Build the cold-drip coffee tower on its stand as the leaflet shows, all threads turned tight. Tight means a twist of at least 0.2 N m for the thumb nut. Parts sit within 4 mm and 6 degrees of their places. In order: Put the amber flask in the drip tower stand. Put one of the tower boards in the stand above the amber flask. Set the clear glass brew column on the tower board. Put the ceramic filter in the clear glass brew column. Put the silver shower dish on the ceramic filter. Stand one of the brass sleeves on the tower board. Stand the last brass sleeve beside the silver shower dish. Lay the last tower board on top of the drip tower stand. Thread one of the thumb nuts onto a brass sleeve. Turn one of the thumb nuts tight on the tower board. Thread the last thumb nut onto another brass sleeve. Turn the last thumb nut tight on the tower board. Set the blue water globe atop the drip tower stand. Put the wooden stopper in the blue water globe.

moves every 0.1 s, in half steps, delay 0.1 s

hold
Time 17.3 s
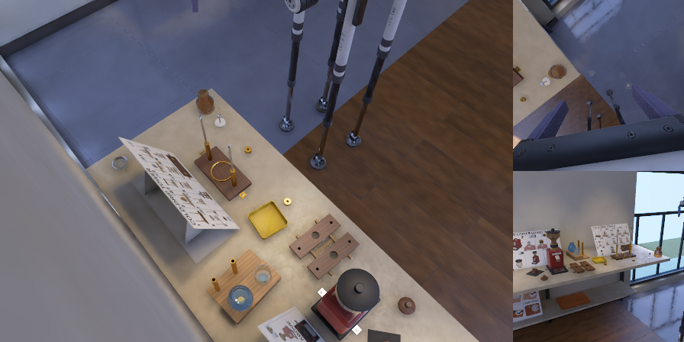C561 R434738560492600504469494595110e479706634

Re493510500
Re483526499
hold
hold
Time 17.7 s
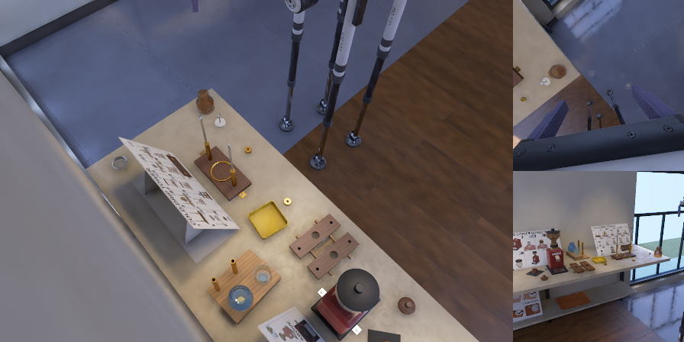C561 R434738560492600504469494595110e478708634

hold
hold
B501502500
B502507500
B503513500
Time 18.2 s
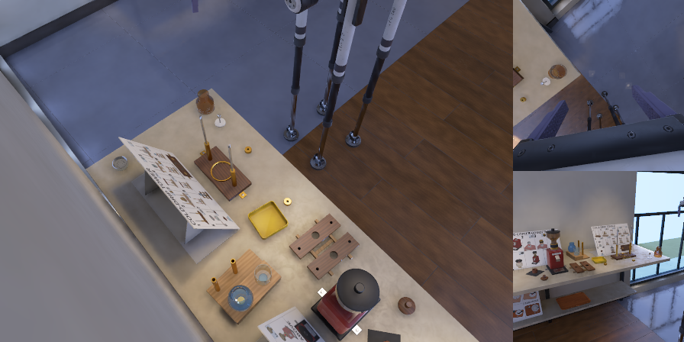C561 R434738560492600504469494595110e477709634

B504519500
B506525500
B508531500
B509535500
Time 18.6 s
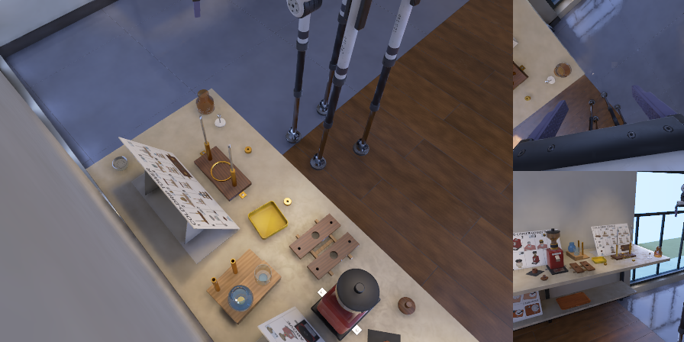C561 R437738552492600503469494595110e480709628

B509539500
B510541500
B511544500
B512545500
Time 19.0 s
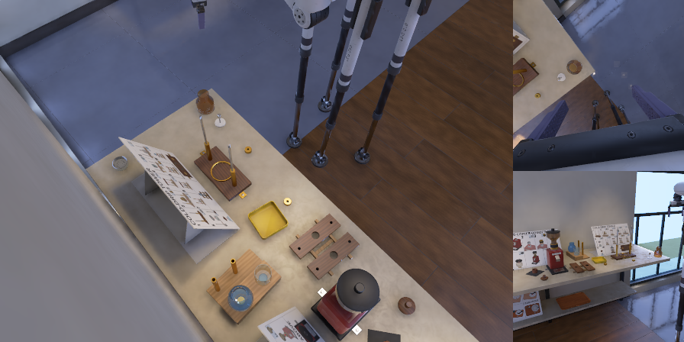C561 R443738536492600504469494595110e485709613

B511546499
B511545499
B511544500
B511542500
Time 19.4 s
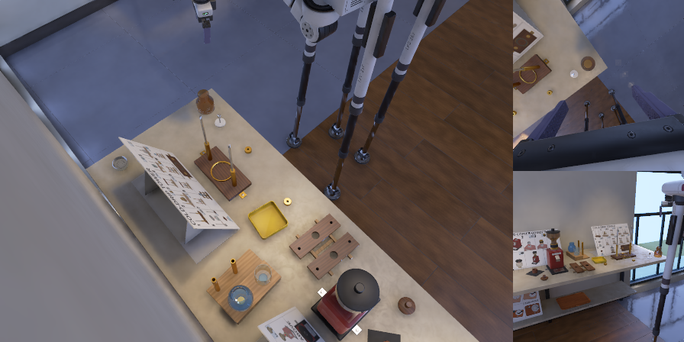C561 R449738519492600504469494595110e491709595

B510540500
B508536500
B507531500
B506526500
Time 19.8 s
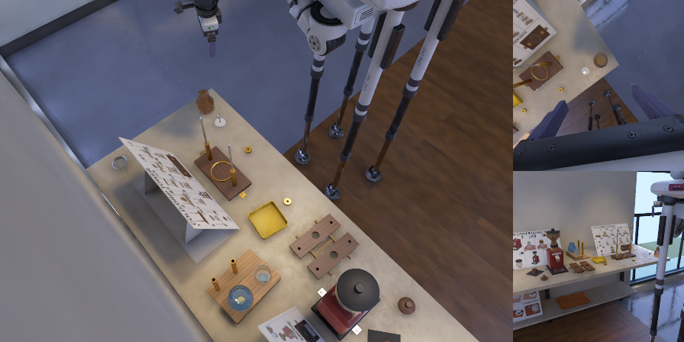C561 R454738503492600504469494595110e496709580

B506521500
B504515500
B502509500
hold
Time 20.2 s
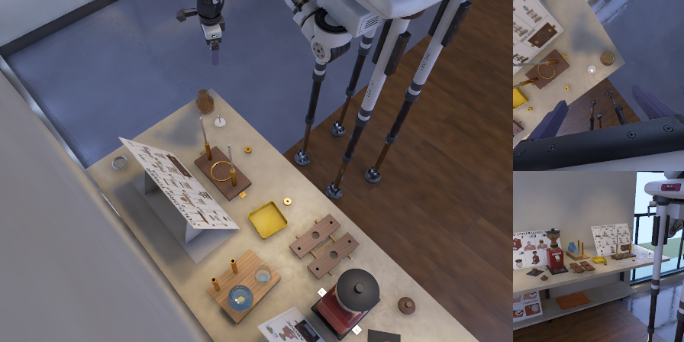C561 R456738496492600504469494595110e499709571

hold
hold
hold
hold
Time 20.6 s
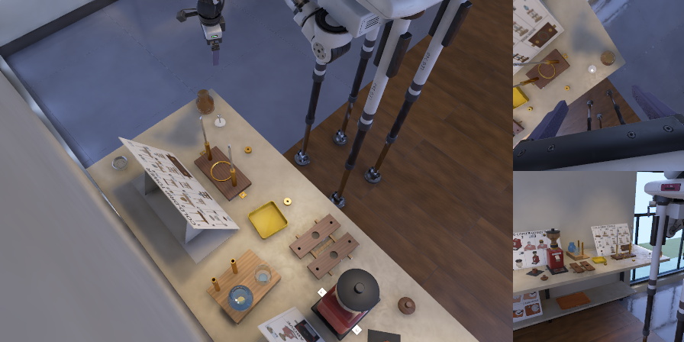C561 R456738496492600504469494595110e499709570

R500506500497500502460
R498516501492502503500
R492538503489504509500
R487560506488508515500
R483584511487512525500
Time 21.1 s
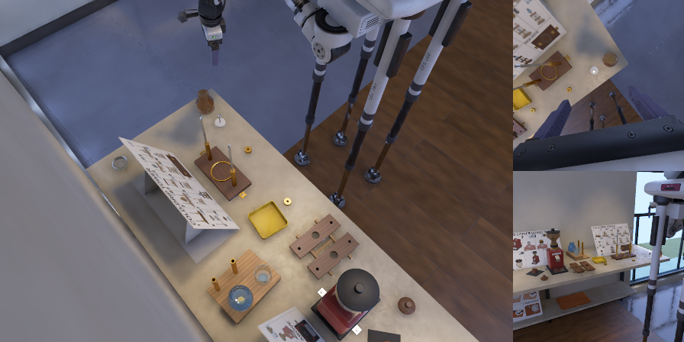C561 R456741496489599500471497596092e500712573

R479600516488514529500
R477610520490514533500
R477610520493514533500
R476610522494514535500
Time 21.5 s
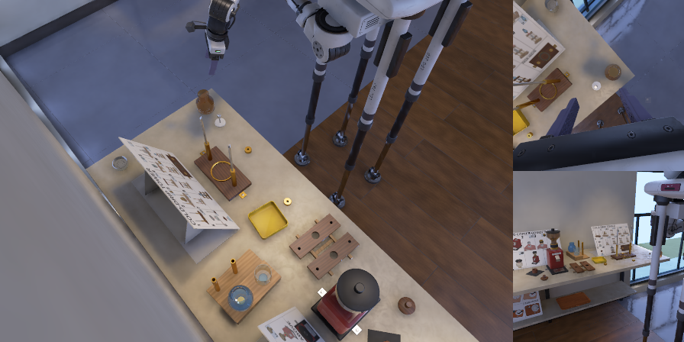C561 R452760499471595494480500598070e507724582

R476608525496514534500e537574535
R476606530495516532500
R475604531496516531500
R476596530498514530500
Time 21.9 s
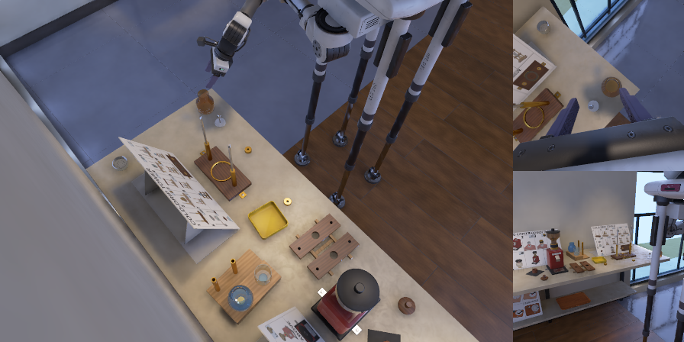C561 R447782504449586495490500600070e514739589

R480584527500512526500
R485562521500510519500
R490540514499506513500
R495520508
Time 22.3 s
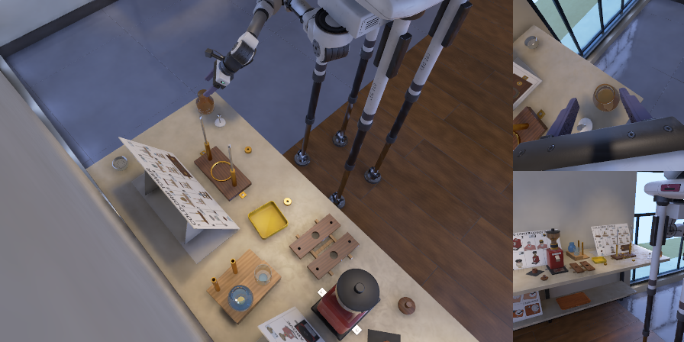C561 R443799509435576499499500600070e519752592

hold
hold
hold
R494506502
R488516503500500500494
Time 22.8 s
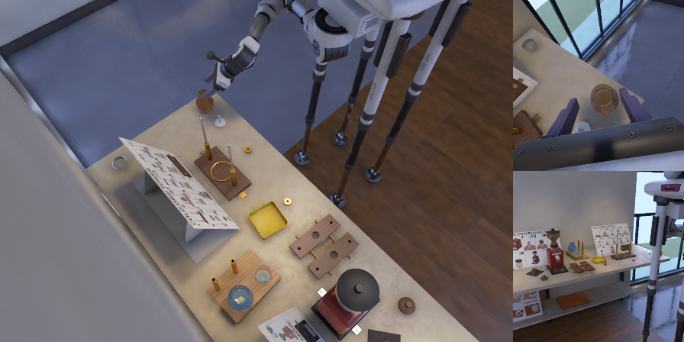C561 R442801510433574500500500600070e521754592

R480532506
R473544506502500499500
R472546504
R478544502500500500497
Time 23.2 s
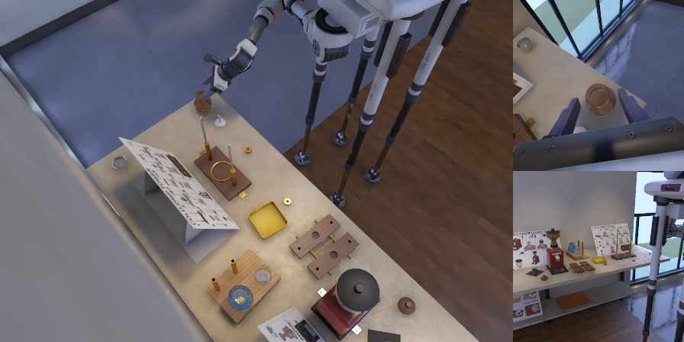C561 R439806511433574500500500600064e520757591

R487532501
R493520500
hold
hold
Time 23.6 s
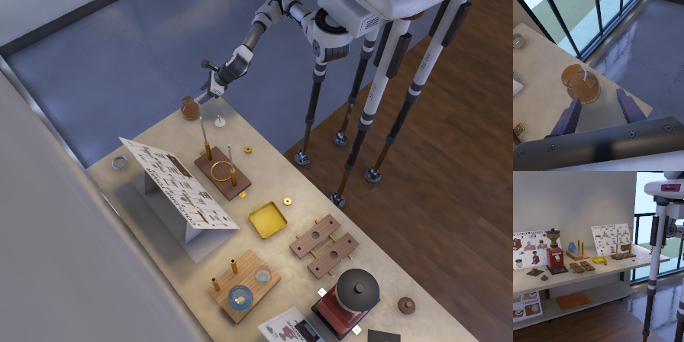C561 R435813511433574500500500600061e519761590

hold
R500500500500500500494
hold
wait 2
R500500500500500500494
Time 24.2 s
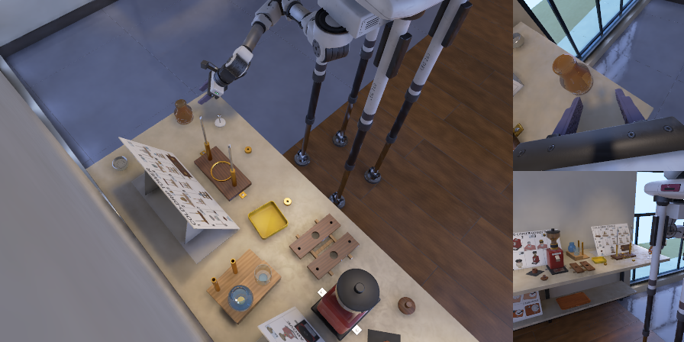C561 R435814511433574500500500600055e519762590

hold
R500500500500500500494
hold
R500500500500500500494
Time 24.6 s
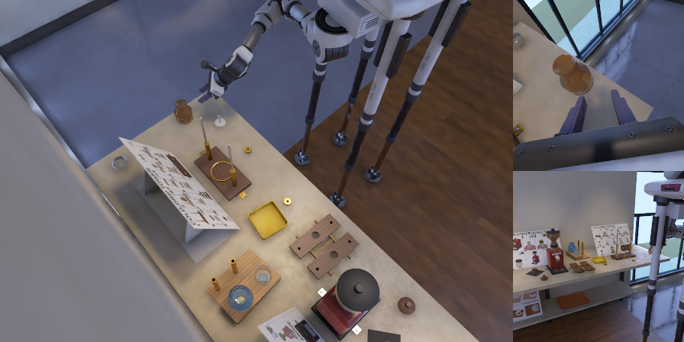C561 R435814511433574500500500600043e519762590

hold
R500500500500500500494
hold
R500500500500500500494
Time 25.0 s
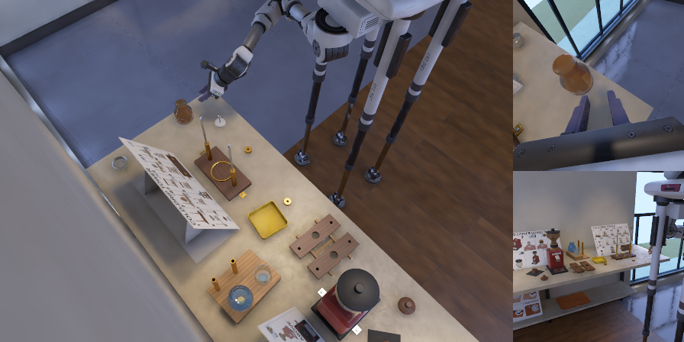C561 R435814511433574500500500600031e519762590

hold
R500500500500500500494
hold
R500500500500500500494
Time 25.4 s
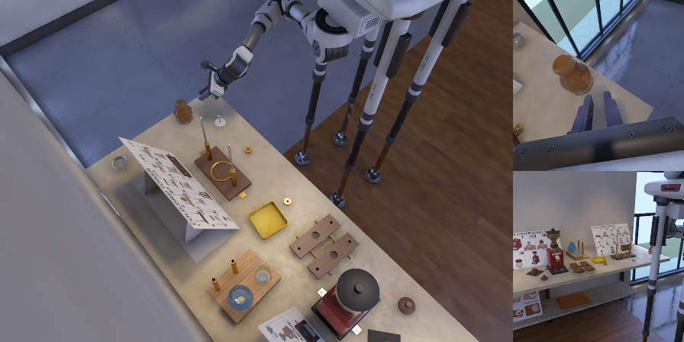C561 R435814511433574500500500600019e519762590

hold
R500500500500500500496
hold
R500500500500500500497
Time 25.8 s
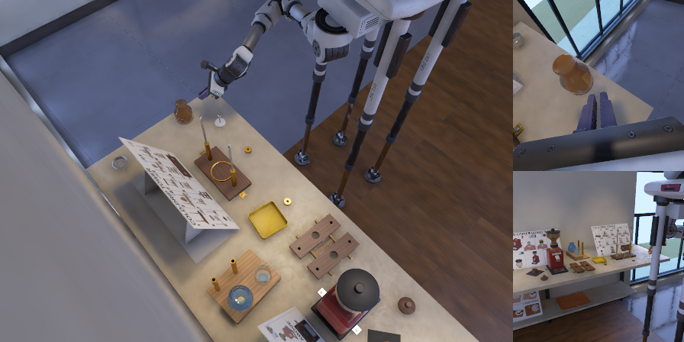C561 R435814511433574500500500600008e519762590

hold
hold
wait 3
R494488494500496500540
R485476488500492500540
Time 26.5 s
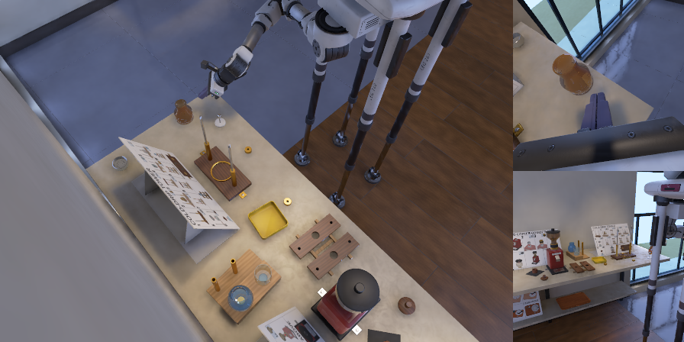C561 R435814511433574500500500600000e519762590

R469460475501484502540
R454452463499478503540e466458488
R442452454499472503540
R436462453499474503538
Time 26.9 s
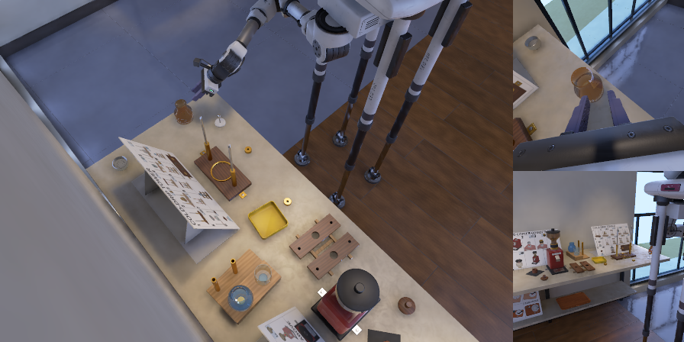C561 R428806505432573492488500599039e515756589

R447480463499480503500
R462492475499486503500
R481498489
hold
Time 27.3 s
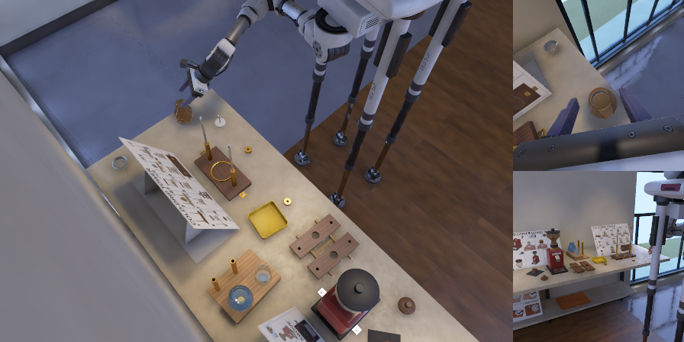C561 R419802498433572483475500597070e507752585

hold
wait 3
R501502502
hold
hold
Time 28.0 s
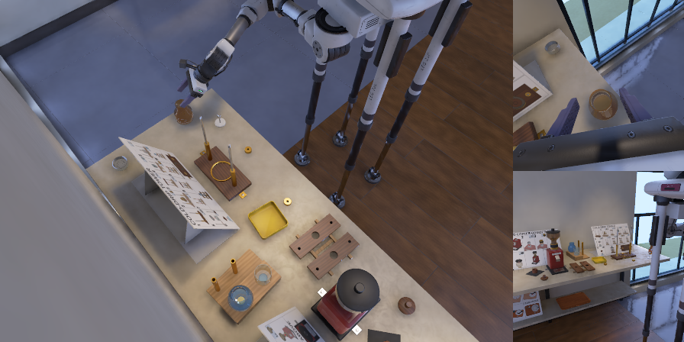C561 R418802498433572483475500597070e507752585

hold
R497508499500500500494
R492516498
R486532497
R482542495500500500494
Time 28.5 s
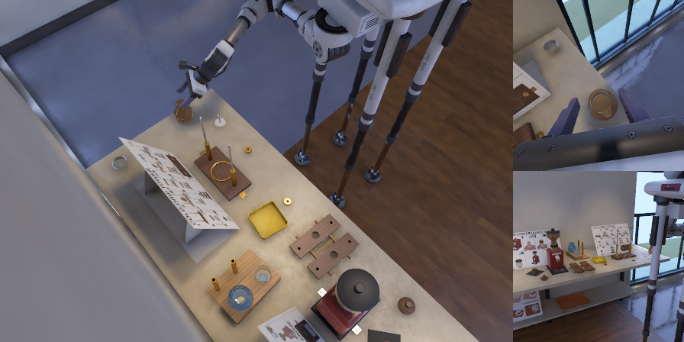C561 R417804498433572483475500597064e507753584

R484546494
R485538495e492518491
R491526497
R494516499
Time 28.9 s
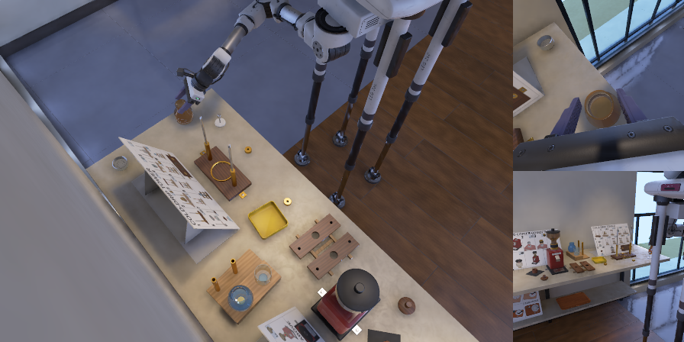C561 R414812497433572483475500597061e505758582

hold
hold
R500500500
R500500500500498500494
hold
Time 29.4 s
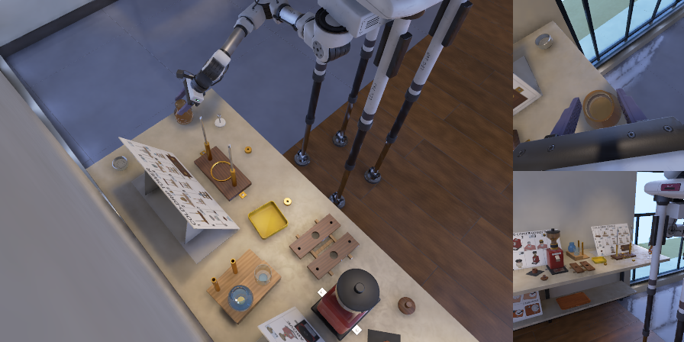C561 R414814497433572483475500597061e504759582

hold
hold
R500500500500502500494
hold
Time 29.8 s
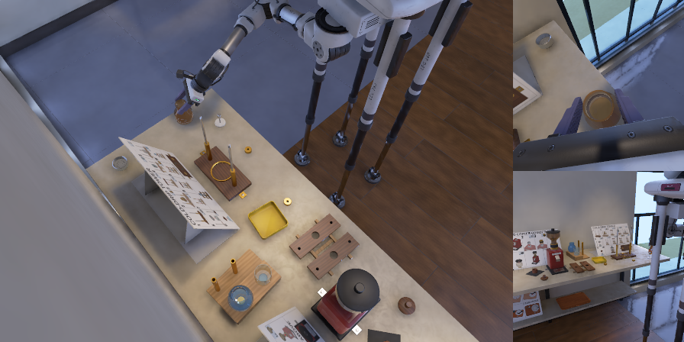C561 R414814497433572482474500597049e505759582

R500500500498500501494
R500500500
R500500500500500500494
hold
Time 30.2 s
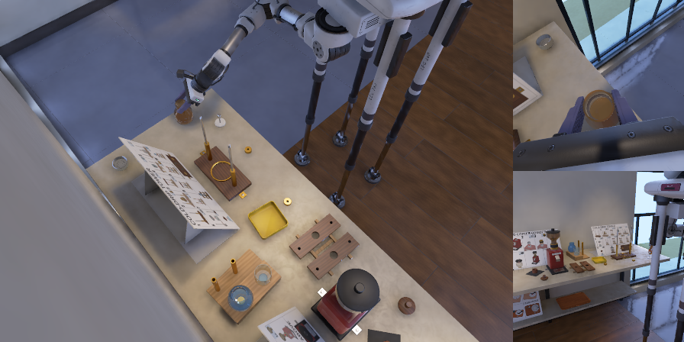C561 R414814497433572482474500597045e505759582

hold
hold
R500492500
R502482499
R507464496500498500500
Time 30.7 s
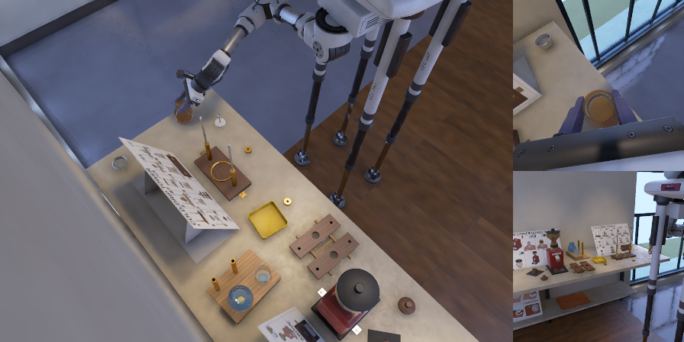C561 R414814497433572483475500597045e505759582

R516450487501496497500
R534442476501492494500
R552442459502488492500e493450500
R572448446503484491500e489450498
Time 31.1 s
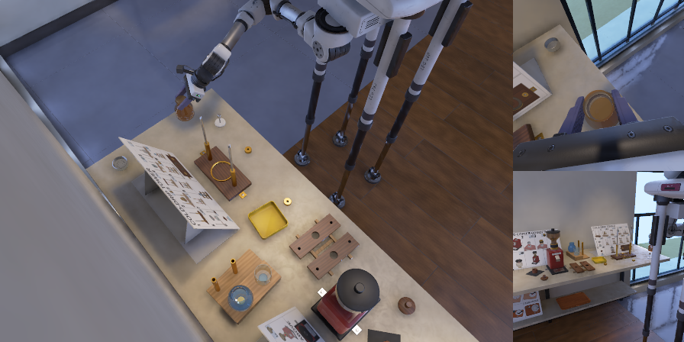C561 R417805495435573481472500596045e504753582

R584456434503482491500e483452492
R590470430503482491500
R590472425503480493500
R590482422502480496500
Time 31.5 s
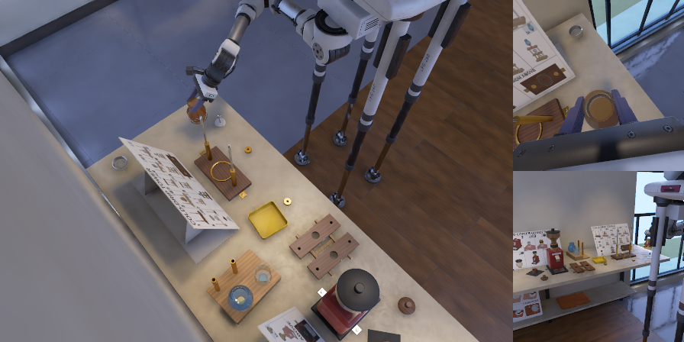C561 R433796483442577476461500592045e502745581

R589488421501480497500
R584496417499482498500
R581504412498480501500
R571512404498480501500
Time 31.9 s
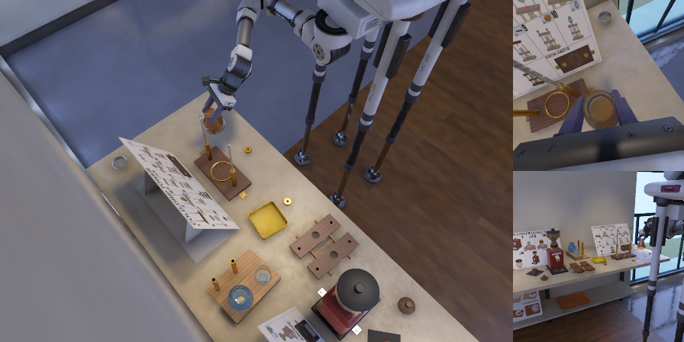C561 R450793467447579469449500586045e495743575

R559518400498480504500
R540526396496480505500e440522415
R521530396493480507500e450526418
R499532406493482507500
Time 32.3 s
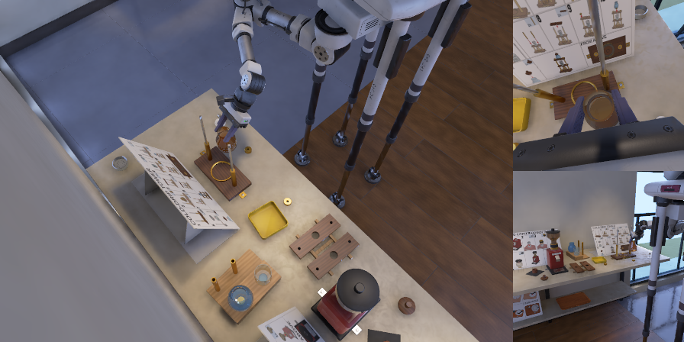C561 R462797447450577461438500578045e483747561

R483532418493484507500
R475522443494488506500
R479514464495492503500
R486506485
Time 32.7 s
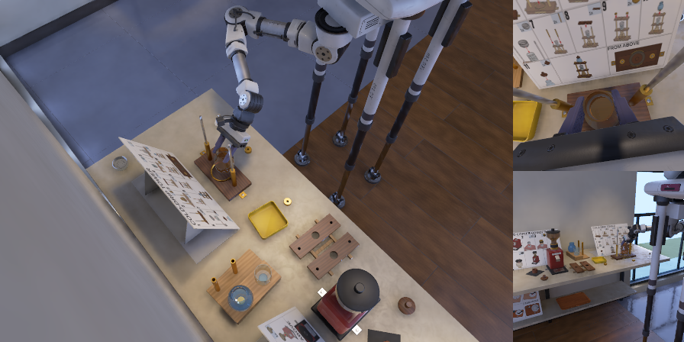C561 R460803430451573452430500571045e476753548

R495502496
hold
hold
R498510501
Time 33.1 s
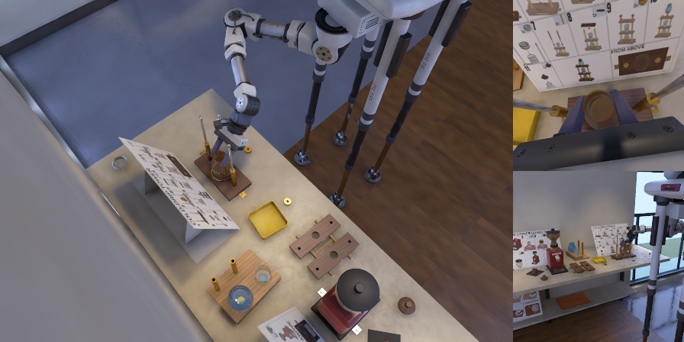C561 R459804429452572450429500570045e476754548

R497520502
R497522502
R498518504
R499516503
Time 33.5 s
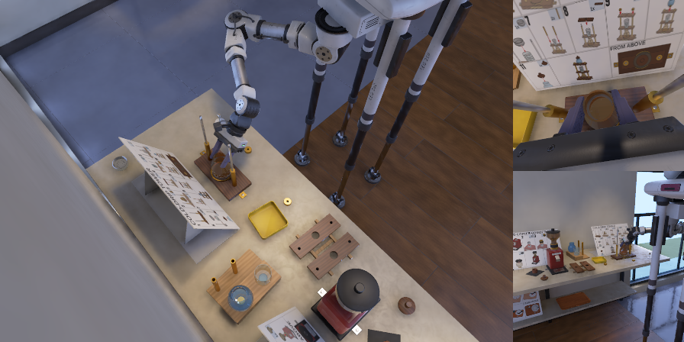C561 R458807429452572450429500570045e476756548

R498514501
R500510500
hold
hold
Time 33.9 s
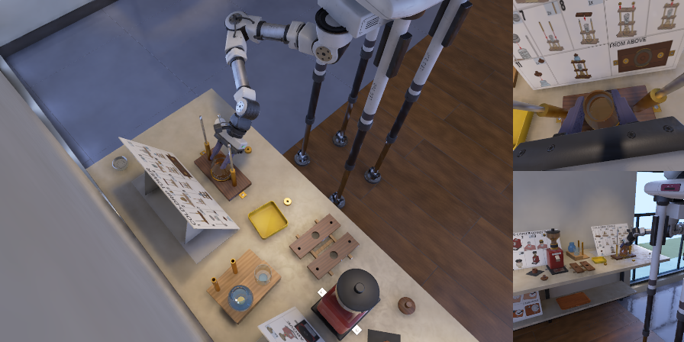C561 R458809429451572450429500570045e477758548

hold
R500504500500500500515
hold
hold
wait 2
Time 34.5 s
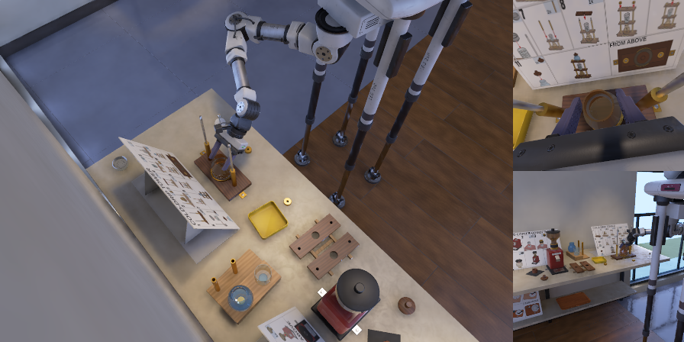C561 R458810429451572450429500570060e477758548

hold
R502496503
R507490507
R514478515
R524466523e506472520
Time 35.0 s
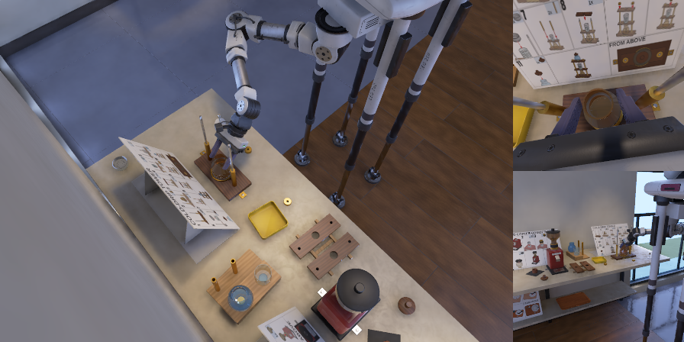C561 R459809430451572450429500570060e477758549

R535454525502502499500
R549448516
R564450499504502495500
R576456477506502494500
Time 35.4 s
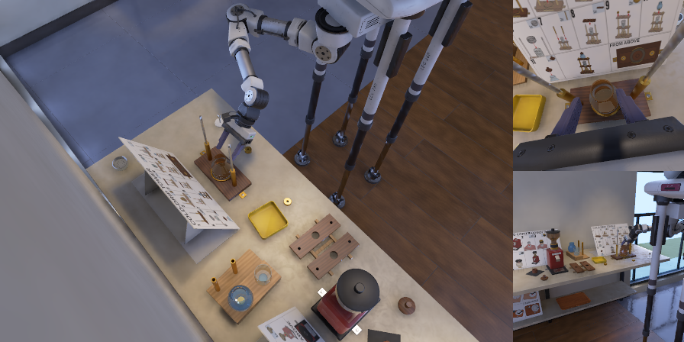C561 R467799434451572451429500571060e478752552

R586464456506502494516e460476409
R590474444505502497500
R594484439505504497500
R596490438
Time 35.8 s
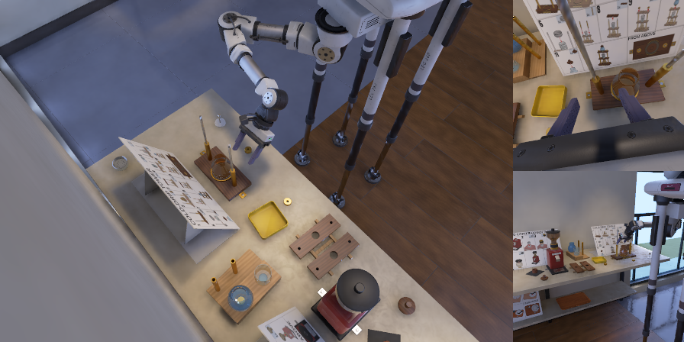C561 R484793425453576455430500572075e471748536

R596496435502504496500
R596502435
R596506435500504500500e508500350
R595510436e522472350
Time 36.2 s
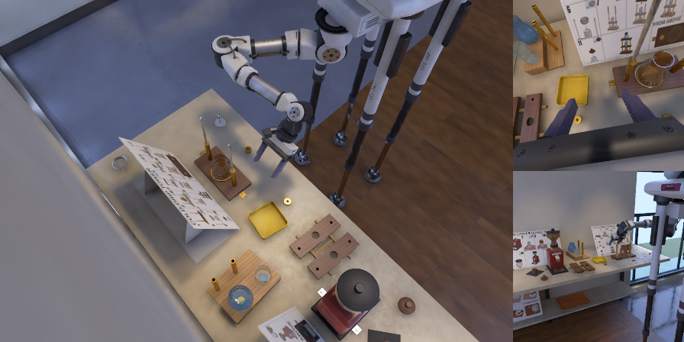C561 R503792413454578457432500573076e467749507

R596516438497502502500e536446353
R594522439495502503500e546444361
R593528442495504503500e560452364
R593534445496504505500e572460368
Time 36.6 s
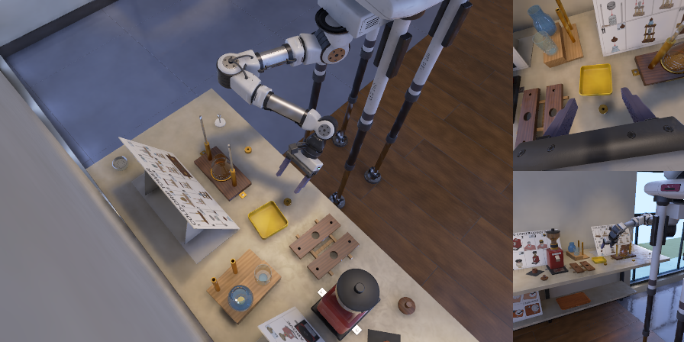C561 R522796400451576456434500575076e473741477

R591538446494502506500e585470374
R591548449493502507500e593484383
R586552449491502508500e595500393
R583558451490502511500e607504400
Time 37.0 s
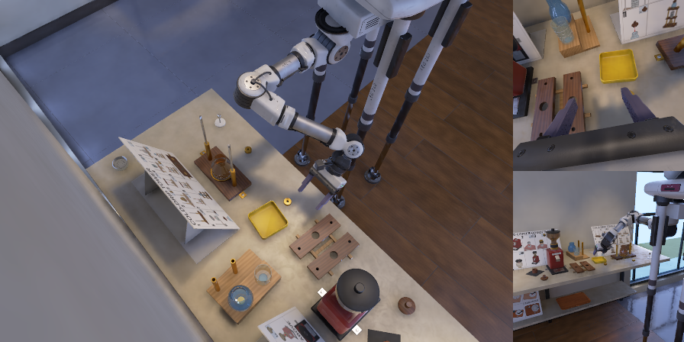C561 R540805389446571455436500577076e489735451

R575558454490502511500e607508414
R568558458490502511500e594526432
R552544466493502507500e572532453
R535534477494500506500e548532471
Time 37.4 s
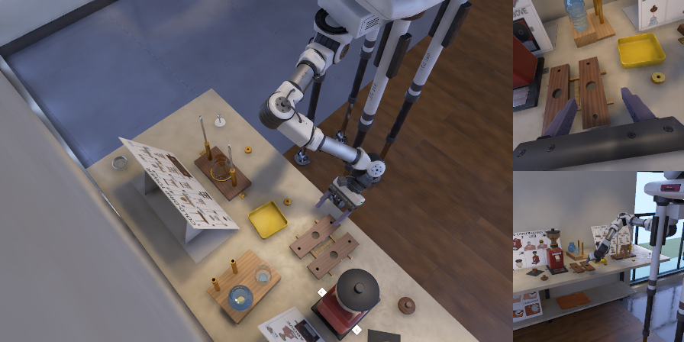C561 R555816380440564452437500578076e509738433

R517520486e525520486
R508508495e509508492
hold
hold
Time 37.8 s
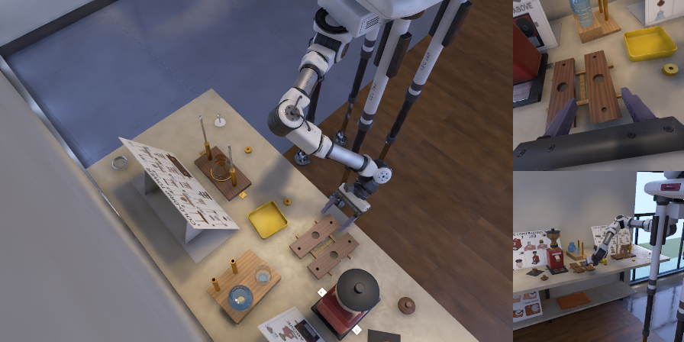C561 R558819378439561451437500578076e516742429

hold
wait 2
R502508503
R502516506500500500497
R500530507
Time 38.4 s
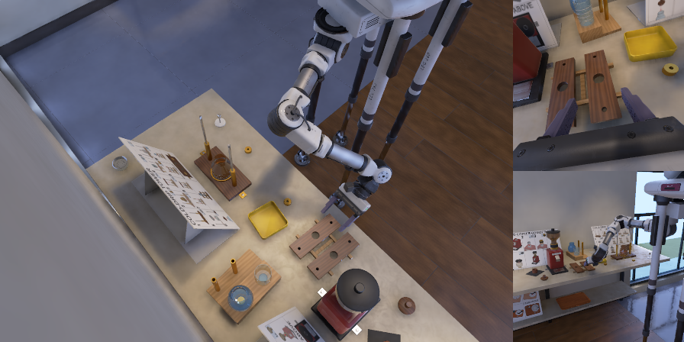C561 R558820378439562450437500578076e516742429

R495538503
R491542497500498500500
R487538492
R490528492
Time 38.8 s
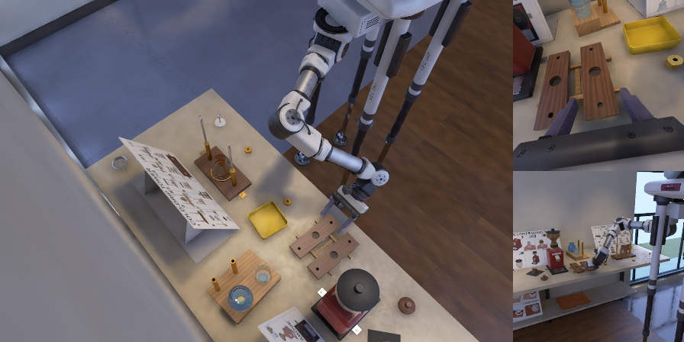C561 R558827379439562450437500577073e517746429

R494518494
hold
hold
R500500500
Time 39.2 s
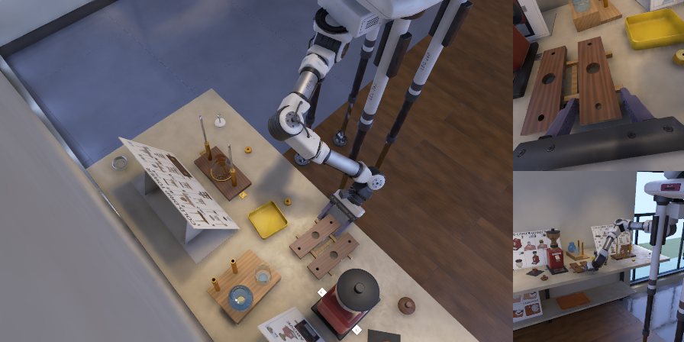C561 R556831377439562450436500577073e517748429

R500500500500500500460
R500500500500500500460
R500500500500500500460
R500500500500500500460
R500500500500500500490
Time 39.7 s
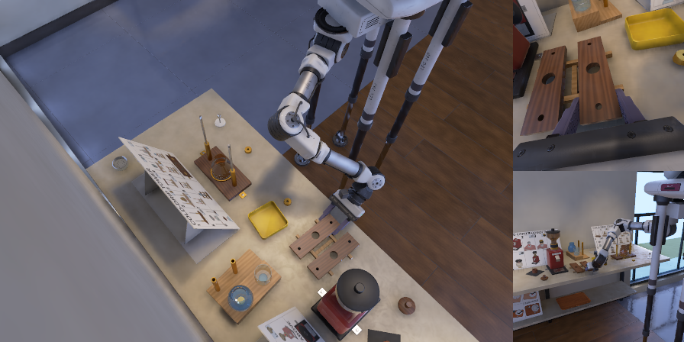C561 R556831377439562450436500577058e517748429

R500500500500500500490
R500500500500500500490
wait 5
R500492500
R500480500
R496462500500498500500
R491444501502496499500
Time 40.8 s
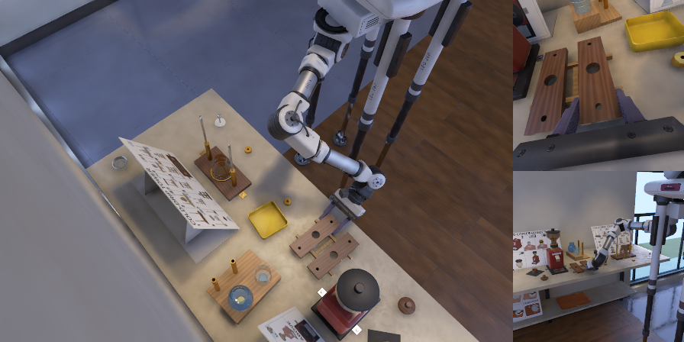C561 R556828378439562450436500577058e516748430

R481428503504490495500
R471418507509482492500
R458412513512474490500e416408566
R449408516514468489500e407404589
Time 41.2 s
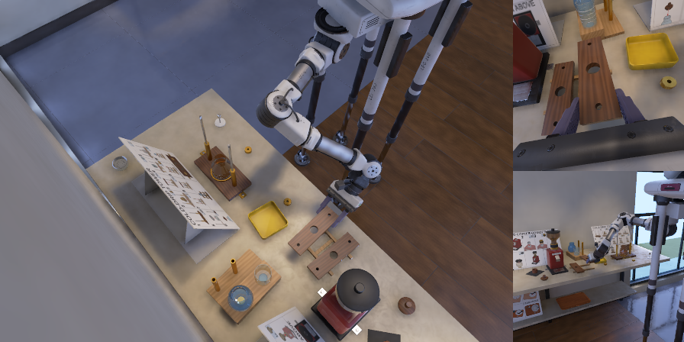C561 R552814378447566447429500571058e508737435

R443406523514466489500e406406609
R443408525515464490500e412418621
R442410528513464491500e414452632
R440410532513464494500e414490639
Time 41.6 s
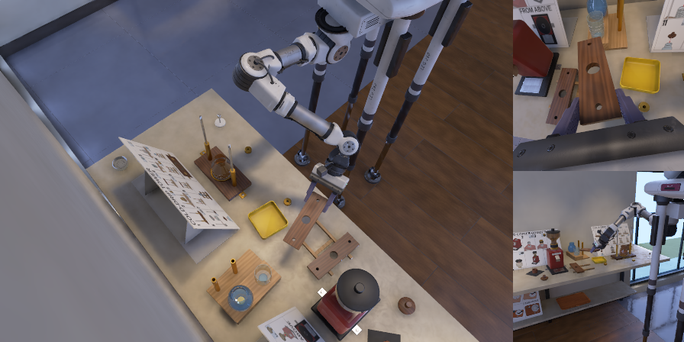C561 R541795383466575444414499552058e490719455

R436412537509464496500e423506643
R435416542508464497500e443492644
R433422548506464498500
R432426553506464498500
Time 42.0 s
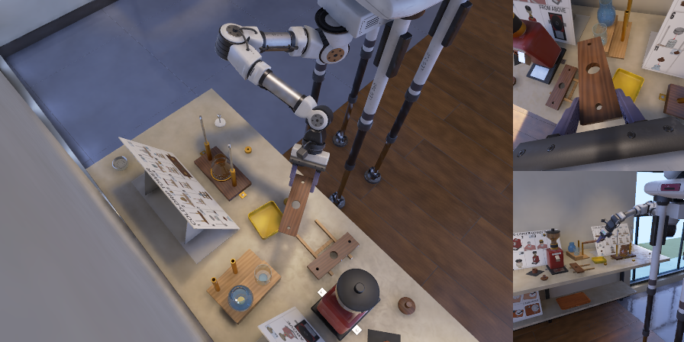C561 R528778391483580443404500529058e475717483

R430434562504464500500
R429442567502464499500
R428452573500464500500
R427458576497464499500
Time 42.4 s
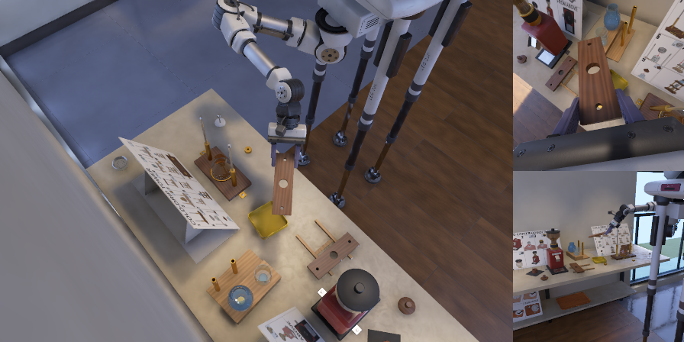C561 R515765404498581442400500504058e471716513

R427468578496464500500e512558628
R425476582494464499500
R423484583492464498500
R424490585491464497500
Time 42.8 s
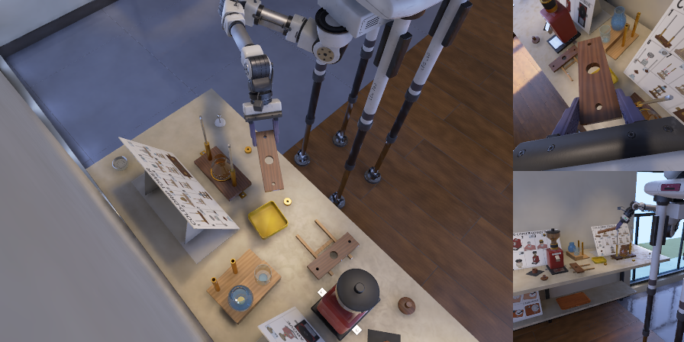C561 R500758420513579440402500479058e474727540

R423496583490464495500
R423500583488464493500
R422504582487464492500
R422504579485464491500
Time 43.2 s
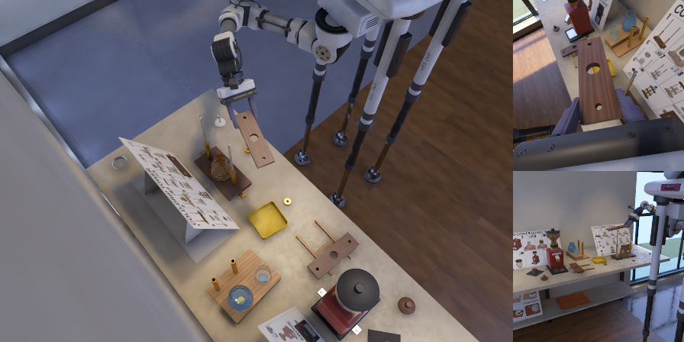C561 R485757437530572438410500456058e479746555

R427506571486466490500
R436506563488470489500
R453506545492478491500
R471506528496486493500
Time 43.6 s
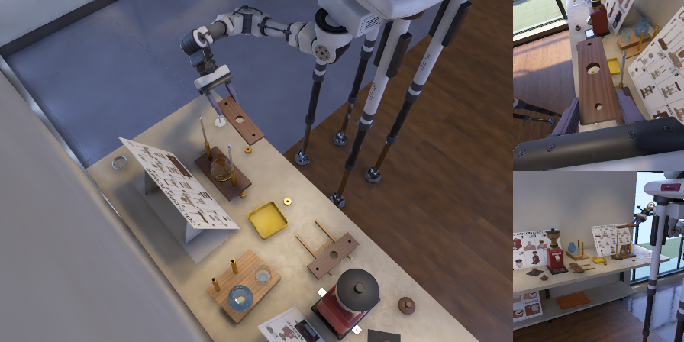C561 R471757451548563439422499438058e482759558

R488506510
R497504502
R499502498500500500500
hold
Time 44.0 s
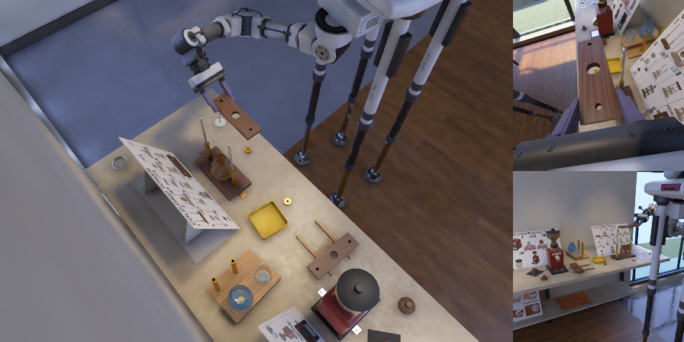C561 R468758453552562441424500434058e482761557

hold
R500500500
R496500498
R472500482
R446500464
R434500457
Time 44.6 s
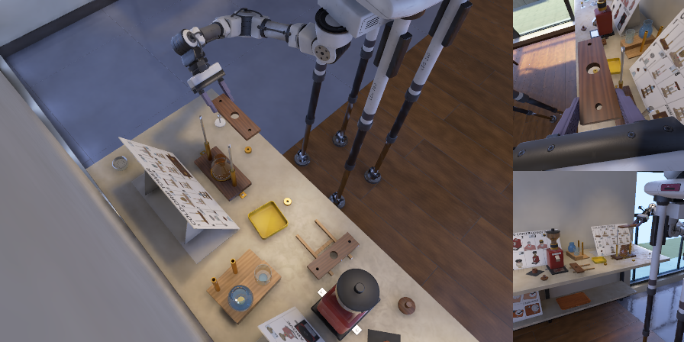C561 R466758452551562440424500435058e481761556

R439500461500498500500
R454502470
R466504477
R479508485
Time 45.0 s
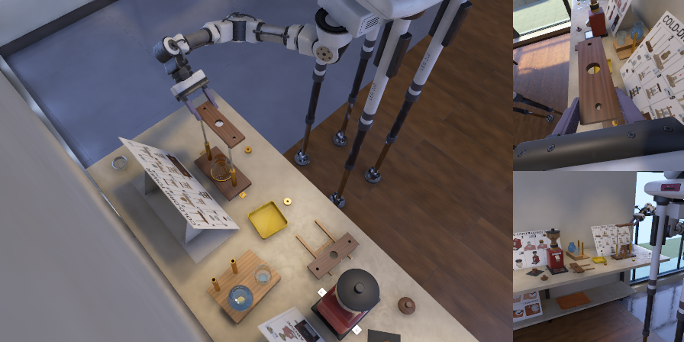C561 R454758445552562441425500434058e475757545

R487510492
R495514496
R497516499
R498518501
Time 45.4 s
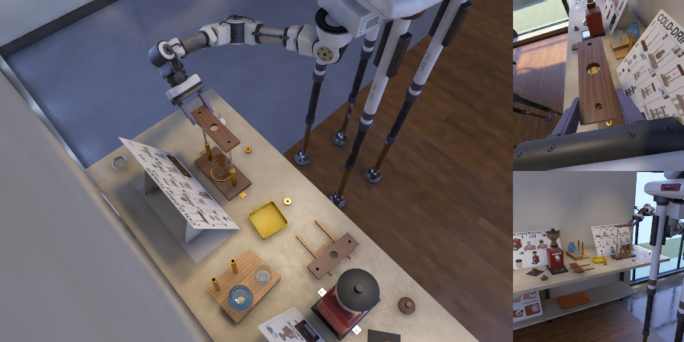C561 R451760442552562441425500434058e474757542

R500518500
R500512500
hold
R500500500
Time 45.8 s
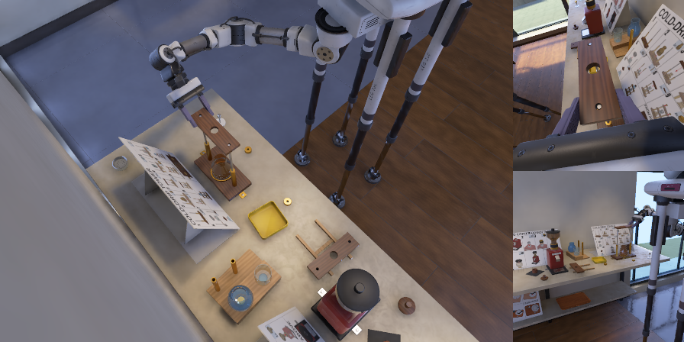C561 R451763442552562441425500434058e474759543

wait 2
R500512500
R500528500
R500556500
R500576500
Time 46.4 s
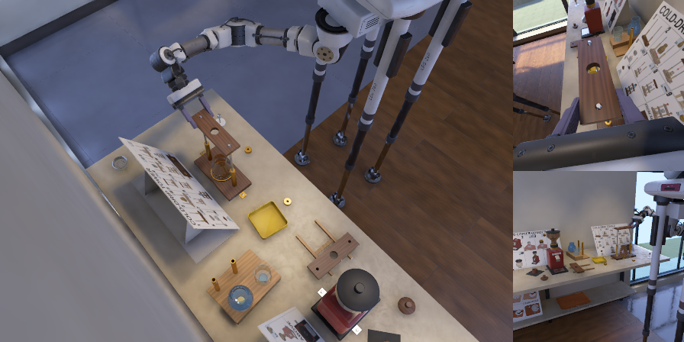C561 R451766442552562441425500434058e475760543

R500592500
R499596503
R499596503
R500592500
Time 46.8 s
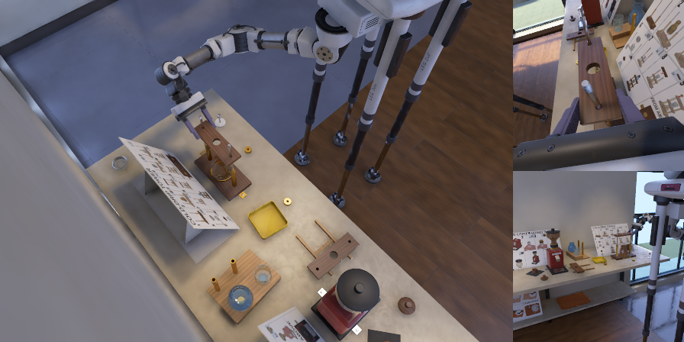C561 R451783442552562441425500434058e478770544

R498578501500500500500
R498560501
R499536503
R501520502
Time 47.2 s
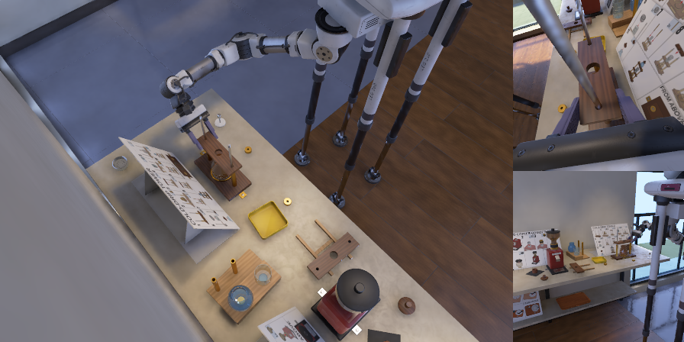C561 R451799442552561441425500434058e481778544

R500508500
hold
hold
hold
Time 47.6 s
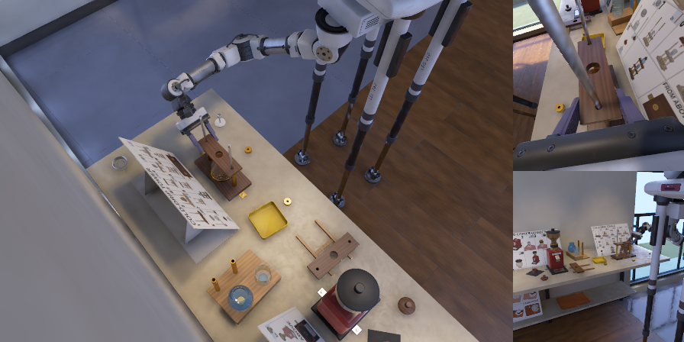C561 R451801442552561440425500434058e481779544

R498504501
R498506501
hold
hold
R500506500503500501514
hold
hold
R500506500501500502500
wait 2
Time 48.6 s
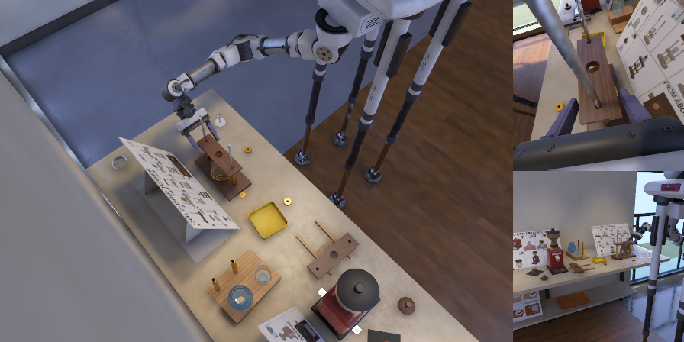C561 R451802443552561441425500434072e481779544

R498496504
R492490510
R485478517
R479462523500502500500
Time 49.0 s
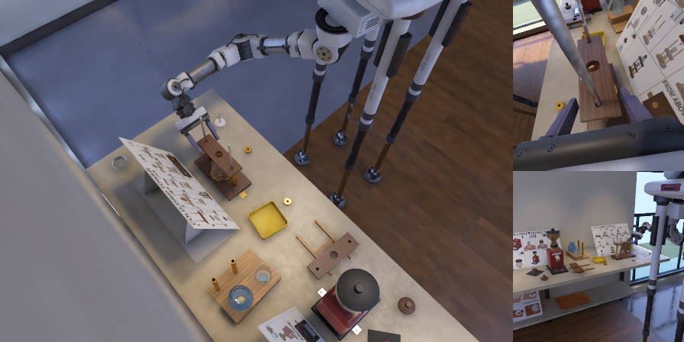C561 R450801444552562441425500434072e481779544

R481444519500506500500
R490426507500510500500
R504408488501514502500
R518398472501518502500e491452515
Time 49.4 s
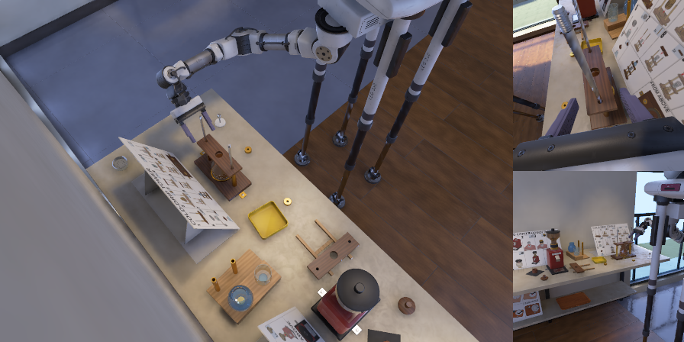C561 R447789446549562438422500438072e480774546

R529396460501522502500
R535398451500522500500
R540406441500522500500
R544416431500520500500
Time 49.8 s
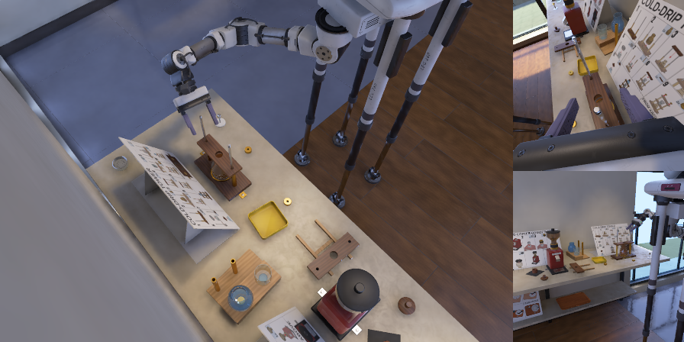C561 R453768438539563433414500450072e478764548

R550430422500520500500
R554444415500522500500
R556462406500522500500
R557480401500520500500
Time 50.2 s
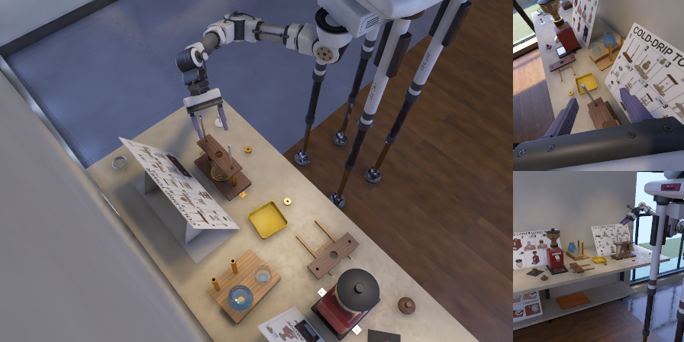C561 R463755422529564428407500463072e474754544

R556498399500520500500
R554514399501520502500
R551526398501520502500
R551536398501520502500
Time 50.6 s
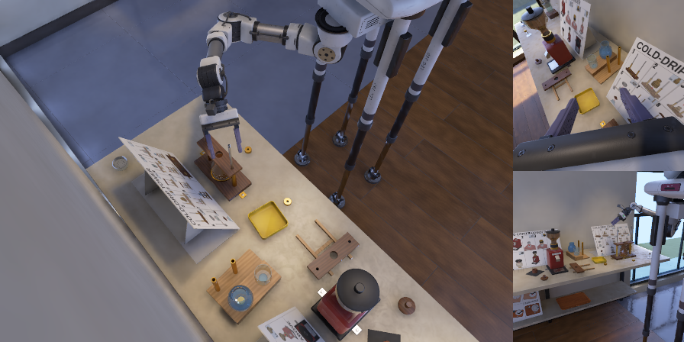C561 R474755402519565426403500476072e470745534

R547544400500520500500
R544550402500520500500
R540554403500520500500
R539558401501520502500
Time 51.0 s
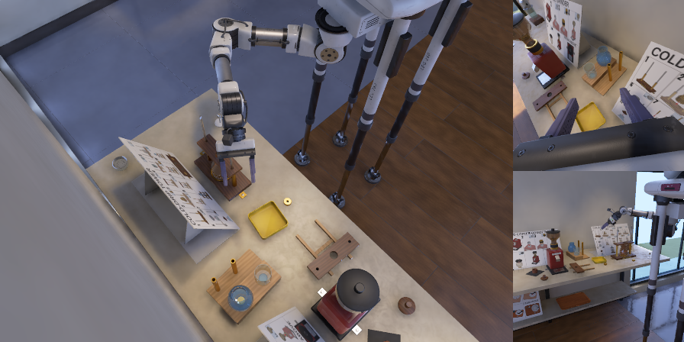C561 R484764382509565425401501489072e467739518

R537560402501520502500
R535564403501518502500
R532566406501518502500
R527568406503520501500
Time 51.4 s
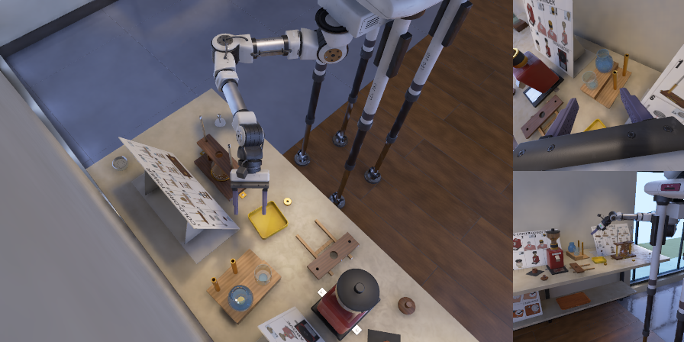C561 R491775363499566425400501501072e468739497

R526570407503520501500
R526572407501518502500
R522572412501518502500
R517568420501516502500
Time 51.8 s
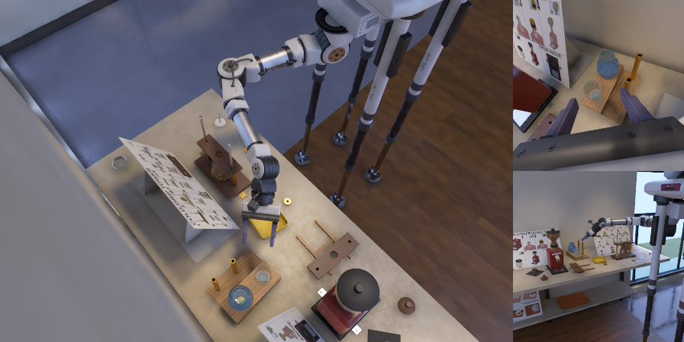C561 R497789344490567426401500514072e473745476

R511558436501514502500
R507542455500510500500
R502526477
R499512491
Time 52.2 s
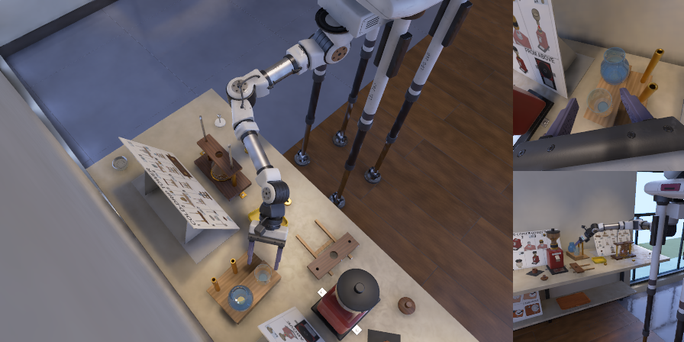C561 R500799332484567428402501522072e481752462

hold
hold
hold
R499510498501502502497
R498522494
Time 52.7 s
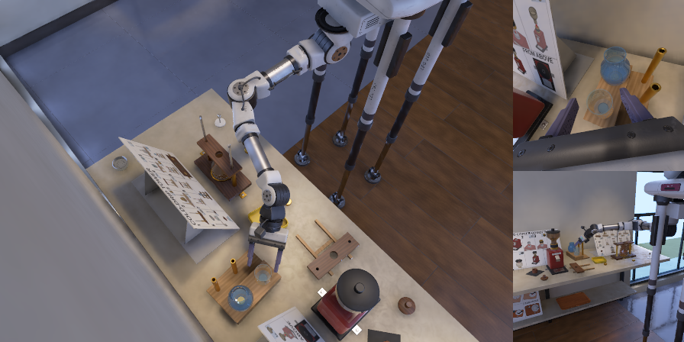C561 R500800332484567428402500522072e482753461

R500540486
R500552481
R502554482
R499548484e515518486
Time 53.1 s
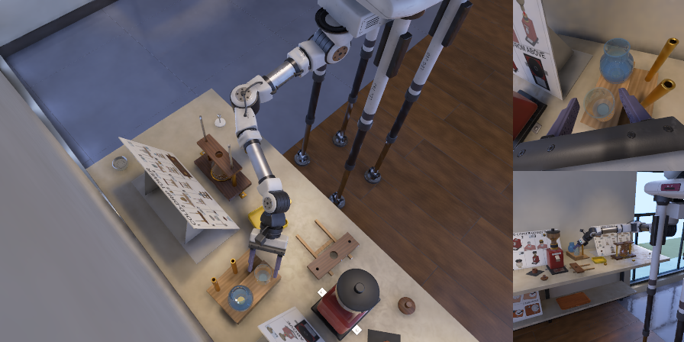C561 R500808329483568428403500523069e484756458

R498532489
R498520494
R499510498
hold
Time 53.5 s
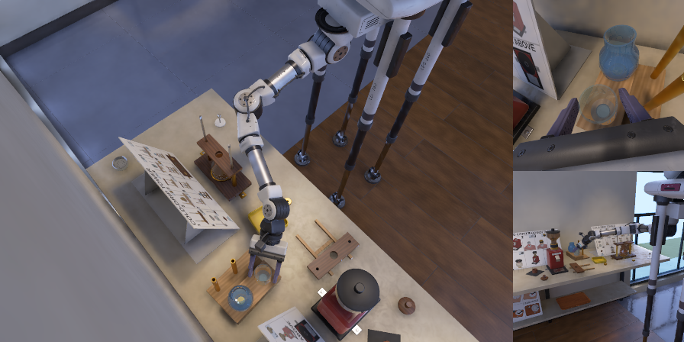C561 R499814327483568428403500523069e487759456

hold
R500498500500500500494
hold
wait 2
R500500500500500500494
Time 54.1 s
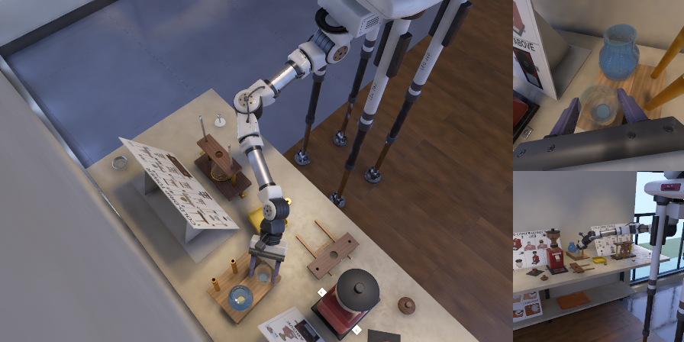C561 R499814327483568428403500523063e487760456

hold
R500500500500500500494
hold
R500500500500500500494
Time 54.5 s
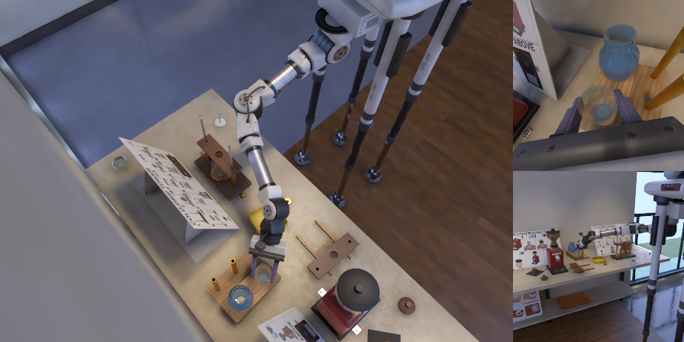C561 R499814327483568428403500523052e487760456

hold
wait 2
R500492500
R500482500
R498462501
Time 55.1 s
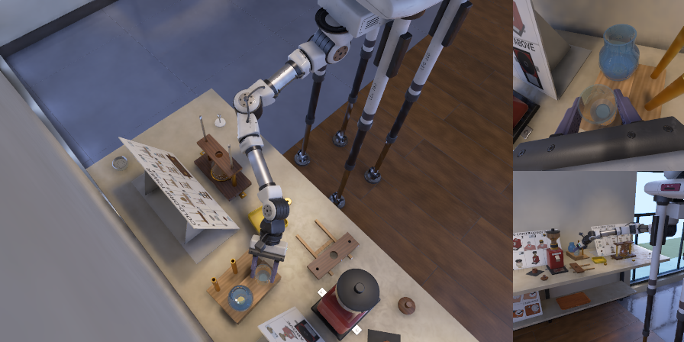C561 R499814327483568428403500523052e487759456

R499448506
R499434520502502499500
R501428538502504499500
R500426559502506499500
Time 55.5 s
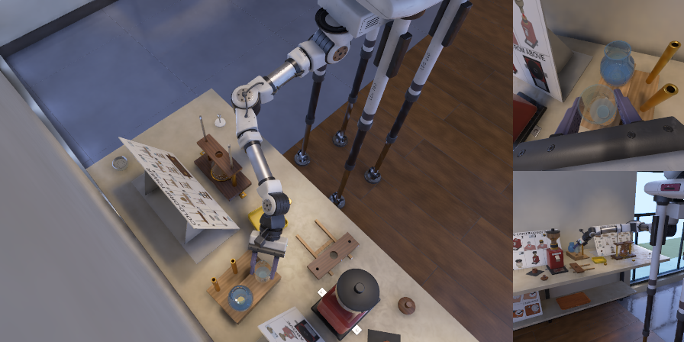C561 R499805328483568429403500523052e485755457

R498430578502508499500
R498432589502508499500e458454568
R500432595502510499500
R501432597502510499500
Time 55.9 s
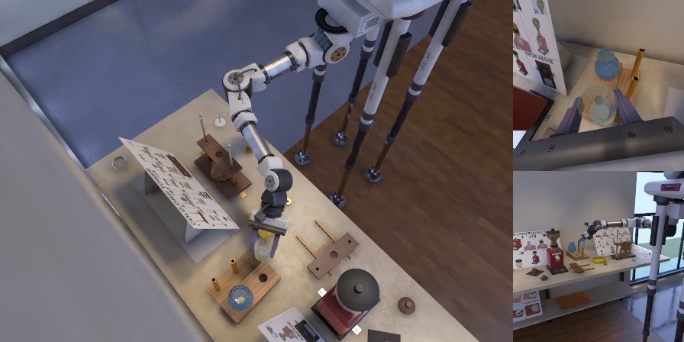C561 R499790342480568430404500528052e477747468

R499432598502510499500
R499438601503510501500
R499440601503510501500
R497442602502510499500
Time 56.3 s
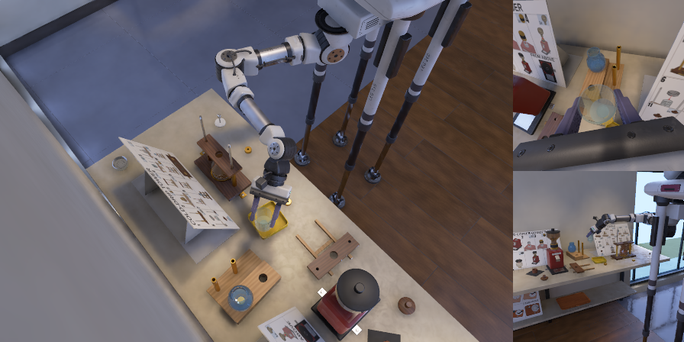C561 R499777362475569432406500534052e471739482

R494446604502510499500
R489452607500510500500
R487456609500510500500
R481462610500510500500
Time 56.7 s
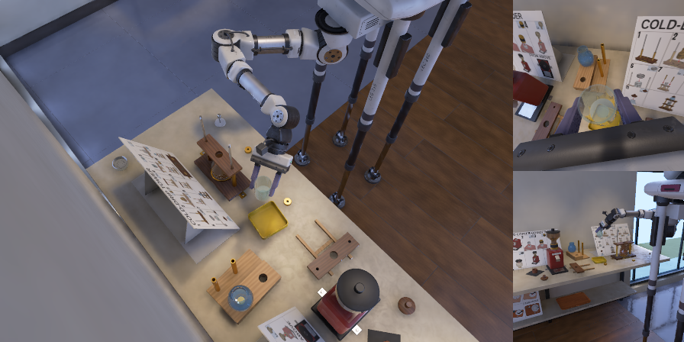C561 R498766383471569434409500540052e468732499

R475470612502510499500e501484612
R465480611502510499500
R459488610500510500500
R449502605500510500500
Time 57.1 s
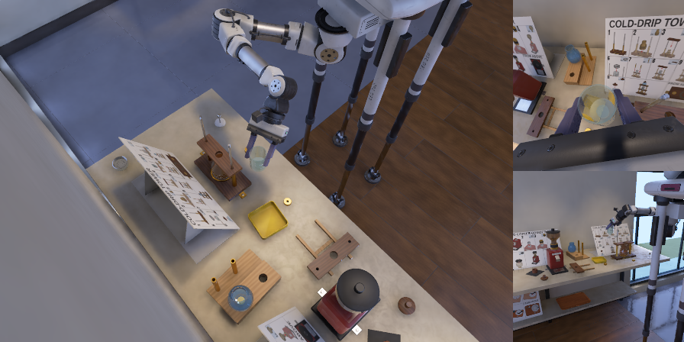C561 R493759405466569436411500547052e469730521

R440512598500510500500
R428528584500510500500
R422542572500510500500
R416556550500510500500
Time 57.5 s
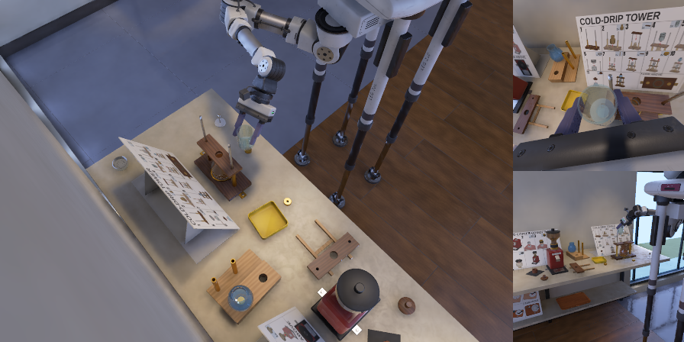C561 R482761424462569438415500552052e474736545

R416564528498508501500
R421566506498508501500
R432562494498508501500
R452546488e497522492
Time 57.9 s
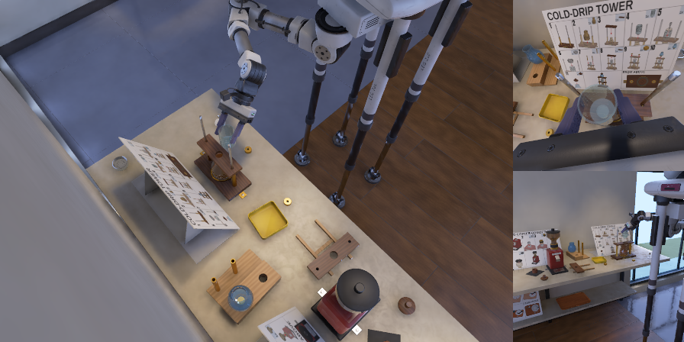C561 R466773431458568440418500557052e479747555

R471530488501504502500
R487512492
R496504498500502500500
hold
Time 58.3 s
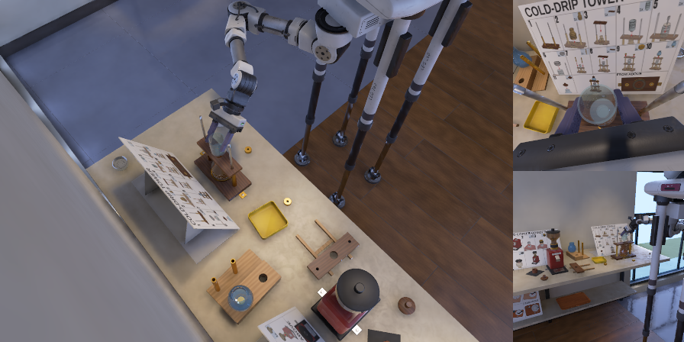C561 R459781429456568441420500560052e478750553

hold
hold
hold
R500508500
R502516499
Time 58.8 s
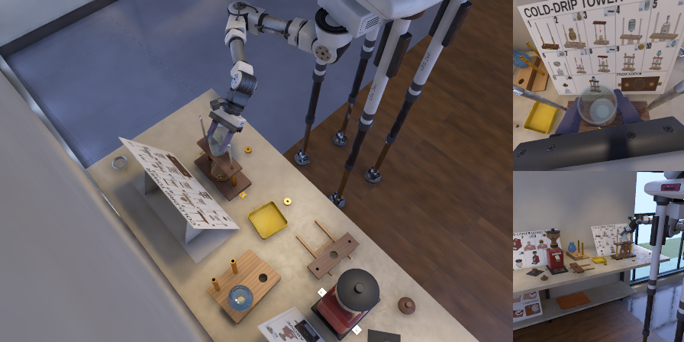C561 R458781429456568441420500560052e478750554

R501520497
R502518499
R500516500
R500516500
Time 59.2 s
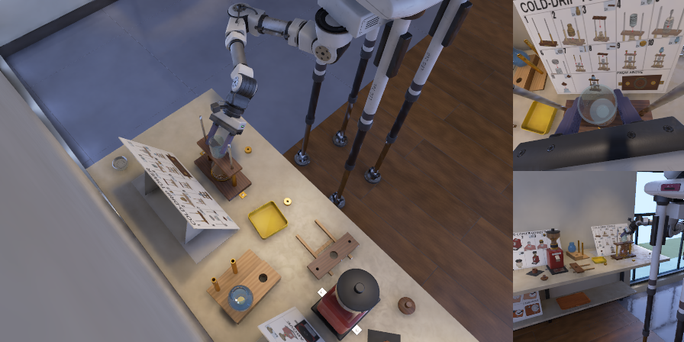C561 R459784429456568441420500560052e479753553

R500518500
R500518500
R500514500
R500508500
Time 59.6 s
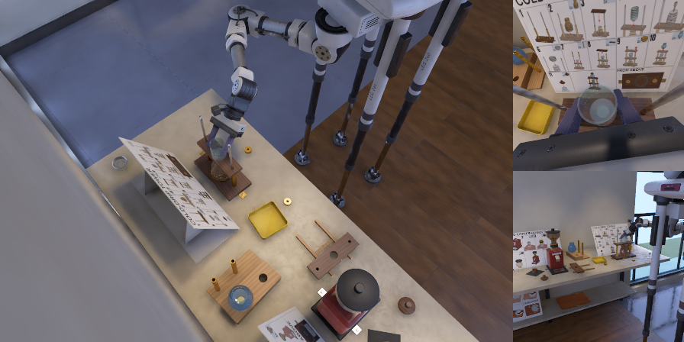C561 R459787429456568441420500560052e479755553

R500504500
hold
hold
R500502500500500500516
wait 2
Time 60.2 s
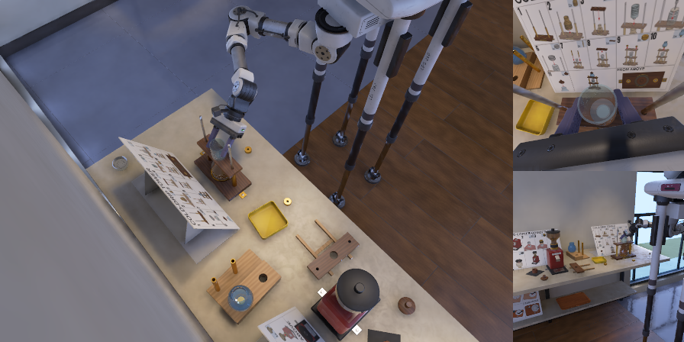C561 R459788429456568441420500560052e479756554

hold
hold
R500500500
R502496503
R505492508
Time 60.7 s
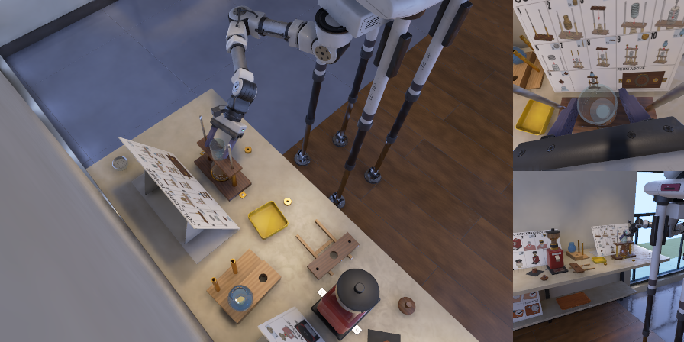C561 R459789429456568441420500560068e479756554

R513480520
R521468532
R525460550502502499500
R521464570503504498500
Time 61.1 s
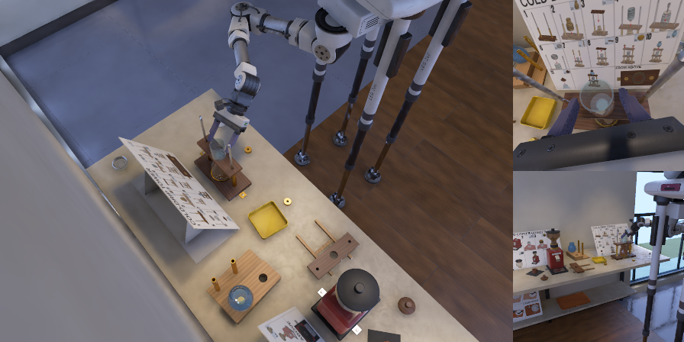C561 R462784433456568441420500560068e481754557

R510480586507506496494e551472574
R498502599507508493500e567480585
R487526606509510492500
R483546606509510492500
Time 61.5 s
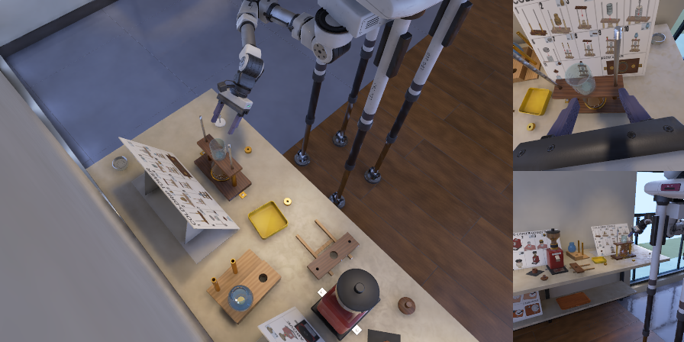C561 R463781451455571446423500564068e491749571

R482558605509512492494
R483566602509512492500
R486570600509512492494
R486574597509512492500
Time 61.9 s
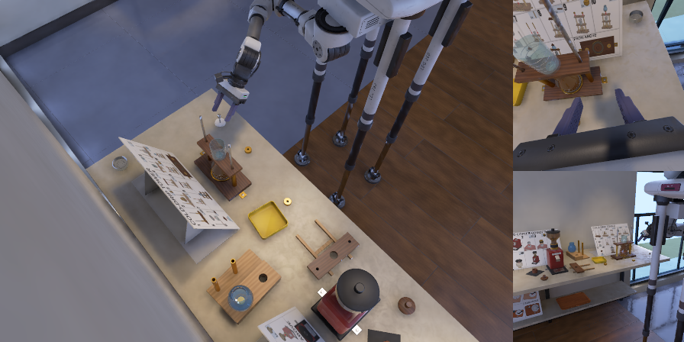C561 R460793472455577454428500569051e508752585

R489574590509512492500
R490572580507510493500
R492560562506508494500e541502516
R494542542504506495500e526500511
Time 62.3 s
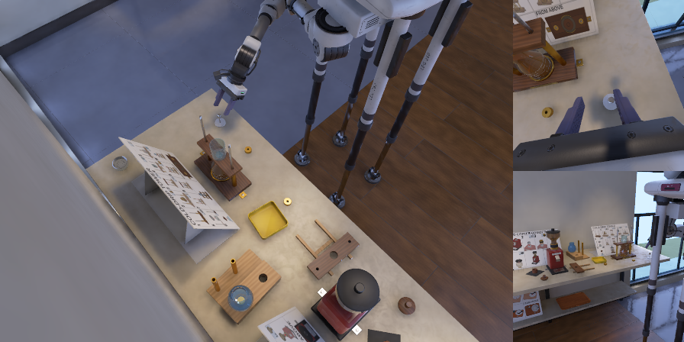C561 R458807489456581461433500575051e523756593

R496524524
R499510510502502499500
hold
hold
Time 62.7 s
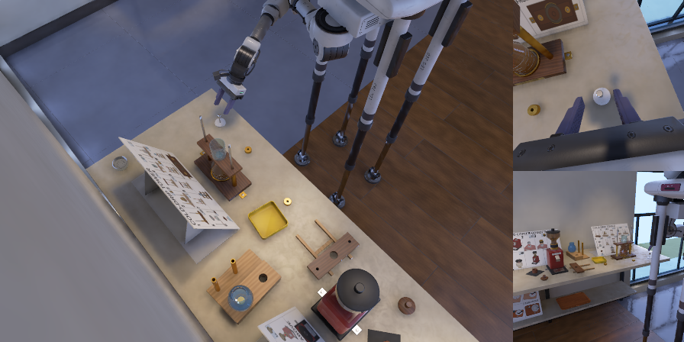C561 R457812493457582463435500576051e527756594

hold
R500500500
R500502500500500500494
R495508496
R490516492
R485528488
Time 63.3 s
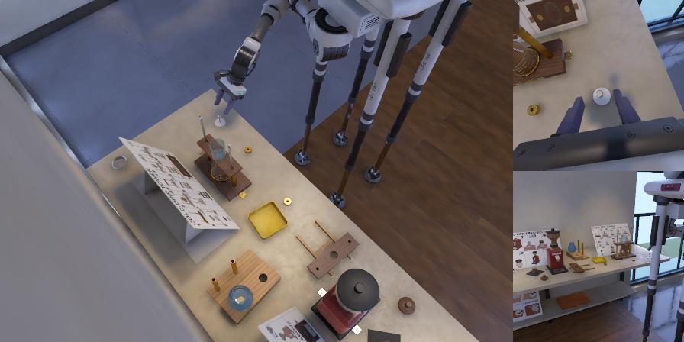C561 R457812493457582463435500576051e526757594

R484534489500500500494
R489530490
R492520495500500500494
hold
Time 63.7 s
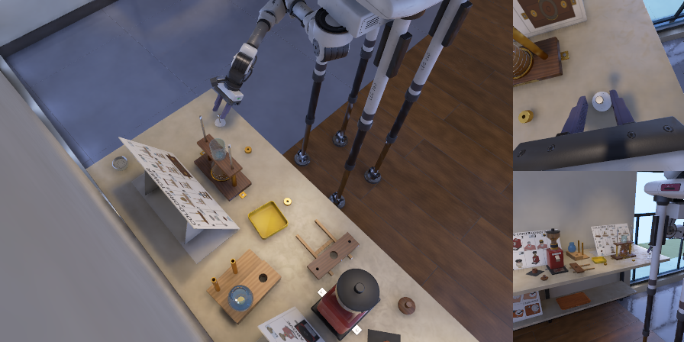C561 R454818491457582463435500576039e523761592

R500504500500500500496
R500500500
R500500500500500500494
hold
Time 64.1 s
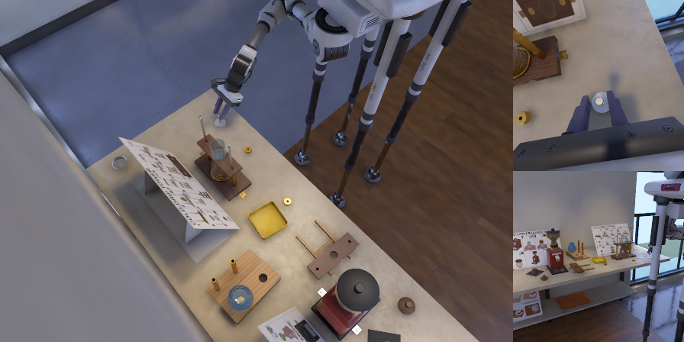C561 R454820491457582463435500576029e523762591

R500500500500500500494
hold
R500500500500500500494
hold
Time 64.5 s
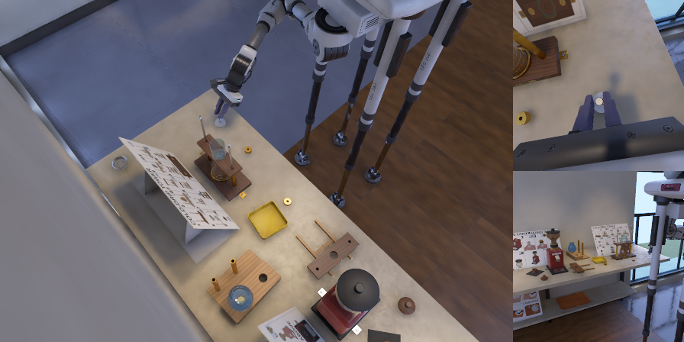C561 R454819491457582463435500576017e523762591

R500500500500500500496
hold
R500500500500500500496
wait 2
R500492500
R500482500
R500462493
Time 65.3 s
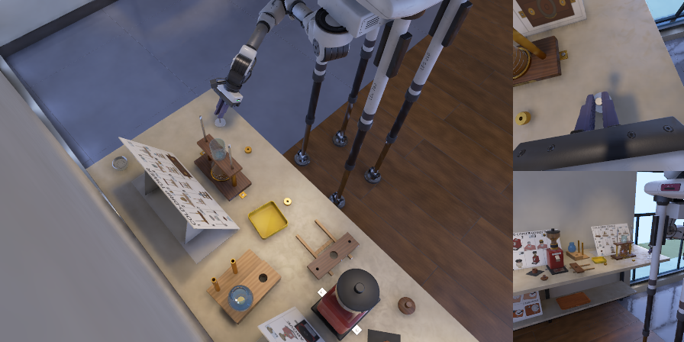C561 R454819491457582463435500576013e523761592

R502446484
R504428469500498500500
R507418455
R510410441500496500500
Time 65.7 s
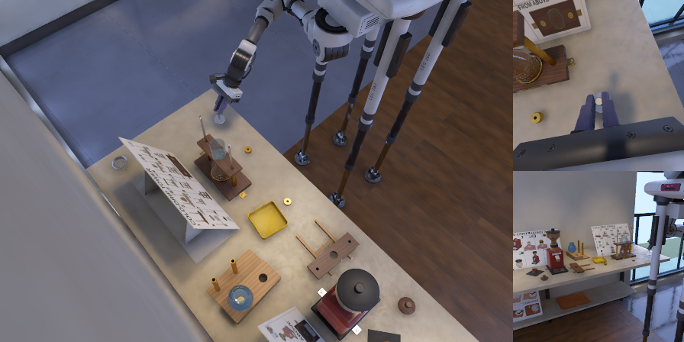C561 R454809488457582463435500576013e519756591

R510410434
R512412430500496500500
R514414426
R515416424500496500500
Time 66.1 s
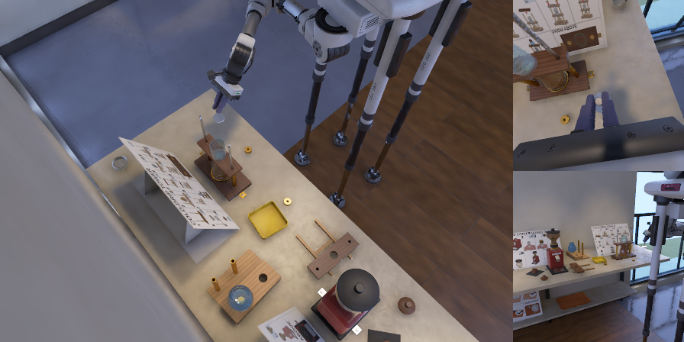C561 R456791475458583462433500574013e506747584

R514418419
R515422416498496501500e434440428
R515428412498496501500
R510440405
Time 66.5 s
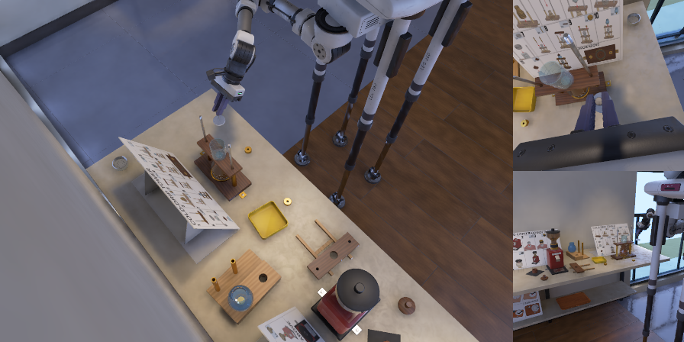C561 R459775459459583462432500573013e492736572

R505454401500496500500
R500472405
R497486414498496501500
R496498436
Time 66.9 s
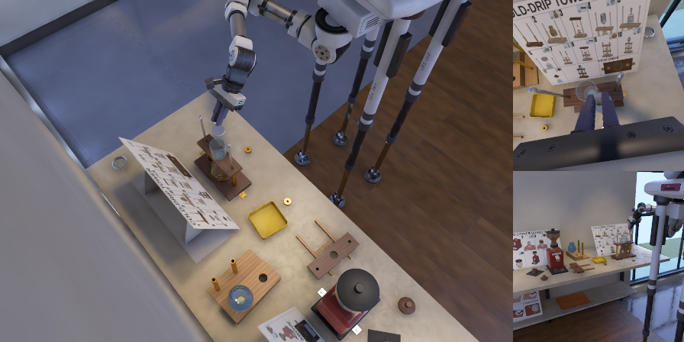C561 R461765440460583461430500571013e480727554

R496502457
R497502481
R498500494
hold
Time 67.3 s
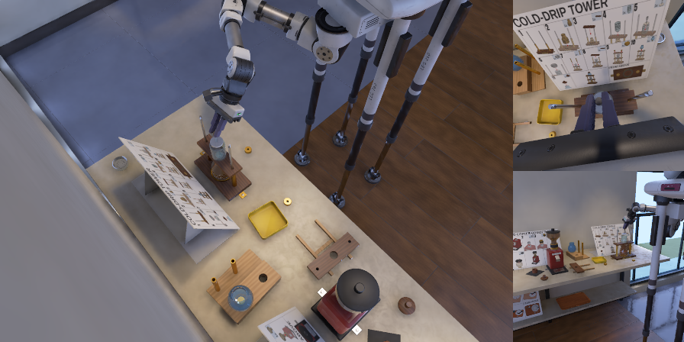C561 R460765431460582460429500571013e476726544

hold
R500508500
R501516502
R501518502
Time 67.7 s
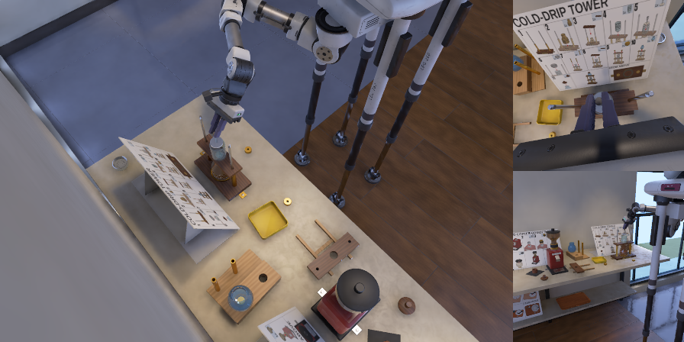C561 R460766431460582460429500570013e476726545

R500518500
R500524500
R500532500
R500536500
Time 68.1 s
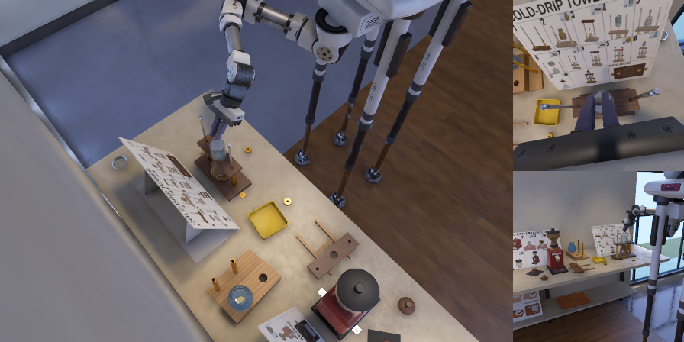C561 R460770431460582460429500570013e475728545

R500538500
R500536500
R500536500
R501536502
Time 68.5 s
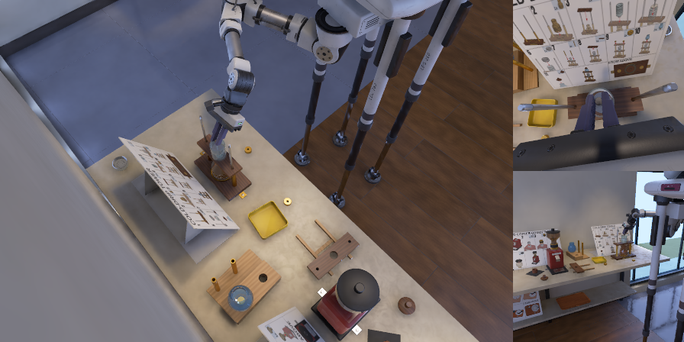C561 R460778431460582460429500570013e475731545

R500534500
R500524500
R500514500
hold
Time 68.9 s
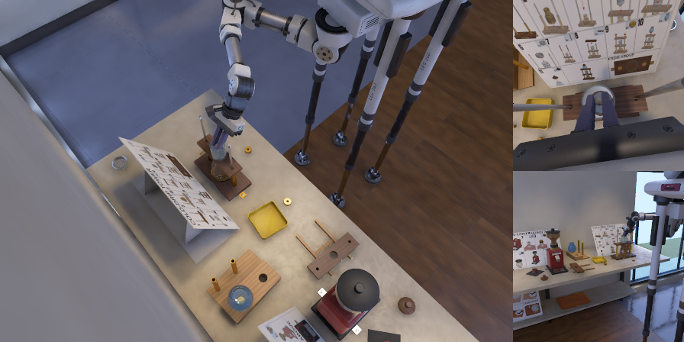C561 R460784431460582460429500571013e474735545

hold
hold
R500506500502500499510
R500506500502500499505
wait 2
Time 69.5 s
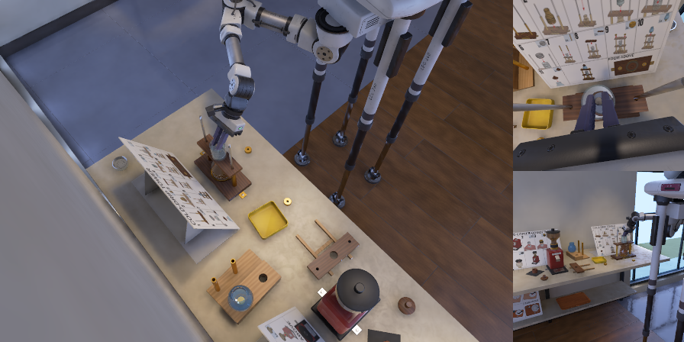C561 R460784431460582459429500571013e474735545

R500502500
hold
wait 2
R500494500
R500486500
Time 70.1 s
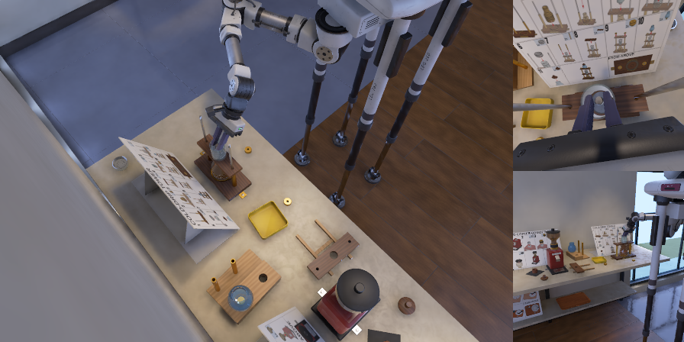C561 R460784431460583460429500571018e474735545

R497470499
R493454497
R480438494499500503500
R463430491
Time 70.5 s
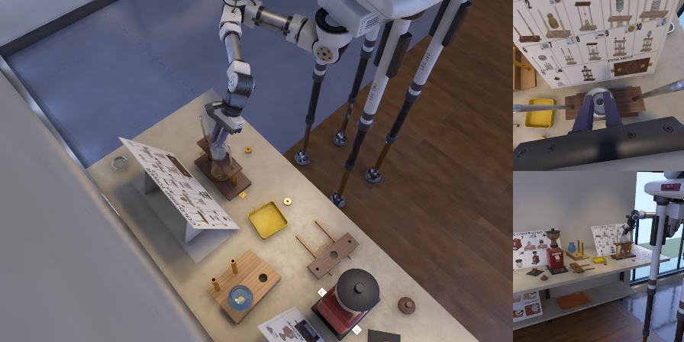C561 R459779431460582460429500571018e475733545

R440432489497498502500
R417440489495498503500
R401454498494500506540
R393468507494500506540
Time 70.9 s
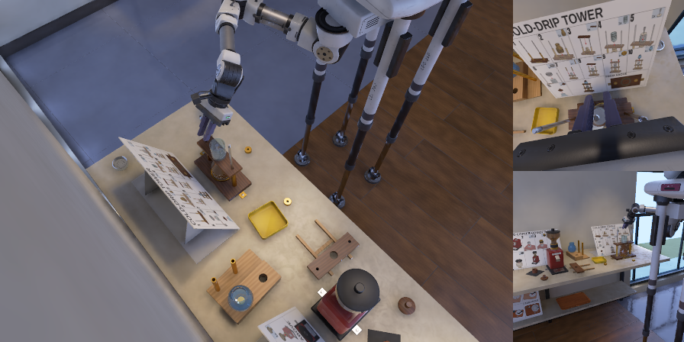C561 R448766429459581458428500570018e475728544

R392482520494500506540
R391498535496500505540
R395510544496500505540
R399520551494500506531
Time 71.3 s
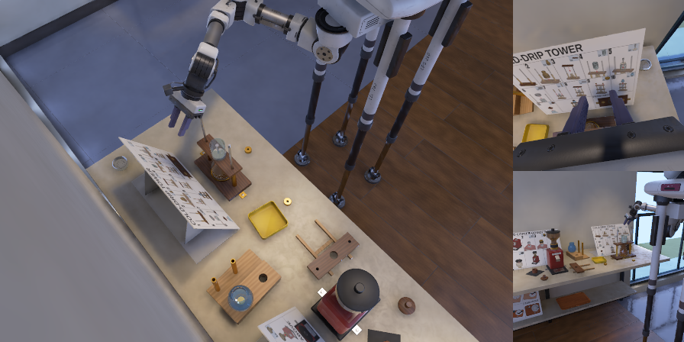C561 R427761432456578455428500570045e475731545

R402526554494500506500
R404532555494500506500
R405538552494500506500
R406546549494500506500
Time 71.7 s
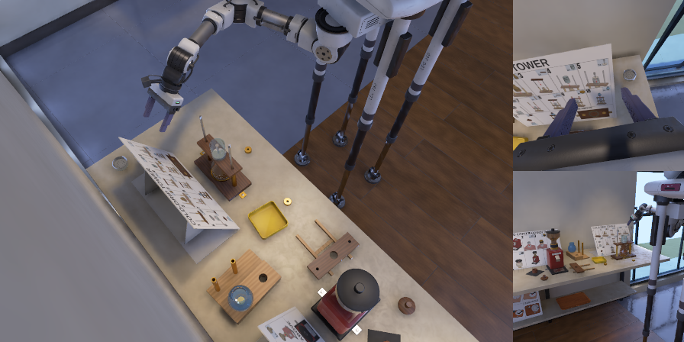C561 R407766443454575453428500570076e476738550

R407554541494502506500
R411562532494502506500
R416570521494502506500
R421578511494502506500
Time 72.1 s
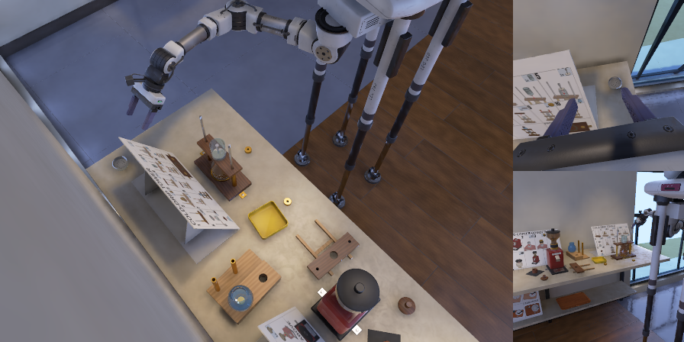C561 R388777451451571450429500570076e476747549

R430586498494502506500
R436592489494502506500
R444598479494502506500
R451600472494502506500
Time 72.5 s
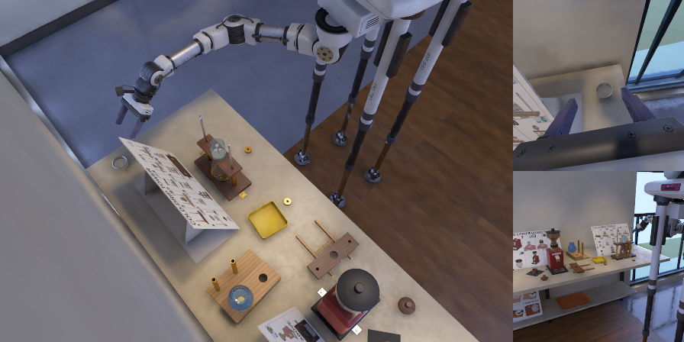C561 R374793452448568448429500571076e474757541

R459598467494502506500
R468588466494502506500
R478570469496502505500
R486548478498502504500
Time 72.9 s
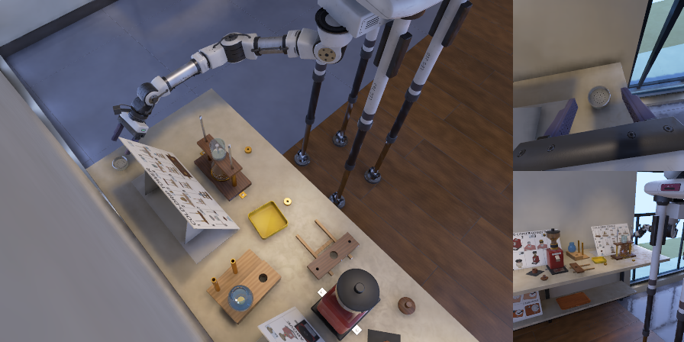C561 R365813447445564446430500571076e472768529

R491526487
R496510493498500501500
R499502498
hold
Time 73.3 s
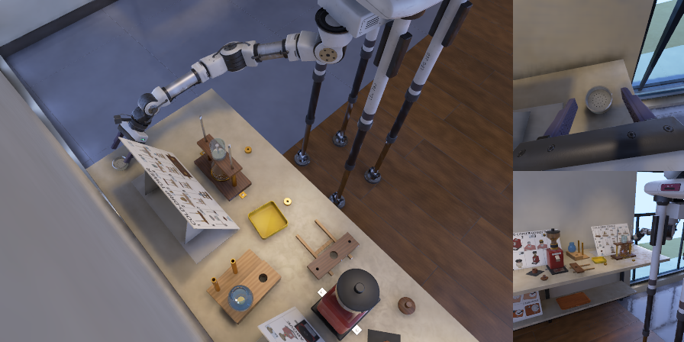C561 R363820444444562446430500572076e472771523

hold
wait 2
R499498498
hold
hold
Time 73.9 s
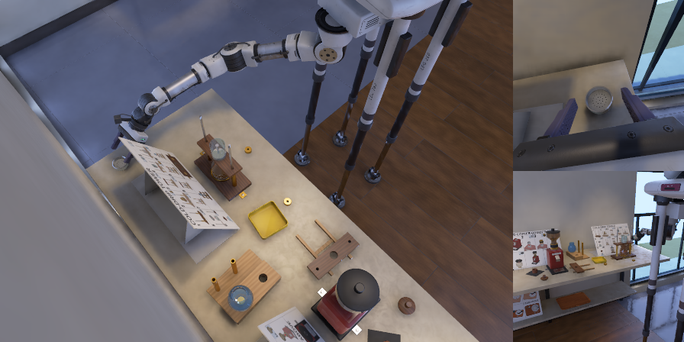C561 R363820444444562445430500572076e472771523

hold
R497510492500500500497
R493522485
R486538478
R483544480
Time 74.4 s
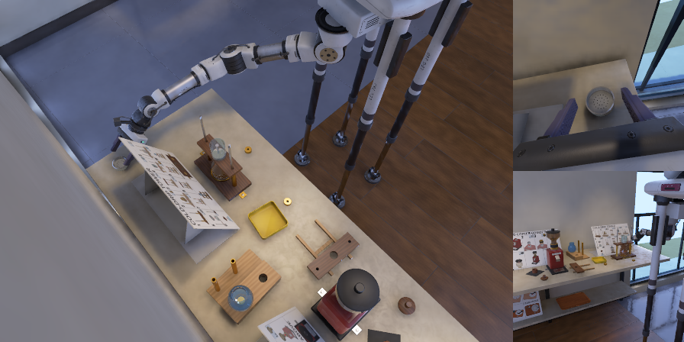C561 R362822442444562445430500572076e472772521

R489540483
R495528492
R496512498
hold
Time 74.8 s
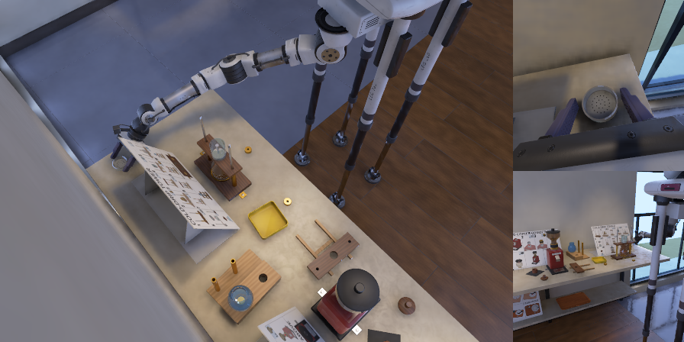C561 R360829439444562445430500572073e472774511

hold
R500500500500500500494
hold
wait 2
R500500500500500500494
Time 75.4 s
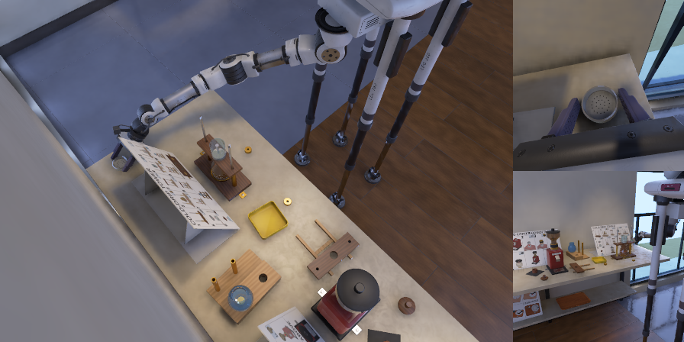C561 R360830439444562445430500572067e472774510

hold
R500500500500500500494
hold
R500500500500500500494
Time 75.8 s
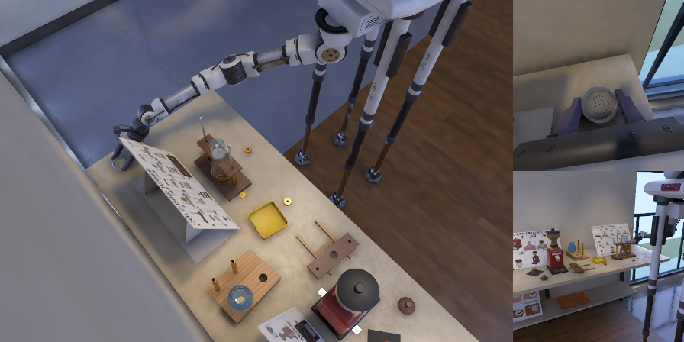C561 R360830439444562445430500572057e472774510

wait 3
R500492500
R499480503
R504460509
R509444518
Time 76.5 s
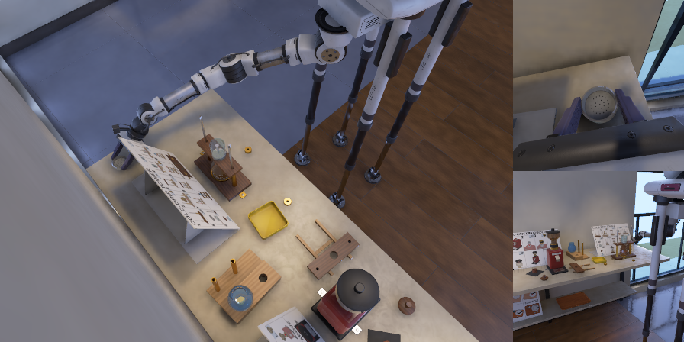C561 R360827440444562445430500572057e472774511

R517428534500498500500
R527418545500496500500
R538412554
R548410552498496501500
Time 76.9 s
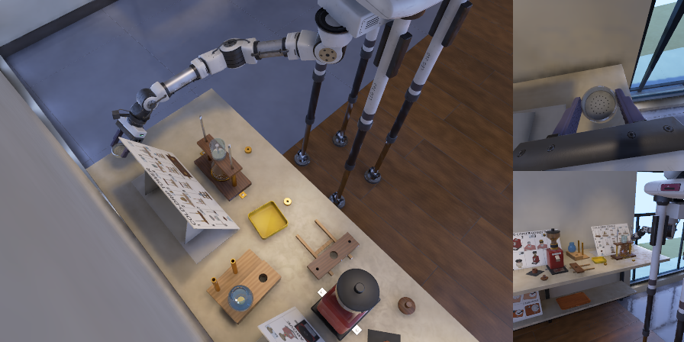C561 R364813446444562445430500571057e472769526

R556410550500496500500
R562408541500496500500
R568410532499496498500
R575412523499496498500
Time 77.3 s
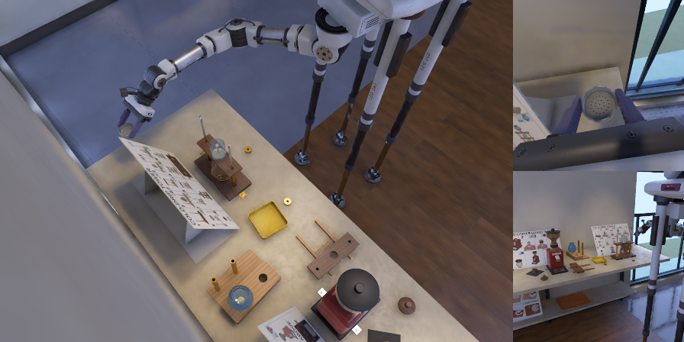C561 R375794456445561444428499570057e476762545

R579412516
R582416509500496500500
R587420501
R589422495
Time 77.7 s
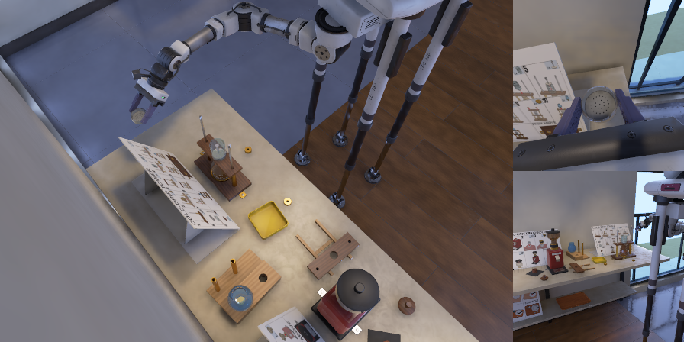C561 R391778459446561442427500568057e482755558

R593426490
R596430486
R598434482
R599438476
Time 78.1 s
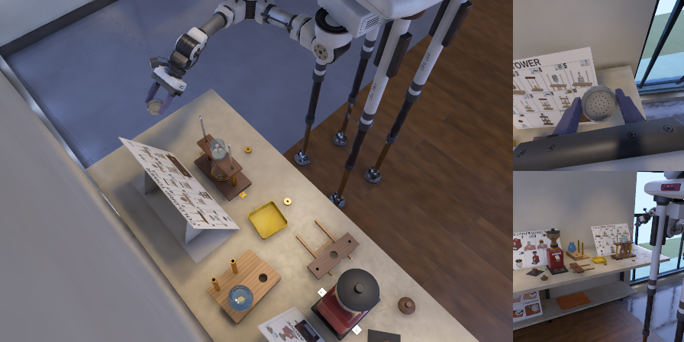C561 R409763457446561442427500568057e487747566

R601444473
R602448470
R605456468
R608464464
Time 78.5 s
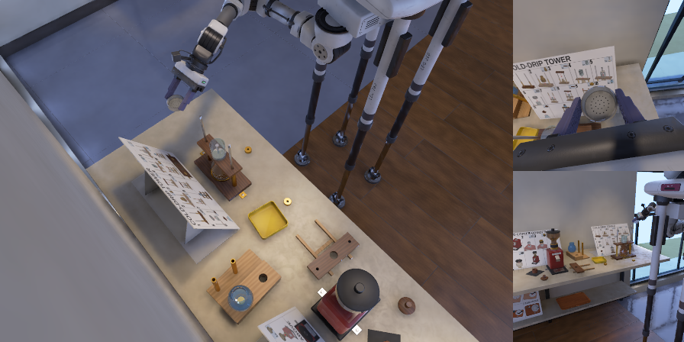C561 R429752452446561442427500568057e489740569

R607478459
R605492456500500500500
R596514452500502500500
R584536450
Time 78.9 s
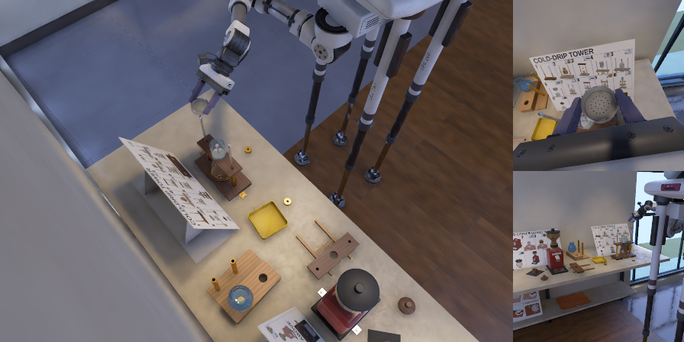C561 R451749444446561442427500568057e488733567

R561562451499502498500
R537582454
R511590462502502499500e470536457
R495584467502502499500e476538463
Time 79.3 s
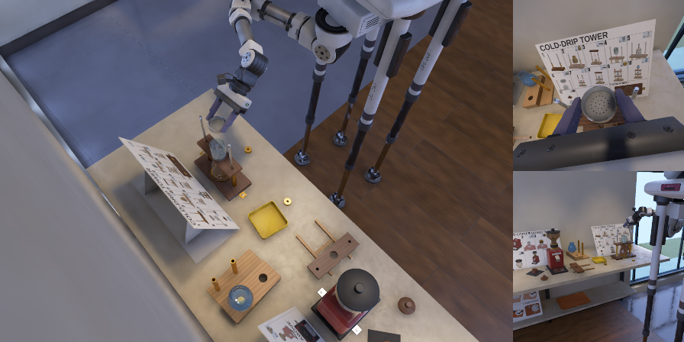C561 R461762434445561443428500569057e481735558

R489564479e486530478
R490542488e493520490
R494520494e497510492
hold
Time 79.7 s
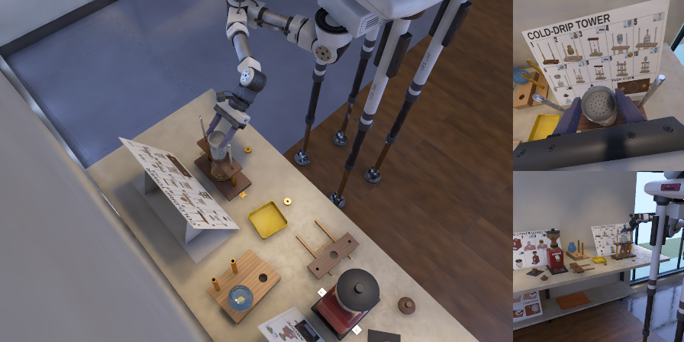C561 R459774430445562444429500570057e478741553

hold
hold
R498506504
R497514502
R498518501
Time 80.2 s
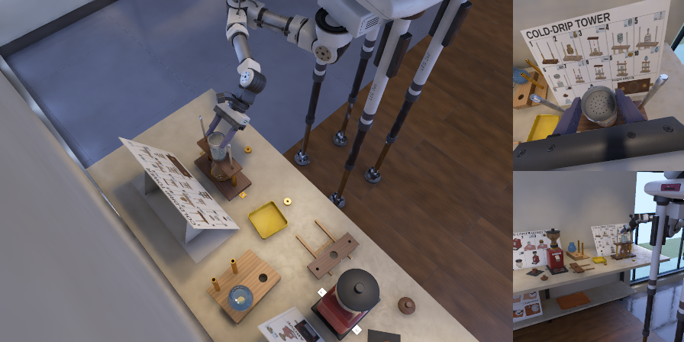C561 R459774430445562444429500570057e478742553

R500518500
R500518500
R500516500
hold
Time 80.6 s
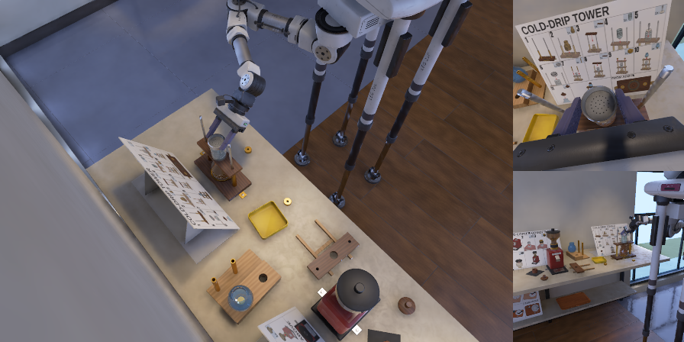C561 R459778430445562444429500570057e478745553

R500504500
hold
hold
R500500500500502500515
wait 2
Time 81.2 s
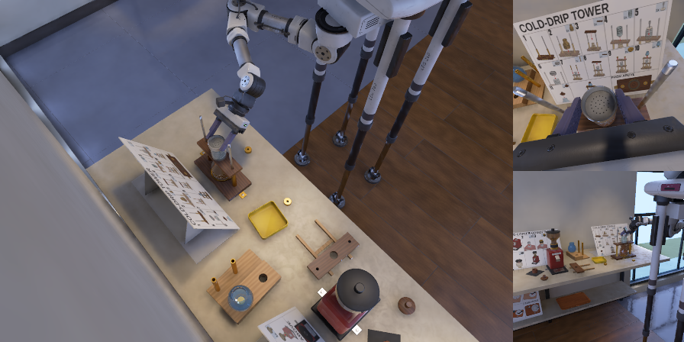C561 R459779430445562444429500570057e478745553

hold
hold
hold
R502496503
R508492509
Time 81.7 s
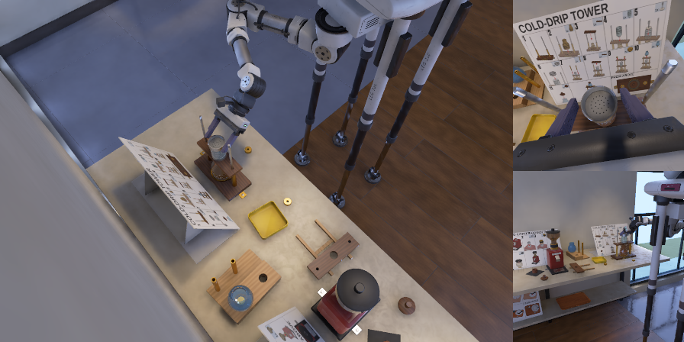C561 R459779430445562444429500571072e478746553

R518476517
R527458523500498500500
R529436519e511450514
R530418507502498499500
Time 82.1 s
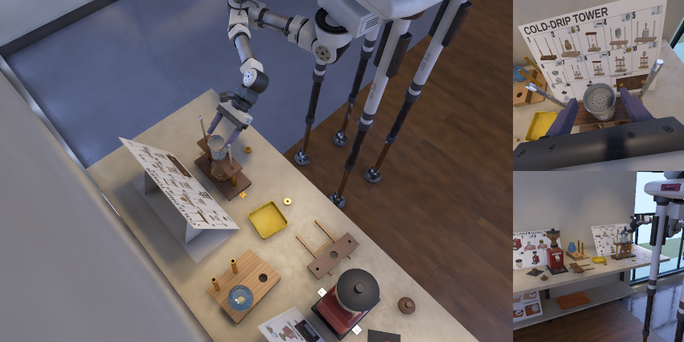C561 R462775433445562444429500570072e479743555

R529410482503498498494
R526414452505496497500
R520434425502496496500
R515460402502496496494
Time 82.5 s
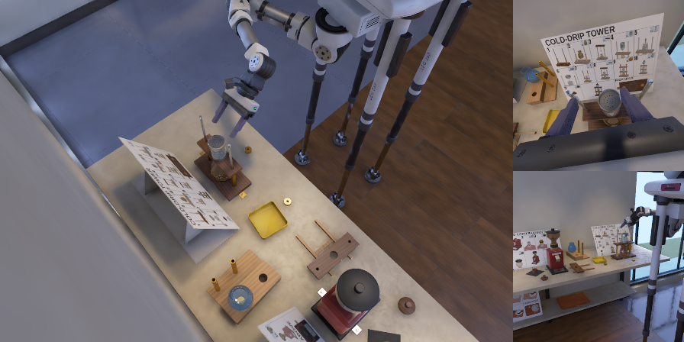C561 R468758430447564445428500569068e478730551

R511486388503496498500
R508506380503496498494
R504520381503496498500
R502532382502496499494
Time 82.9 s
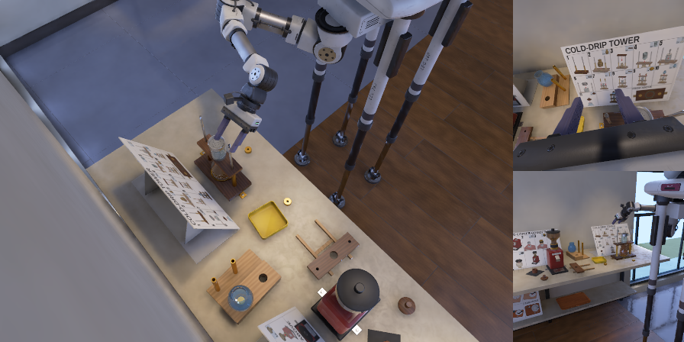C561 R470754409450566445426500567056e471724527

R499538384502496499500e495506386
R497542385501496497495
R495544386502496496500
R494548387
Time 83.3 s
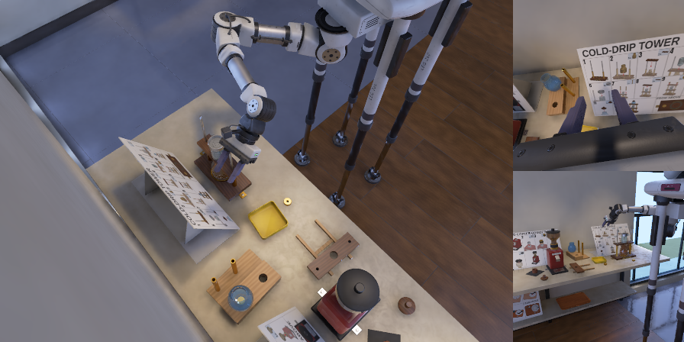C561 R470760386452568445424500565045e469725504

R494550387502496499500
R490552389502496499500
R489554391503496498500
R487558392
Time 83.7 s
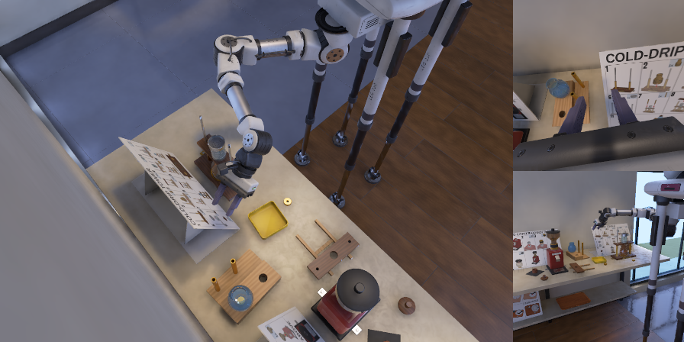C561 R469770363455570445423500563045e472731483

R487560392502496499500
R485562393502496499500
R484560398502496499500
R485558407
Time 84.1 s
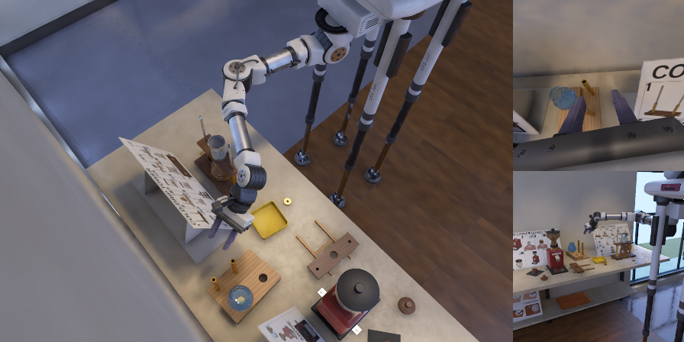C561 R467781342458572446421500562045e480738464

R487550428500498500500
R489536450500498500500
R492520472
R495510489
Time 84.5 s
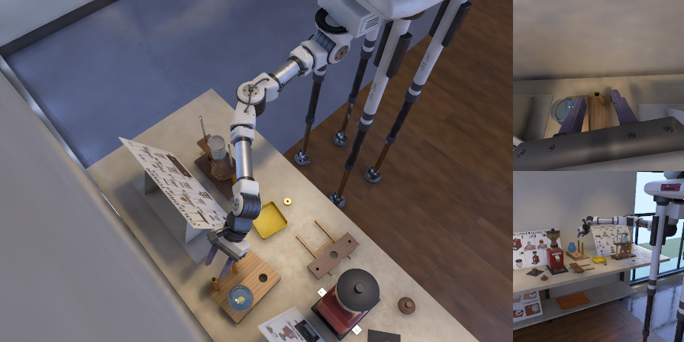C561 R464791326459573446420500560045e491744449

hold
R498502501500500500500
hold
R497502499500500500485
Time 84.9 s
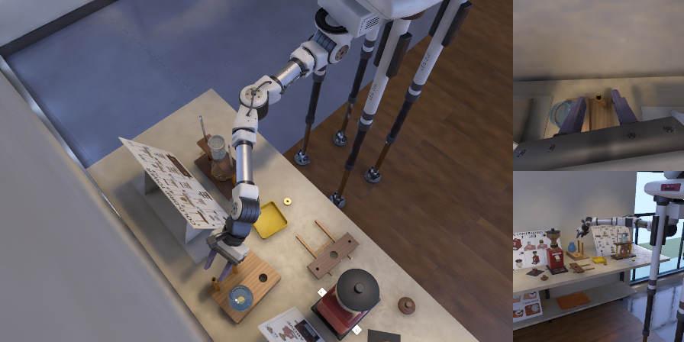C561 R464792325459573446420500560045e492745447

R498508497
R496518493
R494536487
R492548484
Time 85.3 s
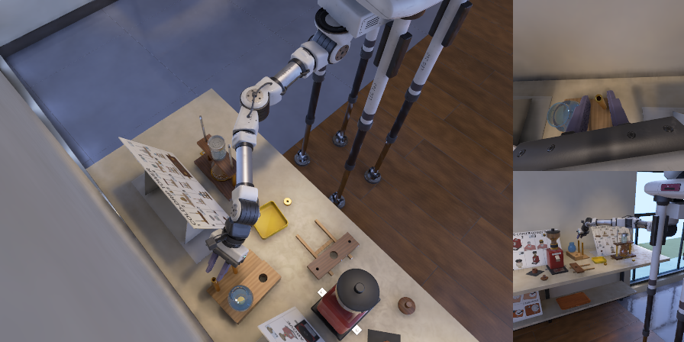C561 R463794324459573445420500560030e493746447

R494552483
R493544485
R495530492
R495518496
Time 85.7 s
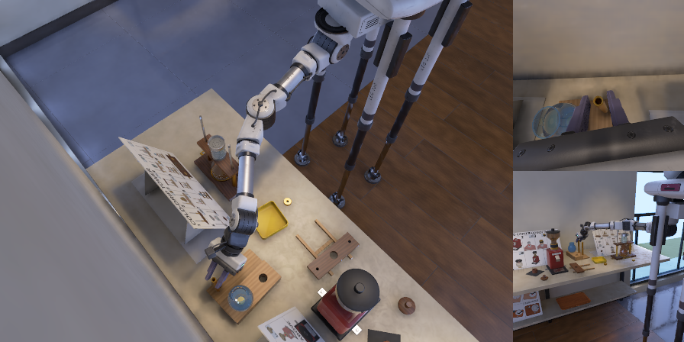C561 R462804321459573446420500560030e497751443

hold
hold
R500500500
R500502500500500500470
hold
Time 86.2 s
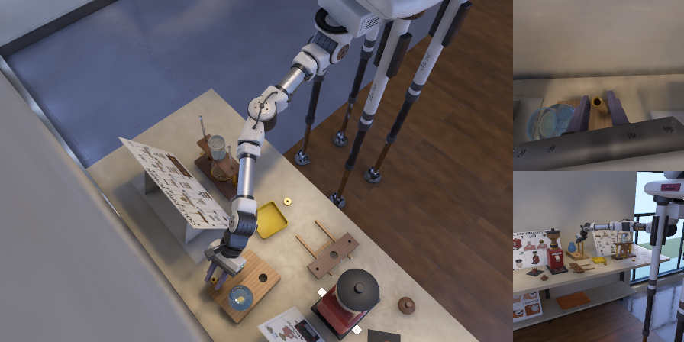C561 R461805320459573446420500560030e499752442

R500500500
hold
hold
hold
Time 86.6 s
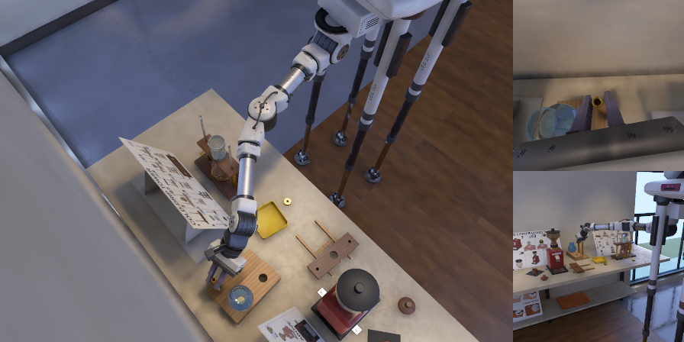C561 R461805320459573445420500560015e499752442

hold
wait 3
R500492500
R500482500
R500462500
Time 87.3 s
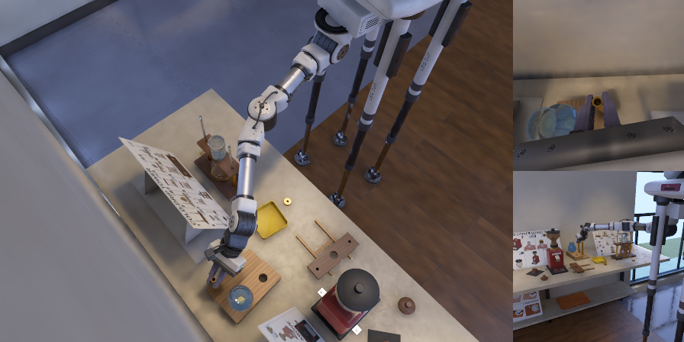C561 R461805320459573446420500560015e499752442

R500444500
R500430504
R503424512
R505422530
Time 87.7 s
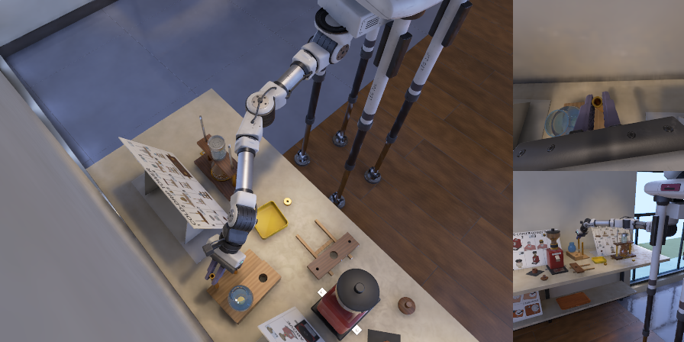C561 R462794321459573445420500560015e497748443

R507420548500498500500
R510424570
R511424583
R515430593502498499500
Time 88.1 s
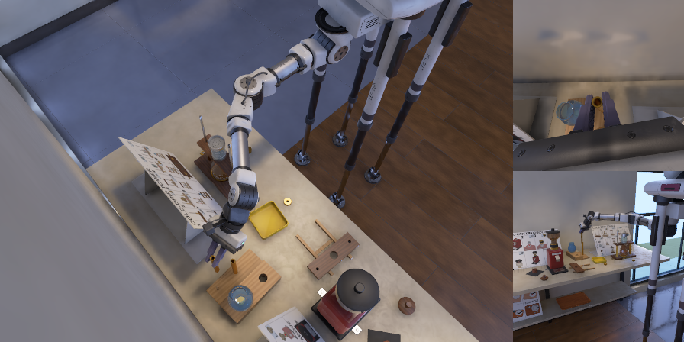C561 R463778331459573445420500559015e488739452

R516432595502496499500
R519434595
R520436597500498500500
R521438598502498499500
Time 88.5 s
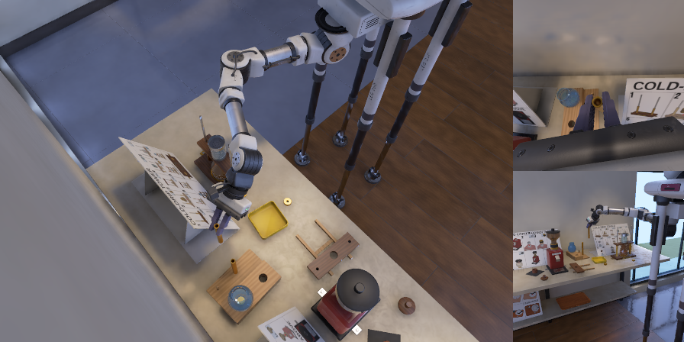C561 R467764350460573444418500558015e477731470

R520440601502498499500
R522440600502496499500
R524442599
R524442599500498500500
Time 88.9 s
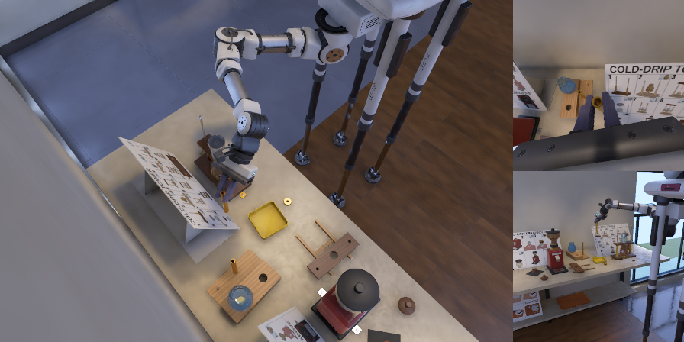C561 R471752370461573444417499556015e472723488

R525444601500498500500
R525444601
R525444601502498499500
R524446592
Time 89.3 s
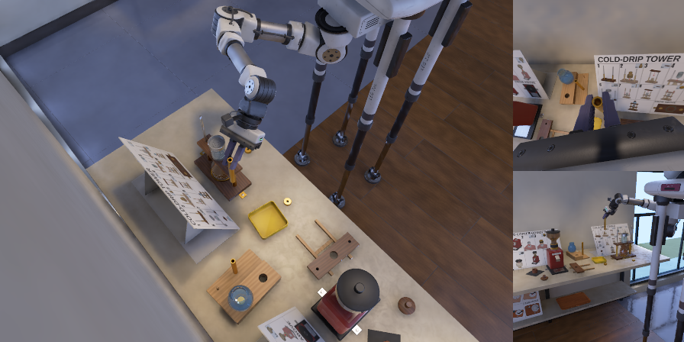C561 R476741390462573443417499555015e471718506

R522454581502496499500
R515466560
R508478538
R504488517499500498500
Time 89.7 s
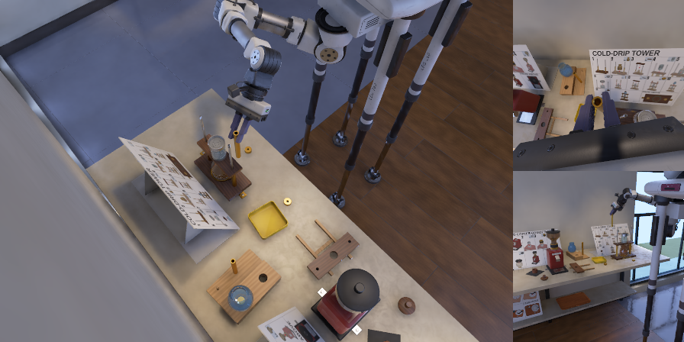C561 R480733405463573443416499554015e472715519

hold
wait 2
R498500504
R492500510
R476498525
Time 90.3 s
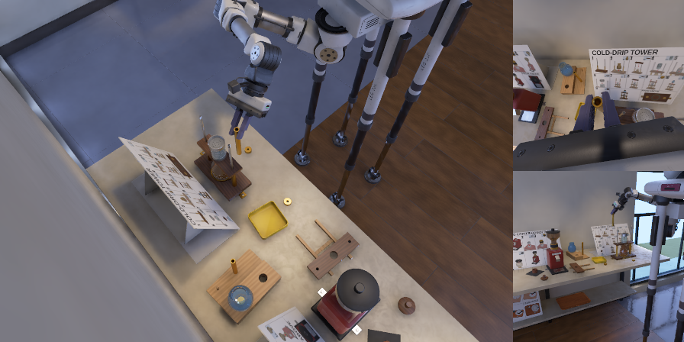C561 R480732406464573443416500554015e472715522

R463500538
R464504540
R472508530
R483508518
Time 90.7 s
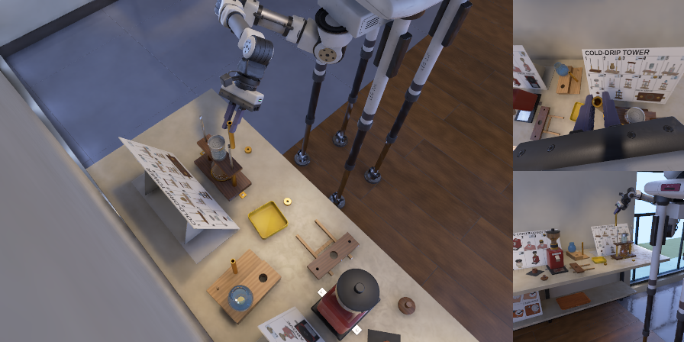C561 R474732412464573443416500554015e473718529

R488510510
R494512506
R498516504
R501518502
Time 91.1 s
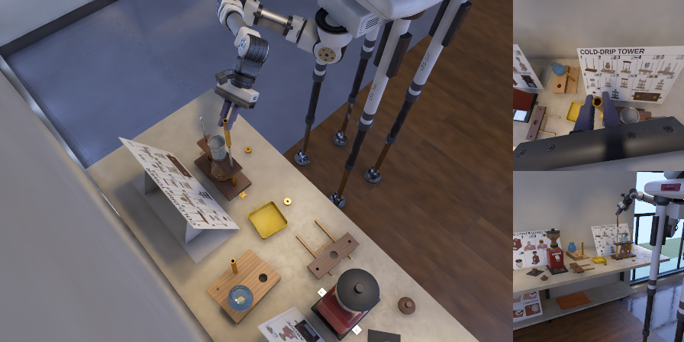C561 R472734415464573443416500554015e473721532

R500520500
R500512500
hold
hold
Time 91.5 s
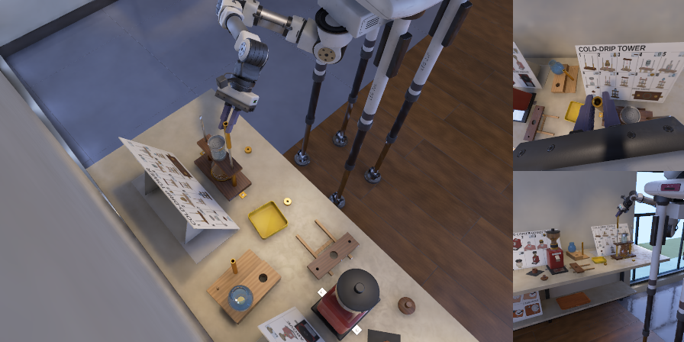C561 R472738415464573443416500554015e473722533

R500512500
R500526500
R500550500
R500570500
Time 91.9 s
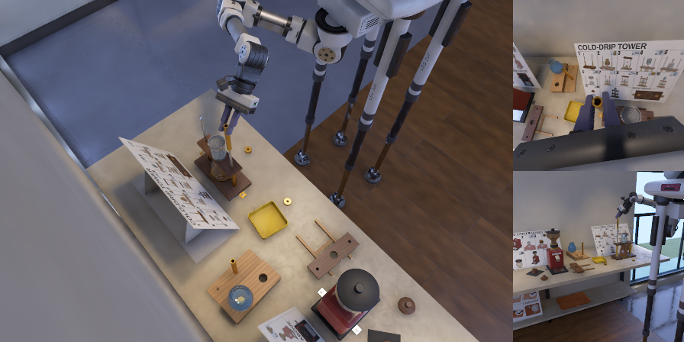C561 R472741415464573443416500554015e472723533

R500586500
R500590500
R500590500
R500584500
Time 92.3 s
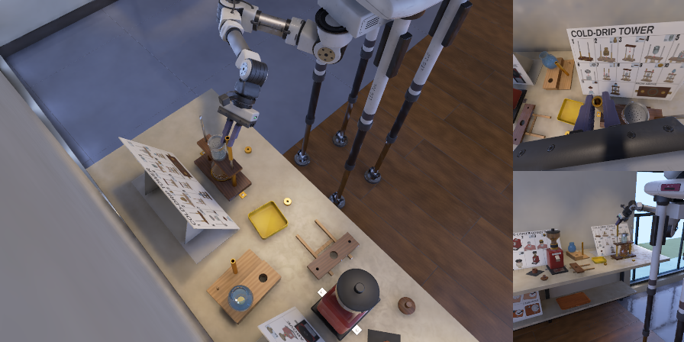C561 R471758415463573443416500554015e471731535

R500572500
R500554500
R500534500
R499518498
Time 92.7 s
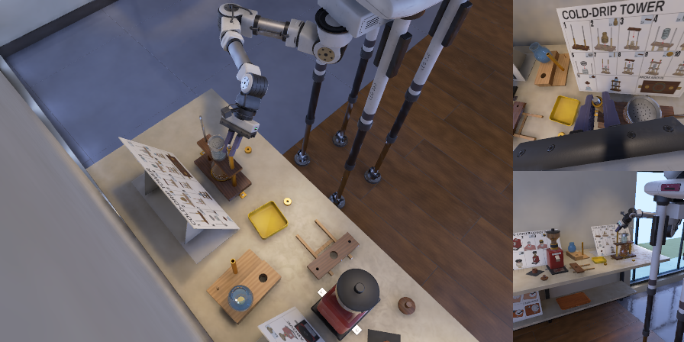C561 R472771415463573442416500554015e471739536

R499508498
hold
hold
R499502498500500500515
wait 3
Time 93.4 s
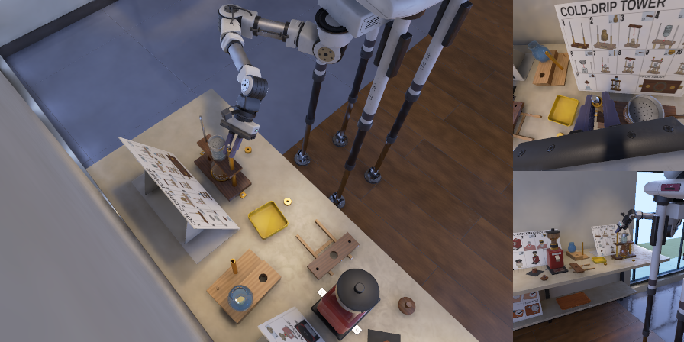C561 R472772415463573442416500554015e471741536

hold
R500500500
R502496503
R505490508
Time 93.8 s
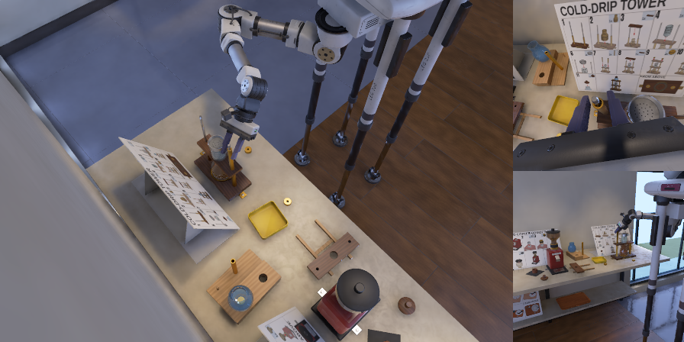C561 R471773415463573442416500554030e471741536

R513478516
R522466526
R536462527500502500516
R553466516
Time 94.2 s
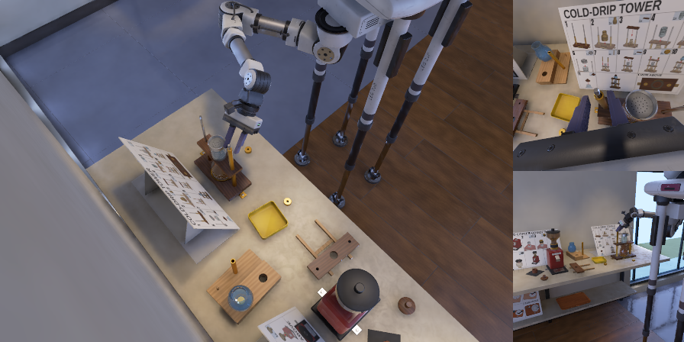C561 R475768419463573442416500554030e472739539

R562478489498504501500
R563492457498506501500e483464423
R550506427498508501500
R533516404498508501500
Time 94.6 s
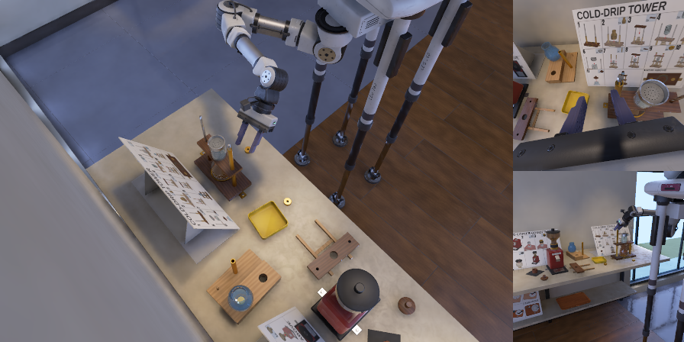C561 R486764415461572443418500557046e470733532

R514524393497506502500
R502528389497506502500
R496530391497506502500
R491532391497508502500
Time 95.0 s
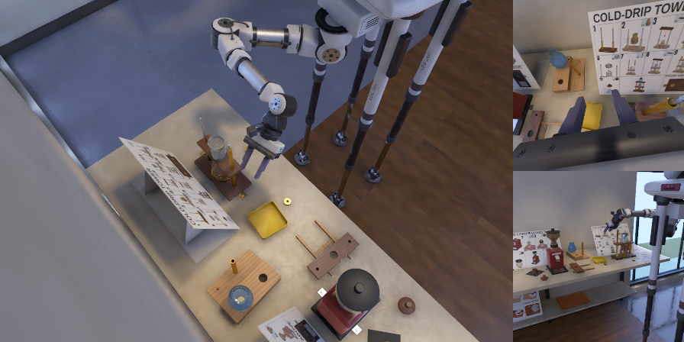C561 R489769394457571444421500561046e468731508

R487534392497508502500
R484538391497506502500
R480540392497506502500
R479542394497506502500
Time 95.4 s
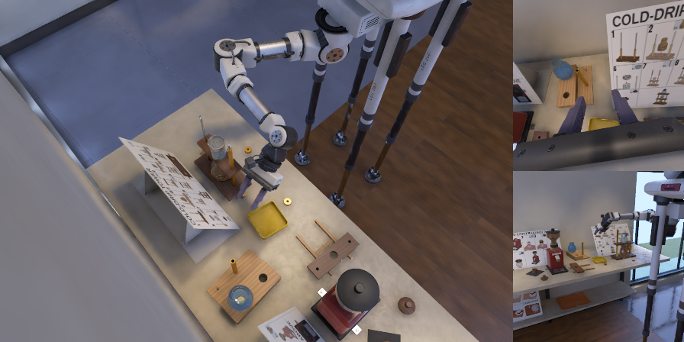C561 R487776372454570445424500565046e470735487

R478544395498506501500
R476546396498506501500
R475546402497506502500
R477544413497506502500
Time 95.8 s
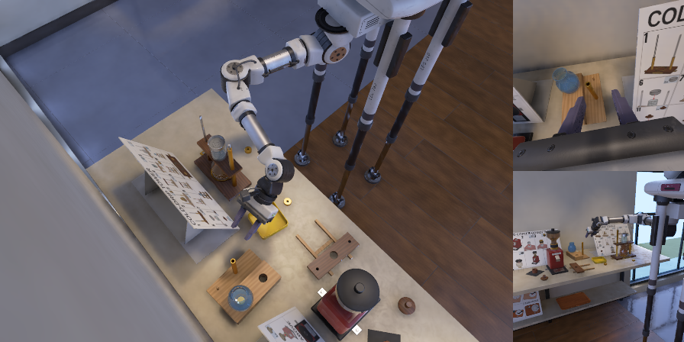C561 R482785351450569447427500568046e477740469

R480536432
R484526453498504501500
R488514474
R495506489
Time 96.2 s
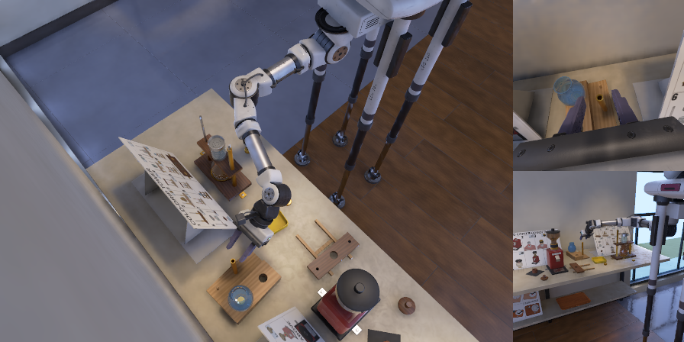C561 R479792339448568448429500571046e484745457

hold
hold
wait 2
R497512499500500500485
R496528498
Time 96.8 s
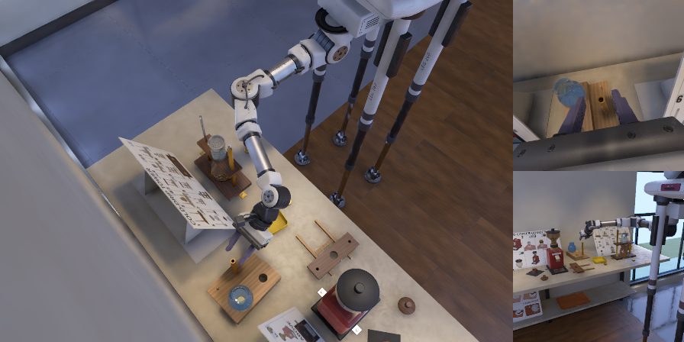C561 R478792338448568448429500571046e485746456

R495550496
R493566493
R490576492
R490578492e512536490
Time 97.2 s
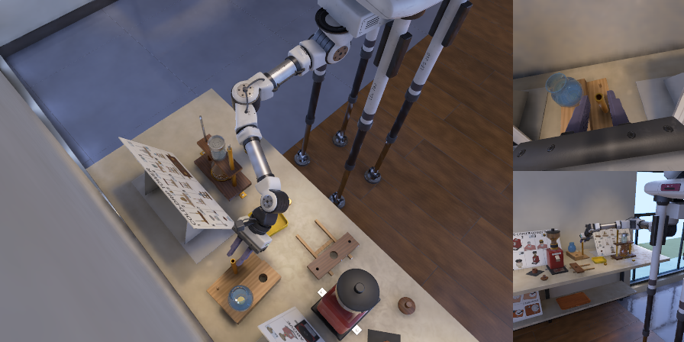C561 R477800337448568448429500571031e486750455

R492570491e512528492
R492558491
R494540494
R495524496
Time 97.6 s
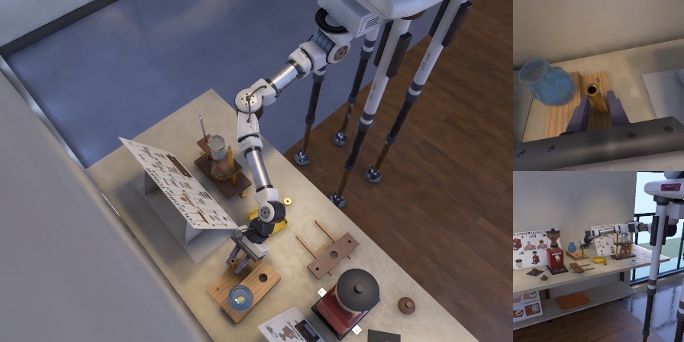C561 R476814335448567448429500571031e488757453

R498510497
hold
hold
R501500502500500500470
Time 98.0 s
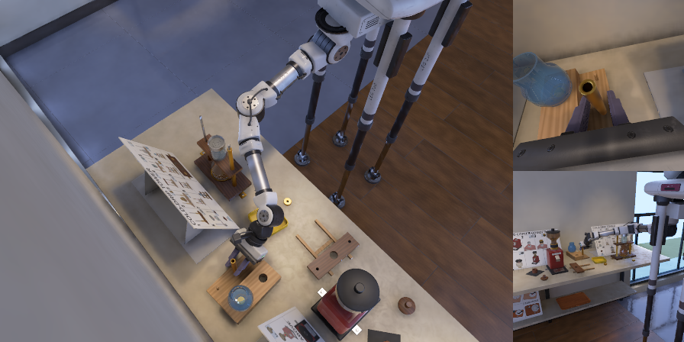C561 R475818335448568448429500571031e489759453

hold
R500500500
hold
hold
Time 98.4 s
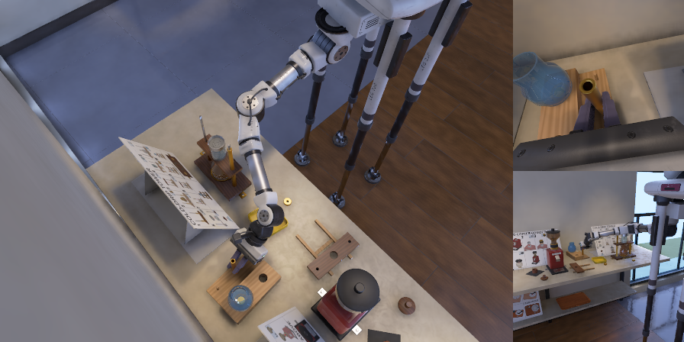C561 R475818335448568448429500571015e489759453

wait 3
R500490500
R500480500
R500458500
R498444501
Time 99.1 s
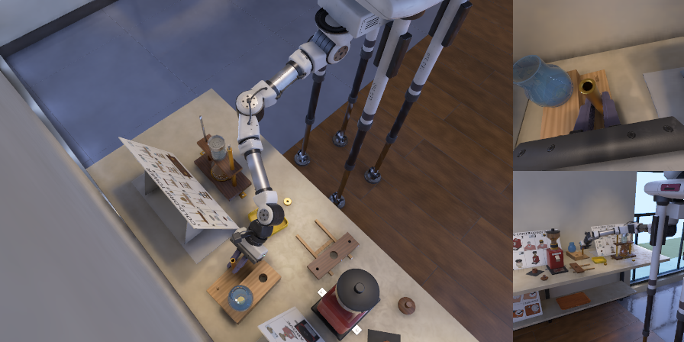C561 R475816335448568448429500571015e489758453

R497428507
R495422515
R492416532
R488416551
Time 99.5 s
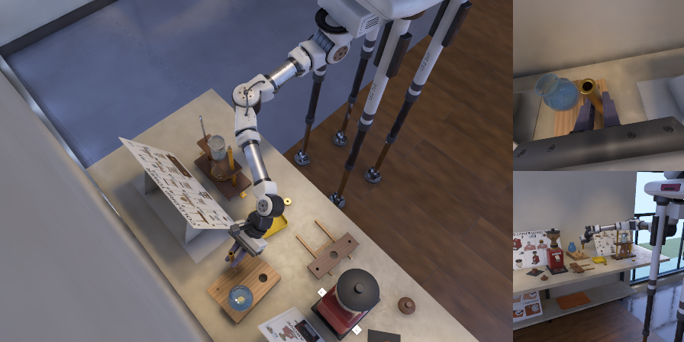C561 R474801337448567448429500571015e486751455

R481418570
R478420581
R476422587e456448586
R476422592
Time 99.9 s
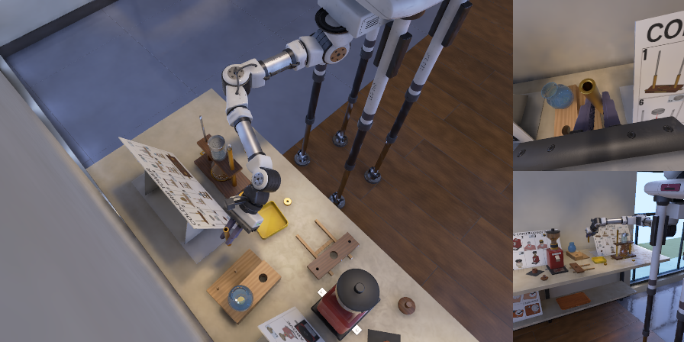C561 R471785351448567448429500571015e478743467

R475426595
R476430596
R473434598
R474438603
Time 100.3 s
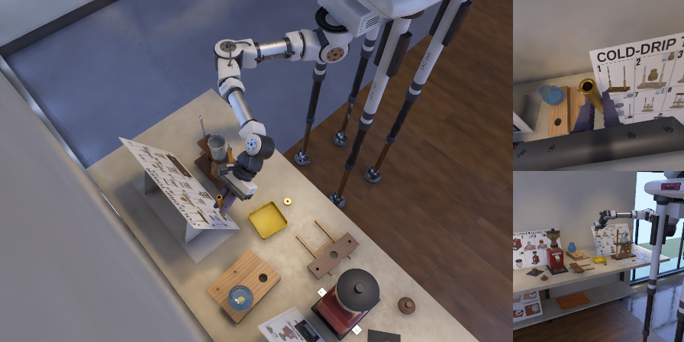C561 R466770369448567447429500571015e471734485

R476442606
R479448607
R478452610
R480456613
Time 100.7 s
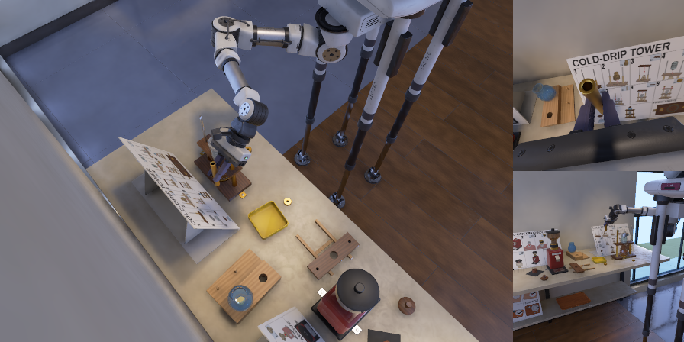C561 R462759390448567447429500571015e468728506

R481460615
R484464615
R484466615
R487468616502500499500
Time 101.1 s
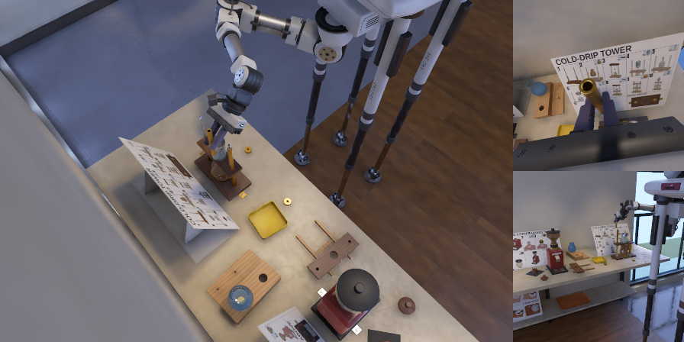C561 R459751413448567447429500571015e470726529

R487470609
R489474597
R492482572e535506573
R494488547500498500500
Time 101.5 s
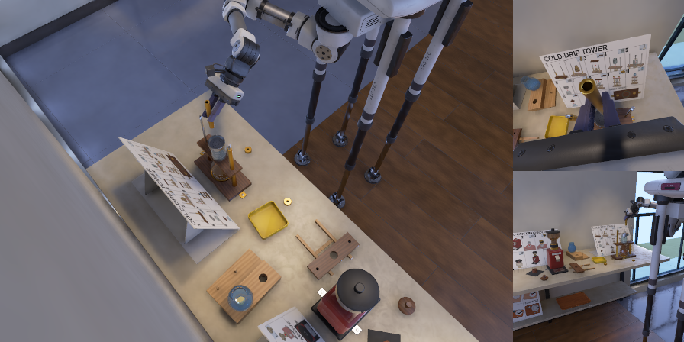C561 R457745434448567448429500570015e478728550

R497494521
hold
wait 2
R498500501
R495500503
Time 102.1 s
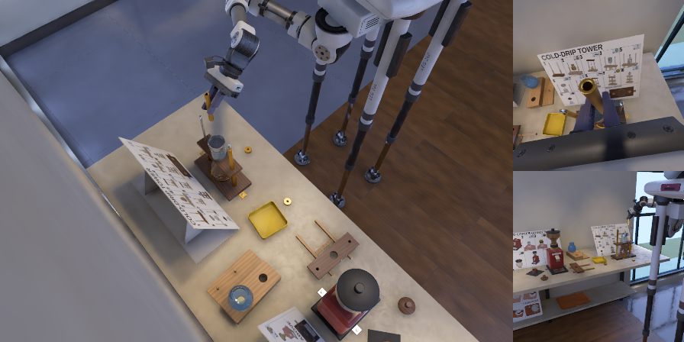C561 R456744438448567447428500570015e481728556

R477502512
R459502524
R455506527
R465508520
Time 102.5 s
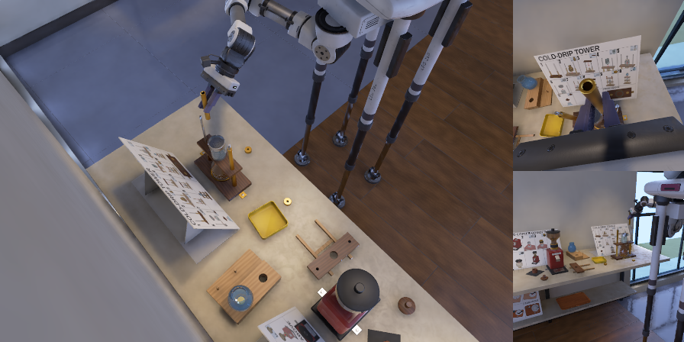C561 R452745440448568447428500570015e482730558

R477510512
R487510509
R493512504
R498514501
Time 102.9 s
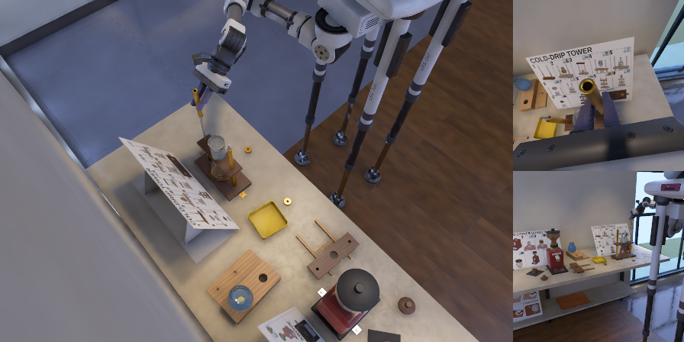C561 R447747443448567447428500570015e483733561

R500518500
R500520500
hold
hold
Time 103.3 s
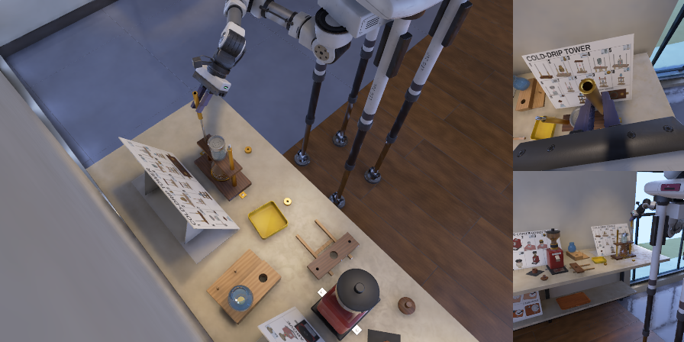C561 R446750444448567447428500570015e484735562

hold
R500512500
R500526500
R500552500
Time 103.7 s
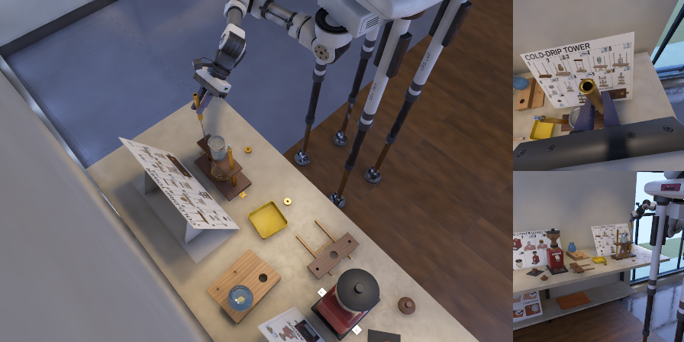C561 R446752443448568447428500570015e484736562

R500570500
R500586500
R500590500
R500590500
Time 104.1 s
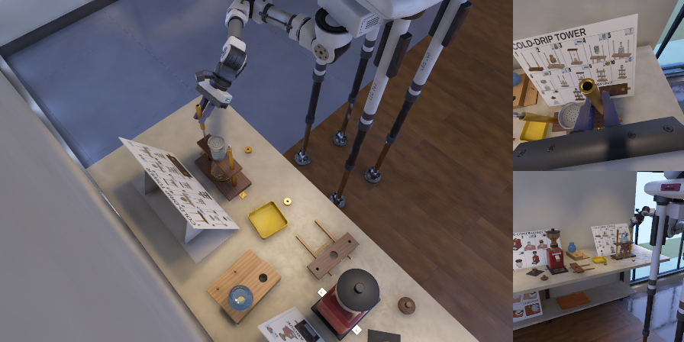C561 R446766444448567447429500570015e484744563

R500584500
R500570500
R500554500e506526501
R500534500
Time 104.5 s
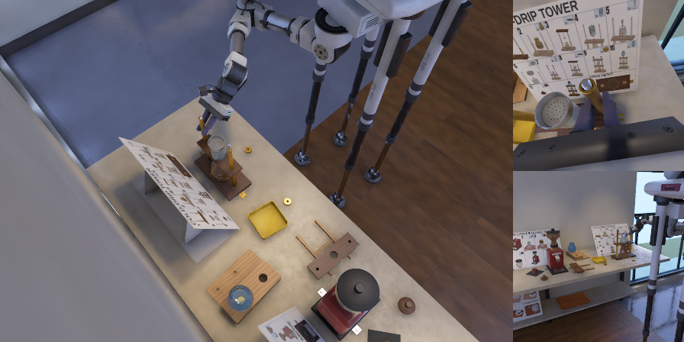C561 R446782444448567447429500570015e486754564

R500518500
hold
hold
R499508498502500499515
hold
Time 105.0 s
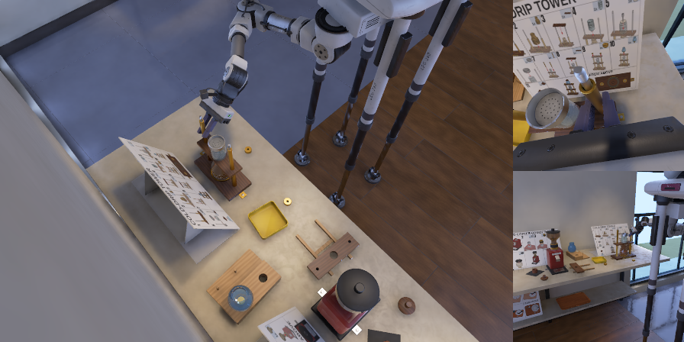C561 R446785444448567447428500570015e486756564

hold
hold
hold
hold
R501496502
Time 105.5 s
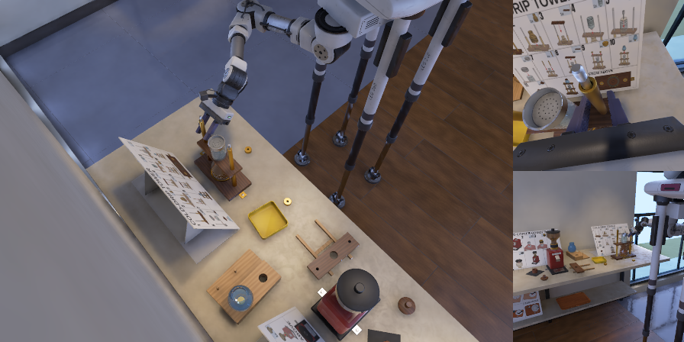C561 R446786443448567447428500570030e486757564

R506492506
R512486511
R525472520
R538460525501502497500
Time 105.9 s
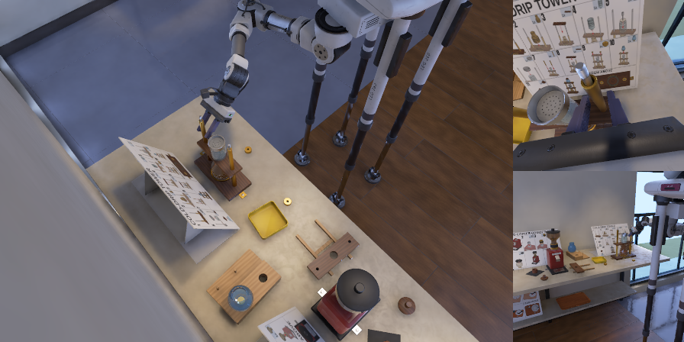C561 R448784445448567447428500570030e487756565

R554450517502502496500
R569448503506502494540
R581454478509502492540
R589464457511502491540
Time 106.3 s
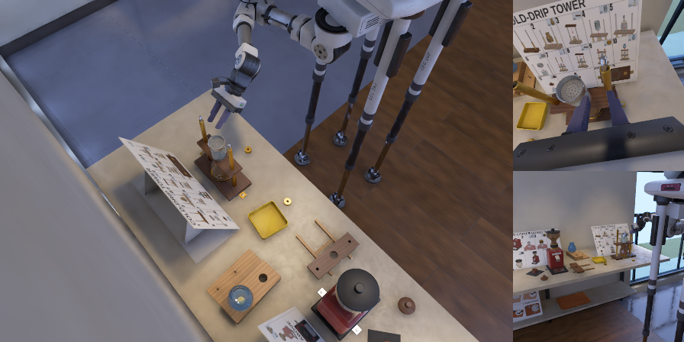C561 R459774447449570450430500571030e488750567

R593478437510502489540e439434402
R592490429508502490540e440442382
R590502422509504492532
R589512421507502493500
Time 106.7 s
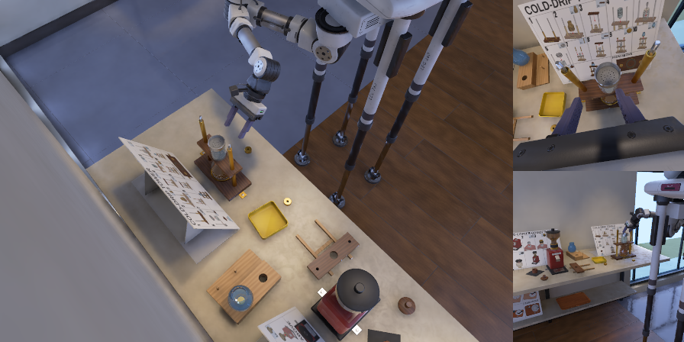C561 R477770435454576455431500572065e476738550

R589522424507502493500
R588526426506502494500
R590532430506502494500
R591536431504502495500
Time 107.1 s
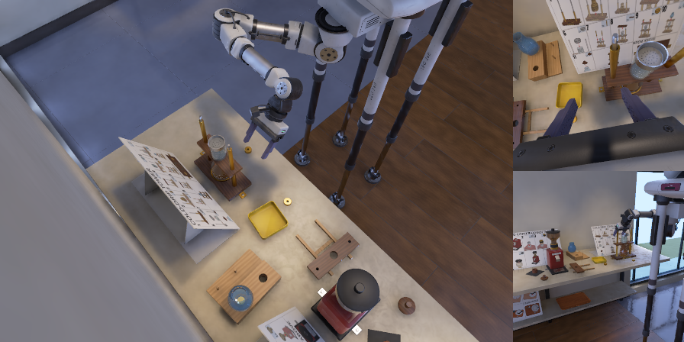C561 R495774420456580460432500573076e468732521

R591540434502502496500
R590542437502502496500
R591544439502502496500
R592546440501502497500
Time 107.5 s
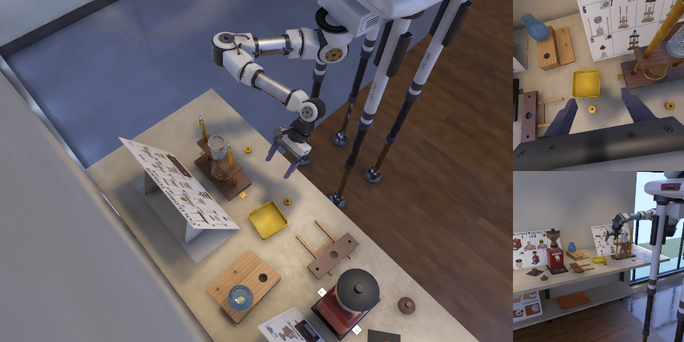C561 R513783407458583463433500575076e469733492

R593548442499502498500
R592548443500502500500
R592550443500502500500
R591550441498502501500e570506395
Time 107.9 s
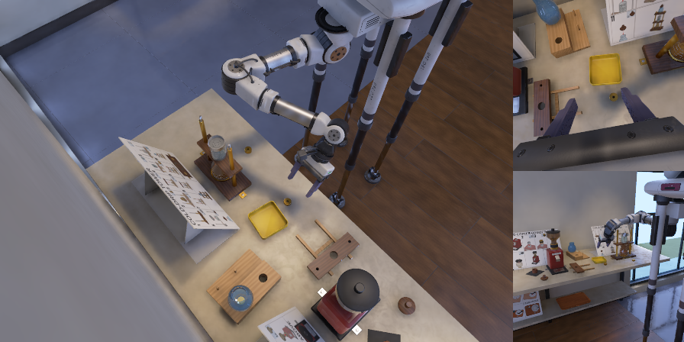C561 R531792395458583464435499576076e478737467

R589552442e576492403
R587550439497502502500e582502409
R587552439495502503500
R586556437495502503500
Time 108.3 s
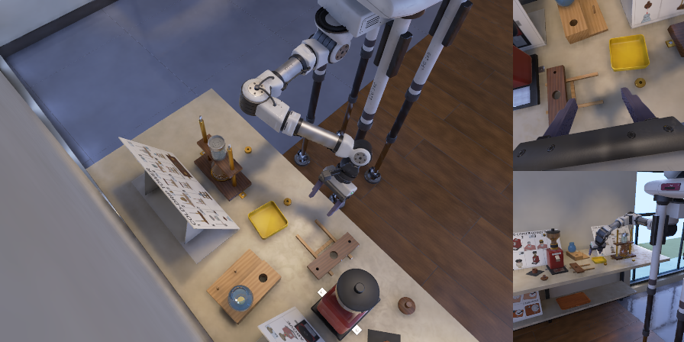C561 R549803383456582464436500577076e493738447

R582554435496502505500
R579554435494502506500
R572550439494500506500
R562544445493500504500
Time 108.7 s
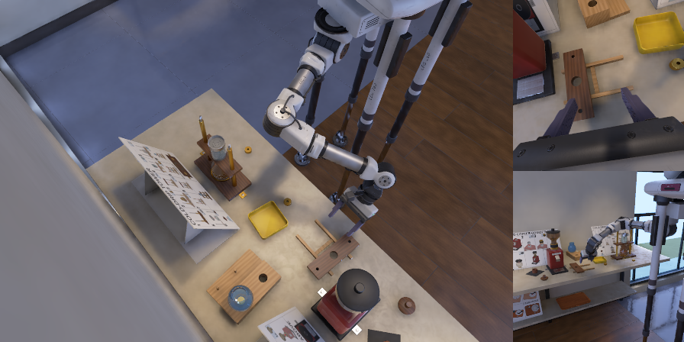C561 R565814370452579462438499578076e511745432

R545532459495500503500
R529522472497500502500
R512510485
hold
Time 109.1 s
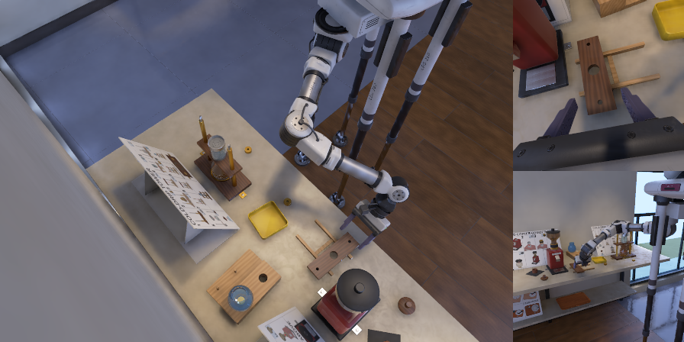C561 R574820363449577460438500578076e525750426

hold
R500500500
hold
R499508498500500500497
R493518497500498500500
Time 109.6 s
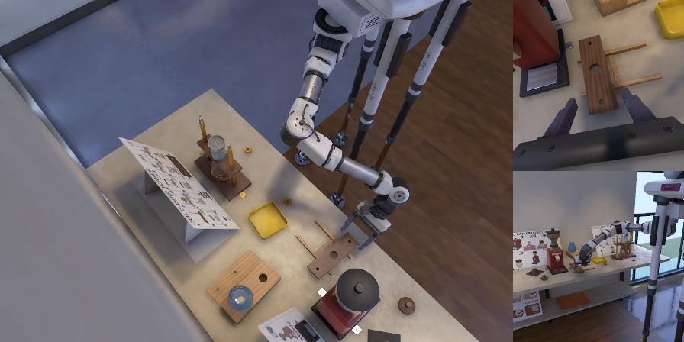C561 R574820362450577460438500578076e525751426

R490534495
R485548491500498500500
R486550493
R490536492
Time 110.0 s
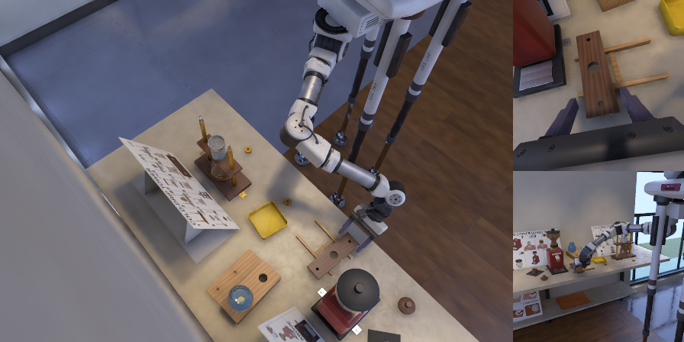C561 R572826361450577460437500578073e525754426

R495520496
hold
hold
hold
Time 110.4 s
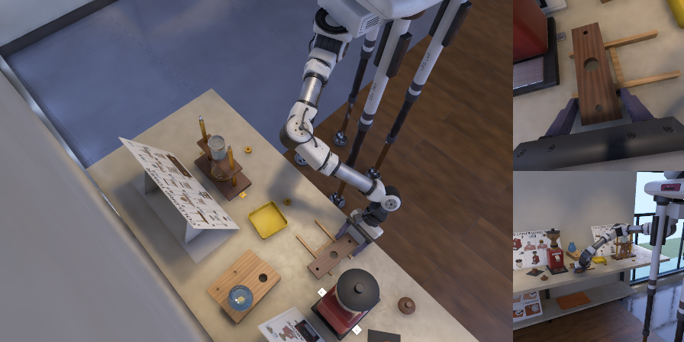C561 R571831360450577460437500578073e525756426

R500500500500500500460
R500500500500500500460
R500500500500500500460
R500500500500500500460
R500500500500500500490
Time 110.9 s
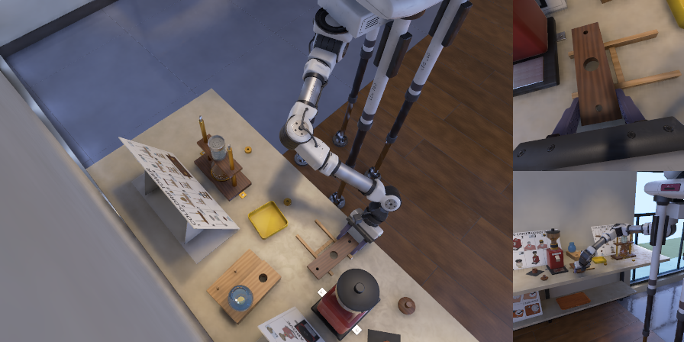C561 R571831360450577460437500578058e525756426

R500500500500500500490
R500500500500500500490
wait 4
R500490500
R500478500
R494458502500498500500
R487444506500494500500
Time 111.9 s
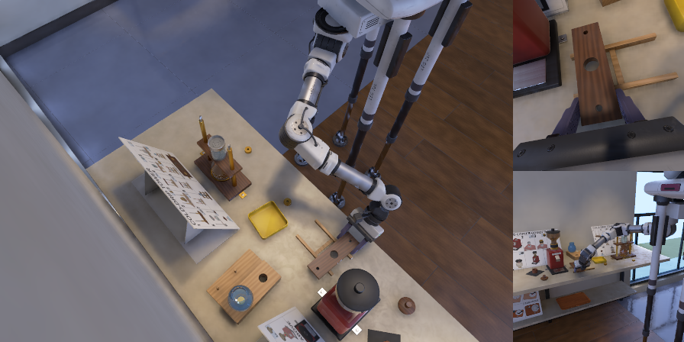C561 R571829360450577459437500577058e525755426

R469430511500488500500
R452422517502484499500
R433420522502478499500
R423422528502472499500
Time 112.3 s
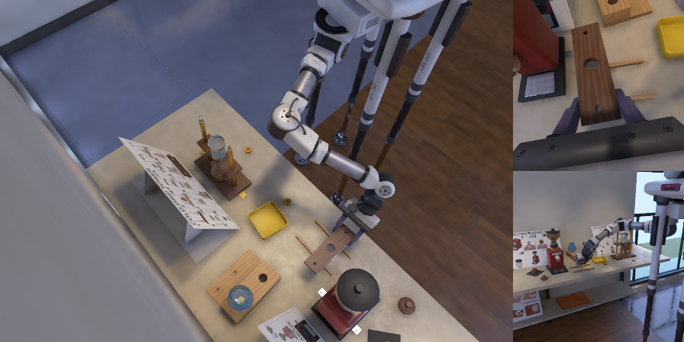C561 R564815363455577456430500571058e515747430

R415424531502470499500
R415424531503470498500e401432590
R412426530504470500500
R412426530503470501500
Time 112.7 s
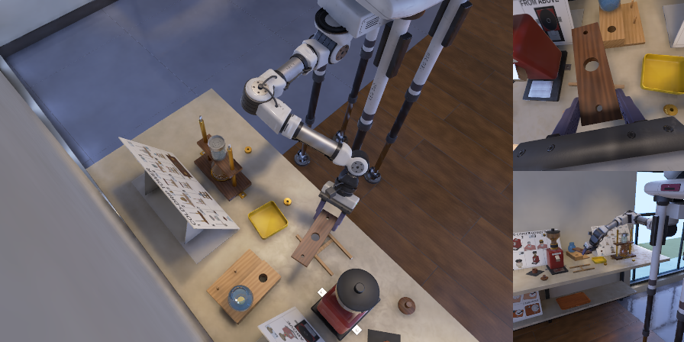C561 R547799369466579448416500555058e495735445

R411428532502470499500
R412430533502470499500
R409432535500470500500
R409434535501470502500
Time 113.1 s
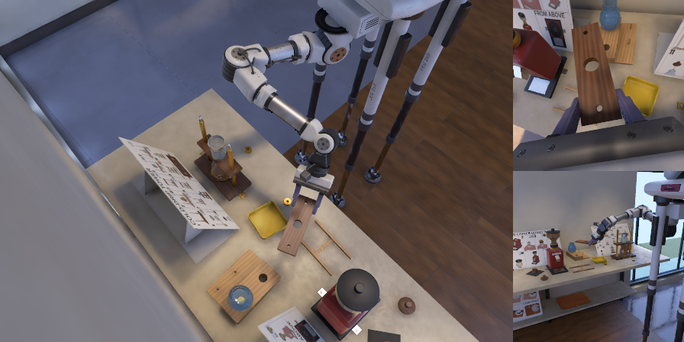C561 R530785375478579443407500536058e479725468

R409436535501470502500
R407436536502470499500
R406440539502470499500
R405442540500470500500
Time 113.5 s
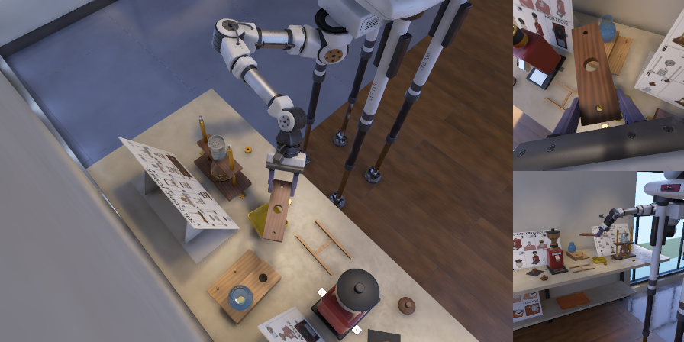C561 R511772383491580440401500516058e472721493

R406446542500470500500
R402450544500470500500
R402454547500468500500
R401458550498468501500
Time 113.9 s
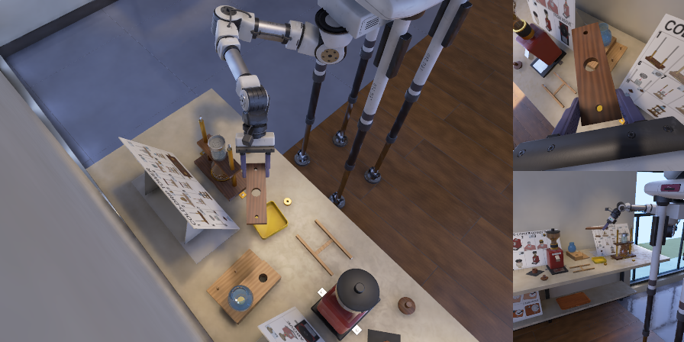C561 R492761392504580440400501495058e469724513

R403464553498468501500
R401472557498470501500
R399480558498470501500
R400486560498470501500
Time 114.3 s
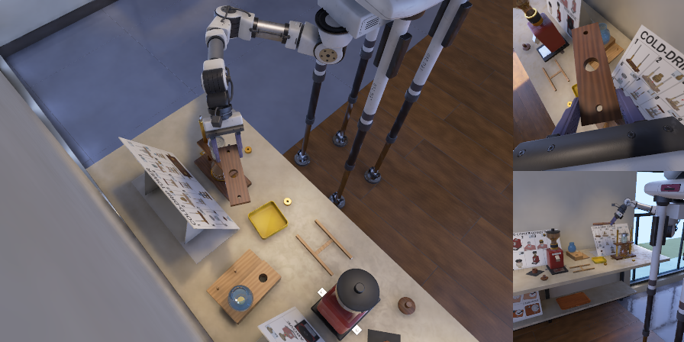C561 R472754403516579441404500473058e469732524

R400494562500468500500
R402500566499468498500
R402510566499468498500
R405516566497470499500
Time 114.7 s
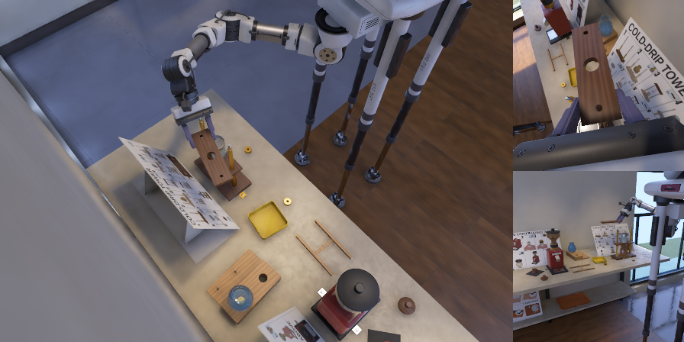C561 R453753416530578445412500453058e469738527

R412520562497472499500
R422520556499474498500
R442518540500480500500
R463512524500488500500
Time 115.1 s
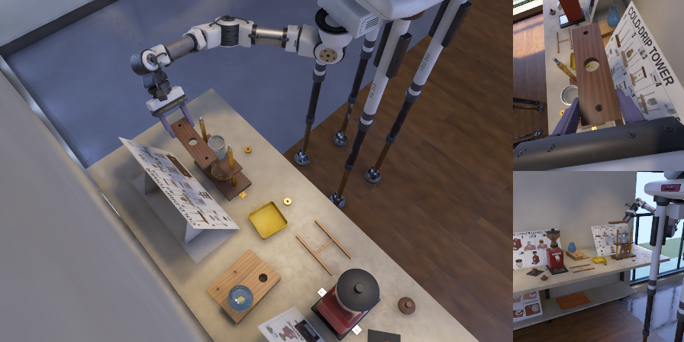C561 R436757428541576450422500437058e468741523

R483506511
R495502503
hold
hold
hold
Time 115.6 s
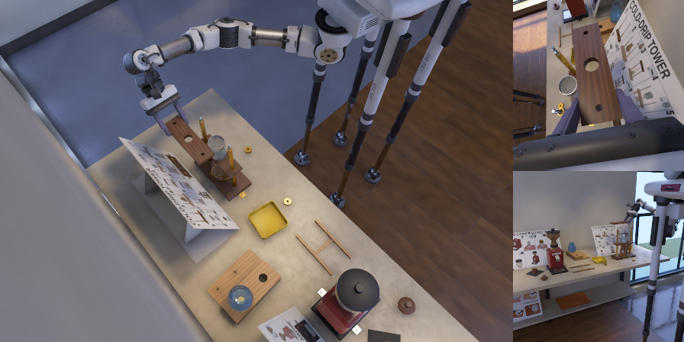C561 R432758430542576451424500434058e468741521

R536500522500498500500
R569500544
R578500554
R565498546
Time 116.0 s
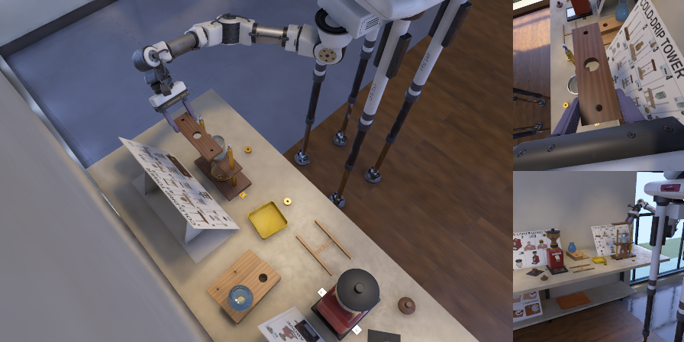C561 R441758435542577452425500434058e469743528

R548502531
R535504520
R521508515
R514510510
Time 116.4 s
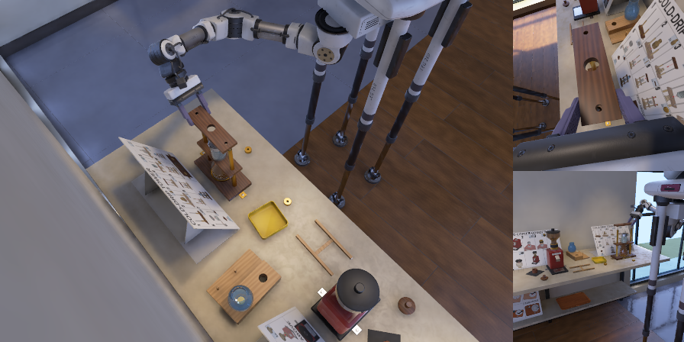C561 R450759441542577452425500434058e472747539

R508514505
R503516501
R500520500
R500522500
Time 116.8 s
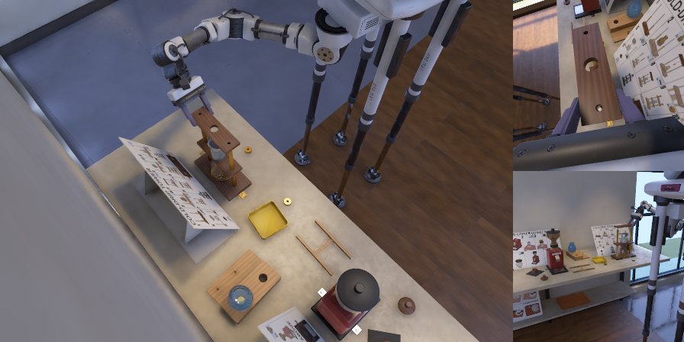C561 R451762442543577452425500434058e473749541

R500524500
R500524500
R500518500
R500512500
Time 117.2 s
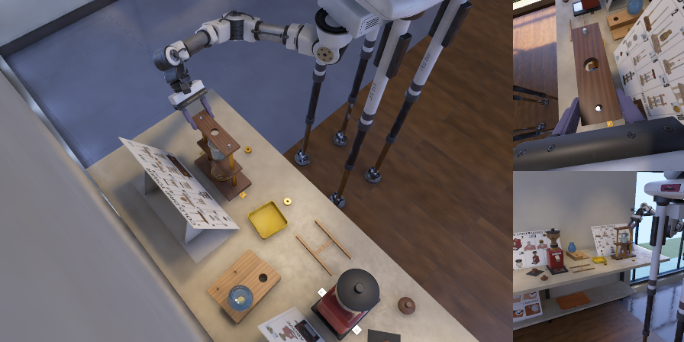C561 R451767442543576452425500434058e473752542

hold
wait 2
R500502500501500502514
hold
hold
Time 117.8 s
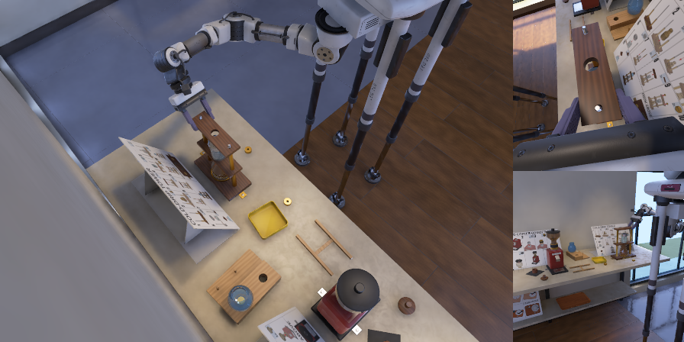C561 R451767442543576451425500434058e473753542

hold
hold
hold
R498498501
R496492505
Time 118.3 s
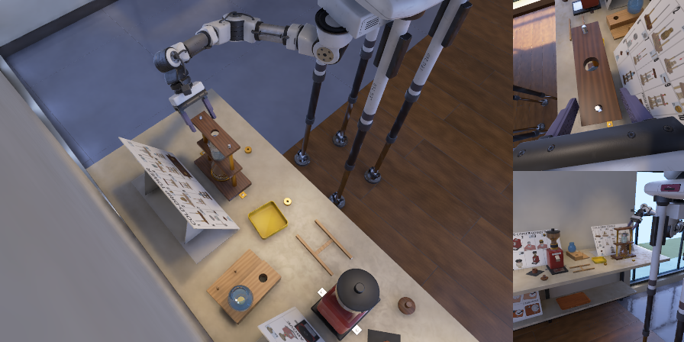C561 R451768442543576451425500434072e473753542

R492482510
R489466519501498502500
R494452523504496502500
R516442521506492506500
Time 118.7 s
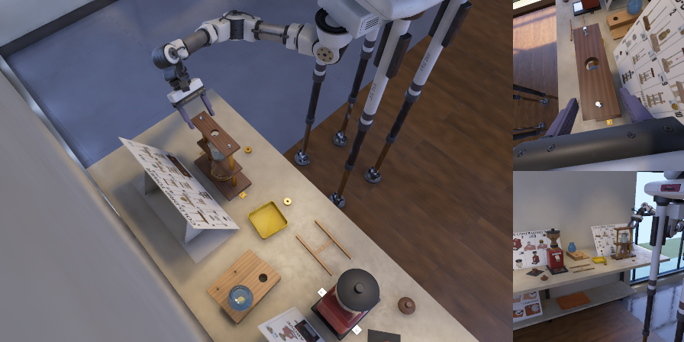C561 R450764444543577452425500434072e473751543

R545442514507486507478
R575456502511482510500
R598476489513478513500
R610498479513476516500
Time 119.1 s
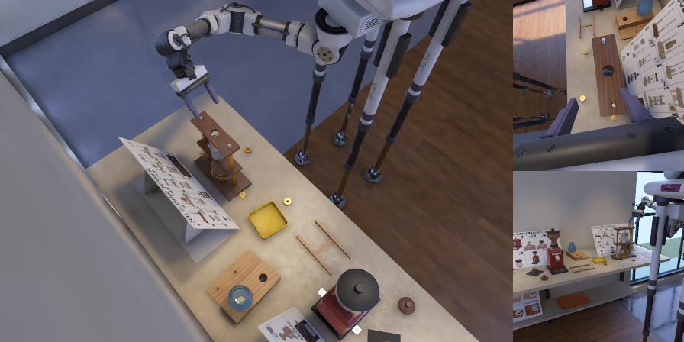C561 R457754447542581459431500428072e473743543

R612514470511476514500
R606530462510476512500
R602540455511476514500
R594550451510476515500
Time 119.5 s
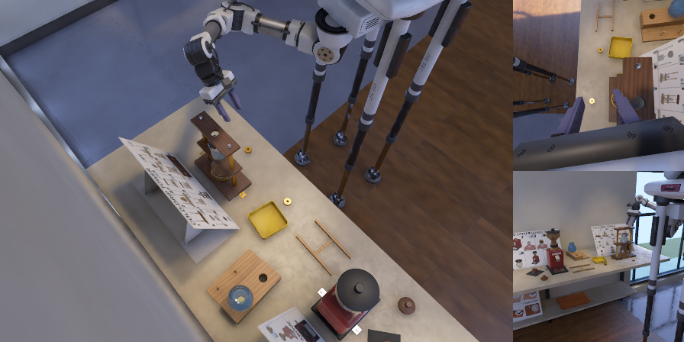C561 R479755441539588473444500417050e472739539

R588556445508478516500
R580564443507478515500
R575568442506478517500
R567576442506476517500
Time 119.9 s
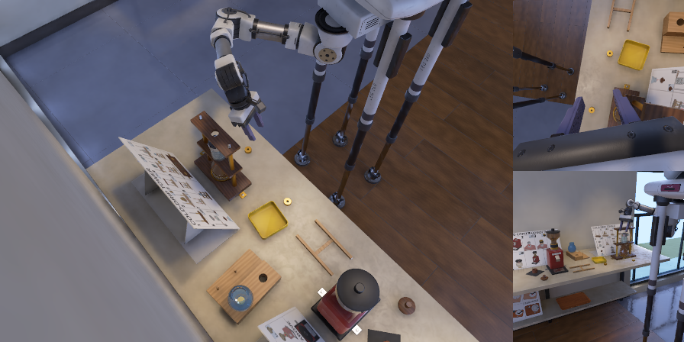C561 R497766431532593485457500409050e469737526

R562582441505476516500
R556588443505478516500
R548592445504478517500
R543596448502478518500
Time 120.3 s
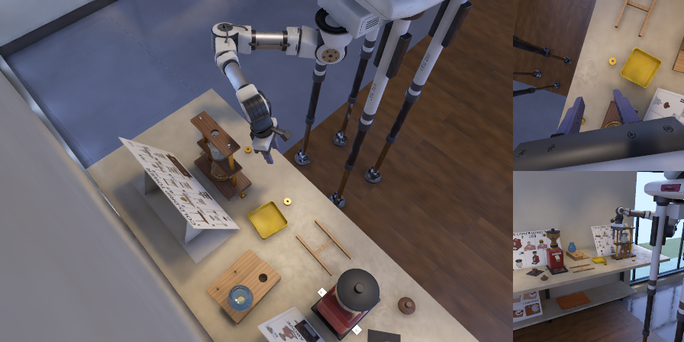C561 R509783419523597494473501404050e467738508

R540600451502478518500
R534604454502478518500
R530606454502478518500
R523600459499480517500
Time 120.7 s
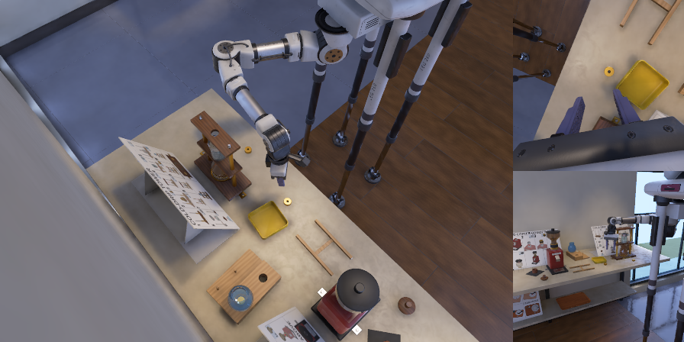C561 R518803409511599499488501401050e469742490

R520588465498482516500
R514566477499486510500
R507544486500490507500
R503520493
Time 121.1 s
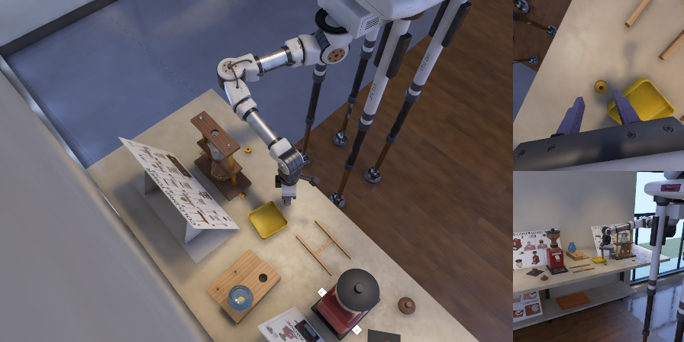C561 R522821402501600500501500400050e473748478

hold
R500500500
hold
hold
R500510500500500500492
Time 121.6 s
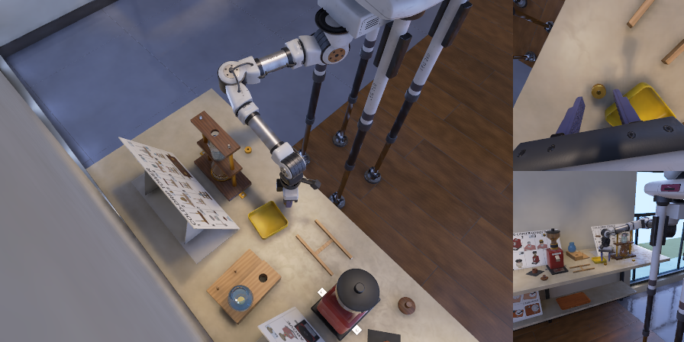C561 R522823401500600500503500400050e474749476

R500520500
R499534498
R499540498
R499534498
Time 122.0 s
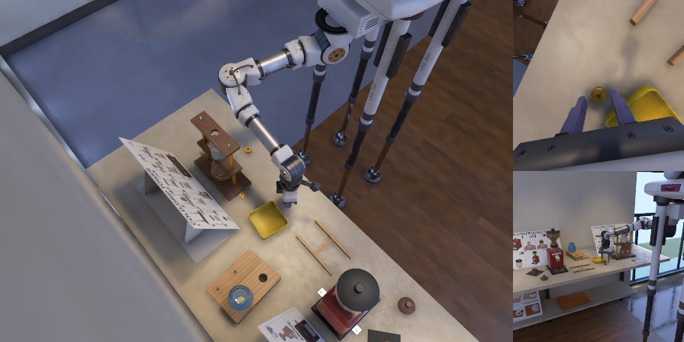C561 R522828401500600500503500400042e474751476

R498522501
hold
hold
R500500500
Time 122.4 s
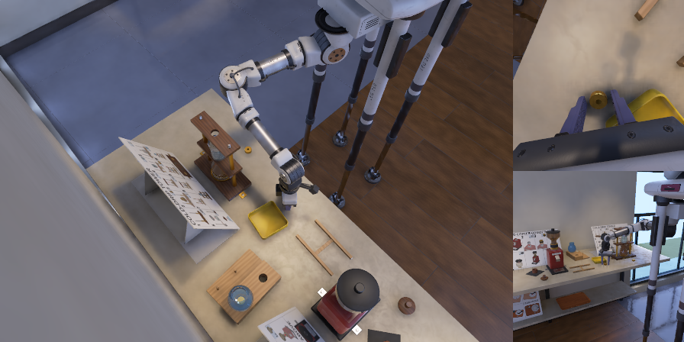C561 R522832401500600500503500400042e474753476

R500500500500500500460
R500500500500500500460
R500500500500500500460
hold
R500500500500500500468
hold
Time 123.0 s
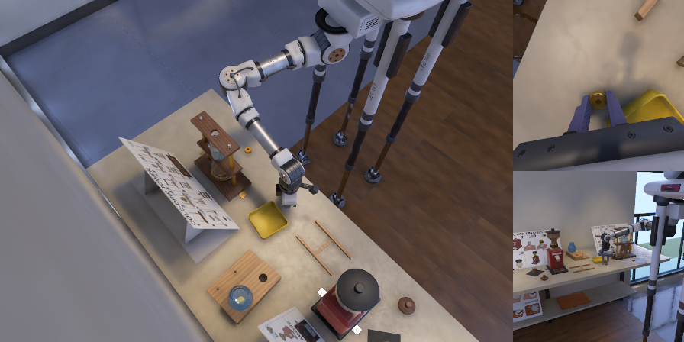C561 R522832401500600500503500400026e474753476

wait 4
R500492500
R500480500
R496456500500496500500
R491436501500492500500
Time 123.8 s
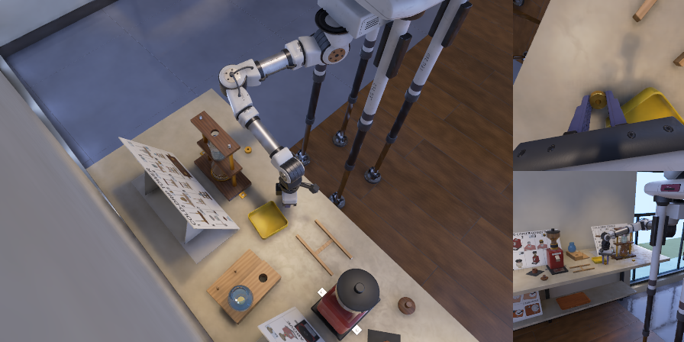C561 R522830401500600500503500400026e474752476

R479414501500484500500
R472400504500476500500
R463392505500470500500
R458390506500468500500
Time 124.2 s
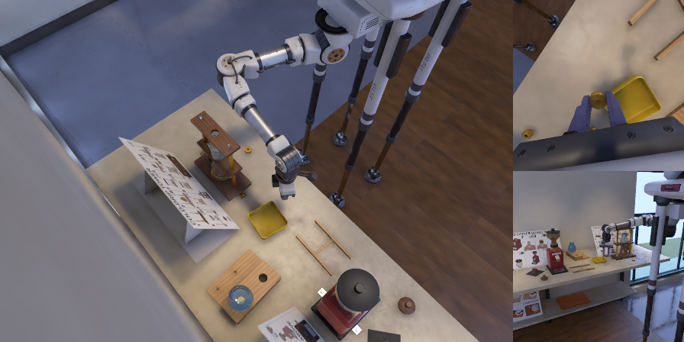C561 R517812402500600500516500401026e472743479

R452390503502468499500e494454528
R450392504503468501500
R446396504501468502500
R441398505500466500500
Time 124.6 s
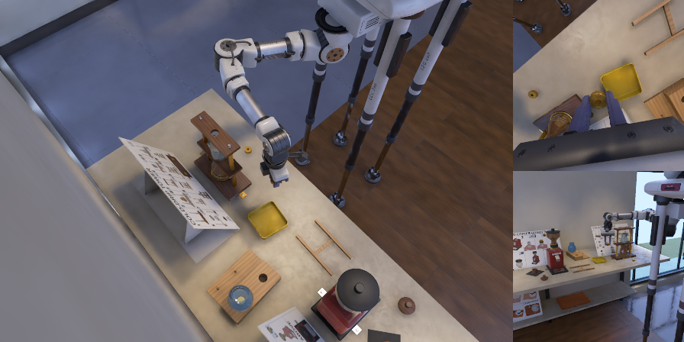C561 R508790403500600500537500407026e471733485

R433400507500468500500
R431404511502468499500
R423412517501468502500
R419422522501468502500
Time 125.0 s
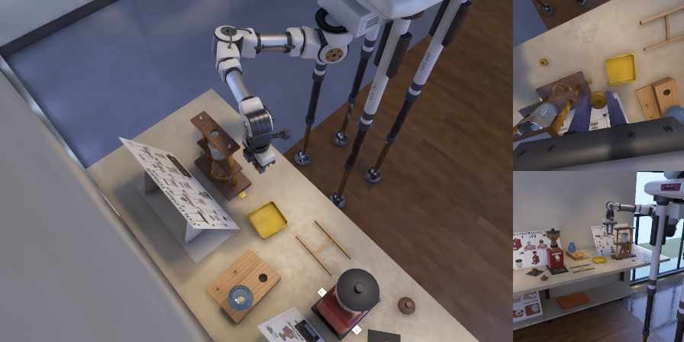C561 R495770405501600500557500418026e471725491

R416436528501470502500
R423450528502472499500e504466536
R440470525500480500500e505466530
R460482516500488500500
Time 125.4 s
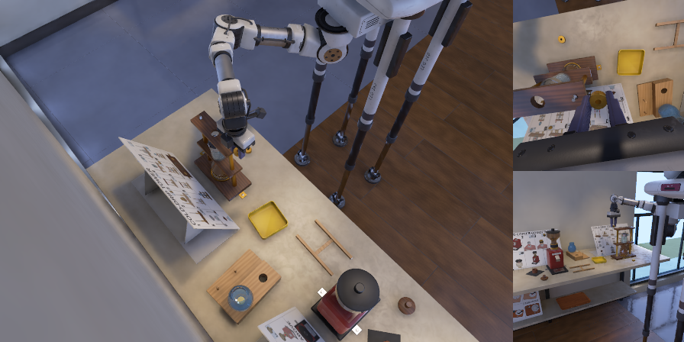C561 R479758410501600500573500431026e471720498

R481494508501494502500
hold
hold
hold
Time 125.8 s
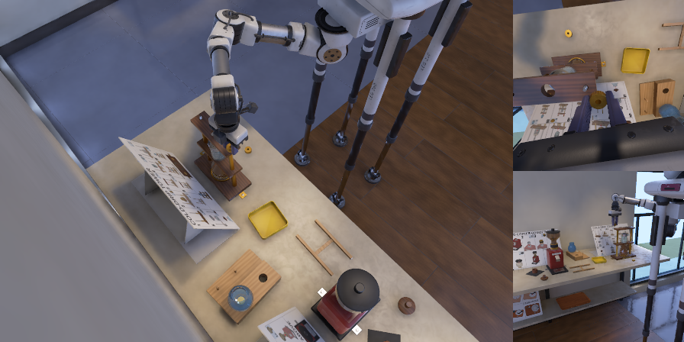C561 R475757411500600500575500434026e472717500

R498500508
R494500516
R491502523
R490506525
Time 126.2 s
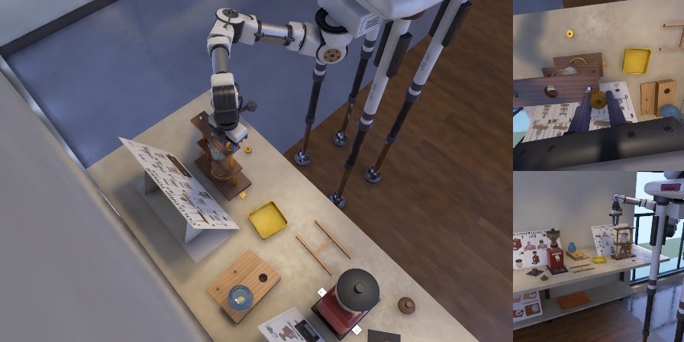C561 R474757413500600500575500434026e471717502

R491510523
R494510516
R497512507
R499514503
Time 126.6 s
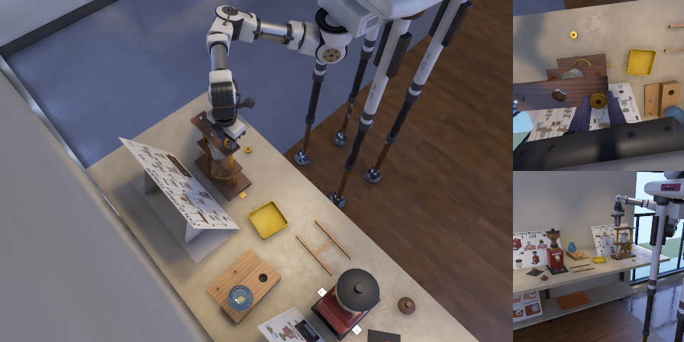C561 R473759417500600500575500434026e471718506

R500518500
R500518500
R500512500
hold
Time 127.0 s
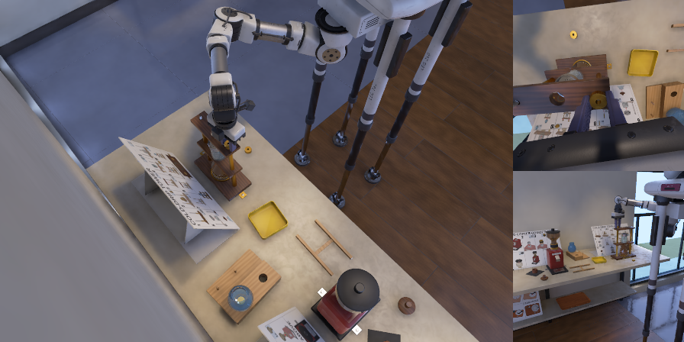C561 R473762417500600500575500434026e470720507

hold
R500506500500544500500
R500506500500590500500
R500506500498616501500
R500506500498618501500
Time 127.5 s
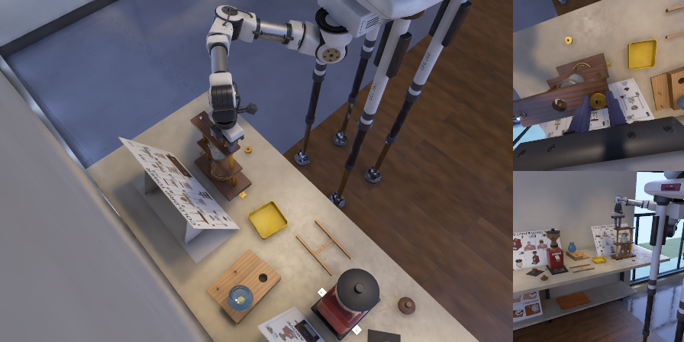C561 R473762417500600500554500416026e471718507

R500506500498618501500
R500506500499618498500
R499506498497618499500
R501506497498618501500e502494503
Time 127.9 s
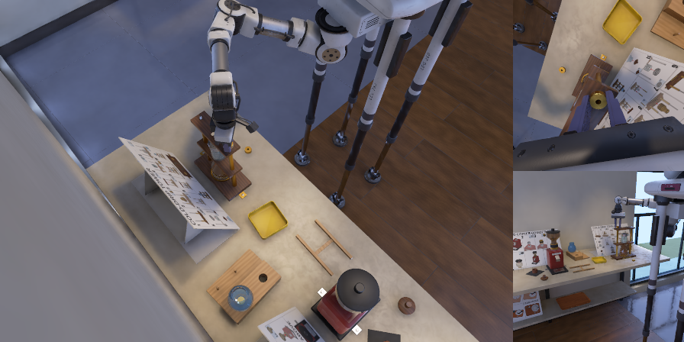C561 R473762418500600500477500403026e472713508

R501506497498618501500
R501506497498618501500e498504501
R501506497498620501500e498504501
R499506498498620501500
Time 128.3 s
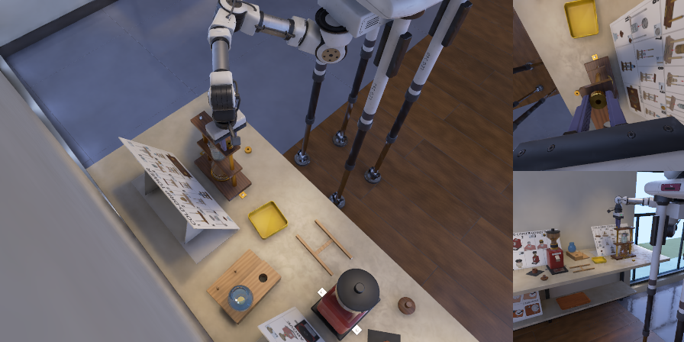C561 R473762418500600500414500449026e473711508

R498506497498618501500e498504501
R498506497498618501500
R498506497498618501500e500500500
R498506497498620501500e498506501
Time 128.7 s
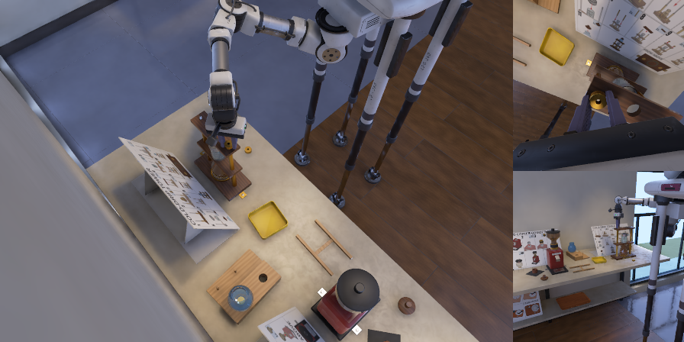C561 R473762418501600501404501527026e473711508

R498506497499620503500
R498506497499620503500e496510500
R498506497499618503500
R496506498498618501500e498502501
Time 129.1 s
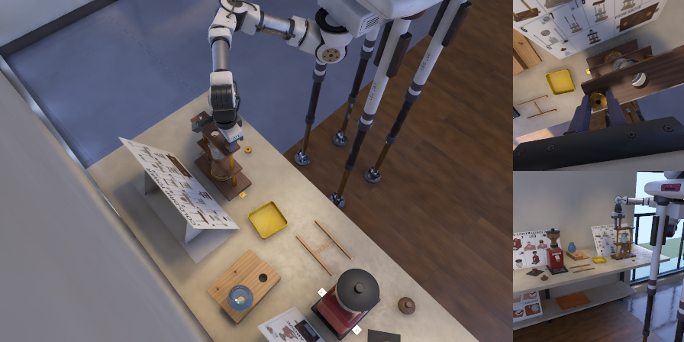C561 R473762418501600500453500588026e473711508

R496506498498618501500e498506501
R496506498499620503500
R497506499499620503500e500502500
R497506499498620501500e498506501
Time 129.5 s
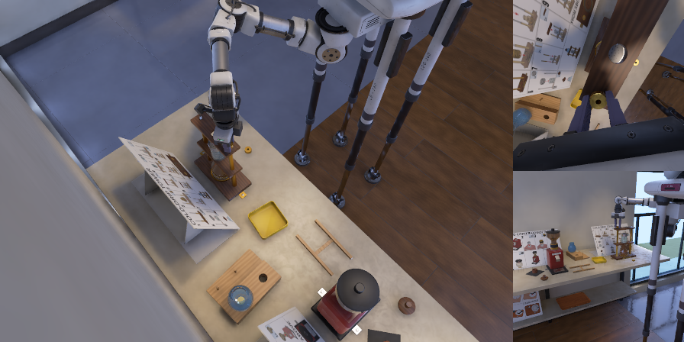C561 R473762418501600500531500595026e473711508

R497506499498618501500
R497506499498612501510
R497506499498574501508
R497506499500532500500
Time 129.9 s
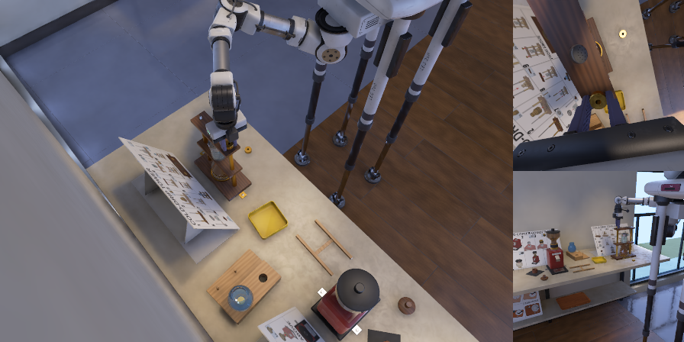C561 R473762417500600500590500544026e474709508

hold
R500498500
hold
hold
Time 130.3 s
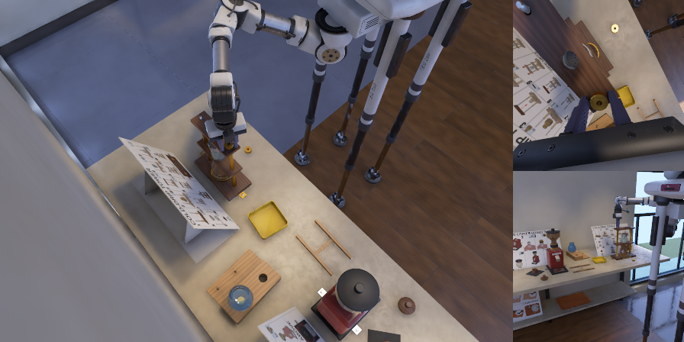C561 R473763417500600500595500531034e474708508

hold
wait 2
R500500500500454500500
R500500500500408500500e486532500
R500500500500382500500
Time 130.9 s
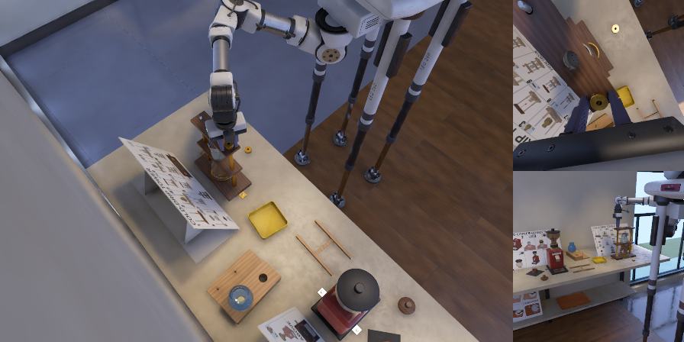C561 R473763417500600500592500540034e474709508

R500502500500380500500
R500502500502380499500
R500500500501380502500
R500500500501380502500
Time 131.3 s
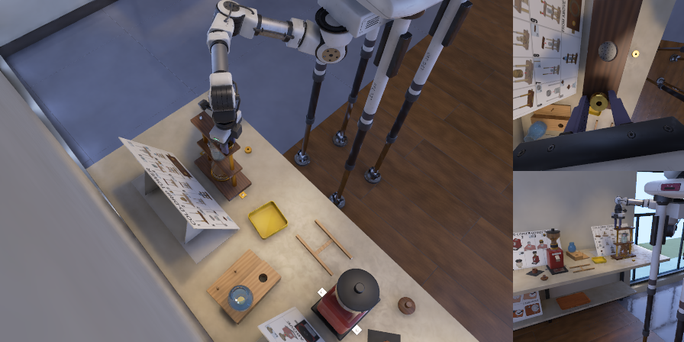C561 R473763417500600500534500594034e471716508

R500500500500378500500e491532494
R500500500502378499500
R500500500502380499500e498512497
R500500500500380500500e502494499
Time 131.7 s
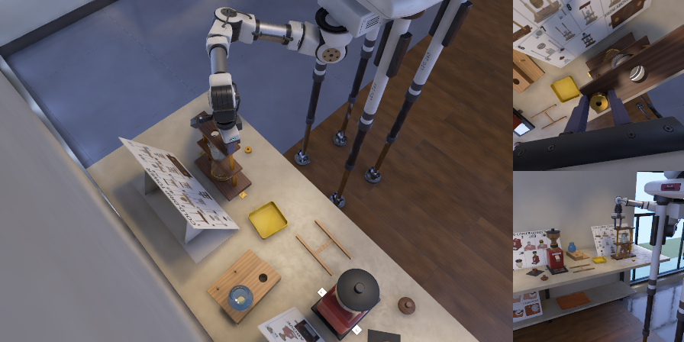C561 R473763418500600500453500588034e470721507

R500500500500380500500
R500500500500378500500
R502502499500378500500e502494499
R500502500501380502500
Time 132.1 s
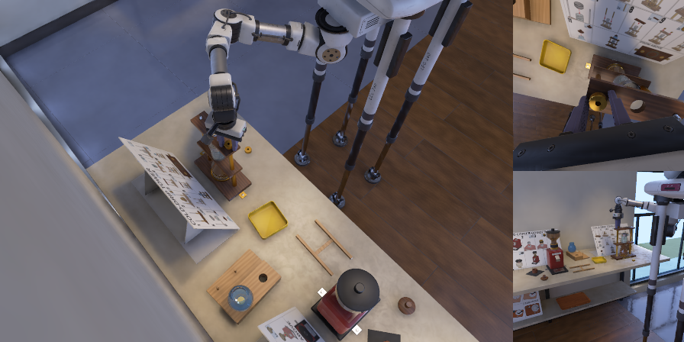C561 R473763417500600500403500525034e470722507

R500498500501380502500
R500498500502380499500e501498497
R500500500502378499500e502492499
R500500500502380499500
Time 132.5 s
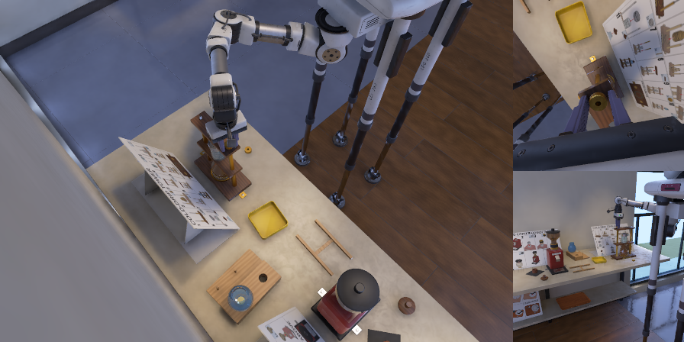C561 R473763417500600500417500445034e470722506

R500500500500378500500e500502500
R500502500500380500500e501496502
R498500501500380500500
R500498500502380499500e498508497
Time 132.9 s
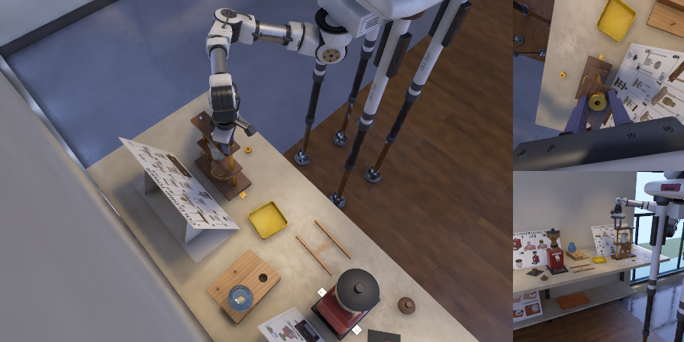C561 R473763417500600500485500401034e470721507

R500500500502378499500e503490501
R500502500503378501500
R500500500500380500500
R502500499500380500500
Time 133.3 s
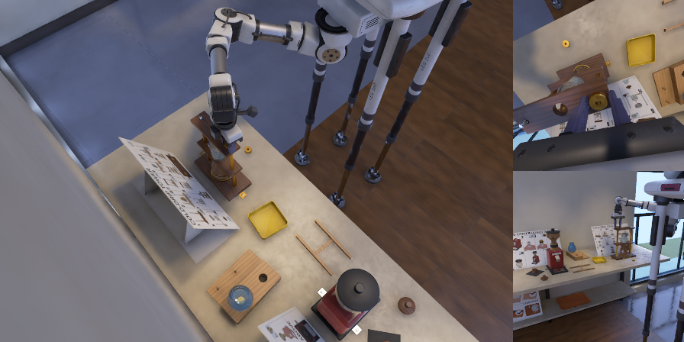C561 R473763418500600500563500422034e470721507

R500500500500386500500
R500500500501424502500
hold
hold
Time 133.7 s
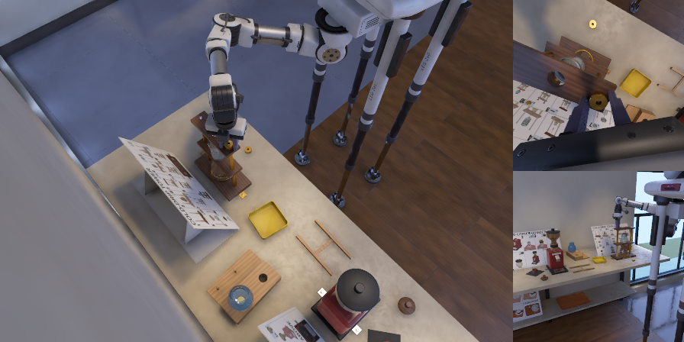C561 R473763417500600500599500484034e469725506

R500500500500500500466
hold
hold
hold
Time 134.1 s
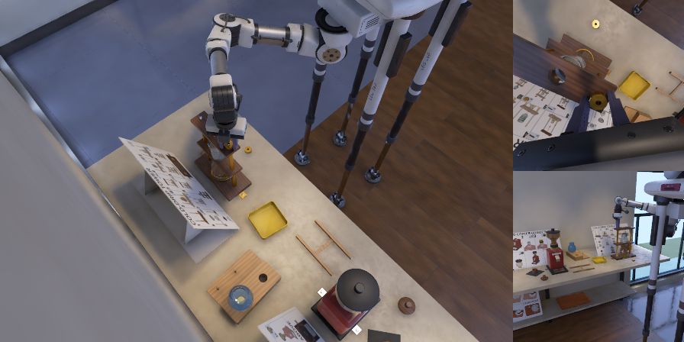C561 R473763417500600500599500486027e469725506

hold
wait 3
R498500501500546500500
R498500501500594500500
R500500500500620500500
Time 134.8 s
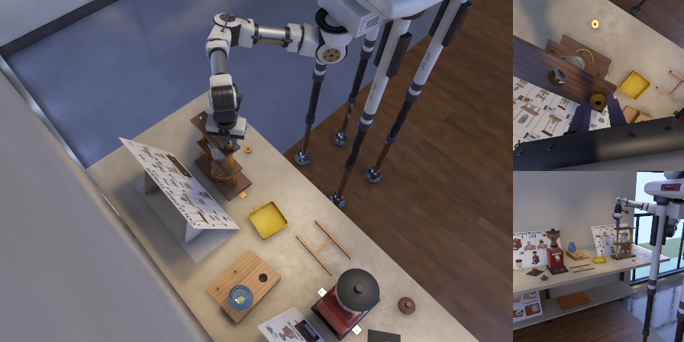C561 R473763417500600500597500477026e469725506

R500502500498620501500
R500500500498620501500
R500500500498620501500
R500500500497620499500
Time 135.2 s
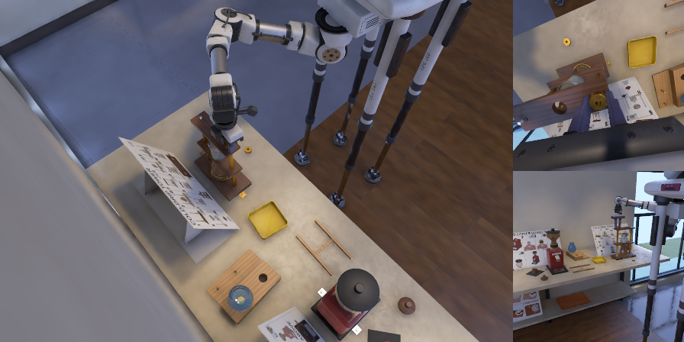C561 R473763417500600500549500413026e470720507

R500502500497620499500
R502502499498622501500e512464507
R502502499498622501500
R501502497498620501500e507482503
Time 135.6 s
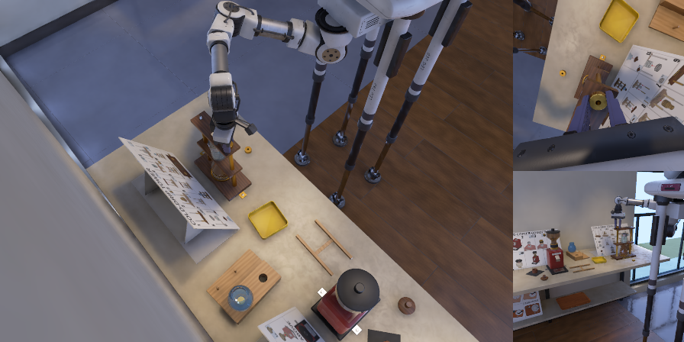C561 R473763418500600500469500405026e472714508

R501500497498620501500e501498502
R501500497498620501500
R501500497498620501500e498502501
R500500496498620501500
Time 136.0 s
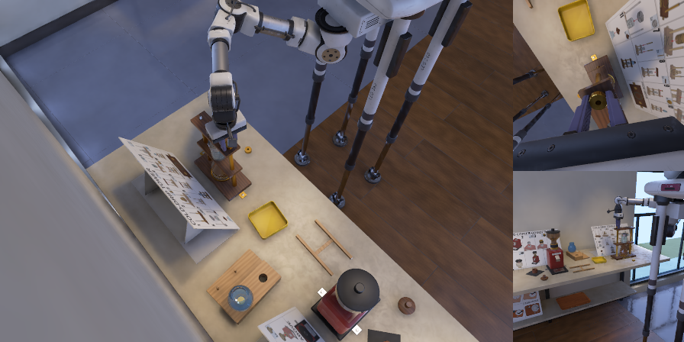C561 R473763418501600501409501459026e473711508

R500500496498622501500e501498502
R498500497497622502500e500502500
R498500497498622504500
R498500497499620503500e497508499
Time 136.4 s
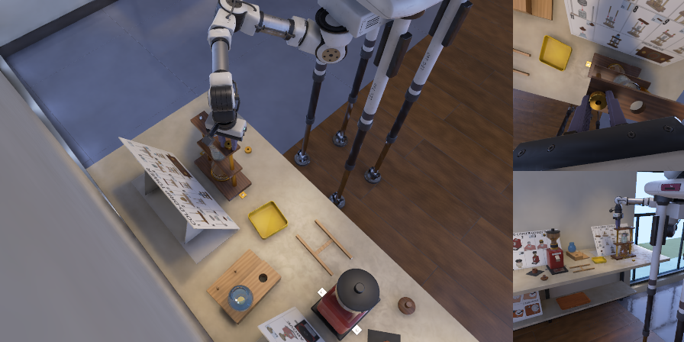C561 R473763418501600500408501540026e473711508

R498500497499620503500e498506497
R498500497498620501500e499502498
R496500498498622501500e499500498
R496500498499622503500
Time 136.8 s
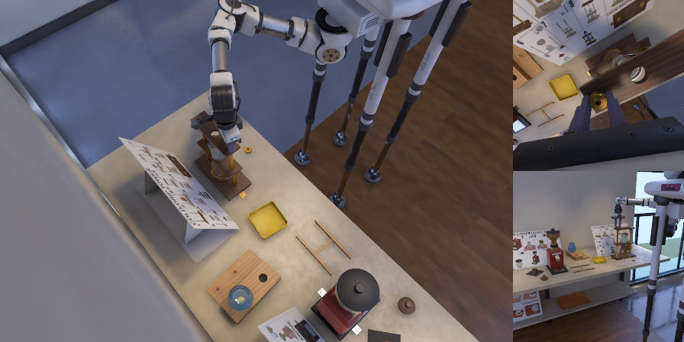C561 R473763418501600500467500595026e473711508

R496500498499620503500e497508499
R496500498499620503500
R497500499498620501500e503494501
R497500499498622501500
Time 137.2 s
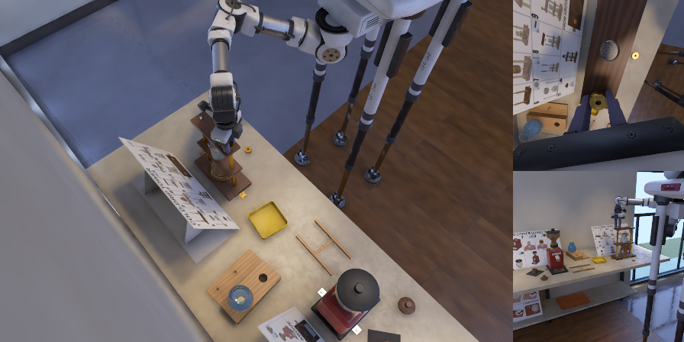C561 R473763417500600500548500588026e473712508

R497500499498614501510
R497500499498576501508
hold
hold
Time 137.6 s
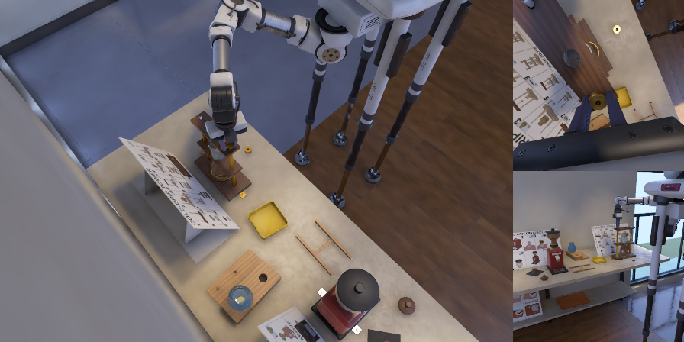C561 R473763417501600500594499534026e475707508

hold
R500500500
hold
hold
R500500500500454500500
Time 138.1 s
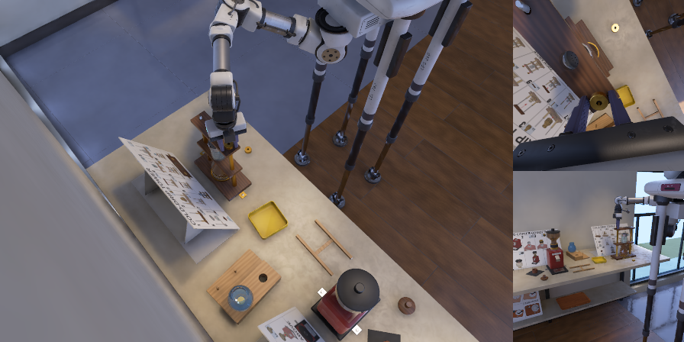C561 R473763417500600500595500531034e475706509

R500500500501408502500
R500500500503382501500
R500500500502380499500
R500500500502380499500
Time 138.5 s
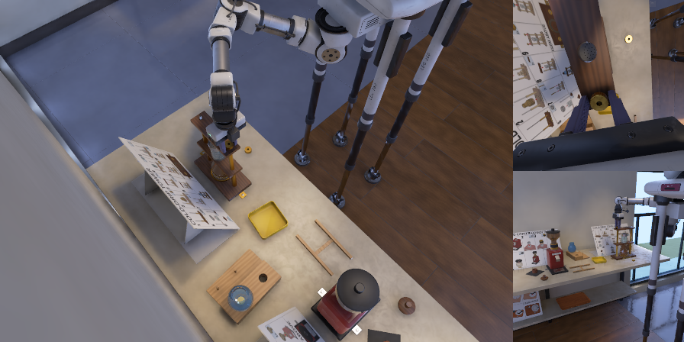C561 R473763417500600500568500573034e473710508

R500500500500380500500e486540497
R502500499500378500500
R500502500500378500500
R500500500501380502500
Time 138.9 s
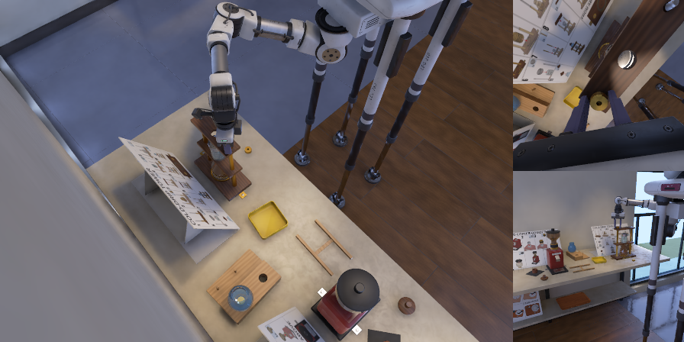C561 R473763417500600500492500600034e471717508

R500500500501380502500
R500500500502380499500
R500500500502378499500e500500500
R500500500502378499500
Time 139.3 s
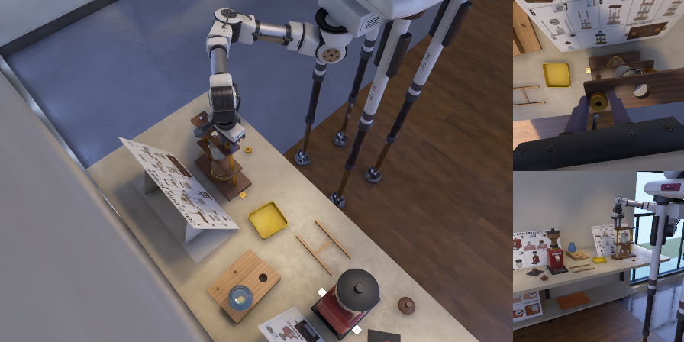C561 R473763417500600500421500561034e470722507

R500500500500380500500
R500502500500380500500e501496502
R500502500500380500500
R501498502500380500500
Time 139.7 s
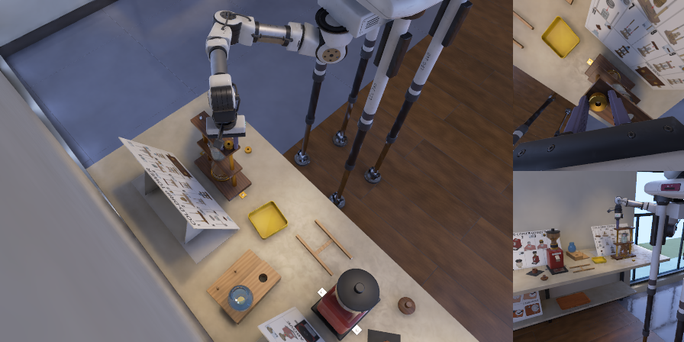C561 R473763417500600500402500483034e470722507

R502498499502378499500e500500500
R500502500503378501500e503488501
R500500500501380502500
R500500500500380500500e498506501
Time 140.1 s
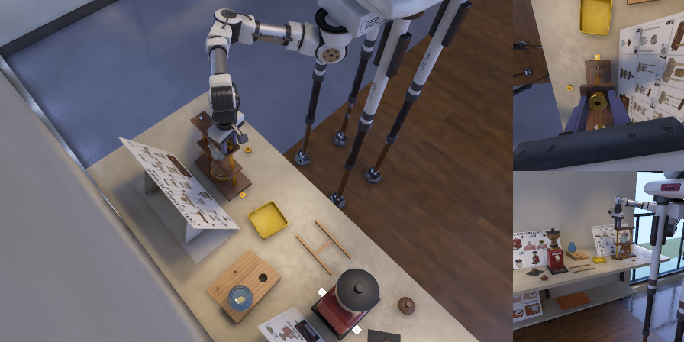C561 R473763417500600500447500415034e470721507

R499500498502380499500e502492503
R498500501502380499500
R500500500502378499500
R500500500500378500500e501496502
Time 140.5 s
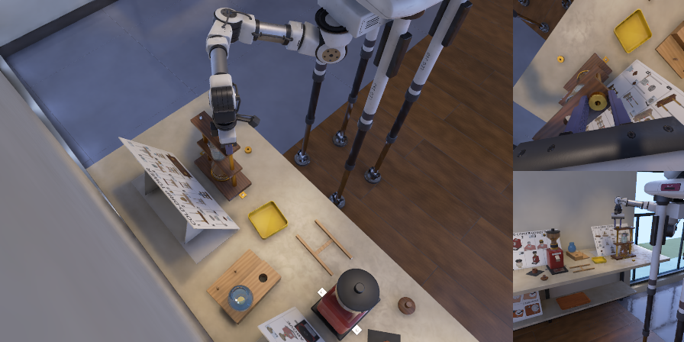C561 R473763417500600500526500404034e470721507

R500500500500380500500
R500498500501380502500e500500500
R500500500502386499500
R500502500502424499500
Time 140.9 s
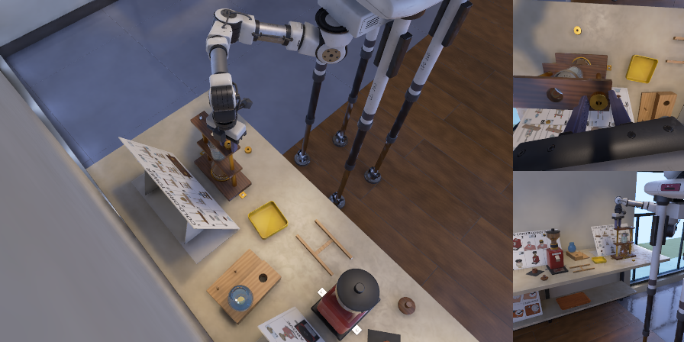C561 R473763418500600499589500455034e470722507

hold
hold
R500498500500500500466
hold
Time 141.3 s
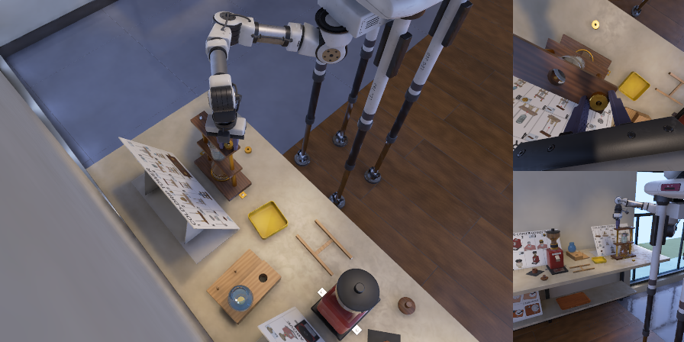C561 R473763418500600500599500487034e469724506

hold
hold
hold
hold
hold
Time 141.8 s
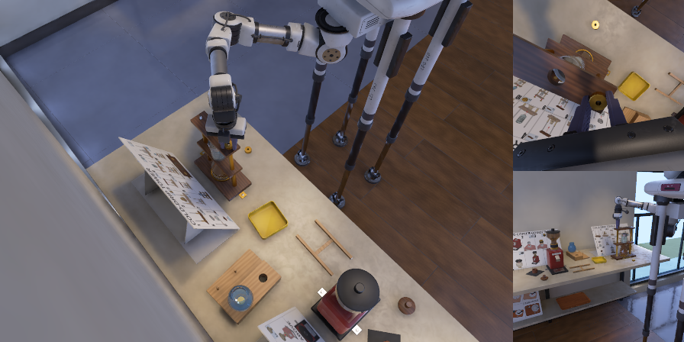C561 R473763418501600500599499487026e469724506

hold
R499500498499546503500
R499502498498594501500
R499502498498620501500
R500502500500622500500
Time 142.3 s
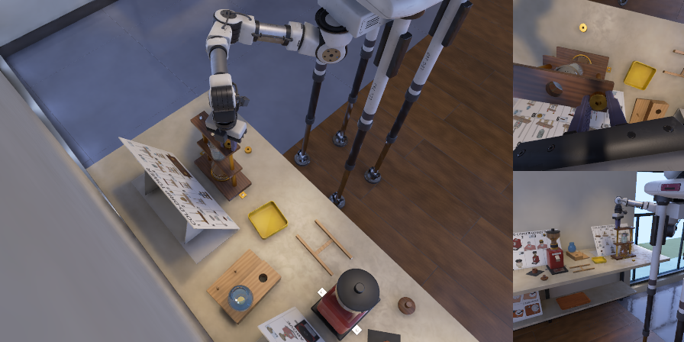C561 R473763417500600500586500449026e470722507

R500502500500622500500
R500502500500620500500
R500502500498620501500
R499502498498620501500
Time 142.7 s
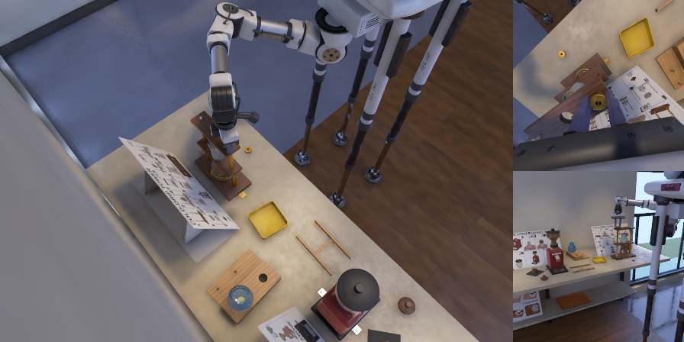C561 R473763418500600500521500402026e471717507

R499502498498622501500
R499502498500622500500e506486501
R499502498498620501500e503492501
R499502498498620501500e503494501
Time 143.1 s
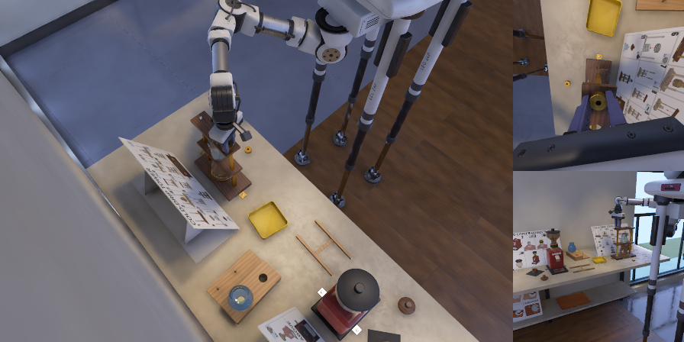C561 R473763418500600500441500419026e473712508

R499502498498620501500e498504501
R499500498498622501500
R499500498498622501500e497508499
R499502498498622501500
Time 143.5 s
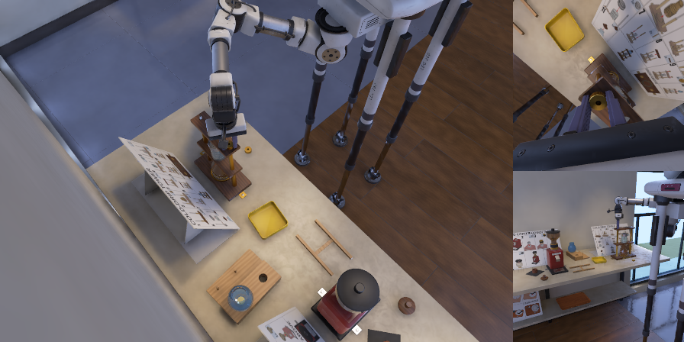C561 R473763418501600501401501489026e473711508

R499500498498620501500e501498502
R498502497498620501500e498504501
R498502497499620503500
R498502497499622503500e500500500
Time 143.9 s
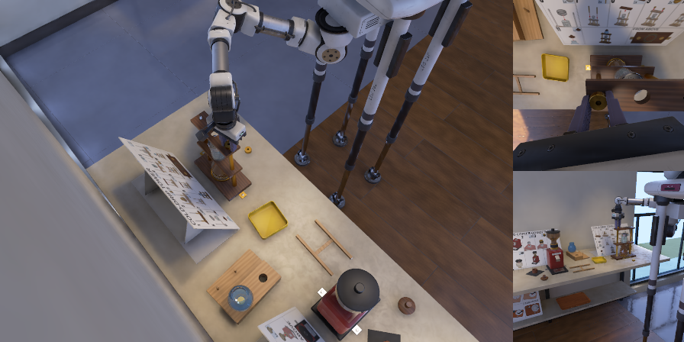C561 R473763418501600500425501566026e473712508

R499502498499622503500e498502501
R499500498499620503500e498502501
R497500499498620501500e497506499
R497500499498622501500
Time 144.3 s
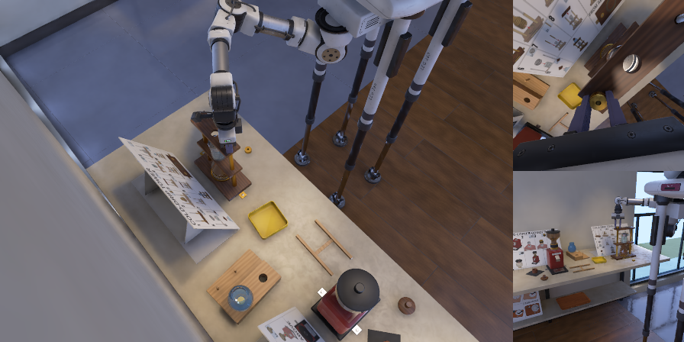C561 R473763418500600500498500600026e473711508

R497500499498622501500e500500500
R499500498498620501500e499502498
R499500498498620501500
R497500499498614501510
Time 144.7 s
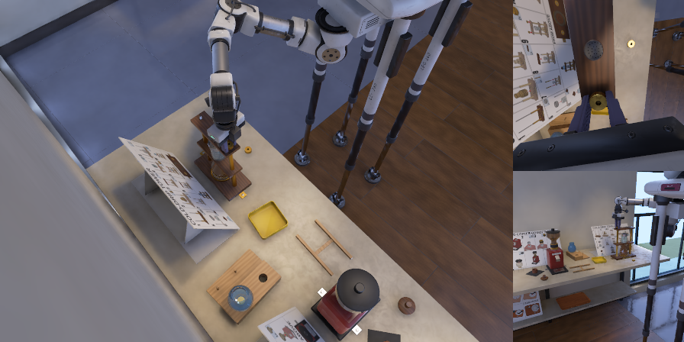C561 R473763418500600500573500569026e473712508

R497500499498576501508
hold
hold
hold
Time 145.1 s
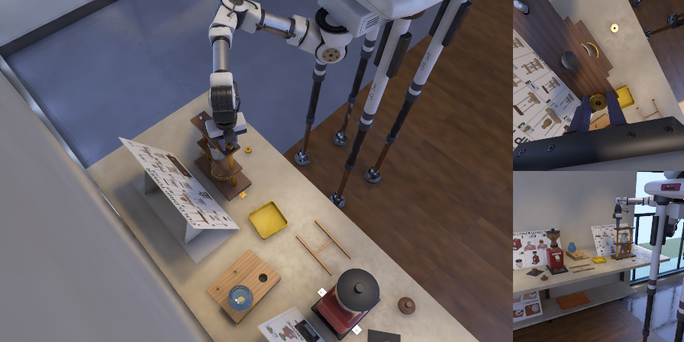C561 R473763417500600500595500531032e474708508

R500500500500500500500
hold
hold
R500500500500454500500
R500500500501406502500e488532496
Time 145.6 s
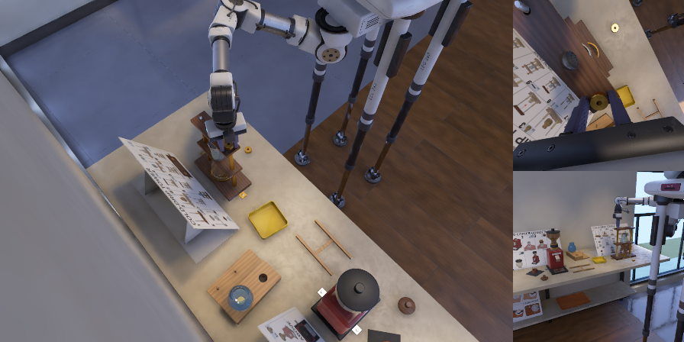C561 R473763417500600500595500532034e474708508

R502502499500380500500
R502502499502380499500
R500500500502380499500
R500500500501380502500
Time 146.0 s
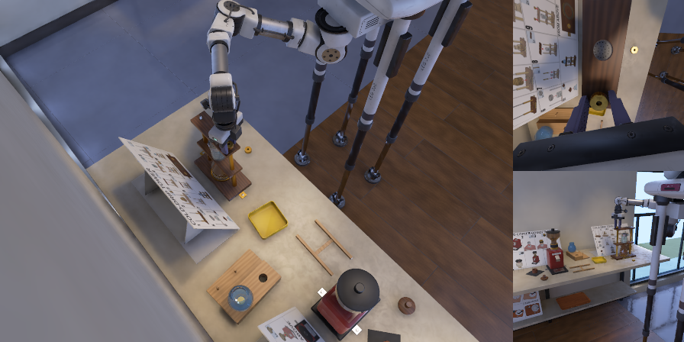C561 R473763417500600500543500590034e472714508

R500500500500380500500
R500500500500378500500
R500500500500378500500
R500500500500380500500e496514498
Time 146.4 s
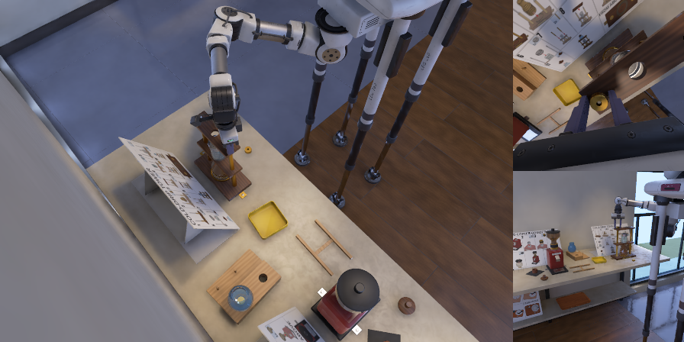C561 R473763417500600500461500592034e470720507

R500500500502380499500e500500500
R500500500503380501500
R500500500501378502500e499506498
R500500500500378500500e501494502
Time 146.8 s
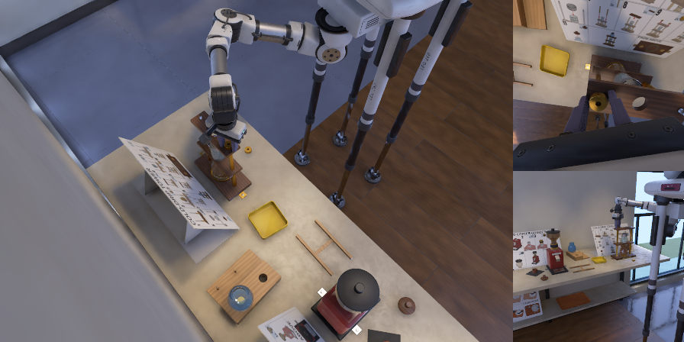C561 R473763417500600500406500534034e470721507

R500500500500380500500
R500500500502380499500
R500500500502380499500e501498502
R500500500502380499500
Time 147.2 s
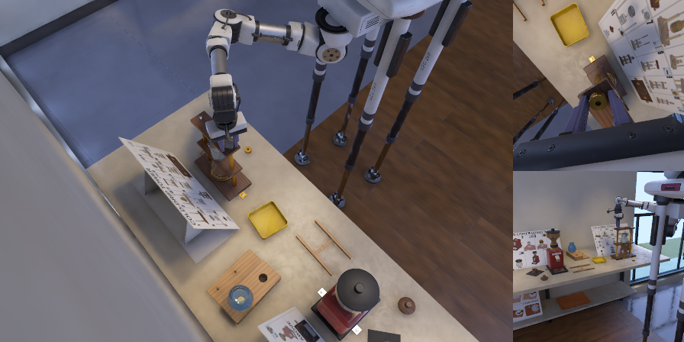C561 R473763417500600500412500453034e470722507

R500500500500380500500
R502500499500378500500e500500500
R500502500502378499500e504486502
R498500501502380499500
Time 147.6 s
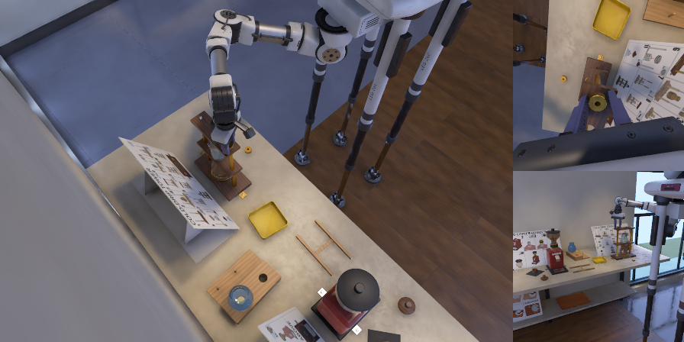C561 R473764417500600500475500403034e470722507

R500500500500380500500
R500500500500380500500e500498500
R500500500501378502500
R500498500503378501500e500500500
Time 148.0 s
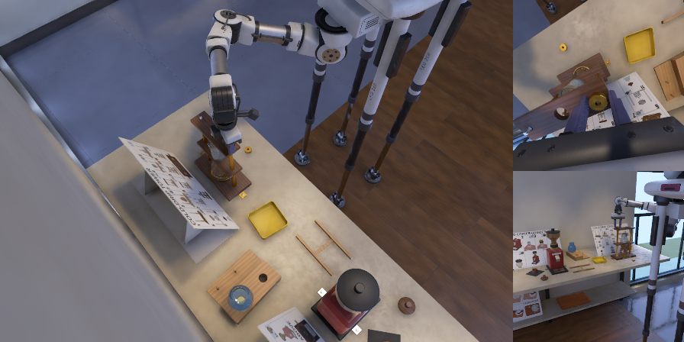C561 R473764417500600500555500416034e470722507

R500500500502378499500
R500502500502388499500
R500500500500426500500
hold
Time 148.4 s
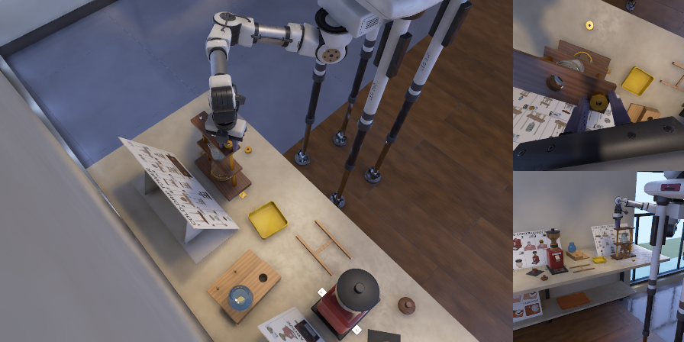C561 R473764417500600500598500481034e469724506

R500500500500494500500
R500502500500500500494
hold
hold
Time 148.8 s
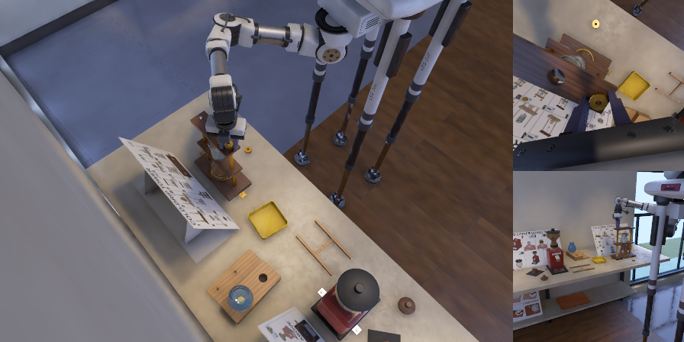C561 R473764417500600500599500487034e469725506

hold
R500500500500500500494
hold
hold
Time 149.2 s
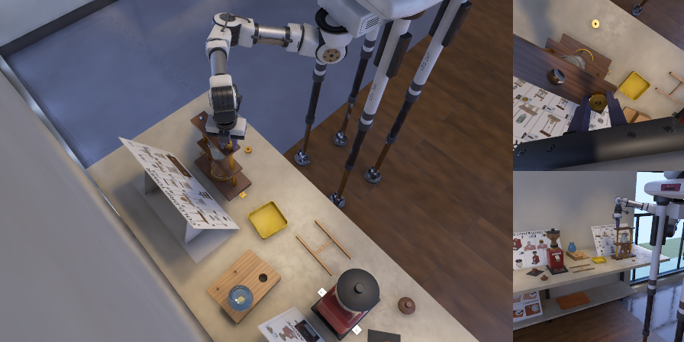C561 R473764417500600500599500487027e469725506

hold
R498500501500542500494
R498500501500584500500
R500500500500606500500
R500500500500608500500
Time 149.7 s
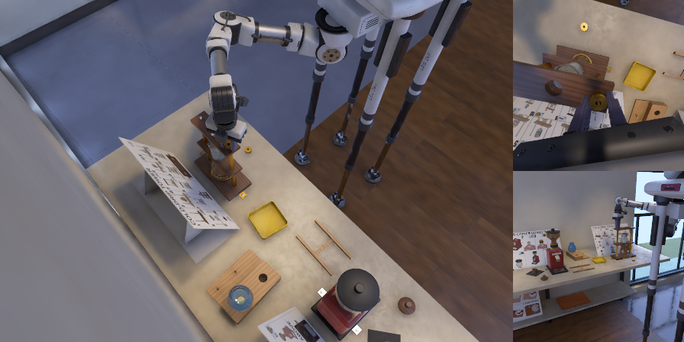C561 R473764417500600500588500453027e469723506

R500500500500608500500
R500500500498608501500
R500500500498606501500
R500500500500608500500
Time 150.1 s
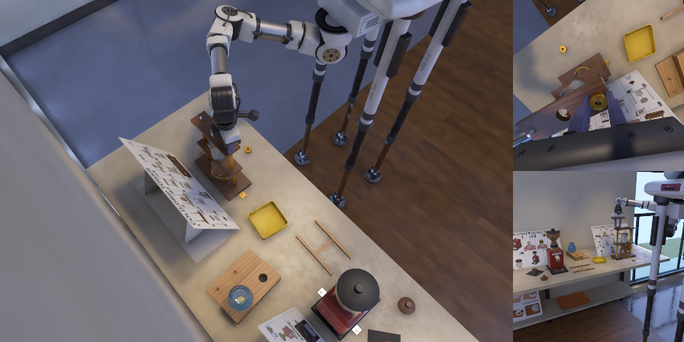C561 R473764418500600500533500406027e470719507

R500500500500608500500
R500500500500608500500
R499500498498608501500
R501500497498608501500
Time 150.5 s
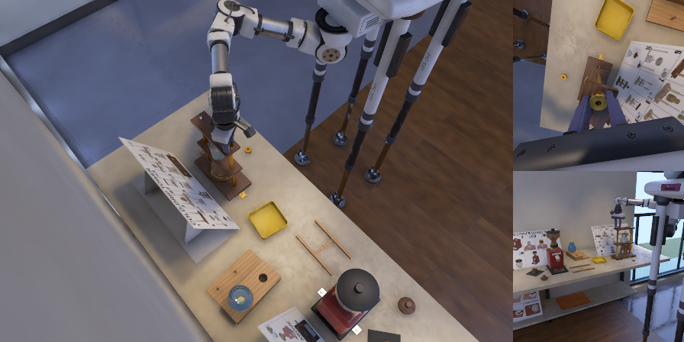C561 R473764418500600500461500408026e472714508

R501500497498608501500e503492501
R501500497498608501500
R499500498498608501500e497508499
R499500498498610501500e497508499
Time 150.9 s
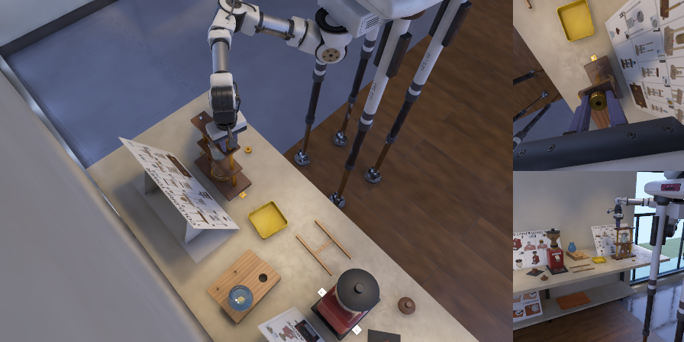C561 R473764418500600500409500458027e473711508

R499500498498610501500
R500500500498606501504e501494502
R498500501498590501504e497506499
R498500501500574500500
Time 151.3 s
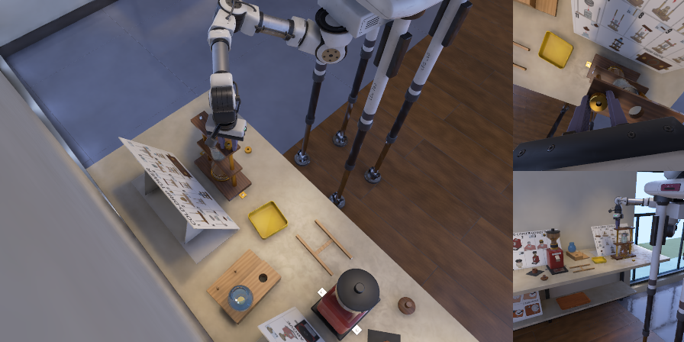C561 R473764417500600500404500529028e473711508

R500500500500552500500
R500500500500534500500
R500500500500522500500
R500500500500516500500
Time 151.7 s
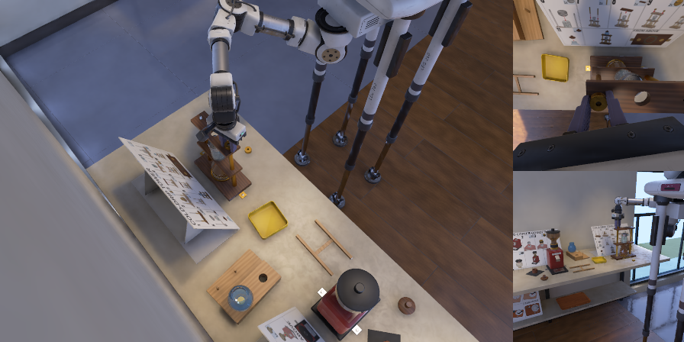C561 R473764417500600500419500558027e473711508

R500500500500510500500
hold
R500500500
hold
hold
R500500500500502500514
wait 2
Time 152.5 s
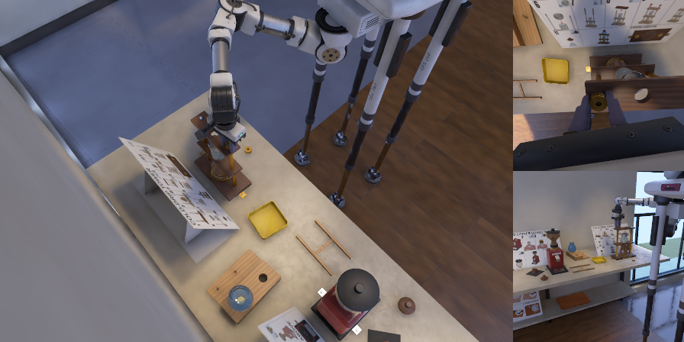C561 R473764417500600500422500562027e473710508

hold
hold
hold
R500494500
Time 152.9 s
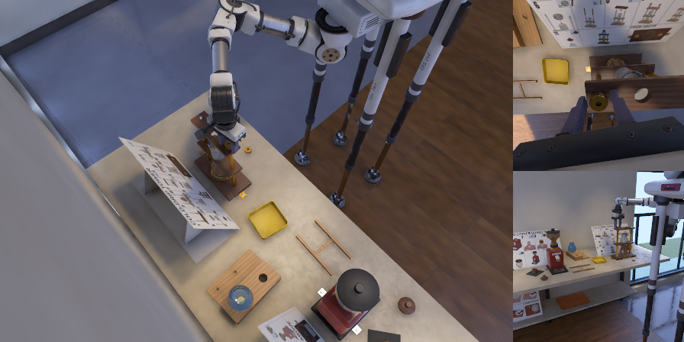C561 R473764417500600500422500563041e473710508

R500486500
R503474505500498500500
R507462515500494500500
R515462531500488500510
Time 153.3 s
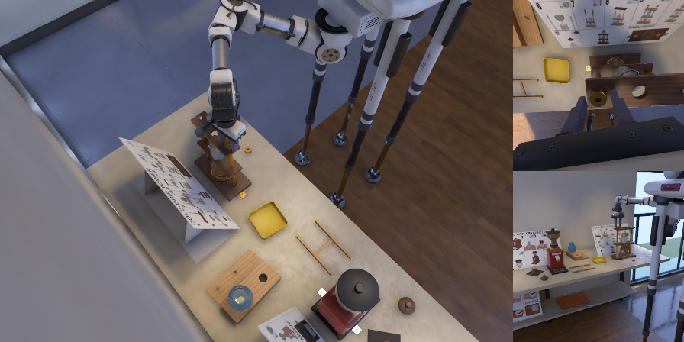C561 R473760418500600500422500562041e474709509

R528474551501480502500
R537500569500472500500
R544528579500466500500e497524576
R542556580502462499500
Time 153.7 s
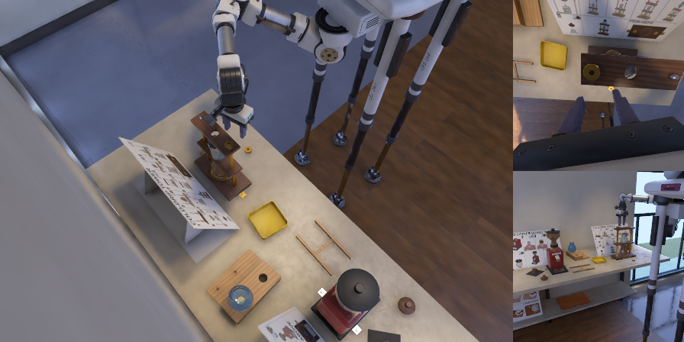C561 R479757429500600499413500550051e475707517

R541574574502462499500
R535584565502462499500
R531592559502462499500
R524598551502462499500
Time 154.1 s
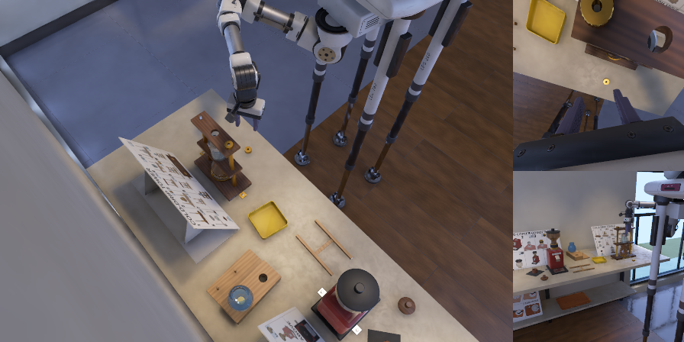C561 R487771443500600500403500525051e474716532

R517604544500464500500
R509606537500464500500
R502608532500462500500
R495608525502462499500
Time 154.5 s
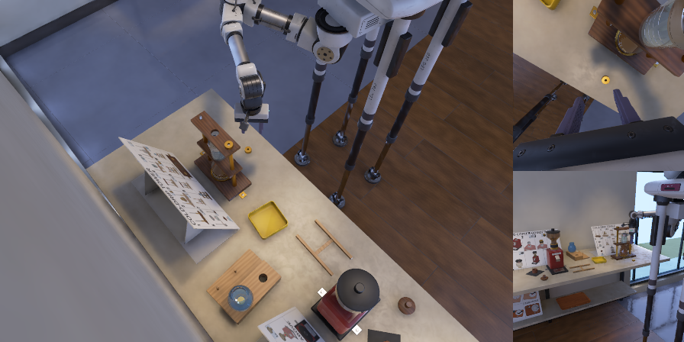C561 R490792451500600500400500500051e474727540

R487610520500464500500
R482604516500466500500
R480596513500468500500
R481576508500474500500e500542507
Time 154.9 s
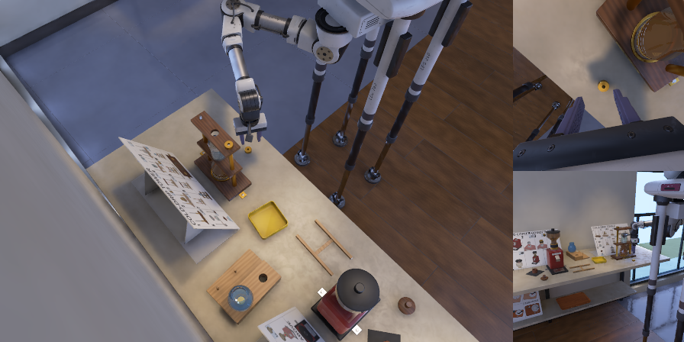C561 R487814455500600500403500475051e474738544

R486552504500482500500
R491528504500490500500
hold
hold
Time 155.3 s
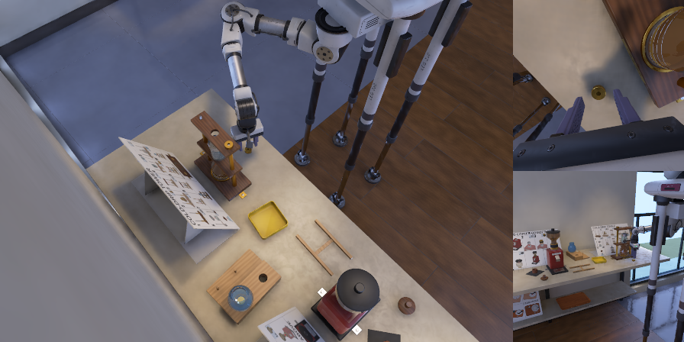C561 R485824456500600500407500464051e474745544

hold
R500508500500500500492
R499520503
R499534503
R499538503
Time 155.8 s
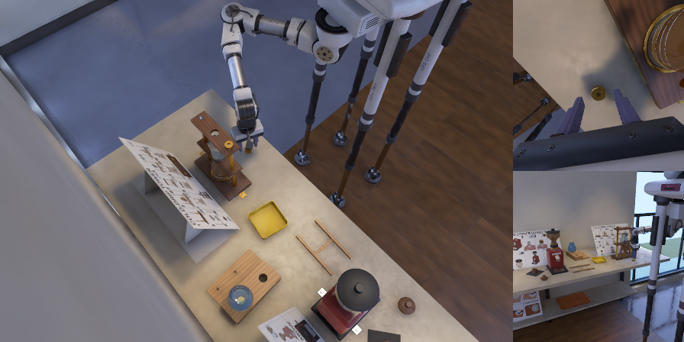C561 R485825457500600500407500464051e474745544

R501532502
R498522501
hold
hold
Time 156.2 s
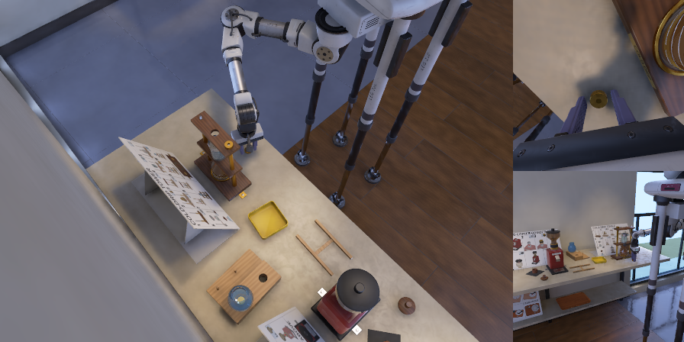C561 R485832457500600500407500464043e474749544

hold
R502500499500502500460
R500500500500502500460
R500500500500500500460
hold
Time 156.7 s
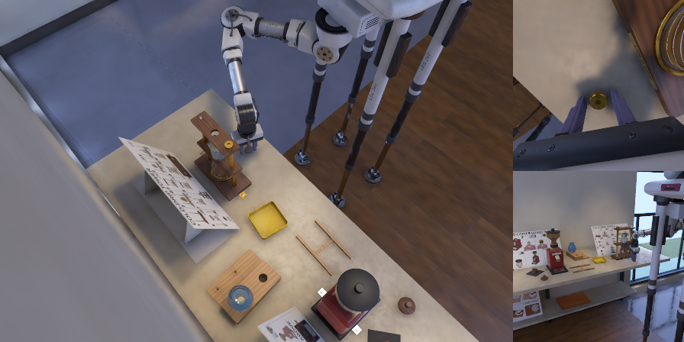C561 R485832457500600500406500465043e474749544

hold
R500500500500500500472
hold
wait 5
R500492500
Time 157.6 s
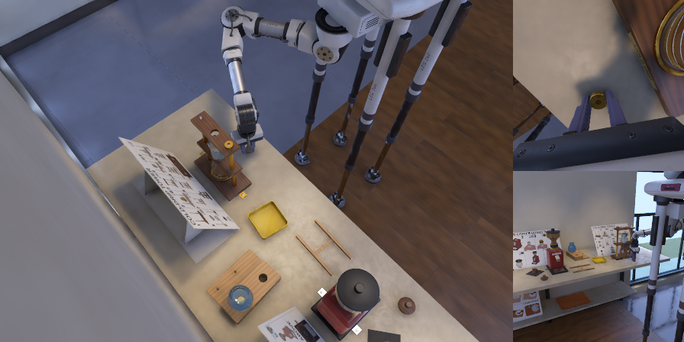C561 R485832457500600500407500464026e474749544

R500480500
R501460502500496500500
R502444503500490500500
R504430507500480500500
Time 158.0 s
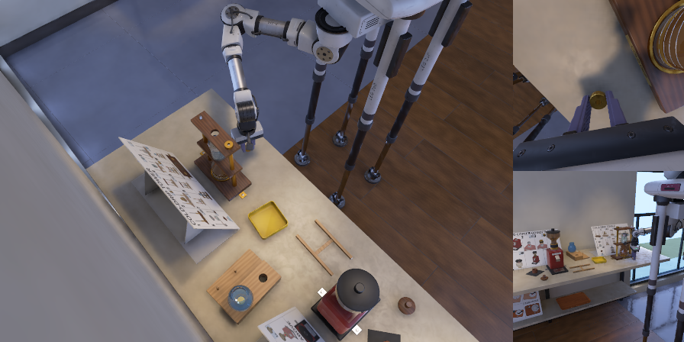C561 R485827457500600500407500463026e474747544

R505420511500472500500e510458522
R506416513500464500500
R504414514502460499500
R502414511502460499500
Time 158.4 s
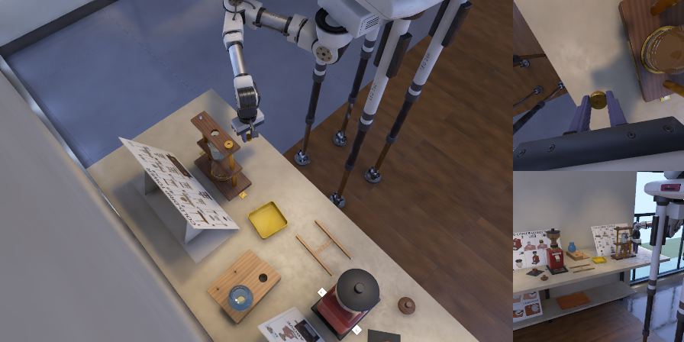C561 R486811459500600500417499444026e476738548

R500414512502460499500
R498414508500460500500
R493414504500458500500
R486416500500458500500
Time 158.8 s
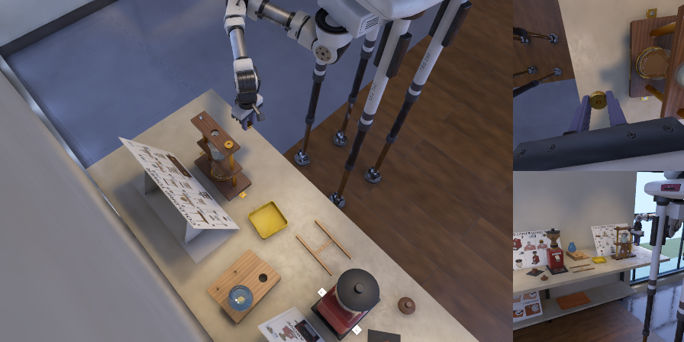C561 R486793461500600500436500423026e478729551

R480418494502460499500
R474420489502460499500
R468422483500460500500
R461426477500460500500
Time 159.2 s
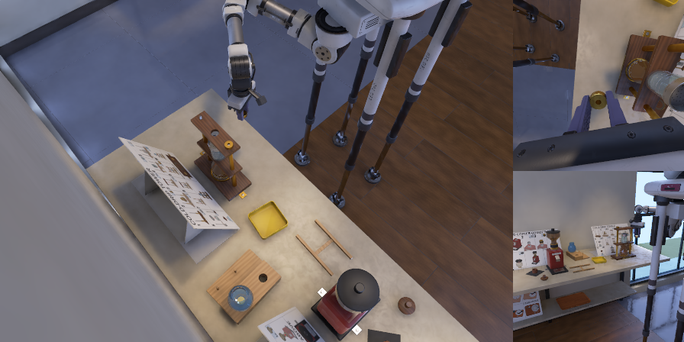C561 R481777460500600500460500408026e480723551

R454432473500460500500
R449440466500458500500
R444448462501460502500
R446458461501462502500
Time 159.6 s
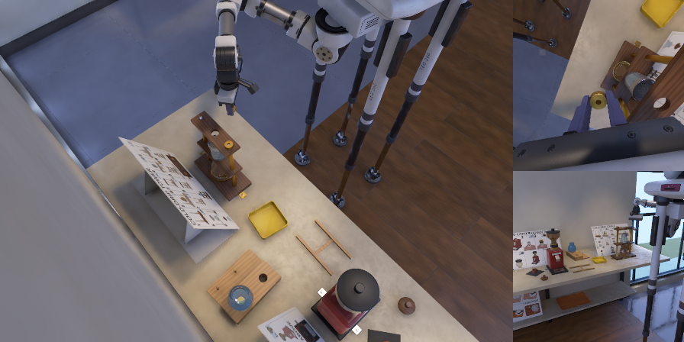C561 R472764454501600499488499401026e478720545

R450466463501466502500
R461476473500476500500
R475486483500484500500
R487494492
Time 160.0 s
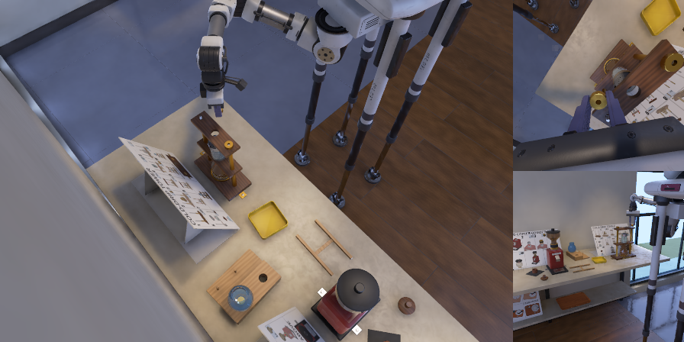C561 R463757448500600500508500400026e474719536

hold
hold
hold
R492500498
R479500497
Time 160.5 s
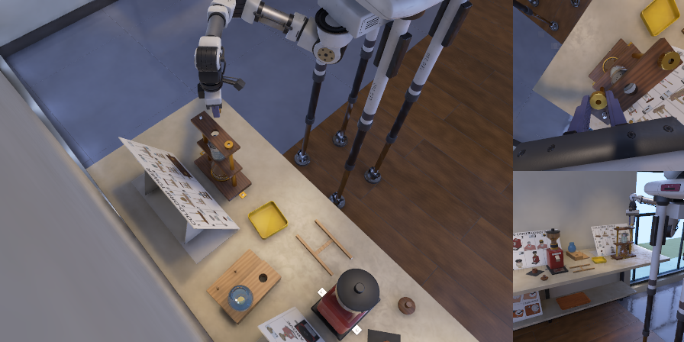C561 R462757447500600500510500401026e474719535

R459500496e498496489
R445500495e502480489
R447502496e504476488
R459504496
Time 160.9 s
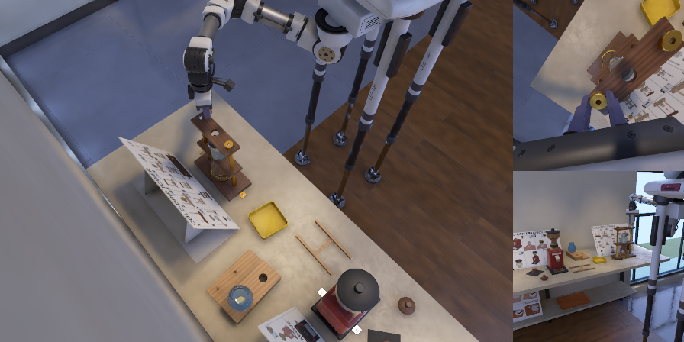C561 R453757446501600500510500401026e474718533

R475508497
R484510498
R493512500
R497514499
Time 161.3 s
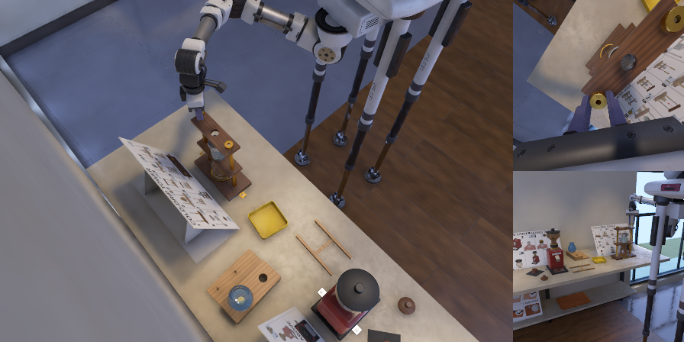C561 R448759446500600500510500401026e474717532

R500518500
R500518500
R500512500
hold
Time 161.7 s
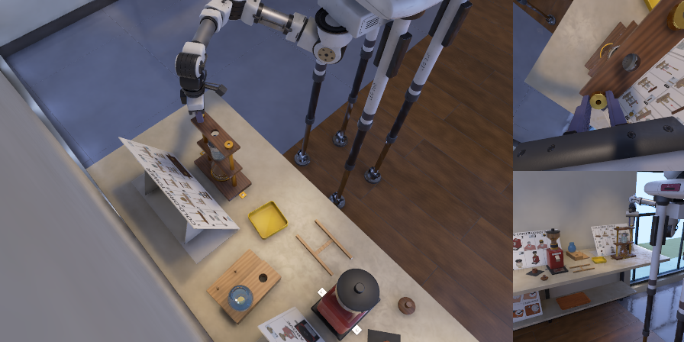C561 R448762446500600500510500401026e473718532

hold
R500504500500544500500
R500504500500588500500
R500504500500614500500
R500504500500618500500
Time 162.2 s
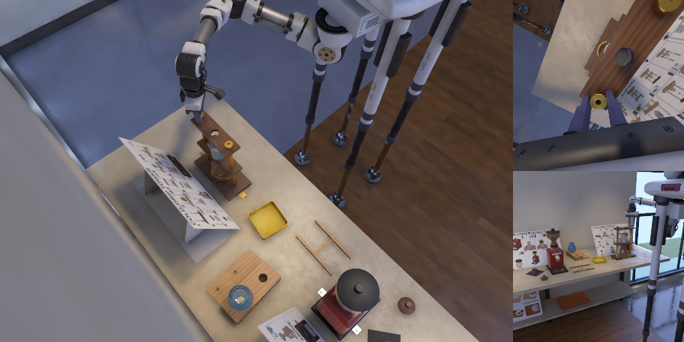C561 R448762446500600500483500402026e474717532

R500504500498618501500
R500504500498618501500
R500504500498618501500e503492501
R500504500500618500500
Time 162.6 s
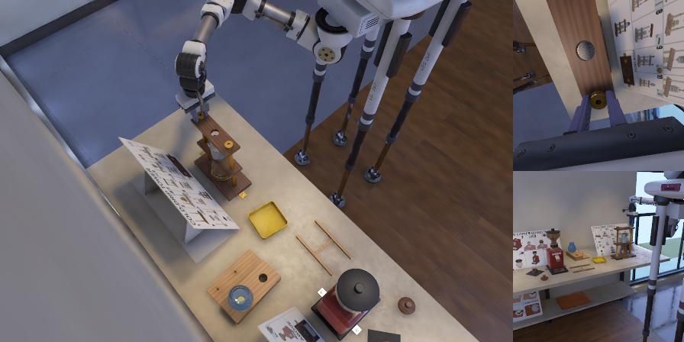C561 R448762446500600500417500444026e476711532

R500504500500618500500e498506501
R500504500498618501500e498506501
R500504500498618501500
R500504500498618501500e498504501
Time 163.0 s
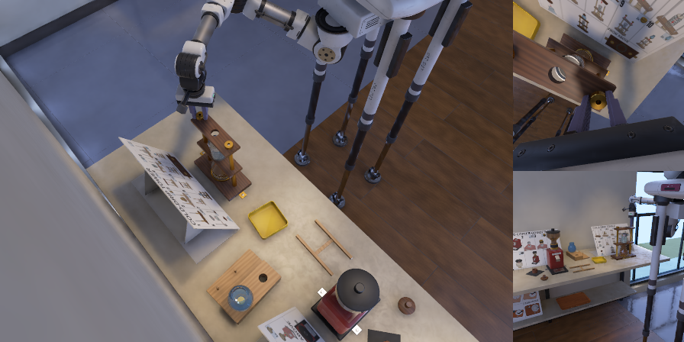C561 R448762446500600500402500521026e476712532

R500504500500618500500
R500504500500616500500e499500498
R500504500500616500500e496506498
R500504500500616500500
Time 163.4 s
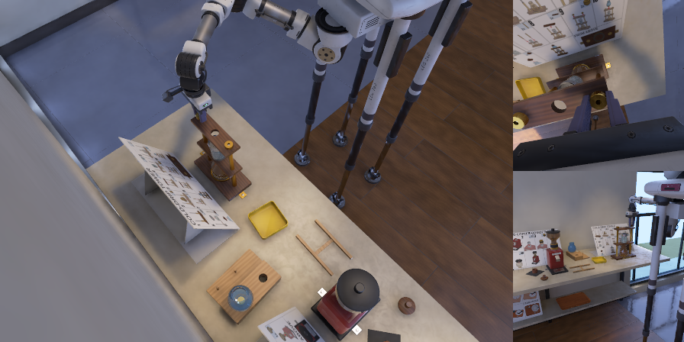C561 R448762446500600499447500585026e476711532

R500504500500618500500e499504498
R498504501500618500500e499504498
R498502501500618500500
R498502501500616500500e497504499
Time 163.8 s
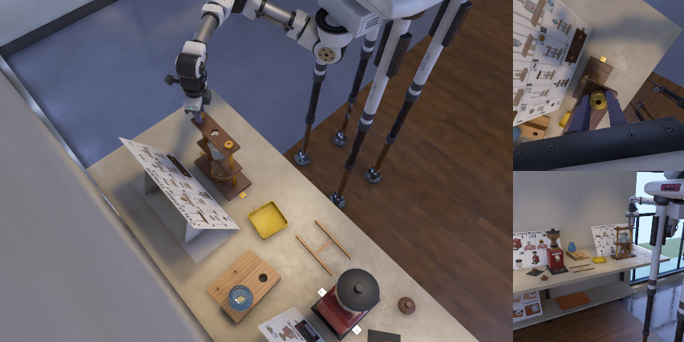C561 R448762446500600500524500597026e476712532

R498502501498618501500
R500502500498618501500e503494501
R498504501498618501500
R497504499500608500510
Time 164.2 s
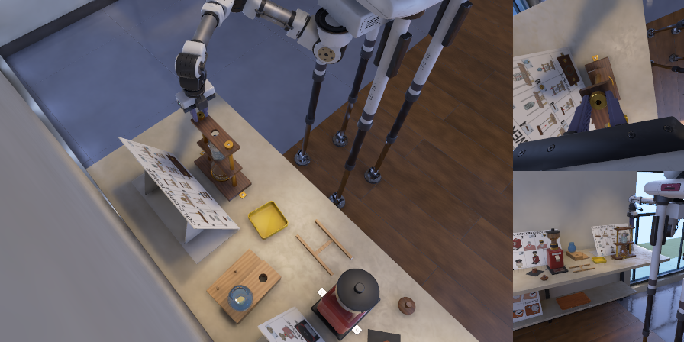C561 R448762446500600500587500550026e476710532

R498504501500572500508
hold
hold
R499500498501500502500
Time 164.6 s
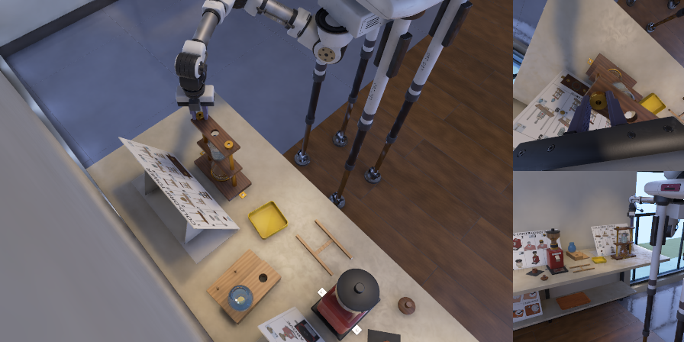C561 R448762446500600500600500500033e478707532

hold
R502498499500500500500
hold
hold
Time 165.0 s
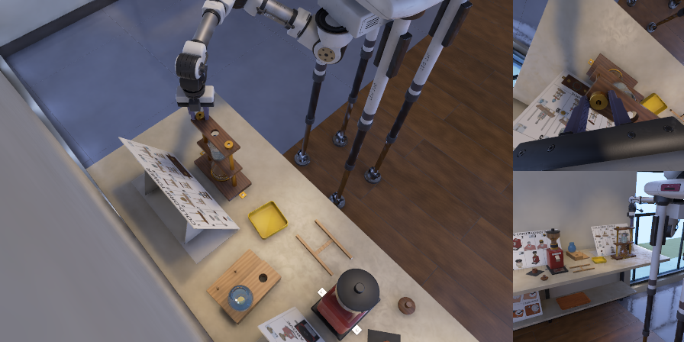C561 R448762446500600500600500500034e478706531

hold
R500500500500454500500
R500500500500408500500
R500502500500380500500
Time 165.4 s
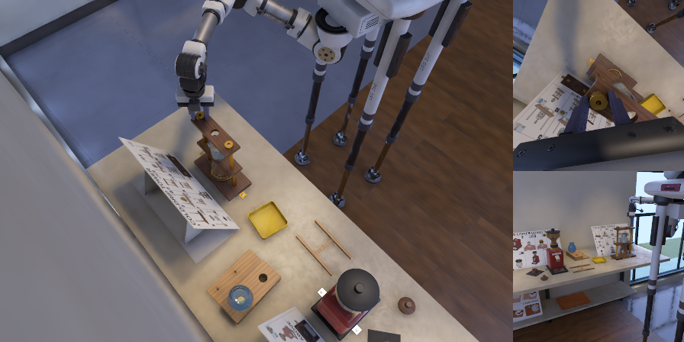C561 R448762446500600500600500509034e478707532

R499502498502380499500
R500500500502380499500
R500500500500380500500
R500500500500378500500e488534500
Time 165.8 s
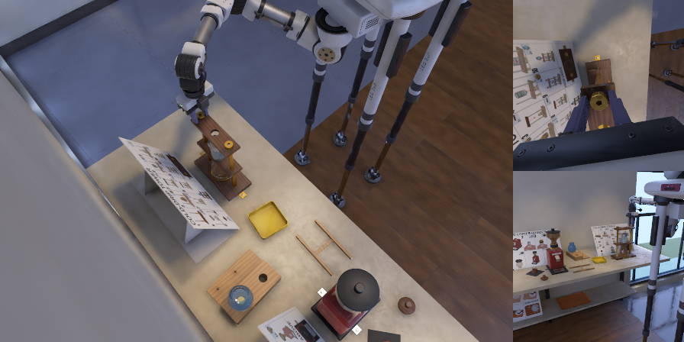C561 R448763445500600500561500579034e475713532

R500500500501378502500
R500500500501380502500
R500500500500380500500
R500500500502380499500
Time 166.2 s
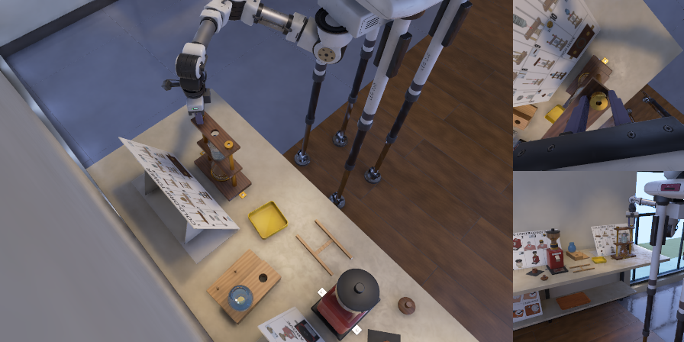C561 R448763446500600500482500598034e473719532

R500500500502380499500e499500498
R500500500502380499500
R500500500500378500500
R500502500500378500500e502494499
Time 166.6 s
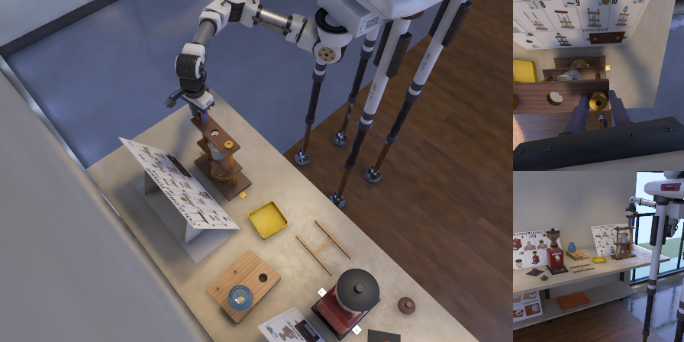C561 R448762446500600500415500553034e472721531

R500502500500378500500
R500498500502380499500
R500498500502380499500e500500500
R500502500502380499500e504488502
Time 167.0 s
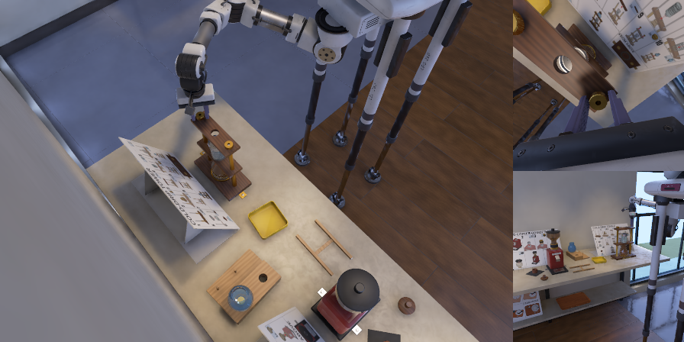C561 R448762446500600500404500473034e472722531

R500500500500380500500
R500500500500378500500e498508501
R500500500500378500500e502492499
R500500500502380499500
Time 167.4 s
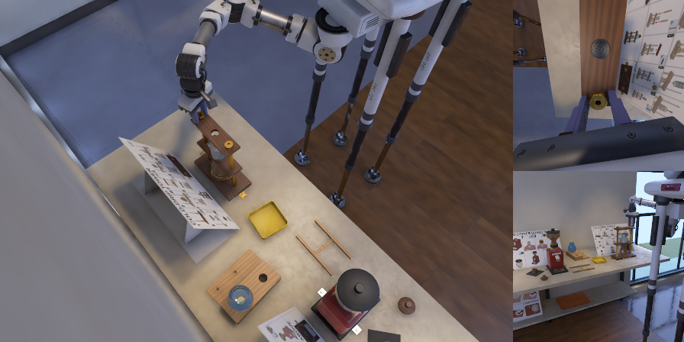C561 R448762446500600500455500411034e472722532

R500498500502380499500
R500500500502380499500e499504498
R500502500500380500500e502492499
R500500500500380500500
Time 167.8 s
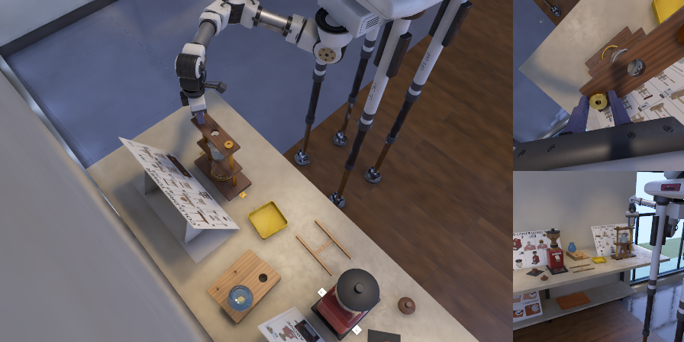C561 R448763446500600500536500407034e472722531

R500500500500386500500
R500500500500424500500
hold
hold
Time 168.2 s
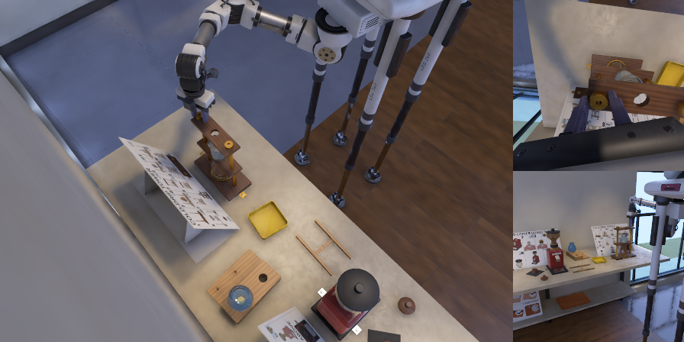C561 R448763446500600500589500454034e472723531

R500500500500500500466
hold
hold
hold
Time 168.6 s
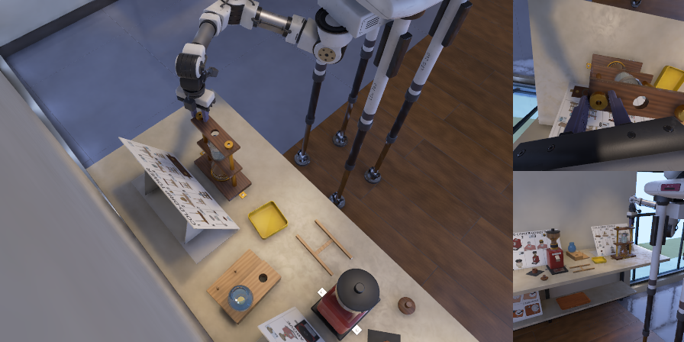C561 R448763446500600499590500456027e472723531

hold
hold
R500500500500546500500
R500500500500592500500
R498500501500620500500
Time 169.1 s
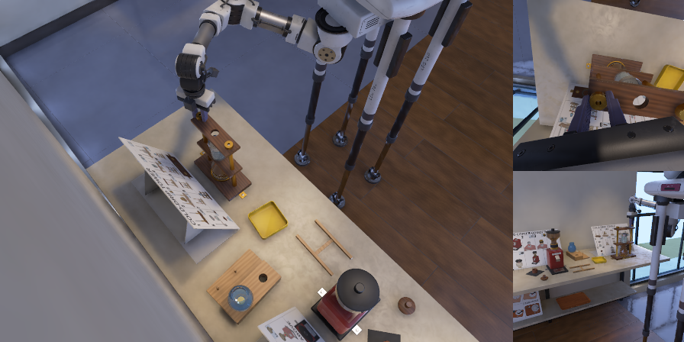C561 R448763446500600499586500448026e472723532

R498500501500620500500
R500500500500620500500e511466502
R500500500500620500500
R500500500498622501500
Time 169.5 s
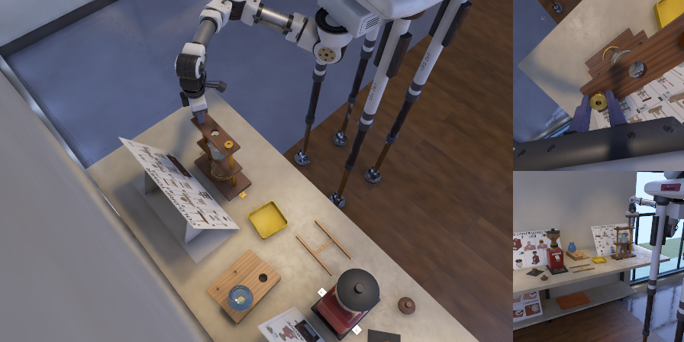C561 R448763446500600500520500402026e474718532

R500500500498622501500
R500500500498622501500
R499500498498620501500e503492501
R499500498498620501500
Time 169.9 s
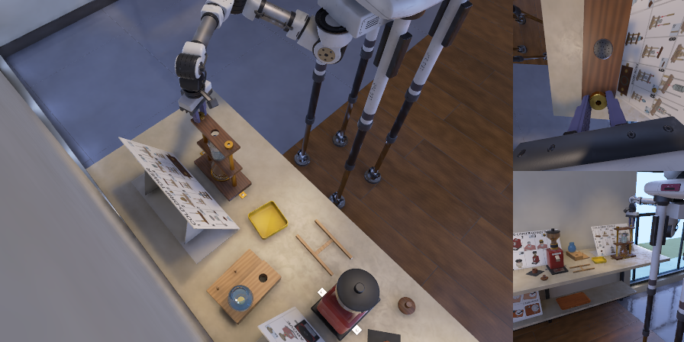C561 R448763446500600500441500419026e476711532

R499500498498620501500e502494499
R499500498499622503500e498504501
R499500498499622503500
R499500498499620503500e497510502
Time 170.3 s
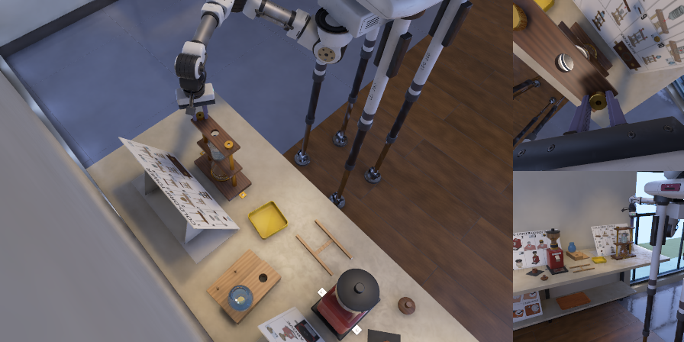C561 R448763446501600500401501489026e476711532

R499500498499620503500
R497500499499620503500e501498502
R497500499499622503500e499504503
R497500499499622503500
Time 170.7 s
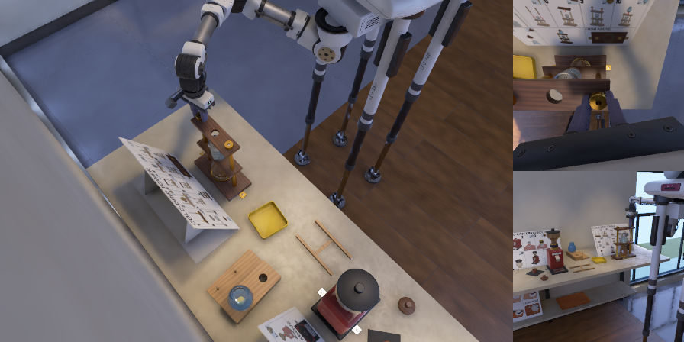C561 R448763446501600500425501566026e476711532

R497500499499622503500e502496499
R497500499499620503500e500500500
R497500499499620503500e500500500
R497500499499620503500e498504501
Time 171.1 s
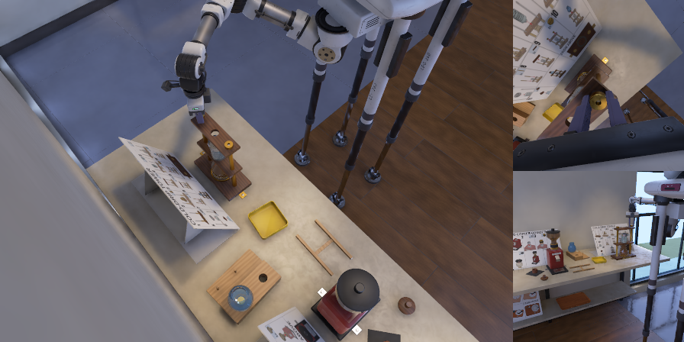C561 R448763446501600500499500600026e476712532

R497500499499622503500
R497500499498622501500e500500500
R497500499498622501500e500502500
R497500499499620503500
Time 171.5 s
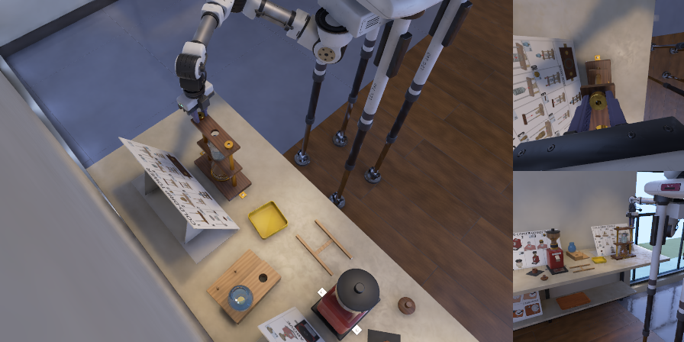C561 R448763446500600500573500568026e476711532

R498500501499612503510
R498500501499574503508
R498500501500532500500
hold
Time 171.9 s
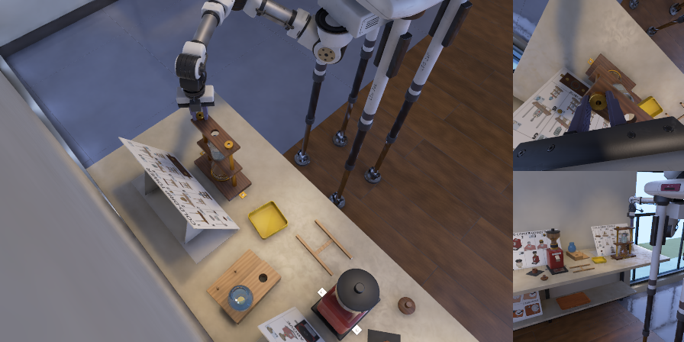C561 R448763446500600500600500503026e477708532

hold
hold
hold
hold
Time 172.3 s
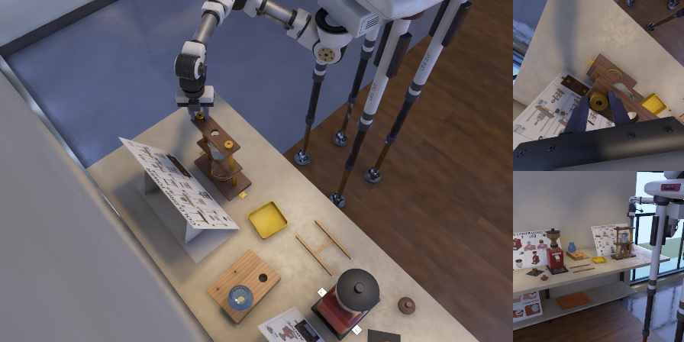C561 R448763446500600500600500500034e477708532

R500500500500454500500
R500500500500408500500e488532503
R499500498500382500500
R499500498500380500500
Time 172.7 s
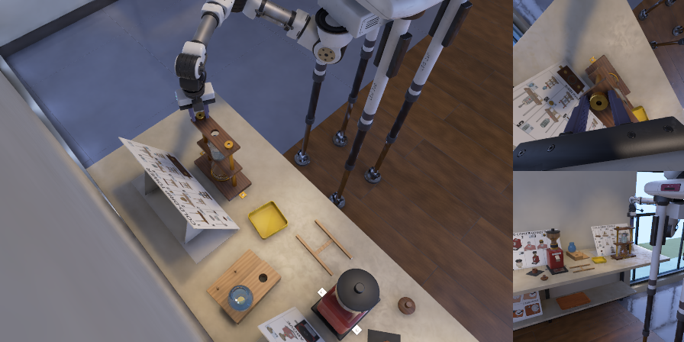C561 R448763446500600500592500539034e476711532

R500500500500380500500
R501500502500380500500
R500500500501378502500
R500500500503378501500
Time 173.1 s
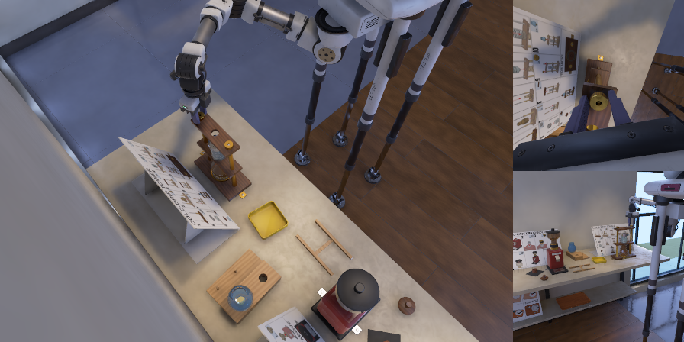C561 R448763446500600499534501594034e474717532

R502500499502380499500
R500500500502380499500
R500502500500380500500e499502503
R500500500500378500500
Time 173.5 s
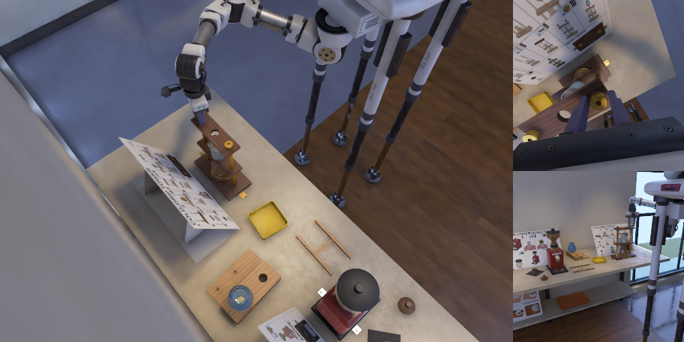C561 R448763446500600500453500588034e472721531

R500500500500380500500
R500500500500380500500e501496497
R500500500502380499500
R500498500502378499500
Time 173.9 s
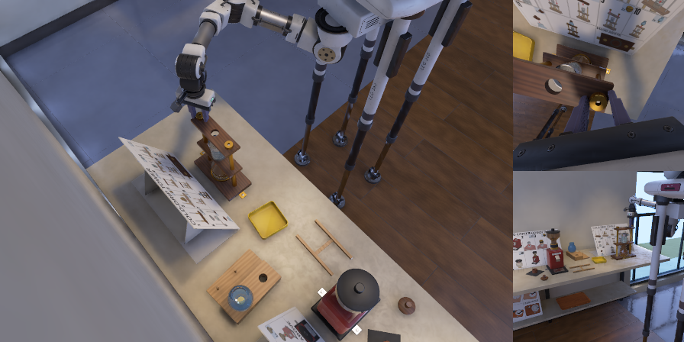C561 R448763446500600500403500525034e472722532

R502500499500378500500e500500500
R500502500500380500500e504488502
R498500501500380500500
R500498500502380499500
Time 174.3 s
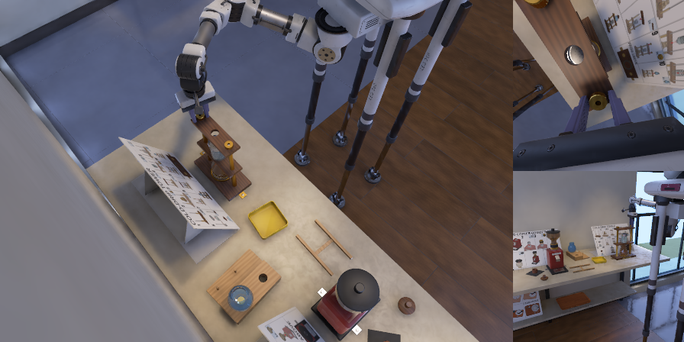C561 R448763446500600500417500445034e473721532

R500500500502378499500e501496502
R500502500502378499500
R500500500500380500500
R500500500500380500500e500500500
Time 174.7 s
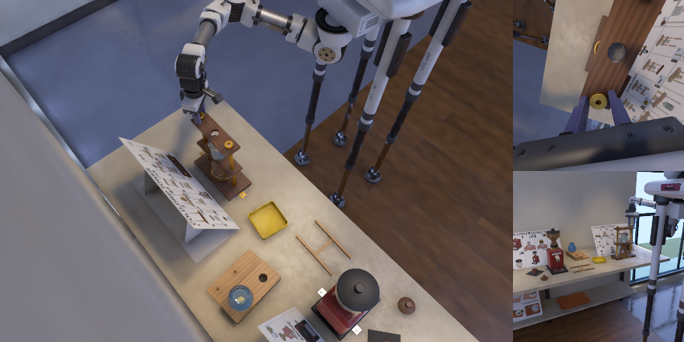C561 R448763446500600500485500401034e472721532

R500500500500380500500e504486502
R500500500502380499500
R500500500502378499500
R500500500500386500500
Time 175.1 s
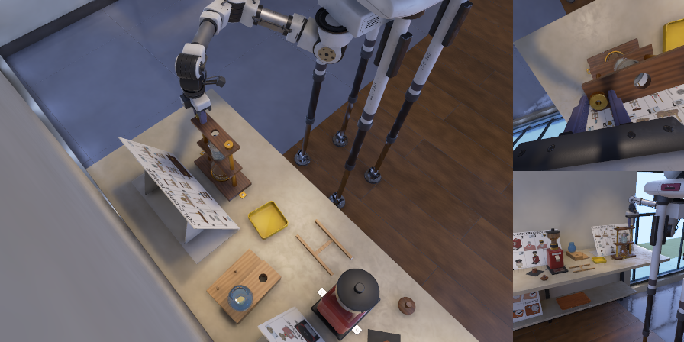C561 R448763446500600500563500422034e472721532

R500500500500426500500
R500500500500468500500
hold
R500500500500500500466
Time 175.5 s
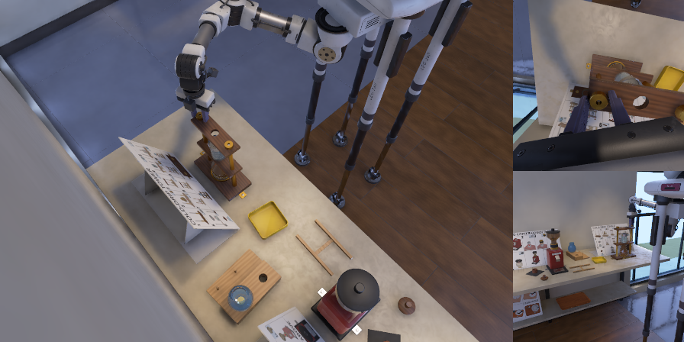C561 R448763446500600500590500457034e472724531

R500500500
hold
hold
hold
hold
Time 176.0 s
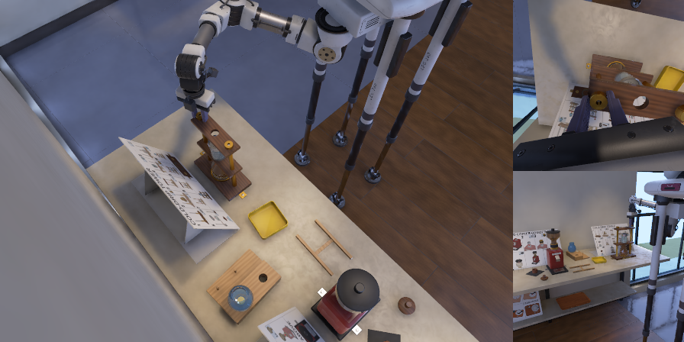C561 R448763446500600500590500456027e472724531

hold
hold
R500500500500546500500
R498500501500592500500
R500500500500620500500
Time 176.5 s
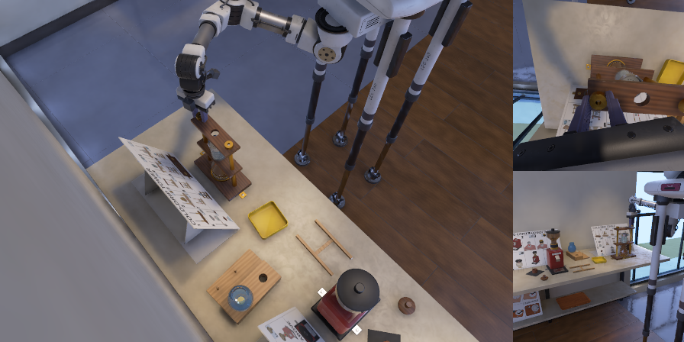C561 R448763446500600500580500440026e472724531

R500500500500620500500
R500500500500620500500
R500500500498620501500
R500500500499622503500
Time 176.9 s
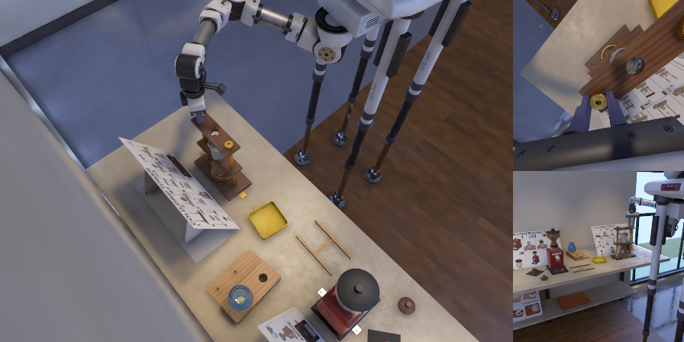C561 R448763446501600500510500401026e473719532

R500500500498622501500e513464501
R500500500500620500500
R500500500500620500500
R499500498498620501500e503492501
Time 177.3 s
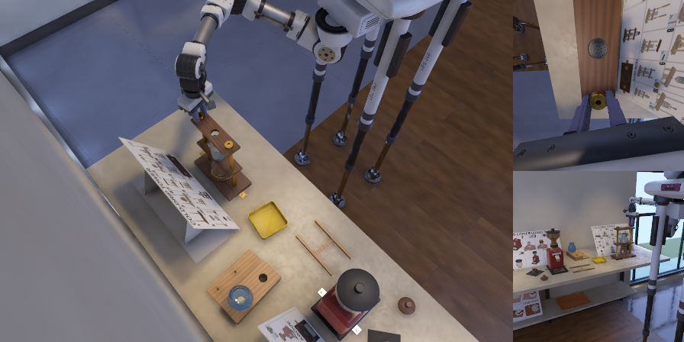C561 R448763446500600500433500426026e475713532

R499500498498622501500
R499500498498622501500e502496499
R499500498498622501500e498504501
R499500498499620503500
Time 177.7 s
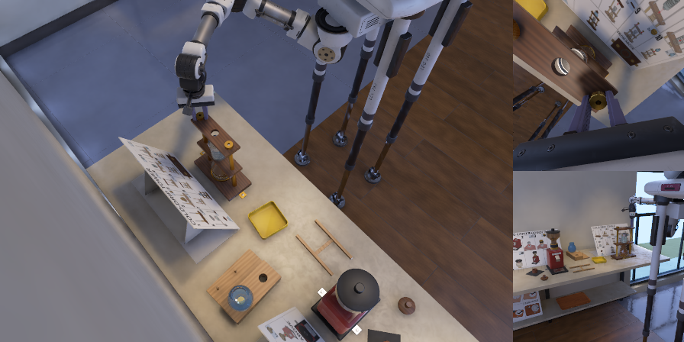C561 R448763446501600500400501500026e476710532

R499500498499620503500e497506499
R499500498499620503500e498506501
R499500498499622503500
R497500499499622503500e500500500
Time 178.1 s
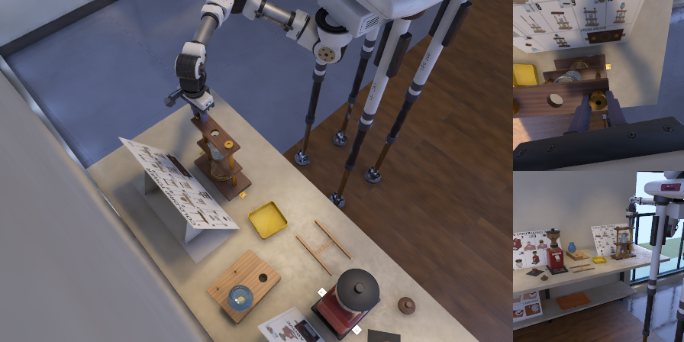C561 R448763446501600500432500574026e476712532

R497500499499620503500
R497500499499620503500e498504501
R497500499499620503500e500500500
R497500499498622501500e500502500
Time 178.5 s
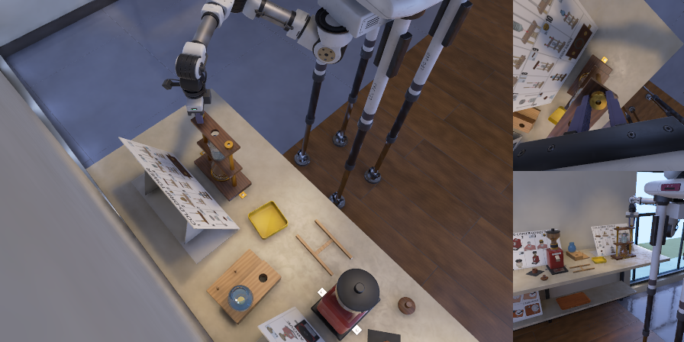C561 R448763446500600500509500600026e476711532

R497500499498622501500e497506499
R497500499498622501500
R497500499498620501500
R498500501499620503500
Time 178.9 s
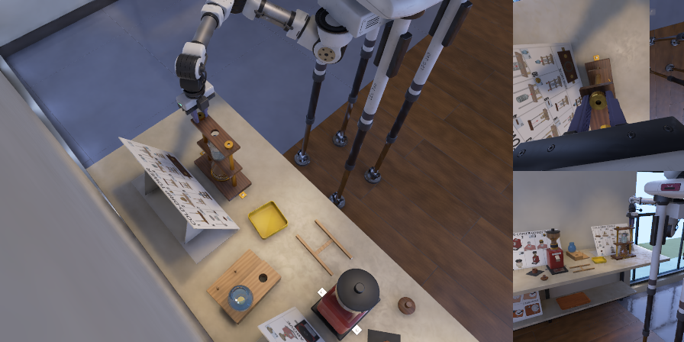C561 R448763446500600500580500560026e476712532

R498500501501614502510e513472499
R498500501501576502508
hold
hold
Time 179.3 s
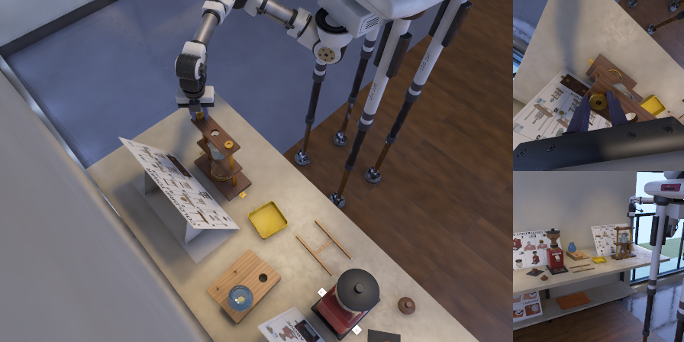C561 R448763446500600500600500501035e478706531

R500500500500500500500
hold
hold
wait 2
R500500500500454500500
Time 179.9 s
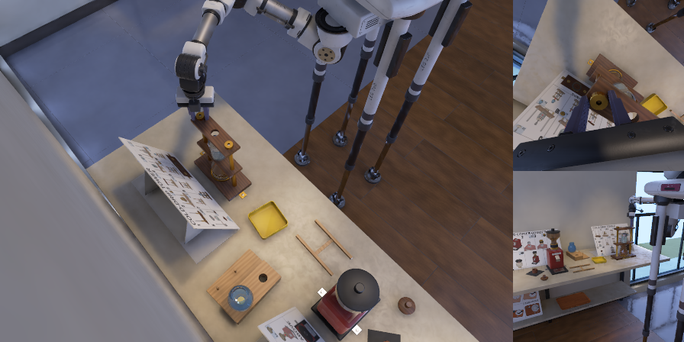C561 R448763446500600500600500500034e478706531

R500500500500408500500
R500500500500380500500
R500502500500380500500
R500500500502378499500
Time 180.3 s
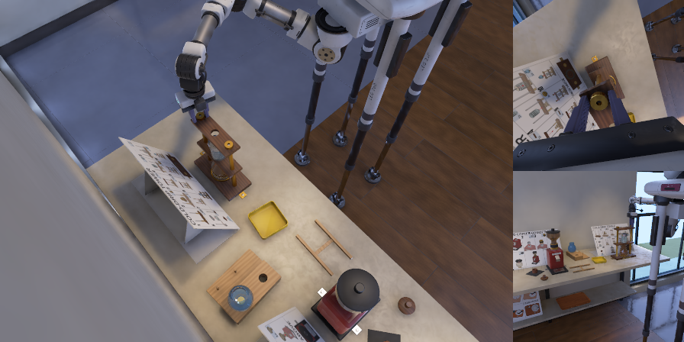C561 R448763446500600500582500557034e476710532

R500500500502380499500
R500500500502380499500
R500500500500380500500
R500500500500378500500e489534498
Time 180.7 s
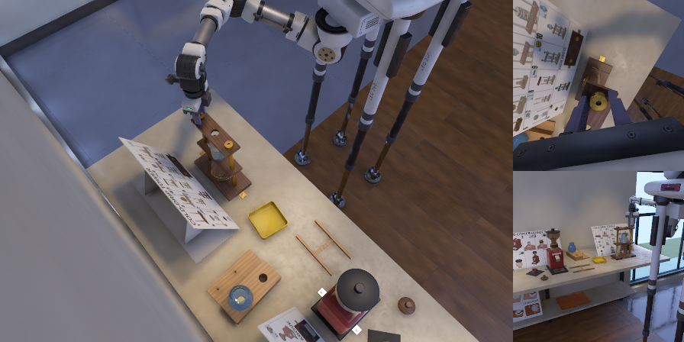C561 R448763446500600500513500599034e474716532

R500500500500378500500
R500502500500380500500
R500500500502380499500e500498500
R502500499502380499500
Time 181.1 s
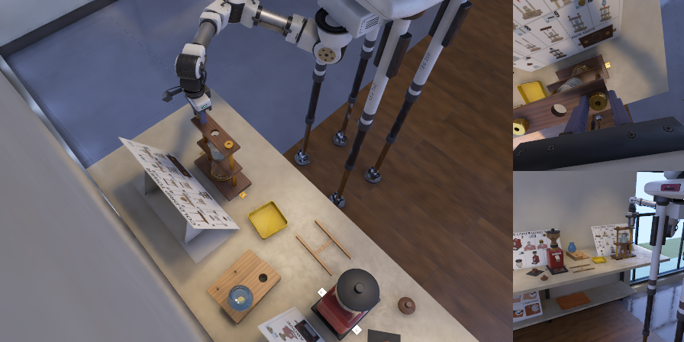C561 R448763446500600499436500576034e472722532

R500500500500378500500
R500502500500378500500e497510499
R498500501500380500500e504488502
R500498500500380500500
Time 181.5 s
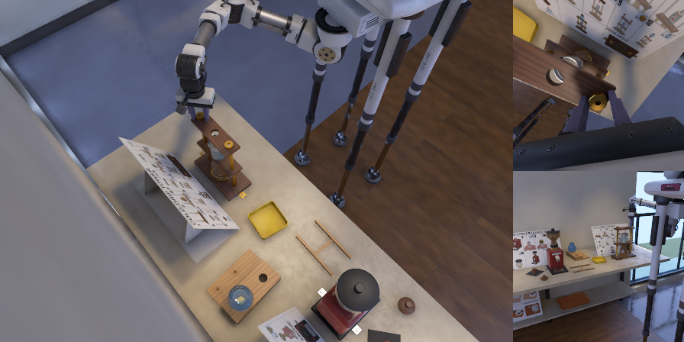C561 R448763446500600500400500503034e472723532

R500498500500380500500
R499500498502378499500e501496497
R500502500502380499500
R500500500500380500500e500500500
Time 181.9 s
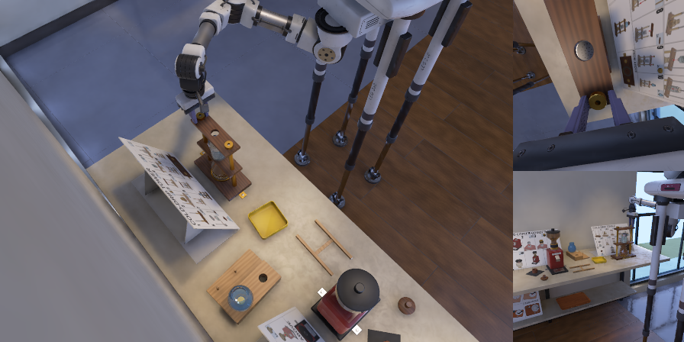C561 R448763446500600500430500428034e472722532

R502500499500380500500
R500500500500378500500e503490501
R500500500502378499500
R498500501503380501500
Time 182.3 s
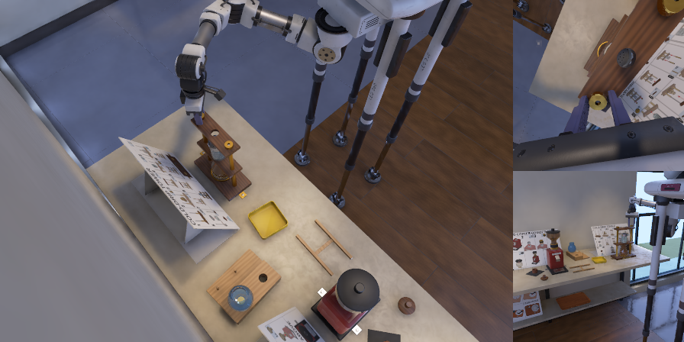C561 R448763446500600500506500400034e472722532

R500500500500380500500e499502498
R500502500500380500500e503488501
R501500502500386500500
R502500499500424500500
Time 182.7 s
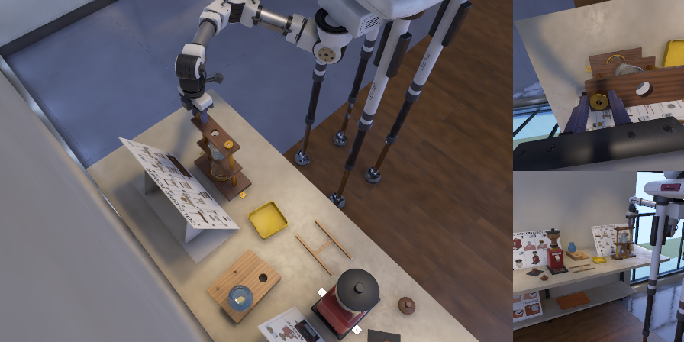C561 R448763446500600500577500437034e472721532

hold
hold
R500500500500500500494
hold
hold
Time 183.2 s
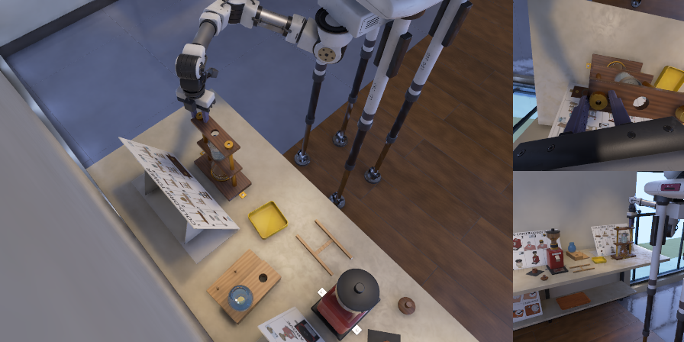C561 R448763446500600499590500457034e472722532

hold
R500500500500500500494
hold
hold
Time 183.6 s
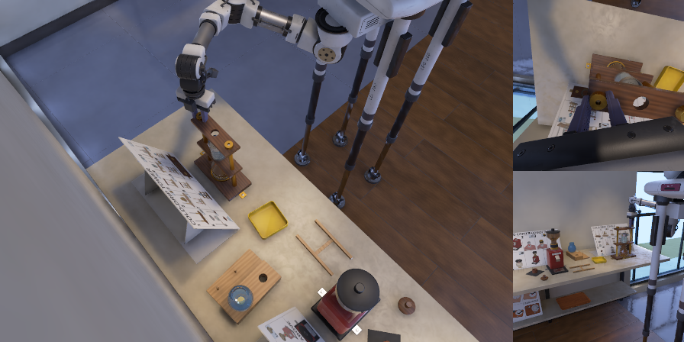C561 R448763445500600499590500457027e472722532

hold
R498500501500542500494
R498500501500584500500
R498500501500608500500
R500500500500610500500
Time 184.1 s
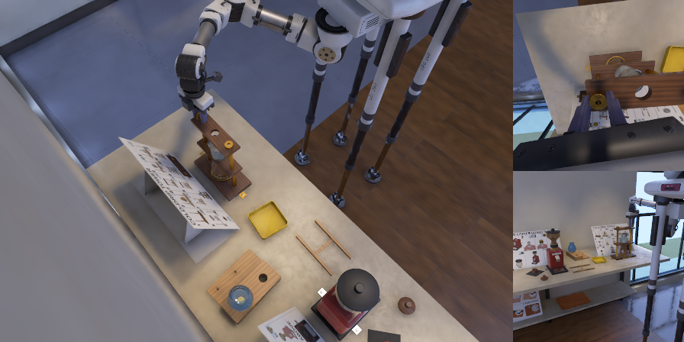C561 R448763446500600500569500428026e473721532

R500500500500610500500
R500500500500610500500
R500500500500610500500
R500500500500610500500
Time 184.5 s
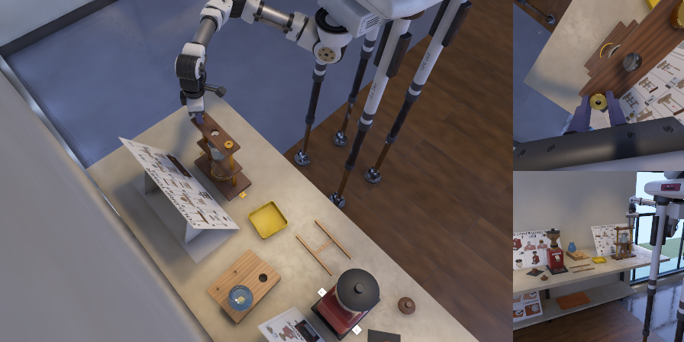C561 R448763446500600500501500400026e474716532

R500500500498610501500
R500500500498610501500e506486501
R500500500498610501500e503494501
R499498498498610501500
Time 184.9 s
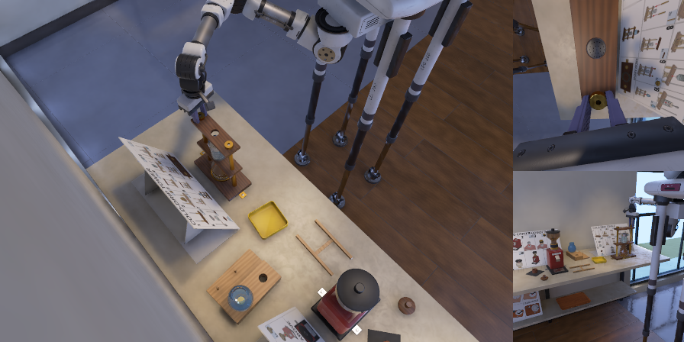C561 R448763446500600500432500427026e476712532

R499498498498610501500e499502498
R499498498498610501500
R499498498498610501500e500500500
R499498498499610503500e497506499
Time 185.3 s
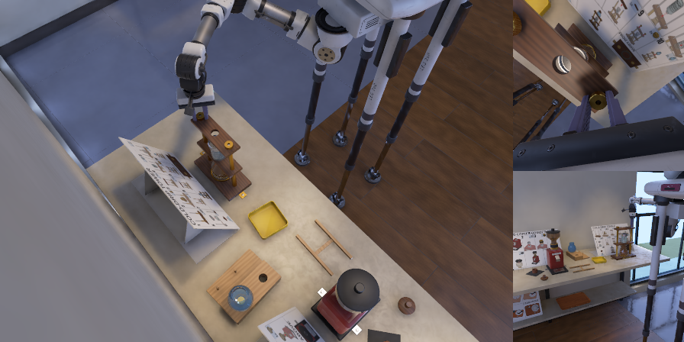C561 R448763446501600500400500494026e476712532

R499498498499610503500
R499498498498612501500e502492499
R498500501498612501504e499500498
R500500500500608500500
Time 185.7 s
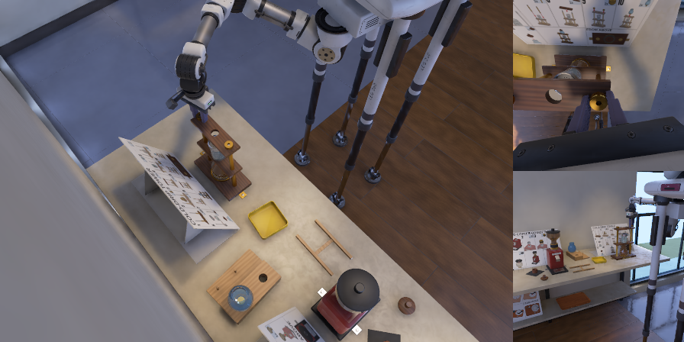C561 R448763446500600499423500564027e476711532

R500500500500592500500
R500500500500574500500e500500500
R500500500501552502500e492520498
R500500500500534500500
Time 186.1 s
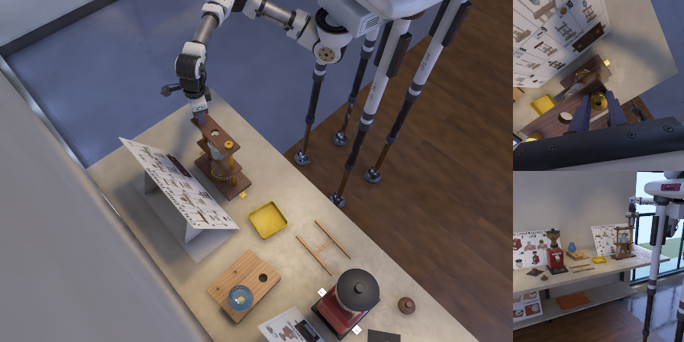C561 R448763446500600500471500596027e476710532

R500500500500522500500
R500500500500516500500
R500500500500510500500
hold
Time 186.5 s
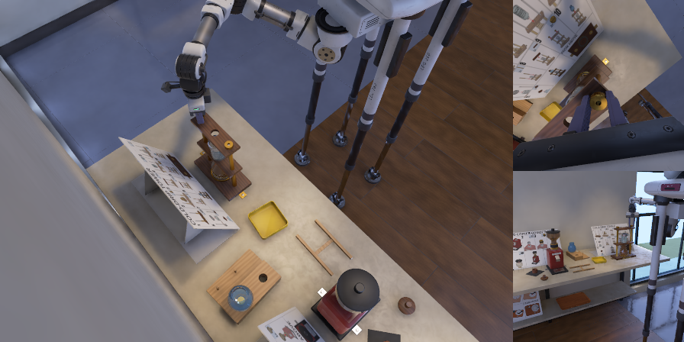C561 R448763446500600500485500599027e475712532

hold
R500500500500502500514
hold
hold
hold
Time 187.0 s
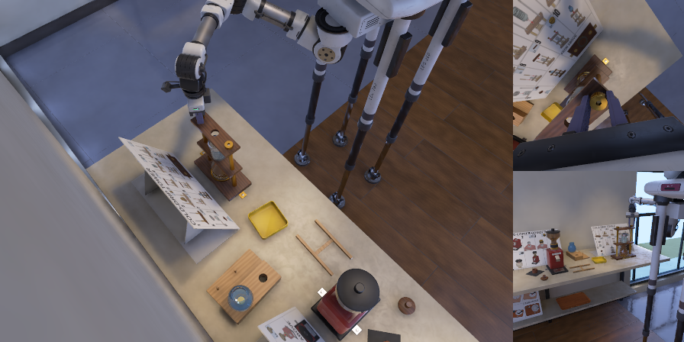C561 R448763446500600500486500599035e475712532

R500498500
R500492500
R501480497
R502464489499498503500
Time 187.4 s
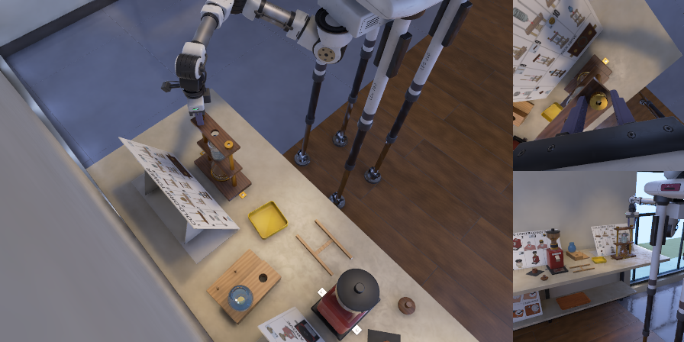C561 R448763446500600500486500599041e476712532

R505452475499494506500
R513454451499488510500
R519462426497484514532
R524480404495480518500e488504429
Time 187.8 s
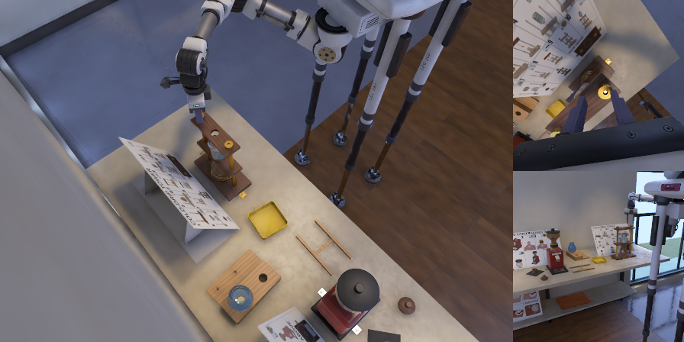C561 R449755441497600499483500598041e476708528

R526496393494478520500e481524422
R530514388494476520500e486522419
R530520388492476522500e494512421
R531526389491476520500e500508423
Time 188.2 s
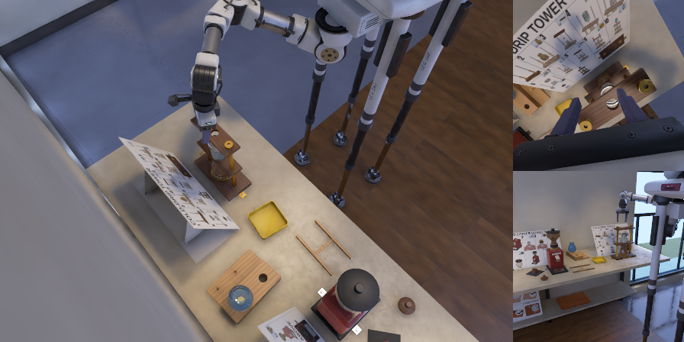C561 R454753420484599495468500595069e474710513

R531528389491478520500e503510427
R530532388489478519500
R531534389489476519500
R531536389489476519500
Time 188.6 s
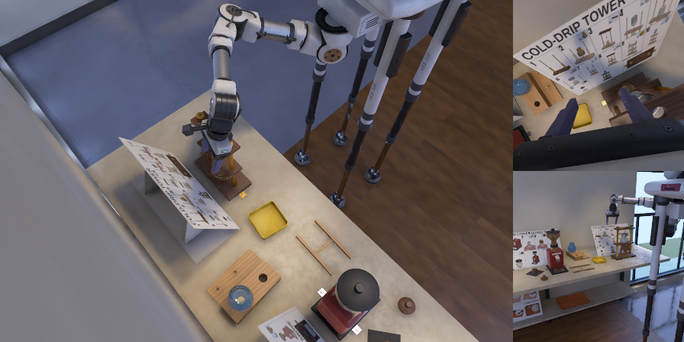C561 R460758398473595486454500589073e474712497

R531538389486476519500
R529540391486476519500
R529540391485476517500
R529540391485476517500
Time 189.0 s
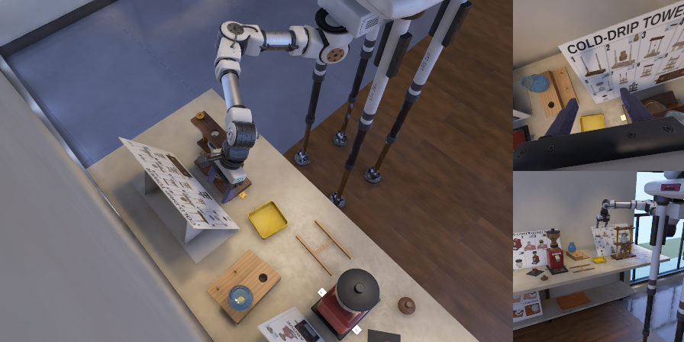C561 R466766376464589473440500580073e476716482

R529542391484476515500
R529544391484476515500
R529544391484476515500
R530546392481476515500
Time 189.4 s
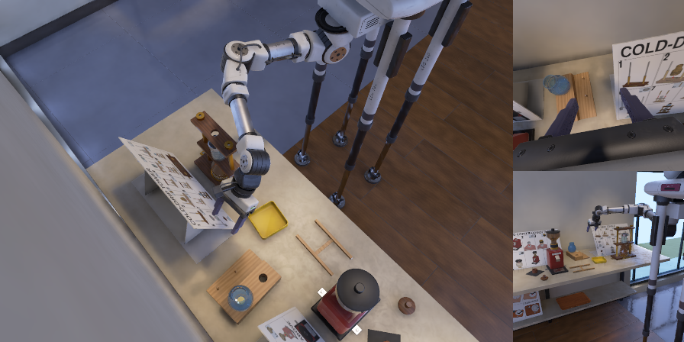C561 R472774354460582459428500569073e480723468

R527546394481476515500
R526548393480476513500
R527550394482478512500
R524550404480480510500
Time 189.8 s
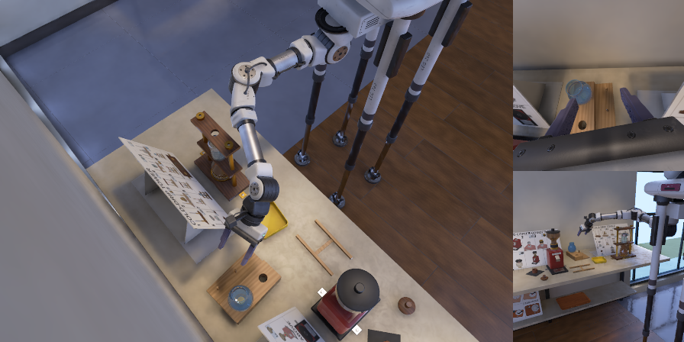C561 R478783333461572443417500556073e486732455

R519544416482480509500
R513532439487484506500
R507520460492490505500
R500508481
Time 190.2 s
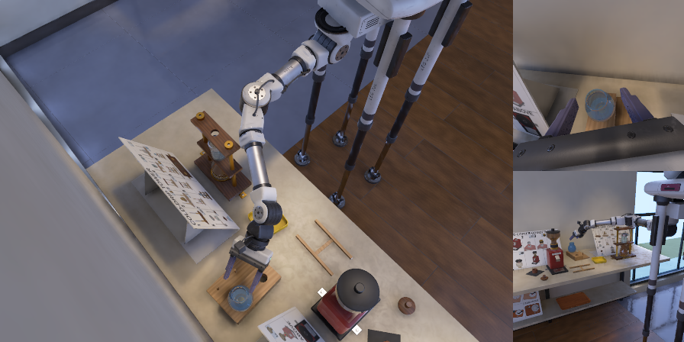C561 R483792316465563431411500545073e494742446

R498504494
hold
hold
hold
R500512496500500500494
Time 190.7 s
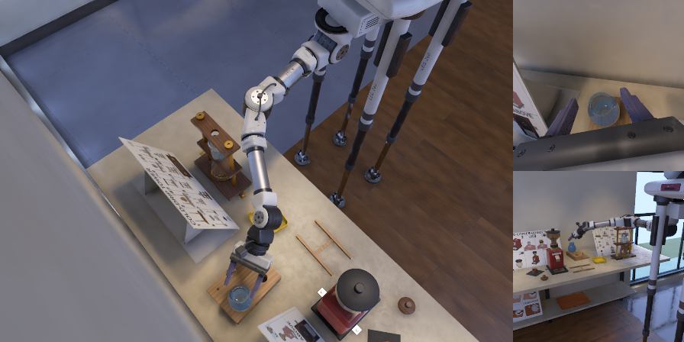C561 R483793313465561429410500544073e495743444

R496526491
R495544484
R492550481
R495542484500500500496
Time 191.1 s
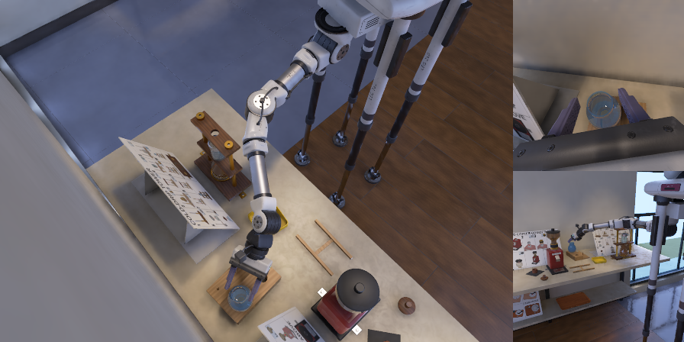C561 R482799311466562429410500543067e497746443

R496526491
R498510497
R499504498
hold
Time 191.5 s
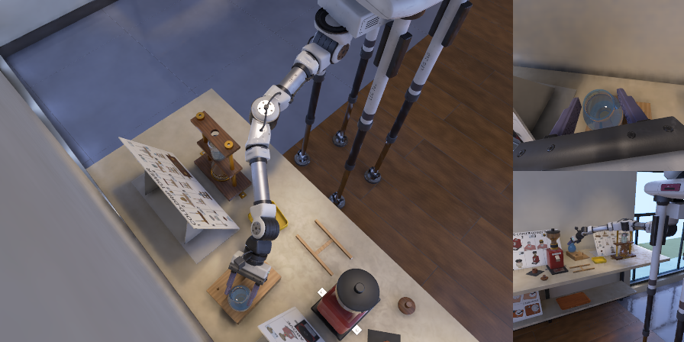C561 R481804309466562429410500543063e500750440

R500500500499500498494
hold
R500500500500500500494
hold
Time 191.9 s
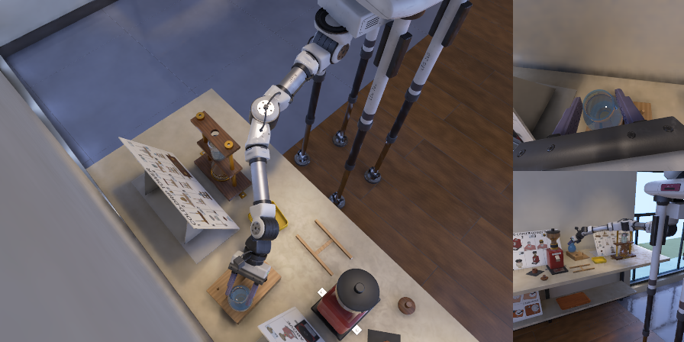C561 R481804309466561429410500544051e500751440

R500500500500500500494
hold
R500500500500500500494
hold
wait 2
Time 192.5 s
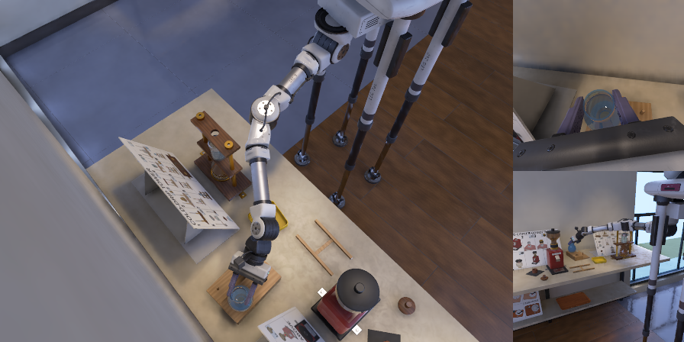C561 R481804309466561429410500543048e500751440

R500490500
R500478500
R500458500
R499442503
R499426510
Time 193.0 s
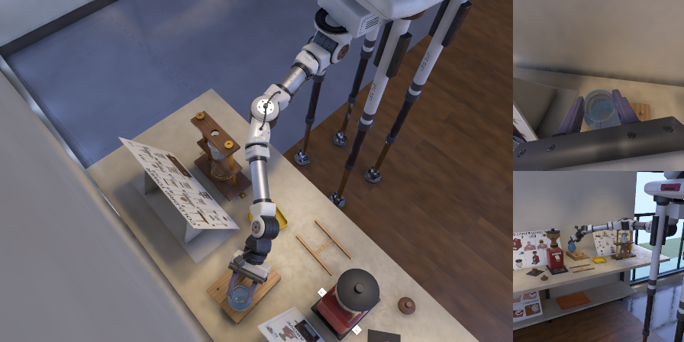C561 R481800309466562429410500543048e500749440

R497418521e474446522
R494414542500502500500
R491414563500504500500
R488416581500504500500
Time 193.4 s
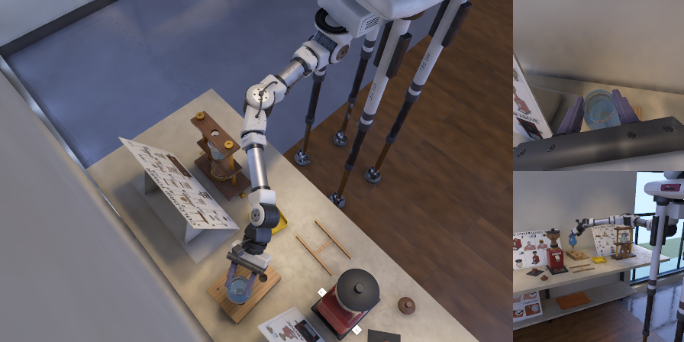C561 R481785313465561429410500544048e495739445

R487418590500504500500
R483422595500504500500
R484424596500506500500
R482428597
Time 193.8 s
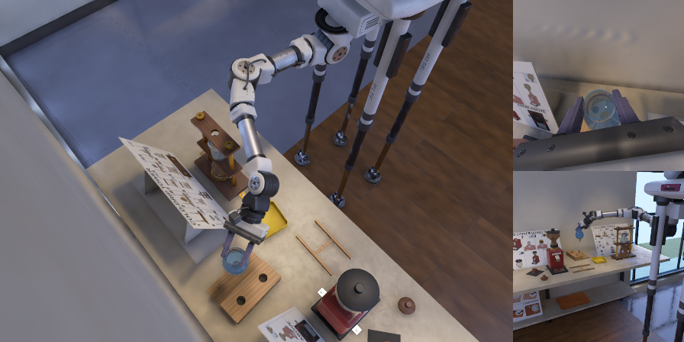C561 R478768330463561430411500546048e483727461

R483428599500504500500
R480430601502504499500e475444595
R481432603502506499500e475464595
R481432603500506500500e475484595
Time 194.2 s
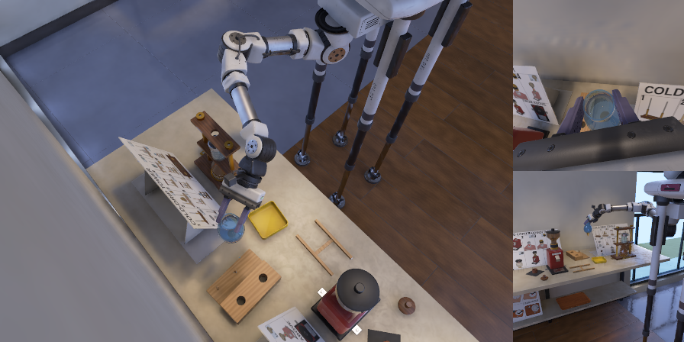C561 R475754350461561431413500549048e477716479

R481434603e478494595
R479434604500504500500e480506594
R481436607500506500500e486504592
R482440609500506500500
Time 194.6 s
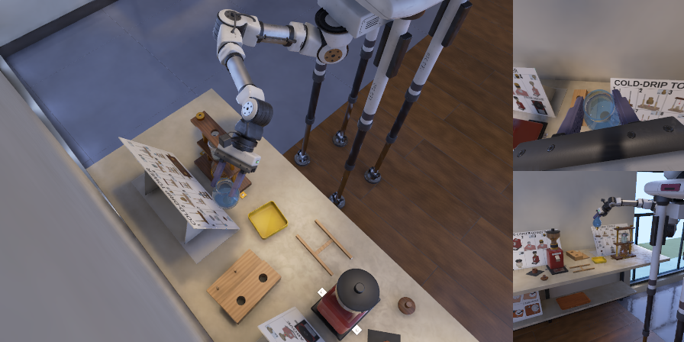C561 R472741371459561432414500552048e473714498

R484442608500506500500
R486448611
R488456615499504498500
R491472618499506498500
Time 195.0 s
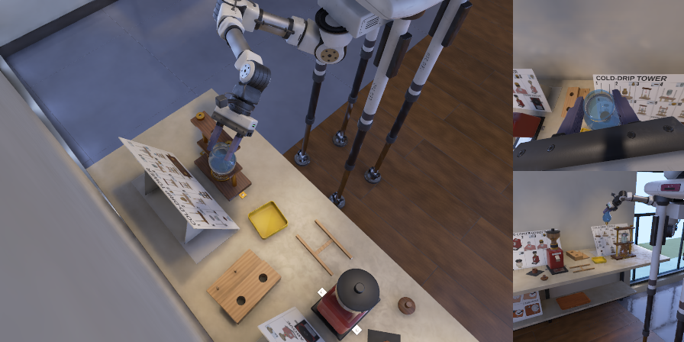C561 R469729392457561434416500555048e473712518

R495486618500506500500
R498506611
R499518598502504499500
R498524570
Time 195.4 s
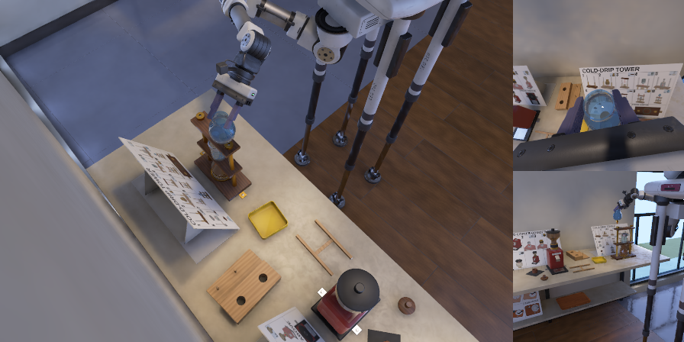C561 R468726416454561435418500557048e477715539

R499520543
R499512520
R500504507
hold
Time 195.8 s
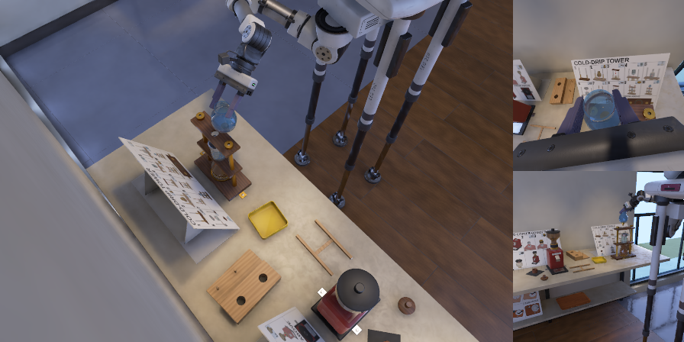C561 R468730426454562436419500558048e480719549

hold
hold
R480504506
R463510512
R457514514
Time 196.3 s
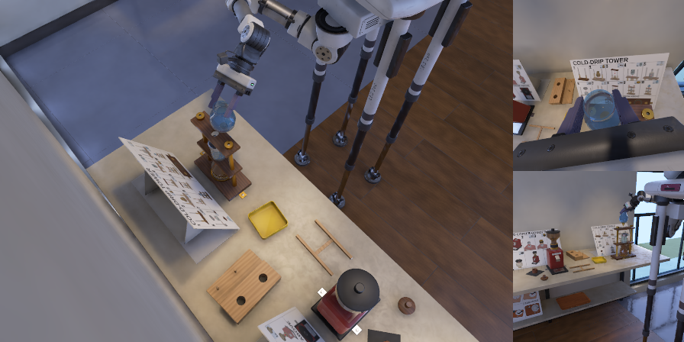C561 R466731427454562436419500558048e480720550

R464512511
R476510506
R486510504
R494512502
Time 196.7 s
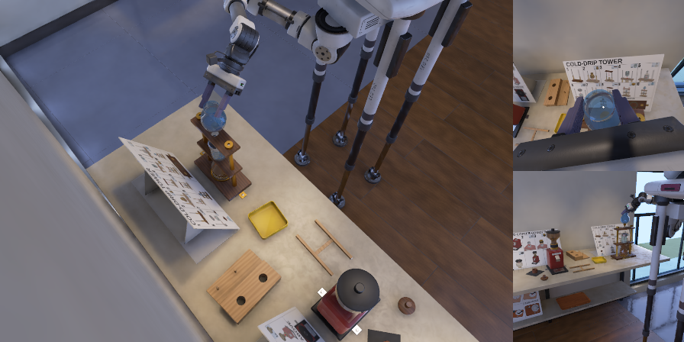C561 R459734429454562436419500558048e480724552

R497514502
R500518500
R500522500
R500524500
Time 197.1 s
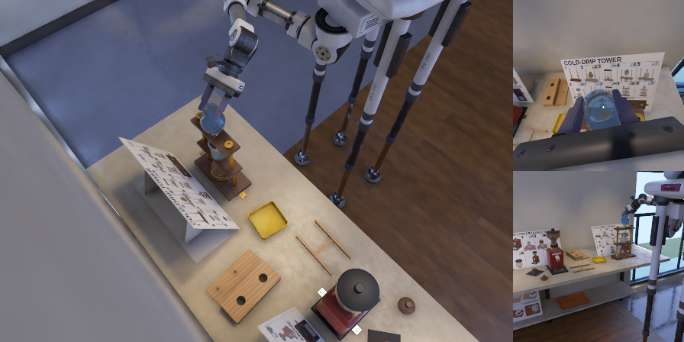C561 R459737429454562436419500558048e480726553

R500524500
R501522502
R501522502
R500516500
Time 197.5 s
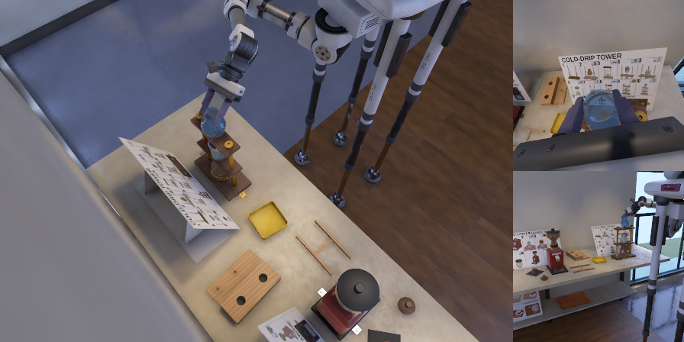C561 R459742429454562436419500558048e480729554

R500510500
R500504500
hold
hold
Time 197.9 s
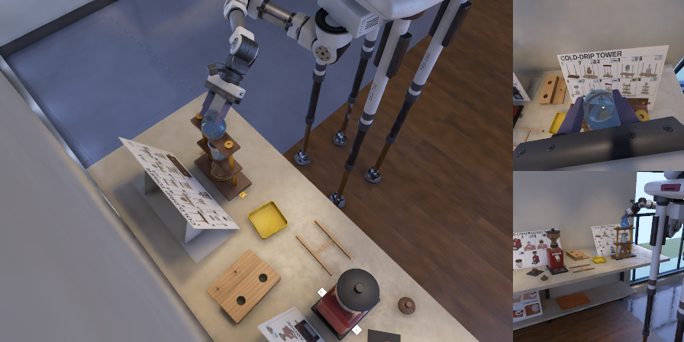C561 R459744429454562436419500558048e480730554

R500502500500502500515
hold
R500502500500500500500
hold
hold
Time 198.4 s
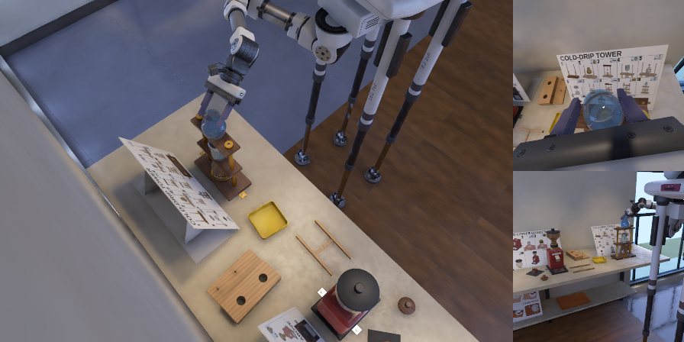C561 R459744429454561436419500559063e480730554

hold
R502496503
R507490510
R519478519
R535466525500498500500
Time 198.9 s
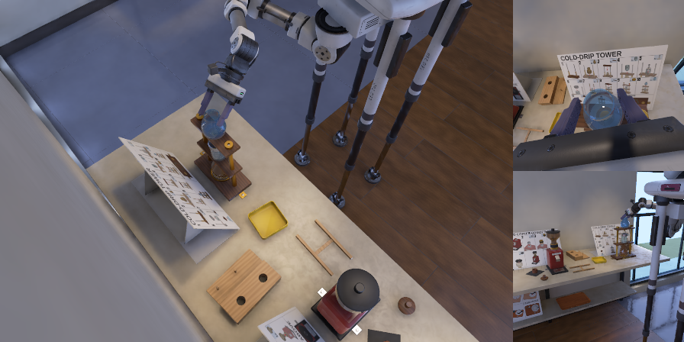C561 R459743429454561436419500559063e480730555

R558458520500494500500
R577458505500492500500
R595470484500488500494
R604488461500486500500
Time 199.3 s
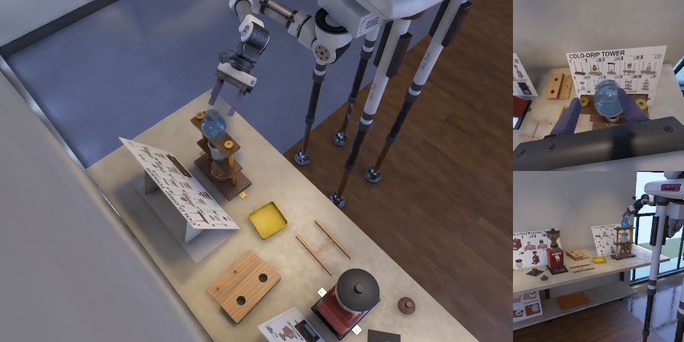C561 R470736433456561435417500556063e482726557

R606506446500484500500
R605522434500484500495
R600534430500484500500
R596542428500484500500
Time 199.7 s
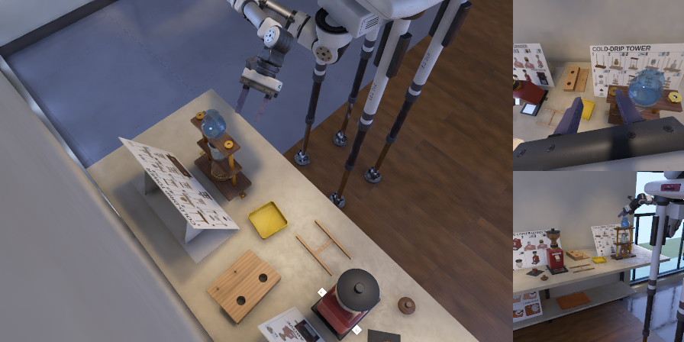C561 R490736423462561431412500548055e478718546

R593544426500484500500
R590548425500484500500
R587550425500484500500
R586552423499484498500
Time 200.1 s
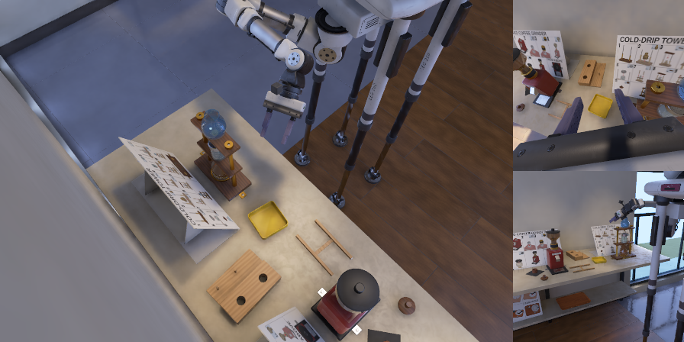C561 R509744409470561427408500538055e474713525

R586552423499484498500e491530365
R586552423500484500500e496540365
R583554422500484500500
R581554423500486500500
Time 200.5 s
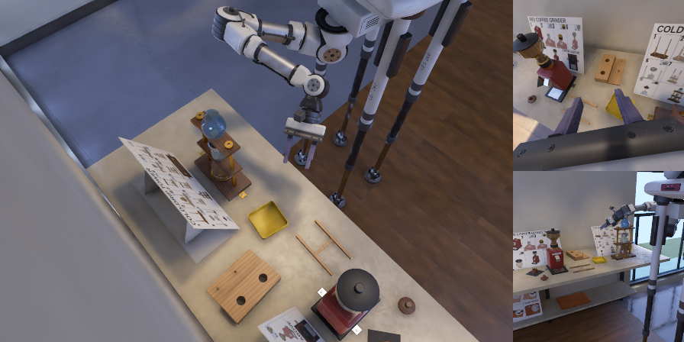C561 R526755393478562424404500528055e472717498

R583554422500486500500
R583554422500484500500
R583556422499484498500e541534397
R581556423499484498500e545526407
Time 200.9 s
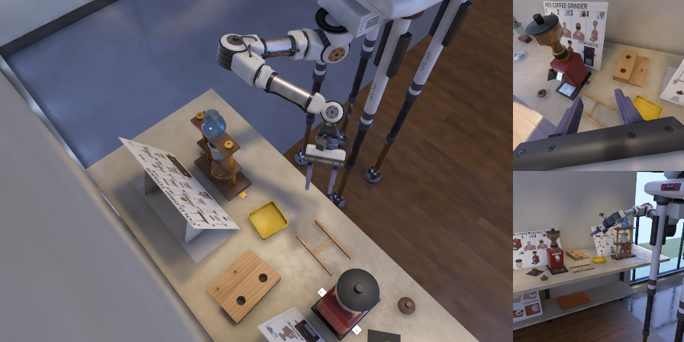C561 R543766377485562423402500518055e477722474

R581556423500484500500e551514412
R580554422500484500500e556520416
R580554422500484500500e556534421
R580556422499484498500e556546425
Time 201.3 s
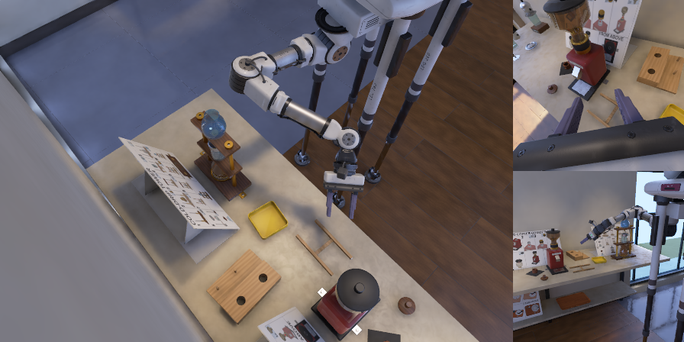C561 R559777362494562422400500507055e487726456

R579556423499484498500e561546429
R580558425500486500500e565546434
R580558425500486500500e571548437
R580558422500484500500e573546443
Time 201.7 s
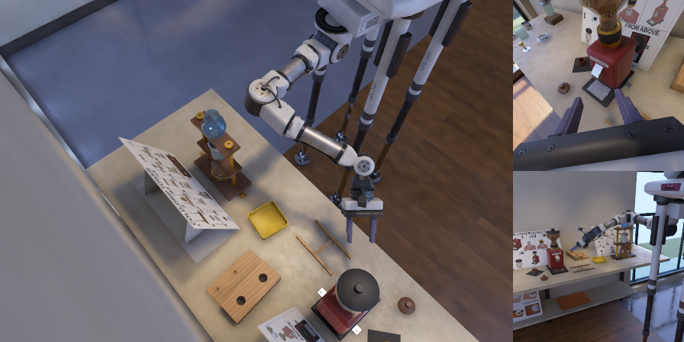C561 R575789346502562422400500497055e499735441

R579556423499484498500e576544448
R579558423499484498500
R579558423499486498500
R577558424500486500500e590540463
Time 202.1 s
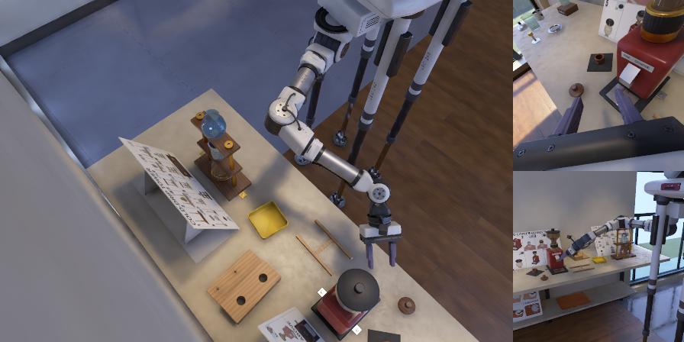C561 R592801331511562422401500486055e515744430

R575556428500486500500e595536467
R570552431499486498500e594532475
R557544444499488498500e580532484
R538530459
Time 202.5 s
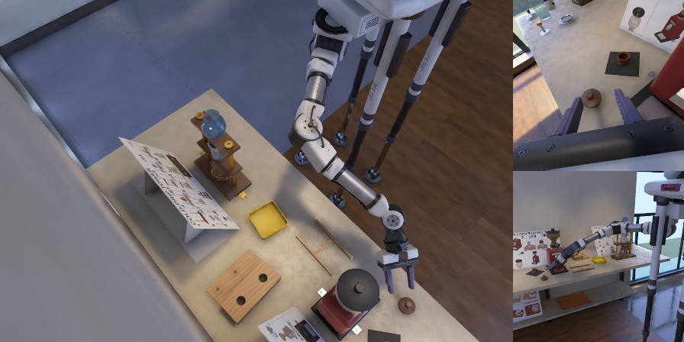C561 R607813317518562424403500477055e534752423

R518516476498496501500
R505504490
R498500497
hold
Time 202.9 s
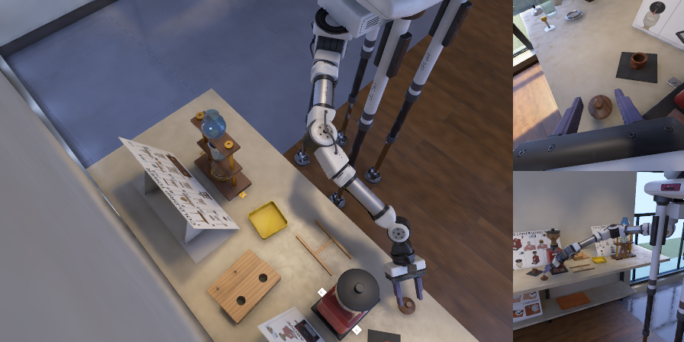C561 R613817311521562424404499473055e543755421

hold
R503510501
R506520498502500499494
R510534493
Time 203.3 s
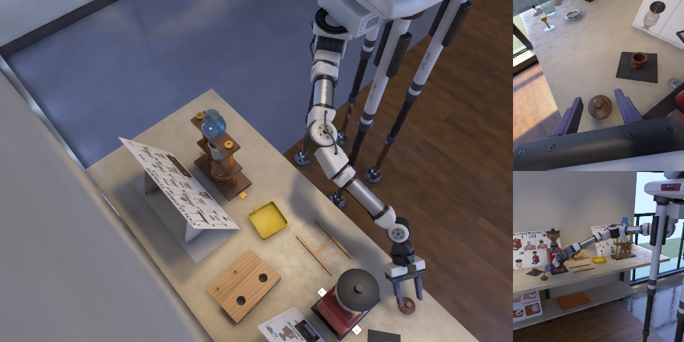C561 R613818311521562424404499473055e543755421

R509538485
R507536486
R505524490
R500512496497500499494
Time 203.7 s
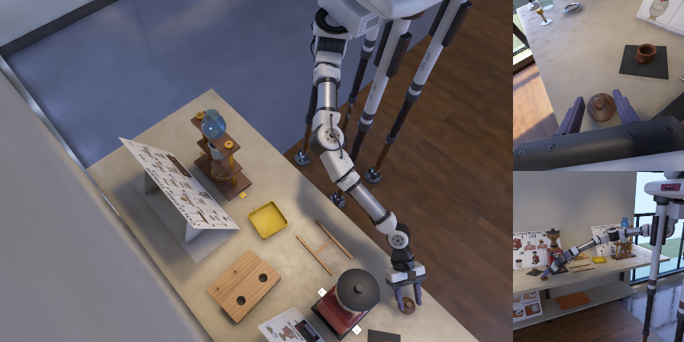C561 R615825309521562425404500473049e549760421

hold
R500500500500500500494
hold
R502500499500500500494
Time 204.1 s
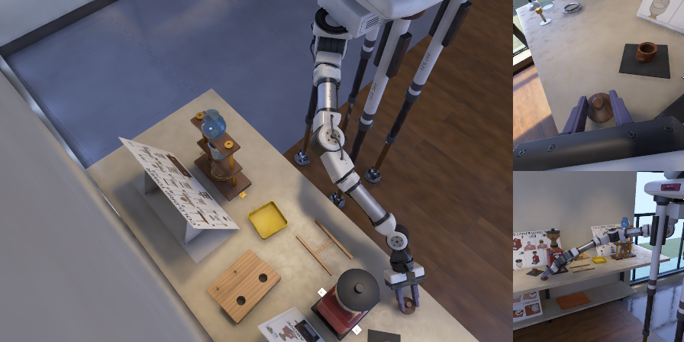C561 R615826309521562424404500473037e550761422

hold
R500500500500500500494
hold
R500498500500500500494
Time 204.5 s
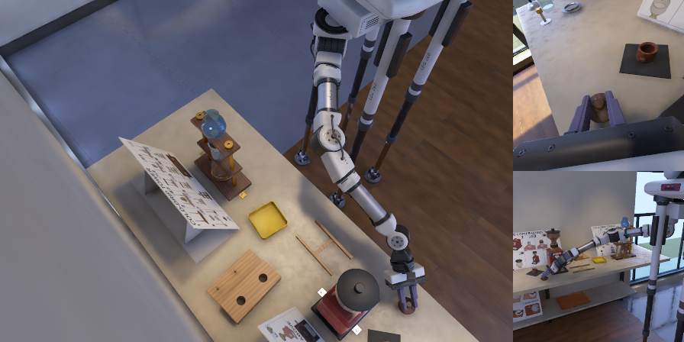C561 R615826309521562424404500473025e550761422

hold
R500500500500500500494
hold
R500500500500500500494
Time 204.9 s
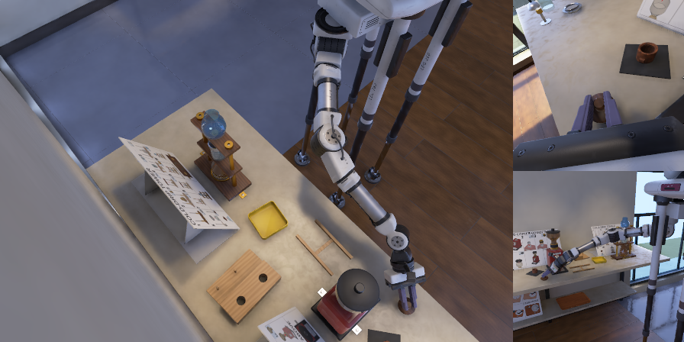C561 R615826309521562424404500473019e550761421

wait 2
R500492500
R498480501
R490460507500502500500
R479446516500504500500
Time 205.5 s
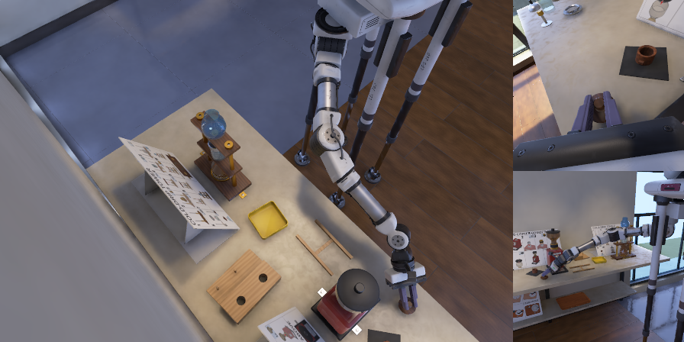C561 R615823309521562424404500473019e549760421

R460434531500508500500e429450505
R444430543500510500500
R432428553500514500500
R424432559502514499500
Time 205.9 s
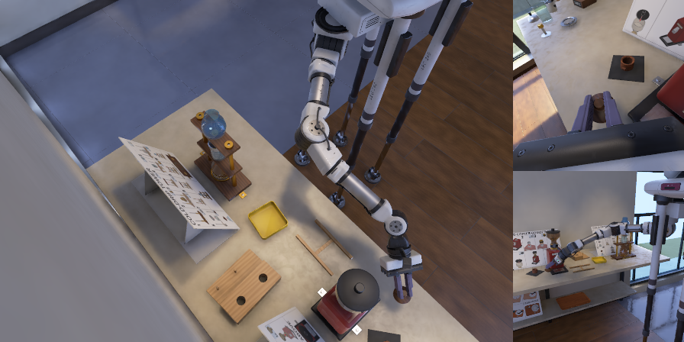C561 R606810315517561423402500479019e536752422

R419432562502516499500e405450530
R417434563501516502500e413450535
R418438565501516502500e421450539
R416440566500516500500e422448546
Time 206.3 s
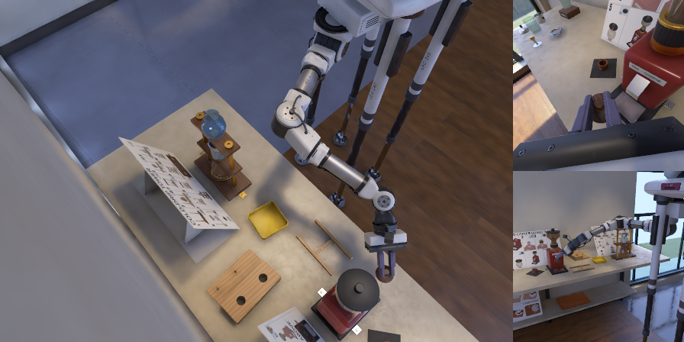C561 R591796328509561422401500489019e518743429

R415446567502516499500
R415440567500514500500
R415444567501514502500
R413446568500516500500e436458563
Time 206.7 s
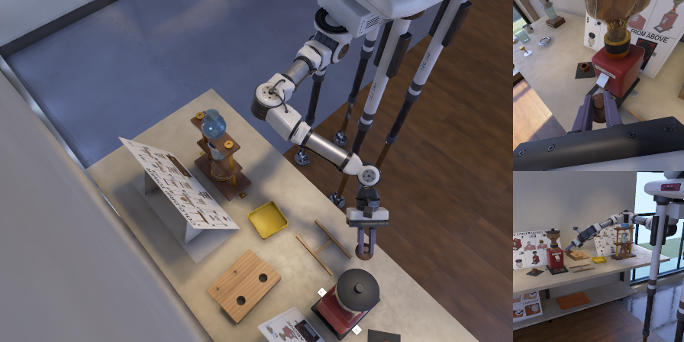C561 R574785342501561421400500499019e503733439

R413446568502516499500e441456567
R413448568502516499500e444456572
R411446569503516501500e447458577
R411448569501516502500e449460583
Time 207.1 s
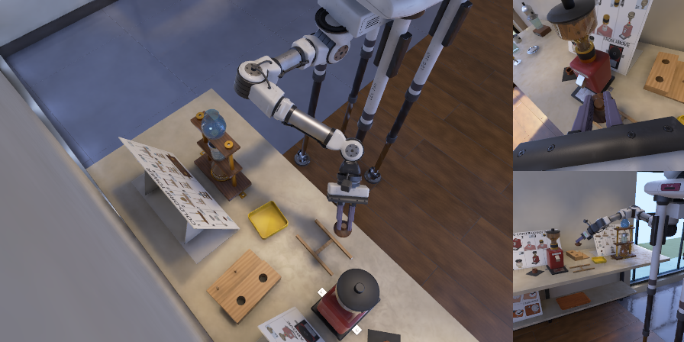C561 R557774355493561421400500510019e490725452

R411448569500516500500e453460590
R411450569500516500500e457462595
R411448569500516500500e461464599
R411448569500516500500e465474601
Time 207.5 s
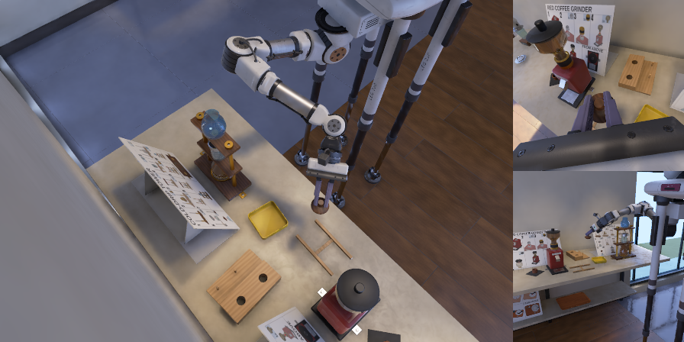C561 R539764369484561423402500520019e481717470

R411450569502516499500e461508599
R411450569502516499500e464518599
R410450570500516500500
R410448570500516500500
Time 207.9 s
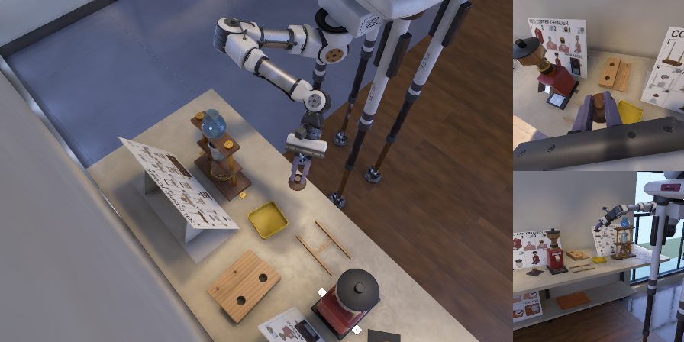C561 R522753384476562425405500530019e473716490

R410450570500516500500
R410450568500514500500
R409454569500514500500
R410454570502516499500
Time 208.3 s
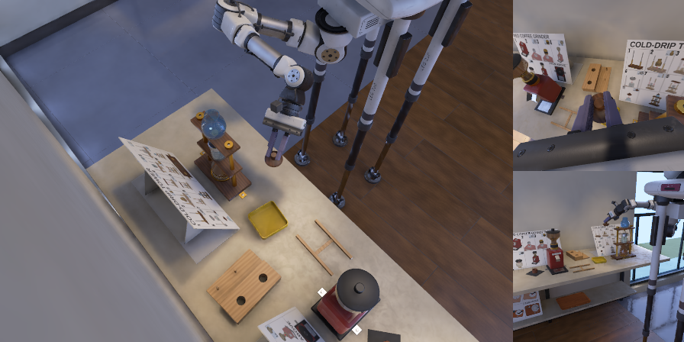C561 R504743398469561427408500540019e471716512

R409458573502516499500
R408460571501516502500
R406464573501516502500
R408468571500516500500
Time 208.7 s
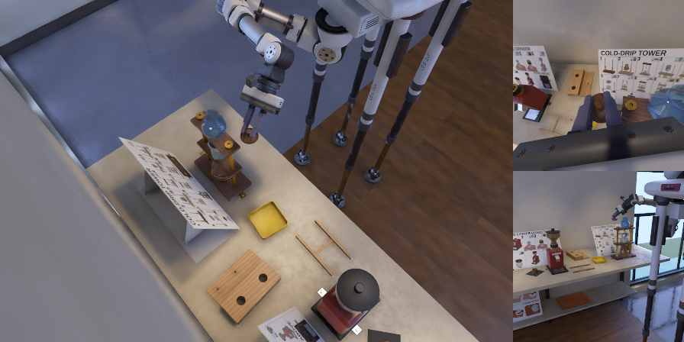C561 R486735412461562432413500549019e474718532

R413476568500514500500e525512575
R420482561500512500500e530500571
R441490545500510500500
R462494529
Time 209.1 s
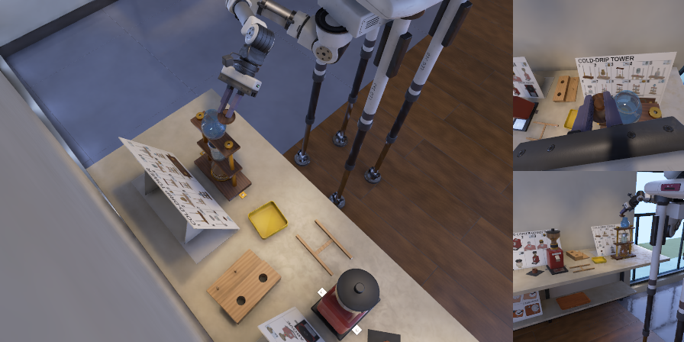C561 R470730426455562435418500557019e479720547

R483498514
hold
hold
hold
R491500501
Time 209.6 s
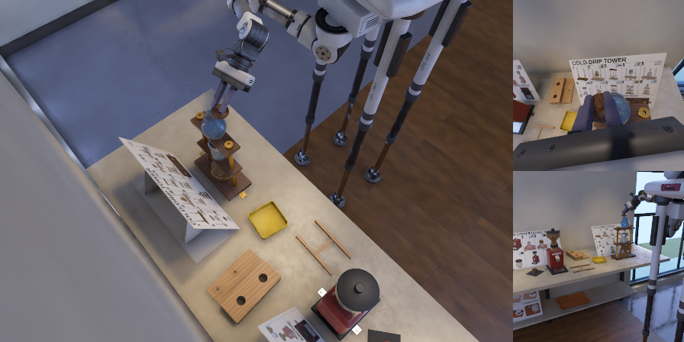C561 R466730428454562436419500558019e480721551

R479500504
R471502507
R471506507
R477510505
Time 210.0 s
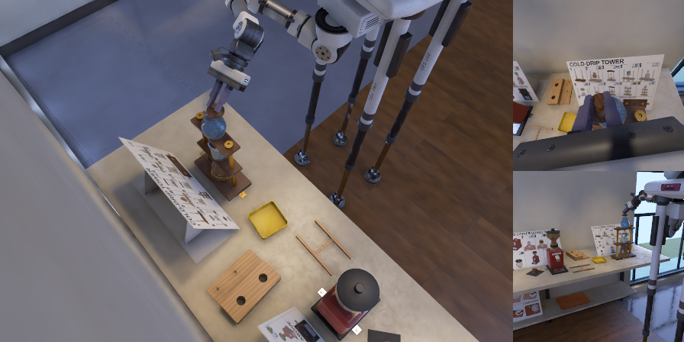C561 R462730429454562436419501558019e480722552

R483512504
R492512503
R498514501
R500518500
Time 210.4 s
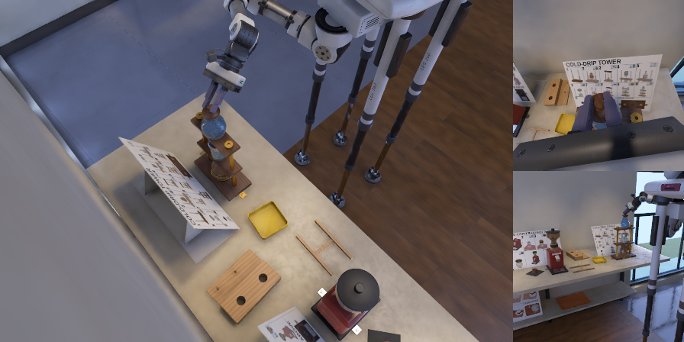C561 R459732430454562436419500558019e480724553

R500520500
R500514500
hold
hold
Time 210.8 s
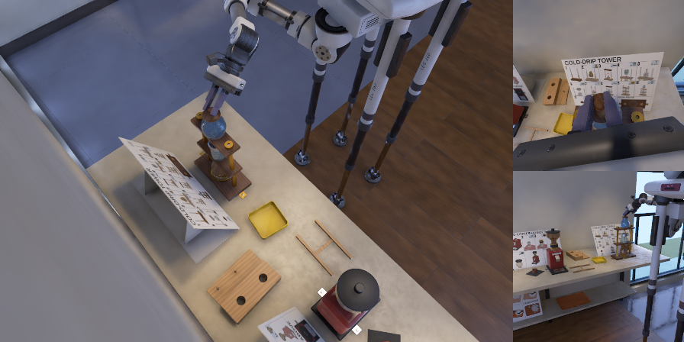C561 R459735430454561436419500558019e480726554

R500502500500502500522
hold
hold
R500502500502500499500
hold
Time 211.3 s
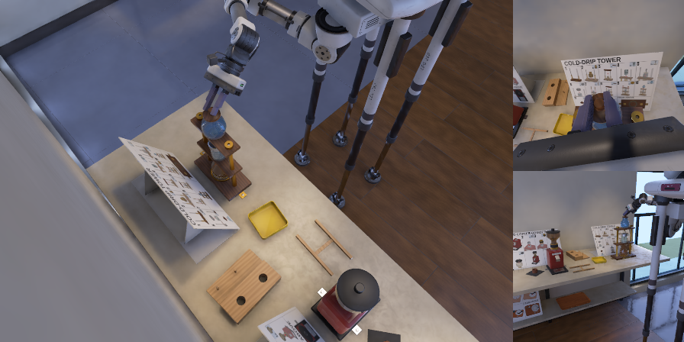C561 R459735430454561436419500559019e480726554

hold
hold
R503494505
R509488513
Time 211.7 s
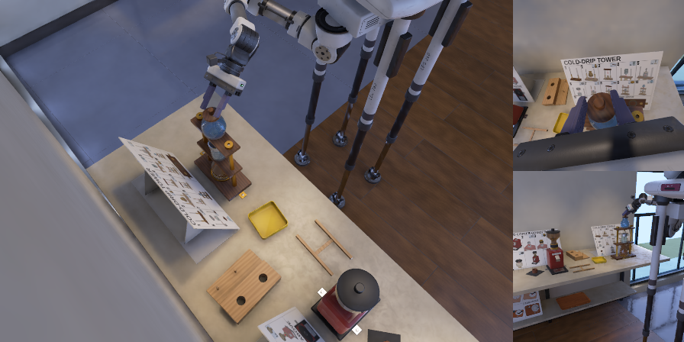C561 R459736430454562436419500559041e480726554

R520474527
R530464543500500500540
R541454557
R548448567
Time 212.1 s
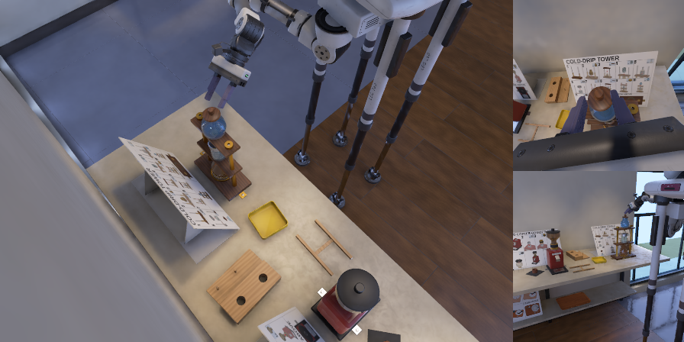C561 R464730436454562436419500559041e483724558

R549448568
R546454563
R536466548
R522478531
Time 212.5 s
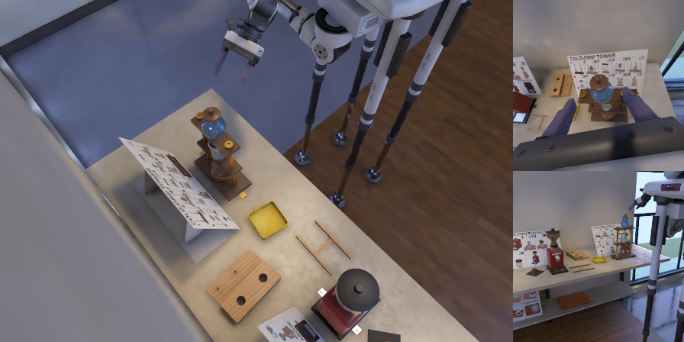C561 R473720449454562436419500559081e490723567

R510490515
hold
hold
hold
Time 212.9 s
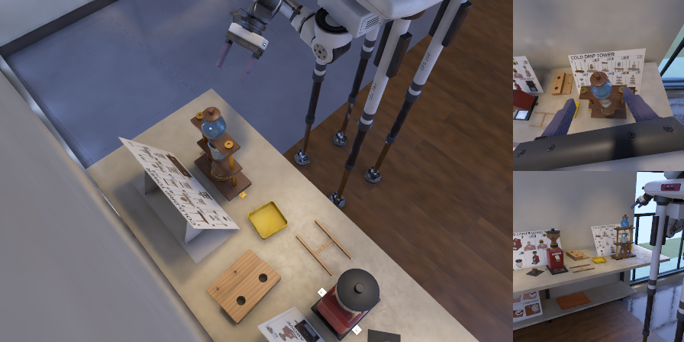C561 R475718452454562436419500559081e493723570

hold
hold
hold
hold
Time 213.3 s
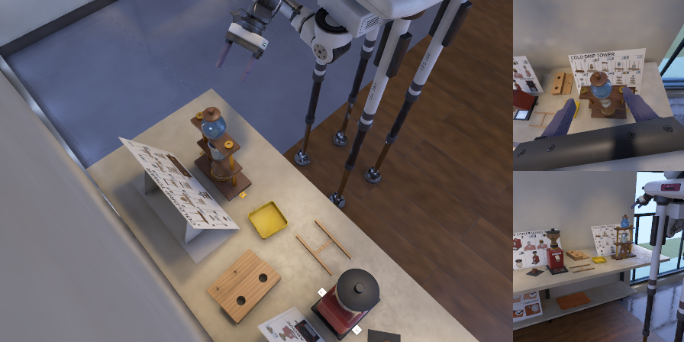C561 R475718452454562436419500559081e493723570

hold
hold
hold
hold
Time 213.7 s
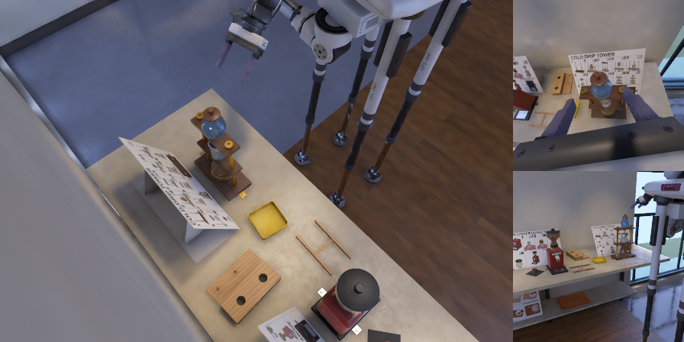C561 R475718452454562436419500559081e493723570

done
